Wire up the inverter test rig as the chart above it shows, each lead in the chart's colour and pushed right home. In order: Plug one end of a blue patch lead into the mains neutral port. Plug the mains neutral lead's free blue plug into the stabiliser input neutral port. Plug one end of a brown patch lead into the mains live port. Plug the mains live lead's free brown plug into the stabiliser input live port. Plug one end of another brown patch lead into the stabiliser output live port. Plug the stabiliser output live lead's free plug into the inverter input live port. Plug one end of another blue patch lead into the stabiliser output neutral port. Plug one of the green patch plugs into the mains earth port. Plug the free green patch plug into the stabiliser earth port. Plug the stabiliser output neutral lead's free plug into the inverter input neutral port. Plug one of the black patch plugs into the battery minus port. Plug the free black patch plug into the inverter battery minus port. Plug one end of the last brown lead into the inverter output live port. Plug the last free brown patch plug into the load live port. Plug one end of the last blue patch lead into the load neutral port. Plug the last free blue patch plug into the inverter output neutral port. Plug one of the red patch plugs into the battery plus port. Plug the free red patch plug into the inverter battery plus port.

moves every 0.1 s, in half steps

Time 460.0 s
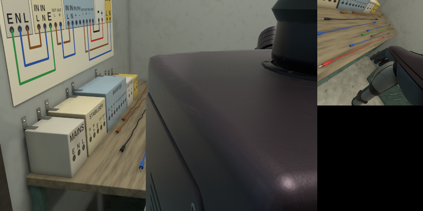C518 R539557404500600500485500599081t513490603i518589604m503590605r489590602l476588586e603509349

R499498498
Rm500499500
Ri498500500m500484499r500491501l500498501
Ri496500500m500463488r500464495l502480506
Ri496500500m501453468r502447473l505455497
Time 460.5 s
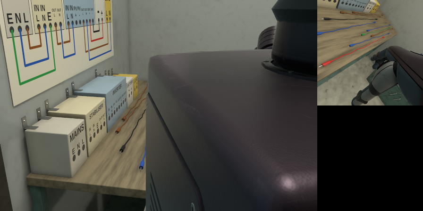C518 R540556404500600500485500599073t513490603i515589604m503561599r489564601l478575591e603509349

Ri497500500m502465463r502458456l506449473
Rm501485474r502481463l503469461
Rl502490471
Rm500499495
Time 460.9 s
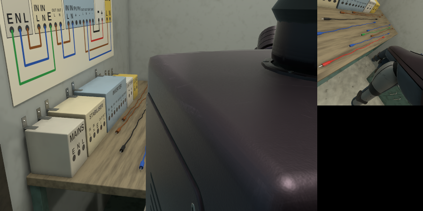C518 R540556404500600500485500599061t513489603i513589604m505537566r491533559l482532554e603509349

Rm500500496r500500496l501500495
R499506498r500500498l500500498
R499520498r500500498l500500498e500520500
R499532498l500500499e502534499
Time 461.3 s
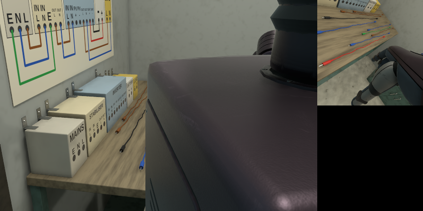C518 R540560404500600500485500599061t513489603i513589604m505537563r491533556l482532551e603510349

R499536498e502540499
R497528500e500532500
R496514498
hold
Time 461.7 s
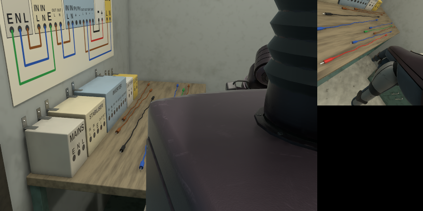C518 R539564404500600500485500599061t513489603i513589604m505537563r491533556l482532551e603516349

hold
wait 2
B500500501
B499498505
B498496511
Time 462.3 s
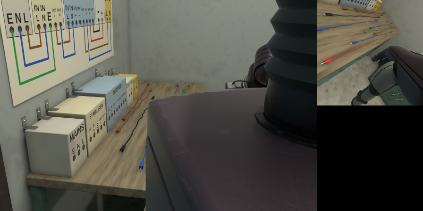C518 R539564405500600500484500599061t513489603i513589604m505537563r491533556l482532551e603516349

B498494518
B497492524
B496490530
B495488535
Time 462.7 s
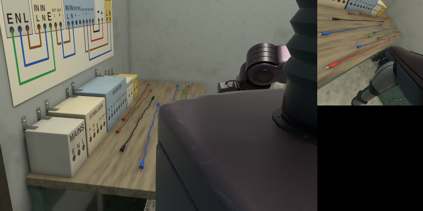C518 R533565405500600500477500597061t513489603i513589604m505537563r491533556l482532551e601516355

B495486540
B494484546
B493483551
B493481556
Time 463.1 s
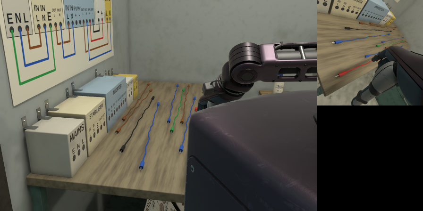C518 R523564406500600500466500594061t513489603i513589604m505537563r491533556l482532551e595516364

B493480560
B492478565
B492477568
B491475571
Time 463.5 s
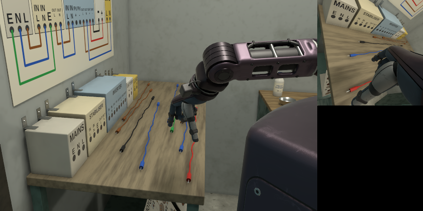C518 R505564403500600500447500585061t513489603i513589604m505537563r491533556l482532551e586516377

B491474574
B491473577
B491472581
B490472582
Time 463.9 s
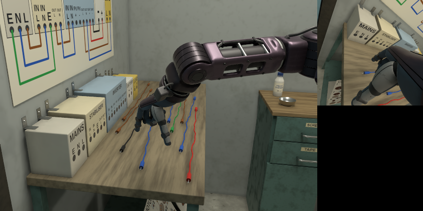C518 R487564396500600500429500570061t513489603i513589604m505537563r491533556l482532551e571516390

B490471584
B490471585
B490471585
B490471586
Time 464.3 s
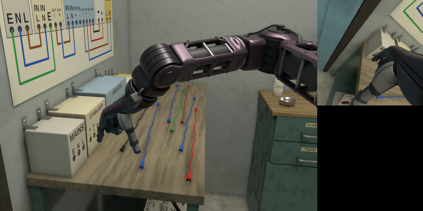C518 R469564384500600500413500550061t513489603i513589604m505537563r491533556l482532551e552516399

B490471585
B490471584
B490471583
B491471583
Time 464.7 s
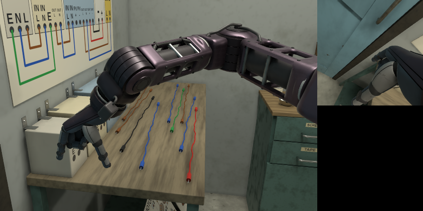C518 R455564367500600500403500526061t513489603i513589604m505537563r491533556l482532551e531516403

B491473580
B491473578
B491474576
B491475573
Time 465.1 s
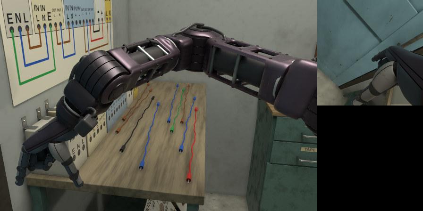C518 R445564349500600500400500503061t513489603i513589604m505537563r491533556l482532551e511516402

B491476570
B492478564
B493480560
B493481556
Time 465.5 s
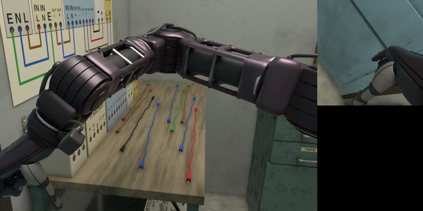C518 R441564333500600500402500483061t513489603i513589604m505537563r491533556l482532551e495516397

B493482552
B494484546
B495486542
B495488537
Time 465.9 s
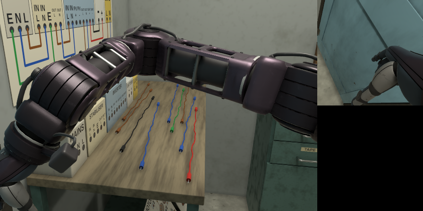C518 R441564320500600500405500468061t513489603i513589604m505537563r491533556l482532551e485516392

B496490531
B496491525
B497493519
B498496513
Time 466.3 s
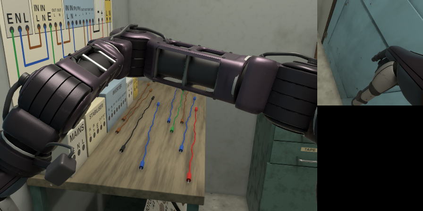C518 R441564314500600500408500461061t513489603i513589604m505537563r491533556l482532551e479516389

B499498507
hold
hold
hold
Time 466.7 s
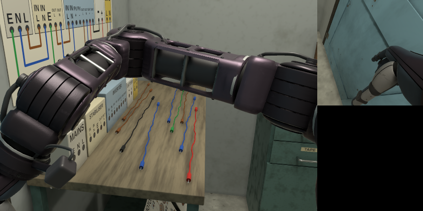C518 R441564313500600500408500460061t513489603i513589604m505537563r491533556l482532551e478516388

hold
R496498505499504498500
R490494513498508497500
R481490525495514496500
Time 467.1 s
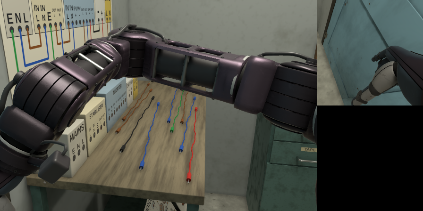C518 R439564315502600498407501463061t513489603i513589604m505537563r491533556l482532551e479516389

R474484538492522493500
R465482552488528491500
R459478564485534491500
R457474578481540489500
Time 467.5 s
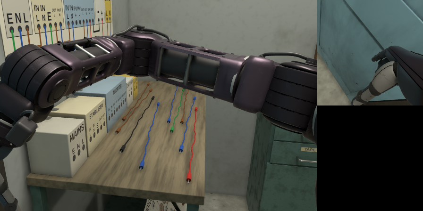C518 R432560326507599488401505484061t513489603i513589604m505537563r491533556l482532551e482517395

R453470594479546486500
R454468608473548485500
R459466624468554484500
R466464640461558482500e551510554
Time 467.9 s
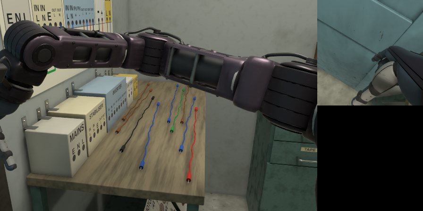C518 R423553350509593464403517519061t513489603i513589604m505537563r491533556l482532551e490520405

R474462656454562483500e561510557
R487464674448564485500
R502466690442568487500
R517468703437568490500
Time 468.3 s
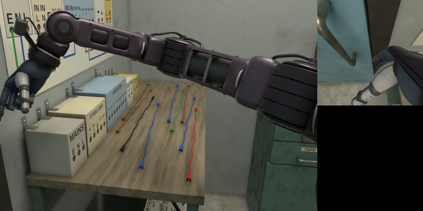C518 R420545387492570429423541549060t513489603i513588604m505537563r491533556l482532551e504523417

R537472716436566496500
R558480730446562506500
R577490738472554516500
R586498737517538519500
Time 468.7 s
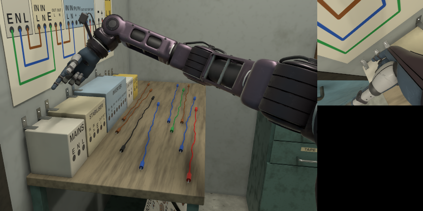C518 R433541436456544422443554562061t513489603i513589604m505537563r491533556l482532551e522530425

R575504697564516511500
R557504656595496495500
R542498624607482478500
R538494605606476464500
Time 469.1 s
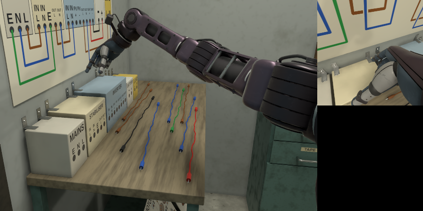C518 R446543470463585462441510580061t513489603i513589604m505537563r491533556l482532551e524527426

R539488596605472452500
R545484592599470442500
R552480584592470429500
R558476579583470418500
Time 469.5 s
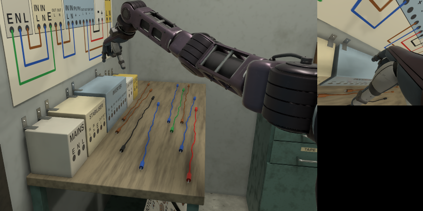C518 R459540491507597522425491565061t513489603i513589604m505537563r491533556l482532551e519523424

R561470569573470411500
R562466558563472404500
R561462544553474401500
R553458530541478408500
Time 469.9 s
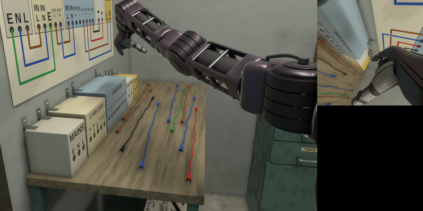C518 R474533505553560560417522551061t513489603i513589604m505537563r491533556l482532551e512521421

R541458517526486435500
R528462506e474498489
R518470501504504505500e482498493
R516480498496510531500e492500499
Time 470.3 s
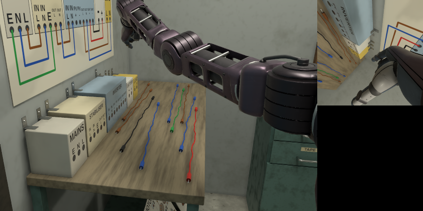C518 R480526508559548565420531551061t513489603i513589604m505537563r491533556l482532551e508521419

R517484499491514547500e500498500
R524492502487516553500e504500502
R528498504487518553500e504502505
R531506504486520551500e504506505
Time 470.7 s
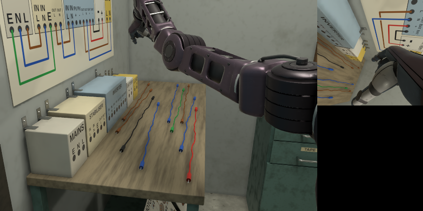C518 R485525509543573553419505559061t513489603i513589604m505537563r491533556l482532551e509521419

R532516503482522549500
R535524503481522547500
R535530503480520546500
R533536500479520541500
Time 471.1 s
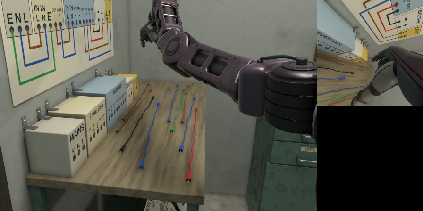C518 R491531510522591536431488571061t513489603i513589604m505537563r491533556l482532551e509522419

R529540498476520538500
R524544495477520535500
R522548493477518533500
R518550491476518531500e505512504
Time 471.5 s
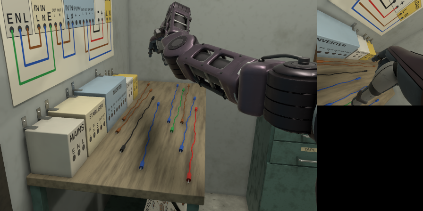C518 R495542509500598519445485582061t513489603i513589604m505537563r491533556l482532551e509523420

R515550491476516528500e509514505
R513548487479514526500e502512503
R509548485478514524500e502506499
R503544485479512521500e504506502
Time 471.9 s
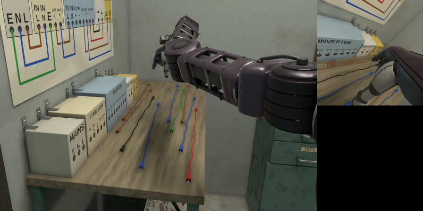C518 R497552506482598504457489590061t513489603i513589604m505537563r491533556l482532551e510526420

R502542486479512519500e505508504
R501538484482510516500
R501536484485508514500
R498530484487506513500
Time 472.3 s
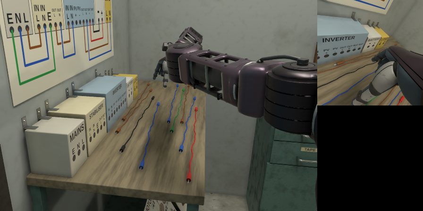C518 R497561503470595494464495593061t513489603i513589604m505537563r491533556l482532551e510527420

R497526487487506510500
R496520488490504507500
R498514491494504505500
R498508491495502504500
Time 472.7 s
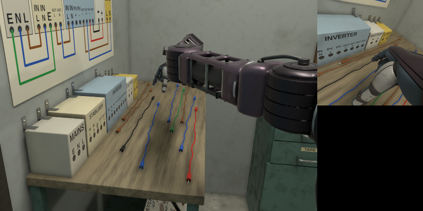C518 R496565502465593489467499594061t513489603i513589604m505537563r491533556l482532551e509527420

hold
hold
R500500497
hold
hold
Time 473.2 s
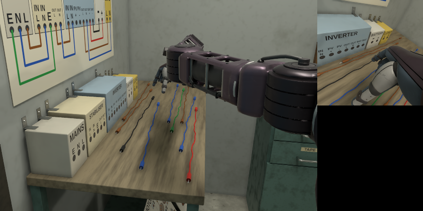C518 R496565501465593488467500594061t513489603i513589604m505537563r491533556l482532551e510527420

hold
hold
R499496496
R500496493
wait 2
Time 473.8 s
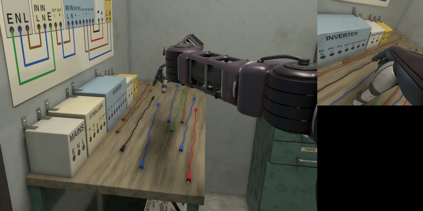C518 R496565501465593488467500594061t513489603i513589604m505537563r491533556l482532551e509527419

hold
R502496486500494500500t500507501i500494501
R502494473500488500500t500511498i500489497
R502496466500484500500t500512494i500485490
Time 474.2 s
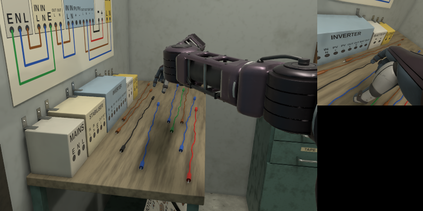C518 R496565498465593486462500593047t513498603i513579603m505537563r491533556l482532551e508527419

R499498463500482500500t500512488i500487487
R500502460500480500500t500511488i500490490
R498506451500478500500t501512493i501490496e483448485
R496510442500476500500t501511497i501490499e485432484
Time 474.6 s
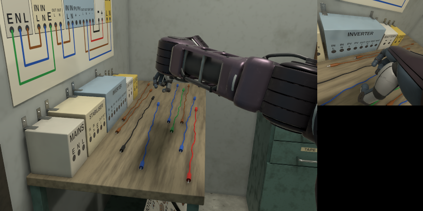C518 R496566489467593481449499586024t513513591i513564592m505537563r491533556l482532551e503523416

R494514439499474498500t501511499i501489500e489446486
R492520440499474498500t501510499i501495500e493464490
R489524440500474500500i501496500e494466489
R485528438500474500500t500498499i501495498m500500499r500501499l500500499e497466490
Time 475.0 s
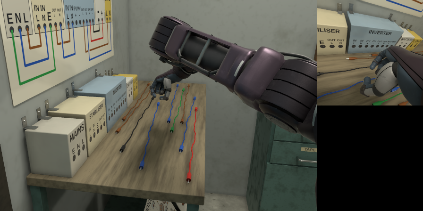C518 R494571476472593476434499575009t515524590i515556592m505537563r491533556l482532550e501512413

R484532437499474498500t499493500i500499500m501500500r500501500e501466492
R485534438499474498500t500500501i500499500e506470495
R485534438500474500500e512470499
R485536438500474500500t501504500e513474500
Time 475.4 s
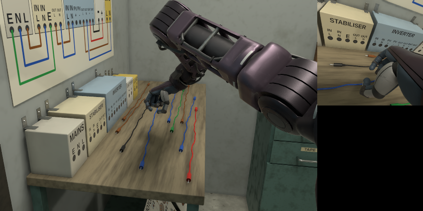C518 R491578464477593471421499561010t514523591i515554591m506537562r492534556l482532550e502505411

R484536439500474500500t500504498i500496499e515478503
R482538441499474498500t501514493i502486493m500500498r500500498l501501499e511490504
R482538441499474498500t500501500i500501501m499500500r500499500l501500500e504498502
R485538444500474500500l500500501
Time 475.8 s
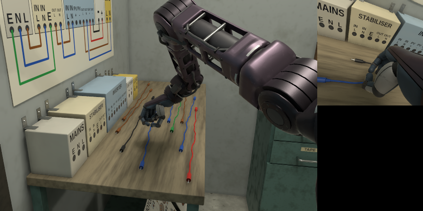C518 R487586451483593467411500545000t515530588i516548590m505536562r492534555l482533549e503502411

R486534445500474500500r500500501l500500501
R488532449500476500500
R491526459500480500500
R493520468500484500500t500499500
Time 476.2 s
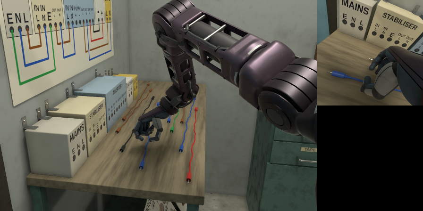C518 R485592443488593465405500532007t515525590i515554592m505537562r492534556l482533550e503503411

R495514476500488500500
R498508484500492500500
hold
R500500497
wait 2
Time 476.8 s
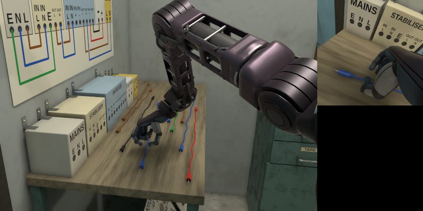C518 R485595440490593464403500526008t515525590i515554592m505537562r492534556l482533550e503504411

hold
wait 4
R499504488500492500500
R494512479500486500500
R492522473499484498500
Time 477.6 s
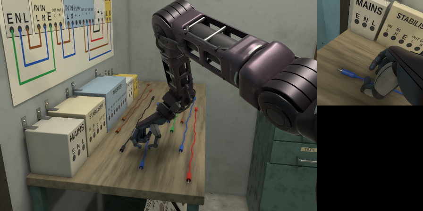C518 R484596437493593464402500520008t515525590i515554592m505537562r492534556l482533550e502504411

R492528470499484498500
R495526474500486500500
R495522481500490500500
R499524488500494500500
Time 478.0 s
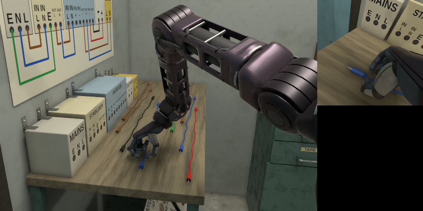C518 R483602433496593462401501511008t515525590i515554592m505537562r492534556l482533550e503507412

R499526496
R499520498
R502514499
hold
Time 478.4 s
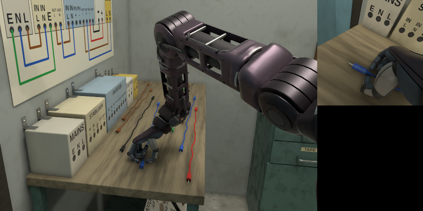C518 R483605432496593463401500510008t515525590i515554591m505537562r492534556l482533550e503510414

R500506497i499501500
hold
hold
Rt499500501i499501501
Rt500504501i500496501
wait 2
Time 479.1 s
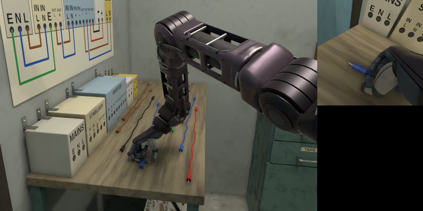C518 R483605432496593463401500510004t515527590i515552591m505536562r492534556l482533550e503510414

Ri500496501
Ri500496501
Rt499497500i500496500
Ri500495500
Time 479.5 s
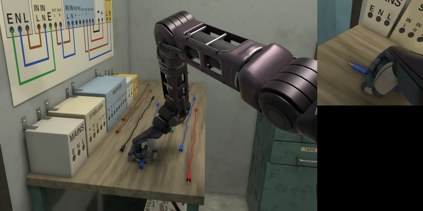C518 R482605432496593463401500510002t515528590i515548591m505536562r492534556l482533550e503510414

R503506498
Ri500496501
Ri500496501
Rt500500501i500500501
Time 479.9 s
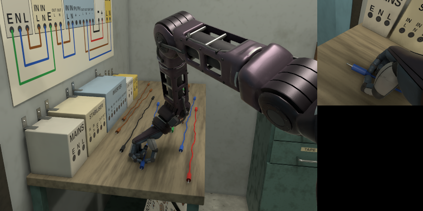C518 R482605432496593463401500510001t515526589i516544591m505536562r492534556l482533550e503510414

Rt500503500i501498499m500500499r500500498l500500499
Rt500506498i501496497m500500497l500500498
Ri501495497r500500497l501500498
R500500497t500506499i501495498m500500497l501500498
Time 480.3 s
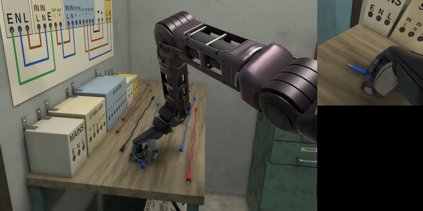C518 R483606432496593463401500510000t516529589i517544590m505536559r492534553l482533548e504510414

R500492497m500500497r500500498l501500498
R500480497i500495498r500500498l500500498
R500468497m501500497r500500498l500500498
R500460497t500503499i499496499r500500498l500500498
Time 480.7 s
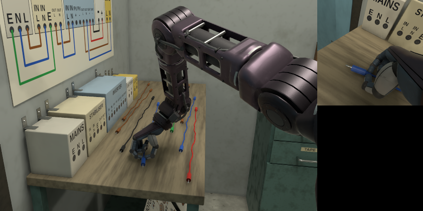C518 R483601432496593463401500510000t515529590i516544591m505536556r492534551l482533546e503508412

R499454498i500497499r500501498l500501498
R502456499m500501500l500501499
R500464497i501496498
R500476497l500500501
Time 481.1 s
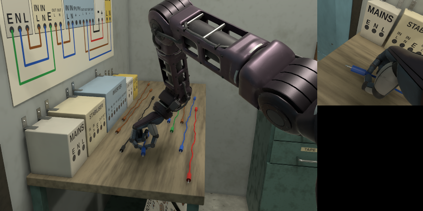C518 R483593432496593463401500510000t515529590i516544592m506537555r492535549l482534544e501502409

hold
hold
hold
hold
R500496497500510500500
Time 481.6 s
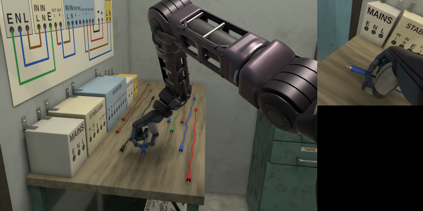C518 R483592432496593463401500510000t515529590i516544592m506537556r492535549l482534545e500501408

R501494494499518498500
R498492491499528496500
R497490490499534496500
R497490490499536496500e499474486
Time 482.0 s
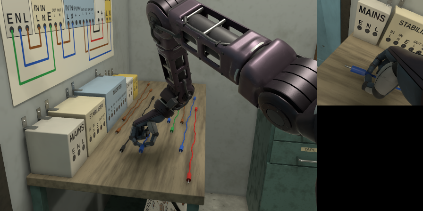C518 R482591431491592463404503529000t515529590i516544592m506537556r492535549l482534545e499497406

R494490489499534496500
R494492489498534497500
R491492489498536497500
R491494489498536497500
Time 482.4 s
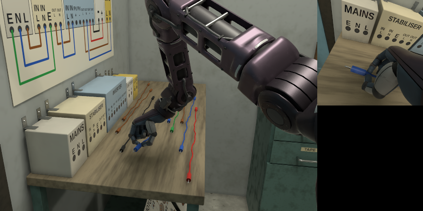C518 R481589430484592465415506552000t515529590i516544592m506537556r492535549l482534545e499492402

R491494489498536497500
R489496489498536497500
R489496489498536497500
R487496487498536497500
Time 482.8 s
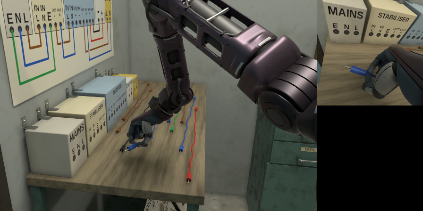C518 R478589428478592468432509572000t515529590i516544592m506537556r492535549l482534545e497489397

R486496488498536497500e493486478
R486498488498536497500
R484500489496536498500
R484500489497536500500
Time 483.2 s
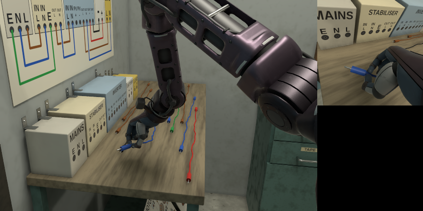C518 R475588426471592472453512588000t515529590i516544592m506537556r492535549l482534545e494486392

R481502489497536500500
R481504489496534498500
R480504490496536498500
R478504491497536500500
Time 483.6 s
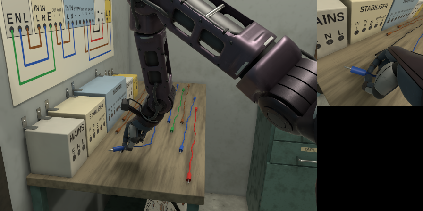C518 R471589424466591478478515596000t514529590i516544592m506537556r492535549l482534545e489486385

R478504491497536500500
R478506491496536501500
R477508493496536501500
R474510492496534501500
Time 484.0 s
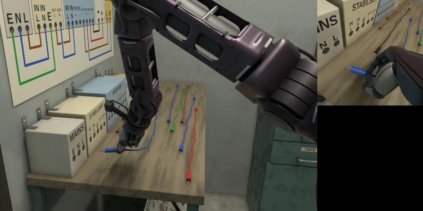C518 R465591423460591485504518598000t514529590i516544592m506537556r492535549l482534545e484488377

R475510491497534500500
R477510493497530500500
R481508495498526501500
R488506497498520501500
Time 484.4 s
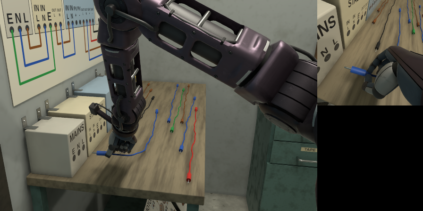C518 R460593422458590492525520595000t514529590i516544592m506537556r492535549l482534545e479492370

R492504499498512501500
R496500498498506501500
hold
R502498499
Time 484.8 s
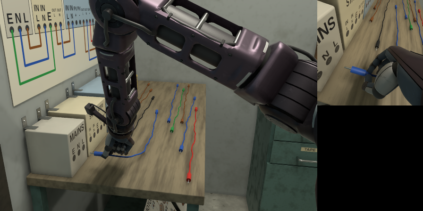C518 R459594422457590494531521593000t514529590i516544592m506537556r492535549l482534545e478493369

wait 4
R503498500
hold
hold
hold
R486502501500504497500
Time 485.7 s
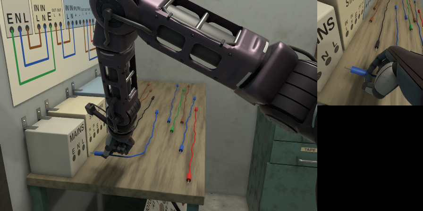C518 R459594422457590494531521593000t514529590i516544592m506537556r492535549l482534545e478493369

R471504505499506496500
R466504506499506496500
R475502504499504496500
R483500501
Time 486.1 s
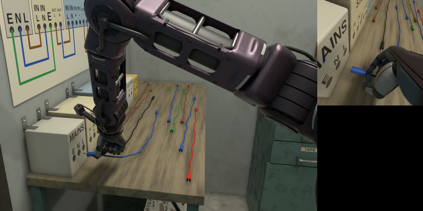C518 R453595424460591495535520591000t514529590i516544592m506537556r492535549l482534545e477496367

R488498501
R493498500
R493500500
R494500499
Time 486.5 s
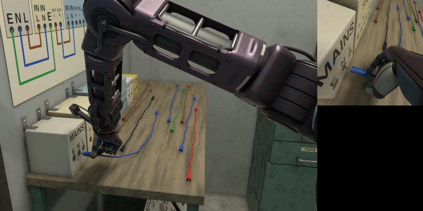C518 R451595424460592495535520591000t514529590i516544592m506537556r492535549l482534545e476497367

R496498501
Rt501504499
Rt501505498i500495497r500501500l500501499
Rt501504499i500496498
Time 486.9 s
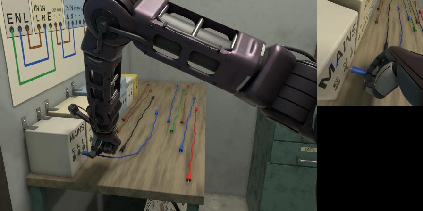C518 R450595424460592495535520591000t514529590i516544592m506537556r492535549l482534545e476497367

hold
Rl501500501
R499498498t501506498i501494497l501500500
R496498498i501494496m500500499r500500499l500500499
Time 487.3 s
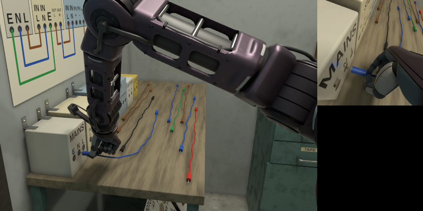C518 R450595424460592495535520591000t513529590i516544592m506537555r492535549l482535545e476497367

R494498499m500500498r500500498
R492498499t502507497i502492496
R489498499t503508496i502491495l500500499
R489498499t503510495i502490494m500500499r499501499
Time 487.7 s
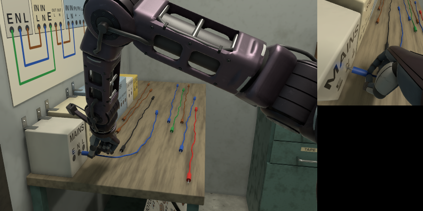C518 R449594424460592495535520591000t513529590i516543592m506537554r492535548l482535543e476497367

R486498498t503511495i502489493
R486498498t503512494i503489492
R483498498501500502500i502488492
R480498497t503512494
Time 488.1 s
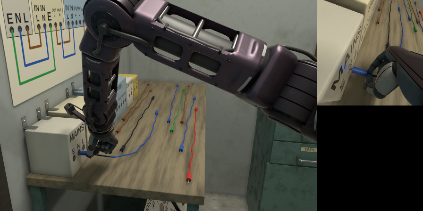C518 R448594425460592495536520591000t512530590i516543592m506537553r491536547l481535543e476498367

R480498497
R478498497
R476498498
R478498497
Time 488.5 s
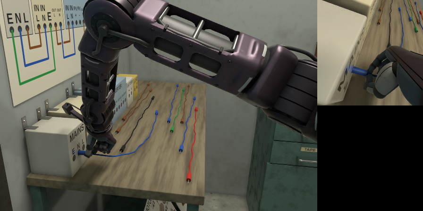C518 R447594425460592496536520591000t512530590i516544592m506537553r491536547l481535543e475498367

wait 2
R493498498500500500500t503510494i502490493
R502498499t503504498i501498497m500499504r500500502l500500501
R506500498t502497500i499507500m499501506r501497505l501499505
R508498497t502494500i498510500m499501507r500498504l501499504
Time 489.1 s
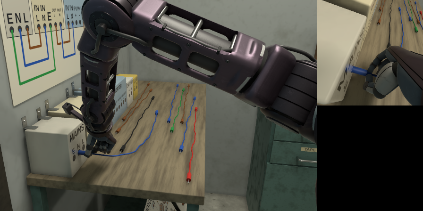C518 R447594425460592495536520591000t514530590i516546591m506537556r491535549l482534545e475498367

R509488498t501494501i498510501m500500505l500499502
R512478499501498502500i499506500m500500502r500500502l500500501
R524462495502496503500t500499500i500502500m500500501l500500501
R535452490501494504500m500500501
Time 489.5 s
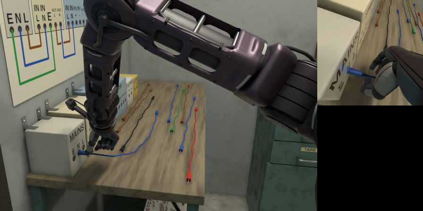C518 R450590424459591496534520592009t514524591i515555592m505537561r492534553l482534547e477493366

R541456488501494504500i500499500r500500502l500500501
R540468490501494504500l500500501
R524484495m500499501r500500502l500500501
hold
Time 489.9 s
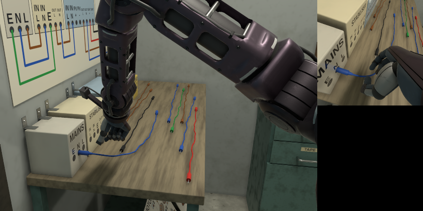C518 R457583422457590494530520593009t514524590i515554592m505537562r492534555l482534549e482485366

R502500499l501500501
Rl501499501
hold
B498497501
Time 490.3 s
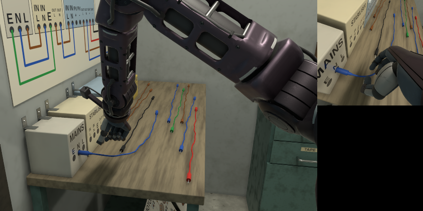C518 R457583423457590494530520593008t514525590i515554592m505536563r492534555l482533550e482485366

B493490501
B485480501
B478469501
B472460502
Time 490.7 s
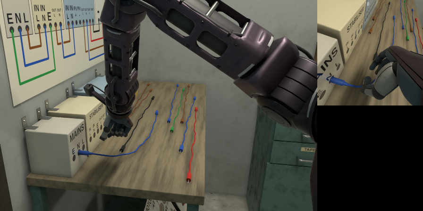C518 R458583431457590495530520593008t514525590i515554592m505536563r492534555l482533550e484485376

B467453502
B464450503
B463449503
B464450503
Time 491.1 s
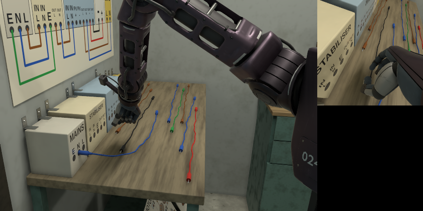C518 R462583453457590494530520593008t514525590i515554592m505536563r492534555l482533550e489485400

B467453502
B470458502
B476466502
B482475501
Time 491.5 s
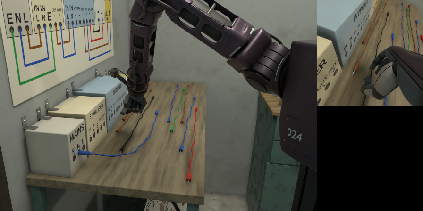C518 R467583478457590493529521594008t514525590i515554592m505536563r492534555l482533550e493485421

R501496494500500500500 B490485500
hold
hold
hold
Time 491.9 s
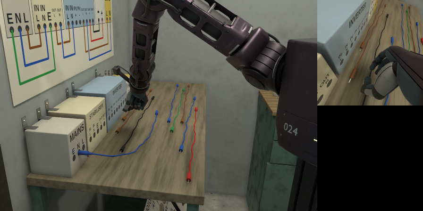C518 R468583482457590493529521594008t514525590i515554592m505536563r492534555l482533550e494484426

hold
hold
hold
hold
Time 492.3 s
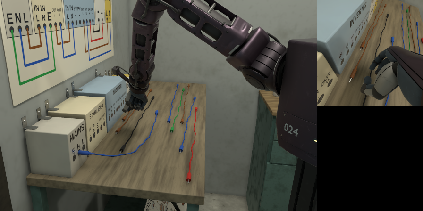C518 R467583482457590493529521594008t514525590i515554592m505536563r492534555l482533550e494485426

hold
R511496504502510499500
R521492514502520499500
R527492522504528499500
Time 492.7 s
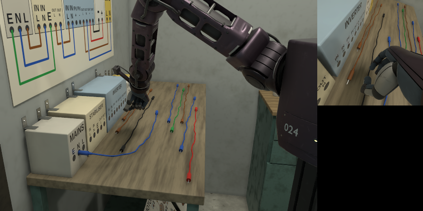C518 R469582483457590497535520592008t514525590i515554592m505536563r492534555l482533550e494485425

R532492528506534498500
R534494532506536498500
R534498534505536496500
R532502538505538496500
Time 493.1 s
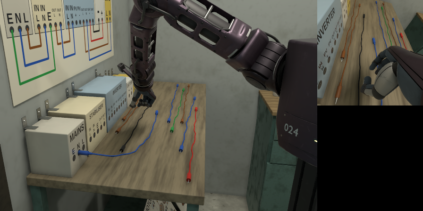C518 R476582490460591510557516580008t514525590i515554592m505536563r492534555l482533550e491488423

R529504541505538496500
R526506541504536495500
R527510542504536495500
R528512544505538494500
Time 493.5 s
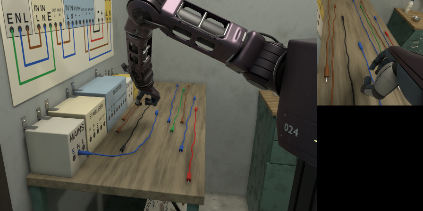C518 R481583498467592521575512565008t514525590i515554592m505536563r492534555l482533550e488496425

R524514542504538495500
R523516540504538495500
R523518543504536495500
R523522543504536495500
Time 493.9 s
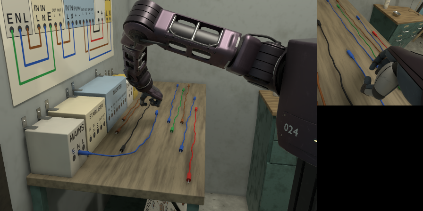C518 R488587509479592532592507539008t514525590i515554592m505536563r492534555l482533550e485506431

R522524541501536494500
R522524539501538494500
R520524535501536494500
R518520529501532494500
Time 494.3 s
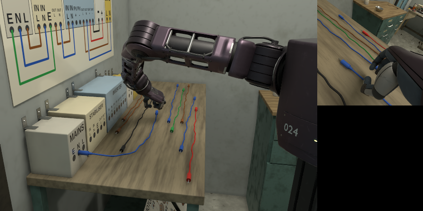C518 R492592518493593537599502513008t514525590i515554592m505536563r492534555l482533550e486518440

R517518522500526497500
R512512516500518497500
R507508510502512499500
R505504504500506500500
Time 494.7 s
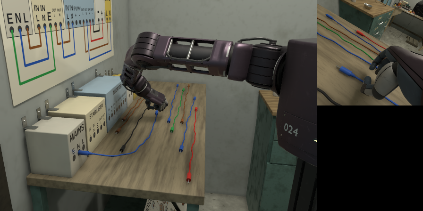C518 R495595522501593538600500498008t514525590i515554592m505536563r492534555l482533550e488525447

R502500499500502500500
hold
R502498499
hold
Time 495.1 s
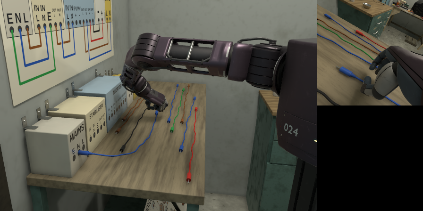C518 R495596522501593537600500497008t514525590i515554592m505536563r492534555l482533550e488525447

R503506508500502500500
R501516524500504500500
R501526534500506500500
R502532532500506500500
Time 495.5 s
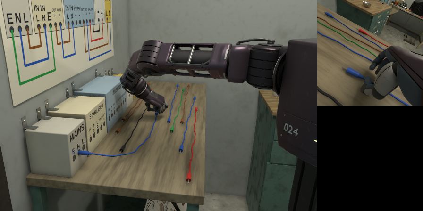C518 R495600527503593537600499494008t514525590i515554592m505536563r492534555l482533550e491530453

R501530522501504502500
R502524509
R502518499
R502512496
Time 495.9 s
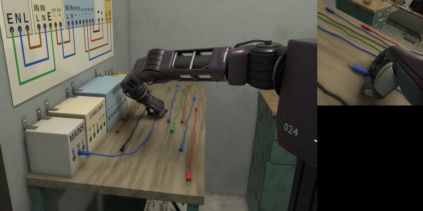C518 R495605529503593538600500493008t514525590i515554592m505536563r492534555l482533550e495537457

R500508497
hold
Rt500500501
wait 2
Rt500504501i500496501
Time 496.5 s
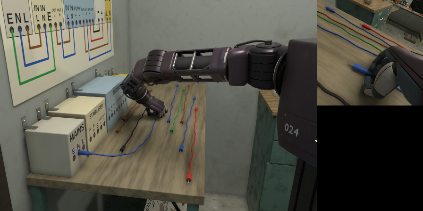C518 R495605529503593538600500493007t515525590i515554591m505536563r492534555l482533550e495538457

hold
Ri501496500
Ri500495500
Ri500495500
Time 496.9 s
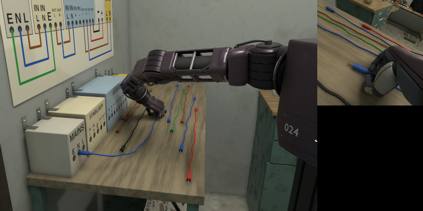C518 R495605529503593538600500493001t515529590i515549591m505536562r492534555l482533550e495538457

Rt499497500i500496500
Ri500496500
Ri500496500
Rt500499500i500501500
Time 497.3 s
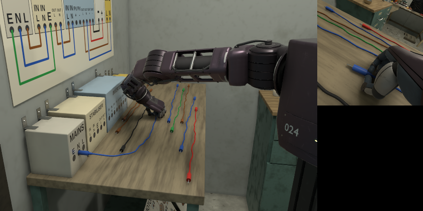C518 R495605529503593538600500493001t515527590i516545591m505536562r492534555l482533550e495538457

Rt500503500i500499499m500500499r500500499
Rt500505499i501497498m500500497r500500497l500500498
Rt500506499i501495498
R503498498m500500497l501500498
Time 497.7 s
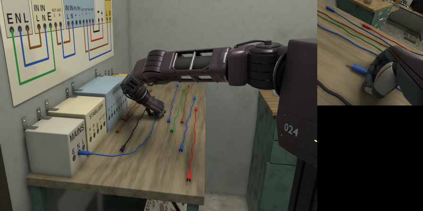C518 R495605529502593538600500493000t515529589i516544590m505536560r492534553l482533548e495538457

R503490498t500506498i501495498m500500497r500500498l501501498
R503478498t500506498i501494498r500500498
R503468498t500504499i500496499m500500497r500500498l500500498
R502460496t500503499i499497499r500500498l500500498
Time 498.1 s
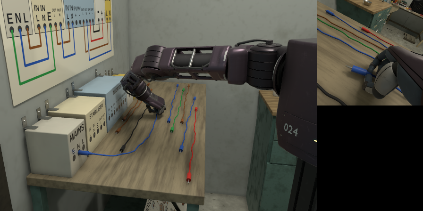C518 R495601529502593538600500493000t514529590i516544592m505536556r492534551l483533546e494534456

R500452497m500501498r500501498
R500454497i501497498l500501499
R503464498m500501500l500501500
R503476498
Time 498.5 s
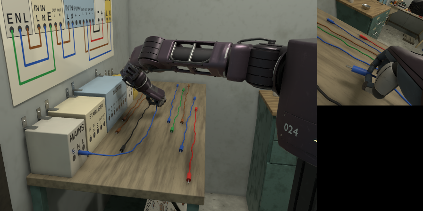C518 R495593529502593538600500493000t514529590i516544592m505537555r492535549l482534545e493528455

hold
R502496499
hold
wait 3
R500500497
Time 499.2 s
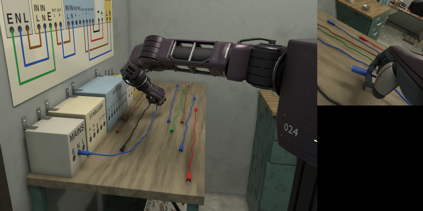C518 R495592529503593538600500493000t514529590i516544592m505538555r492535549l482534545e493527455

hold
R502498496
R502498496
hold
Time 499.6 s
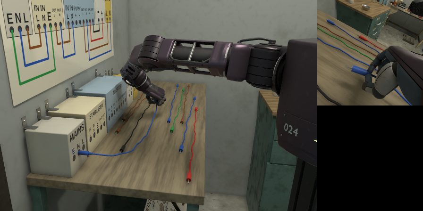C518 R495592529503593538600500493000t514529590i516544592m505538555r492535549l482534545e492527454

hold
R499496483498492501500
R498492464500482503500
R493486445501472504500
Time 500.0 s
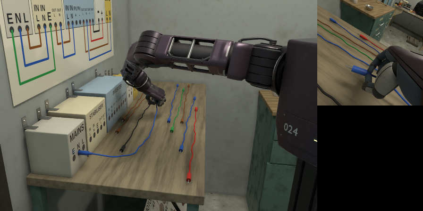C518 R494591525498593537600501502000t514529590i516544592m505538555r492535549l482534545e490523450

R490486432501464504500
R489486423499462506500i500496498m500499501r500500501
R488488419499462506500t500505499r500501500
R484490417499464506500t501505498i501495497m500500499l500500499
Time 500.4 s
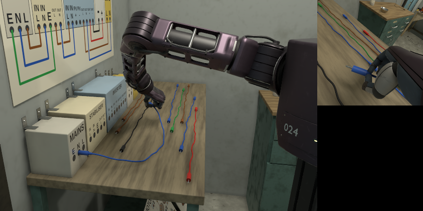C518 R491589509484592535596506529000t514529590i516544592m505537556r492535549l482534545e484511432

R483494415499464506500t501506498i501494497r499501498
R479496413496462505500t501507497m500500498
R477496411496462505500i501493496m500501498l500501499
R475498411496462505500
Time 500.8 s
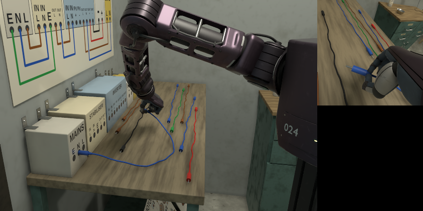C518 R485588490471592527584510554000t514529590i516544592m505538553r491536548l482535543e484501417

R471500414496464505500t501507497r500501499
R470502415495464504500
R468504416495462504500
R465508418495462504500
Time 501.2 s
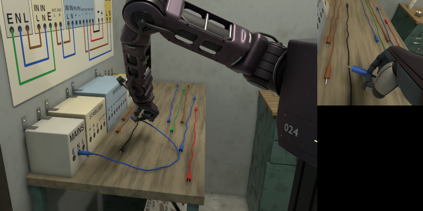C518 R478589472463592516566514574000t514529590i516544592m505538553r491537547l482535543e487496406

R463510420494462505500i501494497
R462512424494462505500t501506497
R462512431495462504500t501504498i501496498r500499500
R466512443495468504500t501504499m500499501r500499501l501499501
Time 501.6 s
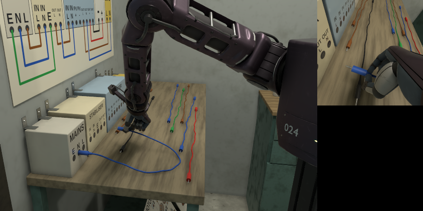C518 R470592457458591502543518588000t514529590i516544592m505538553r491536547l482535543e489494398

R470510455495474504500m500499502r500499502
R477508470497480502500l500499502
R484506479497486500500
hold
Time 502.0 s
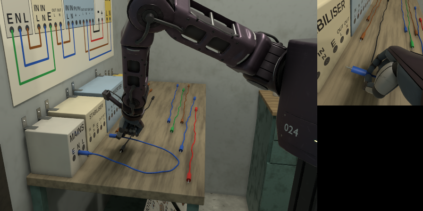C518 R465594450458590494531521593000t514529591i516544592m505537555r491535549l482534545e489494396

R499500496498498501500
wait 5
R503498500
hold
R503498500
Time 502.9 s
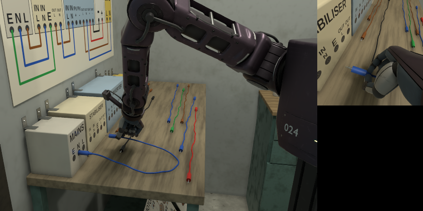C518 R465594450457590494531521593000t514529591i516544592m505537555r491535549l481534545e489494397

hold
hold
R485500504502500499500
R468502507500502497500
R463504508499502496500
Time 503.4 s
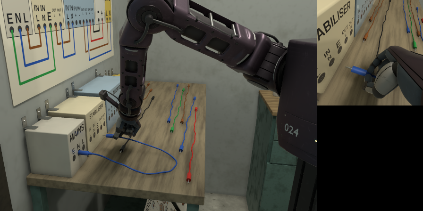C518 R461594451458591494531521593000t514529591i516544592m505537555r491535549l481534545e488495397

R472502506499502496500
R482500503
R488498501
R493498500
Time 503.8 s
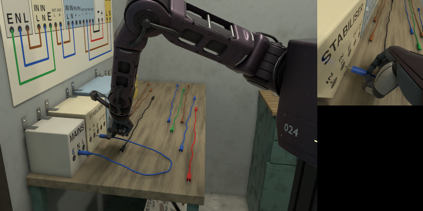C518 R457594453460591494533520592000t514529591i516544592m505537555r491535549l481534545e487496398

R494498502
R496500501
R497500500
R499498498
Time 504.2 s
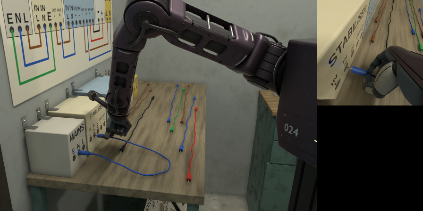C518 R455595453460591494532520592000t514529591i516544592m505537555r491535549l481534545e487497399

hold
hold
hold
R499498498t501506497i501494497
R497498500m500500499r500500499l501500499
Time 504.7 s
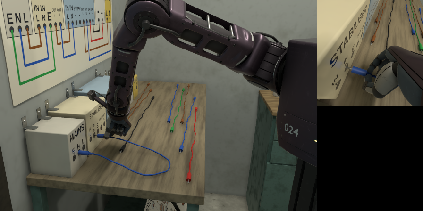C518 R455594453460591494533520592000t514529591i516544592m505537555r491535549l481534545e487497399

R494496499t501507497r500501498l501501498
R494498499t501508496i500493495m500501498
R492498499t502509496i501492495l500501499
R489498499t502510495i501490494r500500499
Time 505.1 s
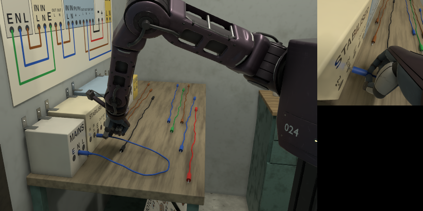C518 R454594453460591494533520592000t513530591i516544592m505538553r491536548l482535543e487497399

R489498499t502511494i502490493
R489498499t503512494i503489493
R486498498t503512493i502488492
R483498498
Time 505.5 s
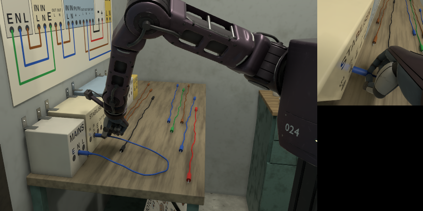C518 R453594453460592494533520592000t513530590i516544591m505538553r491536547l482535543e487497399

R483500501
R484500499
hold
hold
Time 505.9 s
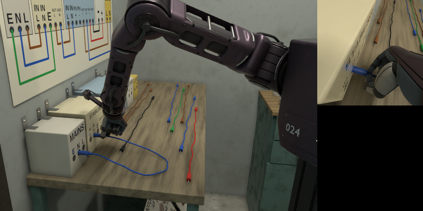C518 R452594453460592494533520592000t513530590i516544591m505538553r491536547l482535543e487498399

R494498499t503512494
R503498500502500499500t502508496i501493496m500500501r500500501l500499501
R504498499502500499500t502500499i500503499m500498504r500498505l500499503
R509496498t502495500i499510500m500499506l501497505
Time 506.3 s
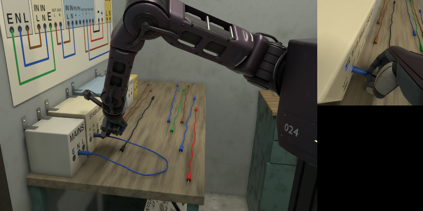C518 R452594453461592494533520592000t513530590i516545591m505537554r492535549l482534544e487498398

R510488497t501494500i498511500m500499507r500499506l501498505
R513478497501498502500m500500505
R524464495i500503500m500500504r500500502l500500502
R535452493501498504500r500500501
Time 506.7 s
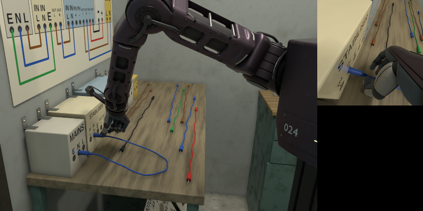C518 R455590453460591495532520593009t514524590i514555591m505536562r492534555l482532549e489493397

R541456491501498504500t500501500i500499500
R541468491501498504500r500500501
R525484493
hold
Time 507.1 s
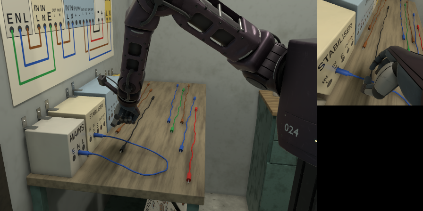C518 R462583451457590494530520593008t514525590i515554591m506537563r492534555l482532550e494486396

R502500499
Rt500499500
hold
R507496510503496500500
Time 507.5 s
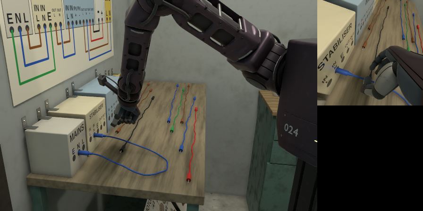C518 R462583451457590494530520593008t514524590i515554591m506537563r492534556l482532550e494486396

R515490529506492501500
R520488555507488500500
R520490578508486501500
R517496591511484501500
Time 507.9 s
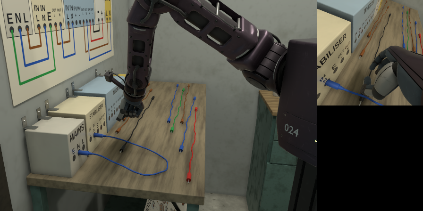C518 R465581459458591495524516596009t514524590i515554591m506537563r492534556l482532550e493485404

R511504593511484501500
R505510592511484501500e487520585
R501516590511484501500
R497522591511484501500
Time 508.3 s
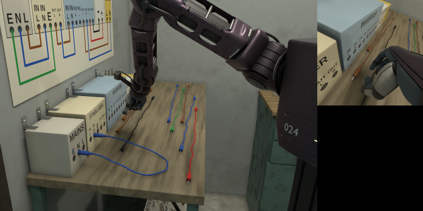C518 R467583479458591497512509599009t514524590i515554591m506537563r492534556l482532550e490489421

R491528587510486503500
R490530579510488503500
R490528566507488502500
R489524549507490502500
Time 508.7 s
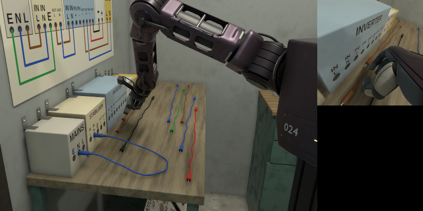C518 R465590498457590498501503600009t514524590i515554591m506537563r492534556l482532550e490498436

R492518532505492504500
R496510518504496502500
hold
R500500500
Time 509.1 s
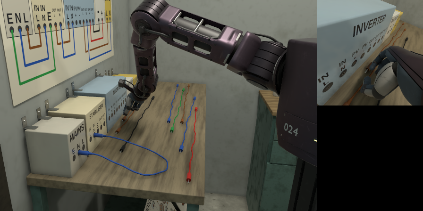C518 R463593504456590499497500600009t514524590i515554591m506537563r492534556l482532550e489502440

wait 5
R500498497
hold
hold
hold
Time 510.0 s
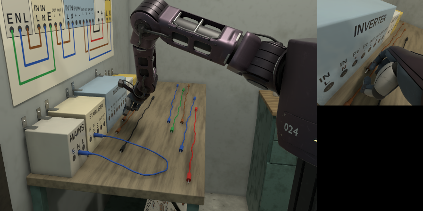C518 R463593503456590499497500600009t514524590i515554591m506537563r492534556l482532550e489502439

R492508499
R483518501
R478530501
R478536501
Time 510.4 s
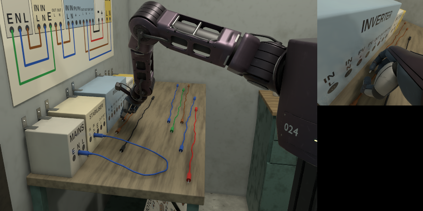C518 R460596504456590499497500600009t514524590i515554591m506537563r492534556l482532550e488506439

R483534501
R488526501
R494522499
R499518498e501516512
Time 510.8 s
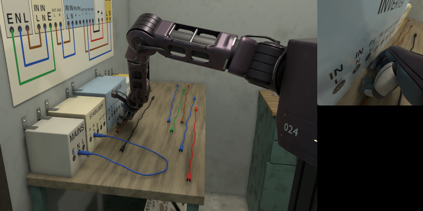C518 R457603504456590499497500600009t514524590i515554591m506537563r492534556l482532550e486513440

R502514499e502512509
R502510499
R502506499
hold
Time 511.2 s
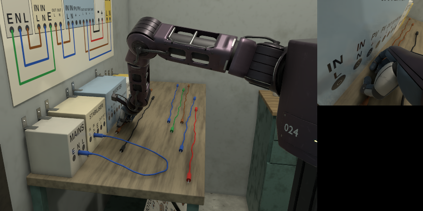C518 R457605504456590499497500600008t515524590i515554591m506537563r492534556l482532550e486515440

Rt500500501
hold
Ri500500501
hold
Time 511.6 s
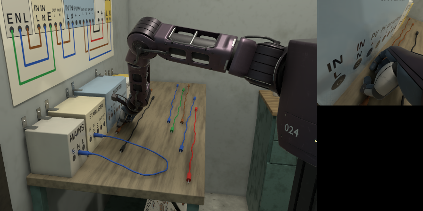C518 R457605504456590499497500600008t515525590i515554591m506537563r492534556l482532550e486515441

R503502498
R506500498500500497500
R512498496t499500501
R521498494499500496500
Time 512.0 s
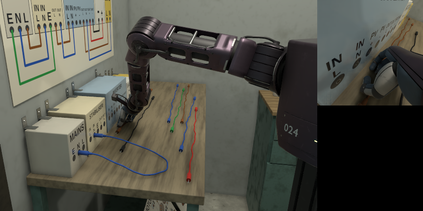C518 R458605504457590499497500600008t515525591i515554592m506537563r492534556l482532550e486514440

R526498495499500496500
R528498494
R519492495500500497500
R503482498t499499500
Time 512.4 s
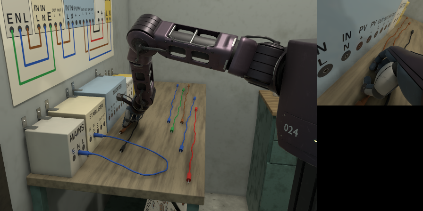C518 R463605503459591499497500600008t514525591i515554592m506537563r492534556l482532550e486513440

R488462497t500499500
R479444496
R483452498
R492476499
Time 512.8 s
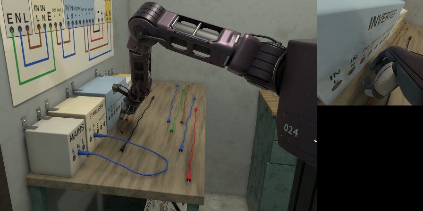C518 R459596503460591499497500600009t514524591i515554592m506537563r492534556l482532550e488505438

hold
R500498500
hold
R503498498500498500500
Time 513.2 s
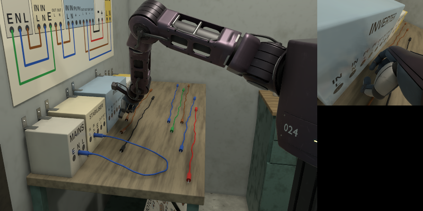C518 R459595503460591499497500600009t514524591i515554592m506537563r492534556l482532550e488504438

R508496497500490500500
R513492497502482499500
R518488497502472499500
R519486495500466500500e528476544
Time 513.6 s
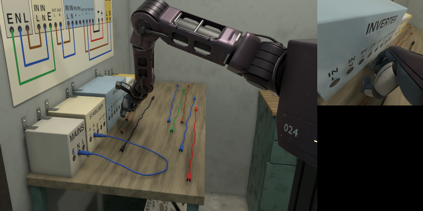C518 R461594502461592494485500599009t514524591i515554592m506537563r492534556l482532550e490502441

R519488495500464500500e532476548
R518488497500462500500
R516488495500462500500
R516488495500464500500
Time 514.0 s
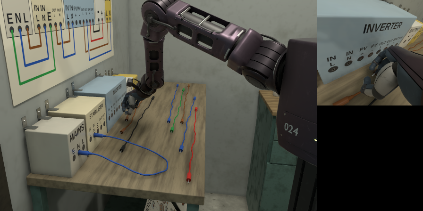C518 R465591501464592484459500591009t514524591i515554592m506537563r492534556l482532550e497498450

R514490495500464500500
R511492494500464500500
R509494495502464499500
R508496497502464499500e519506528
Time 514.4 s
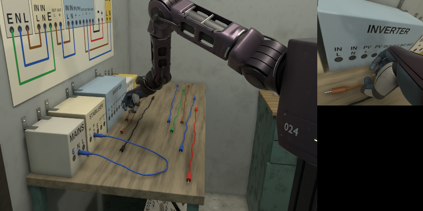C518 R467590500469592476437500578009t514524591i515554592m506537563r492534556l482532550e501497455

R508498497500464500500
R506500498500462500500
R505502496500464500500
R502504496502464499500
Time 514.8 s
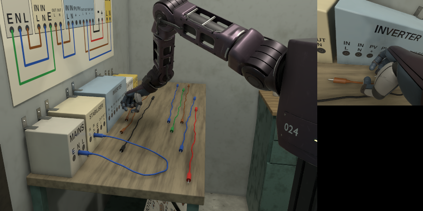C518 R468590500477592469418500558009t514524591i515554592m506537563r492534556l482532550e504499460

R500506497502464499500
R500508497500464500500
R498512497500464500500
R498516497501464502500
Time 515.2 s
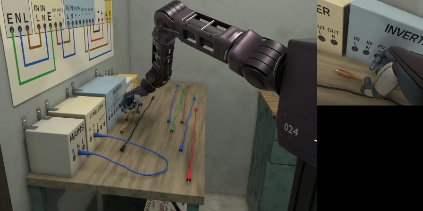C518 R468592499487592464406500534009t514524591i515554592m506537563r492534556l482532550e505504464

R496514498501470502500
R496512498500476500500
R498510497502482499500
R499508498500488500500
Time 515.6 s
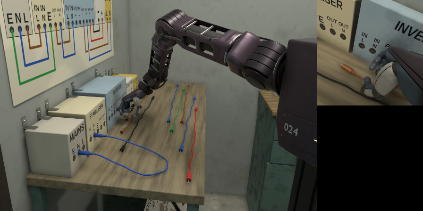C518 R468595499494593463401500516009t514524591i515554592m506537563r492534556l482532550e506510467

R499502498500494500500
hold
hold
R502500496
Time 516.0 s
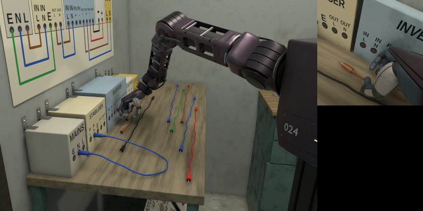C518 R468596499495593463401500513009t514524591i515554592m506537563r492534556l482532550e506511468

R497504487501506502500
R493508478501512502500e499488496
R490516470500518500500
R488522469500518500500
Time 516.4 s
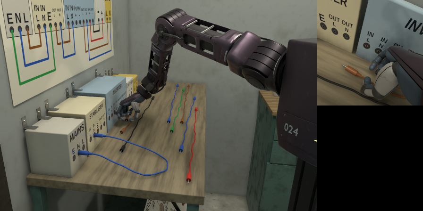C518 R466598495491593464403499523009t514524591i515554592m506537563r492534556l482532550e505509466

R491524472502516499500
R494522479502512499500
R497520487
R501520494
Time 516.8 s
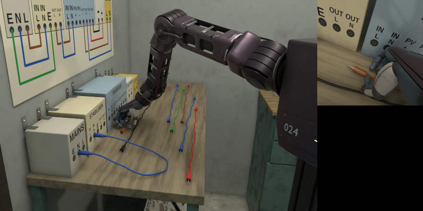C518 R464603491489593465404500529009t514524591i515554592m506537563r492534556l482532550e505509466

R502516499
R502512499
hold
hold
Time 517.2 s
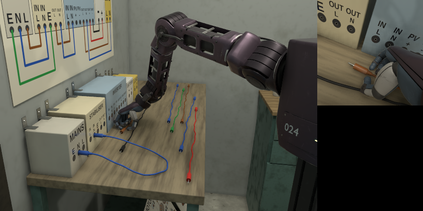C518 R464605491489593465404499529008t515524590i515554592m506537563r492534556l482532550e505511467

hold
hold
hold
Ri500500499
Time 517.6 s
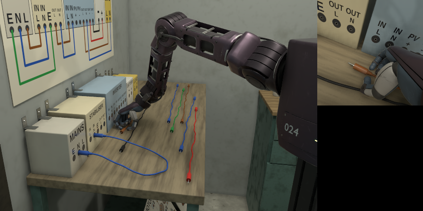C518 R464605491489593465404500529008t515524590i515554592m506537563r492534556l482532550e505511467

hold
Rt500505500i500495500
Ri500496500
Ri501496500
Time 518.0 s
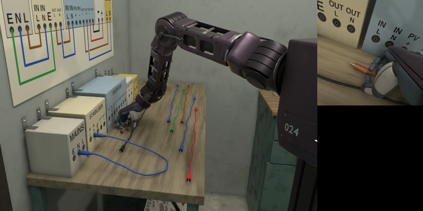C518 R465605491489593465404500529004t515527590i515551591m506537563r492534556l482532550e505511467

R499502498i501495500
hold
Rt499497500i500495500
Ri500495500
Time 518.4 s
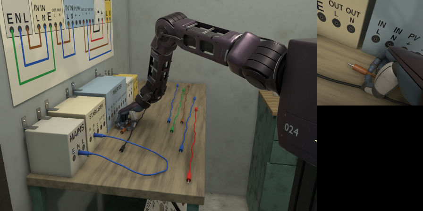C518 R464605491489593465404500529001t515527590i516546592m506537563r492534556l482532550e505511467

Rt499500500i500499500
Rt500504499i501498498m500500499r500500499l500501499
Rt500508498i501496497m500500497r500500497l501500498
R502498499i501494497l501500498
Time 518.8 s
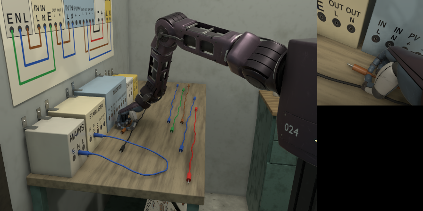C518 R465605491489593465404500529000t515529590i516544591m506537561r492534554l482533548e505511467

R500490497m500500497l501500498
R500480497i501495498m500500497r500500498l501500498
R500470497t500504499i500497499r500500498l500500498
R500460497m500500497r500500498l500500498
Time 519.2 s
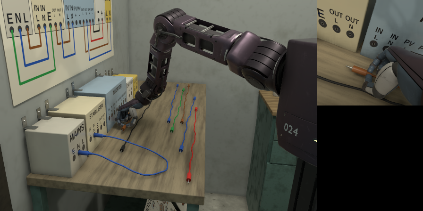C518 R464602491489593465404500529000t514529590i516544592m506537558r492534552l483533546e504508465

R502454499r500501498l500501499
R502456499
R502462499l500501500
R502474499e505484496
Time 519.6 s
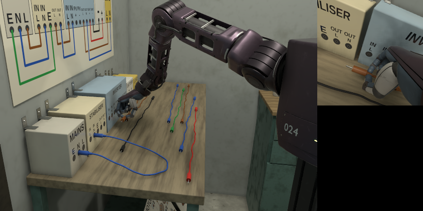C518 R465593491489593465404500529000t514529591i516544592m506537556r492535550l482534545e503502461

hold
hold
R500498497
hold
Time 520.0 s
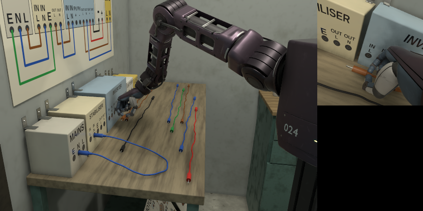C518 R464592491489593465404500529000t514529591i516544592m506537556r492535550l482534545e504501461

hold
hold
B500501500
B503506500
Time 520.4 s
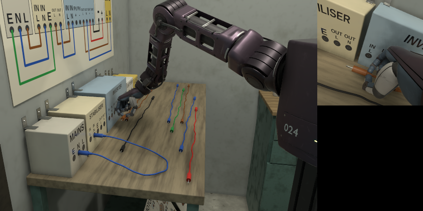C518 R465592491489593465404500529000t514529591i516544592m506537556r492535550l482534545e504501461

B507515500
B512526500
B516536500
B520545499
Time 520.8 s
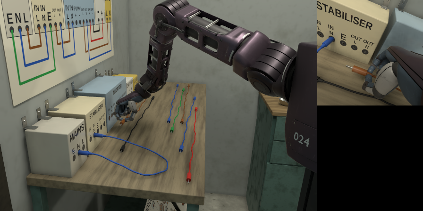C518 R465592477489593465404500529000t514529591i516544592m506537556r492535550l482534545e504501450

B523551499
B526556500
B527558500
B527559500
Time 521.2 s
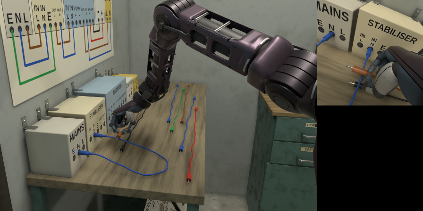C518 R465592451489593465404500529000t514529591i516544592m506537556r492535550l482534545e504501424

B526558499
B525554499
B523550499
B519543500
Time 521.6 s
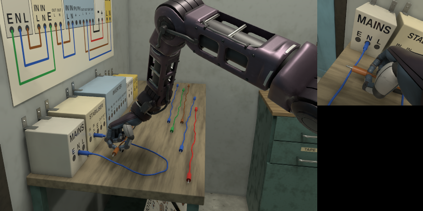C518 R465592428489593465404500530000t514529591i516544592m506537556r492535550l482534545e504501398

B515533500
B511524500
B506513500
hold
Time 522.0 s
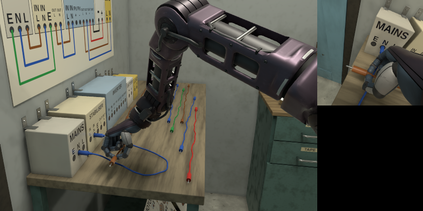C518 R465592415489593465404500529000t514529591i516544592m506537556r492535550l482534545e504502386

hold
hold
hold
hold
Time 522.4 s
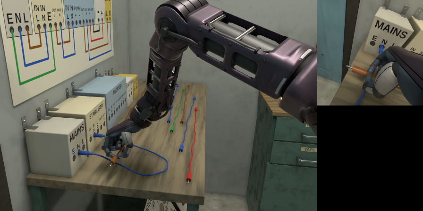C518 R465592416489593465404500530000t514529591i516544592m506537556r492535550l482534545e504501386

hold
hold
R518498497500510500500
R535498493499520498500
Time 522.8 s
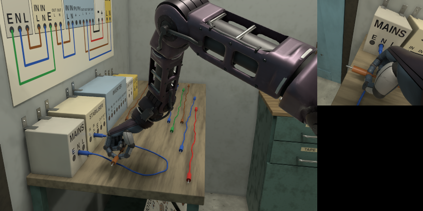C518 R467592416487593465406500534000t514529591i516544592m506537556r492535550l482534545e504500386

R555498490499530498500
R573498490499536498500
R581496488500538497500
R586498487500538497500
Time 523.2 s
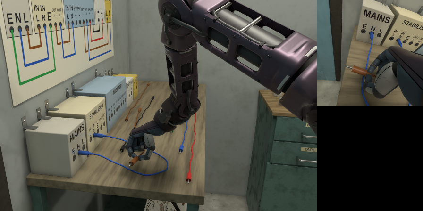C518 R482591414480593469418501557000t514529591i516544592m506537556r492535550l482534545e506495384

R590498486498538497500t501505498i501496498
R590498486496538498500i501495497l500500499
R587496486499540498500t501506497i501494497m500501499r500501498
R586498487499540498500t501507497m500501498l500501498e510498510
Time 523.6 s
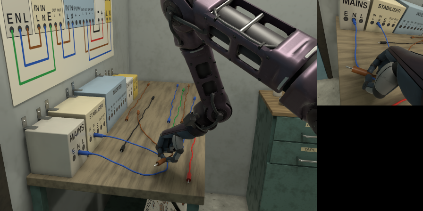C518 R498591412473593474435503576000t514529591i516544592m506537555r492535549l482534545e506493383

R579498488498538497500i501493496e513502513
R573498490496538498500t502508497m500500498r500501499
R551498494496538498500t501506497i501495497
R522496499496538498500t501504498i501496498m499500500
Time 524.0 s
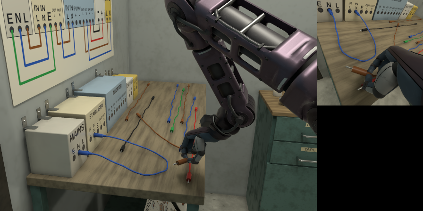C518 R512590410468593480458505591000t514530591i516544592m506538553r492536548l482535543e508493385

R473492514494538499500m500500502r500499501l500499501
R429490526493538498500
R404490533492538499500r500499502l500499502e489466456
R398492535492538499500t501505498i501495497r500500501l501500501e488478464
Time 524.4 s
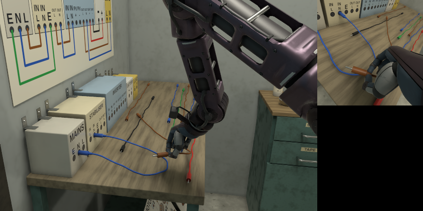C518 R498589416463592485488511599000t514529591i516544592m506538555r492535549l482534545e506487378

R397496536493538500500t501506498r499500500l501501500e482494471
R397502536493538500500t501507497i501494496m500500499r499501498l500501499
R396508535493536500500i501493496
R399512532493534500500t502508496m500500498l500500499
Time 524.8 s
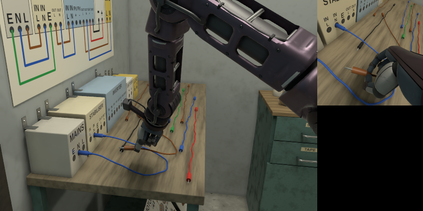C518 R476590425460591490514517598000t514530591i517544592m506538554r491536548l482535544e501489373

R414516526494528502500
R430516521494524502500r500500499l500500499
R449514516497516502500
R467508510498510501500
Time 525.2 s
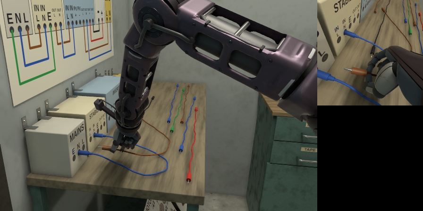C518 R462593429457590493529521593000t514530591i518544592m506538553r491536547l481535543e495497371

R484504505
R496500501501502502500t501506497i499495497
R502498499t501504498i498497498m500500501r500500501l501500501
Rm500500502
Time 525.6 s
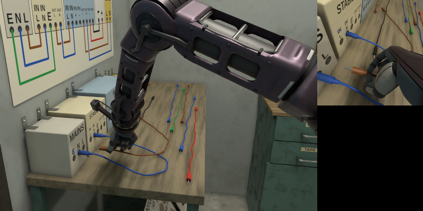C518 R461594430457590494531521593000t514530591i517544592m506538553r491536547l481535543e494499371

Ri500496498r500499502l501499502
Rm500500502
hold
R503498500
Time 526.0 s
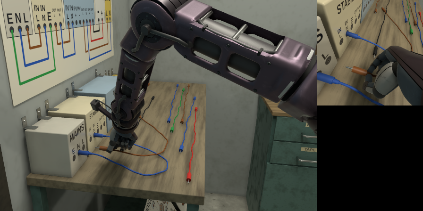C518 R461594430457590494530521593000t514530591i516545592m506537555r491535549l482534545e494499371

hold
hold
hold
R483500501500502497500
R465502504499502496500
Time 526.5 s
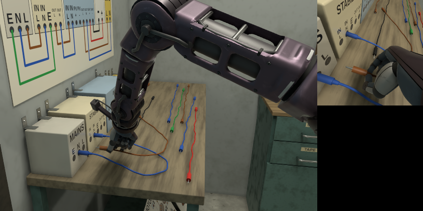C518 R460594430457590494531520593000t514530591i516545592m506537556r491535549l482534545e494500371

R462502506498502494500
R471502505r500500501
R480500503
R486498501500500500500
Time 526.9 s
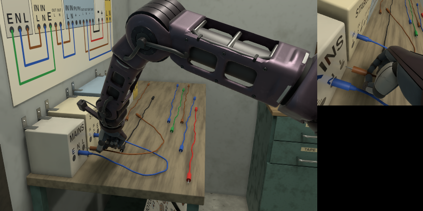C518 R453594431460591494532521592000t514530591i516545592m506537556r491535550l482534545e492504371

R493498500
R494498499
R494498499
R494498499
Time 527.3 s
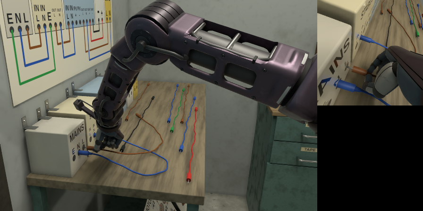C518 R451594432460592494533520592000t514530591i516545592m506537556r491535550l482534545e492505371

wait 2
Rt502505498i501495497r500500499
Rt502506498i501494497m500500499l500501499
Rt502506497i501493496m500500498r500501498
Rt502510495i502490494
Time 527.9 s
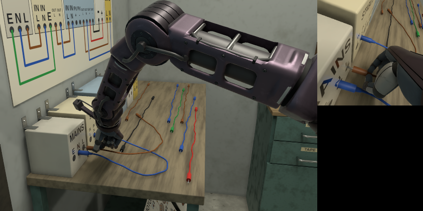C518 R451594432460591494533521592000t513530590i516544592m506538554r491535549l482535544e492506371

R497496500t503513493i503488492l500500499
R494496499r500500499
R493496498m500500499
R490498497
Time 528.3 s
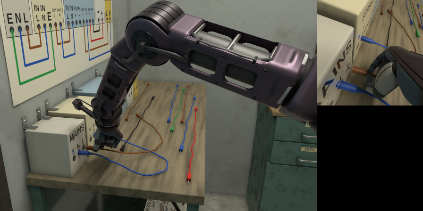C518 R451594432460592494533521592000t513530590i516544592m506537553r492536548l482535543e492506371

R488498497r500501499
R486498498
R486496498
R483496498
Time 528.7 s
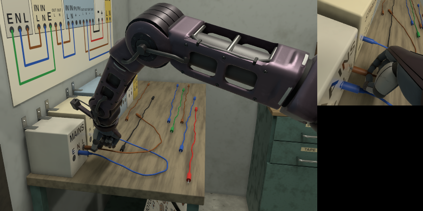C518 R450594432461592494533521592000t513530590i516544592m506537553r492536547l481535543e491507371

R480498497
R478498497
R475496497
hold
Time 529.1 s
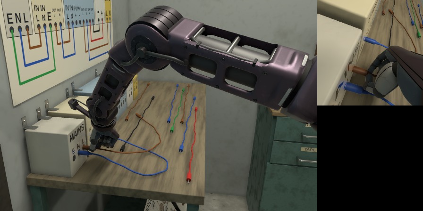C518 R448594432461592494533521592000t513531590i516544591m506537553r492536547l481535543e491508371

R482496496
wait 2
R493498498t503510495i502490494m500500501r500499500
R502498499500500500500t502504497i501498497m500499504r500500502l501499503
R503498498t501497500i499507500m499501506r500497505
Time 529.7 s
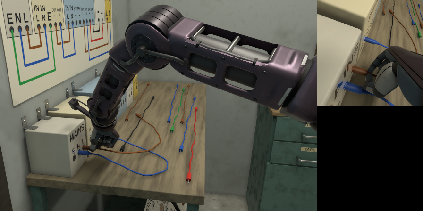C518 R448594432460592494533521592000t513531590i516545591m506537554r492536548l482534544e491507371

R505496496t501494500i498510500m499501506r500498507l500499504
R508488497t501493501i498509501m500500505
R513478497501498502500m500500502r500500503
R526462495t500499500i500501500m500500501r500500502l500500501
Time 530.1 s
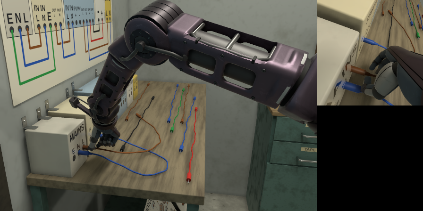C518 R449592432460592494533521592009t514524590i514555592m505537561r492534554l482533548e492504371

R535452490501498504500m500500501l501499502
R543456490501498504500
R541468491501498504500l500500501
R525484493m500499501l500500501
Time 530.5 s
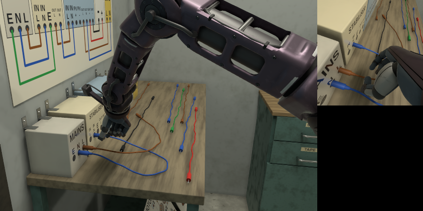C518 R457584430457590494531521593009t514525590i515555592m505537562r492534556l482532549e496493370

hold
hold
R500498500
R502498499
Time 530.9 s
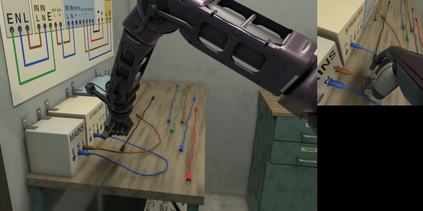C518 R458583430457590494531521593008t514525590i515555592m505536562r492534556l482532550e497492370

B498498500
B493491500
B486481500
B479472500
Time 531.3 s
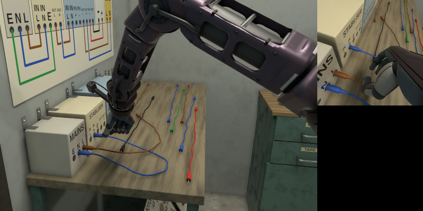C518 R459583434457590494531521593008t514525590i515555592m505536562r492534556l482532550e498492374

B473463499
B468457499
B464451500
B462449500
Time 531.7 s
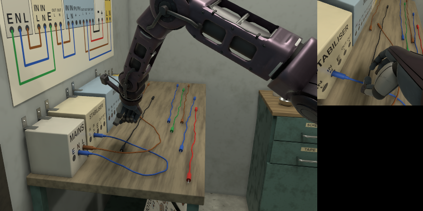C518 R464583457457590494531521593008t514525590i515555592m505536562r492534556l482532550e503493396

B460447499
B462450499
B463451500
B468457500
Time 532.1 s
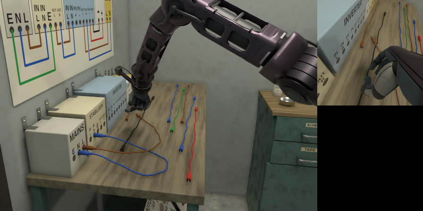C518 R471583484457590493531521593008t514525590i515555592m505536562r492534556l482532550e509492423

B471462500
B477470499
B485479499
B492489500
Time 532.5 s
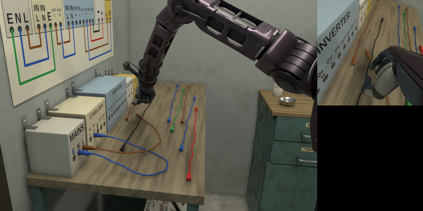C518 R475583501457590493531522593008t514525590i515555592m505536562r492534556l482532550e513492440

hold
hold
hold
hold
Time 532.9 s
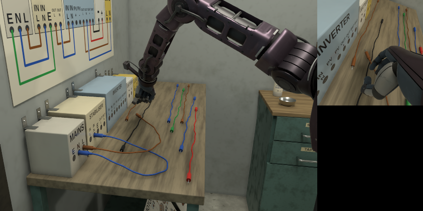C518 R475583501457590494531521593008t514525590i515555592m505536562r492534556l482532550e513492441

hold
hold
hold
R511494501503508500500
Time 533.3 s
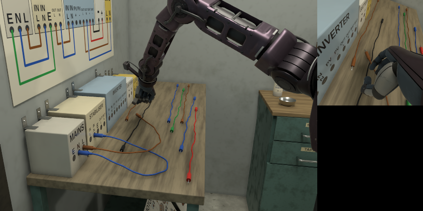C518 R475583502457590494531521593008t514525590i515555592m505536562r492534556l482532550e513492441

R521490504506518498500
R527490509508526497500
R528494514509532495500
R526504518508536494500
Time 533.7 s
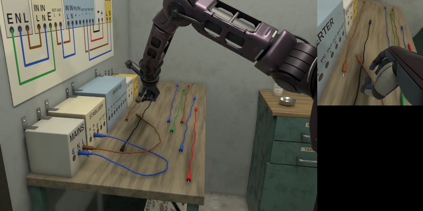C518 R480582504459591505547516587008t514525590i515555592m505536562r492534556l482532550e509494435

R523512520508536494500
R517520522510534493500
R513526523510534493500
R505532524507534492500
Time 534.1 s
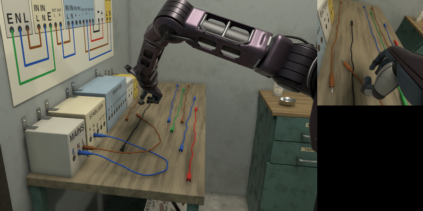C518 R483586509467592521568508573008t514525590i515555592m505536562r492534556l482532550e503505431

R503536523507534492500
R499536518505530494500
R498532514505524494500
R497522510504518495500
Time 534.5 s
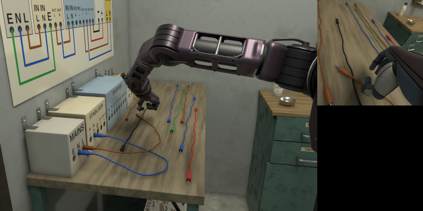C518 R483593514478593530583502556008t514525590i515555592m505536562r492534556l482532550e501520433

R496516505503512498500
R497506502500506500500
hold
R503498498500500500500
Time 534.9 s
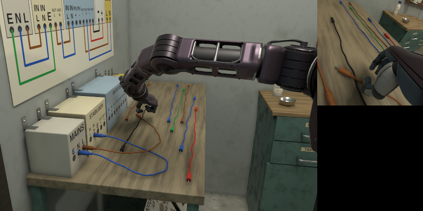C518 R483596515481593532586500551008t514525590i515555592m505536562r492534556l482532550e501525435

hold
R502498499
R498500504500496500500t500498500i500502500
R494500512500488503500
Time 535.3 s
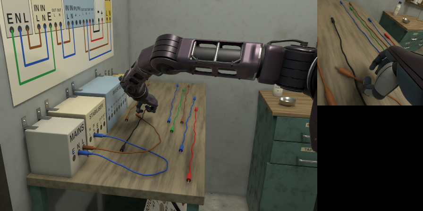C518 R483596515481593532585500552009t514524590i515555592m505536562r492534556l482532550e501525435

R487504523500480503500
R482508532500474503500
R480514536500472503500
R478518537500472503500
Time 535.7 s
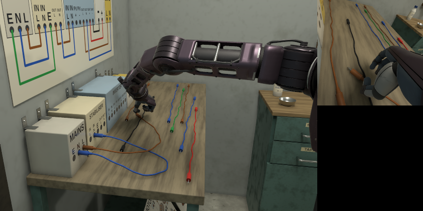C518 R479598522474593528575502566011t514523590i515557592m505536562r492534556l482532550e503527441

R480518533500474503500
R484518525500478503500
R491516515500486503500
R498518504500494503500
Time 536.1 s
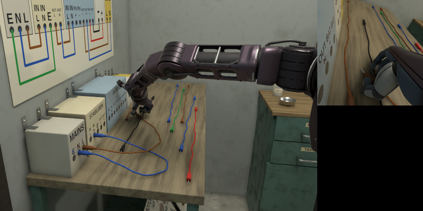C518 R475602527469592523564503576011t514523590i515557592m505536562r492534556l482532550e507531447

R502516499
R503512498
R505506496500502500500
R505502491502508499500
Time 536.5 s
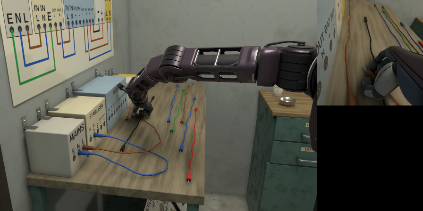C518 R475605527468592523564503577011t514523590i515557592m505536562r492534556l482532550e507534447

R511500484502518499500e493516485
R514500479502526499500e493518480
R515500476500528497500
R516500478500528497500i499500500
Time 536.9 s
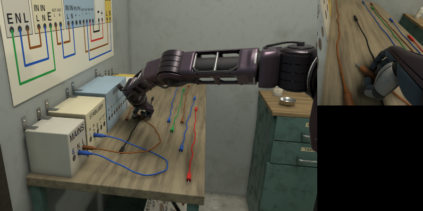C518 R477605524474592528576502566011t514523590i515557591m505536562r492534556l482532550e505536444

R515498481500526497500
R512498483500522497500
R509498488500516497500e503520500
R502494496i499499500
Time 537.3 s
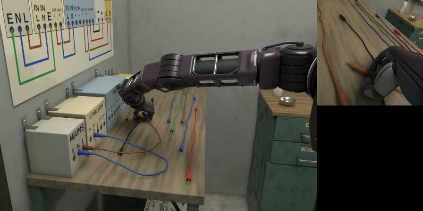C518 R480605521480593532585500553011t514523590i514557591m505536562r492534556l482532550e505539443

R501496502
R500500503i500499500
R500504503i500501500
Ri500501500
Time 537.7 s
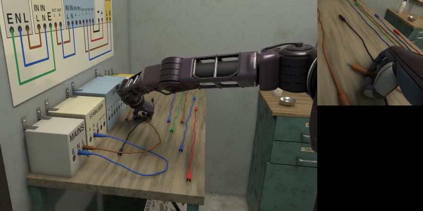C518 R479605522481593532585499552011t514523590i514556591m505536562r492534556l482532550e506540444

hold
hold
Rt500504501i500496501
hold
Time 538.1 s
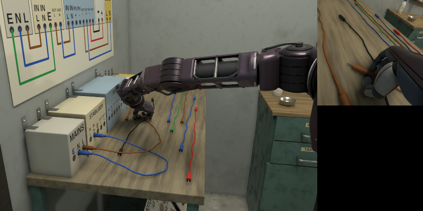C518 R479605522481593532585499552008t514524590i514555592m505536562r492534556l482532550e506541444

Ri500495500
R502502499t500502500i501495500
Rt500502500i501495500
Rt500497500i501495500
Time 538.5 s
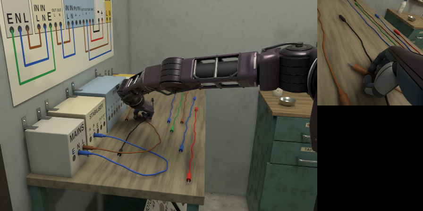C518 R479605522481593532585500552003t515527590i515550592m505536562r492534556l482532550e506541444

Ri501495500
Ri500495500
Ri500495499
Ri500495499
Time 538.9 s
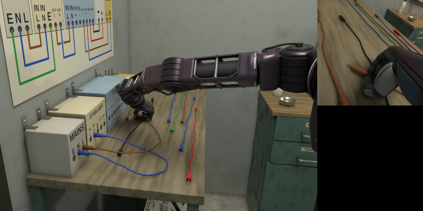C518 R479605522481593532585499552004t515524590i516545592m505536562r492534556l482532550e507541445

Ri501495499
Ri501495499
hold
Rt500502500i500499499
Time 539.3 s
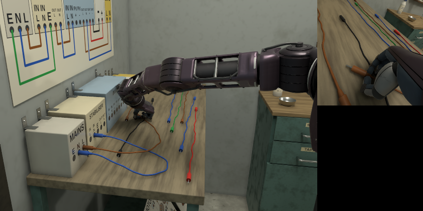C518 R479605522481593532585499552002t515524590i516542592m505536562r492534556l482532550e507541445

Rt500505499i500496498m500500498r500500498l500501499
Rt500508498i501494496m500500497l501500498
R500496497i502493496r500500497l501500498
R500490497t501507497m500500497l501500498
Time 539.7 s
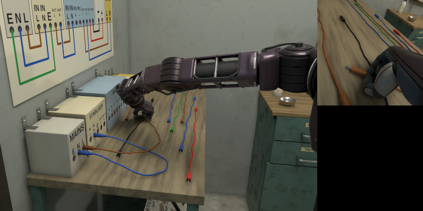C518 R479605522481593532585500552000t514527590i516541591m505536559r492534553l483533548e506540444

R500480497t501506498r500500498l501500498
R503468498t501504498i501495497m500500497r500500498l500500498
R503458498t501504499i501496498r500500498l500500498
R503452498
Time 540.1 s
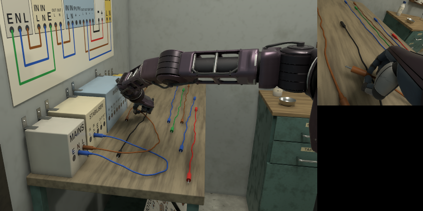C518 R479598522480593532585500552000t515527590i516542592m505536556r492533551l482533546e505535443

R503456498m500501499r500501499l500501499
R503464498
R502476499
R502488499
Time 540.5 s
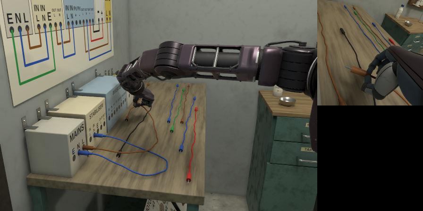C518 R479592522481593532585500552000t515526591i517542592m505537556r492534550l482534545e504529441

R502496499
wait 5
R502498496
hold
hold
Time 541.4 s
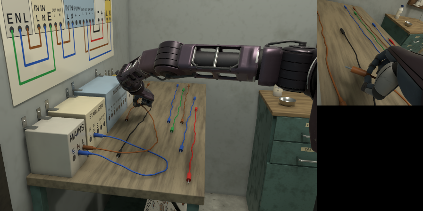C518 R479592522481593532585500552000t515526591i517542592m505537556r492534550l482534545e503529441

hold
R503494475498492501500
R504488446496484505500
R502482418498478507500i500495497
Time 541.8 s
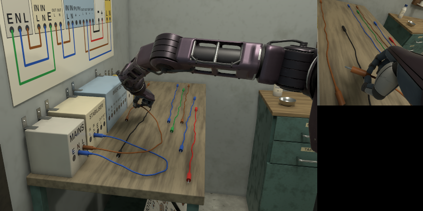C518 R479590515476593529581502558000t515526591i517542592m505537556r492534550l482534545e501524435

R503482402496476505500t500506498i500494496r499501499
R500488399496474505500i501494496m500500499l500501499
R498492398494476505500t501507497i501493495m500500498r500501498
R495494398494476505500t502508497l500501499
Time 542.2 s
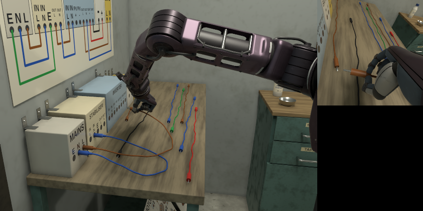C518 R478588493467592521569508572000t513527590i517541591m506537554r492535549l482535544e499510417

R492496398494478505500i501492495r500501498l500500499
R489498397495478504500m500500499
R485502398495476504500l500500499
R482504401494476505500
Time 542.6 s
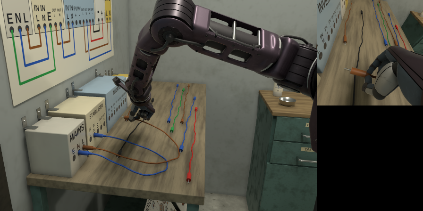C518 R474588472461591512555512583000t514527590i516541592m506537553r492536547l482535543e501502402

R479506400492476503500
R473510402492476503500
R472514408492476503500t501506498i501494496
R472516421492478503500t501504499i501496497m500500501r500500501
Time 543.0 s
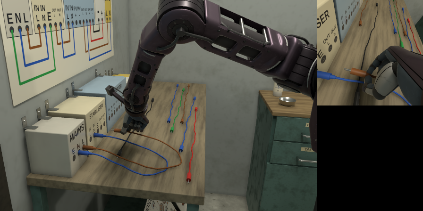C518 R468591452458591501540518590000t513527591i517541592m506537553r492536547l482535543e503499392

R473514438494480502500m500500502l501500501
R477512454497484502500r500499502l501499502
R484508469497490502500m500500502
R493504485
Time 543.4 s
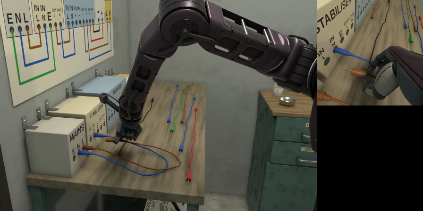C518 R463593443457590494531521593000t513527591i517541592m506537555r492535549l482534545e504499388

R499500496498498501500
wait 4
R503498500
hold
hold
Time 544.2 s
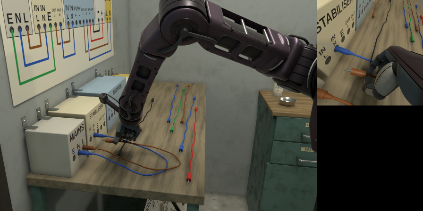C518 R463593443457590494530521593000t513527591i517541592m506537556r492535549l482534545e504499389

hold
R485500504500508497500
R469502509501514494500
R465504510499514496500e488536497
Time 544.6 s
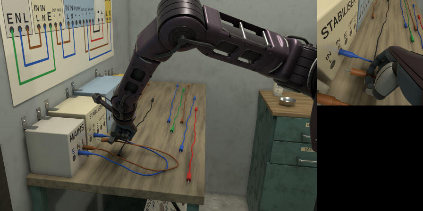C518 R459594444459591496536520591000t513527591i517541592m506537556r492535549l482534545e503502388

R473502508499512496500t502506498i501494497e490530500
R482500503i501494496m500500499
R490498503r500500499l500501499
R493498500t501505498i501495497
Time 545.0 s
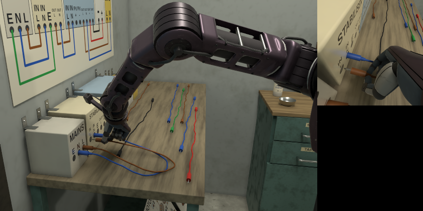C518 R455594445460592498540520589000t514527591i516541592m506537555r492535549l482534544e501506389

R493498500m500500501r500500501l500500501
R496498501r500500501
R496498501
hold
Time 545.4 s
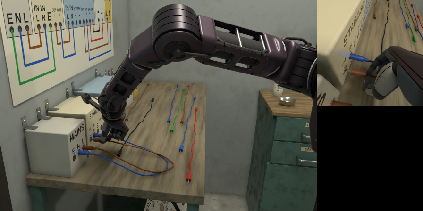C518 R454594446460592498540520589000t513527591i516541592m506537556r492535550l482534545e501507389

hold
hold
R499498498t502508497i502492495m500500499r500500499l500500499
R497496500t502511495i502490493
R494496499t503513494i503489491m500500498r500501498l500501498
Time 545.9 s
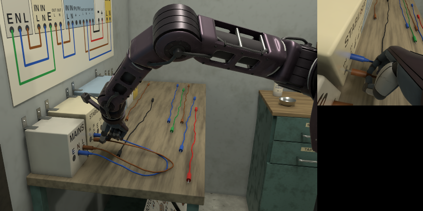C518 R454594446460592498540520589000t513527590i516541592m506537555r492535549l482534544e501507389

R493496500t503514494i503488491
R492498499m500501498
R488498497
R485498497r500500499
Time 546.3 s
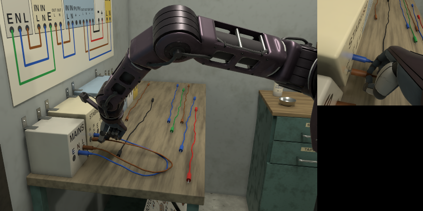C518 R453594446460592498541520589000t512528590i516541592m506538553r492536548l482535543e501508390

R486498498
R484498499
R482498499
R480498497
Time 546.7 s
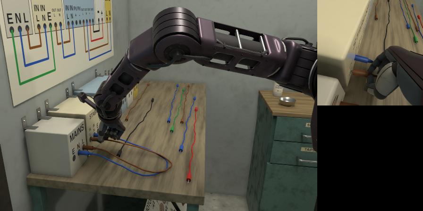C518 R452594446460592498541520589000t510530590i516543592m506538553r492536547l482535543e500509390

R480498497
hold
hold
R482498496
R481498495
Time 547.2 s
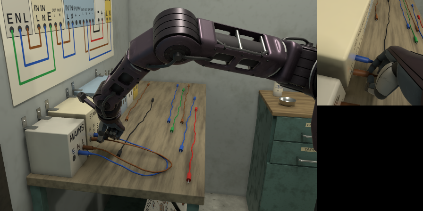C518 R451594446461592498541520589000t510530589i516543593m506538553r492536547l482535543e500509390

R479496496
R482496499
hold
R483500501
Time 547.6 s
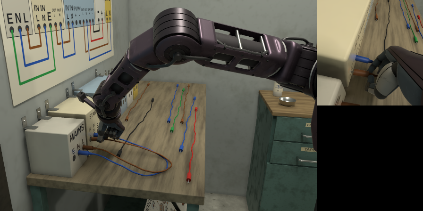C518 R451594446461592498541520589000t510530589i516543593m506538553r492536547l482535543e500509390

R482502499
R482502496
R482500496
R482498496
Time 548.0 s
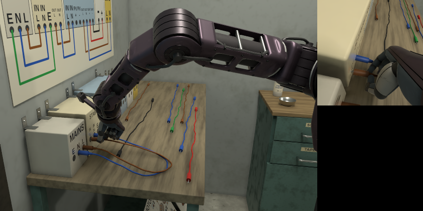C518 R451594446460592498541520589000t510530589i516543593m506538553r492536547l482535543e500510390

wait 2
R479498496
R478498494
R478496497
R479496499
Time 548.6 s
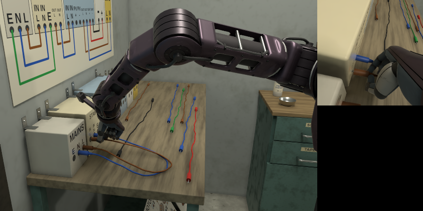C518 R451594446461592498541520589000t510531589i516544593m506538553r492536547l482535543e500510390

hold
R480500500
hold
R479502499
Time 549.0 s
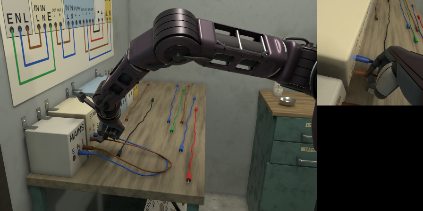C518 R451594446460592498541520589000t510531589i516543593m506538553r492536547l482535543e500510390

R479500496
R479498496
hold
R480498497
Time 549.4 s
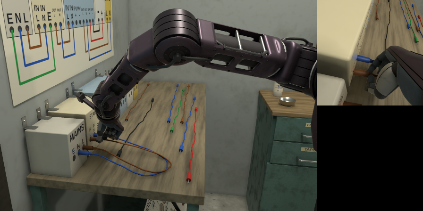C518 R450594446460592498541520589000t510531589i516543593m506538553r492536547l482535543e500510390

hold
hold
R494498499500500500500t506509496i503487491m500499501
R502498499t505503498i501496495m500499504r500499501l501498502
R504498499t504497500i499507498m500499507r500499505l501498505
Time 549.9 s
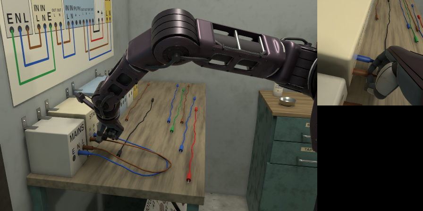C518 R451594446460592498541520589000t511529589i516544592m506537555r492535548l482534544e500509390

R506496498t504495501i499511499m499499507r500498508l501498506
R509486498500498500500t504494501i499512500
R513476500500496500500i499510501m500500503l500500502
R525462496500492503500t500499500i499507501l500500501
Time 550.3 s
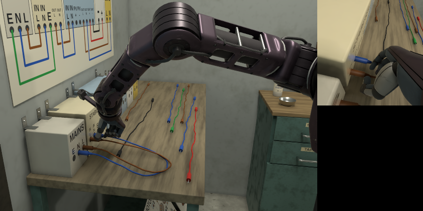C518 R452591446460592497539520590010t515524590i515556591m505536562r492534555l482533549e501506389

R538452491501488504500i499502501
R546456487502488506500i500498500
R544468489501488504500i500497500
R528484494
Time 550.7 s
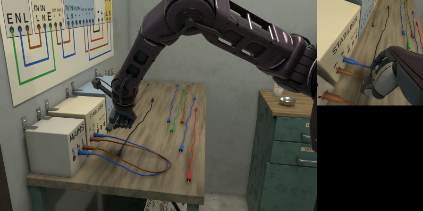C518 R461583443457590494531521593009t515524590i514555592m506537562r492534555l482532550e506494388

hold
R502500499500500500500i500499500
hold
hold
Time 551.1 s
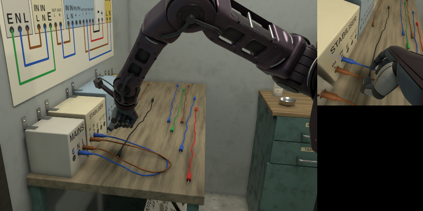C518 R461583443457590494530521593008t515525590i515554592m506537562r492534555l482532550e507493388

B498497500
B493489500
B485477501
B478466501
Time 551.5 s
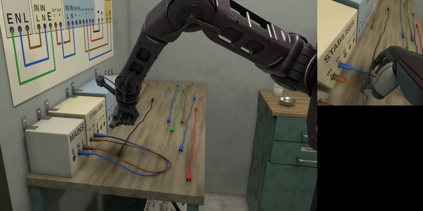C518 R462583450457590494530520593008t515525590i515554592m506537562r492534555l482532550e508493393

B471457501
B468451500
B466449501
B468452501
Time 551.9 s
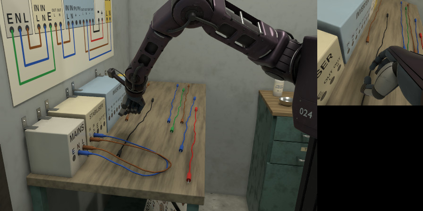C518 R466583476457590494530521593008t515525590i515554592m506537562r492534555l482532550e512493417

B471456501
B475462501
B482473501
B489484500
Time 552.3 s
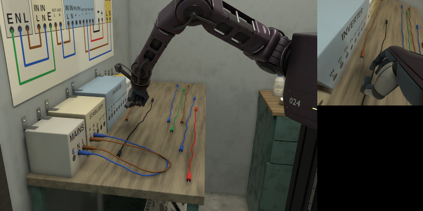C518 R469583493457590493530521593008t515525590i515554592m506537562r492534555l482532550e515493436

hold
hold
hold
hold
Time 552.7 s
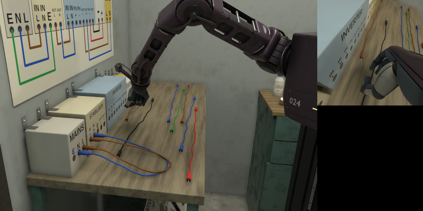C518 R469583492457590494530520593008t515525590i515554592m506537562r492534555l482532550e515493437

hold
hold
hold
hold
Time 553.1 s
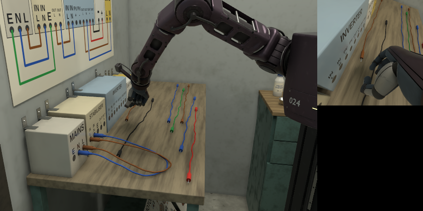C518 R469583493457590494530521593008t515525590i515554592m506537562r492534555l482532550e515493437

R511492517503494500500
R519486541507488500500
R520488565511484501500
R517496581514480502500
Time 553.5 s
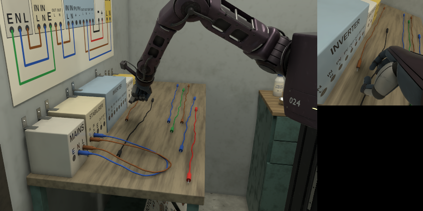C518 R472581503458590495521515597008t515525590i515554592m506537562r492534555l482532550e515491443

R509508587514480502500
R500516586514480502500
R492526584512482503500
R488532580512482503500
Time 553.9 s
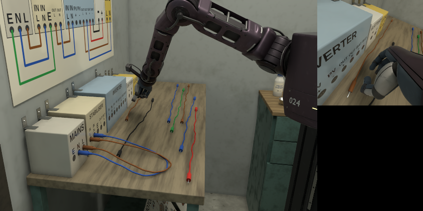C518 R471586521457590497507506600008t515525590i515554592m506537562r492534555l482532550e511494458

R487532565511484501500
R487530553510488503500
R490524536507492502500
R491516522504494502500
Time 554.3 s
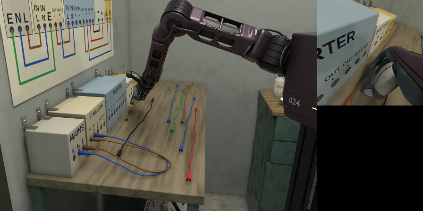C518 R468592531457590499499501600008t515525590i515554592m506537562r492534555l482532550e509503468

R497508510
R500502503501498502500
hold
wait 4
R500500497
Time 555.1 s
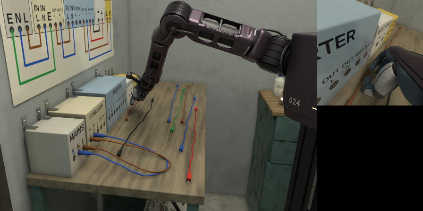C518 R468593532456590499497500600008t515525590i515554592m506537562r492534555l482532550e508504469

hold
hold
hold
R493506500
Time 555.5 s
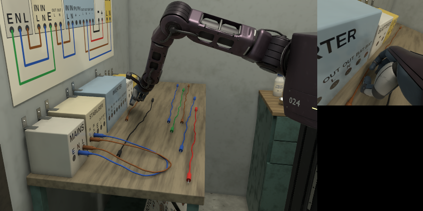C518 R467593532456590499497500600008t515525590i515554592m506537562r492534555l482532550e508504469

R483516501
R478528501
R480534503
R484534502
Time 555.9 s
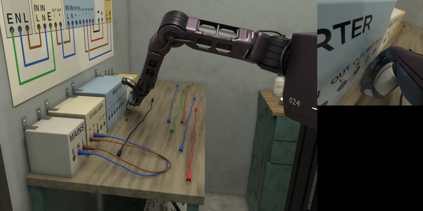C518 R463599533456590499497500600008t515525590i515554592m506537562r492534555l482532550e507511470

R488528501
R496522501
R499518498
R502514499
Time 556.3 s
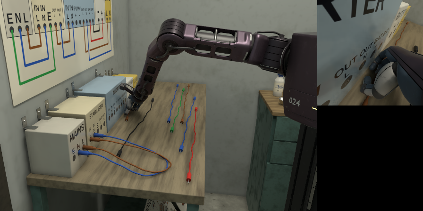C518 R461604533456590499497500600008t515525590i515554592m506537562r492534555l482532550e506517470

R502510499
hold
hold
R506498498
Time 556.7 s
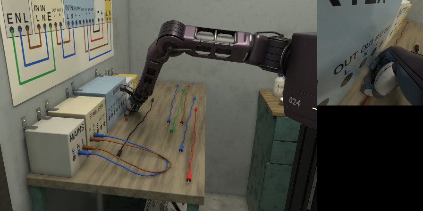C518 R461605533456590499497500600008t515525590i515554591m506537562r492534555l482532550e505518470

R513496497
R522496496500500497500
R528496494499500496500
R532498493499500496500
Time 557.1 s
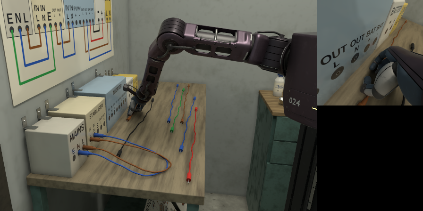C518 R465605532458591499497500600008t515525590i515554592m506537562r492534555l482532550e506516469

R531496494502500496500
R516486495
R499474496
R486456498
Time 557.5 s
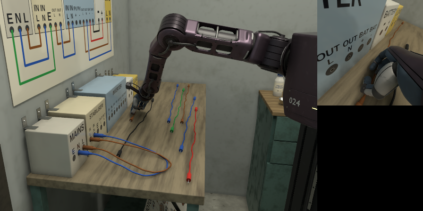C518 R468601531459591499497500600008t515525590i515554592m506537562r492534555l482532550e506513468

R480444500
R486460498
R496482498
hold
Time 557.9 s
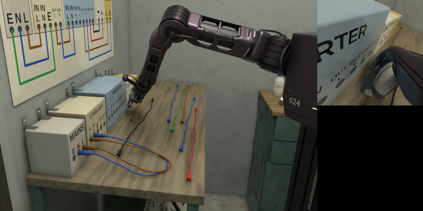C518 R465595531459591499497500600008t515525590i515554592m506537562r492534555l482532550e507507468

hold
R506496498500492500500
R513492497500480500500e514474535
R518488497499470498500
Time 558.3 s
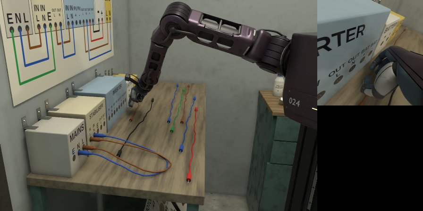C518 R467594531460591496488500599008t515525590i515554592m506537562r492534555l482532550e508505470

R520486497499466498500
R519484495500462500500
R518486494500462500500
R516488495500462500500
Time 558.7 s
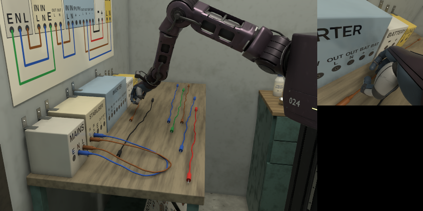C518 R470591530463592485462500593008t515525590i515554592m506537562r492534555l482532550e514497482

R516490495500462500500
R514492495500462500500
R511494494500462497500e539488564
R508494497500462497500
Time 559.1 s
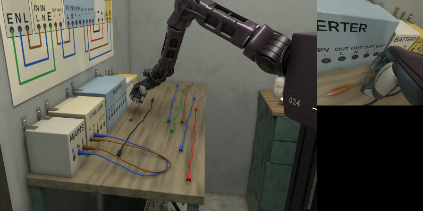C518 R473590529470592476438500578008t515525590i515554592m506537562r492534555l482532550e522493493

R506496498500462500500
R505500496500462500500
R504504495500462500500
R502506496502462499500e530520545
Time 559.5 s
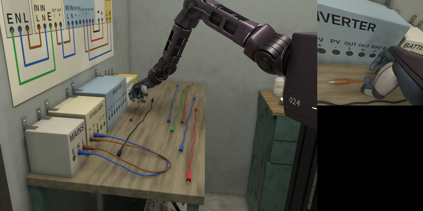C518 R474590528478592469419500559008t515525590i515554592m506537562r492534555l482532550e530494505

R500508497502462499500e511524527
R498512497500462500500
R496516495500462500500
R498518497502466499500
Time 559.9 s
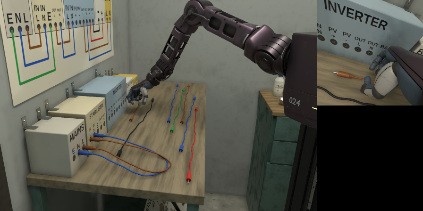C518 R473593528486592465407500538008t515525590i515554592m506537562r492534555l482532550e531500510

R496516498502474499500
R498512497500480500500
R499508498501486502500
hold
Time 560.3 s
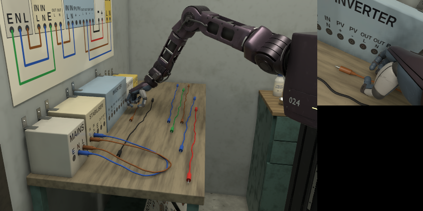C518 R473596528492593464402500522008t515525590i515554592m506537562r492534555l482532550e529505510

R502500499500498500500
hold
hold
R497502487500498500500
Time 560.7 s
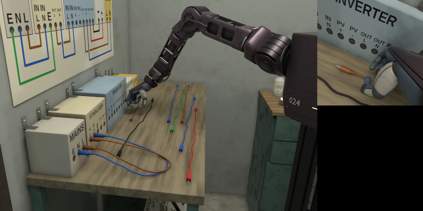C518 R473596528492593463402500522008t515525590i515554592m506537562r492534555l482532550e529505510

R492508476500494500500
R490516470501492502500
R490524470501494502500
R492524473500494500500
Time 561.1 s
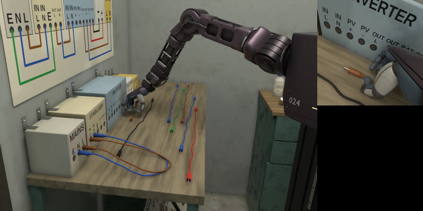C518 R470600522494593463401500517008t515525590i515554592m506537562r492534555l482532550e528507510

R495520481
R499518488500498500500
R501520494
R502518499
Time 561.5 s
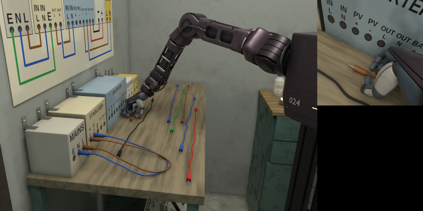C518 R470604520494593463401500515008t515525590i515554592m506537562r492534555l482532550e527511511

R500512497e490514493
Re489506489
hold
Rt500500501
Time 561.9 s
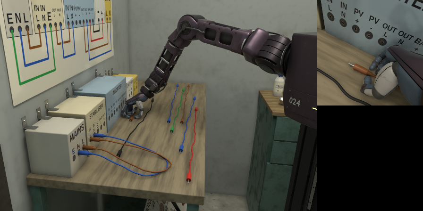C518 R470605520494593463401500515008t515525590i515554591m506537562r492534555l482532550e526512509

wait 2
Rt500504500i501496500
hold
Ri501495500
Ri500495500
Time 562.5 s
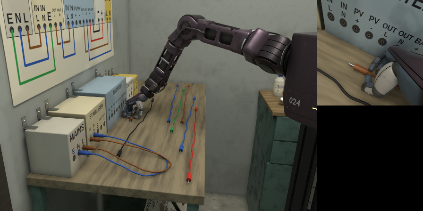C518 R470605520494593463401500515003t515528590i516550591m506537562r492534555l482532550e526512509

hold
Rt499497500i500496500
Ri501496500
Rt500501500i500499500
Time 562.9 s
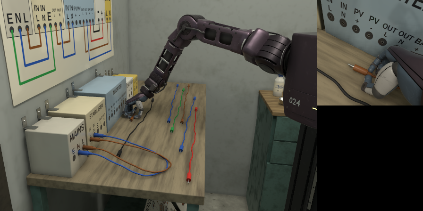C518 R469605520494593463401500515002t515527590i516545591m506537562r492534555l482532550e526512509

Rt500505499i500498498m500500499r500500499l500501499
Rt501507498i501496497m500500497r500500497l500500498
R502496499l501500498
R500488500t500507498i501495498m500500497l501500498
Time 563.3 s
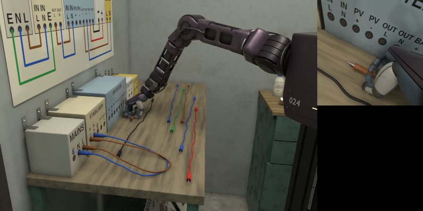C518 R470605520494593463401500515000t515529590i516545591m506537560r492534553l482533548e526512509

R502478499t500504499i500496499m500500497r500500498l501500498
R503468498t500502499i500498499r500500498l500500498
R503460498t500503499i500497499m500500497r500500498
R502454499r500501499l500501499
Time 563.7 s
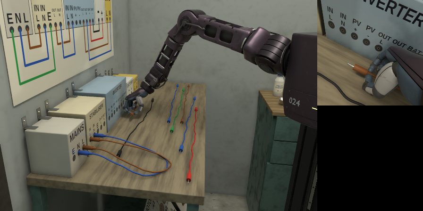C518 R470599520494593463401500515000t514529590i516545591m506537557r492533551l482533546e526507507

R500454497m500500499
R500462497
R502476499
hold
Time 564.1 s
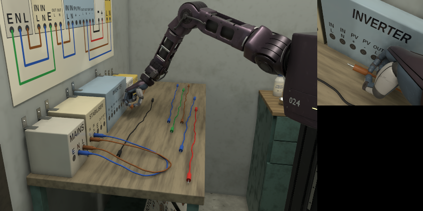C518 R470592520494593463401500515000t514529590i516545592m506537555r492534550l482534545e526501505

hold
hold
hold
B500501500
B503505500
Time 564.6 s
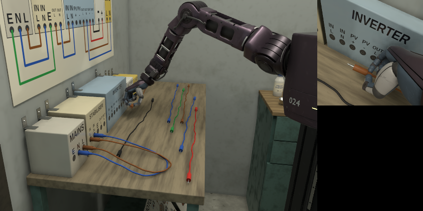C518 R470592520494593463401500515000t514529590i516545592m506537555r492534550l482534545e526501504

B507513500
B511524500
B516533500
B520542500
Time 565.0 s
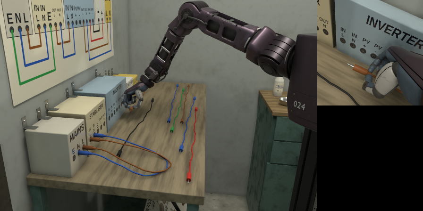C518 R470592510494593463401500515000t514529590i516545592m506537555r492534550l482534545e525501494

B523548500
B525553500
B528557500
B529560500
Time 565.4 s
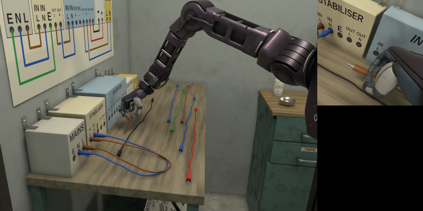C518 R469592485494593463401500515000t514529590i516545592m506537555r492534550l482534545e525501469

B529560500
B528559500
B527556500
B525552500
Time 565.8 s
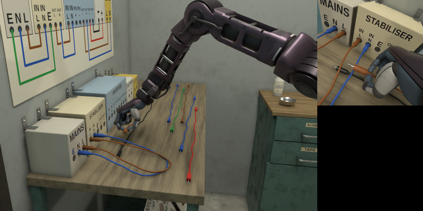C518 R468591456494593463401500515000t514529590i516545592m506537555r492534550l482534545e524501441

B523547500
B520540500
B515532500
B511523500
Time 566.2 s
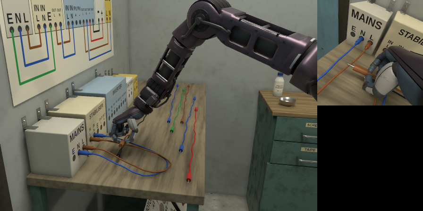C518 R468592436494593463401500515000t514529590i516545592m506537555r492534550l482534545e524501421

B506513500
hold
hold
hold
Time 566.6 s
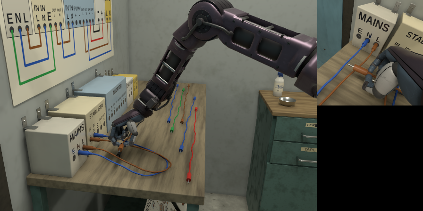C518 R468592433494593463401500515000t514529590i516545592m506537555r492534550l482534545e524502417

hold
hold
hold
hold
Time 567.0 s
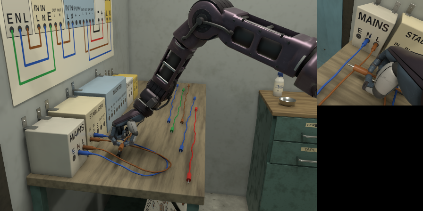C518 R468592433494593463401500515000t514529590i516545592m506537555r492534550l482534545e524501417

R512498496500510500500
R525498493500520500500
R540496490500530500500
R550498487499536498500
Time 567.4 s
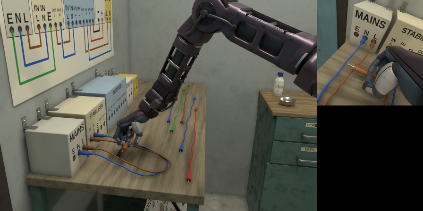C518 R472591432489593464404500528000t514529590i516545592m506537555r492534550l482534545e527497418

R557498486499538496500
R561498484499538496500
R561498484499538498500m500500501
R563498484499540498500t501503499
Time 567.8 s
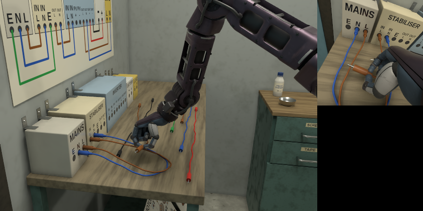C518 R484591429482593467415502553000t514529590i516545592m506537556r492534550l482534545e527489413

R563498487499540498500
R562498485500540497500
R559498485500538497500
R559498485499540498500e490494477
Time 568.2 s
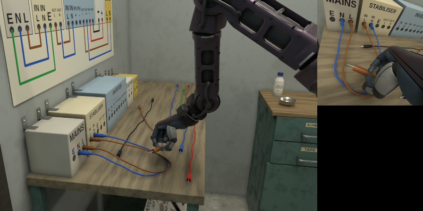C518 R497591426474593473434503575000t514529590i516545592m506537556r492534550l482534545e523487404

R555498486497540500500
R549498488497538500500
R532496496499538498500
R512496506496538498500
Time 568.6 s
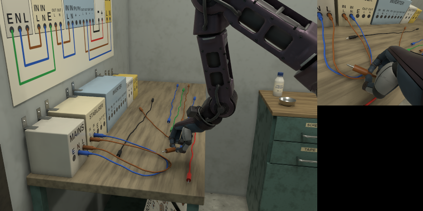C518 R506590425468593480458505591000t514529590i516545592m506537556r492534550l482534545e521486400

R477492533493538498500e503488488
R447490559493538498500e508488497
R430488576492538499500
R431492581492538499500t501505498i501496498m500500499r499501499
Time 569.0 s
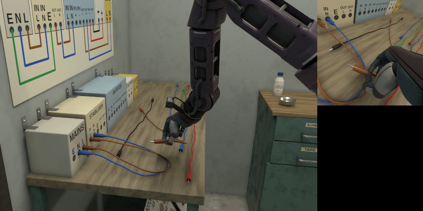C518 R497589436464592484485511598000t514529590i516545592m506537556r492534550l482534545e522484399

R432496582493538500500i501495498l500501499
R428502580493536500500t501506497i501495497m500501498r500501498
R426508577494536502500t501507497i501494496l500500498
R426512574494534502500i501493496m500501498r500501498l500500498
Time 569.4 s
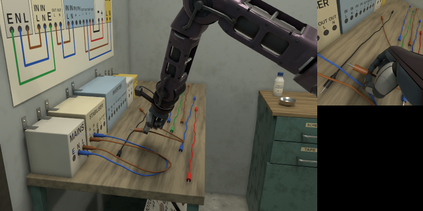C518 R482589453460591489511517598000t514530590i516545591m506538554r492535549l482535544e517492400

R432516560494528502500
R443516547497524502500t501507497
R459512532498516501500
R472508519498512501500
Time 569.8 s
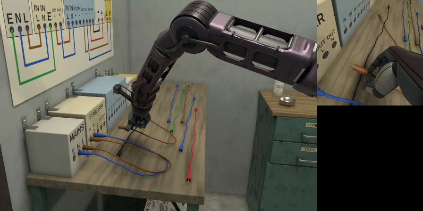C518 R470593464458591493528520594000t514530590i516545591m506538553r492536547l482535543e512506402

R486504508
R497500502
Rt501505498i501495498
Rt501503499i501497499l500500501
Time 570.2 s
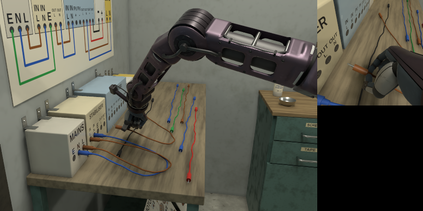C518 R468594466457590494531521593000t514530590i516545592m506538553r492536547l482535543e511509402

R502498499501500502500m500499501r500500501
Rm500499502r500499502l500500502
Rt501504498i500496498
hold
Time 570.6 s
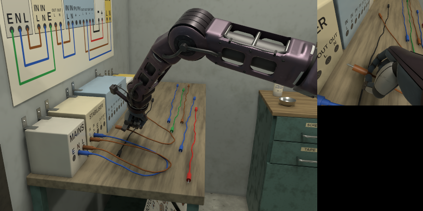C518 R467594466457590494531521593000t514529591i516545592m506537555r492535549l482535545e511509402

R497498500500498500500
R487502503499496498500
R478504504499496496500
R472506506499496496500
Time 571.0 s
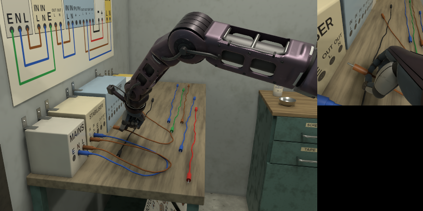C518 R465594466459591493529521593000t514529591i516545592m506537555r492535549l482535545e511511403

R474504505500496497500
R480502503499496498500m500500501l501499500
R486500501
R490500500500498500500
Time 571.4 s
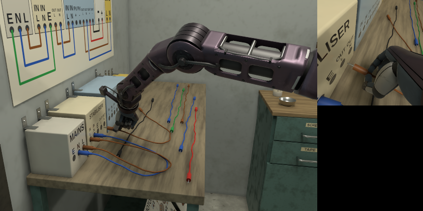C518 R460595467460591491527521594000t514529591i516545592m506537556r492535549l482534545e511517405

R492498499
R494498499
R494498499
R496498501
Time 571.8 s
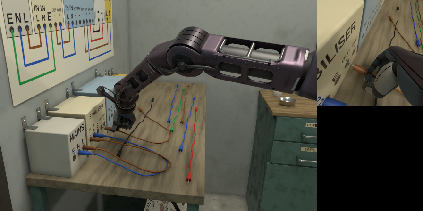C518 R458595468461591491527521594000t514529591i516545592m506537556r492535549l482534545e511519405

R497498500
hold
hold
R499492498t501506498i501495497
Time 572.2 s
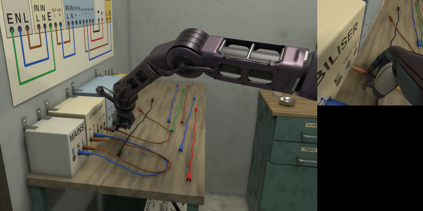C518 R458595468460591491527521594000t514529590i516545592m506537556r492535549l482534545e511519405

R499488498t501506497i501494496m500501498r500501499l500501499
R499488498t501507497r500501498
R496494498t502508496i502492495l500501499
R492496499t502509496i502491495m500500499l500501499e498516497
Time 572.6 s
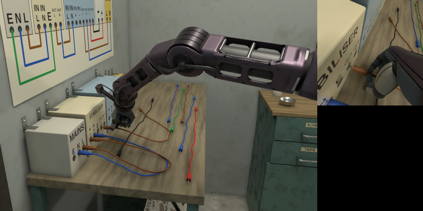C518 R457594468461591491527521594000t513530590i516545592m506538554r492536548l482535544e511519405

R489496499t502510495i502490494e494522492
R489498496t502511494i502489493m500500499e495520496
R488498494t503512494i503488492
R486496495
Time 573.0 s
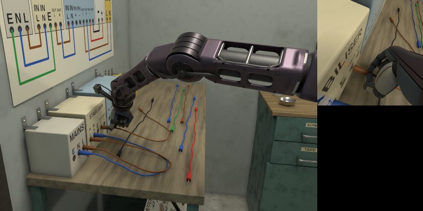C518 R456594468461592491527521594000t513531589i516545592m506538553r492536547l482535543e510522404

R485496497
R483496498
R482496496e499522498
hold
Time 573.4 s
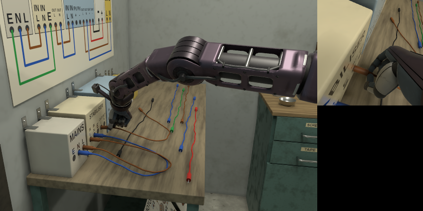C518 R455594468461592491527521594000t512531589i516545592m506538553r492536547l482535543e510524404

hold
R488496494
hold
hold
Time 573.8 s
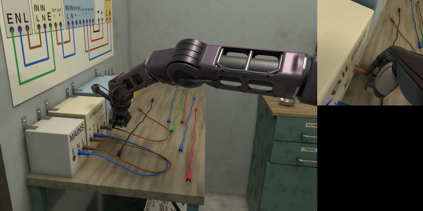C518 R455594468461592491527521594000t512532589i516545592m506538553r492536547l482535543e510525404

R496496495t504509496i502489493
R503498498500498500500t503503498i501497496m500499504r500500501l500500501
R506498498t502496501i499506499m500498507r500498506l500499503
R506496498t502493501i499509499m499500505r500499504l501498504e498500494
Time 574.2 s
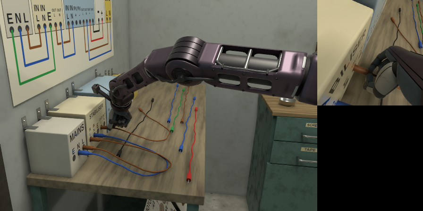C518 R455594468461592491527521594000t513530589i516547591m506536557r492535549l482535544e510523403

R508486497500502500500t502493501i499509500m499500505l500499503
R512478496i499505500m500500502r500500502
R525462493501502502500t500499500i500501500m500500503l500500501
R540450492501504504500i500499500l500500501
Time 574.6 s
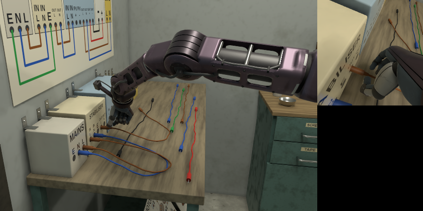C518 R457590468460591492528521594009t515524590i515555591m505536561r492534553l482534547e509518401

R547454489502506506500r500500502l500500501
R544468489l500500501
R528484494501502502500l501499502
hold
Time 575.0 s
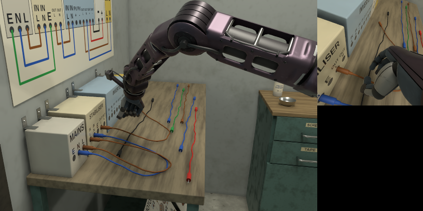C518 R465583466457590494530521593008t515524590i515554591m505537562r492534555l482534549e511505398

Rr500499501
hold
hold
B499498499
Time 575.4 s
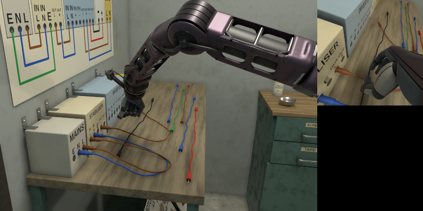C518 R465583466457590494530521593008t515525590i515554591m505537562r492533556l482533550e511505398

B498491494
B496482488
B493473482
B491465476
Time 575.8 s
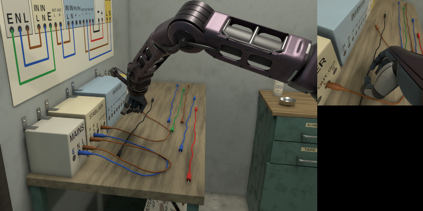C518 R468583478457590495533520592008t515525590i515554591m505537562r492533556l482533550e511505408

B489458471
B487453467
B486449464
B485445461
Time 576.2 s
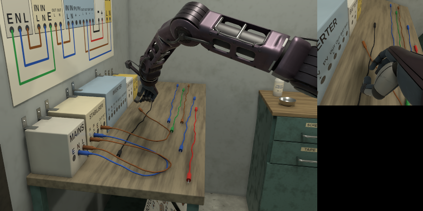C518 R479583512457590499542521589008t515525590i515554591m505537562r492533556l482533550e515505438

B485444461
B484443461
B485446463
B486450465
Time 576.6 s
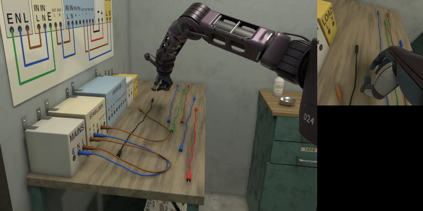C518 R496583551457590504552521583008t515525590i515554591m505537562r492533556l482533550e524505474

B488455468
B490460472
B492468478
B494477484
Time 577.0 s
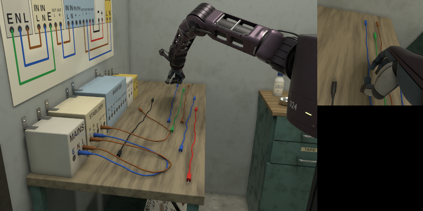C518 R512583578457590508558521578008t515525590i515554591m505537562r492533556l482533550e533505498

B496485489
B498494496
hold
hold
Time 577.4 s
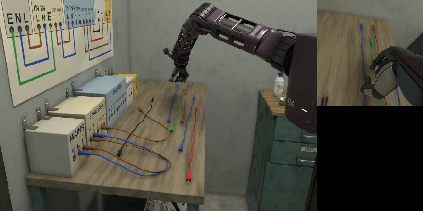C518 R516583584458590509560521577008t515525590i515554591m505537562r492533556l482533550e535505504

hold
hold
hold
hold
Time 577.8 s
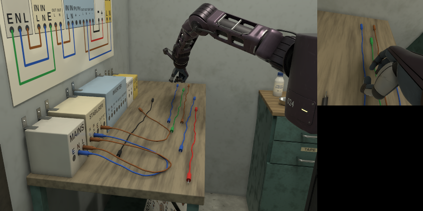C518 R516583584458590509560521577008t515525590i515554591m505537562r492533556l482533550e535505504

hold
R496492475502508499500
R488490451502516499500
R475490428502520499500
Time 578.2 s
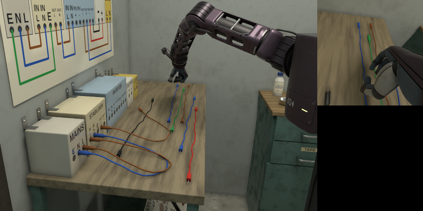C518 R514582578459590512566520573008t515525590i515554591m505537562r492533556l482533550e531504499

R468494416500522497500
R461502414502524496500
R456508413502524496500
R451514417500522497500
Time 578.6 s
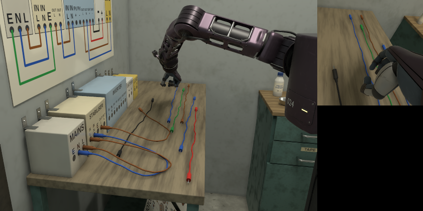C518 R505583560464591520577517561008t515525590i515554591m505537562r492533556l482533550e520507480

R451516419500520497500
R450520422500520497500
R448524422500520497500
R446528426502520499500
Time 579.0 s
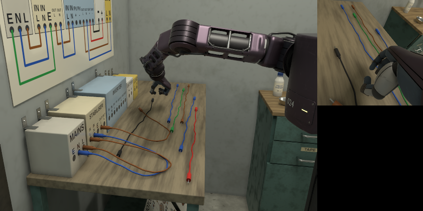C518 R494588544469591526586515549008t515525590i515554591m505537562r492533556l482533550e514517465

R445530431502520499500
R452528444499518498500
R462526454499514498500
R472520466499510498500
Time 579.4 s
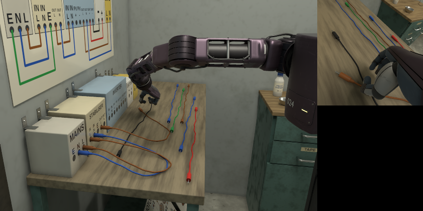C518 R484594533474592530591514538008t515525590i515554591m505537562r492533556l482533550e513527460

R480512477500508500500
R491506489
R499500496
hold
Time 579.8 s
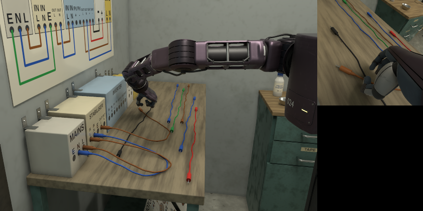C518 R482595531475592531592514536008t515525590i515554591m505537562r492533556l482533550e513530460

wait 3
R502498499
hold
R503498500
hold
hold
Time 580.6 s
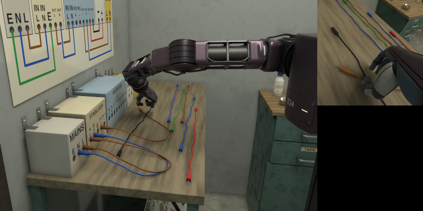C518 R482595532474592530592514536008t515525590i515554591m505537562r492533556l482533550e513529460

hold
R495508514
R489520531500498500500
R488528537
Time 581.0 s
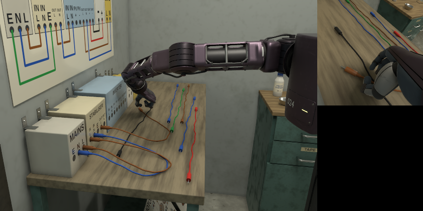C518 R481598536475592530592514536008t515525590i515554591m505537562r492533556l482533550e514532465

R490530530500498500500
R497528515
R500524503
R502518499
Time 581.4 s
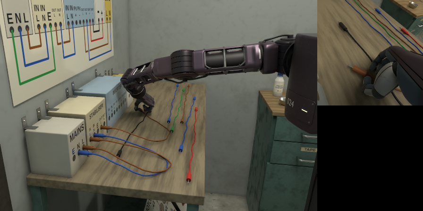C518 R480604539474592530592513537008t515525590i515554591m505537562r492533556l482533550e516539472

R502512499
hold
hold
hold
Rt500504501i500496501
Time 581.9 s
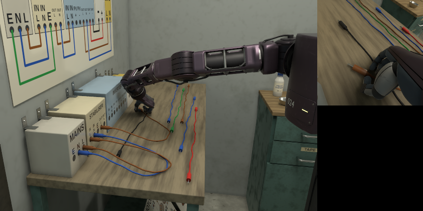C518 R480605539475592530592513537008t515525590i515554591m505537562r492533556l482533550e516540473

Rt500504500
Rt500504500i500496500
Ri501495500
Ri501494500
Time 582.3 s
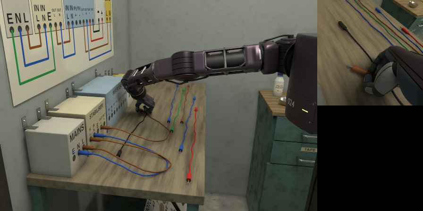C518 R480604539475592530592513537002t515529590i515550592m505537562r492533556l482533550e516540473

Rt500502500
Rt500503500i501494499
Rt500503500i501494499
Rt500500499i500498499
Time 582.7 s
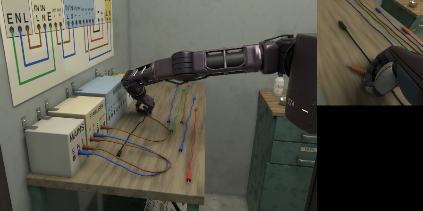C518 R480605539475592530592513537000t515530591i516546593m505537562r492533556l482533550e516540473

Rt500503498i500496498m500500499r500500499l500500499
Rt501507496i501493496m500500497r500500497l500500498
Ri501492496
R499498496t501507497m500500497r500500497l501500498
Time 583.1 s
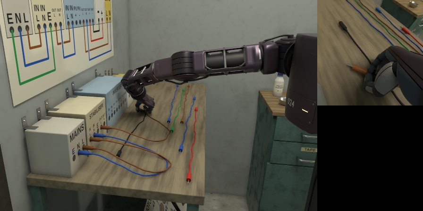C518 R480605539474592530592513537000t515531590i516545592m505537560r492533553l482533548e516540473

R499490496m500500497l501500498
R500480497r500500498
R500468497m500500497r500500498l500500498
R503460498
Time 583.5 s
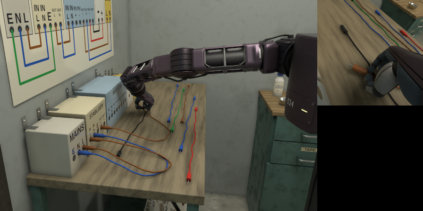C518 R479600539474592530592514537000t515531591i516545592m505537556r492533551l483533546e515537471

R503452498m500500498r500500498l500500498
R502454499m500500498r500500498
R502462499
R503476498
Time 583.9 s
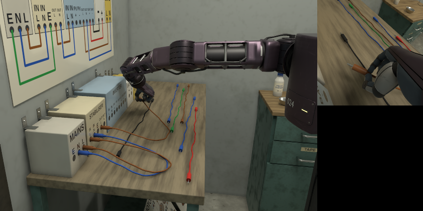C518 R479592539474592530592514537000t515531591i516545592m505537554r492533549l482533544e514531469

R503488498m500501499r499501499l500501499
hold
hold
R502498499
R502498496500498500500r500501499l500501499
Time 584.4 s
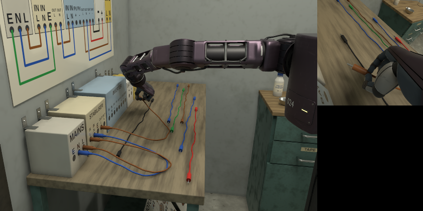C518 R480591539474592530592514537000t515531591i516545592m505538553r491534548l482534543e514530469

R505494484500490500500
R507488467500482503500
R510482444500474503500
R511482429500468503500e501442416
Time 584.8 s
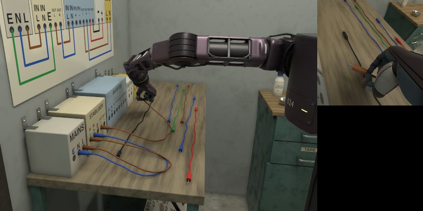C518 R481589531469592525585515550000t515531591i516545592m505538553r492535547l482535543e513525458

R509486420500464503500e509432423
R505490418500462503500e514432436
R502496418498464501500e518438448
R497498414498464501500e520442457
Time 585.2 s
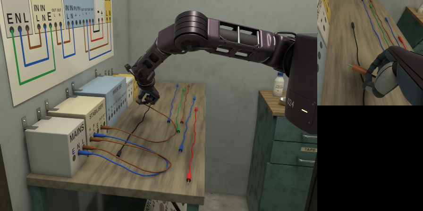C518 R481588516462591517571517569000t515531591i516545592m505538553r492535547l482535543e516511444

R493502415498464501500e520450467
R487506417497464502500e519458473
R482512423497464502500e514472482
R478514429497466502500e511482484
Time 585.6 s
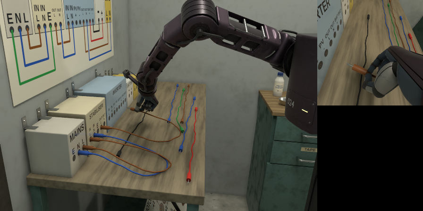C518 R477590496458591503547519586000t515531591i516545592m505538553r492535547l482535543e519502437

R477516440498470501500
R477516454498474501500
R481512469498480501500e499512488
R487508480498488501500e500510490
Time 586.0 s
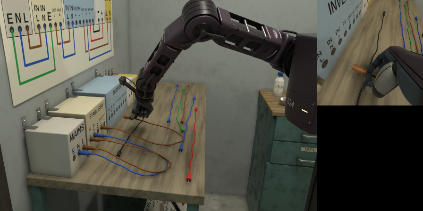C518 R472593488457590495532520593000t515531591i516545592m505538553r492535547l482535543e520503434

R494504489498494501500e499506496
hold
hold
hold
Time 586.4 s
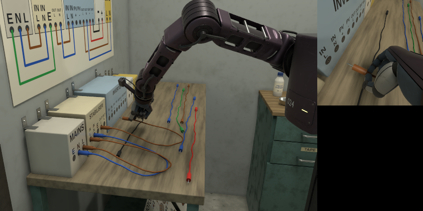C518 R471594487457590494530521593000t515531591i516545592m505538553r492535547l482535543e520504434

R484500502500494497500
R468504507499488496500
R466506508499488496500
R474504505500492497500
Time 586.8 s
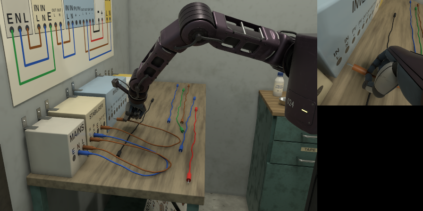C518 R466595488460591490524521595000t515531591i516545592m505538553r492535547l482535543e518506437

R481500502500496500500
R487498500500498500500
R493498500
R496498501
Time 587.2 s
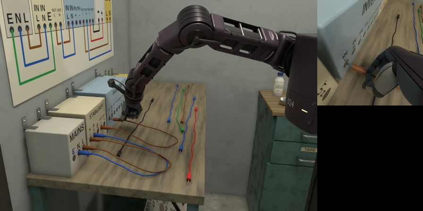C518 R463595489461591490523521595000t515531591i516545592m505538553r492535547l482535543e517507439

R496498501
R494498499
hold
hold
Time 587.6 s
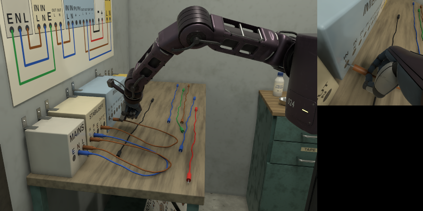C518 R463595489461591490523520595000t514531590i516545592m505538553r492535547l482535543e517508440

hold
hold
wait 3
R503498498
R509498495
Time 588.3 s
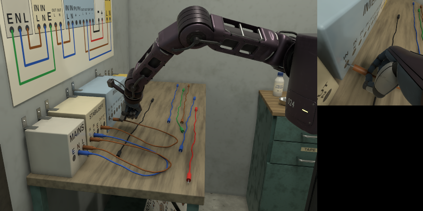C518 R463595489461591490523521595000t514531590i516545592m505538553r492535547l482535543e517508439

R516498495
R519498495
R515498496
hold
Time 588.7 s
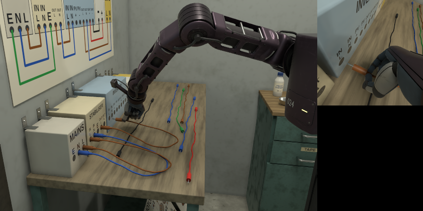C518 R465595488461591490523521595000t514531591i516545592m505538553r492535547l482535543e518506438

hold
hold
R498492497
R492490496
R490492497
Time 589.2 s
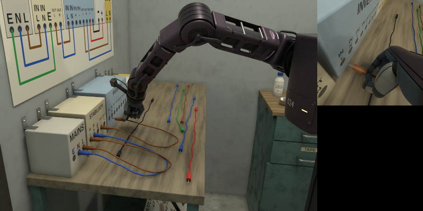C518 R464594488461591490523521595000t514531591i516545592m505538553r492535547l482535543e518506438

R492496499
R493498500
R493498500
R494498499
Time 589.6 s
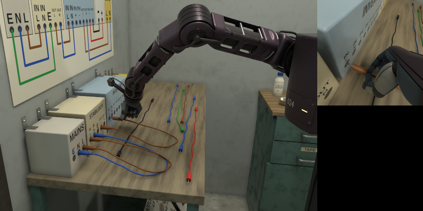C518 R462594488461591490523521595000t514531591i516545592m505538553r492535547l482535543e517507439

R494498499
hold
hold
hold
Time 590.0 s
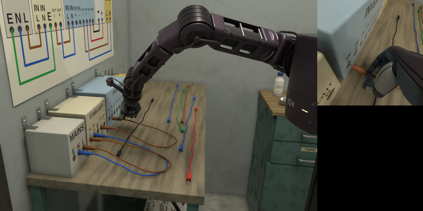C518 R462594488461591490523521595000t514531591i516545592m505538553r492535547l482535543e517507439

R498498501t501511494i502490494r500501500
R497498502t502512493i503489493
R496498501
R492498499t502513493
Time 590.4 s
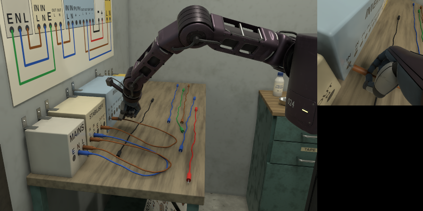C518 R461594489461591490523521595000t514531590i516545592m505538553r492536547l482535543e517507440

R489498499i503488492
R489496499
R489496499e497500510
R486496498
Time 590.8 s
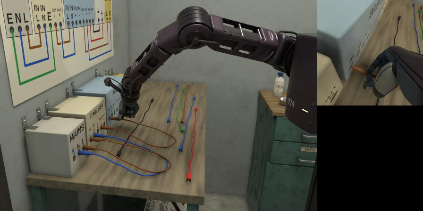C518 R460594489461592490524520595000t513531590i516545592m505538553r492536547l482535543e517508441

R483496498
R480496497
R478496497
R478496497
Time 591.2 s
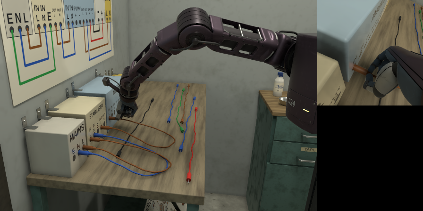C518 R459594489461592490524520595000t513532590i516545592m505538553r492536547l482535543e516509441

hold
R483496498
hold
hold
R493496498t503510494i502489493l500500501
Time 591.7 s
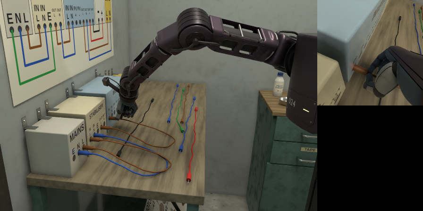C518 R459594489461592490524520595000t513532590i516546592m505538553r492536547l482535543e516509442

R503496498500500500500t502503497i501497497m500498503r500499502l501499503
R506498498t501496500i499506499m500499508r500499506l501498506
R508496497t501493500i499508499m500500507r500499507l500499504
R509488495t500492500i498509500m500500505r500499505
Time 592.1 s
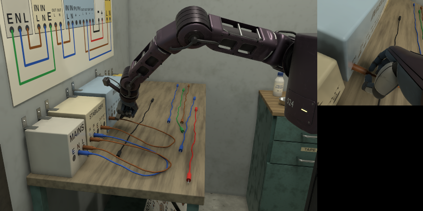C518 R460593489461592490524520595005t514527590i515552591m505537560r492534554l482533548e516508441

R512476496501502502500t500495500i499505500m500500502l500500501
R524462495502506503500t500499500i500501500m500500502r500500501l500500501
R535452493501508504500r500500501l500500501
R542458493501508504500l500500501
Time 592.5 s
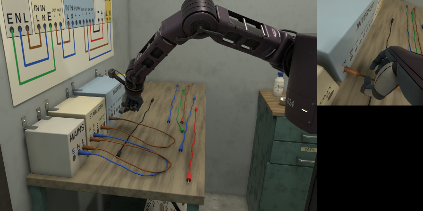C518 R465585488459591492527520594008t514525590i515555591m505537562r492534555l482533549e519501438

R541470491501508504500
R525484493
R510494497
Rl501500501
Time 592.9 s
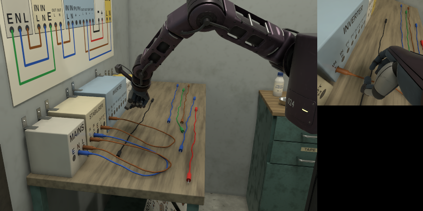C518 R469583487457590494530521593008t514525590i515554591m505537562r492534556l482533549e522496435

hold
hold
B499501504
B494502516
B488504533
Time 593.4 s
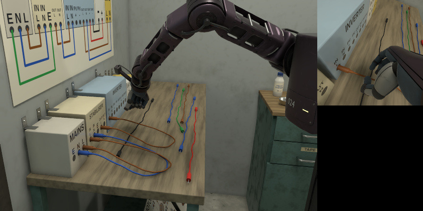C518 R468583484458590493528521594008t514525590i515554591m505537562r492534556l482533550e523496433

B482505549
B478507561
B476507565
B476507566
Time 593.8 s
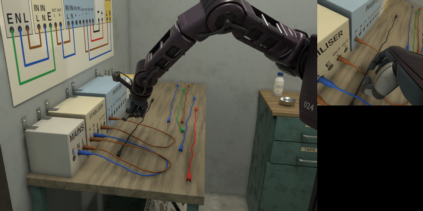C518 R468583457459590486512520597008t514525590i515554591m505537562r492534556l482533550e530496416

B478506560
B482505549
B488504534
B494502517
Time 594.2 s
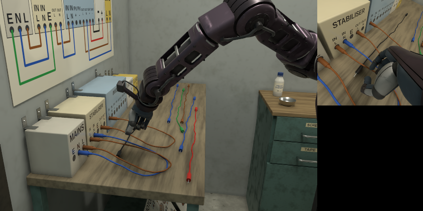C518 R472582434462590480497520598008t514525590i515554591m505537562r492534556l482533550e539496402

hold
hold
hold
hold
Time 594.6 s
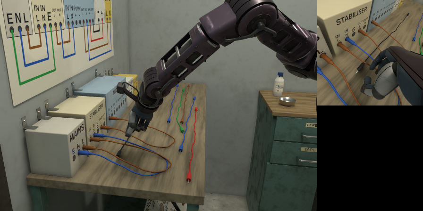C518 R472583433462590480496520598008t514525590i515554591m505537562r492534556l482533550e540496402

hold
R516494521503500500500
R531492547
R543490573506500501500
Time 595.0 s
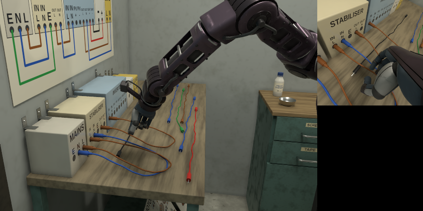C518 R475582438462590481496519598008t514525590i515554591m505537562r492534556l482533550e540494403

R549490586507498500500
R549496593507496500500
R547500597506496501500
R544504600506494501500
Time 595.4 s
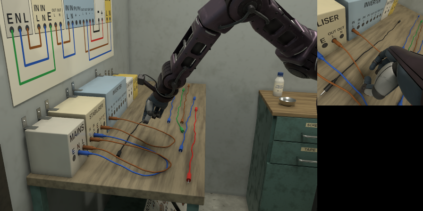C518 R484581457462591484494515599008t514525590i515554591m505537562r492534556l482533550e538489412

R541506600507490500500
R538508599507486500500e474500571
R537510600507480500500e472506579
R538514599506474501500e473510594
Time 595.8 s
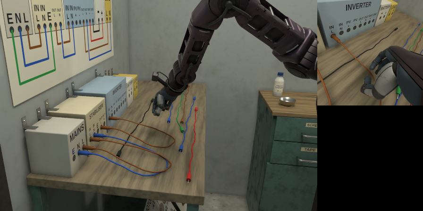C518 R492583478464592484483511598008t514525590i515554591m505537562r492534556l482533550e532488428

R537516600507470502500e478512605
R532516591507466502500
R527514578505464504500
R524514567504462502500
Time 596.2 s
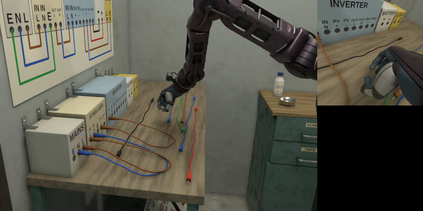C518 R499587497468592479460507591008t514525590i515554591m505537562r492534556l482533550e529490450

R521514560504462502500
R519512554504462502500e513516589
R517510548504462502500
R513510540502464503500
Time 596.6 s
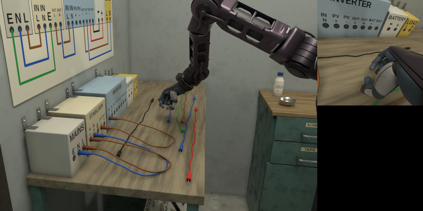C518 R503590509473593473436504577008t514525590i515554591m505537562r492534556l482533550e532494468

R512510539501462502500
R511510534501462502500
R512510531501462502500
R511508527502462503500
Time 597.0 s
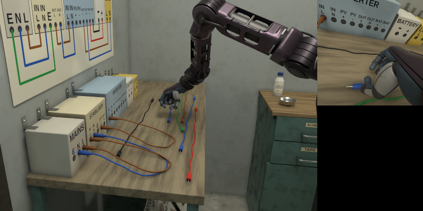C518 R506592516480592467418503557008t514525590i515554591m505537562r492534556l482533550e535499480

R511508527502464503500e517526545
R508508524501462502500e517530545
R509508521501462502500
R509506518501468502500
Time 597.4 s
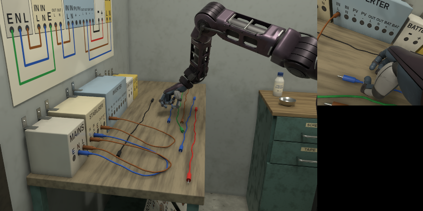C518 R508594521489593464405501532008t514525590i515554591m505537562r492534556l482533550e538505488

R507504512501474502500
R505504509500482500500
R502502506500488500500
R501500502
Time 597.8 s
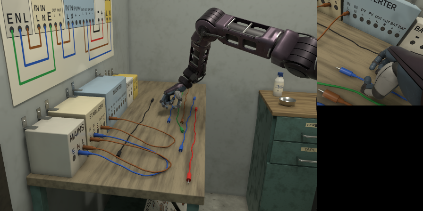C518 R509595524494593463402501518008t514525590i515554591m505537562r492534556l482533550e539509492

R502498499501498502500
hold
hold
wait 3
R499500498
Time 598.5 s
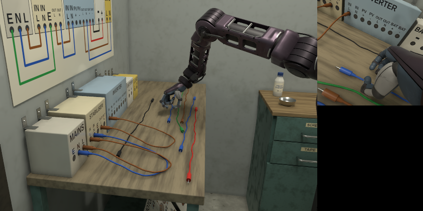C518 R509595524494593463401500517008t514525590i515554591m505537562r492534556l482533550e540509492

hold
R500500497
hold
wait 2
R498510481500498500500
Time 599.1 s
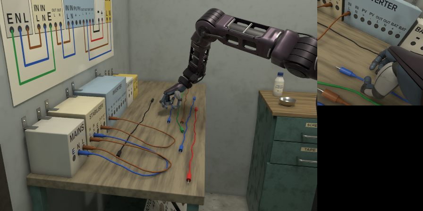C518 R509596524494593463401500517008t514525590i515554591m505537562r492534556l482533550e539509492

R493520465500496500500
R494528462
R494528469500498500500
R497526482
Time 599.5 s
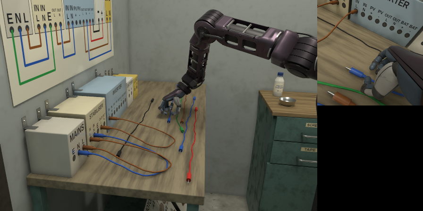C518 R507601517494593463401500515008t514525590i515554591m505537562r492534556l482533550e538510491

R500524493
R502518499
R502510499
R500504497
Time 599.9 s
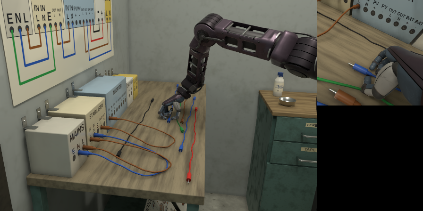C518 R507605517495593463401500515008t514525590i515554591m505537562r492534556l482533550e538513492

hold
hold
Rt500504501i500496501
hold
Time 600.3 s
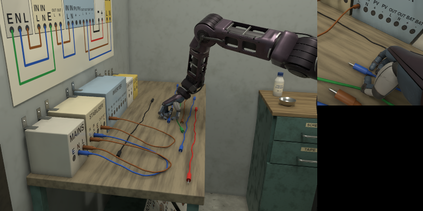C518 R507605517495593463401500515006t515526590i515552592m505537562r492534556l482533550e538513492

Ri500495500
Ri501495500
Rt500502500i501495500
Rt500497500i501495500
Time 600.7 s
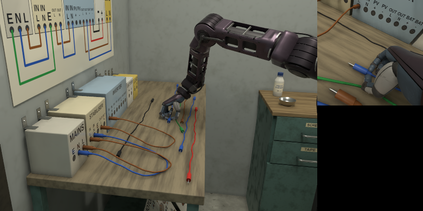C518 R507605517495593463401500515001t515529590i516547592m505537562r492534556l482533550e538513492

Ri500495500
Rt500501499i500498499
Rt500505498i500497497m500500498r500500498l500500498
Rt500509497i501495496m500500497
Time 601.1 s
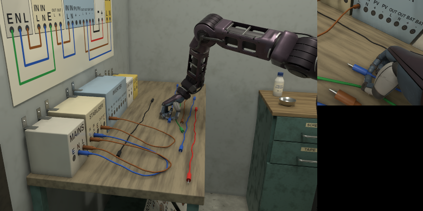C518 R507605517495593463401500515000t515528590i516544591m505537561r492534555l482533549e538513492

R502496499t500507498i501496498r500500497l500500498
R502488499t500504499i500498499m500500497l500500498
R499478498t500503499r500500498
R500468497m500500497r500500498l500500498
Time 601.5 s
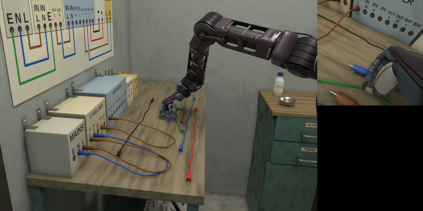C518 R507602517494593463401500515000t514529590i516545591m506537558r492533552l482533547e538512491

R502460499e501474492
R502454499r500501498l500501499
R502456499
R500464497
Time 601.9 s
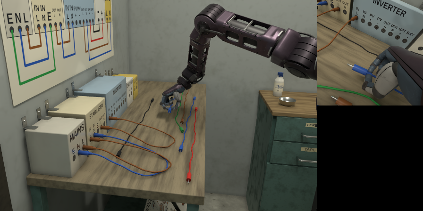C518 R507594517494593463401500515000t514529590i516545591m506537556r492534550l482534545e538505488

R500476497
hold
R502496499
hold
hold
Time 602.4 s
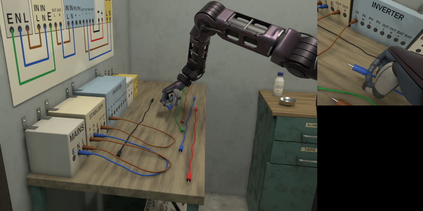C518 R507591517495593463401500515000t514529590i516545591m506537556r492534550l482534545e537504487

hold
B508502500
R502500499 B520505500
B534509500
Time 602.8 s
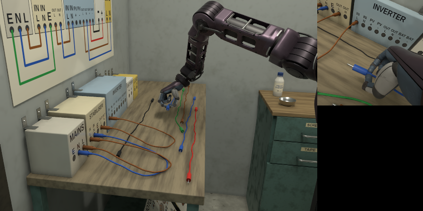C518 R504591514494593463401500515000t514529590i516545591m506537556r492534550l482534545e534504485

B545512500
B554514500
B558515500
B557515500
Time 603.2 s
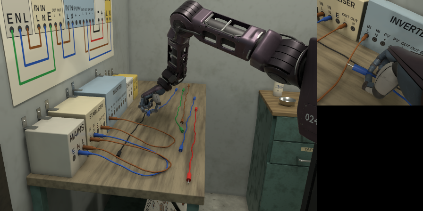C518 R484592498495593463401500515000t514529590i516545591m506537556r492534550l482534545e517504470

B553514500
B546512500
B535510500
B523506500
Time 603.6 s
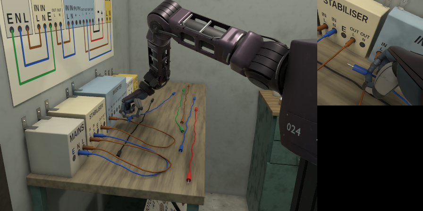C518 R470592486495593463401500515000t514529590i516545591m506537556r492534550l482534545e501504457

hold
hold
hold
hold
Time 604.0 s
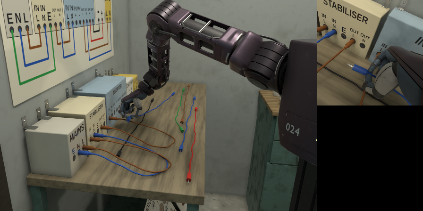C518 R469592486494593463401500515000t514529590i516545591m506537556r492534550l482534545e499504456

hold
hold
hold
R502498499500502500500
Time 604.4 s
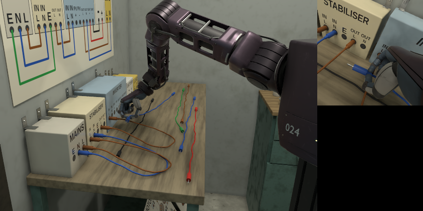C518 R469592486494593463401500515000t514529590i516545591m506537556r492534550l482534545e499504456

R505496496500510500500
R508494494499518498500
R510490490499528496500
R511490489499534496500
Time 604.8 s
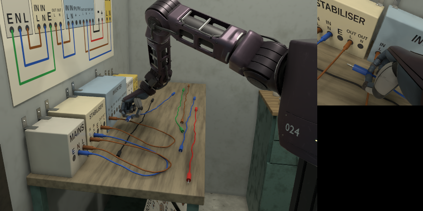C518 R470590484491593464405502530000t514529590i516545591m506537556r492534550l482534545e498501453

R513490487499538496500
R513490487499538496500
R510492487498538497500
R510492487498538497500
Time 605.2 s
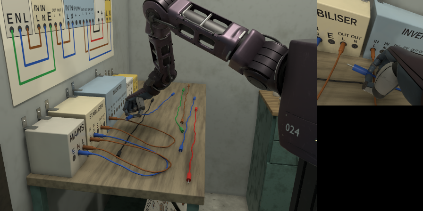C518 R472589482483592466417505555000t514529590i516545591m506537556r492534550l482534545e497496447

R510494487496536495500
R510494487496538495500e499482476
R509496485498538497500e499482476
R507496487498538497500
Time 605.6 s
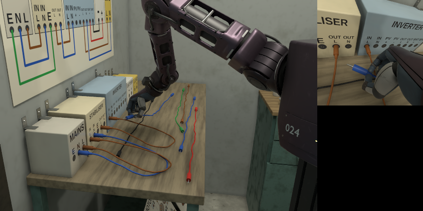C518 R474588480476592469435508575000t514529590i516545591m506537556r492534550l482534545e496492441

R506498485496536498500
R505500486496538498500
R505502486496538498500
R503500488496538498500
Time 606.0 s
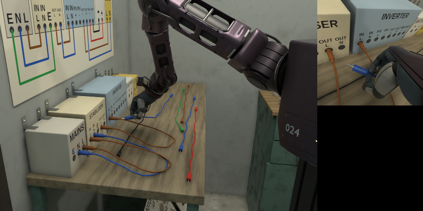C518 R474588477470592474458512590000t514529590i516545591m506537556r492534550l482534545e494490434

R500502487496538498500
R500504487496538498500
R499506488496538498500
R496506488496536501500
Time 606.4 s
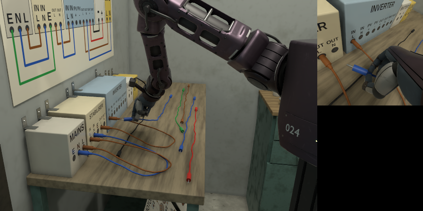C518 R474589476464591480485515598000t514529590i516545591m506537556r492534550l482534545e492490427

R494506489496536501500
R493508490496538501500
R491510492496538501500
R490510493497536500500
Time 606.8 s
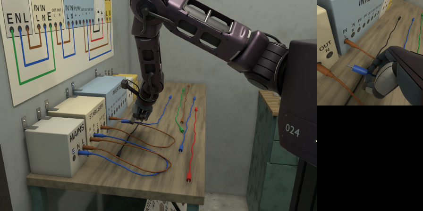C518 R472591474459590488511518598000t514529590i516545591m506537556r492534550l482534545e490492421

R488510491497532500500
R490510493496528501500
R494508495497520500500
R496504498498514501500
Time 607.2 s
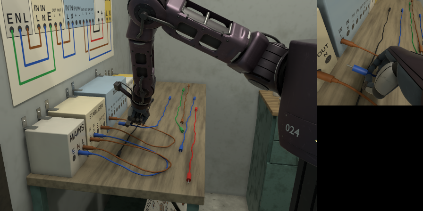C518 R469593473458590493528520594000t514529590i516545591m506537556r492534550l482534545e489494418

hold
hold
R502498499
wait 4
R503498500
hold
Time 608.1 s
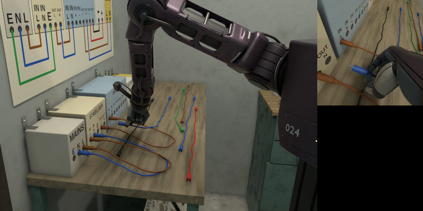C518 R469593473457590494530521593000t514529590i516545591m506537556r492534550l482534545e489494417

hold
hold
R491500502499500498500
R480502503500498497500
R472504504500496497500
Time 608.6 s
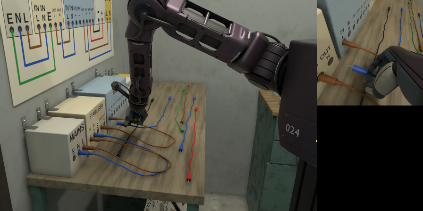C518 R467594474458591493530521593000t514529590i516545591m506537556r492534550l482534545e489494418

R472506504499496496500
R478504504
R482502503499498498500
R487500503
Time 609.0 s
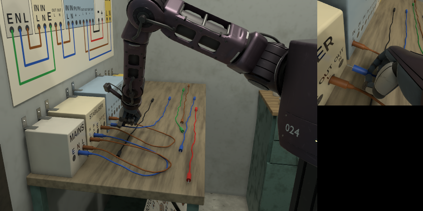C518 R462595475460591492528521594000t514529590i516545591m506537556r492534550l482534545e488496420

R490498500
R493498500
R494498499
R496500501
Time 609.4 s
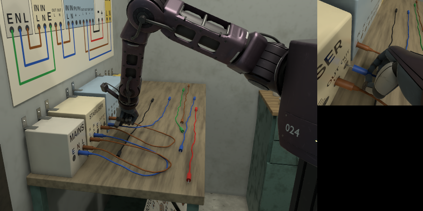C518 R460595475460591492528521594000t514529590i516545591m506537556r492534550l482534545e488496421

R496498501
R497498500
hold
hold
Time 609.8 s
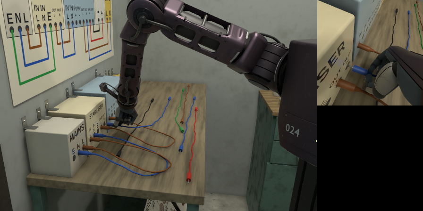C518 R459595476460591492528521594000t514529590i516545591m506537556r492534550l482534545e488496421

R499498498t501505498i501495498m500500499r500501499l500500499
R497496500m500501498
R494496499m500500498r500501498l500500498
R493498498t502507498i501494497m500500498
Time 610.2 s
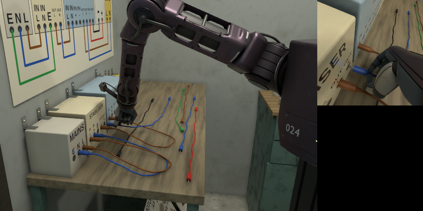C518 R459595476460591492528521594000t513530590i516545592m506537555r492535549l482534544e488496421

R490498497t502508497i501492496m500500498r499501498l500501499
R488498497t503509496i502491495
R488498497t502510495i502489493
R486498498t503511495i503488493
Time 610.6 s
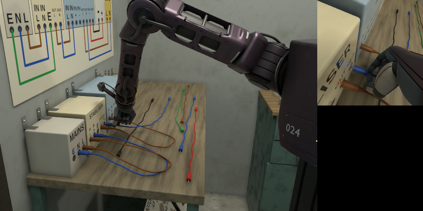C518 R458595476461592492528521594000t513531590i516545592m506537553r491536547l482535543e488497421

R483498498t503511494i503488492
R480498497t503511494
R480498497i503487492
R480498497
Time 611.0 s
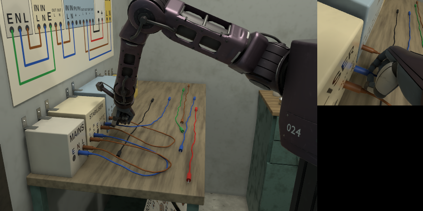C518 R457594476461592492529521593000t512531589i516545592m506537553r491536547l481535543e488497421

R480500497501498502500
R488500497
hold
hold
R496500498500500500500t504509496i503489493m500500501
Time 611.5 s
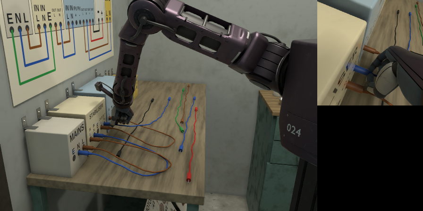C518 R456594476461592492529521594000t512531589i516545592m506537553r491536547l481535543e488497421

R502498499t503503498i501497496m500500504r500499503l500500501
R506498498t502496501i499506499m500500505r501497505l501499503
R506498498t502493501i499509499m500499508r500499504l501498504
R509488498i499509500r500500502
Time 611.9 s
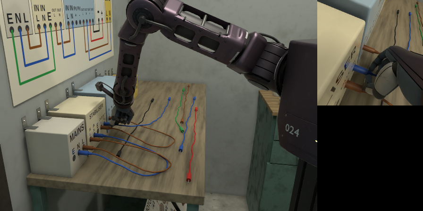C518 R456594476461592492528521594005t514527590i515552591m506536560r492534552l482534547e488496421

R513478497501502502500i500505501r500500502
R525462493i500501501l500500501
R538450491501504504500r500500502l500500501
R544454492501504504500r500500502l500500501
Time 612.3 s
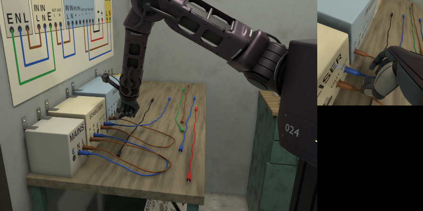C518 R462586474458591493530521593008t515524590i515555592m506536562r492534554l482533548e491490419

R542468493501504504500l500500501
R526484495l500500501
Rr500500501l500500501
hold
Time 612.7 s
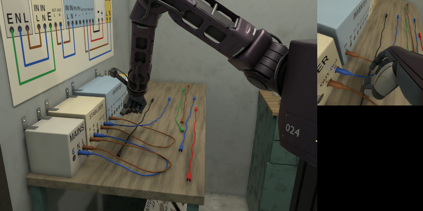C518 R467583474457590494531521593009t515524590i515555592m506536562r492534555l482533549e494485417

hold
hold
R511496501502490499500
R520494507502480499500
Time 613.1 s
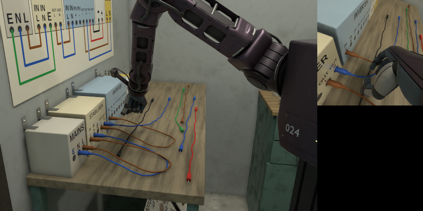C518 R468583474458590493526520594009t515524590i515555592m506536562r492534555l482533549e494485418

R529492511503472500500
R535494513504466499500e515486539
R537494515504462499500e517486548
R538496516504462499500e516490551
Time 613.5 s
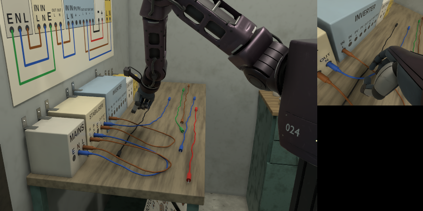C518 R475581477461591485502518598008t515524590i515555592m506536562r492534555l482533549e497482425

R536498518503462500500
R536498518503462500500
R536500518506462501500
R536500518506462501500
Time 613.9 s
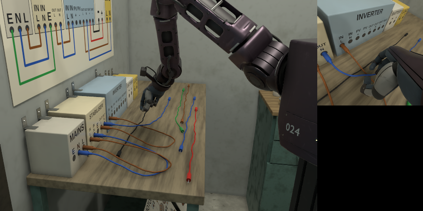C518 R482582481466591477475514596008t515524590i515555592m506536562r492534555l482533549e501481435

R535502519504462502500
R533504520504464502500
R533506520504464502500
R535506519504462502500e524514555
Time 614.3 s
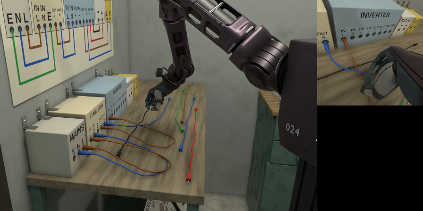C518 R489583485472592471450512586008t515524590i515555592m506536562r492534555l482533549e504483446

R533508520504462502500
R533508520504462502500
R533508520503464500500
R533510520504462502500
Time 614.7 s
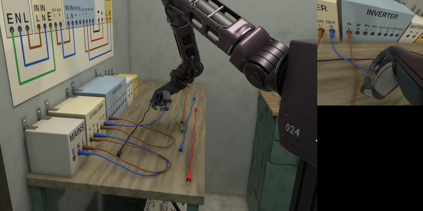C518 R497585489480592467428509569008t515524590i515555592m506536562r492534555l482533549e508487455

R530512520502462503500
R530512520502462503500
R530514520502464503500
R529514518502464503500
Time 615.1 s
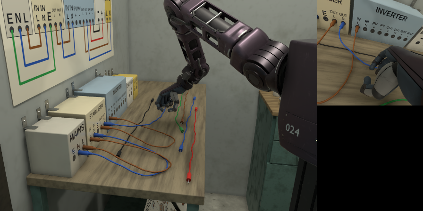C518 R503588493487592464412506547008t515524590i515555592m506536562r492534555l482533549e511494464

R527514519502462503500
R527514519502462503500e521534537
R528516516501462504500e529530538
R528516516501464504500e531530537
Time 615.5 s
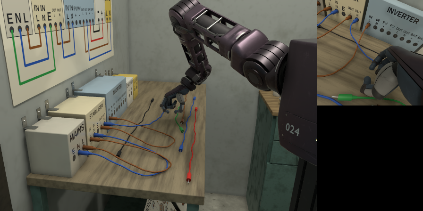C518 R509591497495593462402503521008t515524590i515555592m506536562r492534555l482533549e516500471

R527518515501464504500e524536532
R525518513502464503500
R521516511502466503500
R517512509501474502500
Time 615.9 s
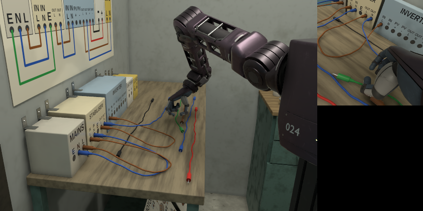C518 R514594501502593463400500496008t515524590i515555592m506536562r492534555l482533549e520508476

R512508506500480503500e517520515
R507506502500486503500e517510512
hold
hold
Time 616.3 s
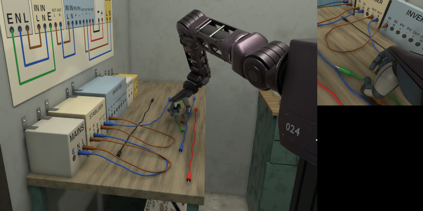C518 R516596501504593463401499488008t515524590i515555592m506536562r492534555l482533549e522510479

hold
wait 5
R501508479500498497500
R501520462
R503528458
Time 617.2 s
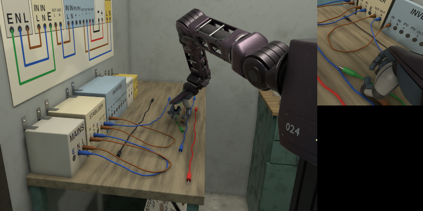C518 R516598498505593463401500487008t515524590i515555592m506536562r492534555l482533549e521509478

R502530466500498500500
R501528479
R501524492
R500516497
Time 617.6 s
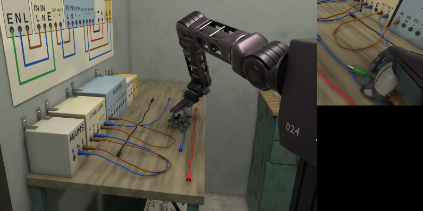C518 R516604493505593463401500486008t515524590i515555592m506536562r492534555l482533549e522511479

R499510498
R499506498
hold
hold
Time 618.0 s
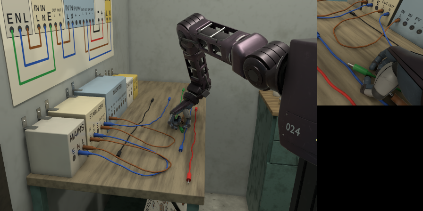C518 R516605493505593463401500486009t515524590i515554592m506536562r492534555l482533549e522513479

Rt500505500i500495500l501499501
hold
Ri501495500
Ri501495500
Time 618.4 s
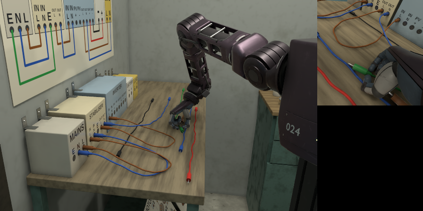C518 R516605494505593463401500486002t515528590i515549592m506536562r492534556l482532550e522513479

Ri500495500
Rt499497500i500495500
Ri500495500
Rt500502499i501498499
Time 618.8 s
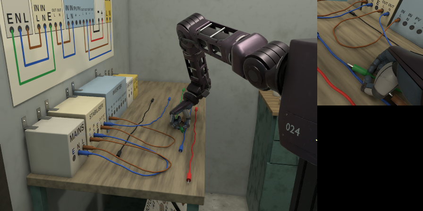C518 R516605494505593463401500486001t515526590i516544592m506536562r492534556l482532550e522513479

Rt500506498i501497497m500500498r500500498l500500498
Rt500509497i501495496m500500497
R500496497r500500497l501500498
R500488497t500505499i500497499m500500497l501500498
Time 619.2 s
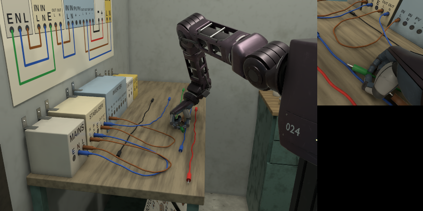C518 R516605493505593463401500486000t515529590i516544591m506536559r492534553l483532548e522512479

R499478498t500503500i500498500r500500498
R499468498m500500497r500500498l500500498
R500460497i501497499r500500498
R500454497t501504498m500501499r500501498l500501499
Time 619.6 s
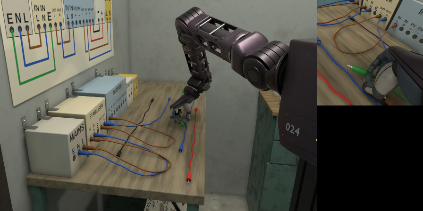C518 R516598494505593463401500486000t514529591i516544592m506536556r492534551l483533546e521508477

R500456497
R500464497
R500476497
hold
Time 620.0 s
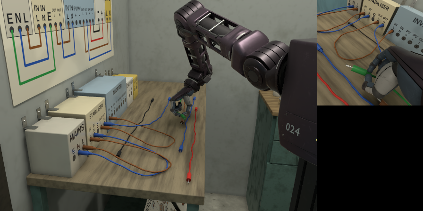C518 R516592493505593463401500486000t515529590i516544592m506537556r492535550l482534546e519503475

hold
hold
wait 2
B501509500
B502524500
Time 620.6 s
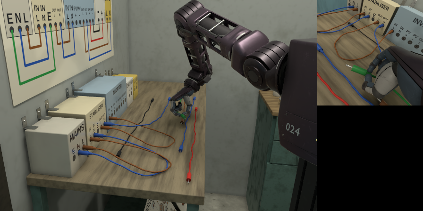C518 R517592493506593463401500486000t515529590i516544592m506537556r492535550l482534546e520503474

B503539500
B504549501
B504550501
B504544500
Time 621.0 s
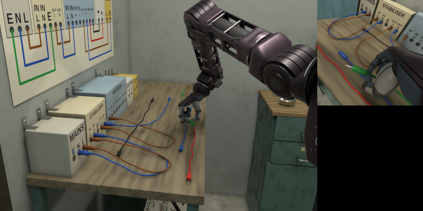C518 R523591473505593463401500486000t515529590i516544592m506537556r492535550l482534546e526503455

B503531500
B502516500
hold
hold
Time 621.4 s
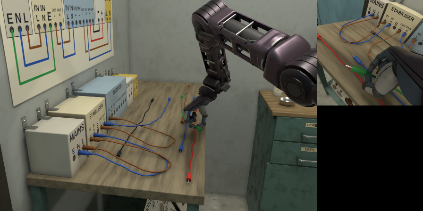C518 R526591465505593463401500486000t515529590i516544592m506537556r492535550l482534546e529503447

hold
hold
hold
hold
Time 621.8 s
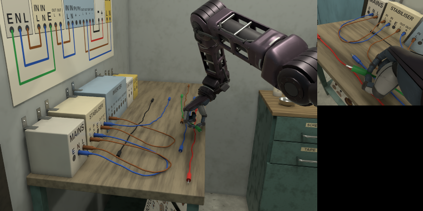C518 R526592466505593463401500486000t515529590i516544592m506537556r492535550l482534546e529503448

hold
hold
R495496491500510500500
R488494481500520497500
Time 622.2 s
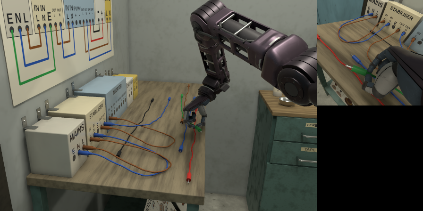C518 R526592466505593463401500487000t515529590i516544592m506537556r492535550l482534546e529502447

R479492476500528497500
R474492469500534497500
R472490466499538496500
R469490463499538496500i500496498
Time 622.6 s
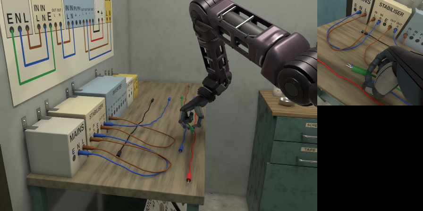C518 R520590460498593462401503512000t515529590i516544592m506537556r492535550l482534546e527496443

R468492464499538496500t500505498i500495497l500501499e485472471
R465492464500538497500t500506498m500500499r500501499e476478465
R464494462499538498500i501494497m500500498r500501498l500501499e476478465
R462494461498538497500i501495497m500500498l500500498
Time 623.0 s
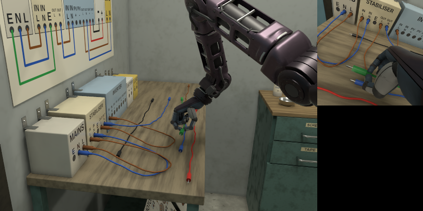C518 R512589453490592463408505539000t514529590i516544592m506537555r492535549l482535545e523490436

R461496462498538497500t501506497i501494496m500500498r499501498l500500498
R460496460498538497500t501507497i501493496
R458496459498538497500t501508497
R456496458498536497500l500501500
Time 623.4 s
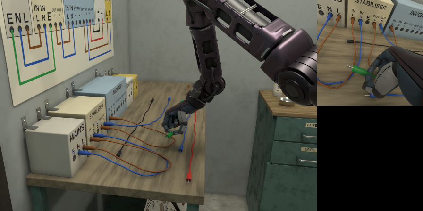C518 R504588445482592465423509563000t514530590i516544592m506537553r491536547l482535543e519485428

R456498458498538497500
R456500458499538498500
R454500460497538500500
R452500461497538500500
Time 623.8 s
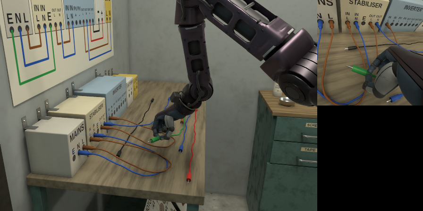C518 R494588437475592469443511581000t514530591i516544592m506537553r491536547l482535543e513483416

R452500461496538498500e472498434
R452502461496538498500e472500428
R451504462497538500500e473506422
R451504462497538500500
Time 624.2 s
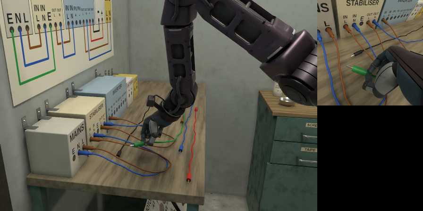C518 R483589429468591475467514593000t514530591i516544592m506537553r491536547l482535543e506483401

R451504462497538500500
R450506465497538500500
R450508465496538501500
R450508468496540501500
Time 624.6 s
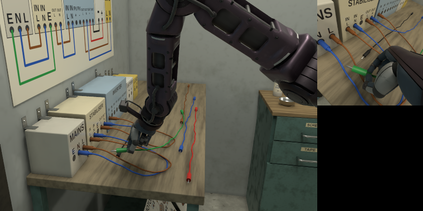C518 R472590422462591482494517598000t514530591i516544592m506537553r491536547l482535543e502487382

R451508469496538501500
R451508469497536500500
R459508473498532501500
R466508478498528501500
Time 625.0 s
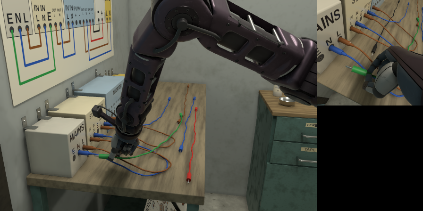C518 R462593416459590490520519596000t514530591i516544592m506537553r491536547l482535543e500496364

R477504487498520501500
R485502491498512501500m500501499
R494500495498506501500t501505498i501495497
Rt501504498m500500501r500499501l500499501
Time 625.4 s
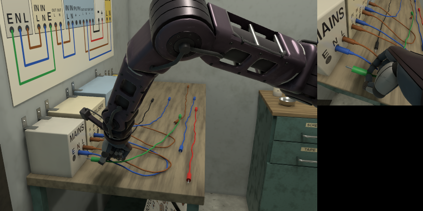C518 R458594414457590494530521593000t514530591i516544592m506538552r491536547l482535543e500501358

Rm500499502
Rt501504498m500499503r500499502l501499502
hold
hold
hold
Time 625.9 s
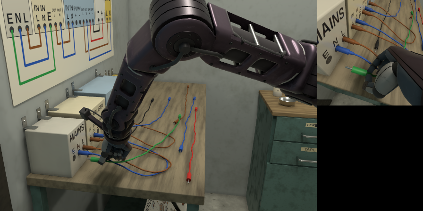C518 R458594414457590493530521593000t514529591i516544592m506537555r491535550l482534545e500501359

R503498500
hold
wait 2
R485500504500504497500e495522491
R469502506499506496500e491536489
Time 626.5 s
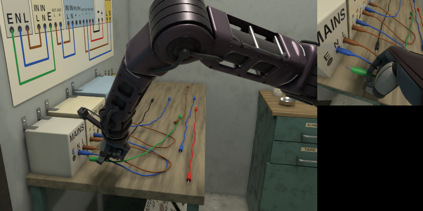C518 R456594415458591494532521593000t514529591i516544592m506537556r491535550l482534545e500503358

R464504505499506496500e489538496
R472502506
R481498505
R490498503
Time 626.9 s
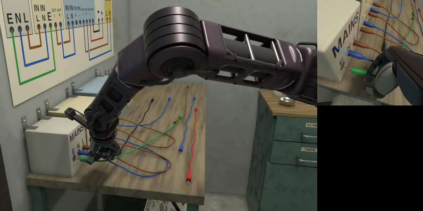C518 R450594416460591495534520592000t514529591i516544592m506537556r491535550l482534545e498508358

R493498500
R494498499
R494498499
R496498501
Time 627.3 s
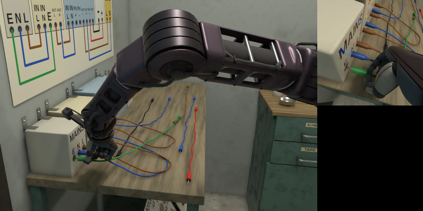C518 R449594416460591495534520592000t514529591i516544592m506537556r491535550l482534545e497509358

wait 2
Rt501505498
Rt501506498i501494497m500500499r500500499l500500499
Rt502507497r500501498
Rt502510495i502491494
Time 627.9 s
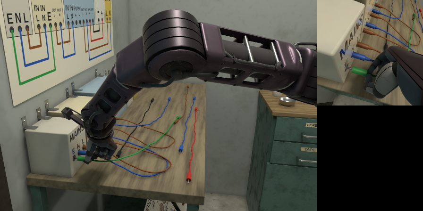C518 R448594417459591495534520592000t513530591i516544592m506537555r491535549l482534544e497510358

R497498500t503513493i503488492m500501499l500501499
R494496499m500501498
R494496499r500500499
R492498499500500500500
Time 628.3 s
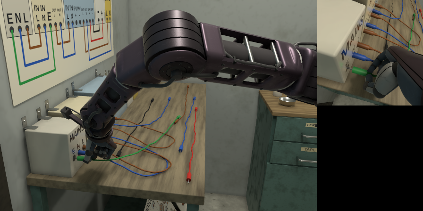C518 R448594417460591495534520592000t513530591i516544592m506538553r491536548l481535543e497510359

R489498499
R486498498
R487498500
R484496499
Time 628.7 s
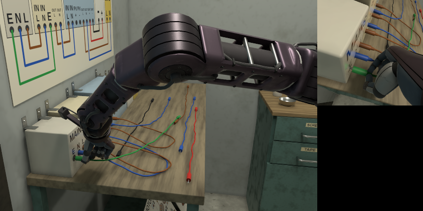C518 R447594417460592495535520592000t513530590i516544592m506538553r491536547l481535543e497511359

R482498499
R479498499
R477498500
R477498500
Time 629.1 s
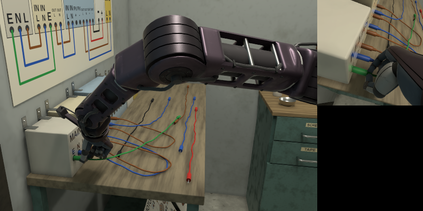C518 R446594417460592495535520591000t513531590i516544592m506538553r491536547l481535543e496512359

hold
hold
hold
R494498499501500502500t503510494i502489493m500500501
R502498499t502504497i501497497m499499504r500500502l501498502
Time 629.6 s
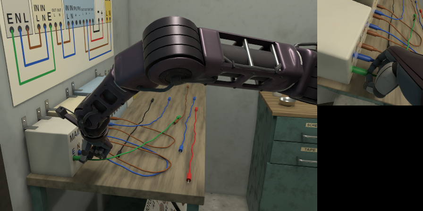C518 R446594417460592495535520591000t513531591i516544592m506538553r491536547l481535543e496512359

R506500498500500500500t502497499i499507499m499500505r500497505l501498505
R508498497t501494500i498510500m500499507r500499504l501498506
R510488497t501493501i498510501m500498504
R514478499500498500500t500496501i498509501m500499503r500500502l500500502
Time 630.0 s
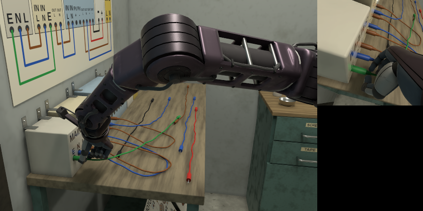C518 R446593416460592495535520591006t514526590i515552591m505536560r491534552l482533549e497510358

R526462498501496502500m500500502l500500501
R536452495501496504500i500503500m500501502r500500502l500500501e520440497
R542454493502496506500i500498500r500500502e524432502
R541468491501496504500e522444506
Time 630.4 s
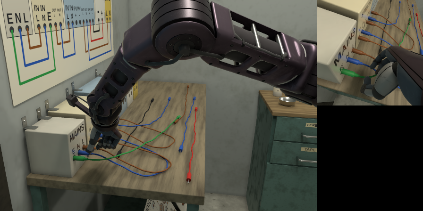C518 R453585416458590495532520593010t514524591i514557592m505537562r492534554l482533550e501499358

R525484493e512470503
R510494497r500500501
Ri500499500
hold
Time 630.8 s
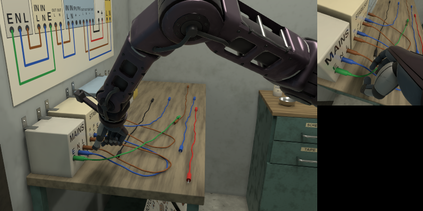C518 R456583415457590494531520593009t514524591i514555592m505537562r492534555l482533550e503495358

hold
B498497500
B492488500
B484476500
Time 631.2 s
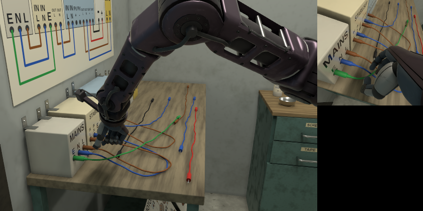C518 R456583418457590495531520593009t514524591i514555592m505537562r492534555l482533550e503495360

B476465501
R503500508 B471457501
B467452501
B467452500
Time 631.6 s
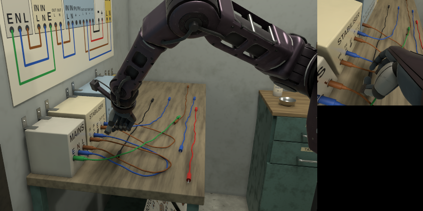C518 R460583441457590494531520593009t514524591i514555592m505537562r492534555l482533550e507495381

B468454500
B472459500
B478467501
B485478501
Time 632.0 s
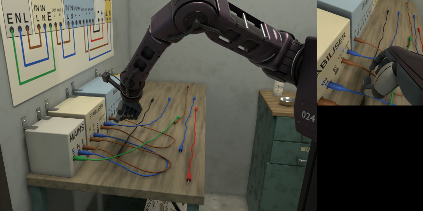C518 R464583461457590494531521593009t514524591i514555592m505537562r492534555l482533550e511495402

B493491500
hold
hold
hold
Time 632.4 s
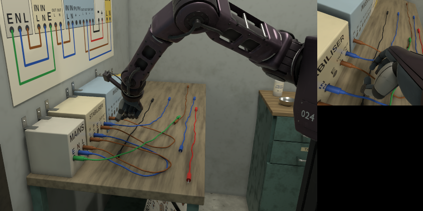C518 R464583461457590494531520593009t514524591i514555592m505537562r492534555l482533550e511495404

hold
hold
hold
hold
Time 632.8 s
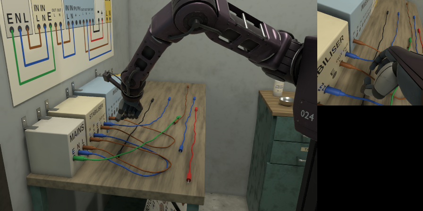C518 R464583462457590494531520593009t514524591i514555592m505537562r492534555l482533550e511495405

R511496504500508500500
R523494513502518499500e500502497
R535492519504528499500e502502493
R541492524504534499500e501504494
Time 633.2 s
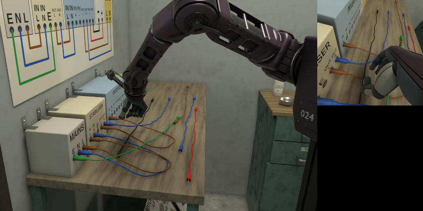C518 R469582465458591502544519588009t514524591i514555592m505537562r492534555l482533550e512495404

R542494528503538498500e498508497
R542496531503538498500e494508505
R540498532505536496500e492508509
R541500534505536496500
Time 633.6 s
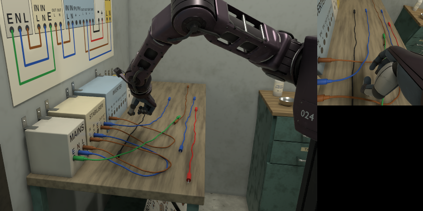C518 R477582472462591515566515573009t514524591i514555592m505537562r492534555l482533550e511496404

R541500534504538495500
R541502534502538496500
R538504536503536498500
R539506538503536498500
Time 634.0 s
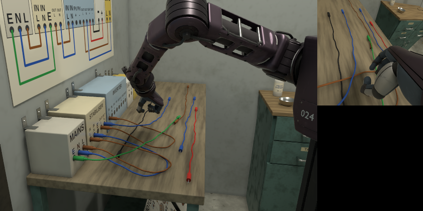C518 R485582480470592526584512553009t514524591i514555592m505537562r492534555l482533550e508500407

R539508538502536496500
R539510538501536494500
R536510538502536496500
R536512538502538496500
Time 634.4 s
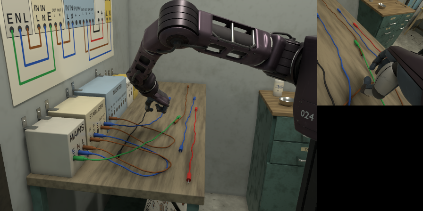C518 R493585488481592534595509529009t514524591i514555592m505537562r492534555l482533550e504505414

R535514539502538496500
R535514539501536494500
R535514539501536494500
R534516537500536497500
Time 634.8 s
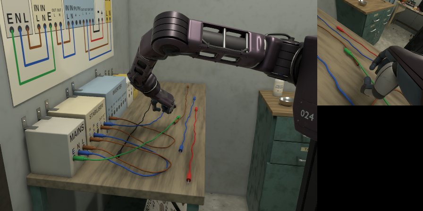C518 R501588497494592538600505503009t514524591i514555592m505537562r492534555l482533550e501511424

R534518534500536497500
R533518533499536496500
R533518533499538496500
R530518532499536496500
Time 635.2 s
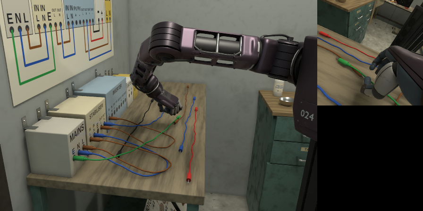C518 R508592504507593537597502476009t514524591i514555592m505537562r492534555l482533550e499517436

R525516526498530497500e503518563
R520514520499526498500e505512559
R515510513499520498500
R512506509499512498500
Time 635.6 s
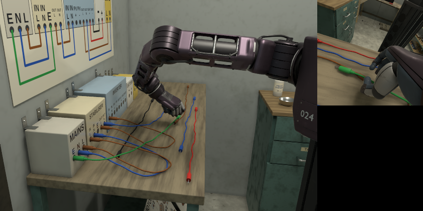C518 R512595508515593534591500460009t514524591i514555592m505537562r492534555l482533550e500520446

R507504502500506500500
hold
R502498499
hold
hold
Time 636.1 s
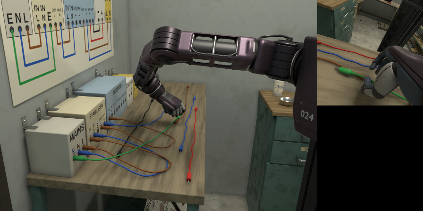C518 R512595508516593534591500458009t514524591i514555592m505537562r492534555l482533550e501521448

R511506514492494503500
R519514531486490505500
R520520535485490507500
R516524528486492505500
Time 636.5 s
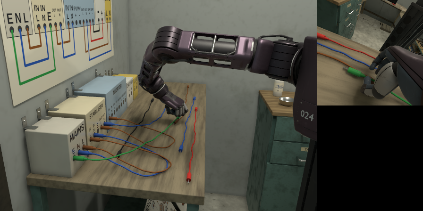C518 R515599514511596526593500463009t514524591i514555592m505537562r492534555l482533550e502521454

R511524514492494503500
R505520504
R500516497
R500510497
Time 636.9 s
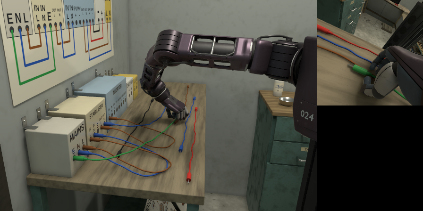C518 R516603515509597524594500465009t514524591i514555592m505537562r492534555l482533550e503524457

R502504499
hold
R502500499
hold
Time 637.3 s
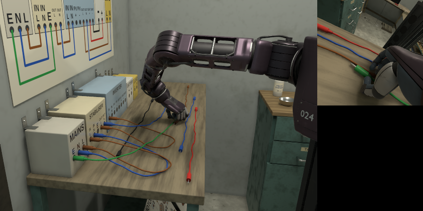C518 R516604515509596525594500465009t514524591i514555592m505537562r492534555l482533550e503524458

hold
hold
hold
R500498497
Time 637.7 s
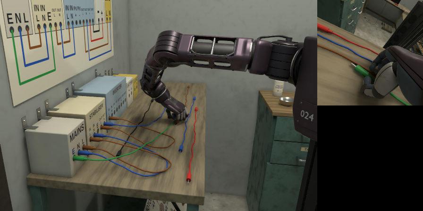C518 R516604515509596525594500465009t514524591i514555592m505537562r492534555l482533550e503524458

hold
hold
hold
R505498509503508500500
R506498518506516498500
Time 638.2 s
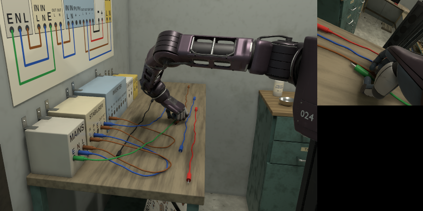C518 R516604516510596525593500464009t514524591i514555592m505537562r492534555l482533550e503525458

R501498517508512497500
R493500510509504495500
R489502506510500497500
R488504504510500497500
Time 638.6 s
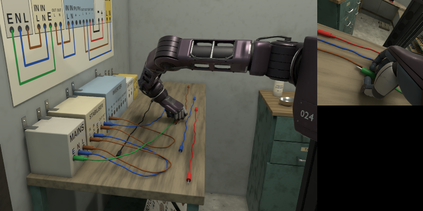C518 R515604519514594530591500459009t514524591i514555592m505537562r492534555l482533550e504528460

R488506504508500497500
R488504504
R489504506
R490506503
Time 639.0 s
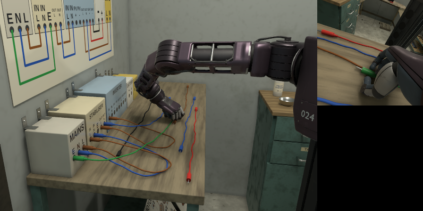C518 R513604520516593533591499458009t514524591i514555592m505537562r492534555l482533550e504531460

R491506495503500500500
R495506486
R497506487i500499500
hold
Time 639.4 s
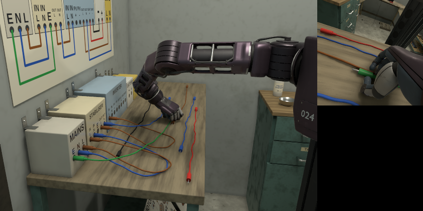C518 R511604518516593533591500459009t514524591i515555592m505537562r491534555l482533550e503531459

R500504497
Rr501500501
hold
hold
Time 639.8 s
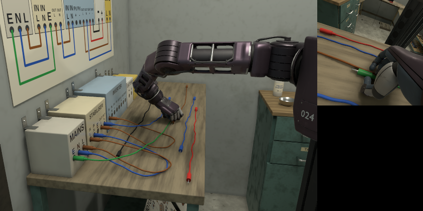C518 R511604518516593533591499458009t514524591i515554592m505537562r492534555l482533550e503531459

hold
Rr500500502
R499500498497498502500t500498500i500503500
R498490504492494506500
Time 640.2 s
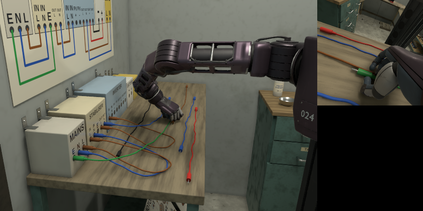C518 R511604518515593532591500459009t514524591i515555592m505537562r492534556l482533550e503531459

R501486512489486506500r499500501
R503486518492476503500r499500499
R500490520494468502500
R497492522496464501500r500500499
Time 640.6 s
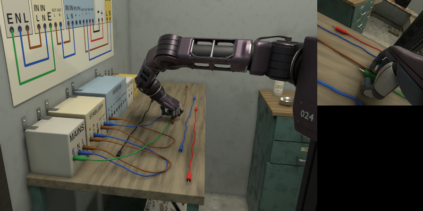C518 R511602522507596528597500474012t514522591i515557592m505537562r491534556l482533550e504527459

R498496530497470500500
R497504542
R498510544
R499514528501500502500
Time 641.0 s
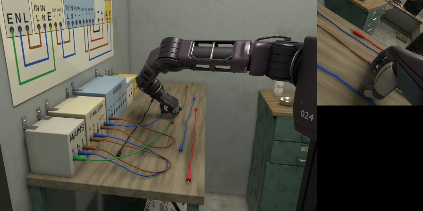C518 R510603530504596527599500487012t514522591i515557592m505537562r491534556l482533550e506529464

R501514512
R501514502
R503510498
R506508495
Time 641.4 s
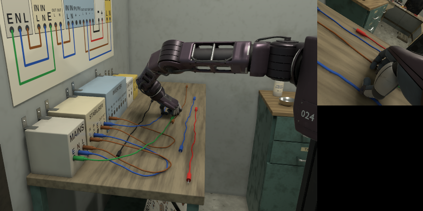C518 R510605531504596528599500487012t515522591i515557592m505537562r491534555l482533550e507532466

R512506493
R517506489
R517506482
R513506475t499500500
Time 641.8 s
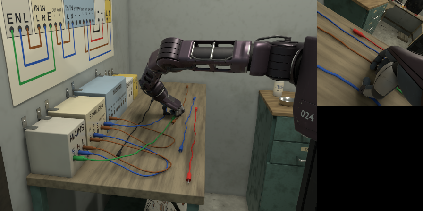C518 R513605529503596528599500487012t516522590i515556591m505537562r491534555l482533550e505530464

R504504466i499501501
R497504460t498500501
R492504453497506500500t497500501
R489504453493514500500i499502501
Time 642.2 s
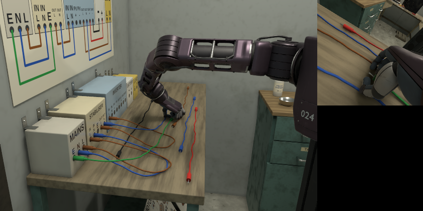C518 R512605521504596527599500484011t515523590i515556591m505537562r492534555l482533550e503527458

R489504456493522500500i499502501
R488504459496524501500t497499501
R491504469498520501500
R495500484
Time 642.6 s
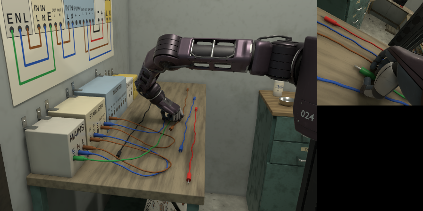C518 R511605515507597524596500471011t514523590i514557591m505537562r492534555l482533550e503527457

R499502496t497498501
R501506502t498498501
Ri499501501
Rt499498501
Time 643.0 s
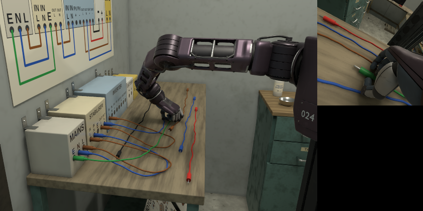C518 R510605515507597524595500470012t513523590i514557591m505537562r492534555l482533550e503527458

hold
R500506500t500498501
hold
Rt500498502
R500502497t501498502
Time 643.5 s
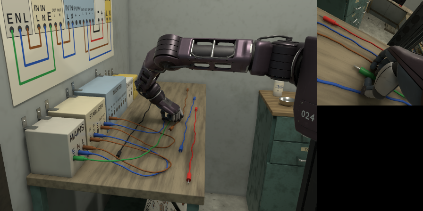C518 R510605515507597523595500470012t513522590i514557591m505537562r492534555l482533550e503527458

R497498492
R493498485
R493500480t500498501
R495504484500502500500
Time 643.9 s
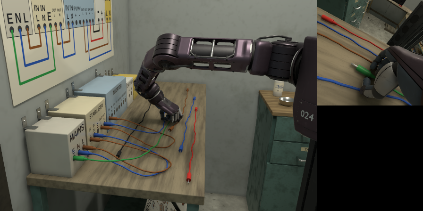C518 R509605513507597524595500470013t515522591i514558592m505537562r492534555l482533550e502526456

R498508491
R500508497
Ri499500501
hold
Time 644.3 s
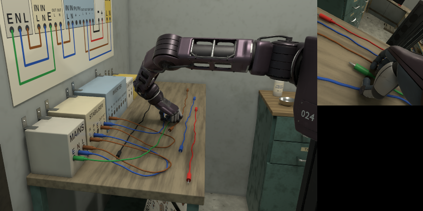C518 R509605512507597523595500470013t515521591i514557592m505537562r492534555l482533550e502527456

hold
R498502497
R499500496
R498500494t498500500
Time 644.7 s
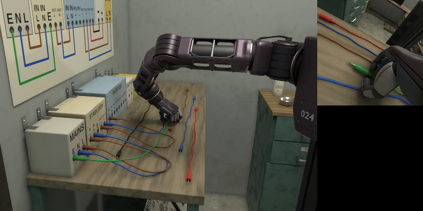C518 R509605512507597523595500470013t515521591i514557592m505537562r492534555l482533550e502526455

R497500492
R496504495
R498508497i499500500
R500508497
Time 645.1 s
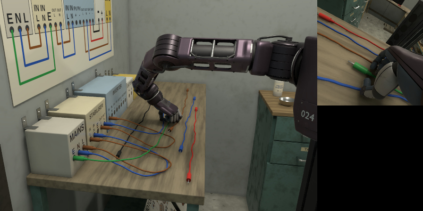C518 R509605512507597524595500470013t514521590i514557592m505537562r492534555l482533550e502527455

hold
hold
Rt500505500i500495500
Rt501505500
Ri501495500
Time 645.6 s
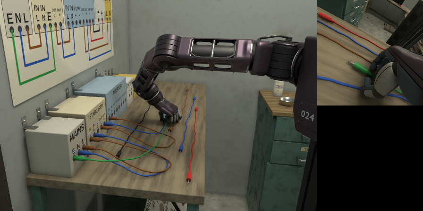C518 R509605512507597523595500470010t514523590i515554591m505537562r492534555l482533550e502527455

Ri500495500
hold
Rt499498500i500495500
hold
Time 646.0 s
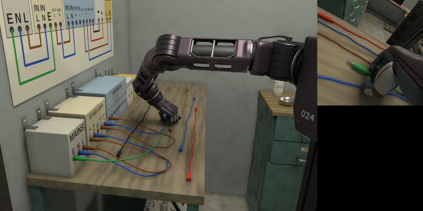C518 R509605512507597523595500469006t515525590i515551591m505537562r492534555l482533550e502527455

Ri500495500
hold
Ri501495501
R497506500i501495500
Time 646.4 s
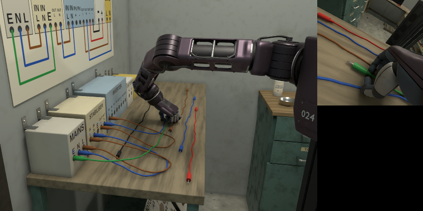C518 R509605512508597523595500469006t514523590i515548592m505537562r492534555l482533550e502527455

hold
Ri500495500
Rt500499501
Ri500496499
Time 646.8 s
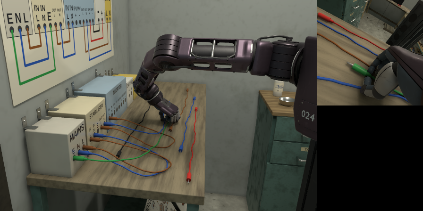C518 R509605512508597523595500469004t514523590i516543592m505537562r492534555l482533550e502527455

Ri501496499
Rt500501500i500498499
Rt501504499i501496498m500500498r500500499l500500499
Rt500506498i501494496m500500497r500500497l501500498
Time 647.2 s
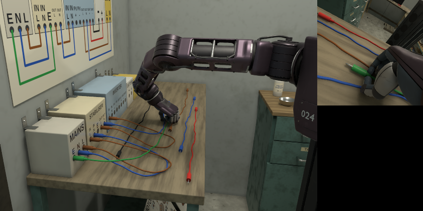C518 R509605512507597523595500470002t515525589i516542591m505537562r492534555l482533550e502527455

Rt500506498
R500500500t500506498i501493496m500500497l501500498
R502492499r500500498l501500498
R502482499m500500497r500500498
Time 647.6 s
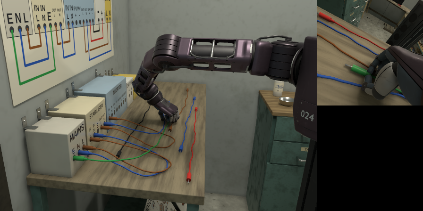C518 R508605512507597523595500469000t515527589i516541591m505537558r492533552l483533547e502526455

R500470497t500505498r500500498l500500498e501474502
R502460496t500503499i501495497m500500497r500500498l500500498
R503454498i501495498r500501498l500501499
R502456499m500500499
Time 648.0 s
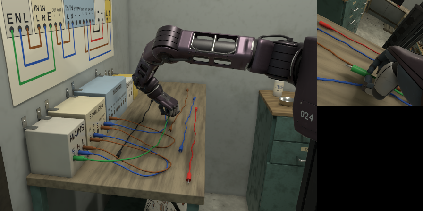C518 R508598512507597523595500470000t514527590i516542592m505537555r492533550l482533545e502520454

R502464499t500503499i501495497m500500501l500501500
R502476499r500501500
hold
hold
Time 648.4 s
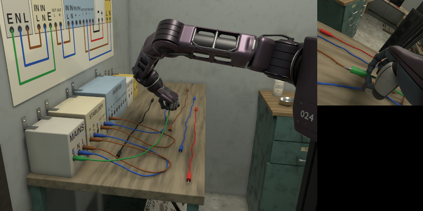C518 R508592512507597523595500469000t514527590i518541592m505537556r492535550l482534545e502516453

hold
hold
R500496490501490502500
R494492479502480503500
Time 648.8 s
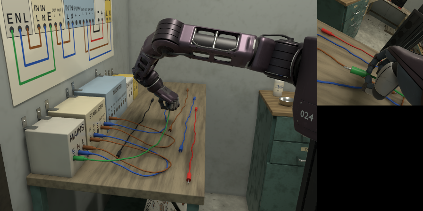C518 R508592511505597524597501474000t514527590i518541592m505537556r492535550l482534545e502516452

R490488467504472502500
R487488460505468504500
R484490457504464505500
R482490456504464505500
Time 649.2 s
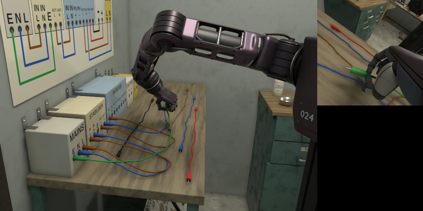C518 R504590503496596527600504498000t514527590i518541592m505537556r492535550l482534545e501510439

R477490454504464505500
R476492453504464505500
R475494451504462505500
R474494449502462506500
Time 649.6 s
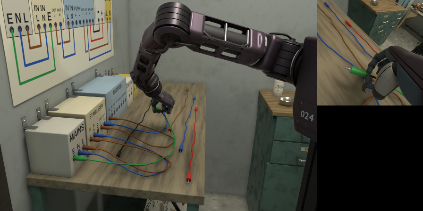C518 R498589493486595527597507525000t514527590i518541592m505537556r492535550l482534545e502506426

R473496448502464506500
R470496448502464506500t501504498i500494496
R467498450500464507500t501504499i500495497
R468500452499464506500
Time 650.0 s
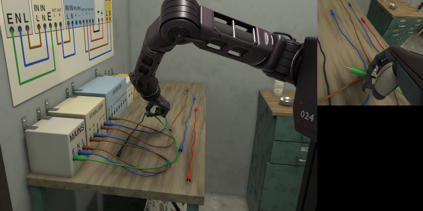C518 R491588482475594523586511549000t514527590i518541592m505537556r492535550l482534545e505502415

R465502451499464506500
R465502451500464507500
R463502452500464507500
R462504454499464506500
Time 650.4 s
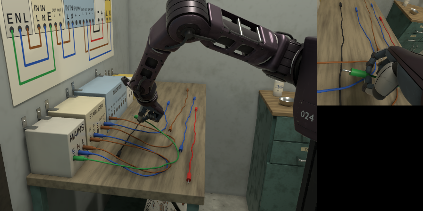C518 R482589472466593515570514570000t514527591i519541592m505537556r492535550l482534545e508500407

R460506455498464507500
R459508456498462507500
R458510459498462507500
R459510463496464505500
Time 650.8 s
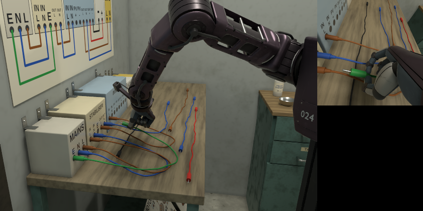C518 R474591464460591505551518584000t514527591i519541592m505537556r492535550l482534545e510499404

R463510468496468505500
R469510476498474504500
R479508483498482504500
R487504490500488503500
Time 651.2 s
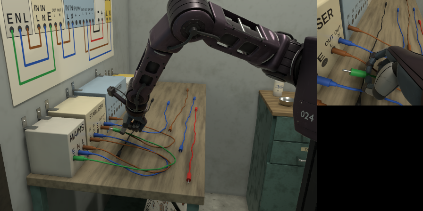C518 R467593458457590495532521592000t514527591i519541592m505537556r492535550l482534545e509500405

R494500495498492501500
R500500497
hold
hold
hold
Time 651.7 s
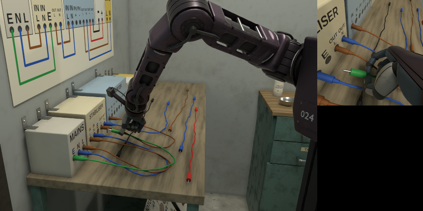C518 R466594458457590493530521593000t514527591i519541592m505537556r492535550l482534545e509499406

R491502502500510500500
R481508505502518499500
R476512505500524497500
R476514505499524496500
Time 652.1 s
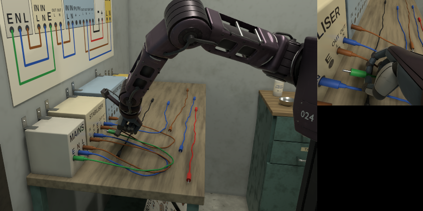C518 R463595459458591498540521589000t514527591i519541592m505537556r492535550l482534545e507504405

R480510507500520497500
R484506505502514499500t501505498i498495496
R487502503500508500500t501504499i498496497
R488502501t502505498i499495496
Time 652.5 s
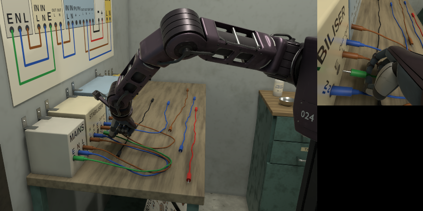C518 R459597460459591503550520584000t513527591i518541591m505537556r492535550l482534545e506509406

R491500502i500494496m500500499
R494500502t503506498i501493496r500501499l500501499
R494500499t503507497i502493495m500501498r500501498
R494498499t503508497i502492495l500501498
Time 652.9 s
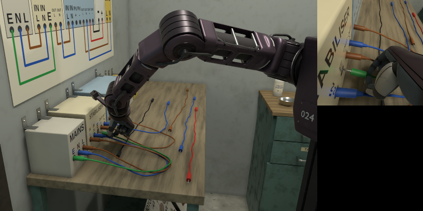C518 R458597461459591503550520584000t513527591i516541591m505537555r492535549l482535544e505510407

R494498499m500501498
Rr499501499
Rt503508497
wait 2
R500500497
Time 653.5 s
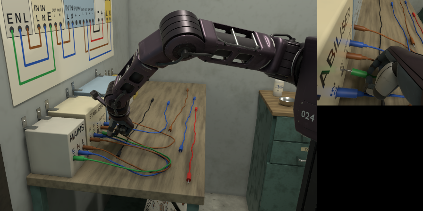C518 R458597461459591503550520584000t512527590i516541591m506538553r491536547l482535543e505510407

R508500497
R515500496
R521498494t502507497
R516498495t501505498i501495497
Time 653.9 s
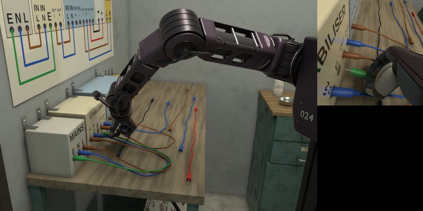C518 R460597460459591503550520584000t513527591i516540591m506538553r491536547l482535543e506509406

Rt502504498m500499501r500499501l500499501
Rm500499502
Rm500499503r500499502l501499502
hold
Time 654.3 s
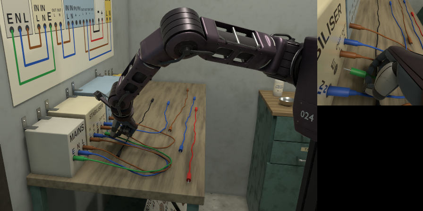C518 R460597460459591503550520584000t514526591i517540592m506537555r491535548l482534544e506509405

R500494497
R495490494
R491490495
R490494497
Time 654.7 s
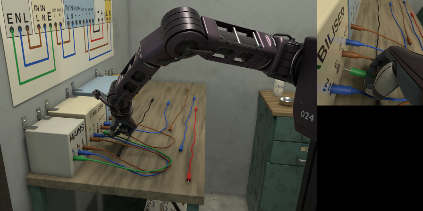C518 R459596459459591503550520584000t513526591i517540592m506537556r491535549l482534545e506509405

R492498499
R492498499t502505498
R493498500t502506498i501494496m500500499
R493500500t502507497i501493495r500501499l500501499
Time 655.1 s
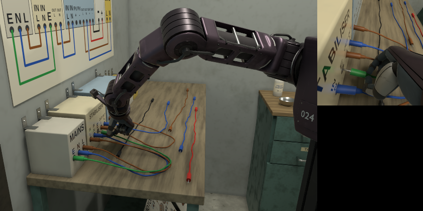C518 R458596460459591503550520584000t513527591i517540592m506537556r491535550l482534545e506509406

R494500499m500501498r500501498
Rt503508497i502492495l500501498
Rm500501498
Rm500500499r500500499
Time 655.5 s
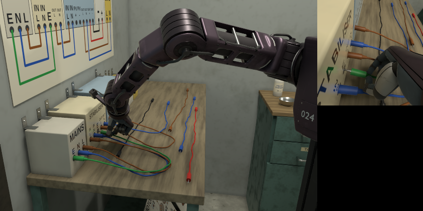C518 R457596460459591502550520584000t512527591i516540592m506538553r491536548l482535543e506509406

Ri502492494
hold
R505500496
R509500495
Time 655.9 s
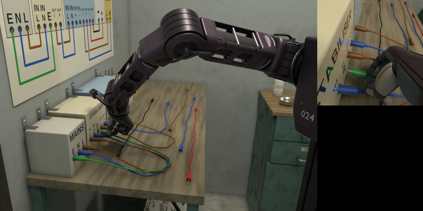C518 R457596460459591502550520584000t512527591i516540591m506538553r491536547l482535543e506509406

R516500495
R521500494
R518498494
R509498498i501493495
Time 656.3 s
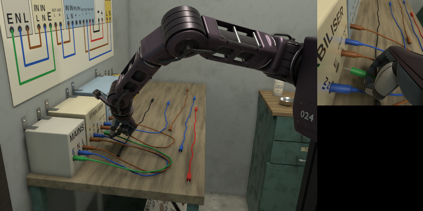C518 R460596459459591503550520584000t514527591i516540591m506538553r491536547l482535543e506508404

Rt501505498i501495497
Rm500500501r500500501l500499501
Rm500499502
R502498499r500499502l501499502
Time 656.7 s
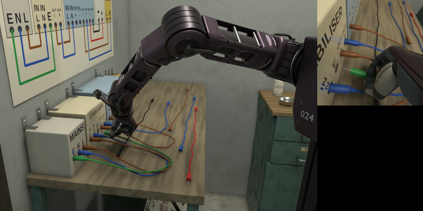C518 R460596459459591503550520584000t513526591i517540591m506537554r491536548l481534544e506508405

R496496498m500500502
R492494499
R490496500
R493498500
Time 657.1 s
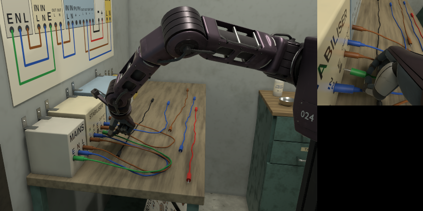C518 R458595459459591503550520584000t513526591i517540591m506538556r492535549l482534545e506508405

R493498500
R493498500
R496500501
R497500500
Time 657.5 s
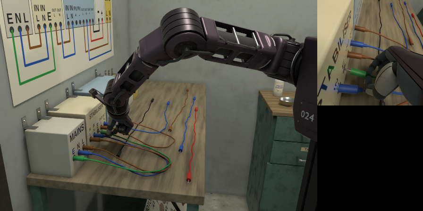C518 R457595459459591503550520584000t513527591i517540591m506538556r492535549l482534545e506509406

hold
Rt502506498i501494496
Rm500500499r500501499l500501499
Rt502507497i501493495m500500498
R500498500t503509496i502492494r500501498
R499494506t503513493i502488491l500500499
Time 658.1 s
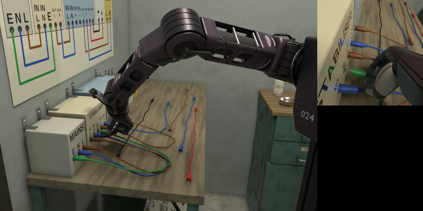C518 R457595460459591502550520584000t513527591i517540591m506538554r492536548l482535544e506509406

R497492510t503514493m500500499
R496492508
R492494503i503488491
R490496500
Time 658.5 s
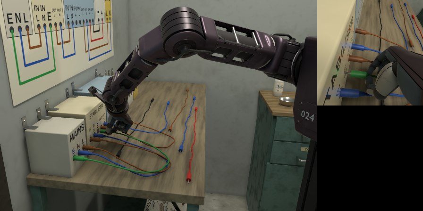C518 R456594461460591503550520584000t511528590i516540591m506538553r492536547l482535543e505509407

R487498500
R484498499
R487498500
R484496499
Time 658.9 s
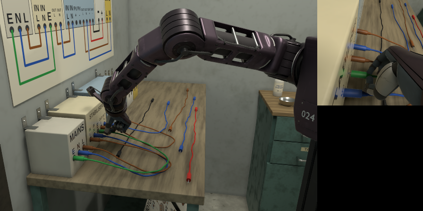C518 R455594461460592503550520584000t511528590i516540591m506538553r492536547l482535543e505510408

R482496499
R479496499501500502500
R478498497
R480500497
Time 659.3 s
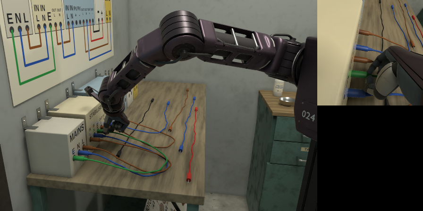C518 R454594461460592503551519584000t511529590i516541591m506538553r492536547l482535543e505511408

hold
hold
R494498499500500500500t505512494i503487491
R504498499t505508496i502493494m500500502r500499501l500500501
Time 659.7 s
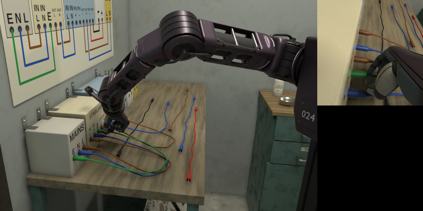C518 R454594461460592503551519584000t511528590i516541591m506538553r492536547l482535543e505511408

R506498498t504502499i500504499m500498504r500499504l501498502
R509496498t503497500i498512500m500499508r500498507l500499504
R510488497500496500500t503496500i498513501l500499503
R513476497501492502500t502496500i498512501r500500503
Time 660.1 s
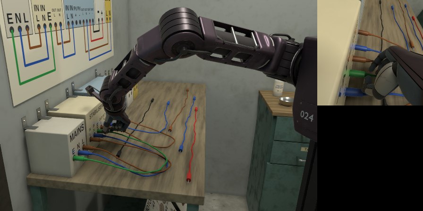C518 R455593461460592502549519585006t514525590i515552591m506536561r492534554l482533547e505509407

R526460495502484503500t501498500i499509501r500500502l500500501
R538448491501476504500i499504500m500500501l500500501
R541454488500474503500i500499500l501500501
R537470489500478503500i500497500l501500501
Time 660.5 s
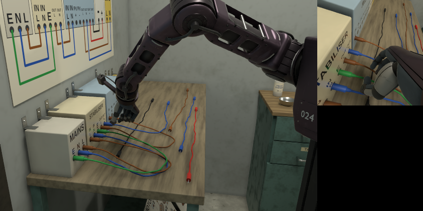C518 R462584459458590496535520592010t515524590i514557591m506536562r492534555l482533548e510497405

R524486495500486503500l500500501
Ri500498500l500500502
hold
hold
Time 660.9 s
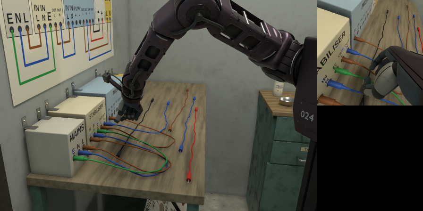C518 R464583459457590494530520593009t515524590i515554591m506536562r492534556l482533550e512493406

B498497500
R502498499 B492488500
B483475500
B475464500
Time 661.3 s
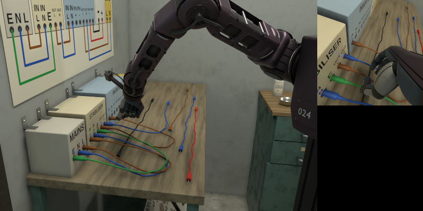C518 R465583466457590495531520593009t515524590i515554591m506536562r492534556l482533550e513493412

B469456499
B467453499
B469456500
B474463500
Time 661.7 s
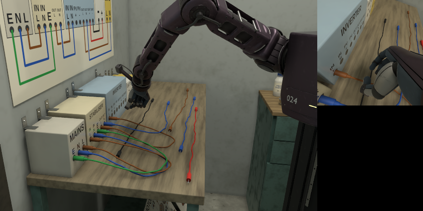C518 R470583491457590494531521593009t515524590i515554591m506536562r492534556l482533550e518493435

B481473500
B490485500
hold
hold
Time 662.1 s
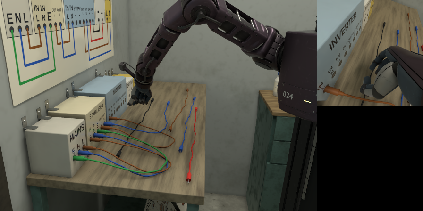C518 R471583497457590494531521593009t515524590i515554591m506536562r492534556l482533550e520493444

hold
hold
hold
hold
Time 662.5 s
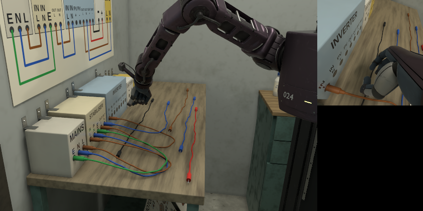C518 R471583497457590494531521593009t515524590i515554591m506536562r492534556l482533550e519493444

hold
hold
R512496509502508499500
R522492519502518499500e500498503
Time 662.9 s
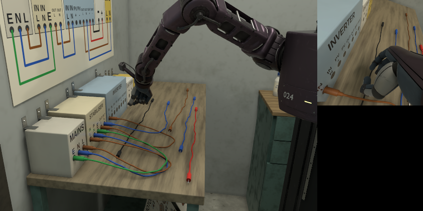C518 R472583498457590497534520592009t515524590i515554591m506536562r492534556l482533550e519493444

R533492530504528499500e500498503
R539492538504534499500
R538494544505536496500
R538496546505536496500
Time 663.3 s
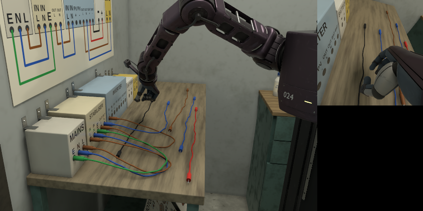C518 R480581507459591509556516581009t515524590i515554591m506536562r492534556l482533550e519493445

R538500549505538496500
R537502552505538496500
R536504553504536495500
R537506555504536495500
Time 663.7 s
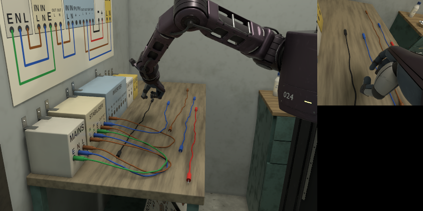C518 R487582519467592522576512564009t515524590i515554591m506536562r492534556l482533550e515497449

R534508554505536496500
R533512556504536495500
R531514557502536496500
R531514557502536496500
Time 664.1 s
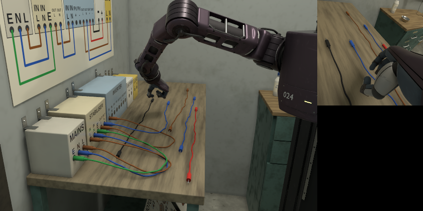C518 R494585531477592531590509542009t515524590i515554591m506536562r492534556l482533550e511503457

R533516556502538496500
R531518554502538496500
R530520552501536494500
R529520554501536494500
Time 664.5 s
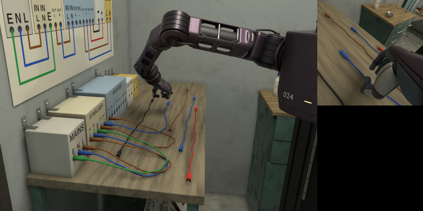C518 R501589542490593536599505516009t515524590i515554591m506536562r492534556l482533550e508511469

R529522551501536494500
R525522546501536494500
R522520539499530496500
R519516531500526497500
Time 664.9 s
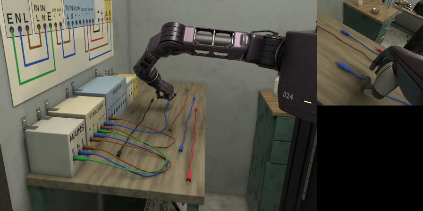C518 R506594552502593537600501492009t515524590i515554591m506536562r492534556l482533550e507519482

R516512521499518498500
R511508511500512500500
R506502505500506500500
hold
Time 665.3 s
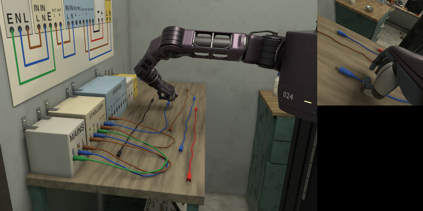C518 R508595554506593537599500484009t515524590i515554591m506536562r492534556l482533550e508523488

hold
R502500499
hold
R503504508500502500500
R504514525500504500500
R507526535500506500500
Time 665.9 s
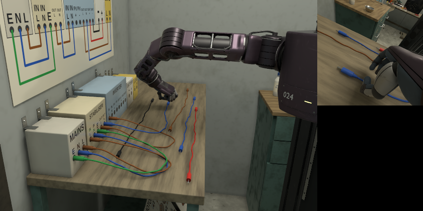C518 R508597557507593537599500483009t515524590i515554591m506536562r492534556l482533550e508525491

R506532534
R504530522501502502500
R503524508
R503518500
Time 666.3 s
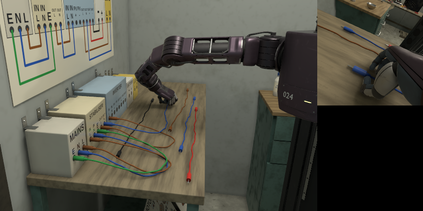C518 R509603562507593537598500481009t515524590i515554591m506536562r492534556l482533550e510532497

R502514499500500500500
R502508499
hold
R502502499
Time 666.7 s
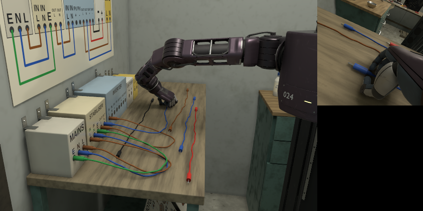C518 R509605562507593537598500481009t515524590i515554591m506536562r492534556l482533550e511533497

Rt499501501
hold
Rt499504501i500496501
hold
Rt499504500i500495500
Ri501495500
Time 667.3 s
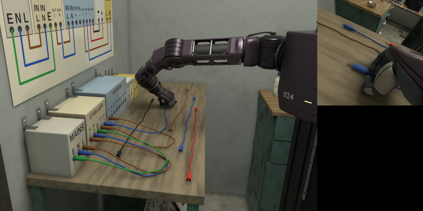C518 R509605562507593537598500481003t515527590i515550592m506536562r492534556l482533550e511533497

Ri501495500
Rt500502500i501495500
Rt499503500i500495500
Rt500499500i500499500
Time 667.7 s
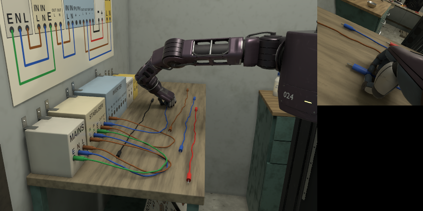C518 R509605562507593537598500481000t515529590i516545592m506536562r492534556l482533550e511534498

Rt500502499i500498498m500500499r500500499l500500499
Rt500507497i501494496m500500497r500500497l500500498
R502500499l501500498
R503494498t500507498i501494497m500500497l501500498
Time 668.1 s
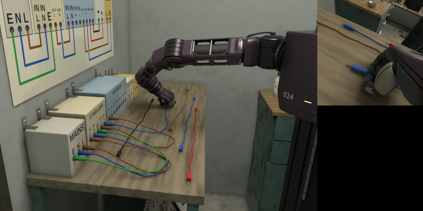C518 R509605562507593537598500481000t515530589i516544591m506536560r492534553l482533548e511534498

R503484498m500500497r500500498l501500498
R502472499t501505498i501495498r500500498
R500464497t501503499i501496499m500500497r500500498l500500498
R503456498i501497499r500500498l500500498
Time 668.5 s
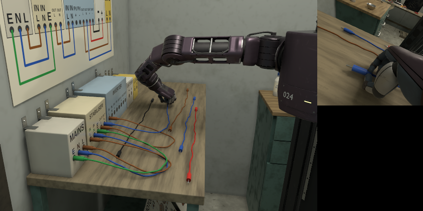C518 R509601562507593537598500481000t515530590i516545592m506537557r492534551l483533546e510530496

R502452499t500503499m500501499r500501498l500501499
R502458499i500496498
R502470499
R502484499
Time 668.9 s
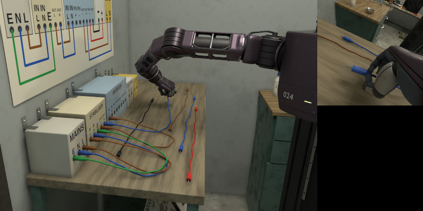C518 R509593562507593537598500481000t514530590i516545592m506537555r492535549l482534545e510524495

hold
hold
hold
R499496486501492502500
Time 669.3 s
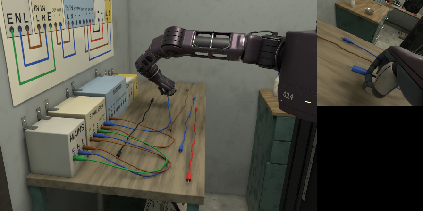C518 R509592562507593537598500481000t514529590i516545592m506537555r492535549l482534545e510524495

R496492472501482502500e493470465
R492488456501472504500e491460442
R489488446501466504500e491460429
R487486440501462504500
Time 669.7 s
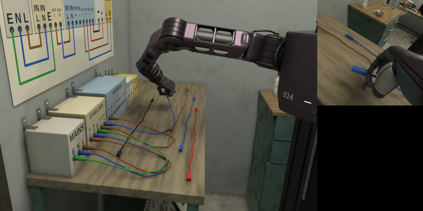C518 R506590552496592538600503502000t514529590i516545592m506537555r492535549l482534545e508516483

R485488438499462506500
R483492438499462506500t501505498i501495497
R480494435499462506500i501494497m500500499r499501499l500500499
R478494431499462506500t501506497
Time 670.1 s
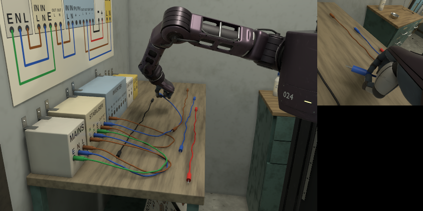C518 R501588539482592535595507530000t514530590i516544592m506537555r492535549l482534545e508508468

R475494431498464504500t501507497i501493496m500500498r500501498l500501498
R472496431498464504500
R470498432496464505500
R470500432496462505500
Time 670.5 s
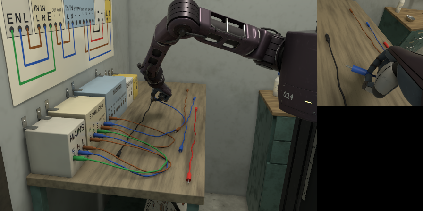C518 R494588525471592527584511554000t514530590i516544592m506537553r492536547l482535543e511503455

R469502433496462505500
R467504434496462505500
R464506434496462505500
R463506438496462505500t501505498i501495498
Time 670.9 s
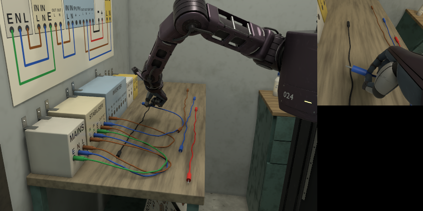C518 R487589511462591515565515574000t514530590i516544592m506537553r492536547l482535543e515500446

R461508439495462504500t501504498i501496498m500500501r500500501l500500501
R461510442495464504500l500499501
R460512448495464504500m500500502r500500502l500499502
R464512457497468502500
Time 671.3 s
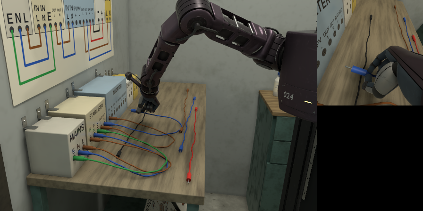C518 R478592499457590502543519588000t514529591i516544592m506537555r492536549l482534545e517499442

R472510466497474502500
R479508476497480502500
R485504484497486502500
R494502492498492501500
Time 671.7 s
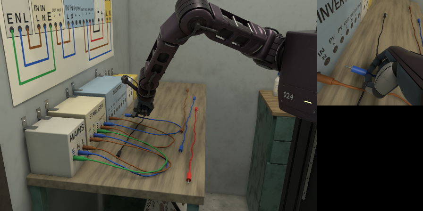C518 R473593494457590494531521593000t514529591i516544592m506537555r492536549l482534545e517499442

hold
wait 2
R502498499
hold
R493498500
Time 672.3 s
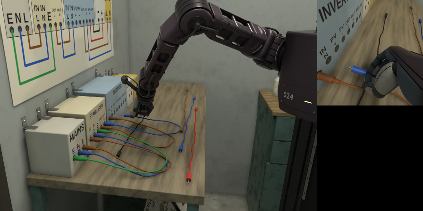C518 R473593494457590494530521593000t514529591i516544592m506537555r492536549l482534545e517499443

R476500505499502496500
R469502509500502493500
R470502508
R478498504500500497500
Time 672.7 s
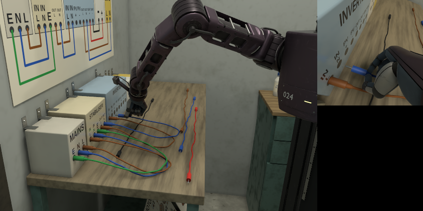C518 R467594496460591494532520593000t515529591i516544592m506537555r492536549l482534545e515502446

R485498504
R491498502
R493498500
R494498499
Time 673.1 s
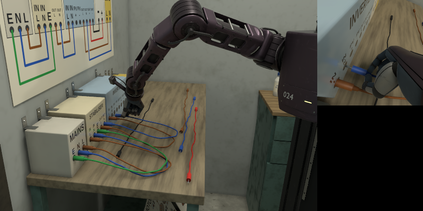C518 R464594496461592494532520593000t515529591i516544592m506537555r492536549l482534545e514503447

R496498501
R497498500
hold
hold
R500498500t501506498i501494497
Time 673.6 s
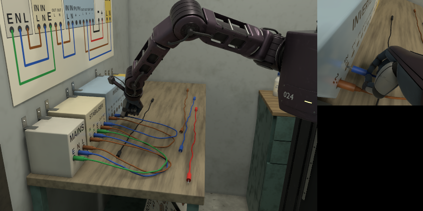C518 R463594496460592494532520593000t514529590i516544592m506537555r492536549l482534545e513503447

R497498500t501509496i501492495r500500499l500500499
R494498499t502511495i502490494m500500499
R492498499t502511494i501489492m500500498r499500498l500501498
R489496499t502512493i501488491
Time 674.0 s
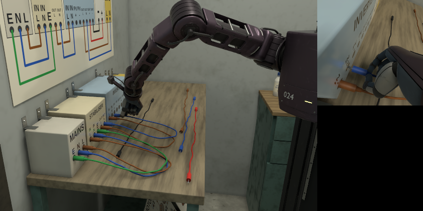C518 R463594496461592494532520593000t513530590i516544592m506537554r492536548l481534544e513504447

R487498500i503488492r500501499
R487498500r500501499
R487498500m500500499
R484498499
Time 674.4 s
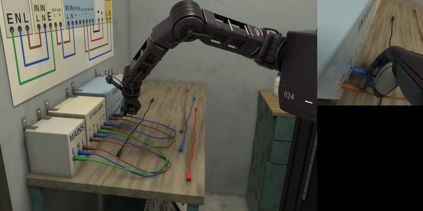C518 R462594497461592494532520593000t513531590i516544591m506537553r491536547l481535543e513504448

R480498497
R479498496500500503500
R478498497
hold
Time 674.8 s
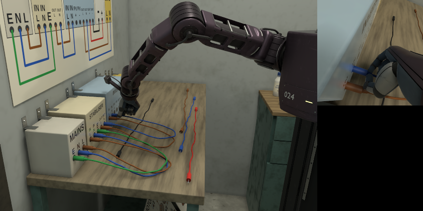C518 R460594497461592495533520592000t513531590i516544591m506537553r491536547l481535543e512505449

R485496497
hold
hold
R493496498500500500500t503510495i502490494m500500501
R502498499t503504497i501498497m499499504r500500502l500500502
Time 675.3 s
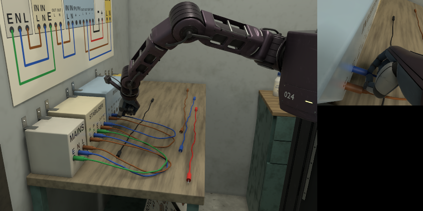C518 R460594497461592494533520592000t513531590i516544591m506537553r491536547l481535543e512505449

R506498498t502497500i499507500m499500505r500497505l501497504
R508496497t502494500i499510500m500498507r500498507l501497505
R510488497t501493501i498509501m500500506l501499505
R513478497501500502500t500496501r500500504
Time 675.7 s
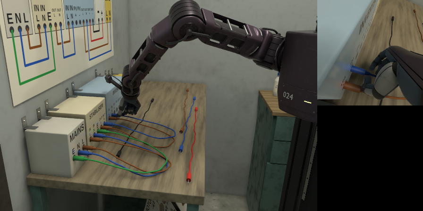C518 R462593496460592494533520592008t515525590i515554592m505536561r491534554l482533549e513504448

R524462495501498502500i500501500r500500502l500500501
R535452493501498504500l500500501
R542456493501498504500
R542468493501498504500
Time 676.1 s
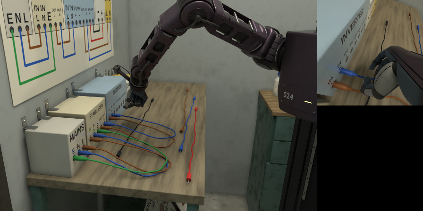C518 R468584495458591495531520593009t514524591i515555592m505537562r492534555l482533550e518495445

R526484495
R510494497
hold
hold
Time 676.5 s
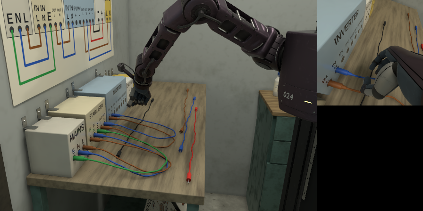C518 R470583495457590494531520593009t514524591i515555592m505537562r492534555l482533550e520492444

hold
B500499503
B499496512
R502498499 B497492526
B495487539
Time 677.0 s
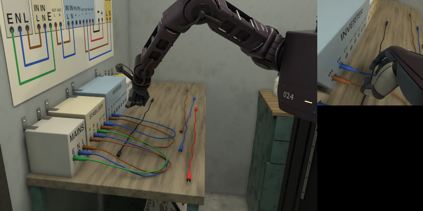C518 R468583491458590493527520594009t514524591i515555592m505537562r492534555l482533550e519492442

B494483550
B493480561
B492478569
B492476573
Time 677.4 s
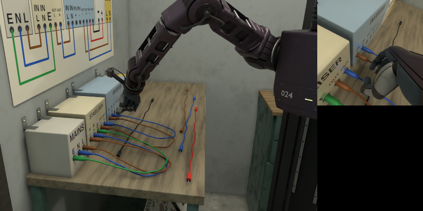C518 R462583476459590487513520597009t514524591i515555592m505537562r492534555l482533550e520492434

B492475574
B492475575
B492476572
B493479566
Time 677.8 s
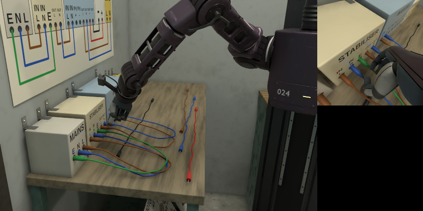C518 R456583449464590477489520597009t514524591i515555592m505537562r492534555l482533550e522492424

B494481559
B494484549
B495488538
B497492524
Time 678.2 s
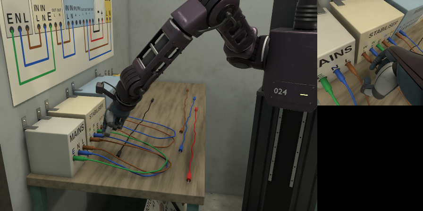C518 R456583432468590472474520594009t514524591i515555592m505537562r492534555l482533550e525492417

B499497510
hold
hold
hold
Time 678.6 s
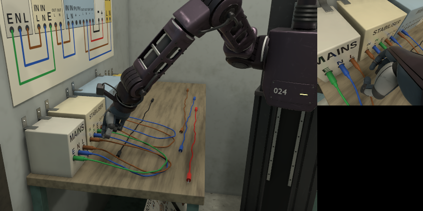C518 R456583430468590471472520594009t514524591i515555592m505537562r492534555l482533550e526492416

hold
R508496517500510500500
R517494535502520499500e499492506
R526492553502528499500e498492507
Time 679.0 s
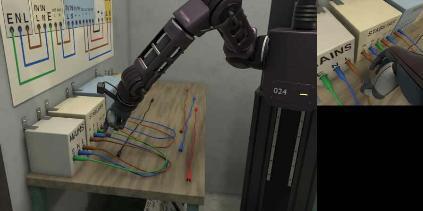C518 R457582433467591474479520596009t514524591i515555592m505537562r492534555l482533550e526492417

R528492566503534498500e498492507
R529492574503538498500e495494506
R530496578503540498500e489494511
R531498582503538498500
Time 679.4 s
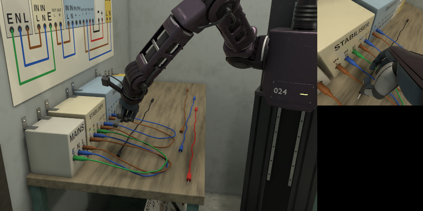C518 R463581448463591484504518598009t514524591i515555592m505537562r492534555l482533550e525490418

R530498585503538498500
R527498588503538498500
R528500589503538498500
R528502592502538496500
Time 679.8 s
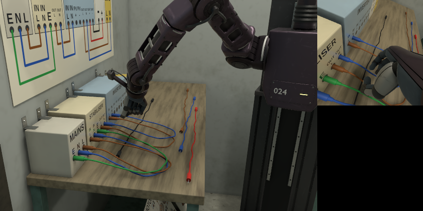C518 R469581467462592497531516594009t514524591i515555592m505537562r492534555l482533550e519489423

R526504593502538496500
R526506593502538496500
R525506595500538497500
R526506596500538497500
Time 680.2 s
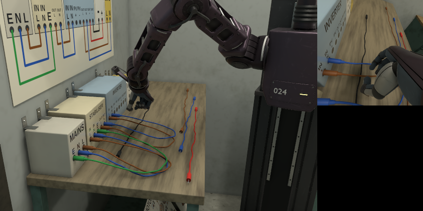C518 R474583487465593507556515582009t514524591i515555592m505537562r492534555l482533550e510489432

R524508597502538496500
R523510596502538496500
R521510597500538497500
R521510597500538497500
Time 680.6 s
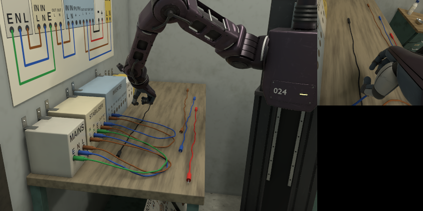C518 R479585508471594516577513563009t514524591i515555592m505537562r492534555l482533550e499492446

R520510595500538497500
R519512594500538497500
R517514591500536497500
R518514589500538497500
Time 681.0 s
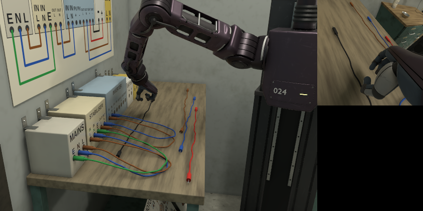C518 R483588528479595523591511540009t514524591i515555592m505537562r492534555l482533550e492498463

R516514586500538497500
R516514586499538498500
R513516583498536497500
R512516581498538497500
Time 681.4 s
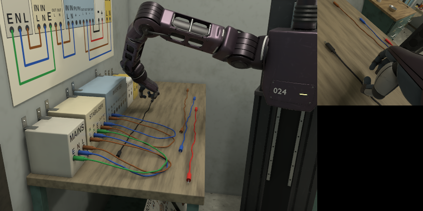C518 R486591546488596526599509513009t514524591i515555592m505537562r492534555l482533550e488506481

R510516575499536498500
R507514562499532498500
R507512548499526498500
R505508536500518500500
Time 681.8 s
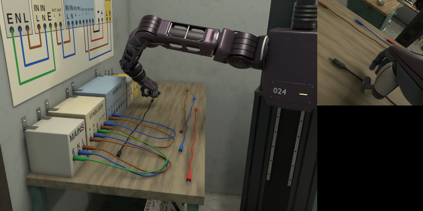C518 R488594560496596526599507489009t514524591i515555592m505537562r492534555l482533550e489516497

R504506522500512500500
R502502509
R501500502
R502498499501500502500
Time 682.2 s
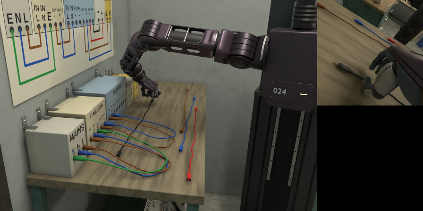C518 R489596563498596526598507484009t514524591i515555592m505537562r492534555l482533550e490519501

hold
R500498497
hold
hold
R498498497
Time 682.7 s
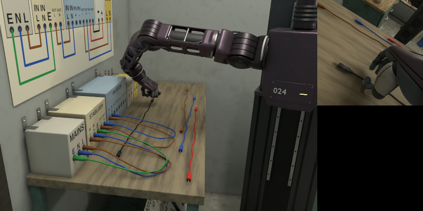C518 R488595563497596527598507483009t514524591i515555592m505537562r492534555l482533550e490519501

hold
hold
hold
R503504510
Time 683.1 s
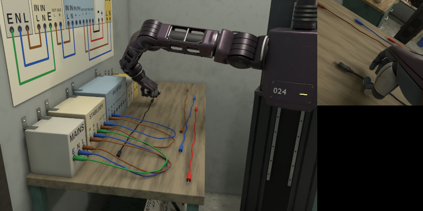C518 R488595563497596527598507484009t514524591i515555592m505537562r492534555l482533550e490519501

R504510522
R506518531
R506522531
R505522524
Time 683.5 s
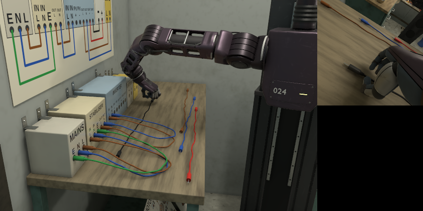C518 R489600570498596527598507483009t514524591i515555592m505537562r492534555l482533550e492523507

R505520516
R502520509
R501522502
R500518497
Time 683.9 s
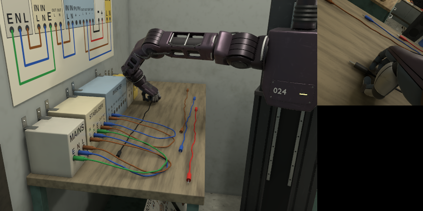C518 R489604572498596527598507483009t514524591i515555592m505537562r492534555l482533550e494527511

R503512498
hold
R500502497
Ri499501501
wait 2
Rt500505500i500496501
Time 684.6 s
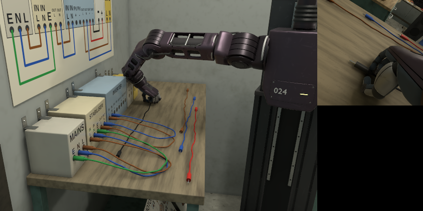C518 R489605572498596527598507484008t514524591i515554591m505537562r492534555l482533550e494528512

hold
hold
Ri500496501
Ri500496501
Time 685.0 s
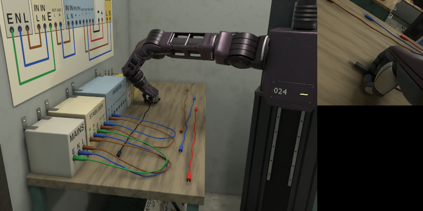C518 R489605572498596527598507483001t515529591i515550591m505537562r492534555l482533550e494528512

Rt500502500i501496501
Rt500503499i501495500
Rt500500499i500499500
Rt500502498i500498498r500500499l500500499
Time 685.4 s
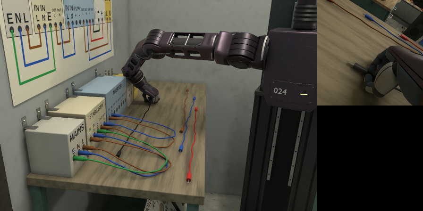C518 R489605572498596527598507483000t515530591i516546592m505537562r492534555l482533550e494528512

Rt501505497i501496497m500500497r500500497l501500498
hold
Rt500503499i500498499l501500498
R500496497499500498500m500500497r500500498l500500498
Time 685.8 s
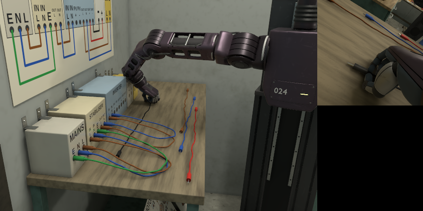C518 R489605572497596527598507484000t515530590i516546591m505537559r492534553l483533548e494528512

R500490497r500500498l500500498
R499478498r500500498
R503468498m500500499r500501498l500501499
R503458498
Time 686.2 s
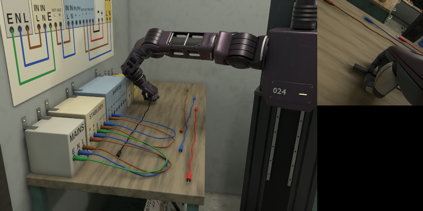C518 R489602572498596526598507484000t514530590i516546591m505537557r492534550l482533546e493526510

R503452498
R500456497
R500464497
R503476498
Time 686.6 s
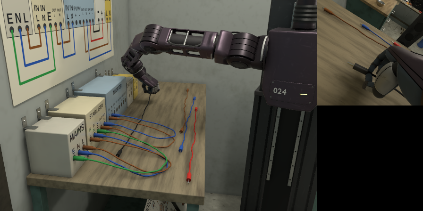C518 R489593572498596526598507484000t514530590i516546591m505537556r492535550l482534546e492522507

hold
hold
R500498497
hold
B500500499
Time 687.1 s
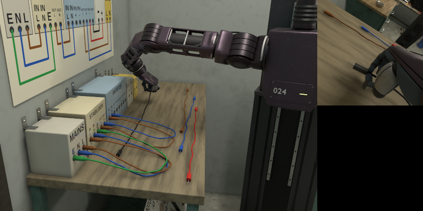C518 R489592572498596526598507484000t514530590i516546591m505537556r492535550l482534546e492522506

B500500493
B500500482
B500500468
B500500455
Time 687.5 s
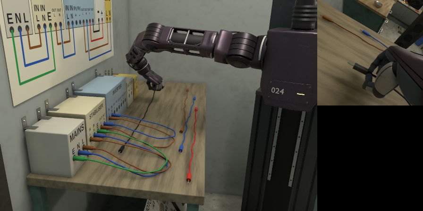C518 R496592579500596527597507477000t514530590i516546591m505537556r492535550l482534546e494522512

B499501444
B499501437
B499501430
B500500425
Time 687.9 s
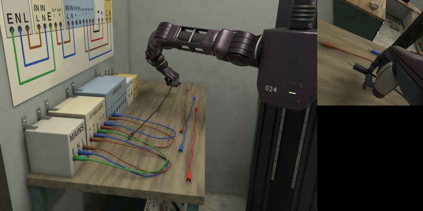C518 R521592599505596526591507458000t514530590i516546591m505537556r492535550l482534546e504522532

B500500423
B500501426
B499501431
B499501436
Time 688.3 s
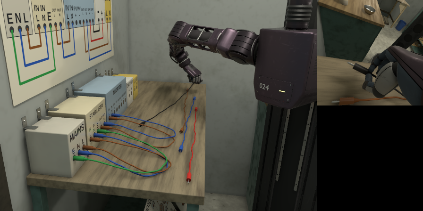C518 R551592614510596524579507440000t514530590i516546591m505537556r492535550l482534546e521522553

B499500445
B500500454
B500500467
B500500480
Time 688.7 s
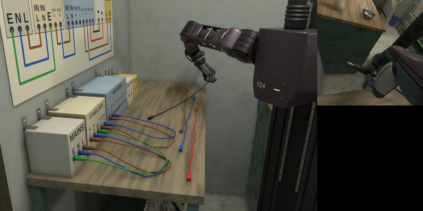C518 R570592620513596523571507430000t514530590i516546591m505537556r492535550l482534546e534522564

hold
hold
hold
hold
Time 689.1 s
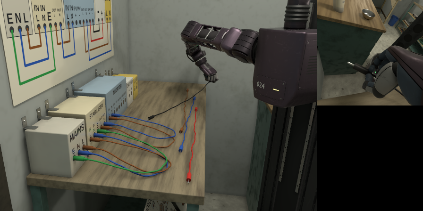C518 R570592620514596523571507430000t514530590i516546591m505537556r492535550l482534546e535522565

hold
R490498503502490499500
R478498507502480499500
R464498512503470498500
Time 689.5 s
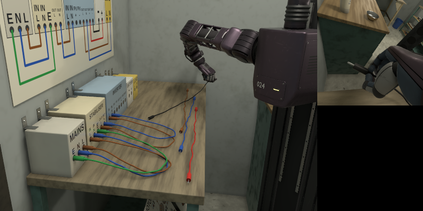C518 R568592622512596525577507437000t514530590i516546591m505537556r492535550l482534546e534521564

R454498515503464498500
R449498519503462498500
R446496521503462498500
R444496523506462498500
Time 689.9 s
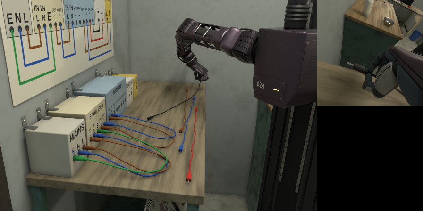C518 R557591627507595529592506460000t514530590i516546591m505537556r492535550l482534546e529519561

R441496522506462498500
R441496522504460499500
R443496524504460499500
R443496524504460499500
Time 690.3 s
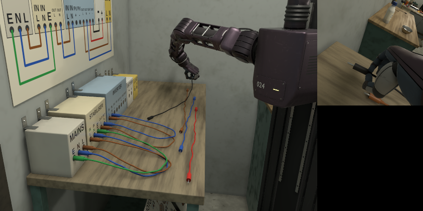C518 R544591632499594533599506488000t514530590i516546591m505537556r492535550l482534546e526519559

R441496522504462499500
R443496521506462501500
R443498521506460501500
R447498516506460501500
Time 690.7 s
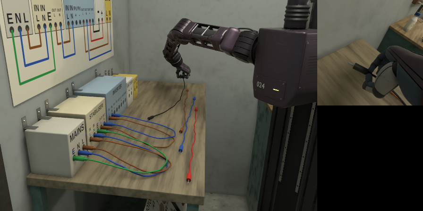C518 R532591637489593534598505517000t514530590i516546591m505537556r492535550l482534546e524519557

R448496502504462502500
R449494463502462503500
R452490424501462504500
R455488398499464506500i501497499
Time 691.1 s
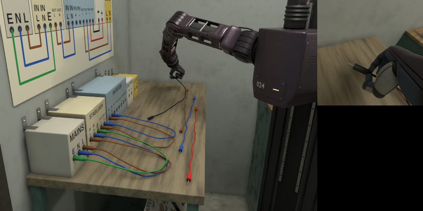C518 R520590628478592531590507543000t514530590i516546591m505537556r492535550l482534546e518512549

R458488393498466507500t501504499i501496499m500500499l500500499
R462492398496468505500t501504498i501496498r500501499
R462496398496470505500t501505498i501495498m500500498r500501498l500501498
R464498397495470504500t501506497i501494497
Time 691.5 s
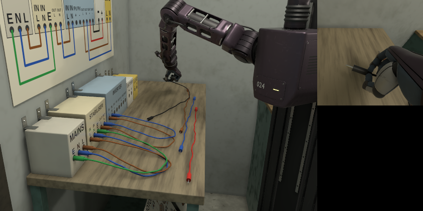C518 R511588606467592523577512563000t514531590i517546591m505537555r492536548l482534544e511500534

R462498395495470504500t501507497m500501498
R461500396495470504500i500494497r500500499
R459502398497470502500l500500499
R456506400497470502500m500500499
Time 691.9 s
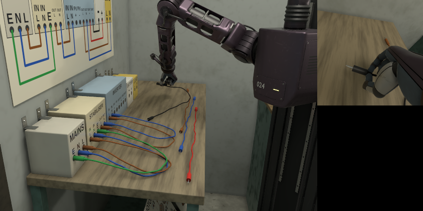C518 R502589585462591513561514578000t514531590i516545591m505538553r492536547l481535543e508494520

R454508401495470504500
R450510402494468505500t501506497
R449512408495468504500t501505498i501495498
R452514421495472504500i501496498
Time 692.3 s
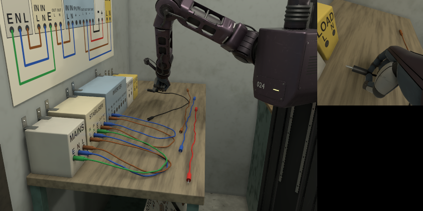C518 R491591565458591501542518589000t514531590i516546592m505538553r492536547l481535543e506493506

R457514437497476502500t501503499i501497499m500500501r500500501l501500501
R467510457496482501500m500500502l501500502
R475508471497486500500m500500503r500500502l501499502
R486502485498492501500
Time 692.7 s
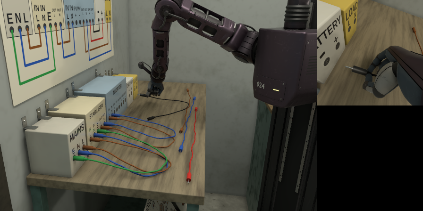C518 R484593556457590494531520593000t514530591i516546592m505538555r492536549l482534544e505494501

R498500494
hold
hold
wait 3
R504498499
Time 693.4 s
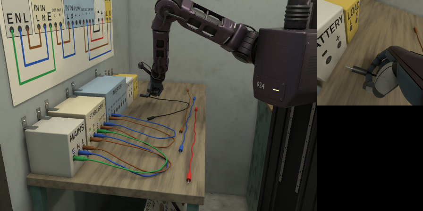C518 R484593556457590494530521593000t514530591i516546592m505538556r492536549l482534545e505494501

hold
R503498500
hold
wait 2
R493502500499504498500
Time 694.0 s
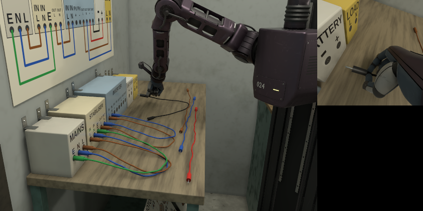C518 R485593556457590494530521593000t514530591i516546592m505538556r492536549l482534545e505494501

R481504502500508497500
R472506504500508497500
R470506503500508497500
R477506503499508496500
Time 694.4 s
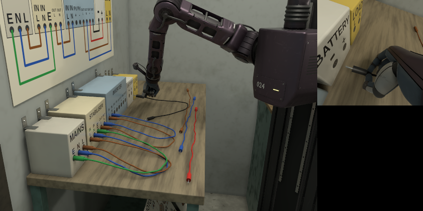C518 R480595557459591496536520591000t514530591i516546592m505538556r492536549l482534545e504496501

R481504502499506498500
R487502503
R491500502
R493498500
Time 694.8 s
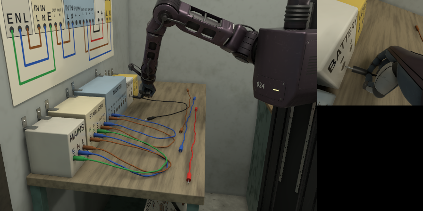C518 R476596558459591497538520590000t514530591i516546592m505538556r492536549l482534545e503498501

R494498499
R494498499
R496498501
hold
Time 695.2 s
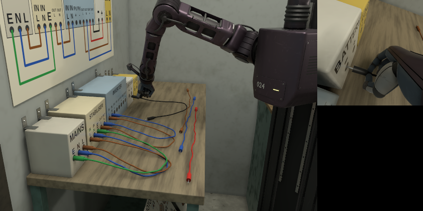C518 R475596558459591497538520590000t514531591i516546592m505538556r492536549l482534545e503498501

hold
Rt501505498i500495497
Rm500500499r500500499
Rt502506497i501494496m500500498l500501499
R500496497i501495497r500500498
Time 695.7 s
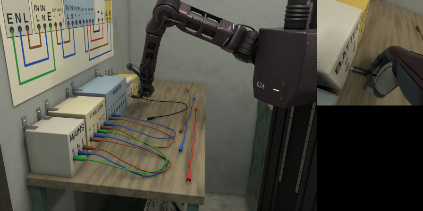C518 R475596558459591497538520590000t513531590i516546592m505538554r492536549l482534544e503498501

R499488498i501494497
R497486500t502508496i501493496m500500499l500500499
R494492499t503509496i502492495
R492498499t503510495i502491494r499501499
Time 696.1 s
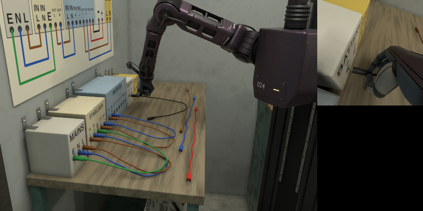C518 R474594558460591497539520590000t513531590i517546592m505538553r492536547l482535543e503497501

R489498499t503511494i502489493
R488498497t502512494i500488493
R488498497
R486498498
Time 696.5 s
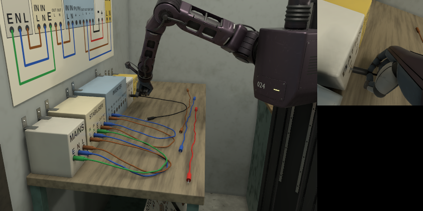C518 R473594558460592497539520590000t513532590i516546592m505538553r491536547l482535543e503497501

R483498498
R480498497
R478498497
R478498497
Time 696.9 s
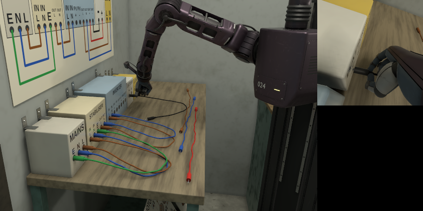C518 R472594559460591497539520590000t511533590i516547593m505538553r491536547l482535543e503498502

hold
hold
hold
R496498498500500500500t505509495i502488492r500500501
R503498498t504502498i500496496m500499504l501499502
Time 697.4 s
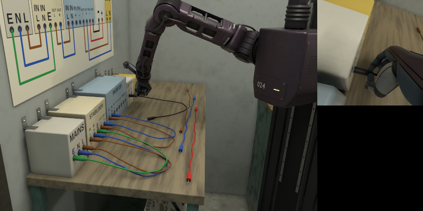C518 R471594559460592497539521590000t511533590i515547593m505538553r491536547l482535543e503498502

R506500498t503494500i499504498m500500505r500499504l501499505
R506496498t503492501i499508499m500499508r500498504l501499506
R509488498500498500500t503492501i499508500r500499503
R513478497501496502500i499505501m500500504r500500502l500500503
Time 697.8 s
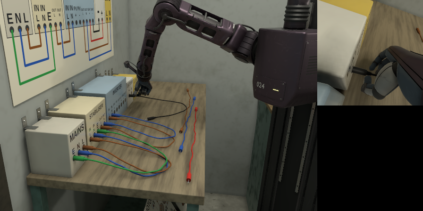C518 R472592558460591496538521590008t515525590i515554591m505536561r491535552l482533549e503497502

R526464495502494503500t500498500i500501500r500500502
R538452494501492504500
R545456493501490504500r500500502
R542470493500490503500
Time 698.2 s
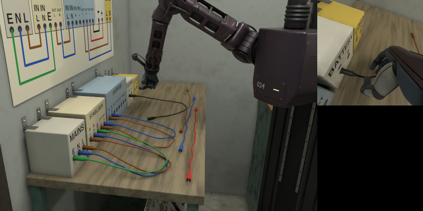C518 R480584557457590495532521592009t515524590i515555591m505537562r491535554l482533550e508488501

R526484495t500501500r500500501
R510494497r500499501
hold
R502500499
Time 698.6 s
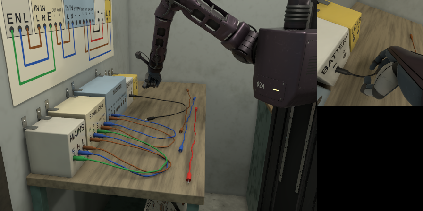C518 R482583557457590494531521593008t515525590i515555591m505537562r491534555l482533550e510485501

R502500499501500502500
hold
hold
hold
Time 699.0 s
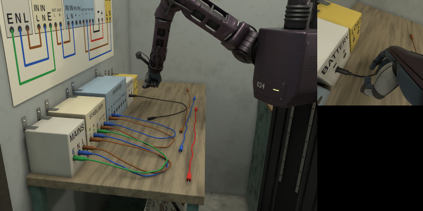C518 R482583557457590494530521593008t515525590i515555591m505537562r491534555l482533550e509485500

B503504500
B510513501
B519526501
B526536502
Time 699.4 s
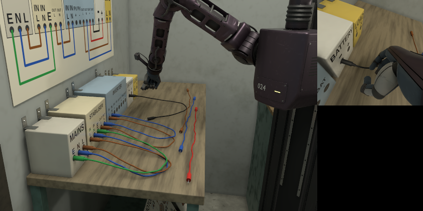C518 R480583548457590494530521593008t515525590i515555591m505537562r491534555l482533550e508485493

B529540502
B527537502
B519528501
B509513501
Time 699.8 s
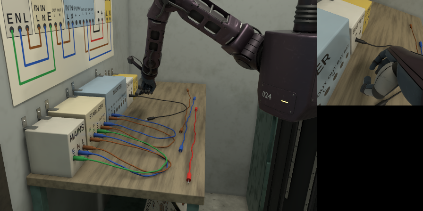C518 R476583529457590494530520593008t515525590i515555591m505537562r491534555l482533550e504485475

hold
hold
hold
hold
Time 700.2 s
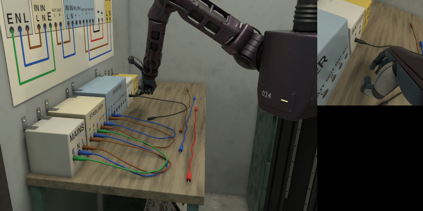C518 R476583530457590494530521593008t515525590i515555591m505537562r491534555l482533550e504485474

hold
hold
hold
R513494497502492499500
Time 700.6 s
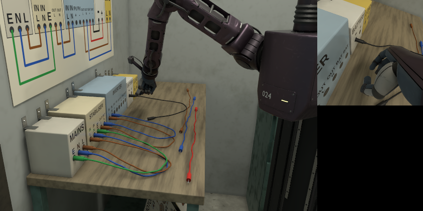C518 R476583530457590494529521593008t515525590i515555591m505537562r491534555l482533550e504485474

R528490494504482499500
R538490491507472500500
R543494490509468498500
R543500490509466498500
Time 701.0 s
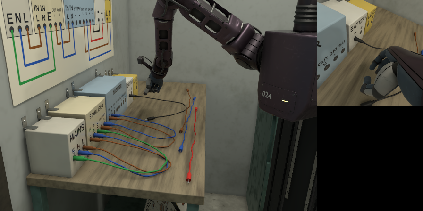C518 R484582528460591490510515598008t515525590i515555591m505537562r491534555l482533550e505484473

R541506491509466498500
R537512492509464498500
R534518492507464500500
R534524492508464501500e477540523
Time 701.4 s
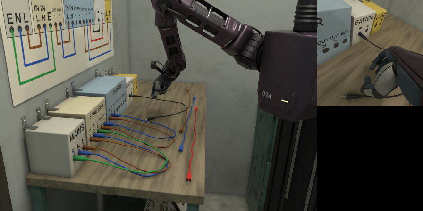C518 R491585526464592485484509598008t515525590i515555591m505537562r491534555l482533550e502488473

R532528493508466501500e475548524
R530530492508466501500
R528532491507466502500
R525530493507470502500
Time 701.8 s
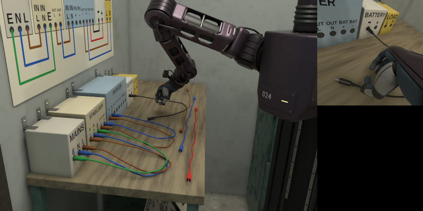C518 R497591525467593482461504592008t515525590i515555591m505537562r491534555l482533550e497500478

R519528495505474504500
R515520496505482504500
R510514497502488503500
hold
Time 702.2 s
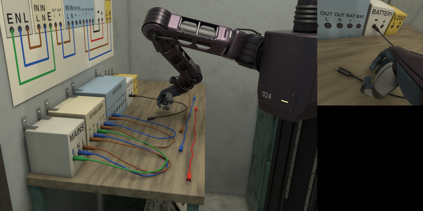C518 R500596524467593481450500586008t515525590i515555591m505537562r491534555l482533550e494509482

R504502499500498500500
hold
hold
hold
R490504493
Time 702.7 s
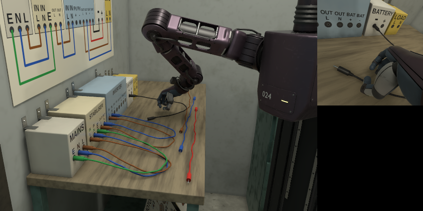C518 R500596524467593481450500586008t515525590i515555591m505537562r491534555l482533550e494510483

R479510486
R473516481502498499500e497502480
R473522481
R478524484
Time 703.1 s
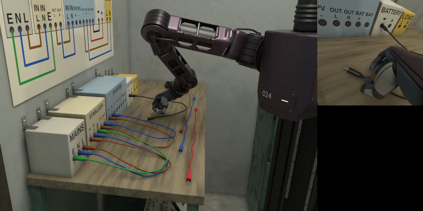C518 R494600521468593481449500586008t515525590i515555591m505537562r491534555l482533550e493510479

R484522489
R492520493
R498520497
R502516499
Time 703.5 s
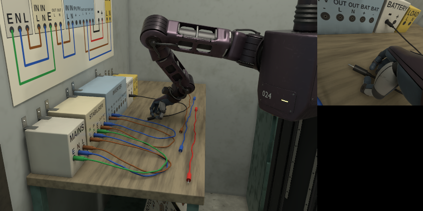C518 R493604520468593481449500586008t515525590i515555591m505537562r491534555l482533550e493514477

R502510499
hold
R502502499
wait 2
Rt499504501i500496501
hold
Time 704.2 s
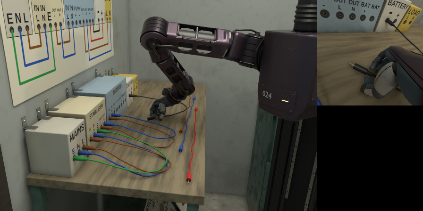C518 R493605520468593481449500586007t515525590i515554591m505537562r491534555l482533550e492516477

Ri500495500
Rt500502500i501495500
Ri501495500
Rt500497500i501495500
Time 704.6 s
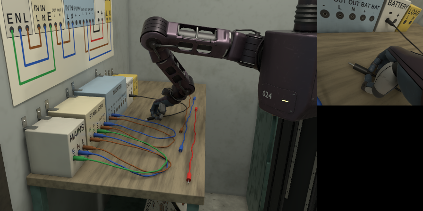C518 R493605520468593481449500586001t515529590i516548592m505537562r491534555l482533550e492516477

Ri500495500
Rt500501499i500499499
Rt500505498i500499498m500500498r500500499l500500499
Rt500508497i501497497m500500497r500500497l500500498
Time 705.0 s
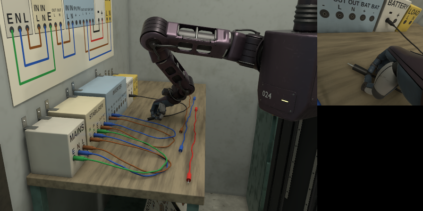C518 R493605520468593481449500586000t515528589i516545591m505537562r491534555l482533550e492516477

R502496499t500505498i501497498
R502488499t500502500i500497500m500500497l501500498
R502478499i500498500r500500498l501500498
R502468499m500500497r500500498e507466502
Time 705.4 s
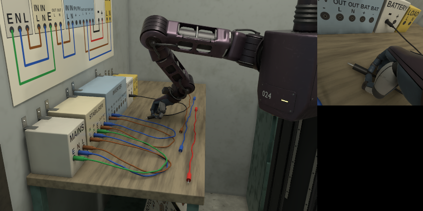C518 R493603520468593481449500586000t515529590i516545591m506537558r491534552l482533547e493514477

R502460499t500503500i501497499l500500498
R502454499r500501499
R502456499
R502464499
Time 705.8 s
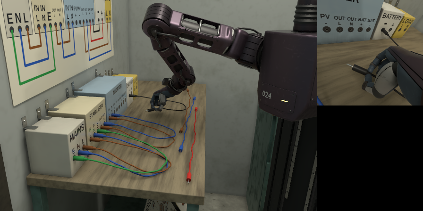C518 R493595520468593481449500586000t515529591i516545592m506537556r492534551l482533546e495505475

R502476499
hold
hold
hold
hold
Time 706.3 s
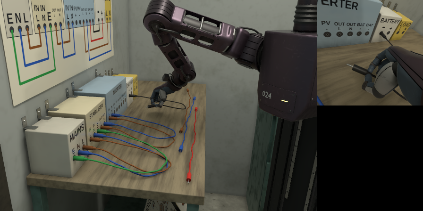C518 R493592520468593481449500586000t515529591i516545592m506537556r492535551l482533546e496502475

hold
R499500498
hold
hold
hold
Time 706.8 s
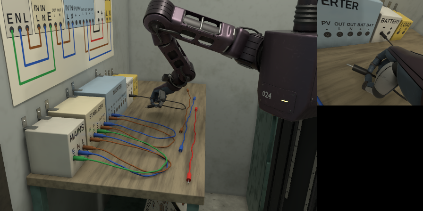C518 R493592520468593481449500586000t515529591i516545592m506537556r492535551l482533546e496502474

R504494505497508500500
R505488509496518498500
R507486515495526496500e514468505
R506484521493532498500e516464511
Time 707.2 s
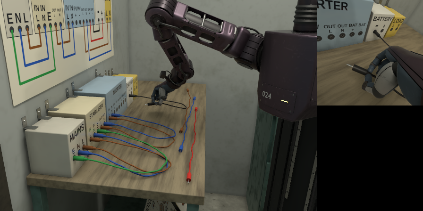C518 R493590522467593482461504592000t515529591i516545592m506537556r492535551l482533546e497499475

R503486523492536499500
R498490527492536499500
R494494528492536499500
R490496530492536499500
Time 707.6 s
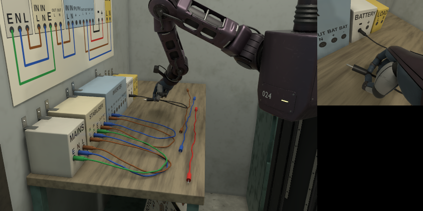C518 R492588528463592485486510599000t514529591i516545592m506537556r492535551l482533546e500492477

R485502529492536499500
R480506530493536500500
R475510529493536500500
R472514529491536502500
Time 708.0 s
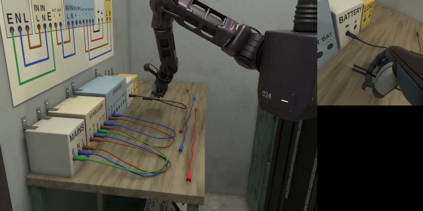C518 R487590535460591490513516598000t514529591i516545592m506537556r492535551l482533546e501491480

R471516525494530502500
R473516521494524502500
R480512513497518502500t501504498i500496498r500501499l500501499
R486508508498512501500t501503498i500497498
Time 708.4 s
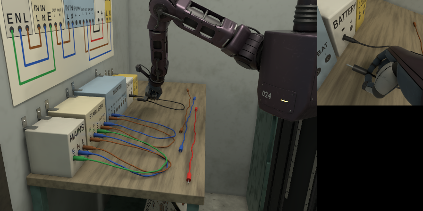C518 R482593540457590493528520594000t515529591i516545592m506537556r492535550l482534545e500493484

R494504502500506500500i500496498
hold
R502498499l500500501
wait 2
R482502503499494498500
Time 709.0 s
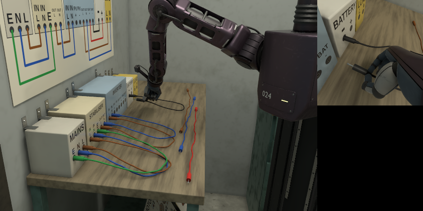C518 R481593540457590494530520593000t515529590i516545592m506537556r492535550l482534546e500494484

R466504508499486496500
R465504510499486496500
R473502508500488497500
R480500503
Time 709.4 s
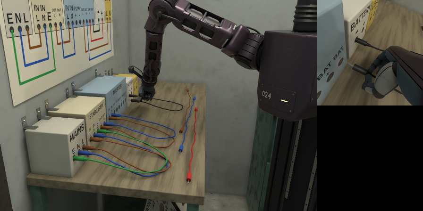C518 R475595542460591490522520595000t515529590i516545592m506537556r492535550l482534546e500495488

R487500500
R492500499
R494498502
R496498501
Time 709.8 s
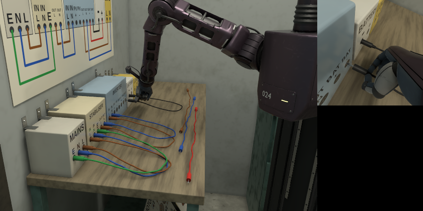C518 R472595542461591490521520596000t515529590i516545592m506537556r492535550l482534546e500496488

R496498501
hold
hold
Rt501505498
Ri501495498m500500499l501500499
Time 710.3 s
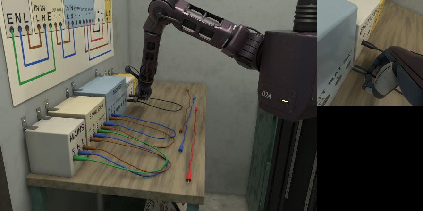C518 R472595542461591490521520596000t514529590i516545592m506537556r492535550l482534546e500496488

Rt501506498i501495497m500501498r500500499
R499498498r500500498l500500498
R499496498t501507497i501494496
R496496498i501494497m500500499l500501499
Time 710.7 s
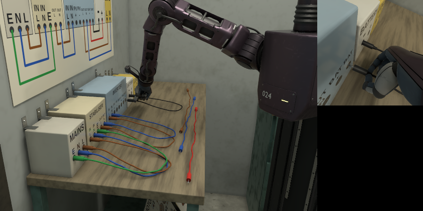C518 R472594542461591490521520596000t514530590i516545592m506538554r492535548l482534544e500496488

R493496498t502508497i502493496r500501499l500501499
R490498497t502509496i502492495m500500499
R488498497t501510495i501490494
R488498497t501511495i500489493
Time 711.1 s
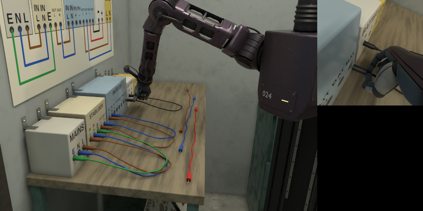C518 R471594542461591490522520596000t515531590i517545592m506538553r492536547l481535543e500496488

R486496498t501511494i501488492
R483498498t502511494
R483498498498498501500
R480498497
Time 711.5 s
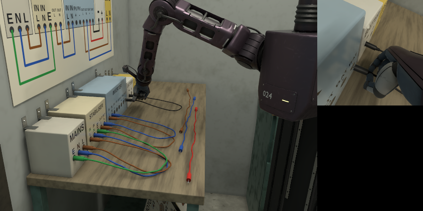C518 R470594543461591489522521595000t513532589i516545592m506538553r492536547l481535543e500496489

R479498499
R478498497
hold
hold
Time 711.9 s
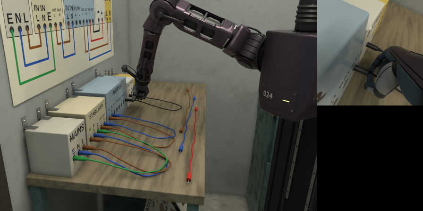C518 R469594543461591489522521595000t512532589i516546592m506538553r492536547l481535543e500496489

R484498495
R485496494
R485496497
R486494498
R486496498
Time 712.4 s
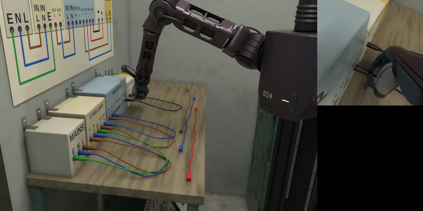C518 R468594542461591489522521595000t512532589i516546592m506538553r492536547l481535543e500496489

R486498501
R486500498
R485500497
hold
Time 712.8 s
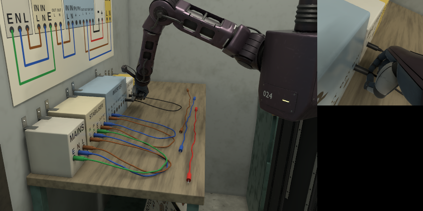C518 R468594543461591489522521595000t512532589i516546592m506538553r492536547l481535543e500496489

R485496497
hold
hold
R493498498500500500500
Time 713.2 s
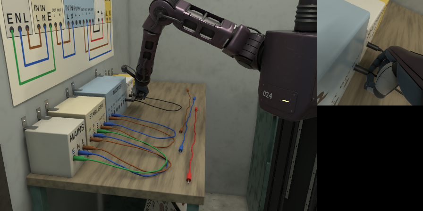C518 R468594543461591489522521595000t512532589i516546592m506538553r492536547l481535543e500496489

R502498499t504506497i502492494m500500502r500499501l500500501
R504498499t502499500i500502498m500498504r500497503l501498503
R504496499t502494501i499508499m500499509r500498507l500498504
R506488498500502500500t501493502i499509500m500499507l501498506
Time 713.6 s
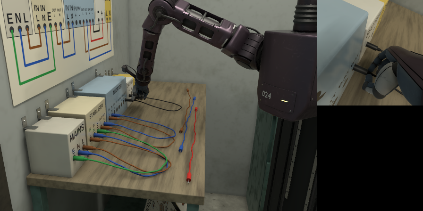C518 R469594543461591489522521595003t514528590i515550591m506536560r492534552l482533546e500496489

R512478496501504502500t501494501i499507500r500500504
R525462493501506504500i499503500l501499502
R538450491501510504500t500499500i499500500r500500501l500500501
R544454489501512504500t500501500r500500501
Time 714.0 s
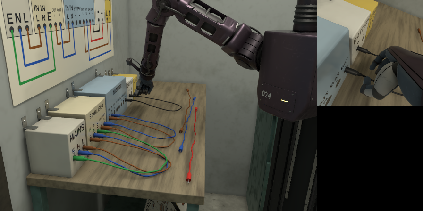C518 R474586541458590492527521594009t515524590i515555591m506536562r492534555l482532550e503489487

R541468491500510503500
R526484495501506502500
hold
hold
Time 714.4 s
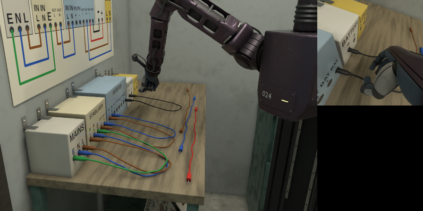C518 R479583541457590494530521593008t515525590i515554591m506536562r492534555l482533550e505485484

hold
B500504500
B501516500
B503532499
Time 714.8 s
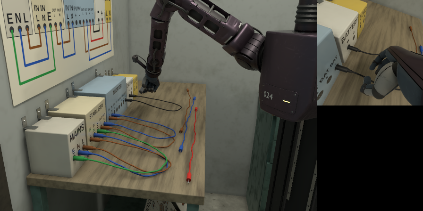C518 R480584538457590493530521593008t515525590i515554591m506536562r492534555l482533550e506485481

B504545499
B505551499
B504548499
B503538499
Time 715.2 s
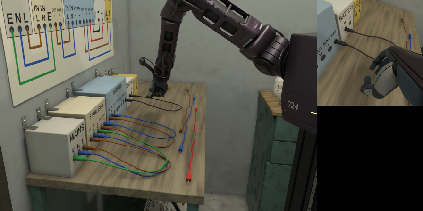C518 R488582516457590494530520593008t515525590i515554591m506536562r492534555l482533550e513485462

B502522500
hold
hold
hold
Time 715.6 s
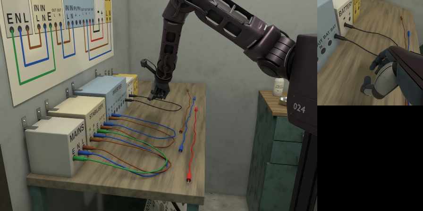C518 R488583515457590494530521593008t515525590i515554591m506536562r492534555l482533550e515485457

hold
hold
hold
hold
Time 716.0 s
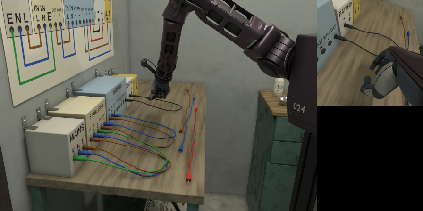C518 R489583514457590494530521593008t515525590i515554591m506536562r492534555l482533550e515485457

hold
R509496495502490499500
R520492493503480500500
R528492491503470500500
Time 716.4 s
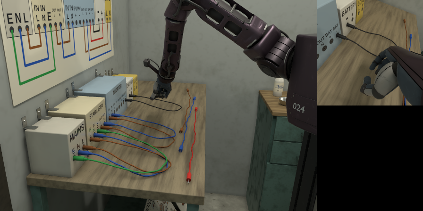C518 R491582513457590491521520596008t515525590i515554591m506536562r492534555l482533550e515484458

R531492491504466499500
R533494490504462499500
R531496488504462499500
R531500488504460499500
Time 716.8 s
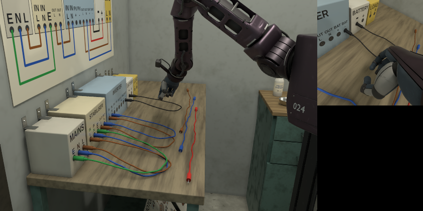C518 R498581511462591483495516599008t515525590i515554591m506536562r492534555l482533550e517482460

R531502488506460501500
R530504487506462501500
R529504488506462501500e502508529
R527506489506462501500
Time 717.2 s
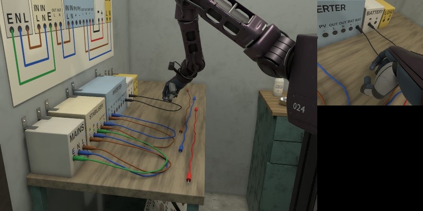C518 R504582508467592477467512594008t515525590i515554591m506536562r492534555l482533550e517483464

R527510489504462502500
R526512488504460502500
R526512488504462502500
R524514489504462502500
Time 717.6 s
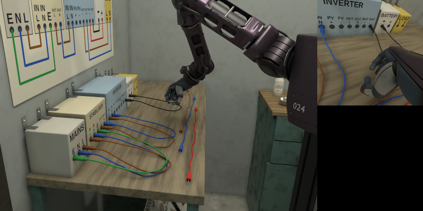C518 R509585506474592471442509581008t515525590i515554591m506536562r492534555l482533550e517487471

R524516489504462502500e504524542
R524518489502462503500
R523518490504462505500
R523518490504460505500e518516549
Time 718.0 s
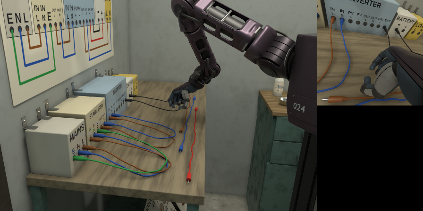C518 R513588504479592467424506565008t515525590i515554591m506536562r492534555l482533550e518492479

R521518489502460503500e526512553
R521520489502462503500e531510554
R520522490504464505500e528512549
R518520491502468503500e526514543
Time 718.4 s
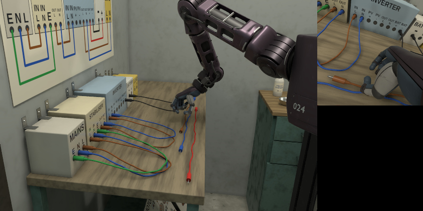C518 R518593502487593465408501538008t515525590i515554591m506536562r492534555l482533550e524495490

R512516493501472502500e523510533
R511512494501480502500e517508525
R506506495501486502500
R503502498
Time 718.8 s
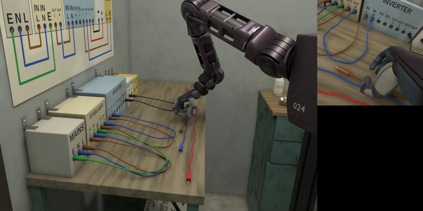C518 R520596501491593464403500525008t515525590i515554591m506536562r492534555l482533550e527496495

hold
R500500497
hold
hold
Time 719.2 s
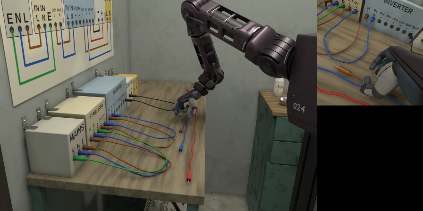C518 R520596501491593464403500525008t515525590i515554591m506536562r492534555l482533550e527497495

R495500481503500500500t500504500i501495500
R490502460507500500500
R486506443510502497500i501495500
R483510435510502497500t500502500i500495500
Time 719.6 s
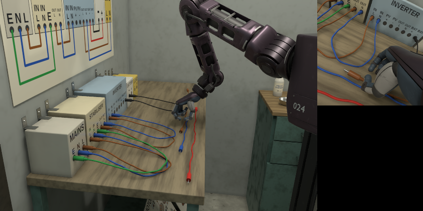C518 R518597493492595469403500526002t515528590i516549592m506536562r492534555l482533550e525495492

R483516432510502497500i500495500
R484520437510502497500t500502500i501495500
R489520446509502498500t500503500i501495500
R491518459507500500500t500504500e475518481
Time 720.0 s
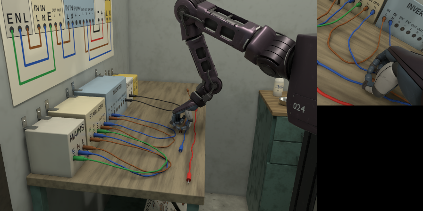C518 R515601481493597475404500527000t515531591i516543592m506536562r492534555l482533550e521497488

R496518478504500499500t500504500e477524483
R498520491t500504500e483526491
R500516497
R500510500t500502498i500497498m500501499r500500499l500500499
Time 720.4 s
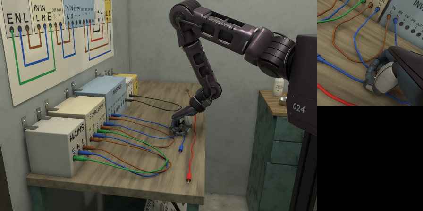C518 R514605479493597477404500527000t515533591i516543592m506536562r492534555l482533550e517501486

R502506499t501504497i501494496m500500498r500500498l500500498
R502502499t501506496i502492495m500500497r500500497l501500498
Rt501508495i502491494m500500497l501500498
Rm500500497r500500498l501500498
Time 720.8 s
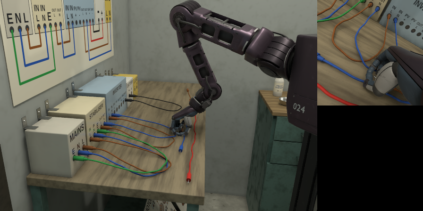C518 R514605479493597477404500527000t515533590i516541591m506536558r492534552l483533547e517502486

Rm500500497r500500498l500500498
Rt501507496i501494496m500500499
Rt500500498i500502498m500500502r500500501l500500501
R500500497t500493501i499511500m499500504l500500503
Rt500490501i498514501m499500505
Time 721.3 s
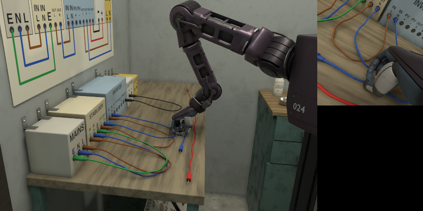C518 R514605479493597477404500527000t515532589i516545590m506536559r492533552l482533548e517502486

Rt500490501i498513502r500500502l500500502
Rt500492501i498509501m500500502
Rt500494500i498506500r500500502l500500501
hold
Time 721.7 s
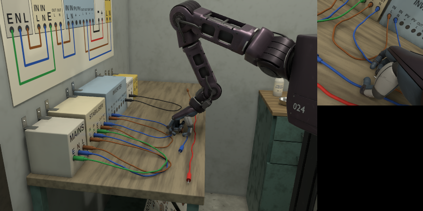C518 R514605479493597477404500527012t515522590i514558591m505536562r492533554l482533550e517502486

Rt500503499i501496499
Rt501513496i502487495m500500498r500501499l500501498
Rt500502500i501497500m500501500r500500501l501500500
Rt500507498i501494498m500500499r499500500l500500499
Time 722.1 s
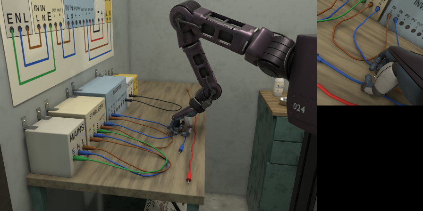C518 R514605479493597477404500527003t515528588i515551589m505536561r492534554l482533549e517502486

R501500504t499495502i499504503m500500501r500500501l500500501
R505500514t499495502
R508500527498500501500t499493503i499504502
R512500539494500502500t499495502i499503501
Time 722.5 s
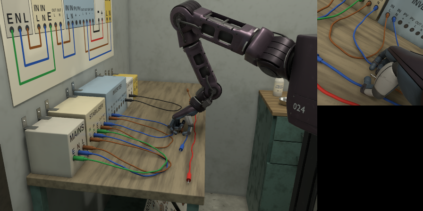C518 R515605481493597477404500527008t515524590i515554591m505536562r492534555l482533550e518502487

R514500545490500503500
R513500546487500503500i500501500
R512502541487500503500
R510502533488500504500
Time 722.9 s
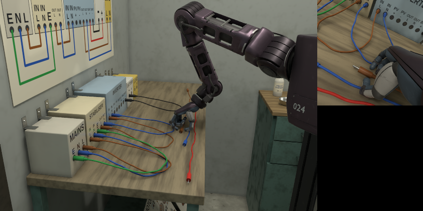C518 R517605491491594468404500527012t515522591i514556592m505536562r492534555l482533550e522504493

R509500521490500503500t499500500i500499500
R503496508t498500500
R500498497t498501500
R498502491
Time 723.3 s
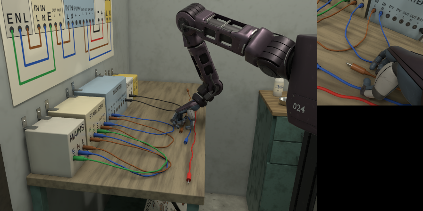C518 R518605494490593463404500527011t514522591i514555592m505536562r492534555l482533550e523505495

R500504493t501502500
R501504494t501501500
Rt502501500
hold
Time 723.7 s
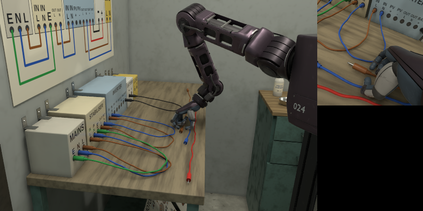C518 R518605493490593464404500527010t514523590i515555592m505536562r492534555l482533550e523505495

hold
hold
Rt500501500i500499500
Rt500504500i500495500
hold
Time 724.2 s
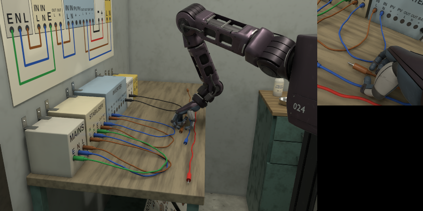C518 R518605493490593464404500527007t515525590i515552592m505536562r492534555l482533550e523505495

Rt500504500i501495500
Ri501495500
Ri501495500
Rt499498500i500495500
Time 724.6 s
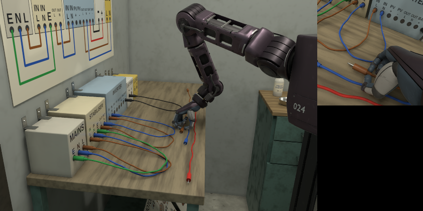C518 R518605493490593463404500527001t515527590i516547592m505536562r492534555l482533550e523505495

Ri500495500
Ri500495499
Ri501495499
Rt500502500i500499499
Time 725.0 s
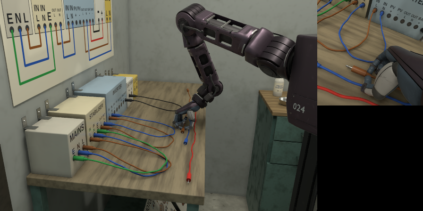C518 R518605493490593463404500527001t515526590i516542592m505536562r492534555l482533550e523505495

Rt501505499i501497498m500500498r500500498l500500499
Rt501508497i501494496m500500497l500500498
R499496498r500500497l501500498
R499488498t500507497i501493496m500500497l501500498
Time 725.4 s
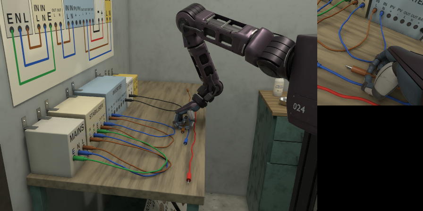C518 R518605493490593463404500527000t515528590i517542591m505536559r492534553l482533548e523505495

R499478498t500505499i500495498r500500498l501500498
R500468497t500504500i500497499m500500497r500500498l500500498
R500460497r499500498l500500498e501468482
R502454499i501496498m500501498r499501498l500501499e507458482
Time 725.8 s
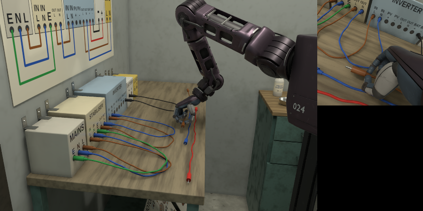C518 R518598493490593464404500527000t514527591i516543592m505536556r492534550l482533546e522500491

R502456499i501496497m500501500e512458486
R502466499e513464490
R500480497e510478497
R499490498
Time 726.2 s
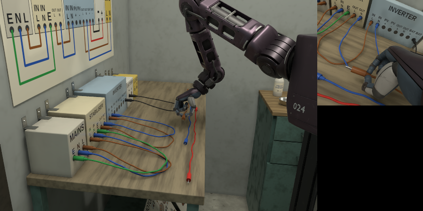C518 R518592493490593464404500527000t514527591i516542592m505537556r491535550l482534545e525492489

hold
hold
R502500499500502500500
R498496501500510500500
R494494505500518497500
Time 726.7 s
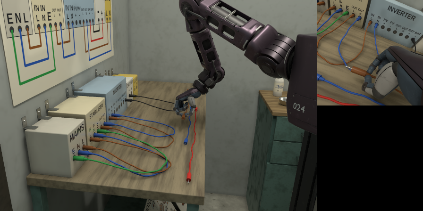C518 R518591493489593464405500530000t514527591i516542592m505537556r491535550l482534545e525492489

R489490509499528496500
R484490512499534496500
R481490515498538497500
R479492516498540497500
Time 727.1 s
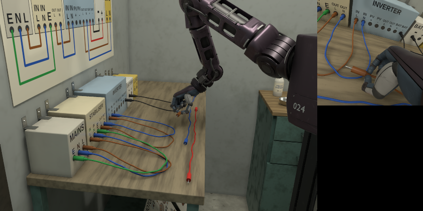C518 R514590496483593466414503551000t514527591i516542592m505537556r491535550l482534545e524489485

R478492514498538497500
R475492517498538497500
R473494518498538497500e500484480
R472496519498540497500e498486481
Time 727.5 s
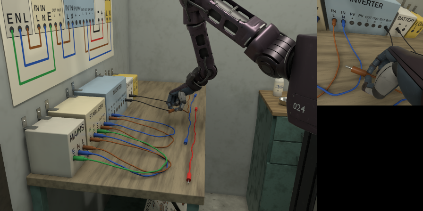C518 R509588500477592469432507573000t514527591i516542592m505537556r491535550l482534545e524485481

R471496518496538498500
R468498517496538498500
R466500518496538498500
R466500518498538497500
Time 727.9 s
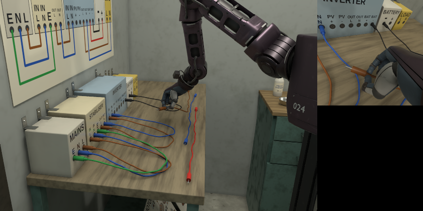C518 R502588504470592474454510588000t514527591i516542592m505537556r491535550l482534545e522484476

R465500520496538498500
R462502519496538498500
R462504519496538498500
R460506520496538501500
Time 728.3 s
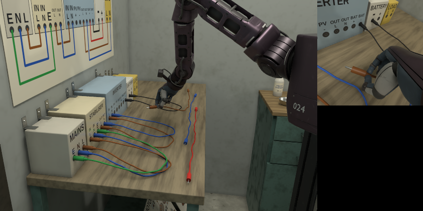C518 R494589509465592480481514597000t514527591i516542592m505537556r491535550l482534545e518485470

R459508519496538501500
R459508519496538501500t501505498
R459510519497538500500
R458510517496536501500t501506498i501495497m500500499
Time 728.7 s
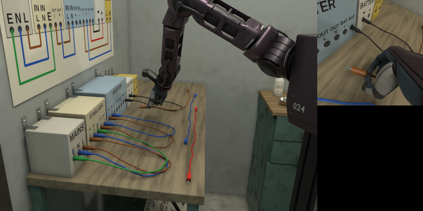C518 R485591514460591487508518598000t514528591i516543592m505537556r491535550l482534545e513490465

R463510514496532501500t501506497i501494496r500501499l500500499
R470510510497528500500t501507497i501493496m500500498r500501498
R479506509498520501500t501508497m500500498l500500498
R485504504498514501500t501507497r500501498
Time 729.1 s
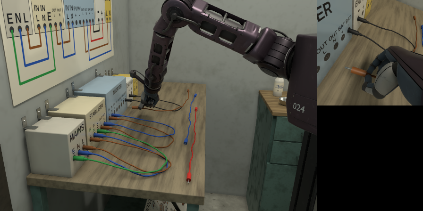C518 R479593516458591493526520594000t514528591i516542592m505537555r491535548l482534544e509496461

R494502502t501504498i501496497r500500499l500501499
Rm500500501r500500501l500500501
hold
Ri500496498m500500502r500500502
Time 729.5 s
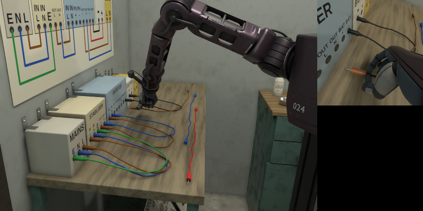C518 R477594517458590494530521593000t514528591i517542591m505537554r492536548l482534544e509497460

Rl501500501
hold
hold
R503496500
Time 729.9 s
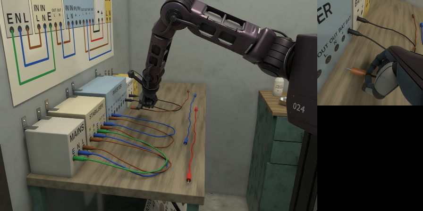C518 R477594517458590494530521593000t514528591i517543592m505537556r492536550l482534545e509497460

hold
hold
hold
R484502505502504499500
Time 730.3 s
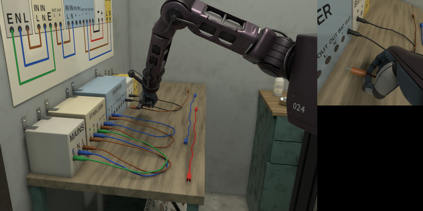C518 R477593517458590494531521593000t514528591i517543592m505537556r492536550l482534545e509497461

R468504507500506497500
R463504508499508496500
R473502508
R484500505
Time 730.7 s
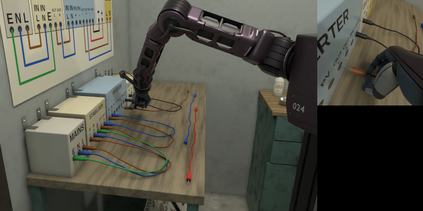C518 R470595519460591495535520592000t514528591i517543592m505537556r492536550l482534545e506502459

R488498501500502500500
R493498500
R494498499
R496498501
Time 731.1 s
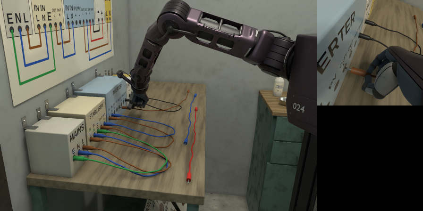C518 R468595520460591496536520591000t514528591i517543592m505537556r492536550l482534545e506503459

R496498501
hold
hold
Rt501505498i500495497
Rt502506498i501494497
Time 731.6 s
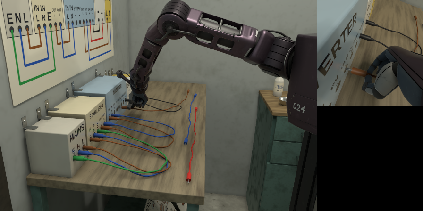C518 R468595520460591496536520591000t514528591i516543592m505537556r492536550l482534545e506504460

Rt501505498i501495497m500500499r500500499l500500499
Rt501504498
R499498498t501507497i500493496
R499496498m500500499r500500499
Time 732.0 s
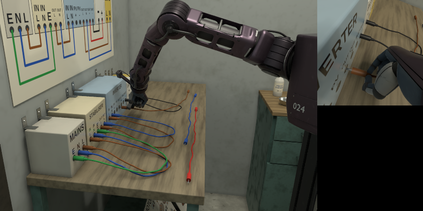C518 R468594520460591496536520591000t513528591i516542592m505537555r492536549l482534544e506504460

R496496498m500500499l500501499
R494496499t502508496i502493495m500500499r500501499
R492498499t503509496i502491494
R489498499t503510495m500500499
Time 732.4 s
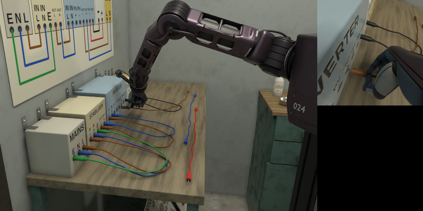C518 R467594520460591496536520591000t513528590i516542592m505537554r492536548l482535543e506504460

R488498497t503512495i503489493r500500499
R489498499t503513494i503489492
R486498498i503488492
R483498498
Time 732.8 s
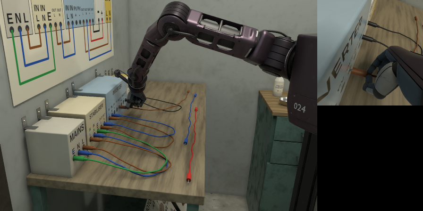C518 R466594520460592496536520591000t513529591i516542592m505537553r492536547l482535543e506505460

R480498497
R478498497
R483498498
hold
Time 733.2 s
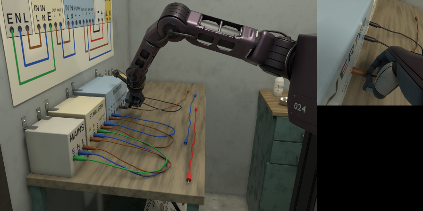C518 R465594520460592496536520591000t513529591i516542592m505537553r492536547l482535543e505506460

hold
R493498498t503511494i502490493
R502498499500500500500t503505497i501498497m500500502r500499503l500500501
R504498499t502498499i499508499m500499506r500498507l500499504
R506496498t501496500i498511500m500498507r500499505
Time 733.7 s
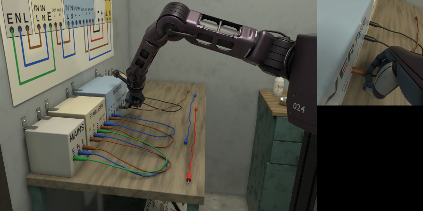C518 R465594520460592496536520591000t514529590i516545591m505537555r492535550l482535545e505505460

R509488498t501495501i498511501m500499506l500499503
R513478497501498502500t501496501i499506501m500500502r500500502
R524462495502496503500t501498500i500502500m500501502r500499503l501499503
R535452490501494504500m500501502
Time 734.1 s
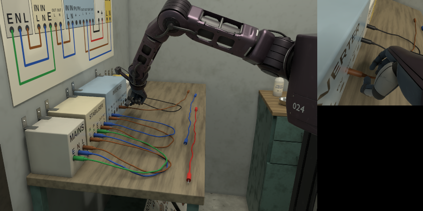C518 R467591520460591496535520591009t515524591i514555592m505536561r492534554l481534548e507500459

R541456488501494504500t500501500l500500501
R540468490501494504500l500500501
R525484493
R510494497
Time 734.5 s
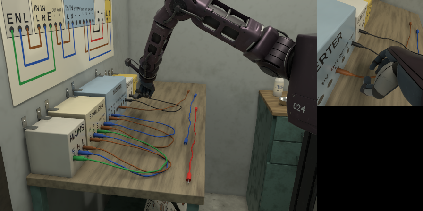C518 R474583518457590495531520593008t515525591i515555591m505537562r492534556l482533550e512490459

hold
hold
hold
B498497500
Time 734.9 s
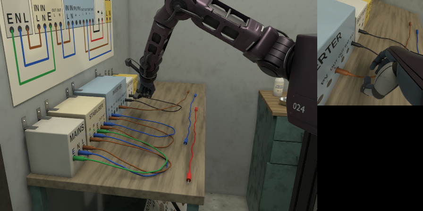C518 R475583518457590495531520593008t515525591i515555591m505537562r492534556l482533550e512490459

B492489500
B484477500
B477466501
B471458501
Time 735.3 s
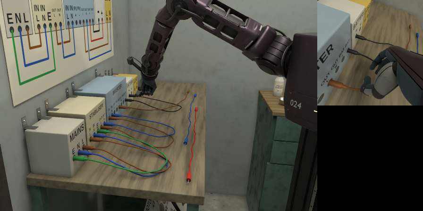C518 R476583528457590495531520593008t515525591i515555591m505537562r492534556l482533550e513490469

B467453501
B465451500
B467453501
B470457501
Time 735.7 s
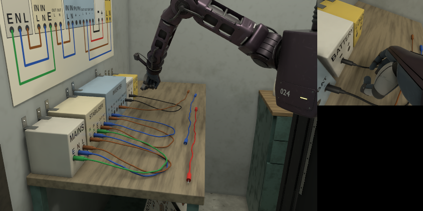C518 R481583553457590494530520593008t515525591i515555591m505537562r492534556l482533550e518490494

B475464501
B482474500
B489485500
hold
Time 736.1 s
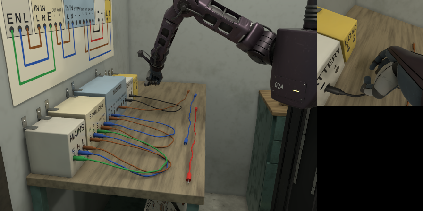C518 R484583568457590494530521593008t515525591i515555591m505537562r492534556l482533550e521490508

hold
hold
hold
hold
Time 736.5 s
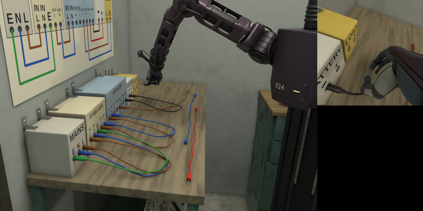C518 R484583567457590495530520593008t515525591i515555591m505537562r492534556l482533550e521490508

hold
hold
hold
hold
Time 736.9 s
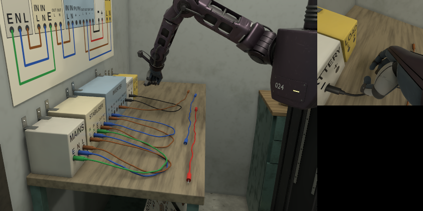C518 R484583567457590494530520593008t515525591i515555591m505537562r492534556l482533550e521490508

hold
R514496505502510499500
R529492511502520499500
R542490516504528499500
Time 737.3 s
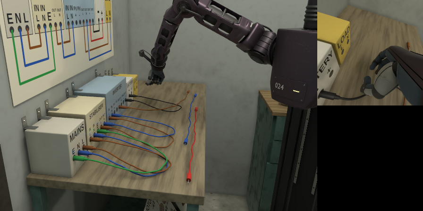C518 R487582569457590499539519590008t515525591i515555591m505537562r492534556l482533550e520491507

R550492522506534498500
R552496525505538496500
R554498527503538498500
R553500530505538496500
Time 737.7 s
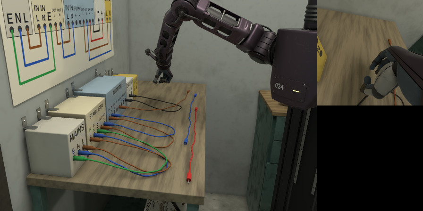C518 R498582575461591513562516577008t515525591i515555591m505537562r492534556l482533550e519493503

R553500533504538495500
R552504531504538495500
R551508534504538495500
R550510535504538495500
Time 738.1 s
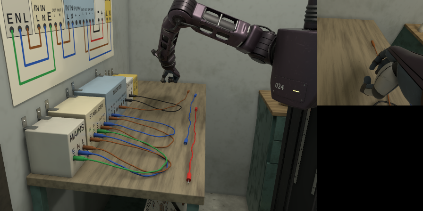C518 R509583582470592525581511557008t515525591i515555591m505537562r492534556l482533550e516499504

R550510535502538496500
R550512535502538496500
R548514533504538495500
R547516535504538495500
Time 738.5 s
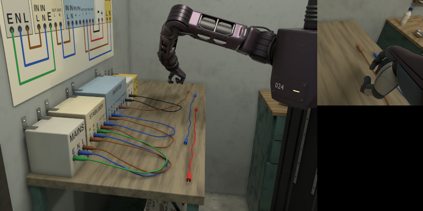C518 R519586590481592534594507533008t515525591i515555591m505537562r492534556l482533550e514506510

R544518534502538496500
R544520534501538494500
R544522532501538494500
R543522530501538494500
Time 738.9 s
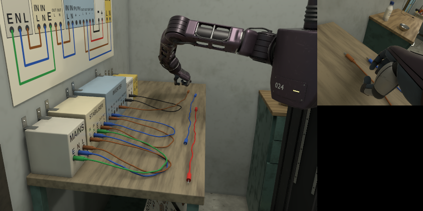C518 R529591597495592538600504506008t515525591i515555591m505537562r492534556l482533550e515515518

R539522528499536496500
R534520524499532496500
R527516519500528497500
R520512513500520497500
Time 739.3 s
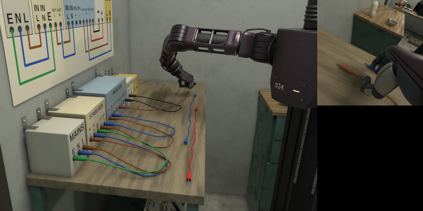C518 R536595602506593537599500483008t515525591i515555591m505537562r492534556l482533550e518523528

R513508507499512498500
R508504501500506500500
hold
R500498497500500500500
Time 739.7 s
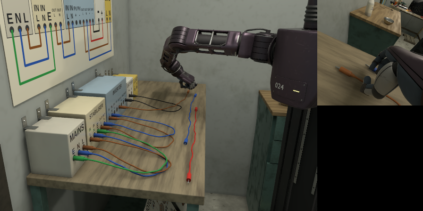C518 R537596603508593537598500479008t515525591i515555591m505537562r492534556l482533550e519525531

hold
hold
R505510516500502500500
R508520534
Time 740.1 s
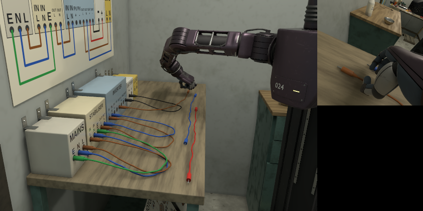C518 R537597605508593537598500478008t515525591i515555591m505537562r492534556l482533550e519526532

R511528537500504500500
R509530528
R504528515
R502522503
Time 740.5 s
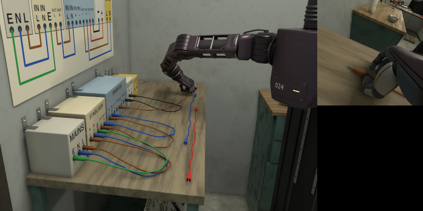C518 R538603611509593536597499477008t515525591i515555591m505537562r492534556l482533550e524533539

R502516499
R500510497
R500504497
hold
R502502499t499499500
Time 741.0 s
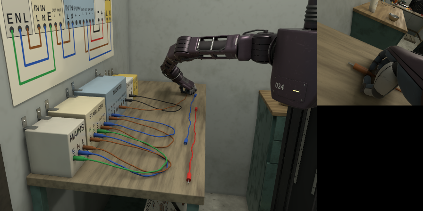C518 R538605611509593537597500477008t515525590i515555591m505537562r492534556l482533550e525535540

Ri500499500
hold
Rt499504501i500496501
Ri500496501
Ri500495500
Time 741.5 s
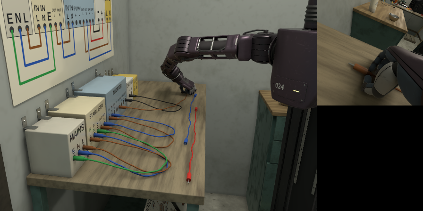C518 R539605611509593537597500477004t515527590i515551592m505537562r492534556l482533550e525535540

Ri501495500
Ri501495500
Rt500497500i501495500
Ri500495500
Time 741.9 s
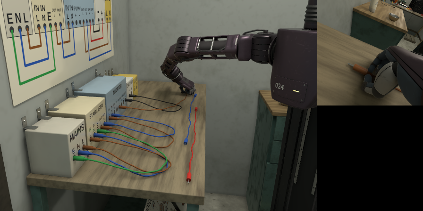C518 R539605611509593537597500477001t515527590i516545592m505537562r492534556l482533550e525535540

Rt500501499i500499499
Rt500505498i500498498m500500498r500500498l500500498
Rt500509497i501497497m500500497
R500496497t500507498r500500497l501500498
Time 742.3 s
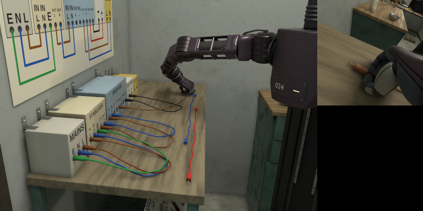C518 R539605611509593537597500477000t515529589i516545591m505537560r492534554l482533549e525535540

R502488496t500506498i501495497m500500497l501500498
R502478496i501495498r500500498
R500468497t500502499i500497499m500500497r500500498l500500498
R502460499t500502500r500500498l500500498
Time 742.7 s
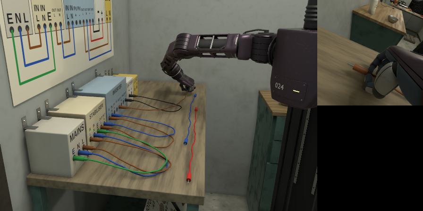C518 R538601611509593536597500477000t514529590i516545591m506537557r492534551l482533546e524532539

R502454499i500497499m500500498
R502454499r500501499l500501499
R500462497
R503476498
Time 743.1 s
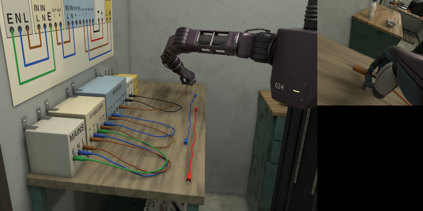C518 R538592611509593536597500477000t514529590i516545592m506537556r492534550l482534545e523527538

R502490499
hold
hold
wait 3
R502498496
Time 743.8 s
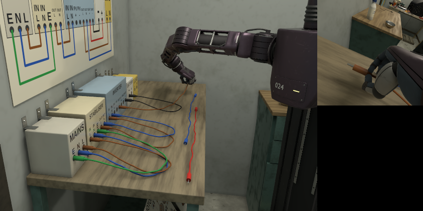C518 R539592611509593537597500477000t514529590i516545592m506537556r492534550l482534545e523526537

R501500494
hold
hold
hold
R497494492500492503500
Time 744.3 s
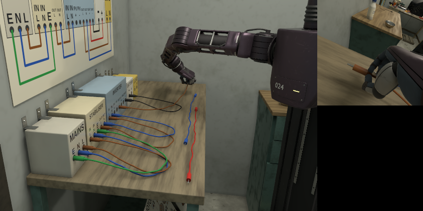C518 R538592610509593537597500477000t514529590i516545592m506537556r492534550l482534545e522526537

R490490487500480503500
R484488479501470504500
R479488476501464504500
R474488472501462504500
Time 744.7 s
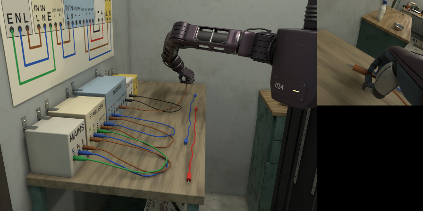C518 R535590607499593537600503496000t514529590i516545592m506537556r492534550l482534545e518520530

R471490472501462504500
R468492472501462504500t501504498i501496498
R466492473499462506500i501497499
R465494471499462506500
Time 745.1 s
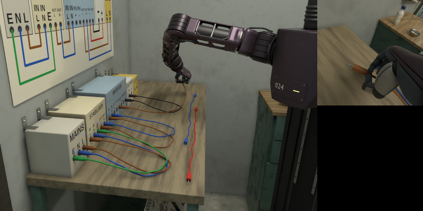C518 R527588601485592535597506524000t514529590i516545592m506537556r492534550l482534545e516513521

R462496471499462506500i500496498
R460496470498462507500
R457498470496462505500
R456500473498462504500
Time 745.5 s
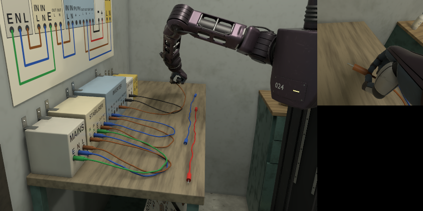C518 R518588595473592528586511550000t515529590i516545592m506537556r492534550l482534545e516505517

R454502473496462505500
R451504472496462505500
R452504474496460505500
R451506475496462505500
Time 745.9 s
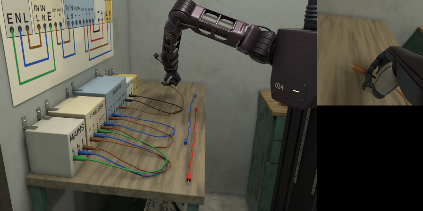C518 R508589590463591517568514571000t515529590i516545592m506537556r492534550l482534545e518500516

R449508476495462504500
R449510479495462504500
R449512479495462504500
R454512483495466504500
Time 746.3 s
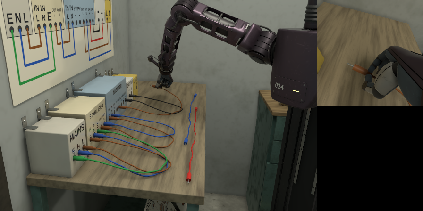C518 R496591585458591503546518587000t515529590i516545592m506537556r492534550l482534545e520498520

R462510486497472502500
R474508492498480501500
R482504493500486503500
R492500496
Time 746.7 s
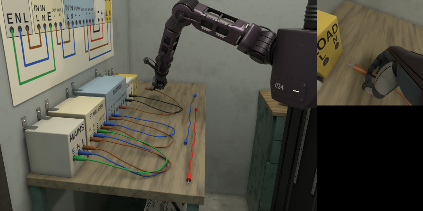C518 R490593583457590495531520593000t515529590i516545592m506537556r492534550l482534545e522498524

R498500497498498501500
hold
R502498499
hold
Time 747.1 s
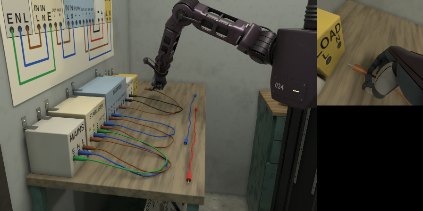C518 R489593583457590494531521593000t515529590i516545592m506537556r492534550l482534545e522498525

R493500500502496499500
R476504505500488497500
R466506508499484496500
R467504510499486496500
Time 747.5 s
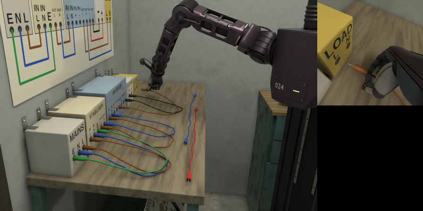C518 R484594584460591490523521595000t515529590i516545592m506537556r492534550l482534545e522500527

R475502504500490497500
R486498501
R490498500
R493498500
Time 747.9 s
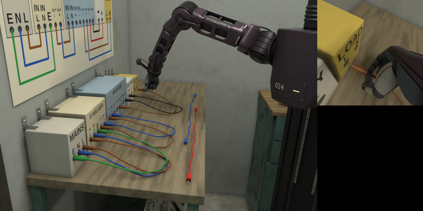C518 R481595585461592489521520596000t515529590i516545592m506537556r492534550l482534545e522503528

R493498500
R496498501
R497498500
hold
hold
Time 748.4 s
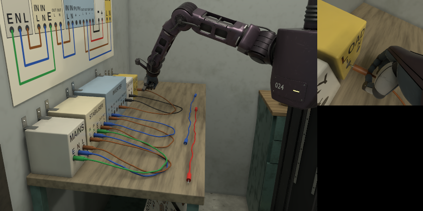C518 R480595585461591489521520596000t514529590i516545592m506537556r492534550l482534545e521503528

R499496498t501504499
R499494498t501506498i501495497m500500499r499501499l500500499
R496494498i501494497m500501498r499501498
R493498498t501507497i501493496l500501498
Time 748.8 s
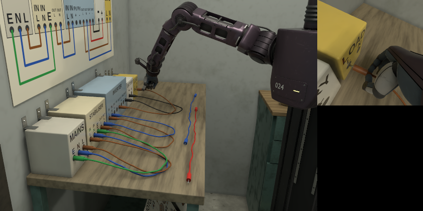C518 R479594585461591489521520596000t514529590i516545592m506537555r491535549l482534544e522503528

R490498497t502508496i502492495r500501498
R489498499t502509495i502491494m500500499
R489498499t502510495i502490494
R489498499t502511495i502489493
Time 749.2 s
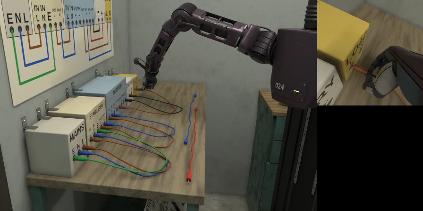C518 R478594585461592489521520596000t514530590i516545592m506538553r491536547l482535543e521504528

R485496497t502511494i502488492
R482496496i502488492
R479496496
R482496496
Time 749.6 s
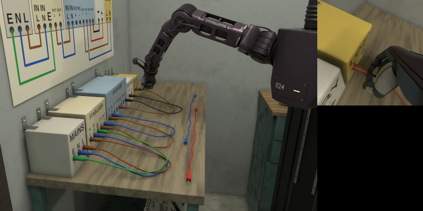C518 R477594585462592489522520596000t514531589i516545592m506538553r491536547l482535543e521505527

R483496498
hold
hold
R493496498t502511495
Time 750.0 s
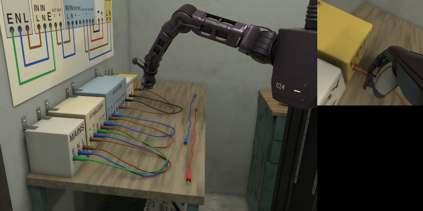C518 R477594585461592489521520596000t513531589i516545592m506538553r491536547l482535543e521506528

R506498498500500500500t503507497i502493494m500500502r500500501l500500501
R509498498t502499500i500502498m500499506r500497503l501498503
R508496497t501494501i498508499m500500507r500498507l500499504
R508486497t500493501i496508499l500499503
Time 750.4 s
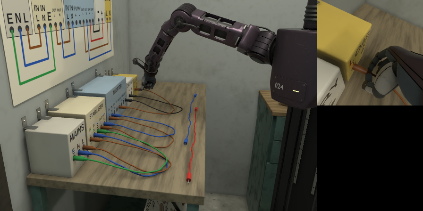C518 R477594585461592489521520596001t515529589i517549591m506537558r492534551l482534546e521504527

R513476497501504502500i498507500m500500504r500500504
R524462495501508502500i499503500l500500501
R535452490501510504500r500500501l500500501
R543454490501512504500t499500500r500500501l500500501
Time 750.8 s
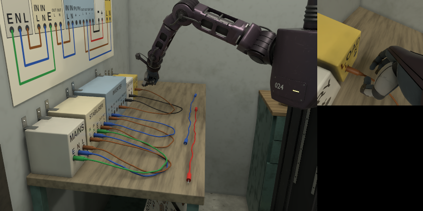C518 R482587584459591492525520595009t515524590i515555591m506537562r492534555l482534548e523497525

R541468491501512504500i500499500l500500501
R525484493l500500501
R510494497
hold
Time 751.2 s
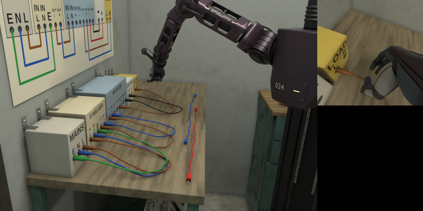C518 R487583583457590494530520593009t514524590i515554591m506537562r492534555l481534549e525491523

Rl501499501
Rt501500500
R508496497500506500500
R520494497502514499500
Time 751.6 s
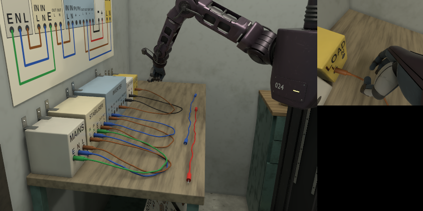C518 R488583583457590495533520592009t515524590i515554591m506537562r492533555l482533550e525491522

R536492498504524499500
R548492496506532498500
R553494497505538496500
R554496499505540496500
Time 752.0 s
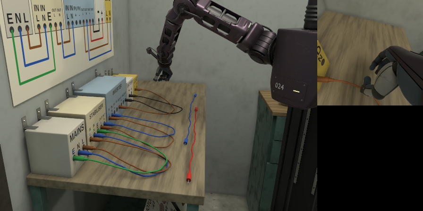C518 R498581583459591508554517583009t515524590i515554591m506537562r492533555l482533550e522492515

R556498500505540496500
R556502500505538496500
R556504500502538496500
R556506500502538496500
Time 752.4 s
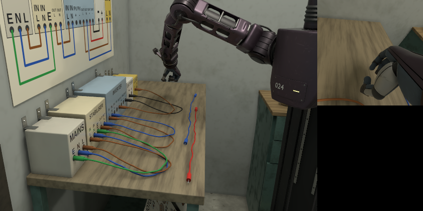C518 R509582584466591521575513565009t515524590i515554591m506537562r492533555l482533550e519495509

R554508501504538495500e482534483
R554510501504538495500e482540486
R551512501502540493500e485538494
R551514501501540494500e488536504
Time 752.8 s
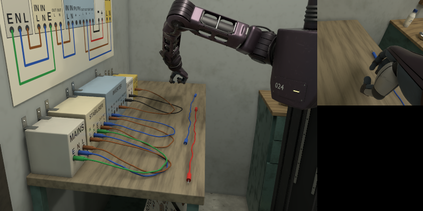C518 R521585585477592531591509541009t515524590i515554591m506537562r492533555l482533550e515502506

R551516504501538494500
R550518502502538496500
R547520502501538494500
R547520502501538494500
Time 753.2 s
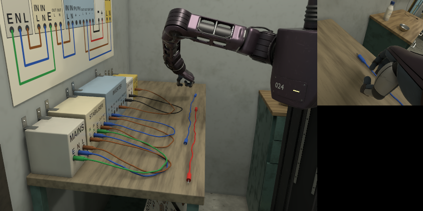C518 R531589585490593537599505514009t515524590i515554591m506537562r492533555l482533550e513509508

R547522502501540494500
R544522502501538494500
R538522501499536496500
R534518502499530496500
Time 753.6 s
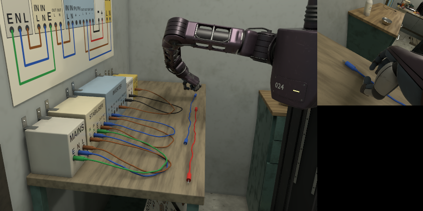C518 R540594586503593538599502487009t515524590i515554591m506537562r492533555l482533550e513517513

R526514501499524496500
R517510499499516498500
R512506499499510498500
hold
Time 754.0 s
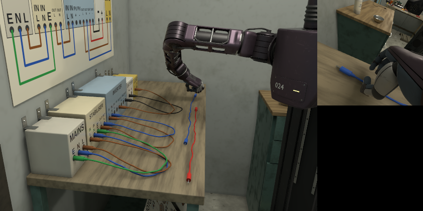C518 R543595586509593536597500477009t515524590i515554591m506537562r492533555l482533550e514520517

hold
hold
R504510515501504502500
R507522532501508502500
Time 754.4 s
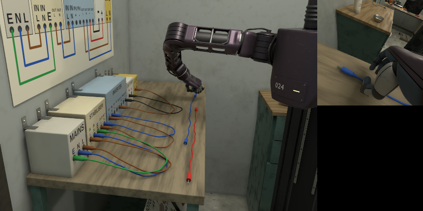C518 R544597588510593537597500475009t515524590i515554591m506537562r492533555l482533550e514521519

R510530535501510502500
R508530530500508503500
R505526514
R502522503
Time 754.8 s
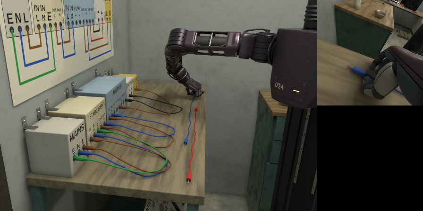C518 R545603593510593536596501470009t515524590i515554591m506537562r492533555l482533550e517527526

R502516499
R502512499
hold
hold
Rt499505501i500496501
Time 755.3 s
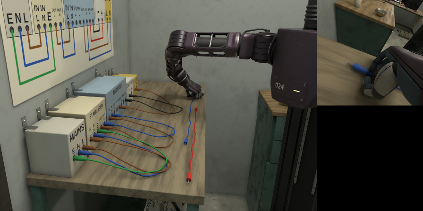C518 R545605593510593536596501471008t515524590i515554591m506537562r492533555l482533550e517529527

hold
Ri500496500
Ri501495500
Ri501495500
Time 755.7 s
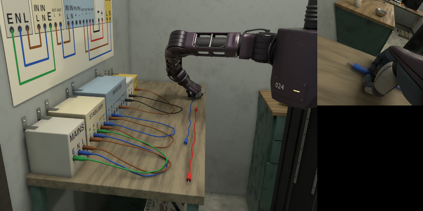C518 R545605593510593536596501471002t515529590i515549591m506537562r492533555l482533550e517529527

R502502499t500502500i501495500
Rt499503500i500495500
Rt500500499i500499499
Rt500504498i501495497m500500498r500501498l500500499
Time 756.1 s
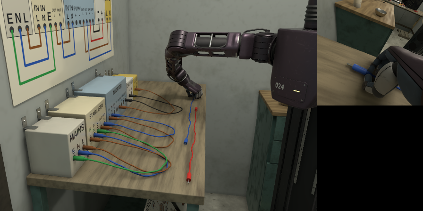C518 R545605593510593536596501471000t515529590i516545592m506537562r492533555l482533550e517529527

Rt500507497i501493496m500500497r500500497l500500498
R502500499
R502492499m500500497r500500498l501500498
R502484499r500500498l501501498
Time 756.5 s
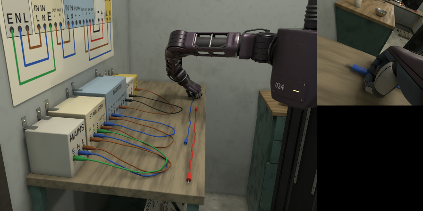C518 R545605594510593536596501471000t515530590i516545591m506537559r492534553l482533547e517529527

R500474497t501506498m500500497r500500498
R500466497t501504499i501496499r500500498l500500498
R502456499t501503499i501497499m500500497r500500498l500500498
R502452499m500500499r500501499l500501499
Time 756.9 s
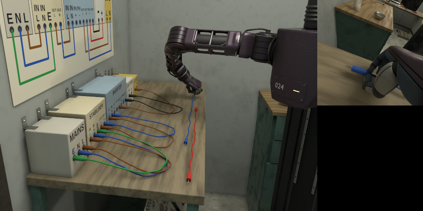C518 R545598593510593536596501471000t515530591i516545592m506537556r492534550l482533545e516524525

R502458499
R503470498i500496498
R500484497
hold
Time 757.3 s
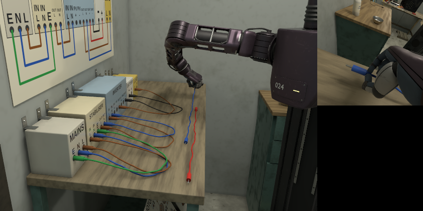C518 R545592593510593536596501471000t515530591i516545592m506537555r492534550l482535545e516520524

R502498499
hold
hold
hold
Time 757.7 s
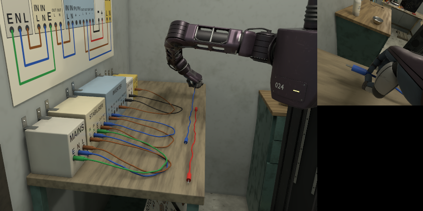C518 R545592593510593536596501471000t515530591i516545592m506537555r492534550l482535545e516520524

R491500515500492500500
R483498533500482500500
R473498556501472502500
R466496571502466503500
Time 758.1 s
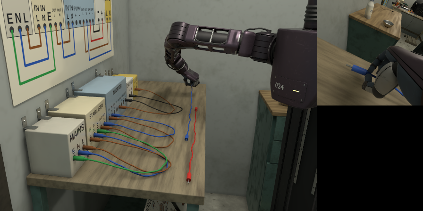C518 R541592602505593537599501485000t515530591i516545592m506537555r492534550l482535545e517521527

R461496580501462504500t500504498m500500501
R457494586501462504500t500505498i501495497
R456494587501462504500t500506498m500500499r500501499
R457494581501462502500t501506497i501494496r500501498l500500499
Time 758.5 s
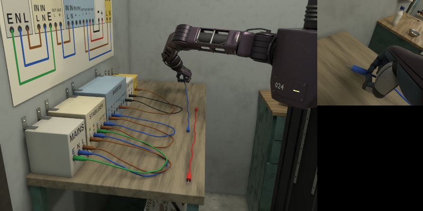C518 R531591620492593536599504512000t514530591i516545592m506537555r492535549l482535545e522524537

R456494567502462503500t501507497i501493496m500500498
R454494545501462504500m500501498l500500499
R456492506499462506500r499501499
R461490472499462506500l500501499
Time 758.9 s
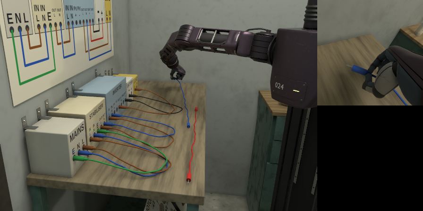C518 R522590627480593532592506538000t514530590i516545592m506538553r492536548l482535544e526524542

R463488452500462507500
R465490448498464507500t501506497i501494497r500500499
R466494446496464505500
R466496446496464505500t501507497i502493496
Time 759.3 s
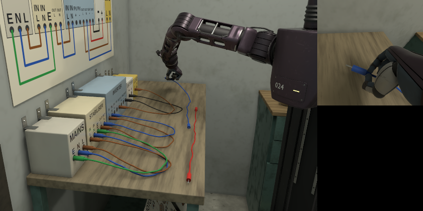C518 R514588616469592524579511561000t514530590i516545592m506538553r491536547l482536543e522513534

R465498444496464505500
R465500444496464505500
R463504445496464505500
R459506446495462504500
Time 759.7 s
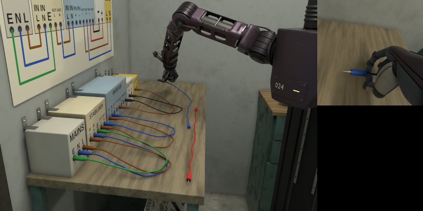C518 R506589606461591514562514577000t514530590i520544592m506538553r491536547l482536543e522504530

R455510448495462504500t501505498i497495497
R453514453494464505500t501503498i496497498m500500501r500500501l500499501
R456514463495470504500i498497498m500499502
R462514474497476502500i500496498r500499502l501499502
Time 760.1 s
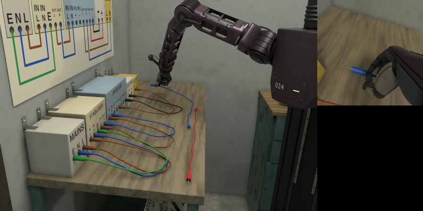C518 R495592595457590500538519590000t514530590i516545592m506537554r491536548l481535544e524500531

R470510480497482502500
R479506486497486502500
R490502493498492501500
hold
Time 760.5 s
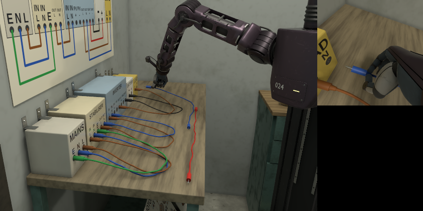C518 R491593593457590494530520593000t514530590i516545592m506537555r492535549l482534545e525500533

R502500499
hold
hold
R484500502500502497500
R469502506498504494500
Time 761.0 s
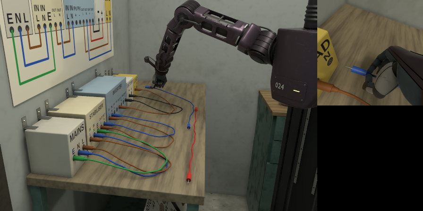C518 R489594594458590495531520593000t514530590i516545592m506537555r492535549l482534545e524501532

R465502507498502494500
R474502505499502496500t501505498m500500501r500500501
R481500502t501504499
R487498500
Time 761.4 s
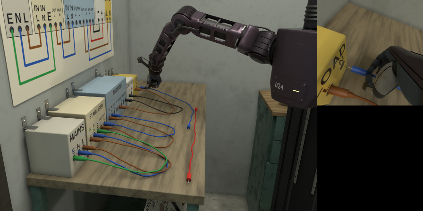C518 R484594595460592494533520592000t514530591i516545592m506537556r492535550l482534545e522507531

R493498500
R496498501
R494498499
R494498499
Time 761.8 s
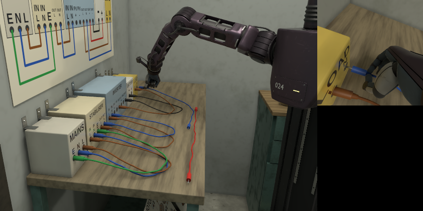C518 R482594595460592494533520592000t514530591i516545592m506537556r492535550l482534545e522508531

hold
hold
hold
R499498498t501506497i501494496r500500499
R496498498t502507497i502493496m500501499r500501498l500500499
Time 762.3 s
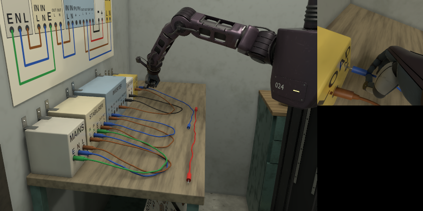C518 R482594595460592494533520592000t513530590i516545592m506537556r492535550l482534545e521508531

R493498498t502508496i502492495m500501498
R492496499t502509496i501491495r500501498l500501499
R486496498t502510495i499490493m500500498l500501499
R485496497t501511494i498490493
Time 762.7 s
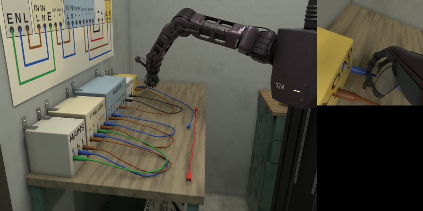C518 R481594596460592494534520592000t514531590i518544592m506538553r492536548l482535543e521509531

R485496497t502512493i499488492l500500499
R485496497t503512494
R483498498
R480498497
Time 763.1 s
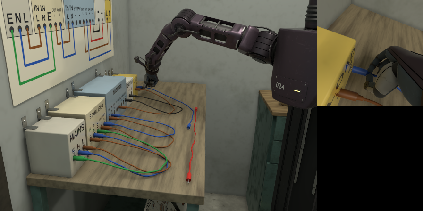C518 R480594596461592494534520592000t512531590i517544592m506538553r492536547l482535543e521510531

R478498497
R475496497
hold
R482498496
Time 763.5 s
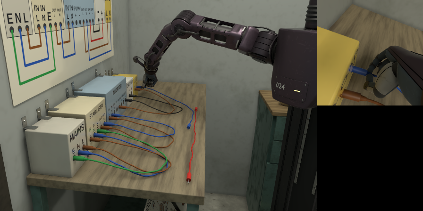C518 R479594596461592494534520592000t512531590i516544591m506538553r492536547l482535543e521511531

hold
hold
R493498498500500500500t503510495i501490494m500500501l500500501
R503498498t503504497i500498497m499499504r500499503
R506500498t502496500i499506500m499499507r500497505l501499504
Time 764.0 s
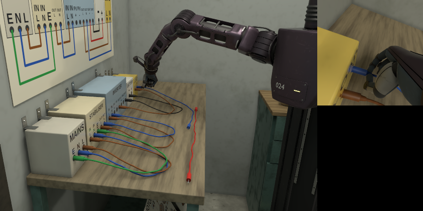C518 R479594596461592494534521592000t513531590i517545591m506537554r492536548l481535543e521510531

R508498497t502493500i499510500m500501506r500499504l501498506
R510488497t501493501i498509501m500500505r500500502
R513476497m500500503r500500502l500499503
R524462495501498502500t500499500i499501500m500499502
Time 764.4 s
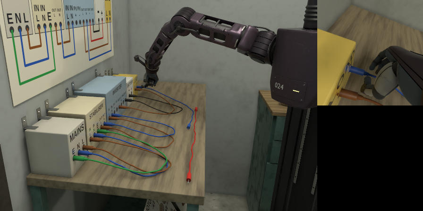C518 R481592595461592494534520592009t514524590i515555592m505537561r492534552l482533549e521507530

R534452492501496504500r500500502l500500501
R540456490502496506500r500500502
R540468490501496504500
R525484493
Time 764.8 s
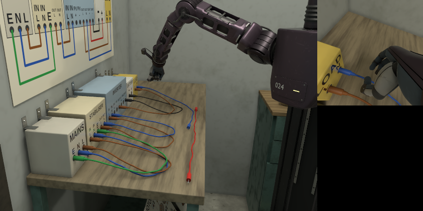C518 R487584594458590494531520593008t514524590i514555592m505536562r492534555l482533550e526495530

R509494498
hold
hold
hold
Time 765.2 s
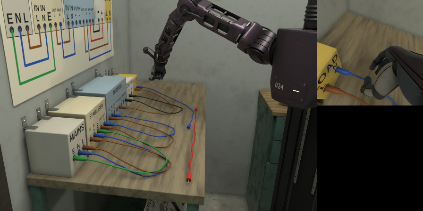C518 R489583594458590494530521593008t514524590i515555592m505536562r492534555l482533550e527494531

R502498496501500502500 B501504500
B502515500
R502496496 B505530500
B507544499
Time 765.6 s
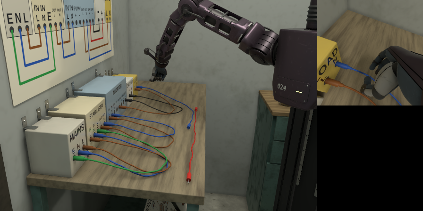C518 R491584588457590494530521593008t514524590i515555592m505536562r492534555l482533550e529494524

B508552499
B509556500
B509553500
B507546499
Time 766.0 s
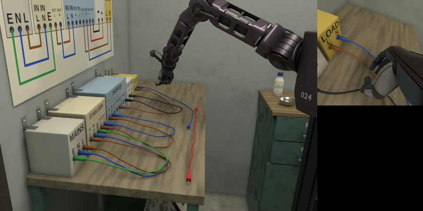C518 R497583564457590494530520593008t514524590i515555592m505536562r492534555l482533550e535494502

B505535499
B503520500
hold
hold
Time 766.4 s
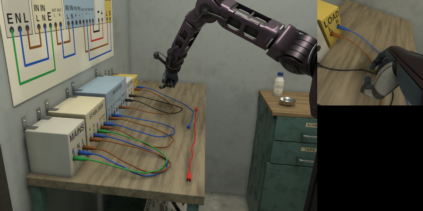C518 R500583555457590494530520593008t514524590i515555592m505536562r492534555l482533550e538494492

R500502503
hold
hold
hold
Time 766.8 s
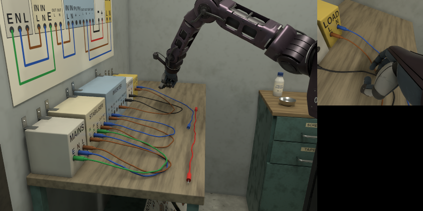C518 R500583556457590494530520593008t514524590i515555592m505536562r492534555l482533550e538494492

hold
hold
R508496491502492499500
R517492482503482500500
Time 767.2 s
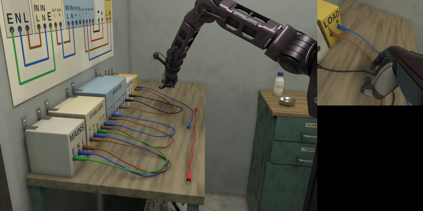C518 R500583555458590494529520594008t514524590i515555592m505536562r492534555l482533550e538493492

R523490475503472500500
R528492471504466499500
R528494468504464499500
R527496466504464499500
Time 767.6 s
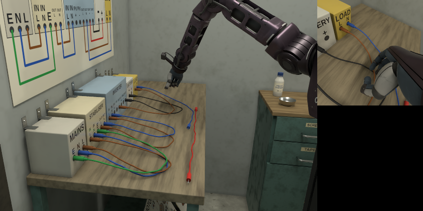C518 R505582550460591488510517598008t514524590i515555592m505536562r492534555l482533550e545486496

R526498465504464499500
R525500463504464499500
R524502462503464500500
R524504462503464500500
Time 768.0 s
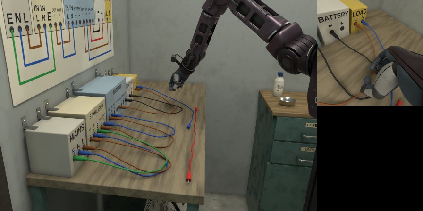C518 R511582542465591480481514597008t514524590i515555592m505536562r492534555l482533550e553482500

R524506462504464502500
R522508460504464502500
R521510459504464502500
R520510460504464502500e507502510
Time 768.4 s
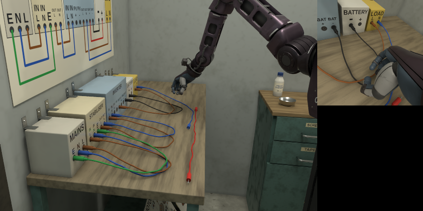C518 R515583533470592474456511589008t514524590i515555592m505536562r492534555l482533550e558481505

R520510460504464502500e498504504
R518512461504464502500e494508502
R518514461504464502500e491512502
R519516463504466502500e484514499
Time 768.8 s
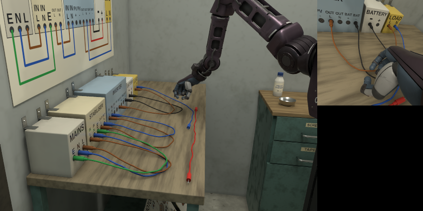C518 R519586525476592470434507575008t514524590i515555592m505536562r492534555l482533550e557482504

R519516463502466503500e480516497
R516518462502464503500e476520498
R516518462502464503500e475524497
R518518464502462503500e472526496
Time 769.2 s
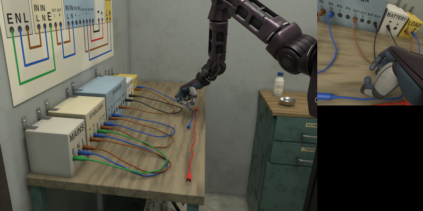C518 R523590518482593467417504556008t514524590i515555592m505536562r492534555l482533550e552486503

R517520467502464503500e475530497
R514520469502466503500e484528505
R514518472500470503500
R511514479500474503500
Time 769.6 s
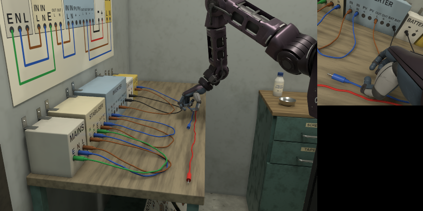C518 R526593512488593465407502536008t514524590i515555592m505536562r492534555l482533550e548491504

R509512485501480502500
R506508488501488502500
R502502493501494502500
hold
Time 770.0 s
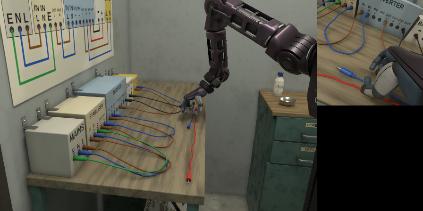C518 R528596509491593464403500524008t514524590i515555592m505536562r492534555l482533550e548493505

hold
R502500499
hold
R497506490500498500500
R492514473500496500500
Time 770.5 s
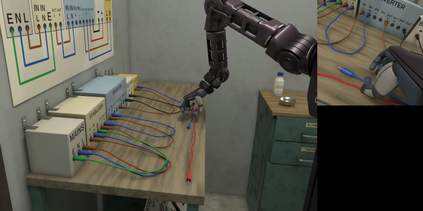C518 R527597508491593464403500523008t514524590i515555592m505536562r492534555l482533550e548493505

R489524466500496500500
R490530467500496500500
R493530478500496500500
R496526488
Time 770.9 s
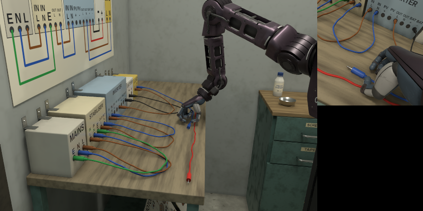C518 R525603502492593463402500520008t514524590i515555592m505536562r492534555l482533550e547498507

R499520496
R502514499
R502508499
hold
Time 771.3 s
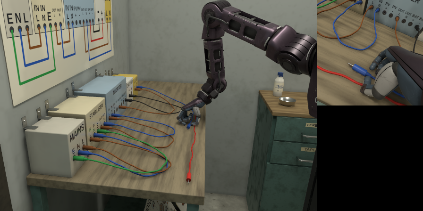C518 R525605502492593463402500520008t515524590i515554591m505536562r492534555l482533550e547500508

Rt500500501
hold
hold
hold
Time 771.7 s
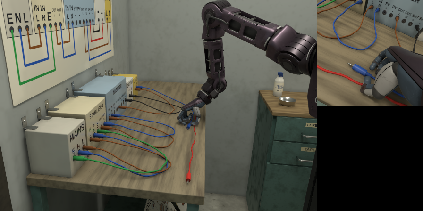C518 R525605502492593463402500520008t515525590i515554591m505536562r492534555l482533550e547500508

hold
Rt500504500i501495500
hold
hold
Ri500495500
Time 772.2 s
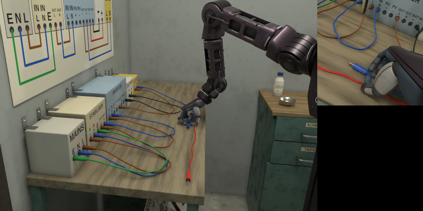C518 R525605502493593463402500520003t515527590i516550591m505536562r492534555l482533550e547500508

hold
Rt499503500i500495500
Rt499497500i500495500
hold
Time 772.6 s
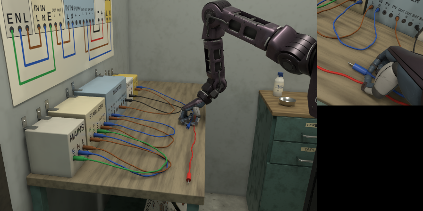C518 R525605502492593463402500520001t515527590i516544592m505536562r492534555l482533550e547500508

Rt500502499i501498499
Rt500506499i501497498m500500498r500500498l500500498
Rt500508498i501496497m500500497l501500498
Rt500508498i501495497r500500498
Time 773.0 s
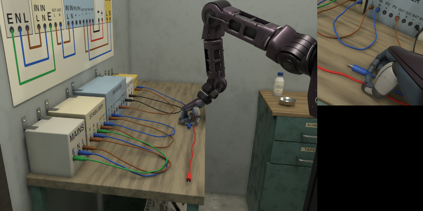C518 R525605502492593463402500520000t515528590i516544591m505536560r492534553l482533548e547501508

R499500498i501494497m500500497r500500498l501500498
R499492498r500500498
R499484498t500507497m500500497r500500498l500500498
R500472497t500506498i499495497r500500498l500500498
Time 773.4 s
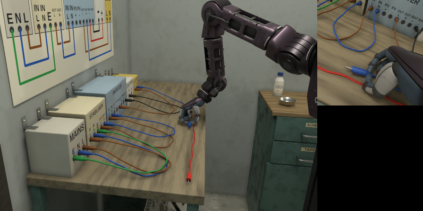C518 R525603502492593463402500520000t514529590i517544592m505536557r492534551l483533546e546499508

R502464499t501504498i499497498m500500497r500500498
R502456499t501504499m500501498r500501498l500501499
R500454497m500501500e509458478
R500460497r499501500e509466483
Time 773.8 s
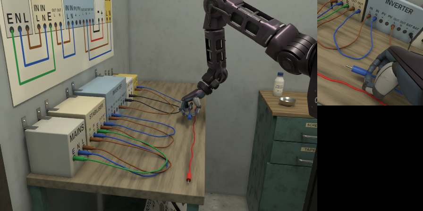C518 R525594502492593463402500520000t514529591i516544592m505537555r492535549l482534545e547492503

R502472499e506476488
R500486500e504488495
R500496497
hold
hold
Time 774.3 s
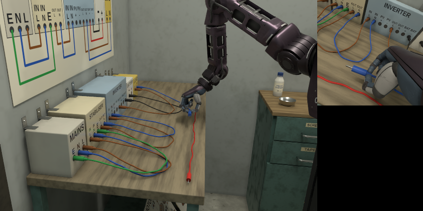C518 R525592502492593463402500520000t514529591i516544592m505537555r491535550l482534545e548488501

R496496501499508498500
R492494503500518497500
R488492507500528497500
R485490509499534496500
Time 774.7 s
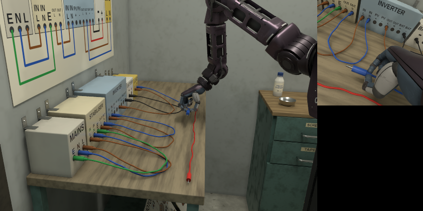C518 R523591503490593464405502531000t514529591i516544592m505537555r491535550l482534545e548487499

R481490512498536497500
R479492511498538497500
R475492514498538497500
R473492514498538497500
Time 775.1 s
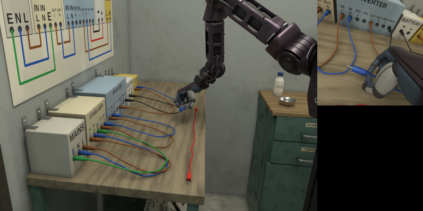C518 R519589506483592466417505555000t514529591i516544592m505537555r491535550l482534545e546484495

R473494514498536497500e493492480
R471496515498536497500e491494482
R469496516498536497500
R467496516498536497500
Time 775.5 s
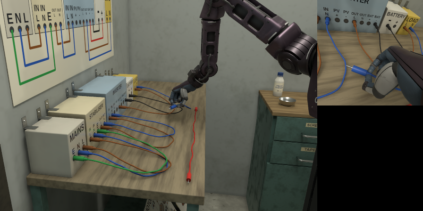C518 R512588510476592469435508575000t514529591i516544592m505537555r491535550l482534545e544483490

R467498516498538497500
R464498515496538498500
R464500515496536498500
R462500516497536500500
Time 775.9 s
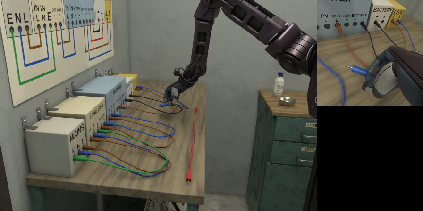C518 R504588514470592473457512590000t514529591i516544592m505537555r491535550l482534545e540484484

R462502516497536500500
R459502516497536500500
R461504518496536498500
R459506516494538499500
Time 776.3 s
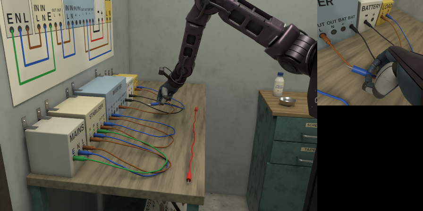C518 R496589518465591480482515597000t514529591i516544592m505537555r491535550l482534545e534488477

R459506516496538501500i501496498
R458506514497536502500t501505498i501495498
R458508514497536500500t501506497i501495497m500500499r500501499l500500499
R458510514496536501500i501494496l500501499
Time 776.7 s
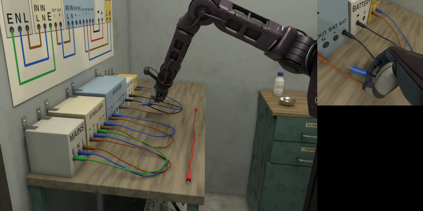C518 R486591522460591487509518598000t514529591i516544592m505537555r491535549l482534545e529496470

R464510512497530502500t501507497i501493496m500500498r500501498
R470508510498524501500t501508497i501493496l500501499
R478506507498518501500
R485504504498514501500t501507497l500500499
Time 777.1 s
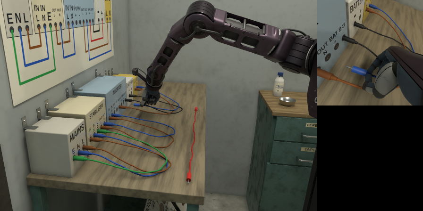C518 R479593524458590492527521594000t514530591i516544592m506537553r491536548l482535543e525504467

Ri501494497
Rt501504498i501496498
Rm500500501r500500501l501499501
Rm500500502
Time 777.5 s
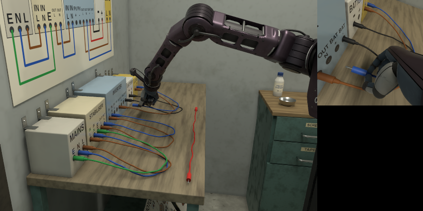C518 R478594525457590493530521593000t514529591i516544592m506537553r491536548l482535543e525506466

Rr500499502l501499502
hold
hold
R503498500
hold
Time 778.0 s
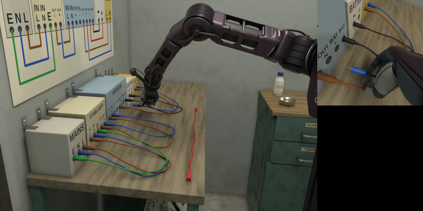C518 R478594525457590493530521593000t514529591i516544592m506537555r492535550l482534545e525506466

hold
hold
R485500504500502497500
R469502509499504496500
R466504508499506496500e490544503
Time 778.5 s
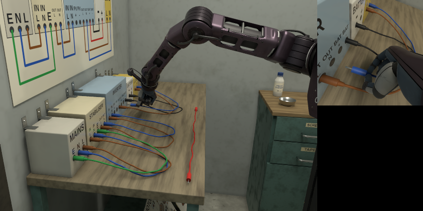C518 R475594526459591494532521593000t514529591i516544592m506537555r492535550l482534545e524509467

R472502506
R481500502500502500500t501505498i500495497
R488498501t501504498i500496498
R494498502m500500501
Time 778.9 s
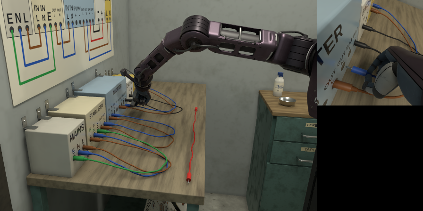C518 R470595527460591494534521592000t514529591i516544592m506537555r492535550l482534545e523514467

R496498501
R496498501
R494498499
Rt502505498i501495497
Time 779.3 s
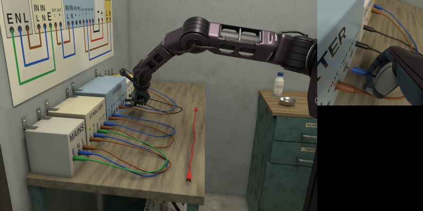C518 R470595527460591494534521592000t513529590i516544592m506537556r492535550l482534545e523515468

Rt502506498m500500499
Ri501494496m500500498r500501499l500501499
Rt502507497i501493496r500501498
Rm500500498l500501498
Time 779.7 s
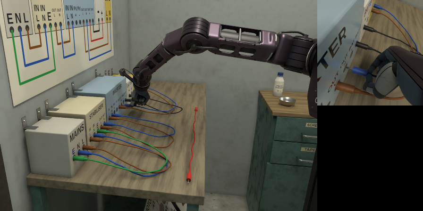C518 R470595527459591494534521592000t513530590i516544592m506537554r492536548l482535544e523515468

R500498497t503508496i502492495
R505498496r500500499
R512498496
R521498494t502507497i502493496
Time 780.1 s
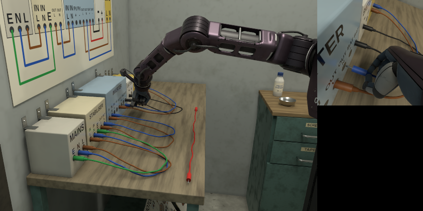C518 R471595527459591494534521592000t514530590i516544592m506537553r492536547l482535543e523514467

R519496495t501505498i501496498
Rt501504499m500500501r500500501l500500501
R504498499m500500502
Rr500500502l500499502
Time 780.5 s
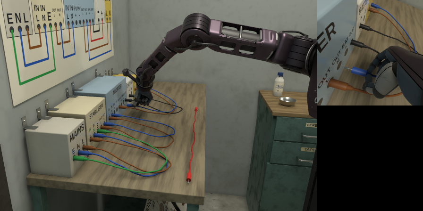C518 R473595527459591494534521592000t514529591i516544592m506537555r492536548l482535544e523513467

Rm500500502
hold
R499494498
R493490500
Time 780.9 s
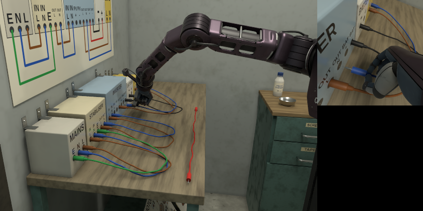C518 R472594527459591494534521592000t514529591i516544592m506537556r492536549l482534545e523512467

R491492502
R491496502
R493498500
R494498499
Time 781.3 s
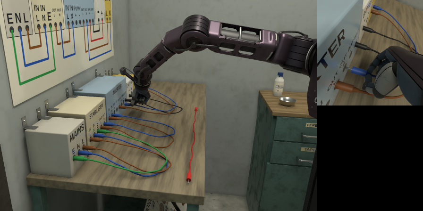C518 R470593527459591494534521592000t514529591i516544592m506537556r492536549l482534545e523514467

R497500500
R496498501
R497498500500500500500r500499500l501500500
R497498500t502505498i501495497
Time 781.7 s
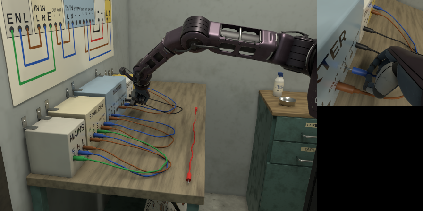C518 R470594527460591494534521592000t513529591i516544592m506537556r492535550l482534545e523515468

Rt502506497m500500499r500500499l500500499
Rt502507497i500493496m500500498r500501498l500501499
Ri500493496l500501499
R500498497t503508496i502492495m500500498l500501499
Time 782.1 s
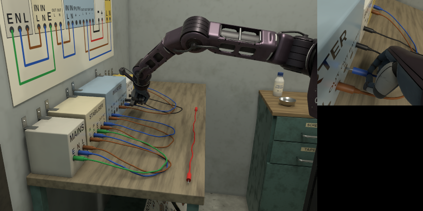C518 R470594527460591494534521592000t512530590i516544592m506537554r492536548l482535544e523515468

R508498497
R514498495r500500499l500500499
R521498494t502507497i501494496
R519496495t502504498i501496498
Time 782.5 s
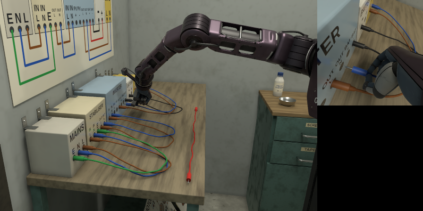C518 R472594527460591494534521592000t513530591i516544592m506537553r492536547l481535543e523513467

Rm500500501r500500501l501500501
R504498499m500500502r500500502l501499502
hold
Rm500500502r500499501
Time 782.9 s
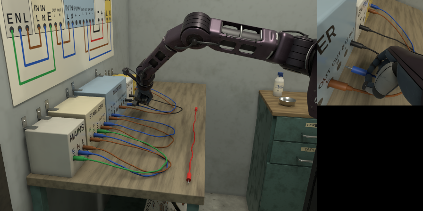C518 R473594527460591494534521592000t514529591i516544592m506537555r492536549l482534545e523512467

R502500499
R497506500
R493512500
R491508502
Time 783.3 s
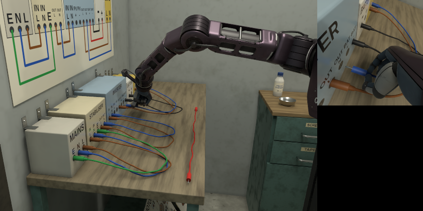C518 R471595527460591494534521592000t514529591i516544592m506537556r492535549l482534545e523514467

R491502502
R493498500
R494498499
R494498499
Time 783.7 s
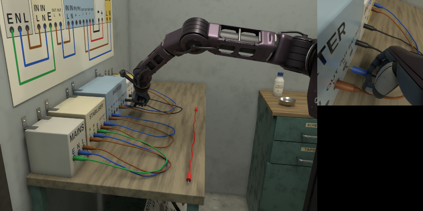C518 R470596527460591494534521592000t514529591i516544592m506537556r492535549l482534545e523516468

R496498501
hold
Rt502506498i501494497m500500499
Rm500500498r500501499l500501499
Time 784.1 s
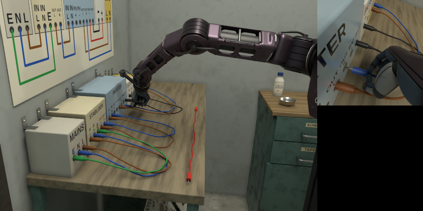C518 R470596527460591494534521592000t513530590i517544592m506537555r492535549l482534545e523516468

Rt502507497i501493496
Ri501492495m500500498r499501498
R499498496t502508496l500500499
R504498495
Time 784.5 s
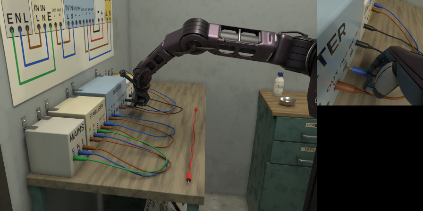C518 R470596527460591494534521592000t513530590i516544592m506537553r491536547l482535543e523516468

R514498495
R522498496t502506497i501493496
R519496495t502504498i501495497
R510496497i501496498m500500501r500500501l500500501
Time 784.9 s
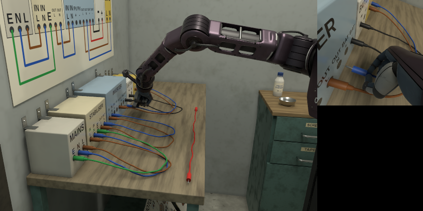C518 R473595526459591494534521592000t514529591i516544592m506537553r491536547l482535543e523513467

Rm500500502
Rt501504498r500499502l501499502
Rm500500502
R502498499
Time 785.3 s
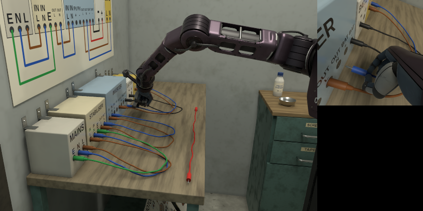C518 R473596526460591494534521592000t514529591i516544592m506537555r491535549l482534545e523513467

R496494498
R492490496
R490492497
R492496499
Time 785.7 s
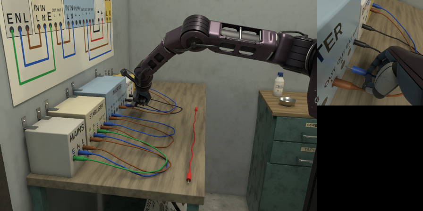C518 R471595526460591494534521592000t514529591i516544592m506537556r491535549l482534545e523514467

R494498502
R494498502
R496498501
R497498500
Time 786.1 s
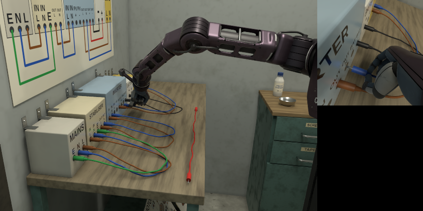C518 R469595527460591494534521592000t514529591i516544592m506537556r491535549l482534545e523515467

R499498498
hold
hold
R500496503t501506498i501494497
Rt501507497m500500498r500501499l500501499
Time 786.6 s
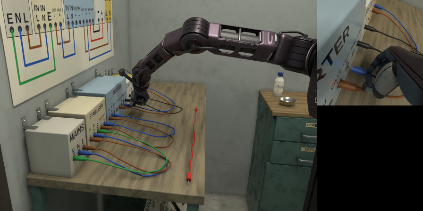C518 R469594527460591494534521592000t514529590i516544592m506537556r491535549l482534545e523515468

R497496502i501493496r500501498
R494498499t502508496i501492495m500500498l500501498
R492498499t502510495i501491494
R488498497t503511495i502490493m500501499
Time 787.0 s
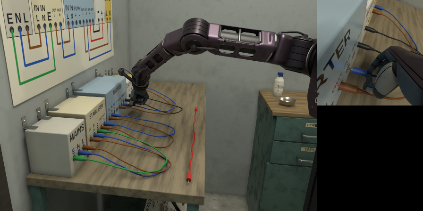C518 R468594527460591494534521592000t513530590i516544592m506537554r491536548l482535543e523516468

R486498498t503512494i502489493
R489496499t503513493i502488492
R485496497i503488492r500501499
R482496496
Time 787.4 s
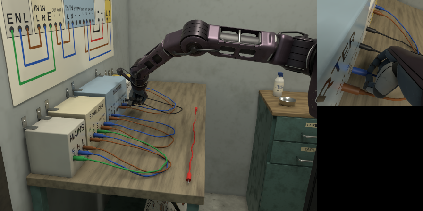C518 R467594528460592495535521592000t512530590i516544592m506538553r491536547l482535543e522518469

R479498496
R482498496
hold
hold
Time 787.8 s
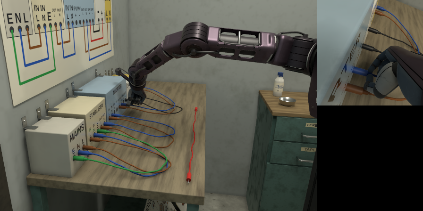C518 R466594528460592495535521591000t512531590i516545592m506538553r491537547l482535543e522519469

R496498498500500500500t504511494
R504498499t504507496i502492494m500500501r500500501l500500501
R506498498t503500499i500502498m500500504r500498505l500499503
R506496498t502495500i499509499m500499505r500497506l501497505
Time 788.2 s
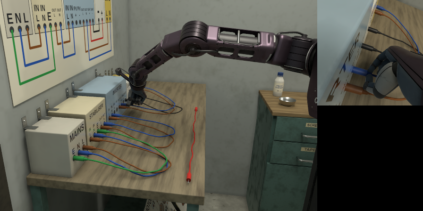C518 R466594527460592494535521591000t513530590i516545591m506538554r492536548l481535544e522518469

R509488498t502494501i499510501m499499507r500498506l501498505
R513478497501498502500t501494501i499508501
R525462493501496502500t500497501i499503501m500499503l500500502
R537450489502496503500m500500502r500500502
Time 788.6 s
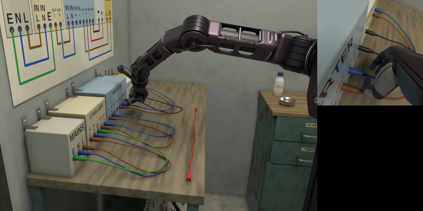C518 R469590527460591494533520592009t515524591i515555592m505537561r492534554l482532549e523512467

R544454489501496504500t500501500r500500501
R541468491501496504500
R526484495
R510494497
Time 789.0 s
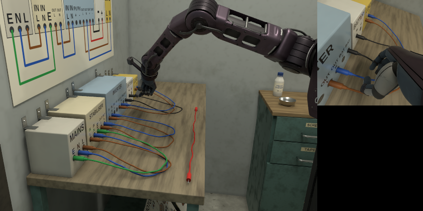C518 R476583525457590494530521593009t515525591i514555592m505537562r492534555l482532550e526501465

hold
hold
R516496501502510499500
R531492501503520500500
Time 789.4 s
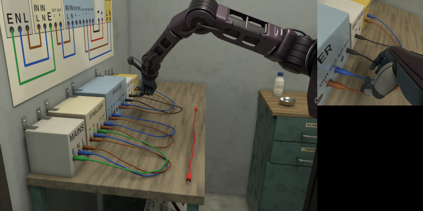C518 R477583525458590495533520592008t515525591i514555592m505537562r492534555l482532550e526500464

R548490501504528499500
R557492502503534498500
R560494502505536496500
R561496504505538496500
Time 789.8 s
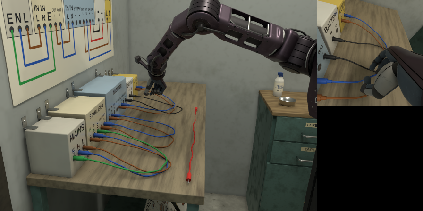C518 R488581526459591507553517583008t515525591i514555592m505537562r492534555l482532550e526500456

R561500504505538496500
R559502505504536495500
R560504507504536495500
R560508507504536495500
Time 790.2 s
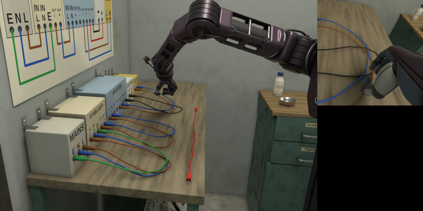C518 R500582528466592520574513566008t515525591i514555592m505537562r492534555l482532550e525503451

R559510508504538495500
R558512506504538495500
R556512507502536496500
R558514506502538496500
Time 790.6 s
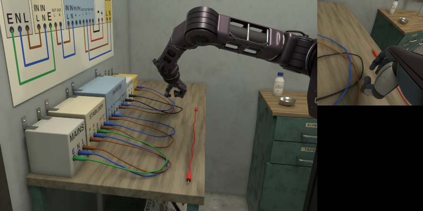C518 R512585530475592530589509545008t515525591i514555592m505537562r492534555l482532550e524508451

R556516507501538494500
R554518509502538493500
R552520508501536494500
R553522507501536494500
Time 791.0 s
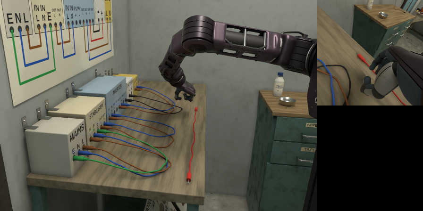C518 R524589532488592536598505519008t515525591i514555592m505537562r492534555l482532550e522514454

R550522507501536494500
R548522506501536494500
R539520505499532496500
R531518504499526496500
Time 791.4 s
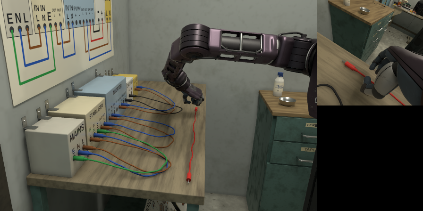C518 R534593533501593538600501494008t515525591i514555592m505537562r492534555l482532550e521520460

R522512503499520498500
R516508501499514498500
R509504498
R504500499
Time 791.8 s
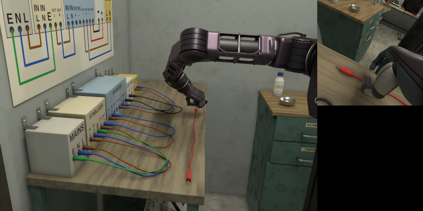C518 R537596534507593537599500483008t515525591i514555592m505537562r492534555l482532550e521522463

hold
hold
hold
R504510515500502500500
R507520532501504502500
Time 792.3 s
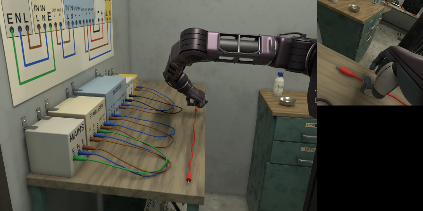C518 R538596535507593537599500483008t515525591i514555592m505537562r492534555l482532550e521523464

R508528537
R506530528500502500500
R505528514500502500500
R502524503
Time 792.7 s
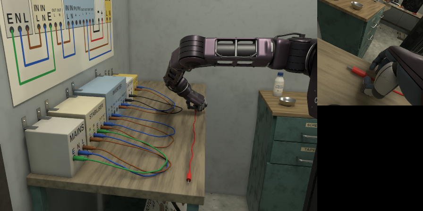C518 R539603541508593537598500481008t515525591i514555592m505537562r492534555l482532550e522529471

R502516499
R502510499
hold
R502502499
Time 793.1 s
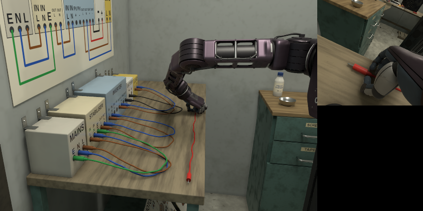C518 R539605541507593537598500480008t515525591i514555592m505537562r492534555l482532550e522530472

hold
Rt499499500i500499500
hold
Rt500504500i501495500
hold
Ri501495500
Ri500495500
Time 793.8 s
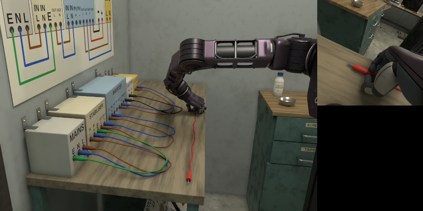C518 R539605541507593537598500480003t515528590i516550592m505537562r492534555l482532550e522530472

Ri500495500
Rt499497500i500495500
Ri500495500
Rt499502499i500499499
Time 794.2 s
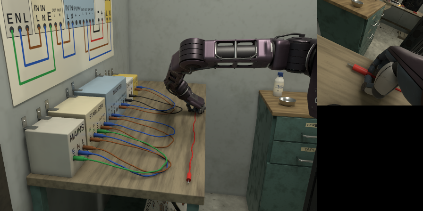C518 R539605541507593537598500480002t515527590i516545592m505537562r492534555l482532550e522530472

Rt500506498i500498498m500500498r500500498l500501499
Rt501509497i501497497m500500497l501500498
R500496497t501507498r500500497l501500498
R500488497i501495498m500500497l501500498
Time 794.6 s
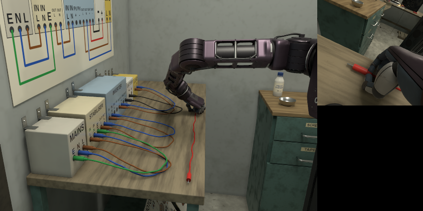C518 R539605541507593537598500480000t515530589i516545591m505537560r492534553l482533548e522530472

R502478499t500503499i500497499r500500498l501500498
R502468499t500502499m500500497r500500498l500500498
R502460499
R502454499r500501499l500501499
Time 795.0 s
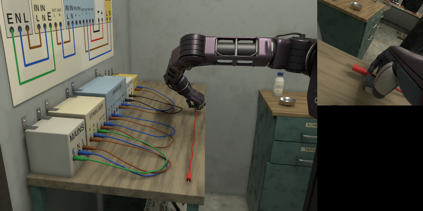C518 R539599541507593537598500481000t515529590i516545591m505537557r492534551l482533546e522526470

R503456500t500503499r500501499
R502464499
R502476499
hold
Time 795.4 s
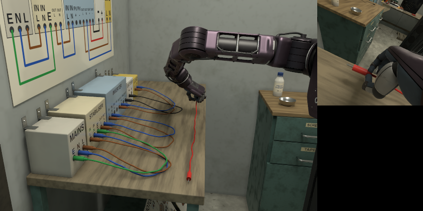C518 R539592541507593537598500481000t514529590i516545591m505537556r492534550l482534545e522521469

R502496499
hold
hold
B500496500
B500486500
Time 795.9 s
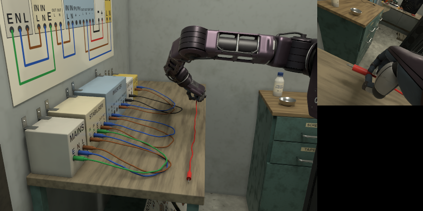C518 R539591541507593537598500481000t514529590i516545591m505537556r492534550l482534545e522521469

B501473500
B501461500
B501454500
B501454500
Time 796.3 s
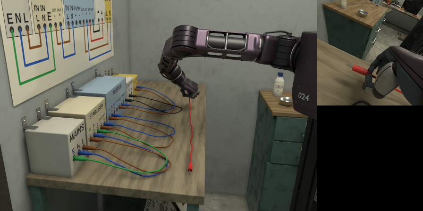C518 R532592555507593537598500481000t514529590i516545591m505537556r492534550l482534545e515521483

R503498498 B501460500
B501471500
B501485500
hold
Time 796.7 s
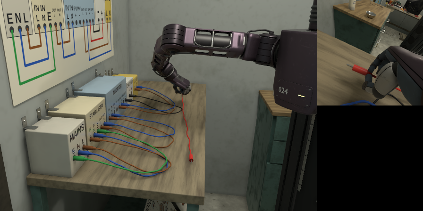C518 R526592567508593536598500480000t514529590i516545591m505537556r492534550l482534545e509521494

hold
hold
hold
hold
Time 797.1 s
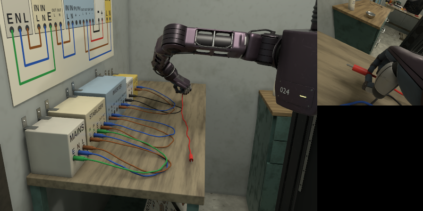C518 R526592566507593537598500481000t514529590i516545591m505537556r492534550l482534545e510521494

hold
hold
R504498512500492500500
R506498528501482502500
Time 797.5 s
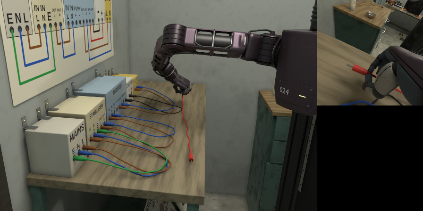C518 R526592567507593537598500482000t514529590i516545591m505537556r492534550l482534545e510521495

R513498546501472502500
R515498556500466503500
R517498565500462503500
R518496569501462502500t501504499i501496498
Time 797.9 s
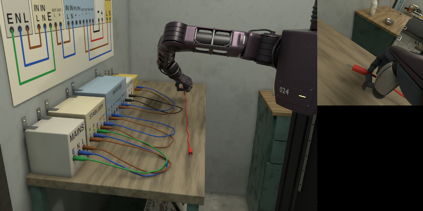C518 R529592579497593537600501505000t514529590i516545591m505537556r492534550l482534545e511519501

R518496572501464502500m500500499r500501499
R518496572501464502500t501505498i501495498m500501498l500501499
R517494575500462503500t501506497i501494497r500501498
R517494575500462503500t501507497m500501498l500501498
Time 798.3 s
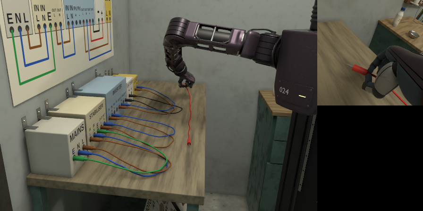C518 R532591594486593534595503532000t515530590i516545592m505538554r492535549l482535544e515516512

R517496575500464503500i501493496r500501498
R514496575500464503500
R514496570501464502500
R511496567501464502500
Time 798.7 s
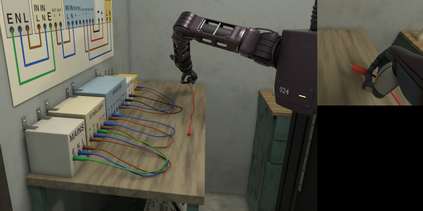C518 R535591610476593528583504555000t515530590i516544591m505538553r492536547l482535543e524512527

R509494564500464503500
R503496553500464503500
R479496509498470504500
R454492463496476505500
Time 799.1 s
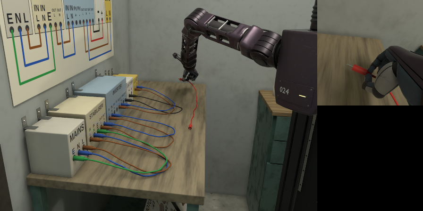C518 R534590620469593521567506574000t515530590i516544591m505538553r492536547l482535543e535508538

R438488429496480505500t500505498i501495498
R437488418496482505500t500503499i500497499r499500500
R439492413496482505500i501496498m500499501r500499501l500500501
R439494413495482504500m500499502r500499502l500499502
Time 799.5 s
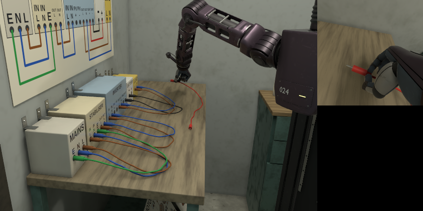C518 R521588604463592514555510583000t514530591i516545592m505538553r492536547l482535543e531499530

R440498415495484504500t501505498
R440500415495484504500t501504499
R438502416492484503500m500500501
R438506419492484503500
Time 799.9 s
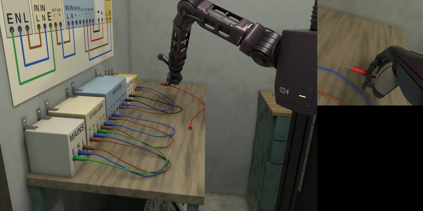C518 R508588586459591506545514588000t514530591i516545592m505537555r492535549l482534545e526495520

R432510421492484503500
R431514427495484504500r500500501
R437514440495486504500
R446514453497488502500
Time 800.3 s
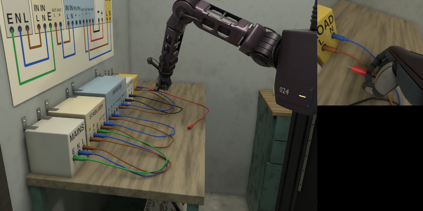C518 R493591571457590498535519592000t514530591i516545592m505537556r492535550l482534545e521496511

R461512469496492501500
R471508479497494502500
R487502490
R496500495
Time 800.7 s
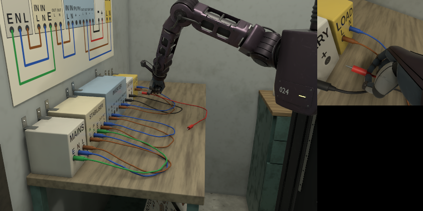C518 R487594567457590494530521593000t514530591i516545592m505537556r492535550l482534545e519498509

R502498499500500500500
hold
hold
R484500502500498497500
R468502507499498496500
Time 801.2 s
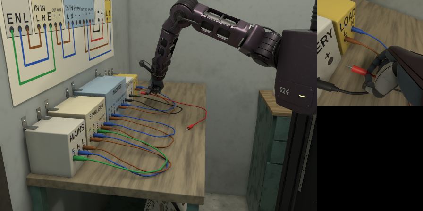C518 R484594567458590494530521593000t514530591i516545592m505537556r492535550l482534545e519499508

R463502508498498494500
R472502506
R482500503500500497500
R488498501
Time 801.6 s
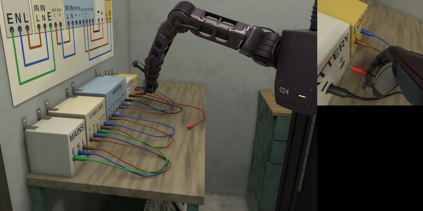C518 R479594569461592493530520593000t514530591i516545592m505537556r492535550l482534545e517503508

R490496500
R493498500e496510498
R496498501e496510498
R497498500
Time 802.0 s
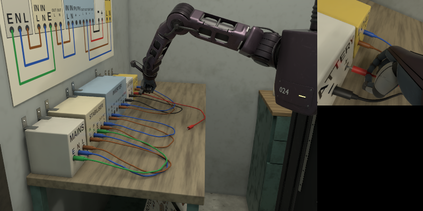C518 R477594569461592493530520593000t514530591i516545592m505537556r492535550l482534545e516505507

R499498498
hold
hold
R499496498t501506497i500494497r500500499
R497494500t501507496i501493496m500500499r500500498l500501499
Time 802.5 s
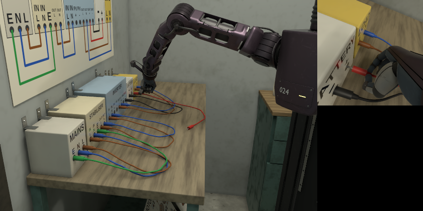C518 R477594569461592493530520593000t514530591i516545592m505537556r492535550l482534545e516505507

R494496499t502508496i502492495m500500498
R493498498t502509496i502491495r500501498l500501499
R490498497t502510495i502490494m500501498l500500499
R489498499t503511494i503489493
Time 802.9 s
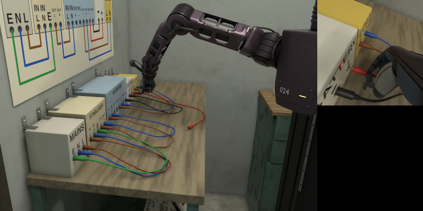C518 R476594569461592493531520593000t513530590i516545592m505537554r492536548l481535544e516505507

R486498498t503512493i503488492
R486498498
R483496498
R480496497
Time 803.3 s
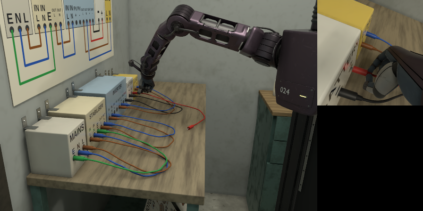C518 R475593569461592493531520593000t513530590i516545592m505538553r492536547l481535543e515507507

R480498497
R478498497
hold
hold
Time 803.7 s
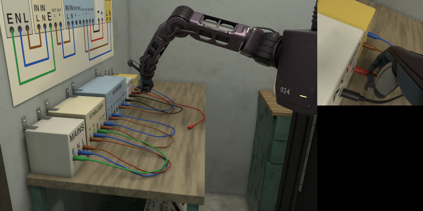C518 R474594569461592493531520593000t511532589i515546593m505538553r492536547l481535543e515507507

hold
R482496496
R481496495
hold
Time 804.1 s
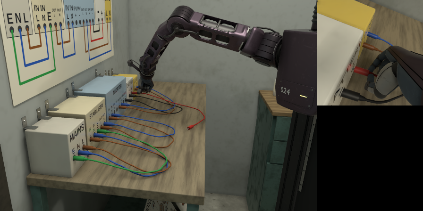C518 R474594569461592493531520593000t511532589i515546593m505538553r492536547l481535543e515508507

R482494496
R482496499
R483498501
R483500498
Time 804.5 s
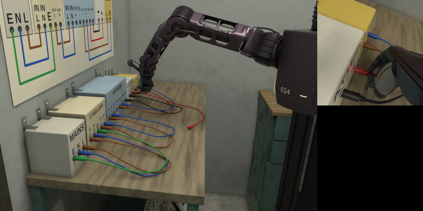C518 R474594569461592493531521593000t511532589i515546593m505538553r492536547l481535543e515508507

R484500495
R484498495
R488494497
hold
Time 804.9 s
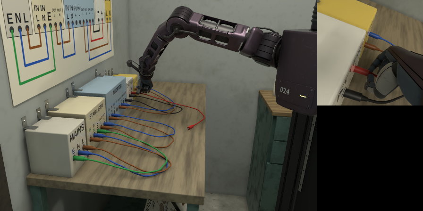C518 R473594569461592493531520593000t511532589i515546592m505538553r492536547l481535543e515508507

R488494497
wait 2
R496496498t504509496i502489493
R502496499500500500500t504503498i501496496m500499504r499500502l500500502
R504496499t503496501i499505499m500498507r500498504l501498503
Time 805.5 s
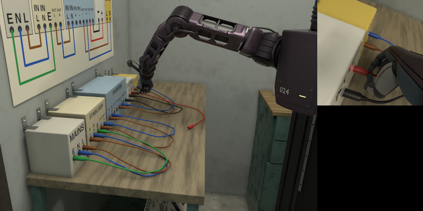C518 R474594569461592493531521593000t512531589i516546592m505537555r491536548l481535544e515507507

R506496498t502493501i498509499m500500506r500498507l501499504
R509488498t503493501i499509500m500500502
R513478497i499505500m500500502l500500502
R525462493501500502500t500499500i500501500m500500502r500500502
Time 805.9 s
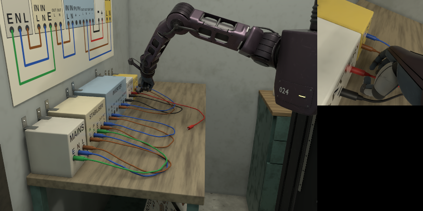C518 R475591569461592493531520593009t515524590i514555592m505537560r492534555l482533548e516505507

R538452491501500504500m500500503l500500501
R545454490502500506500l500500501
R544468492502500506500l500500501
R526484495
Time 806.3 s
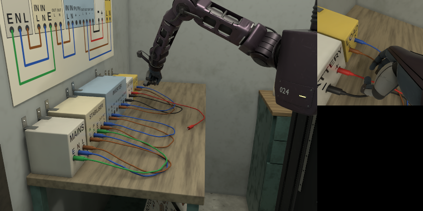C518 R484583567457590494530521593009t514524590i515555592m505537562r492534556l482533549e520493506

hold
R502500499l501500501
hold
hold
hold
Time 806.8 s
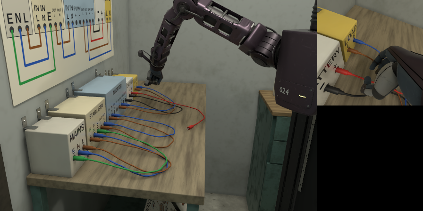C518 R484583567457590494530520593009t514524590i515555592m505537562r492534556l482533550e521492506

Rl500499500 B500501500
B500509500
B499524501
B499539501
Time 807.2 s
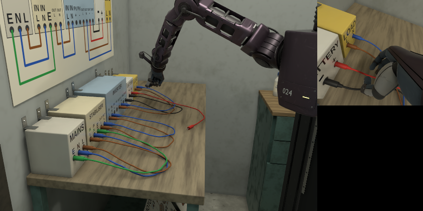C518 R486584562457590493530521593009t514525590i515555592m505537562r492534556l482532550e523492502

B499549502
B498552502
B498548502
B499537501
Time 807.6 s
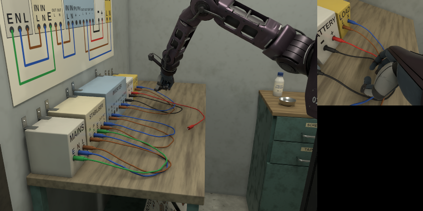C518 R496582541457590494529520593008t514525590i515555592m505537562r492534556l482532550e532492482

B499524501
hold
hold
hold
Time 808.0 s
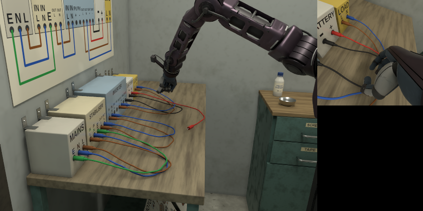C518 R497583538457590493529521593008t514525590i515555592m505537562r492534556l482532550e535492477

hold
hold
hold
hold
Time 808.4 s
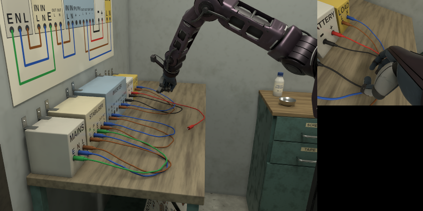C518 R497583538457590494529520593008t514525590i515555592m505537562r492534556l482532550e535492477

hold
R514496492502490499500
R528490481504480499500
R541488474504472499500
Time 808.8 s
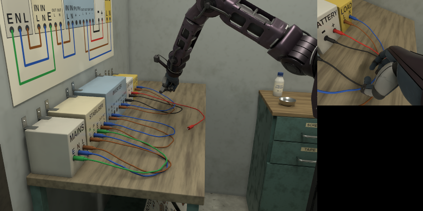C518 R501582535458591491520519596008t514525590i515555592m505537562r492534556l482532550e537489478

R547492469504466499500
R549498465507462500500
R549500462507462500500
R548504461507462500500
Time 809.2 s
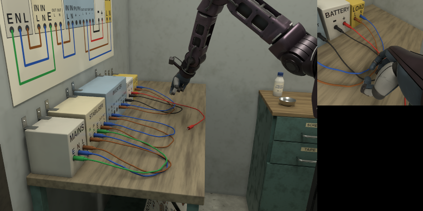C518 R511581528462591485494514599008t514525590i515555592m505537562r492534556l482532550e544481483

R545508460506462501500
R544512459506462501500
R542514460506462501500e521500534
R542518460506462501500e518506537
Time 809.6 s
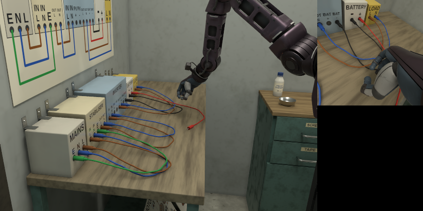C518 R520584519467592479467509594008t514525590i515555592m505537562r492534556l482532550e549479488

R541520461506462501500e511514534
R538522461507462502500e504520532
R536524462505462504500
R536528465505462504500
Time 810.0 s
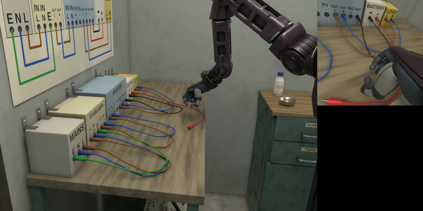C518 R528589511471592475442504582008t514525590i515555592m505537562r492534556l482532550e551483495

R536530468505462504500
R529526472504468502500
R523520477502474503500
R517516482501480502500
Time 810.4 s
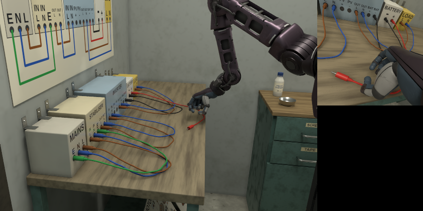C518 R533594506475593472426501567008t514525590i515555592m505537562r492534556l482532550e550490500

R511512489501488502500
R507506492501494502500
hold
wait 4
R499500498
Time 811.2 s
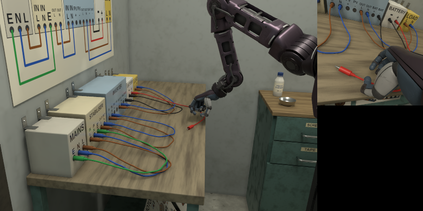C518 R535596505476593471423500564008t514525590i515555592m505537562r492534556l482532550e550492502

hold
hold
hold
R489510486
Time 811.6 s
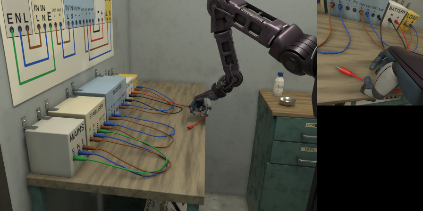C518 R534596505476593471423500564008t514525590i515555592m505537562r492534556l482532550e550492502

R478520471502498499500
R474528469e493524508
R481530475
R489528486
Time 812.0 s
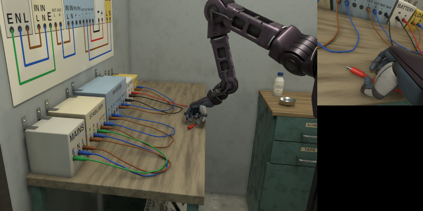C518 R529602500477593471422500563008t514525590i515555592m505537562r492534556l482532550e548497503

R498522494
R500516497
R500512497
hold
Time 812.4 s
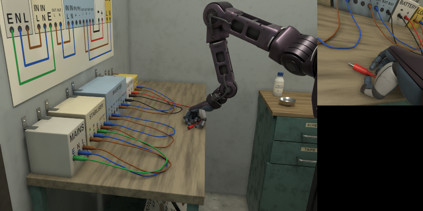C518 R529605499476593471423500563008t515525590i515554591m505537562r492534556l482532550e548501505

R502502499
Rt500500501
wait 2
Rt499504501i500496501
hold
Ri500495500
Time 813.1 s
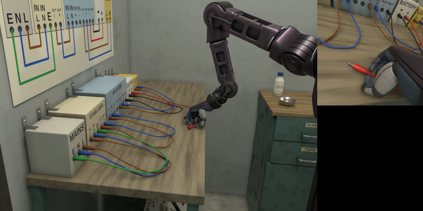C518 R529605499476593471422500563004t515527590i515552592m505537562r492534556l482532550e548501505

Rt500502500i501495500
Ri501495500
Rt500497500i501495500
Ri500495500
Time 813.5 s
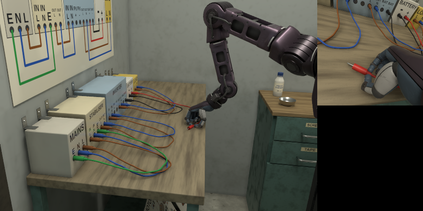C518 R529605500476593471423500563001t515528590i516546592m505537562r492534556l482532550e548501505

Rt499500500i500499500
Rt500504499i500499499m500500499r500500499l500501499
Rt500507497i500497497m500500497r500500497l500500498
R500498497t500507497i501496497l501500498
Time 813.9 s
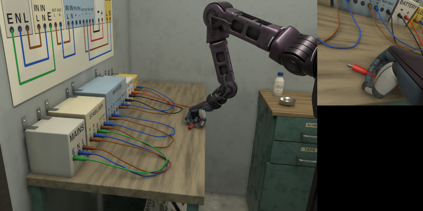C518 R529605499477593471423500563000t515529589i516545591m505537560r492534554l482533548e548501505

R500490497t500506498i501494497m500500497l501500498
R500478497t500504500i501496499m500500497r500500498l501500498
R502468499t500502500i500498500r500500498l500500498
R502460499i500497499m500500497r500500498
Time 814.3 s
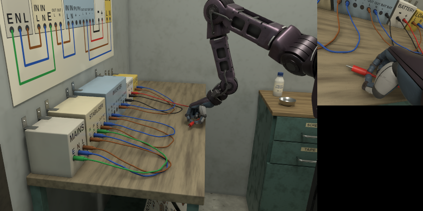C518 R529600499477593471422500563000t515529590i516545592m506537557r492534551l483533546e547497503

R502454499t500503499r500501498l500501499
R499456498m500500499
R499464498
R502478499
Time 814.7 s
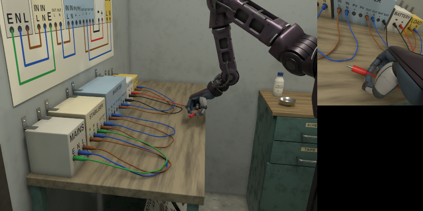C518 R529592499477593471422500563000t514529590i516545592m506537555r492535550l482534545e548489497

R502490499
hold
hold
hold
R494496505499510498500
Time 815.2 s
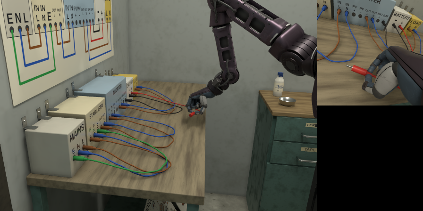C518 R529592499477593471422500563000t514529590i516545592m506537555r492535550l482534545e549487496

R486490511498520497500
R476488518496530498500
R468488524495534496500
R463488531495538496500
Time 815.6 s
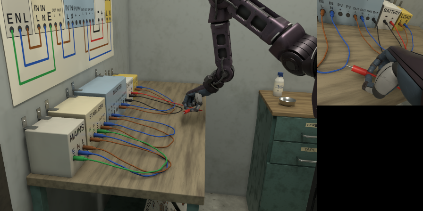C518 R524590504473593473436504577000t514529590i516545592m506537555r492535550l482534545e548484492

R459488532495538496500
R456492534495538496500
R451494535496540498500e485500477
R447496536496540498500e481506475
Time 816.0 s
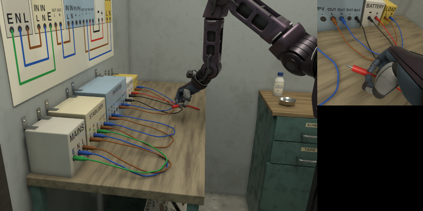C518 R515588511469592478460508591000t514529590i516545592m506537555r492535550l482534545e546482487

R444498538494538499500e475514474
R441500538494538499500t501504499i501496498
R439502539494540499500t501505498i501495497r499501499l500501499
R438506537494538499500t501506498m500500499
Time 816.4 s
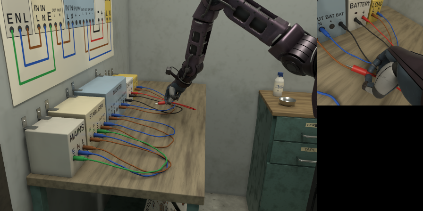C518 R502588520464592483488513598000t515529590i516545592m506537555r492535550l482534545e539486480

R437508536494538502500t501506497i501494497m500501498r500501498l500501498
R434510536494538502500t501507497
R436512534494538502500i502493496r500501498l500500499
R444514528496532501500m500500499
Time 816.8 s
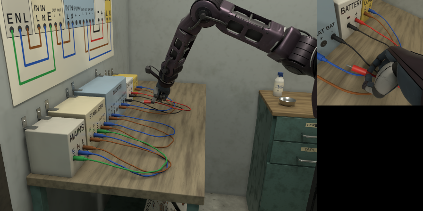C518 R490591527460591488511518598000t515530590i516544592m506538554r492536548l482535543e530498472

R453512524497528502500
R467508516497520502500
R477504510498514501500
R491502505
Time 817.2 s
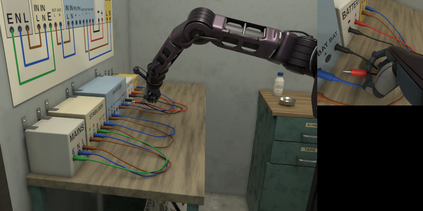C518 R480593532457590493530521593000t514530590i520543592m506538553r492536547l482535543e526509469

R498500501t501505498i496496498
Rt501503499i496497499m500500501
Rm500500502r500499501l500500501
Rm500499502r500499502
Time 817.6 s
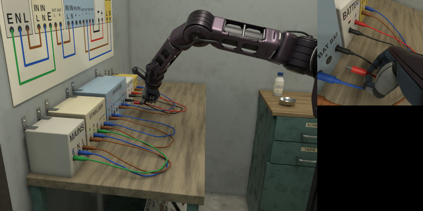C518 R480594532457590494530521593000t514530591i516545593m506538554r492536547l482535543e526510469

Rt501504498i501496497m500499502l501499502
hold
R504496499
hold
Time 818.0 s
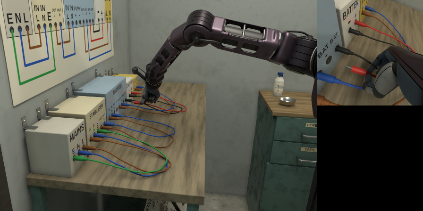C518 R480594532457590494530521593000t514530591i516545592m506537556r492535549l482534545e526510469

hold
hold
R484500502499500498500
R468502507499502496500
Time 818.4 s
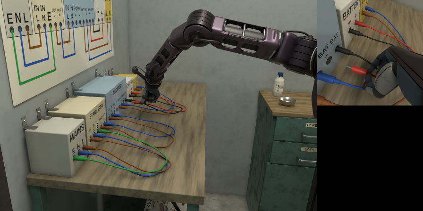C518 R479593533457590494530521593000t514530591i516545592m506537556r492535549l482534545e526511469

R466504508499502496500
R474502505t501505498i501495497
R482498503500500500500t501506498i501494497
R490498500t501504499i501496498
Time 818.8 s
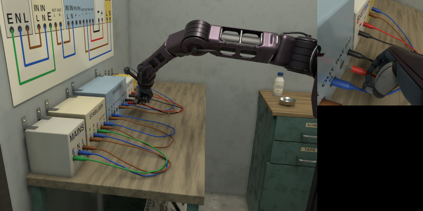C518 R473594534460591494532521593000t514530591i516544592m506537556r492535549l482534545e525518471

R493498500
R494498499t501504498
R496498501
R496498501
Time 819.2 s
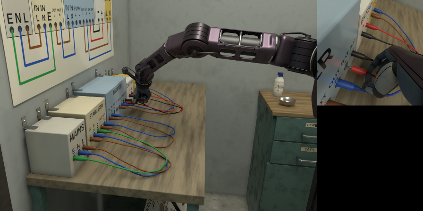C518 R471594534460591494532520593000t514530591i516545592m506537556r492535549l482534545e525519471

hold
Ri500495497
Rt501505498
Rl500500499
Rt501504499i501496498
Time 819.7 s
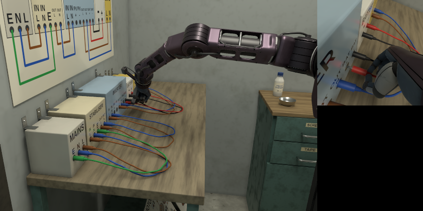C518 R471594534460591494532520593000t514530591i516545592m506537556r492535549l482534545e525520472

R499498498t501506498i501494497
R497498500t501506497m500501498r500501499l500501499
R494496499t502507497i502493496r500501498
R494498499t502508496i502492495
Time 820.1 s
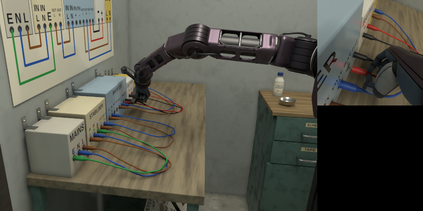C518 R470594535460591494532521593000t514530591i518544592m506538554r492536548l482535544e525520472

R492498499t502509495i501491494m500500499
R490498497t501510494i499490493l500500499
R486498498t501512494i499489493m500500499
R485498497t503512493i501488492
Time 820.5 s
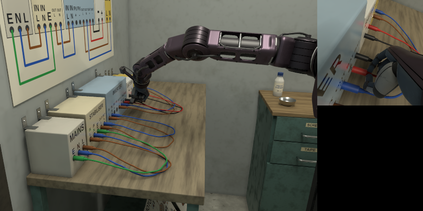C518 R469594535460591494532520592000t513531590i517544592m506538553r492536547l482535543e525522473

R485498497
R482498496
R485498497t503512494
R485498497
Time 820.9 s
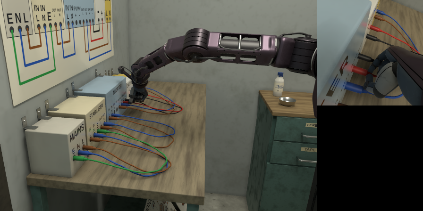C518 R468594535460591494532520592000t513531590i516544591m506538553r492536547l481535543e525524473

R482498496
hold
hold
R493498498500498500500
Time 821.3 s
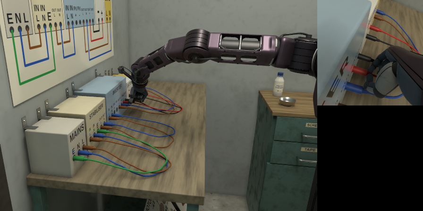C518 R468594535460591494533520592000t512531590i516544592m506538553r492536547l481535543e525525474

R502498499500500500500t503508495i501493495m500500502r500499501l500500501
R506498498t503500499i500503499m500500504r500498503l500499503
R508496497t502494500i499509500m500498507r500498505l501498506
R510488497t502493500i499510500m500499507l501499504
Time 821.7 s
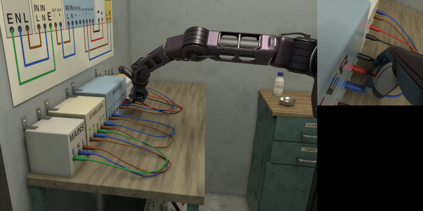C518 R468593534460591494533520592002t514528590i515549591m506536558r492534551l482533547e525522472

R513478497i499509501r500500503
R524464495500498503500i499507501m499501503r500500502l500500501
R537452492501498504500t500500501i500503500l500499502
R543454490501498504500i500499500m500500501r500500502l500500501
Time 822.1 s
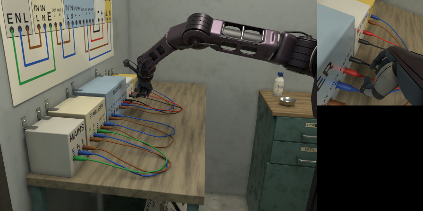C518 R473586534458591494531521593010t515524591i515557592m505537562r492534554l482533549e525512470

R540468490501498504500l500500501
R526484495i500498500
Rr500500501
Ri500499500
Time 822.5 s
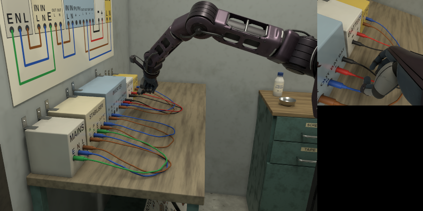C518 R478583533457590494530521593008t515525591i515555592m505537562r492534555l482533550e527504468

hold
R503498498
hold
hold
R515478496t498489500i498511500
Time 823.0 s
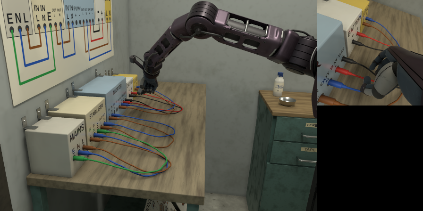C518 R478583533457590494530521593008t515525591i515554592m505537562r492534556l482533550e527504468

R529454495t498488501
R544430492t499490500
R550420489t500496499
R555412490t500499499
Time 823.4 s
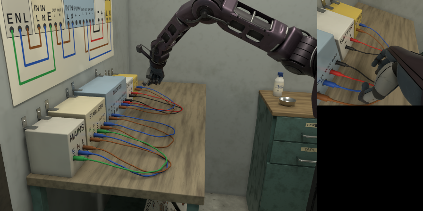C518 R485571531457590494530521593025t513513591i513565592m505537562r492534556l482533550e532491465

R557416489e542430476
R553428490e539442478
R545444490
R538464494
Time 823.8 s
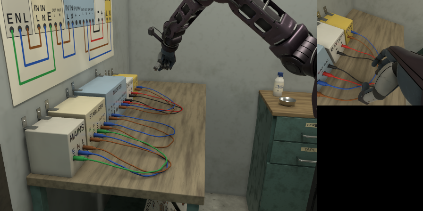C518 R496556529456590494530521593025t513513591i513565592m505537562r492534556l482533550e541477461

R529480495
R516490495
hold
hold
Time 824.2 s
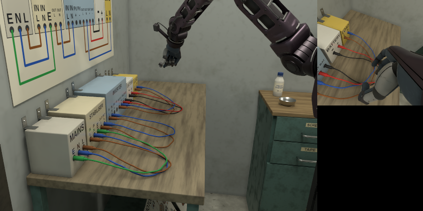C518 R500553529457590494530521593025t513513591i513565592m505537562r492534556l482533550e544474460

hold
hold
hold
hold
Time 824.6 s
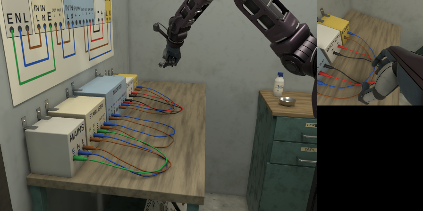C518 R500553529457590494530521593025t513513591i513565592m505537562r492534556l482533550e544474460

hold
hold
hold
hold
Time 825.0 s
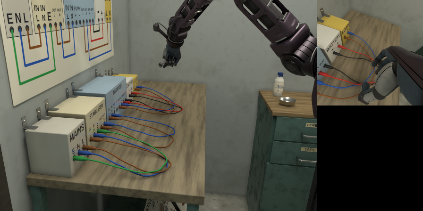C518 R500553529457590494530521593025t513513591i513565592m505537562r492534556l482533550e544474460

done
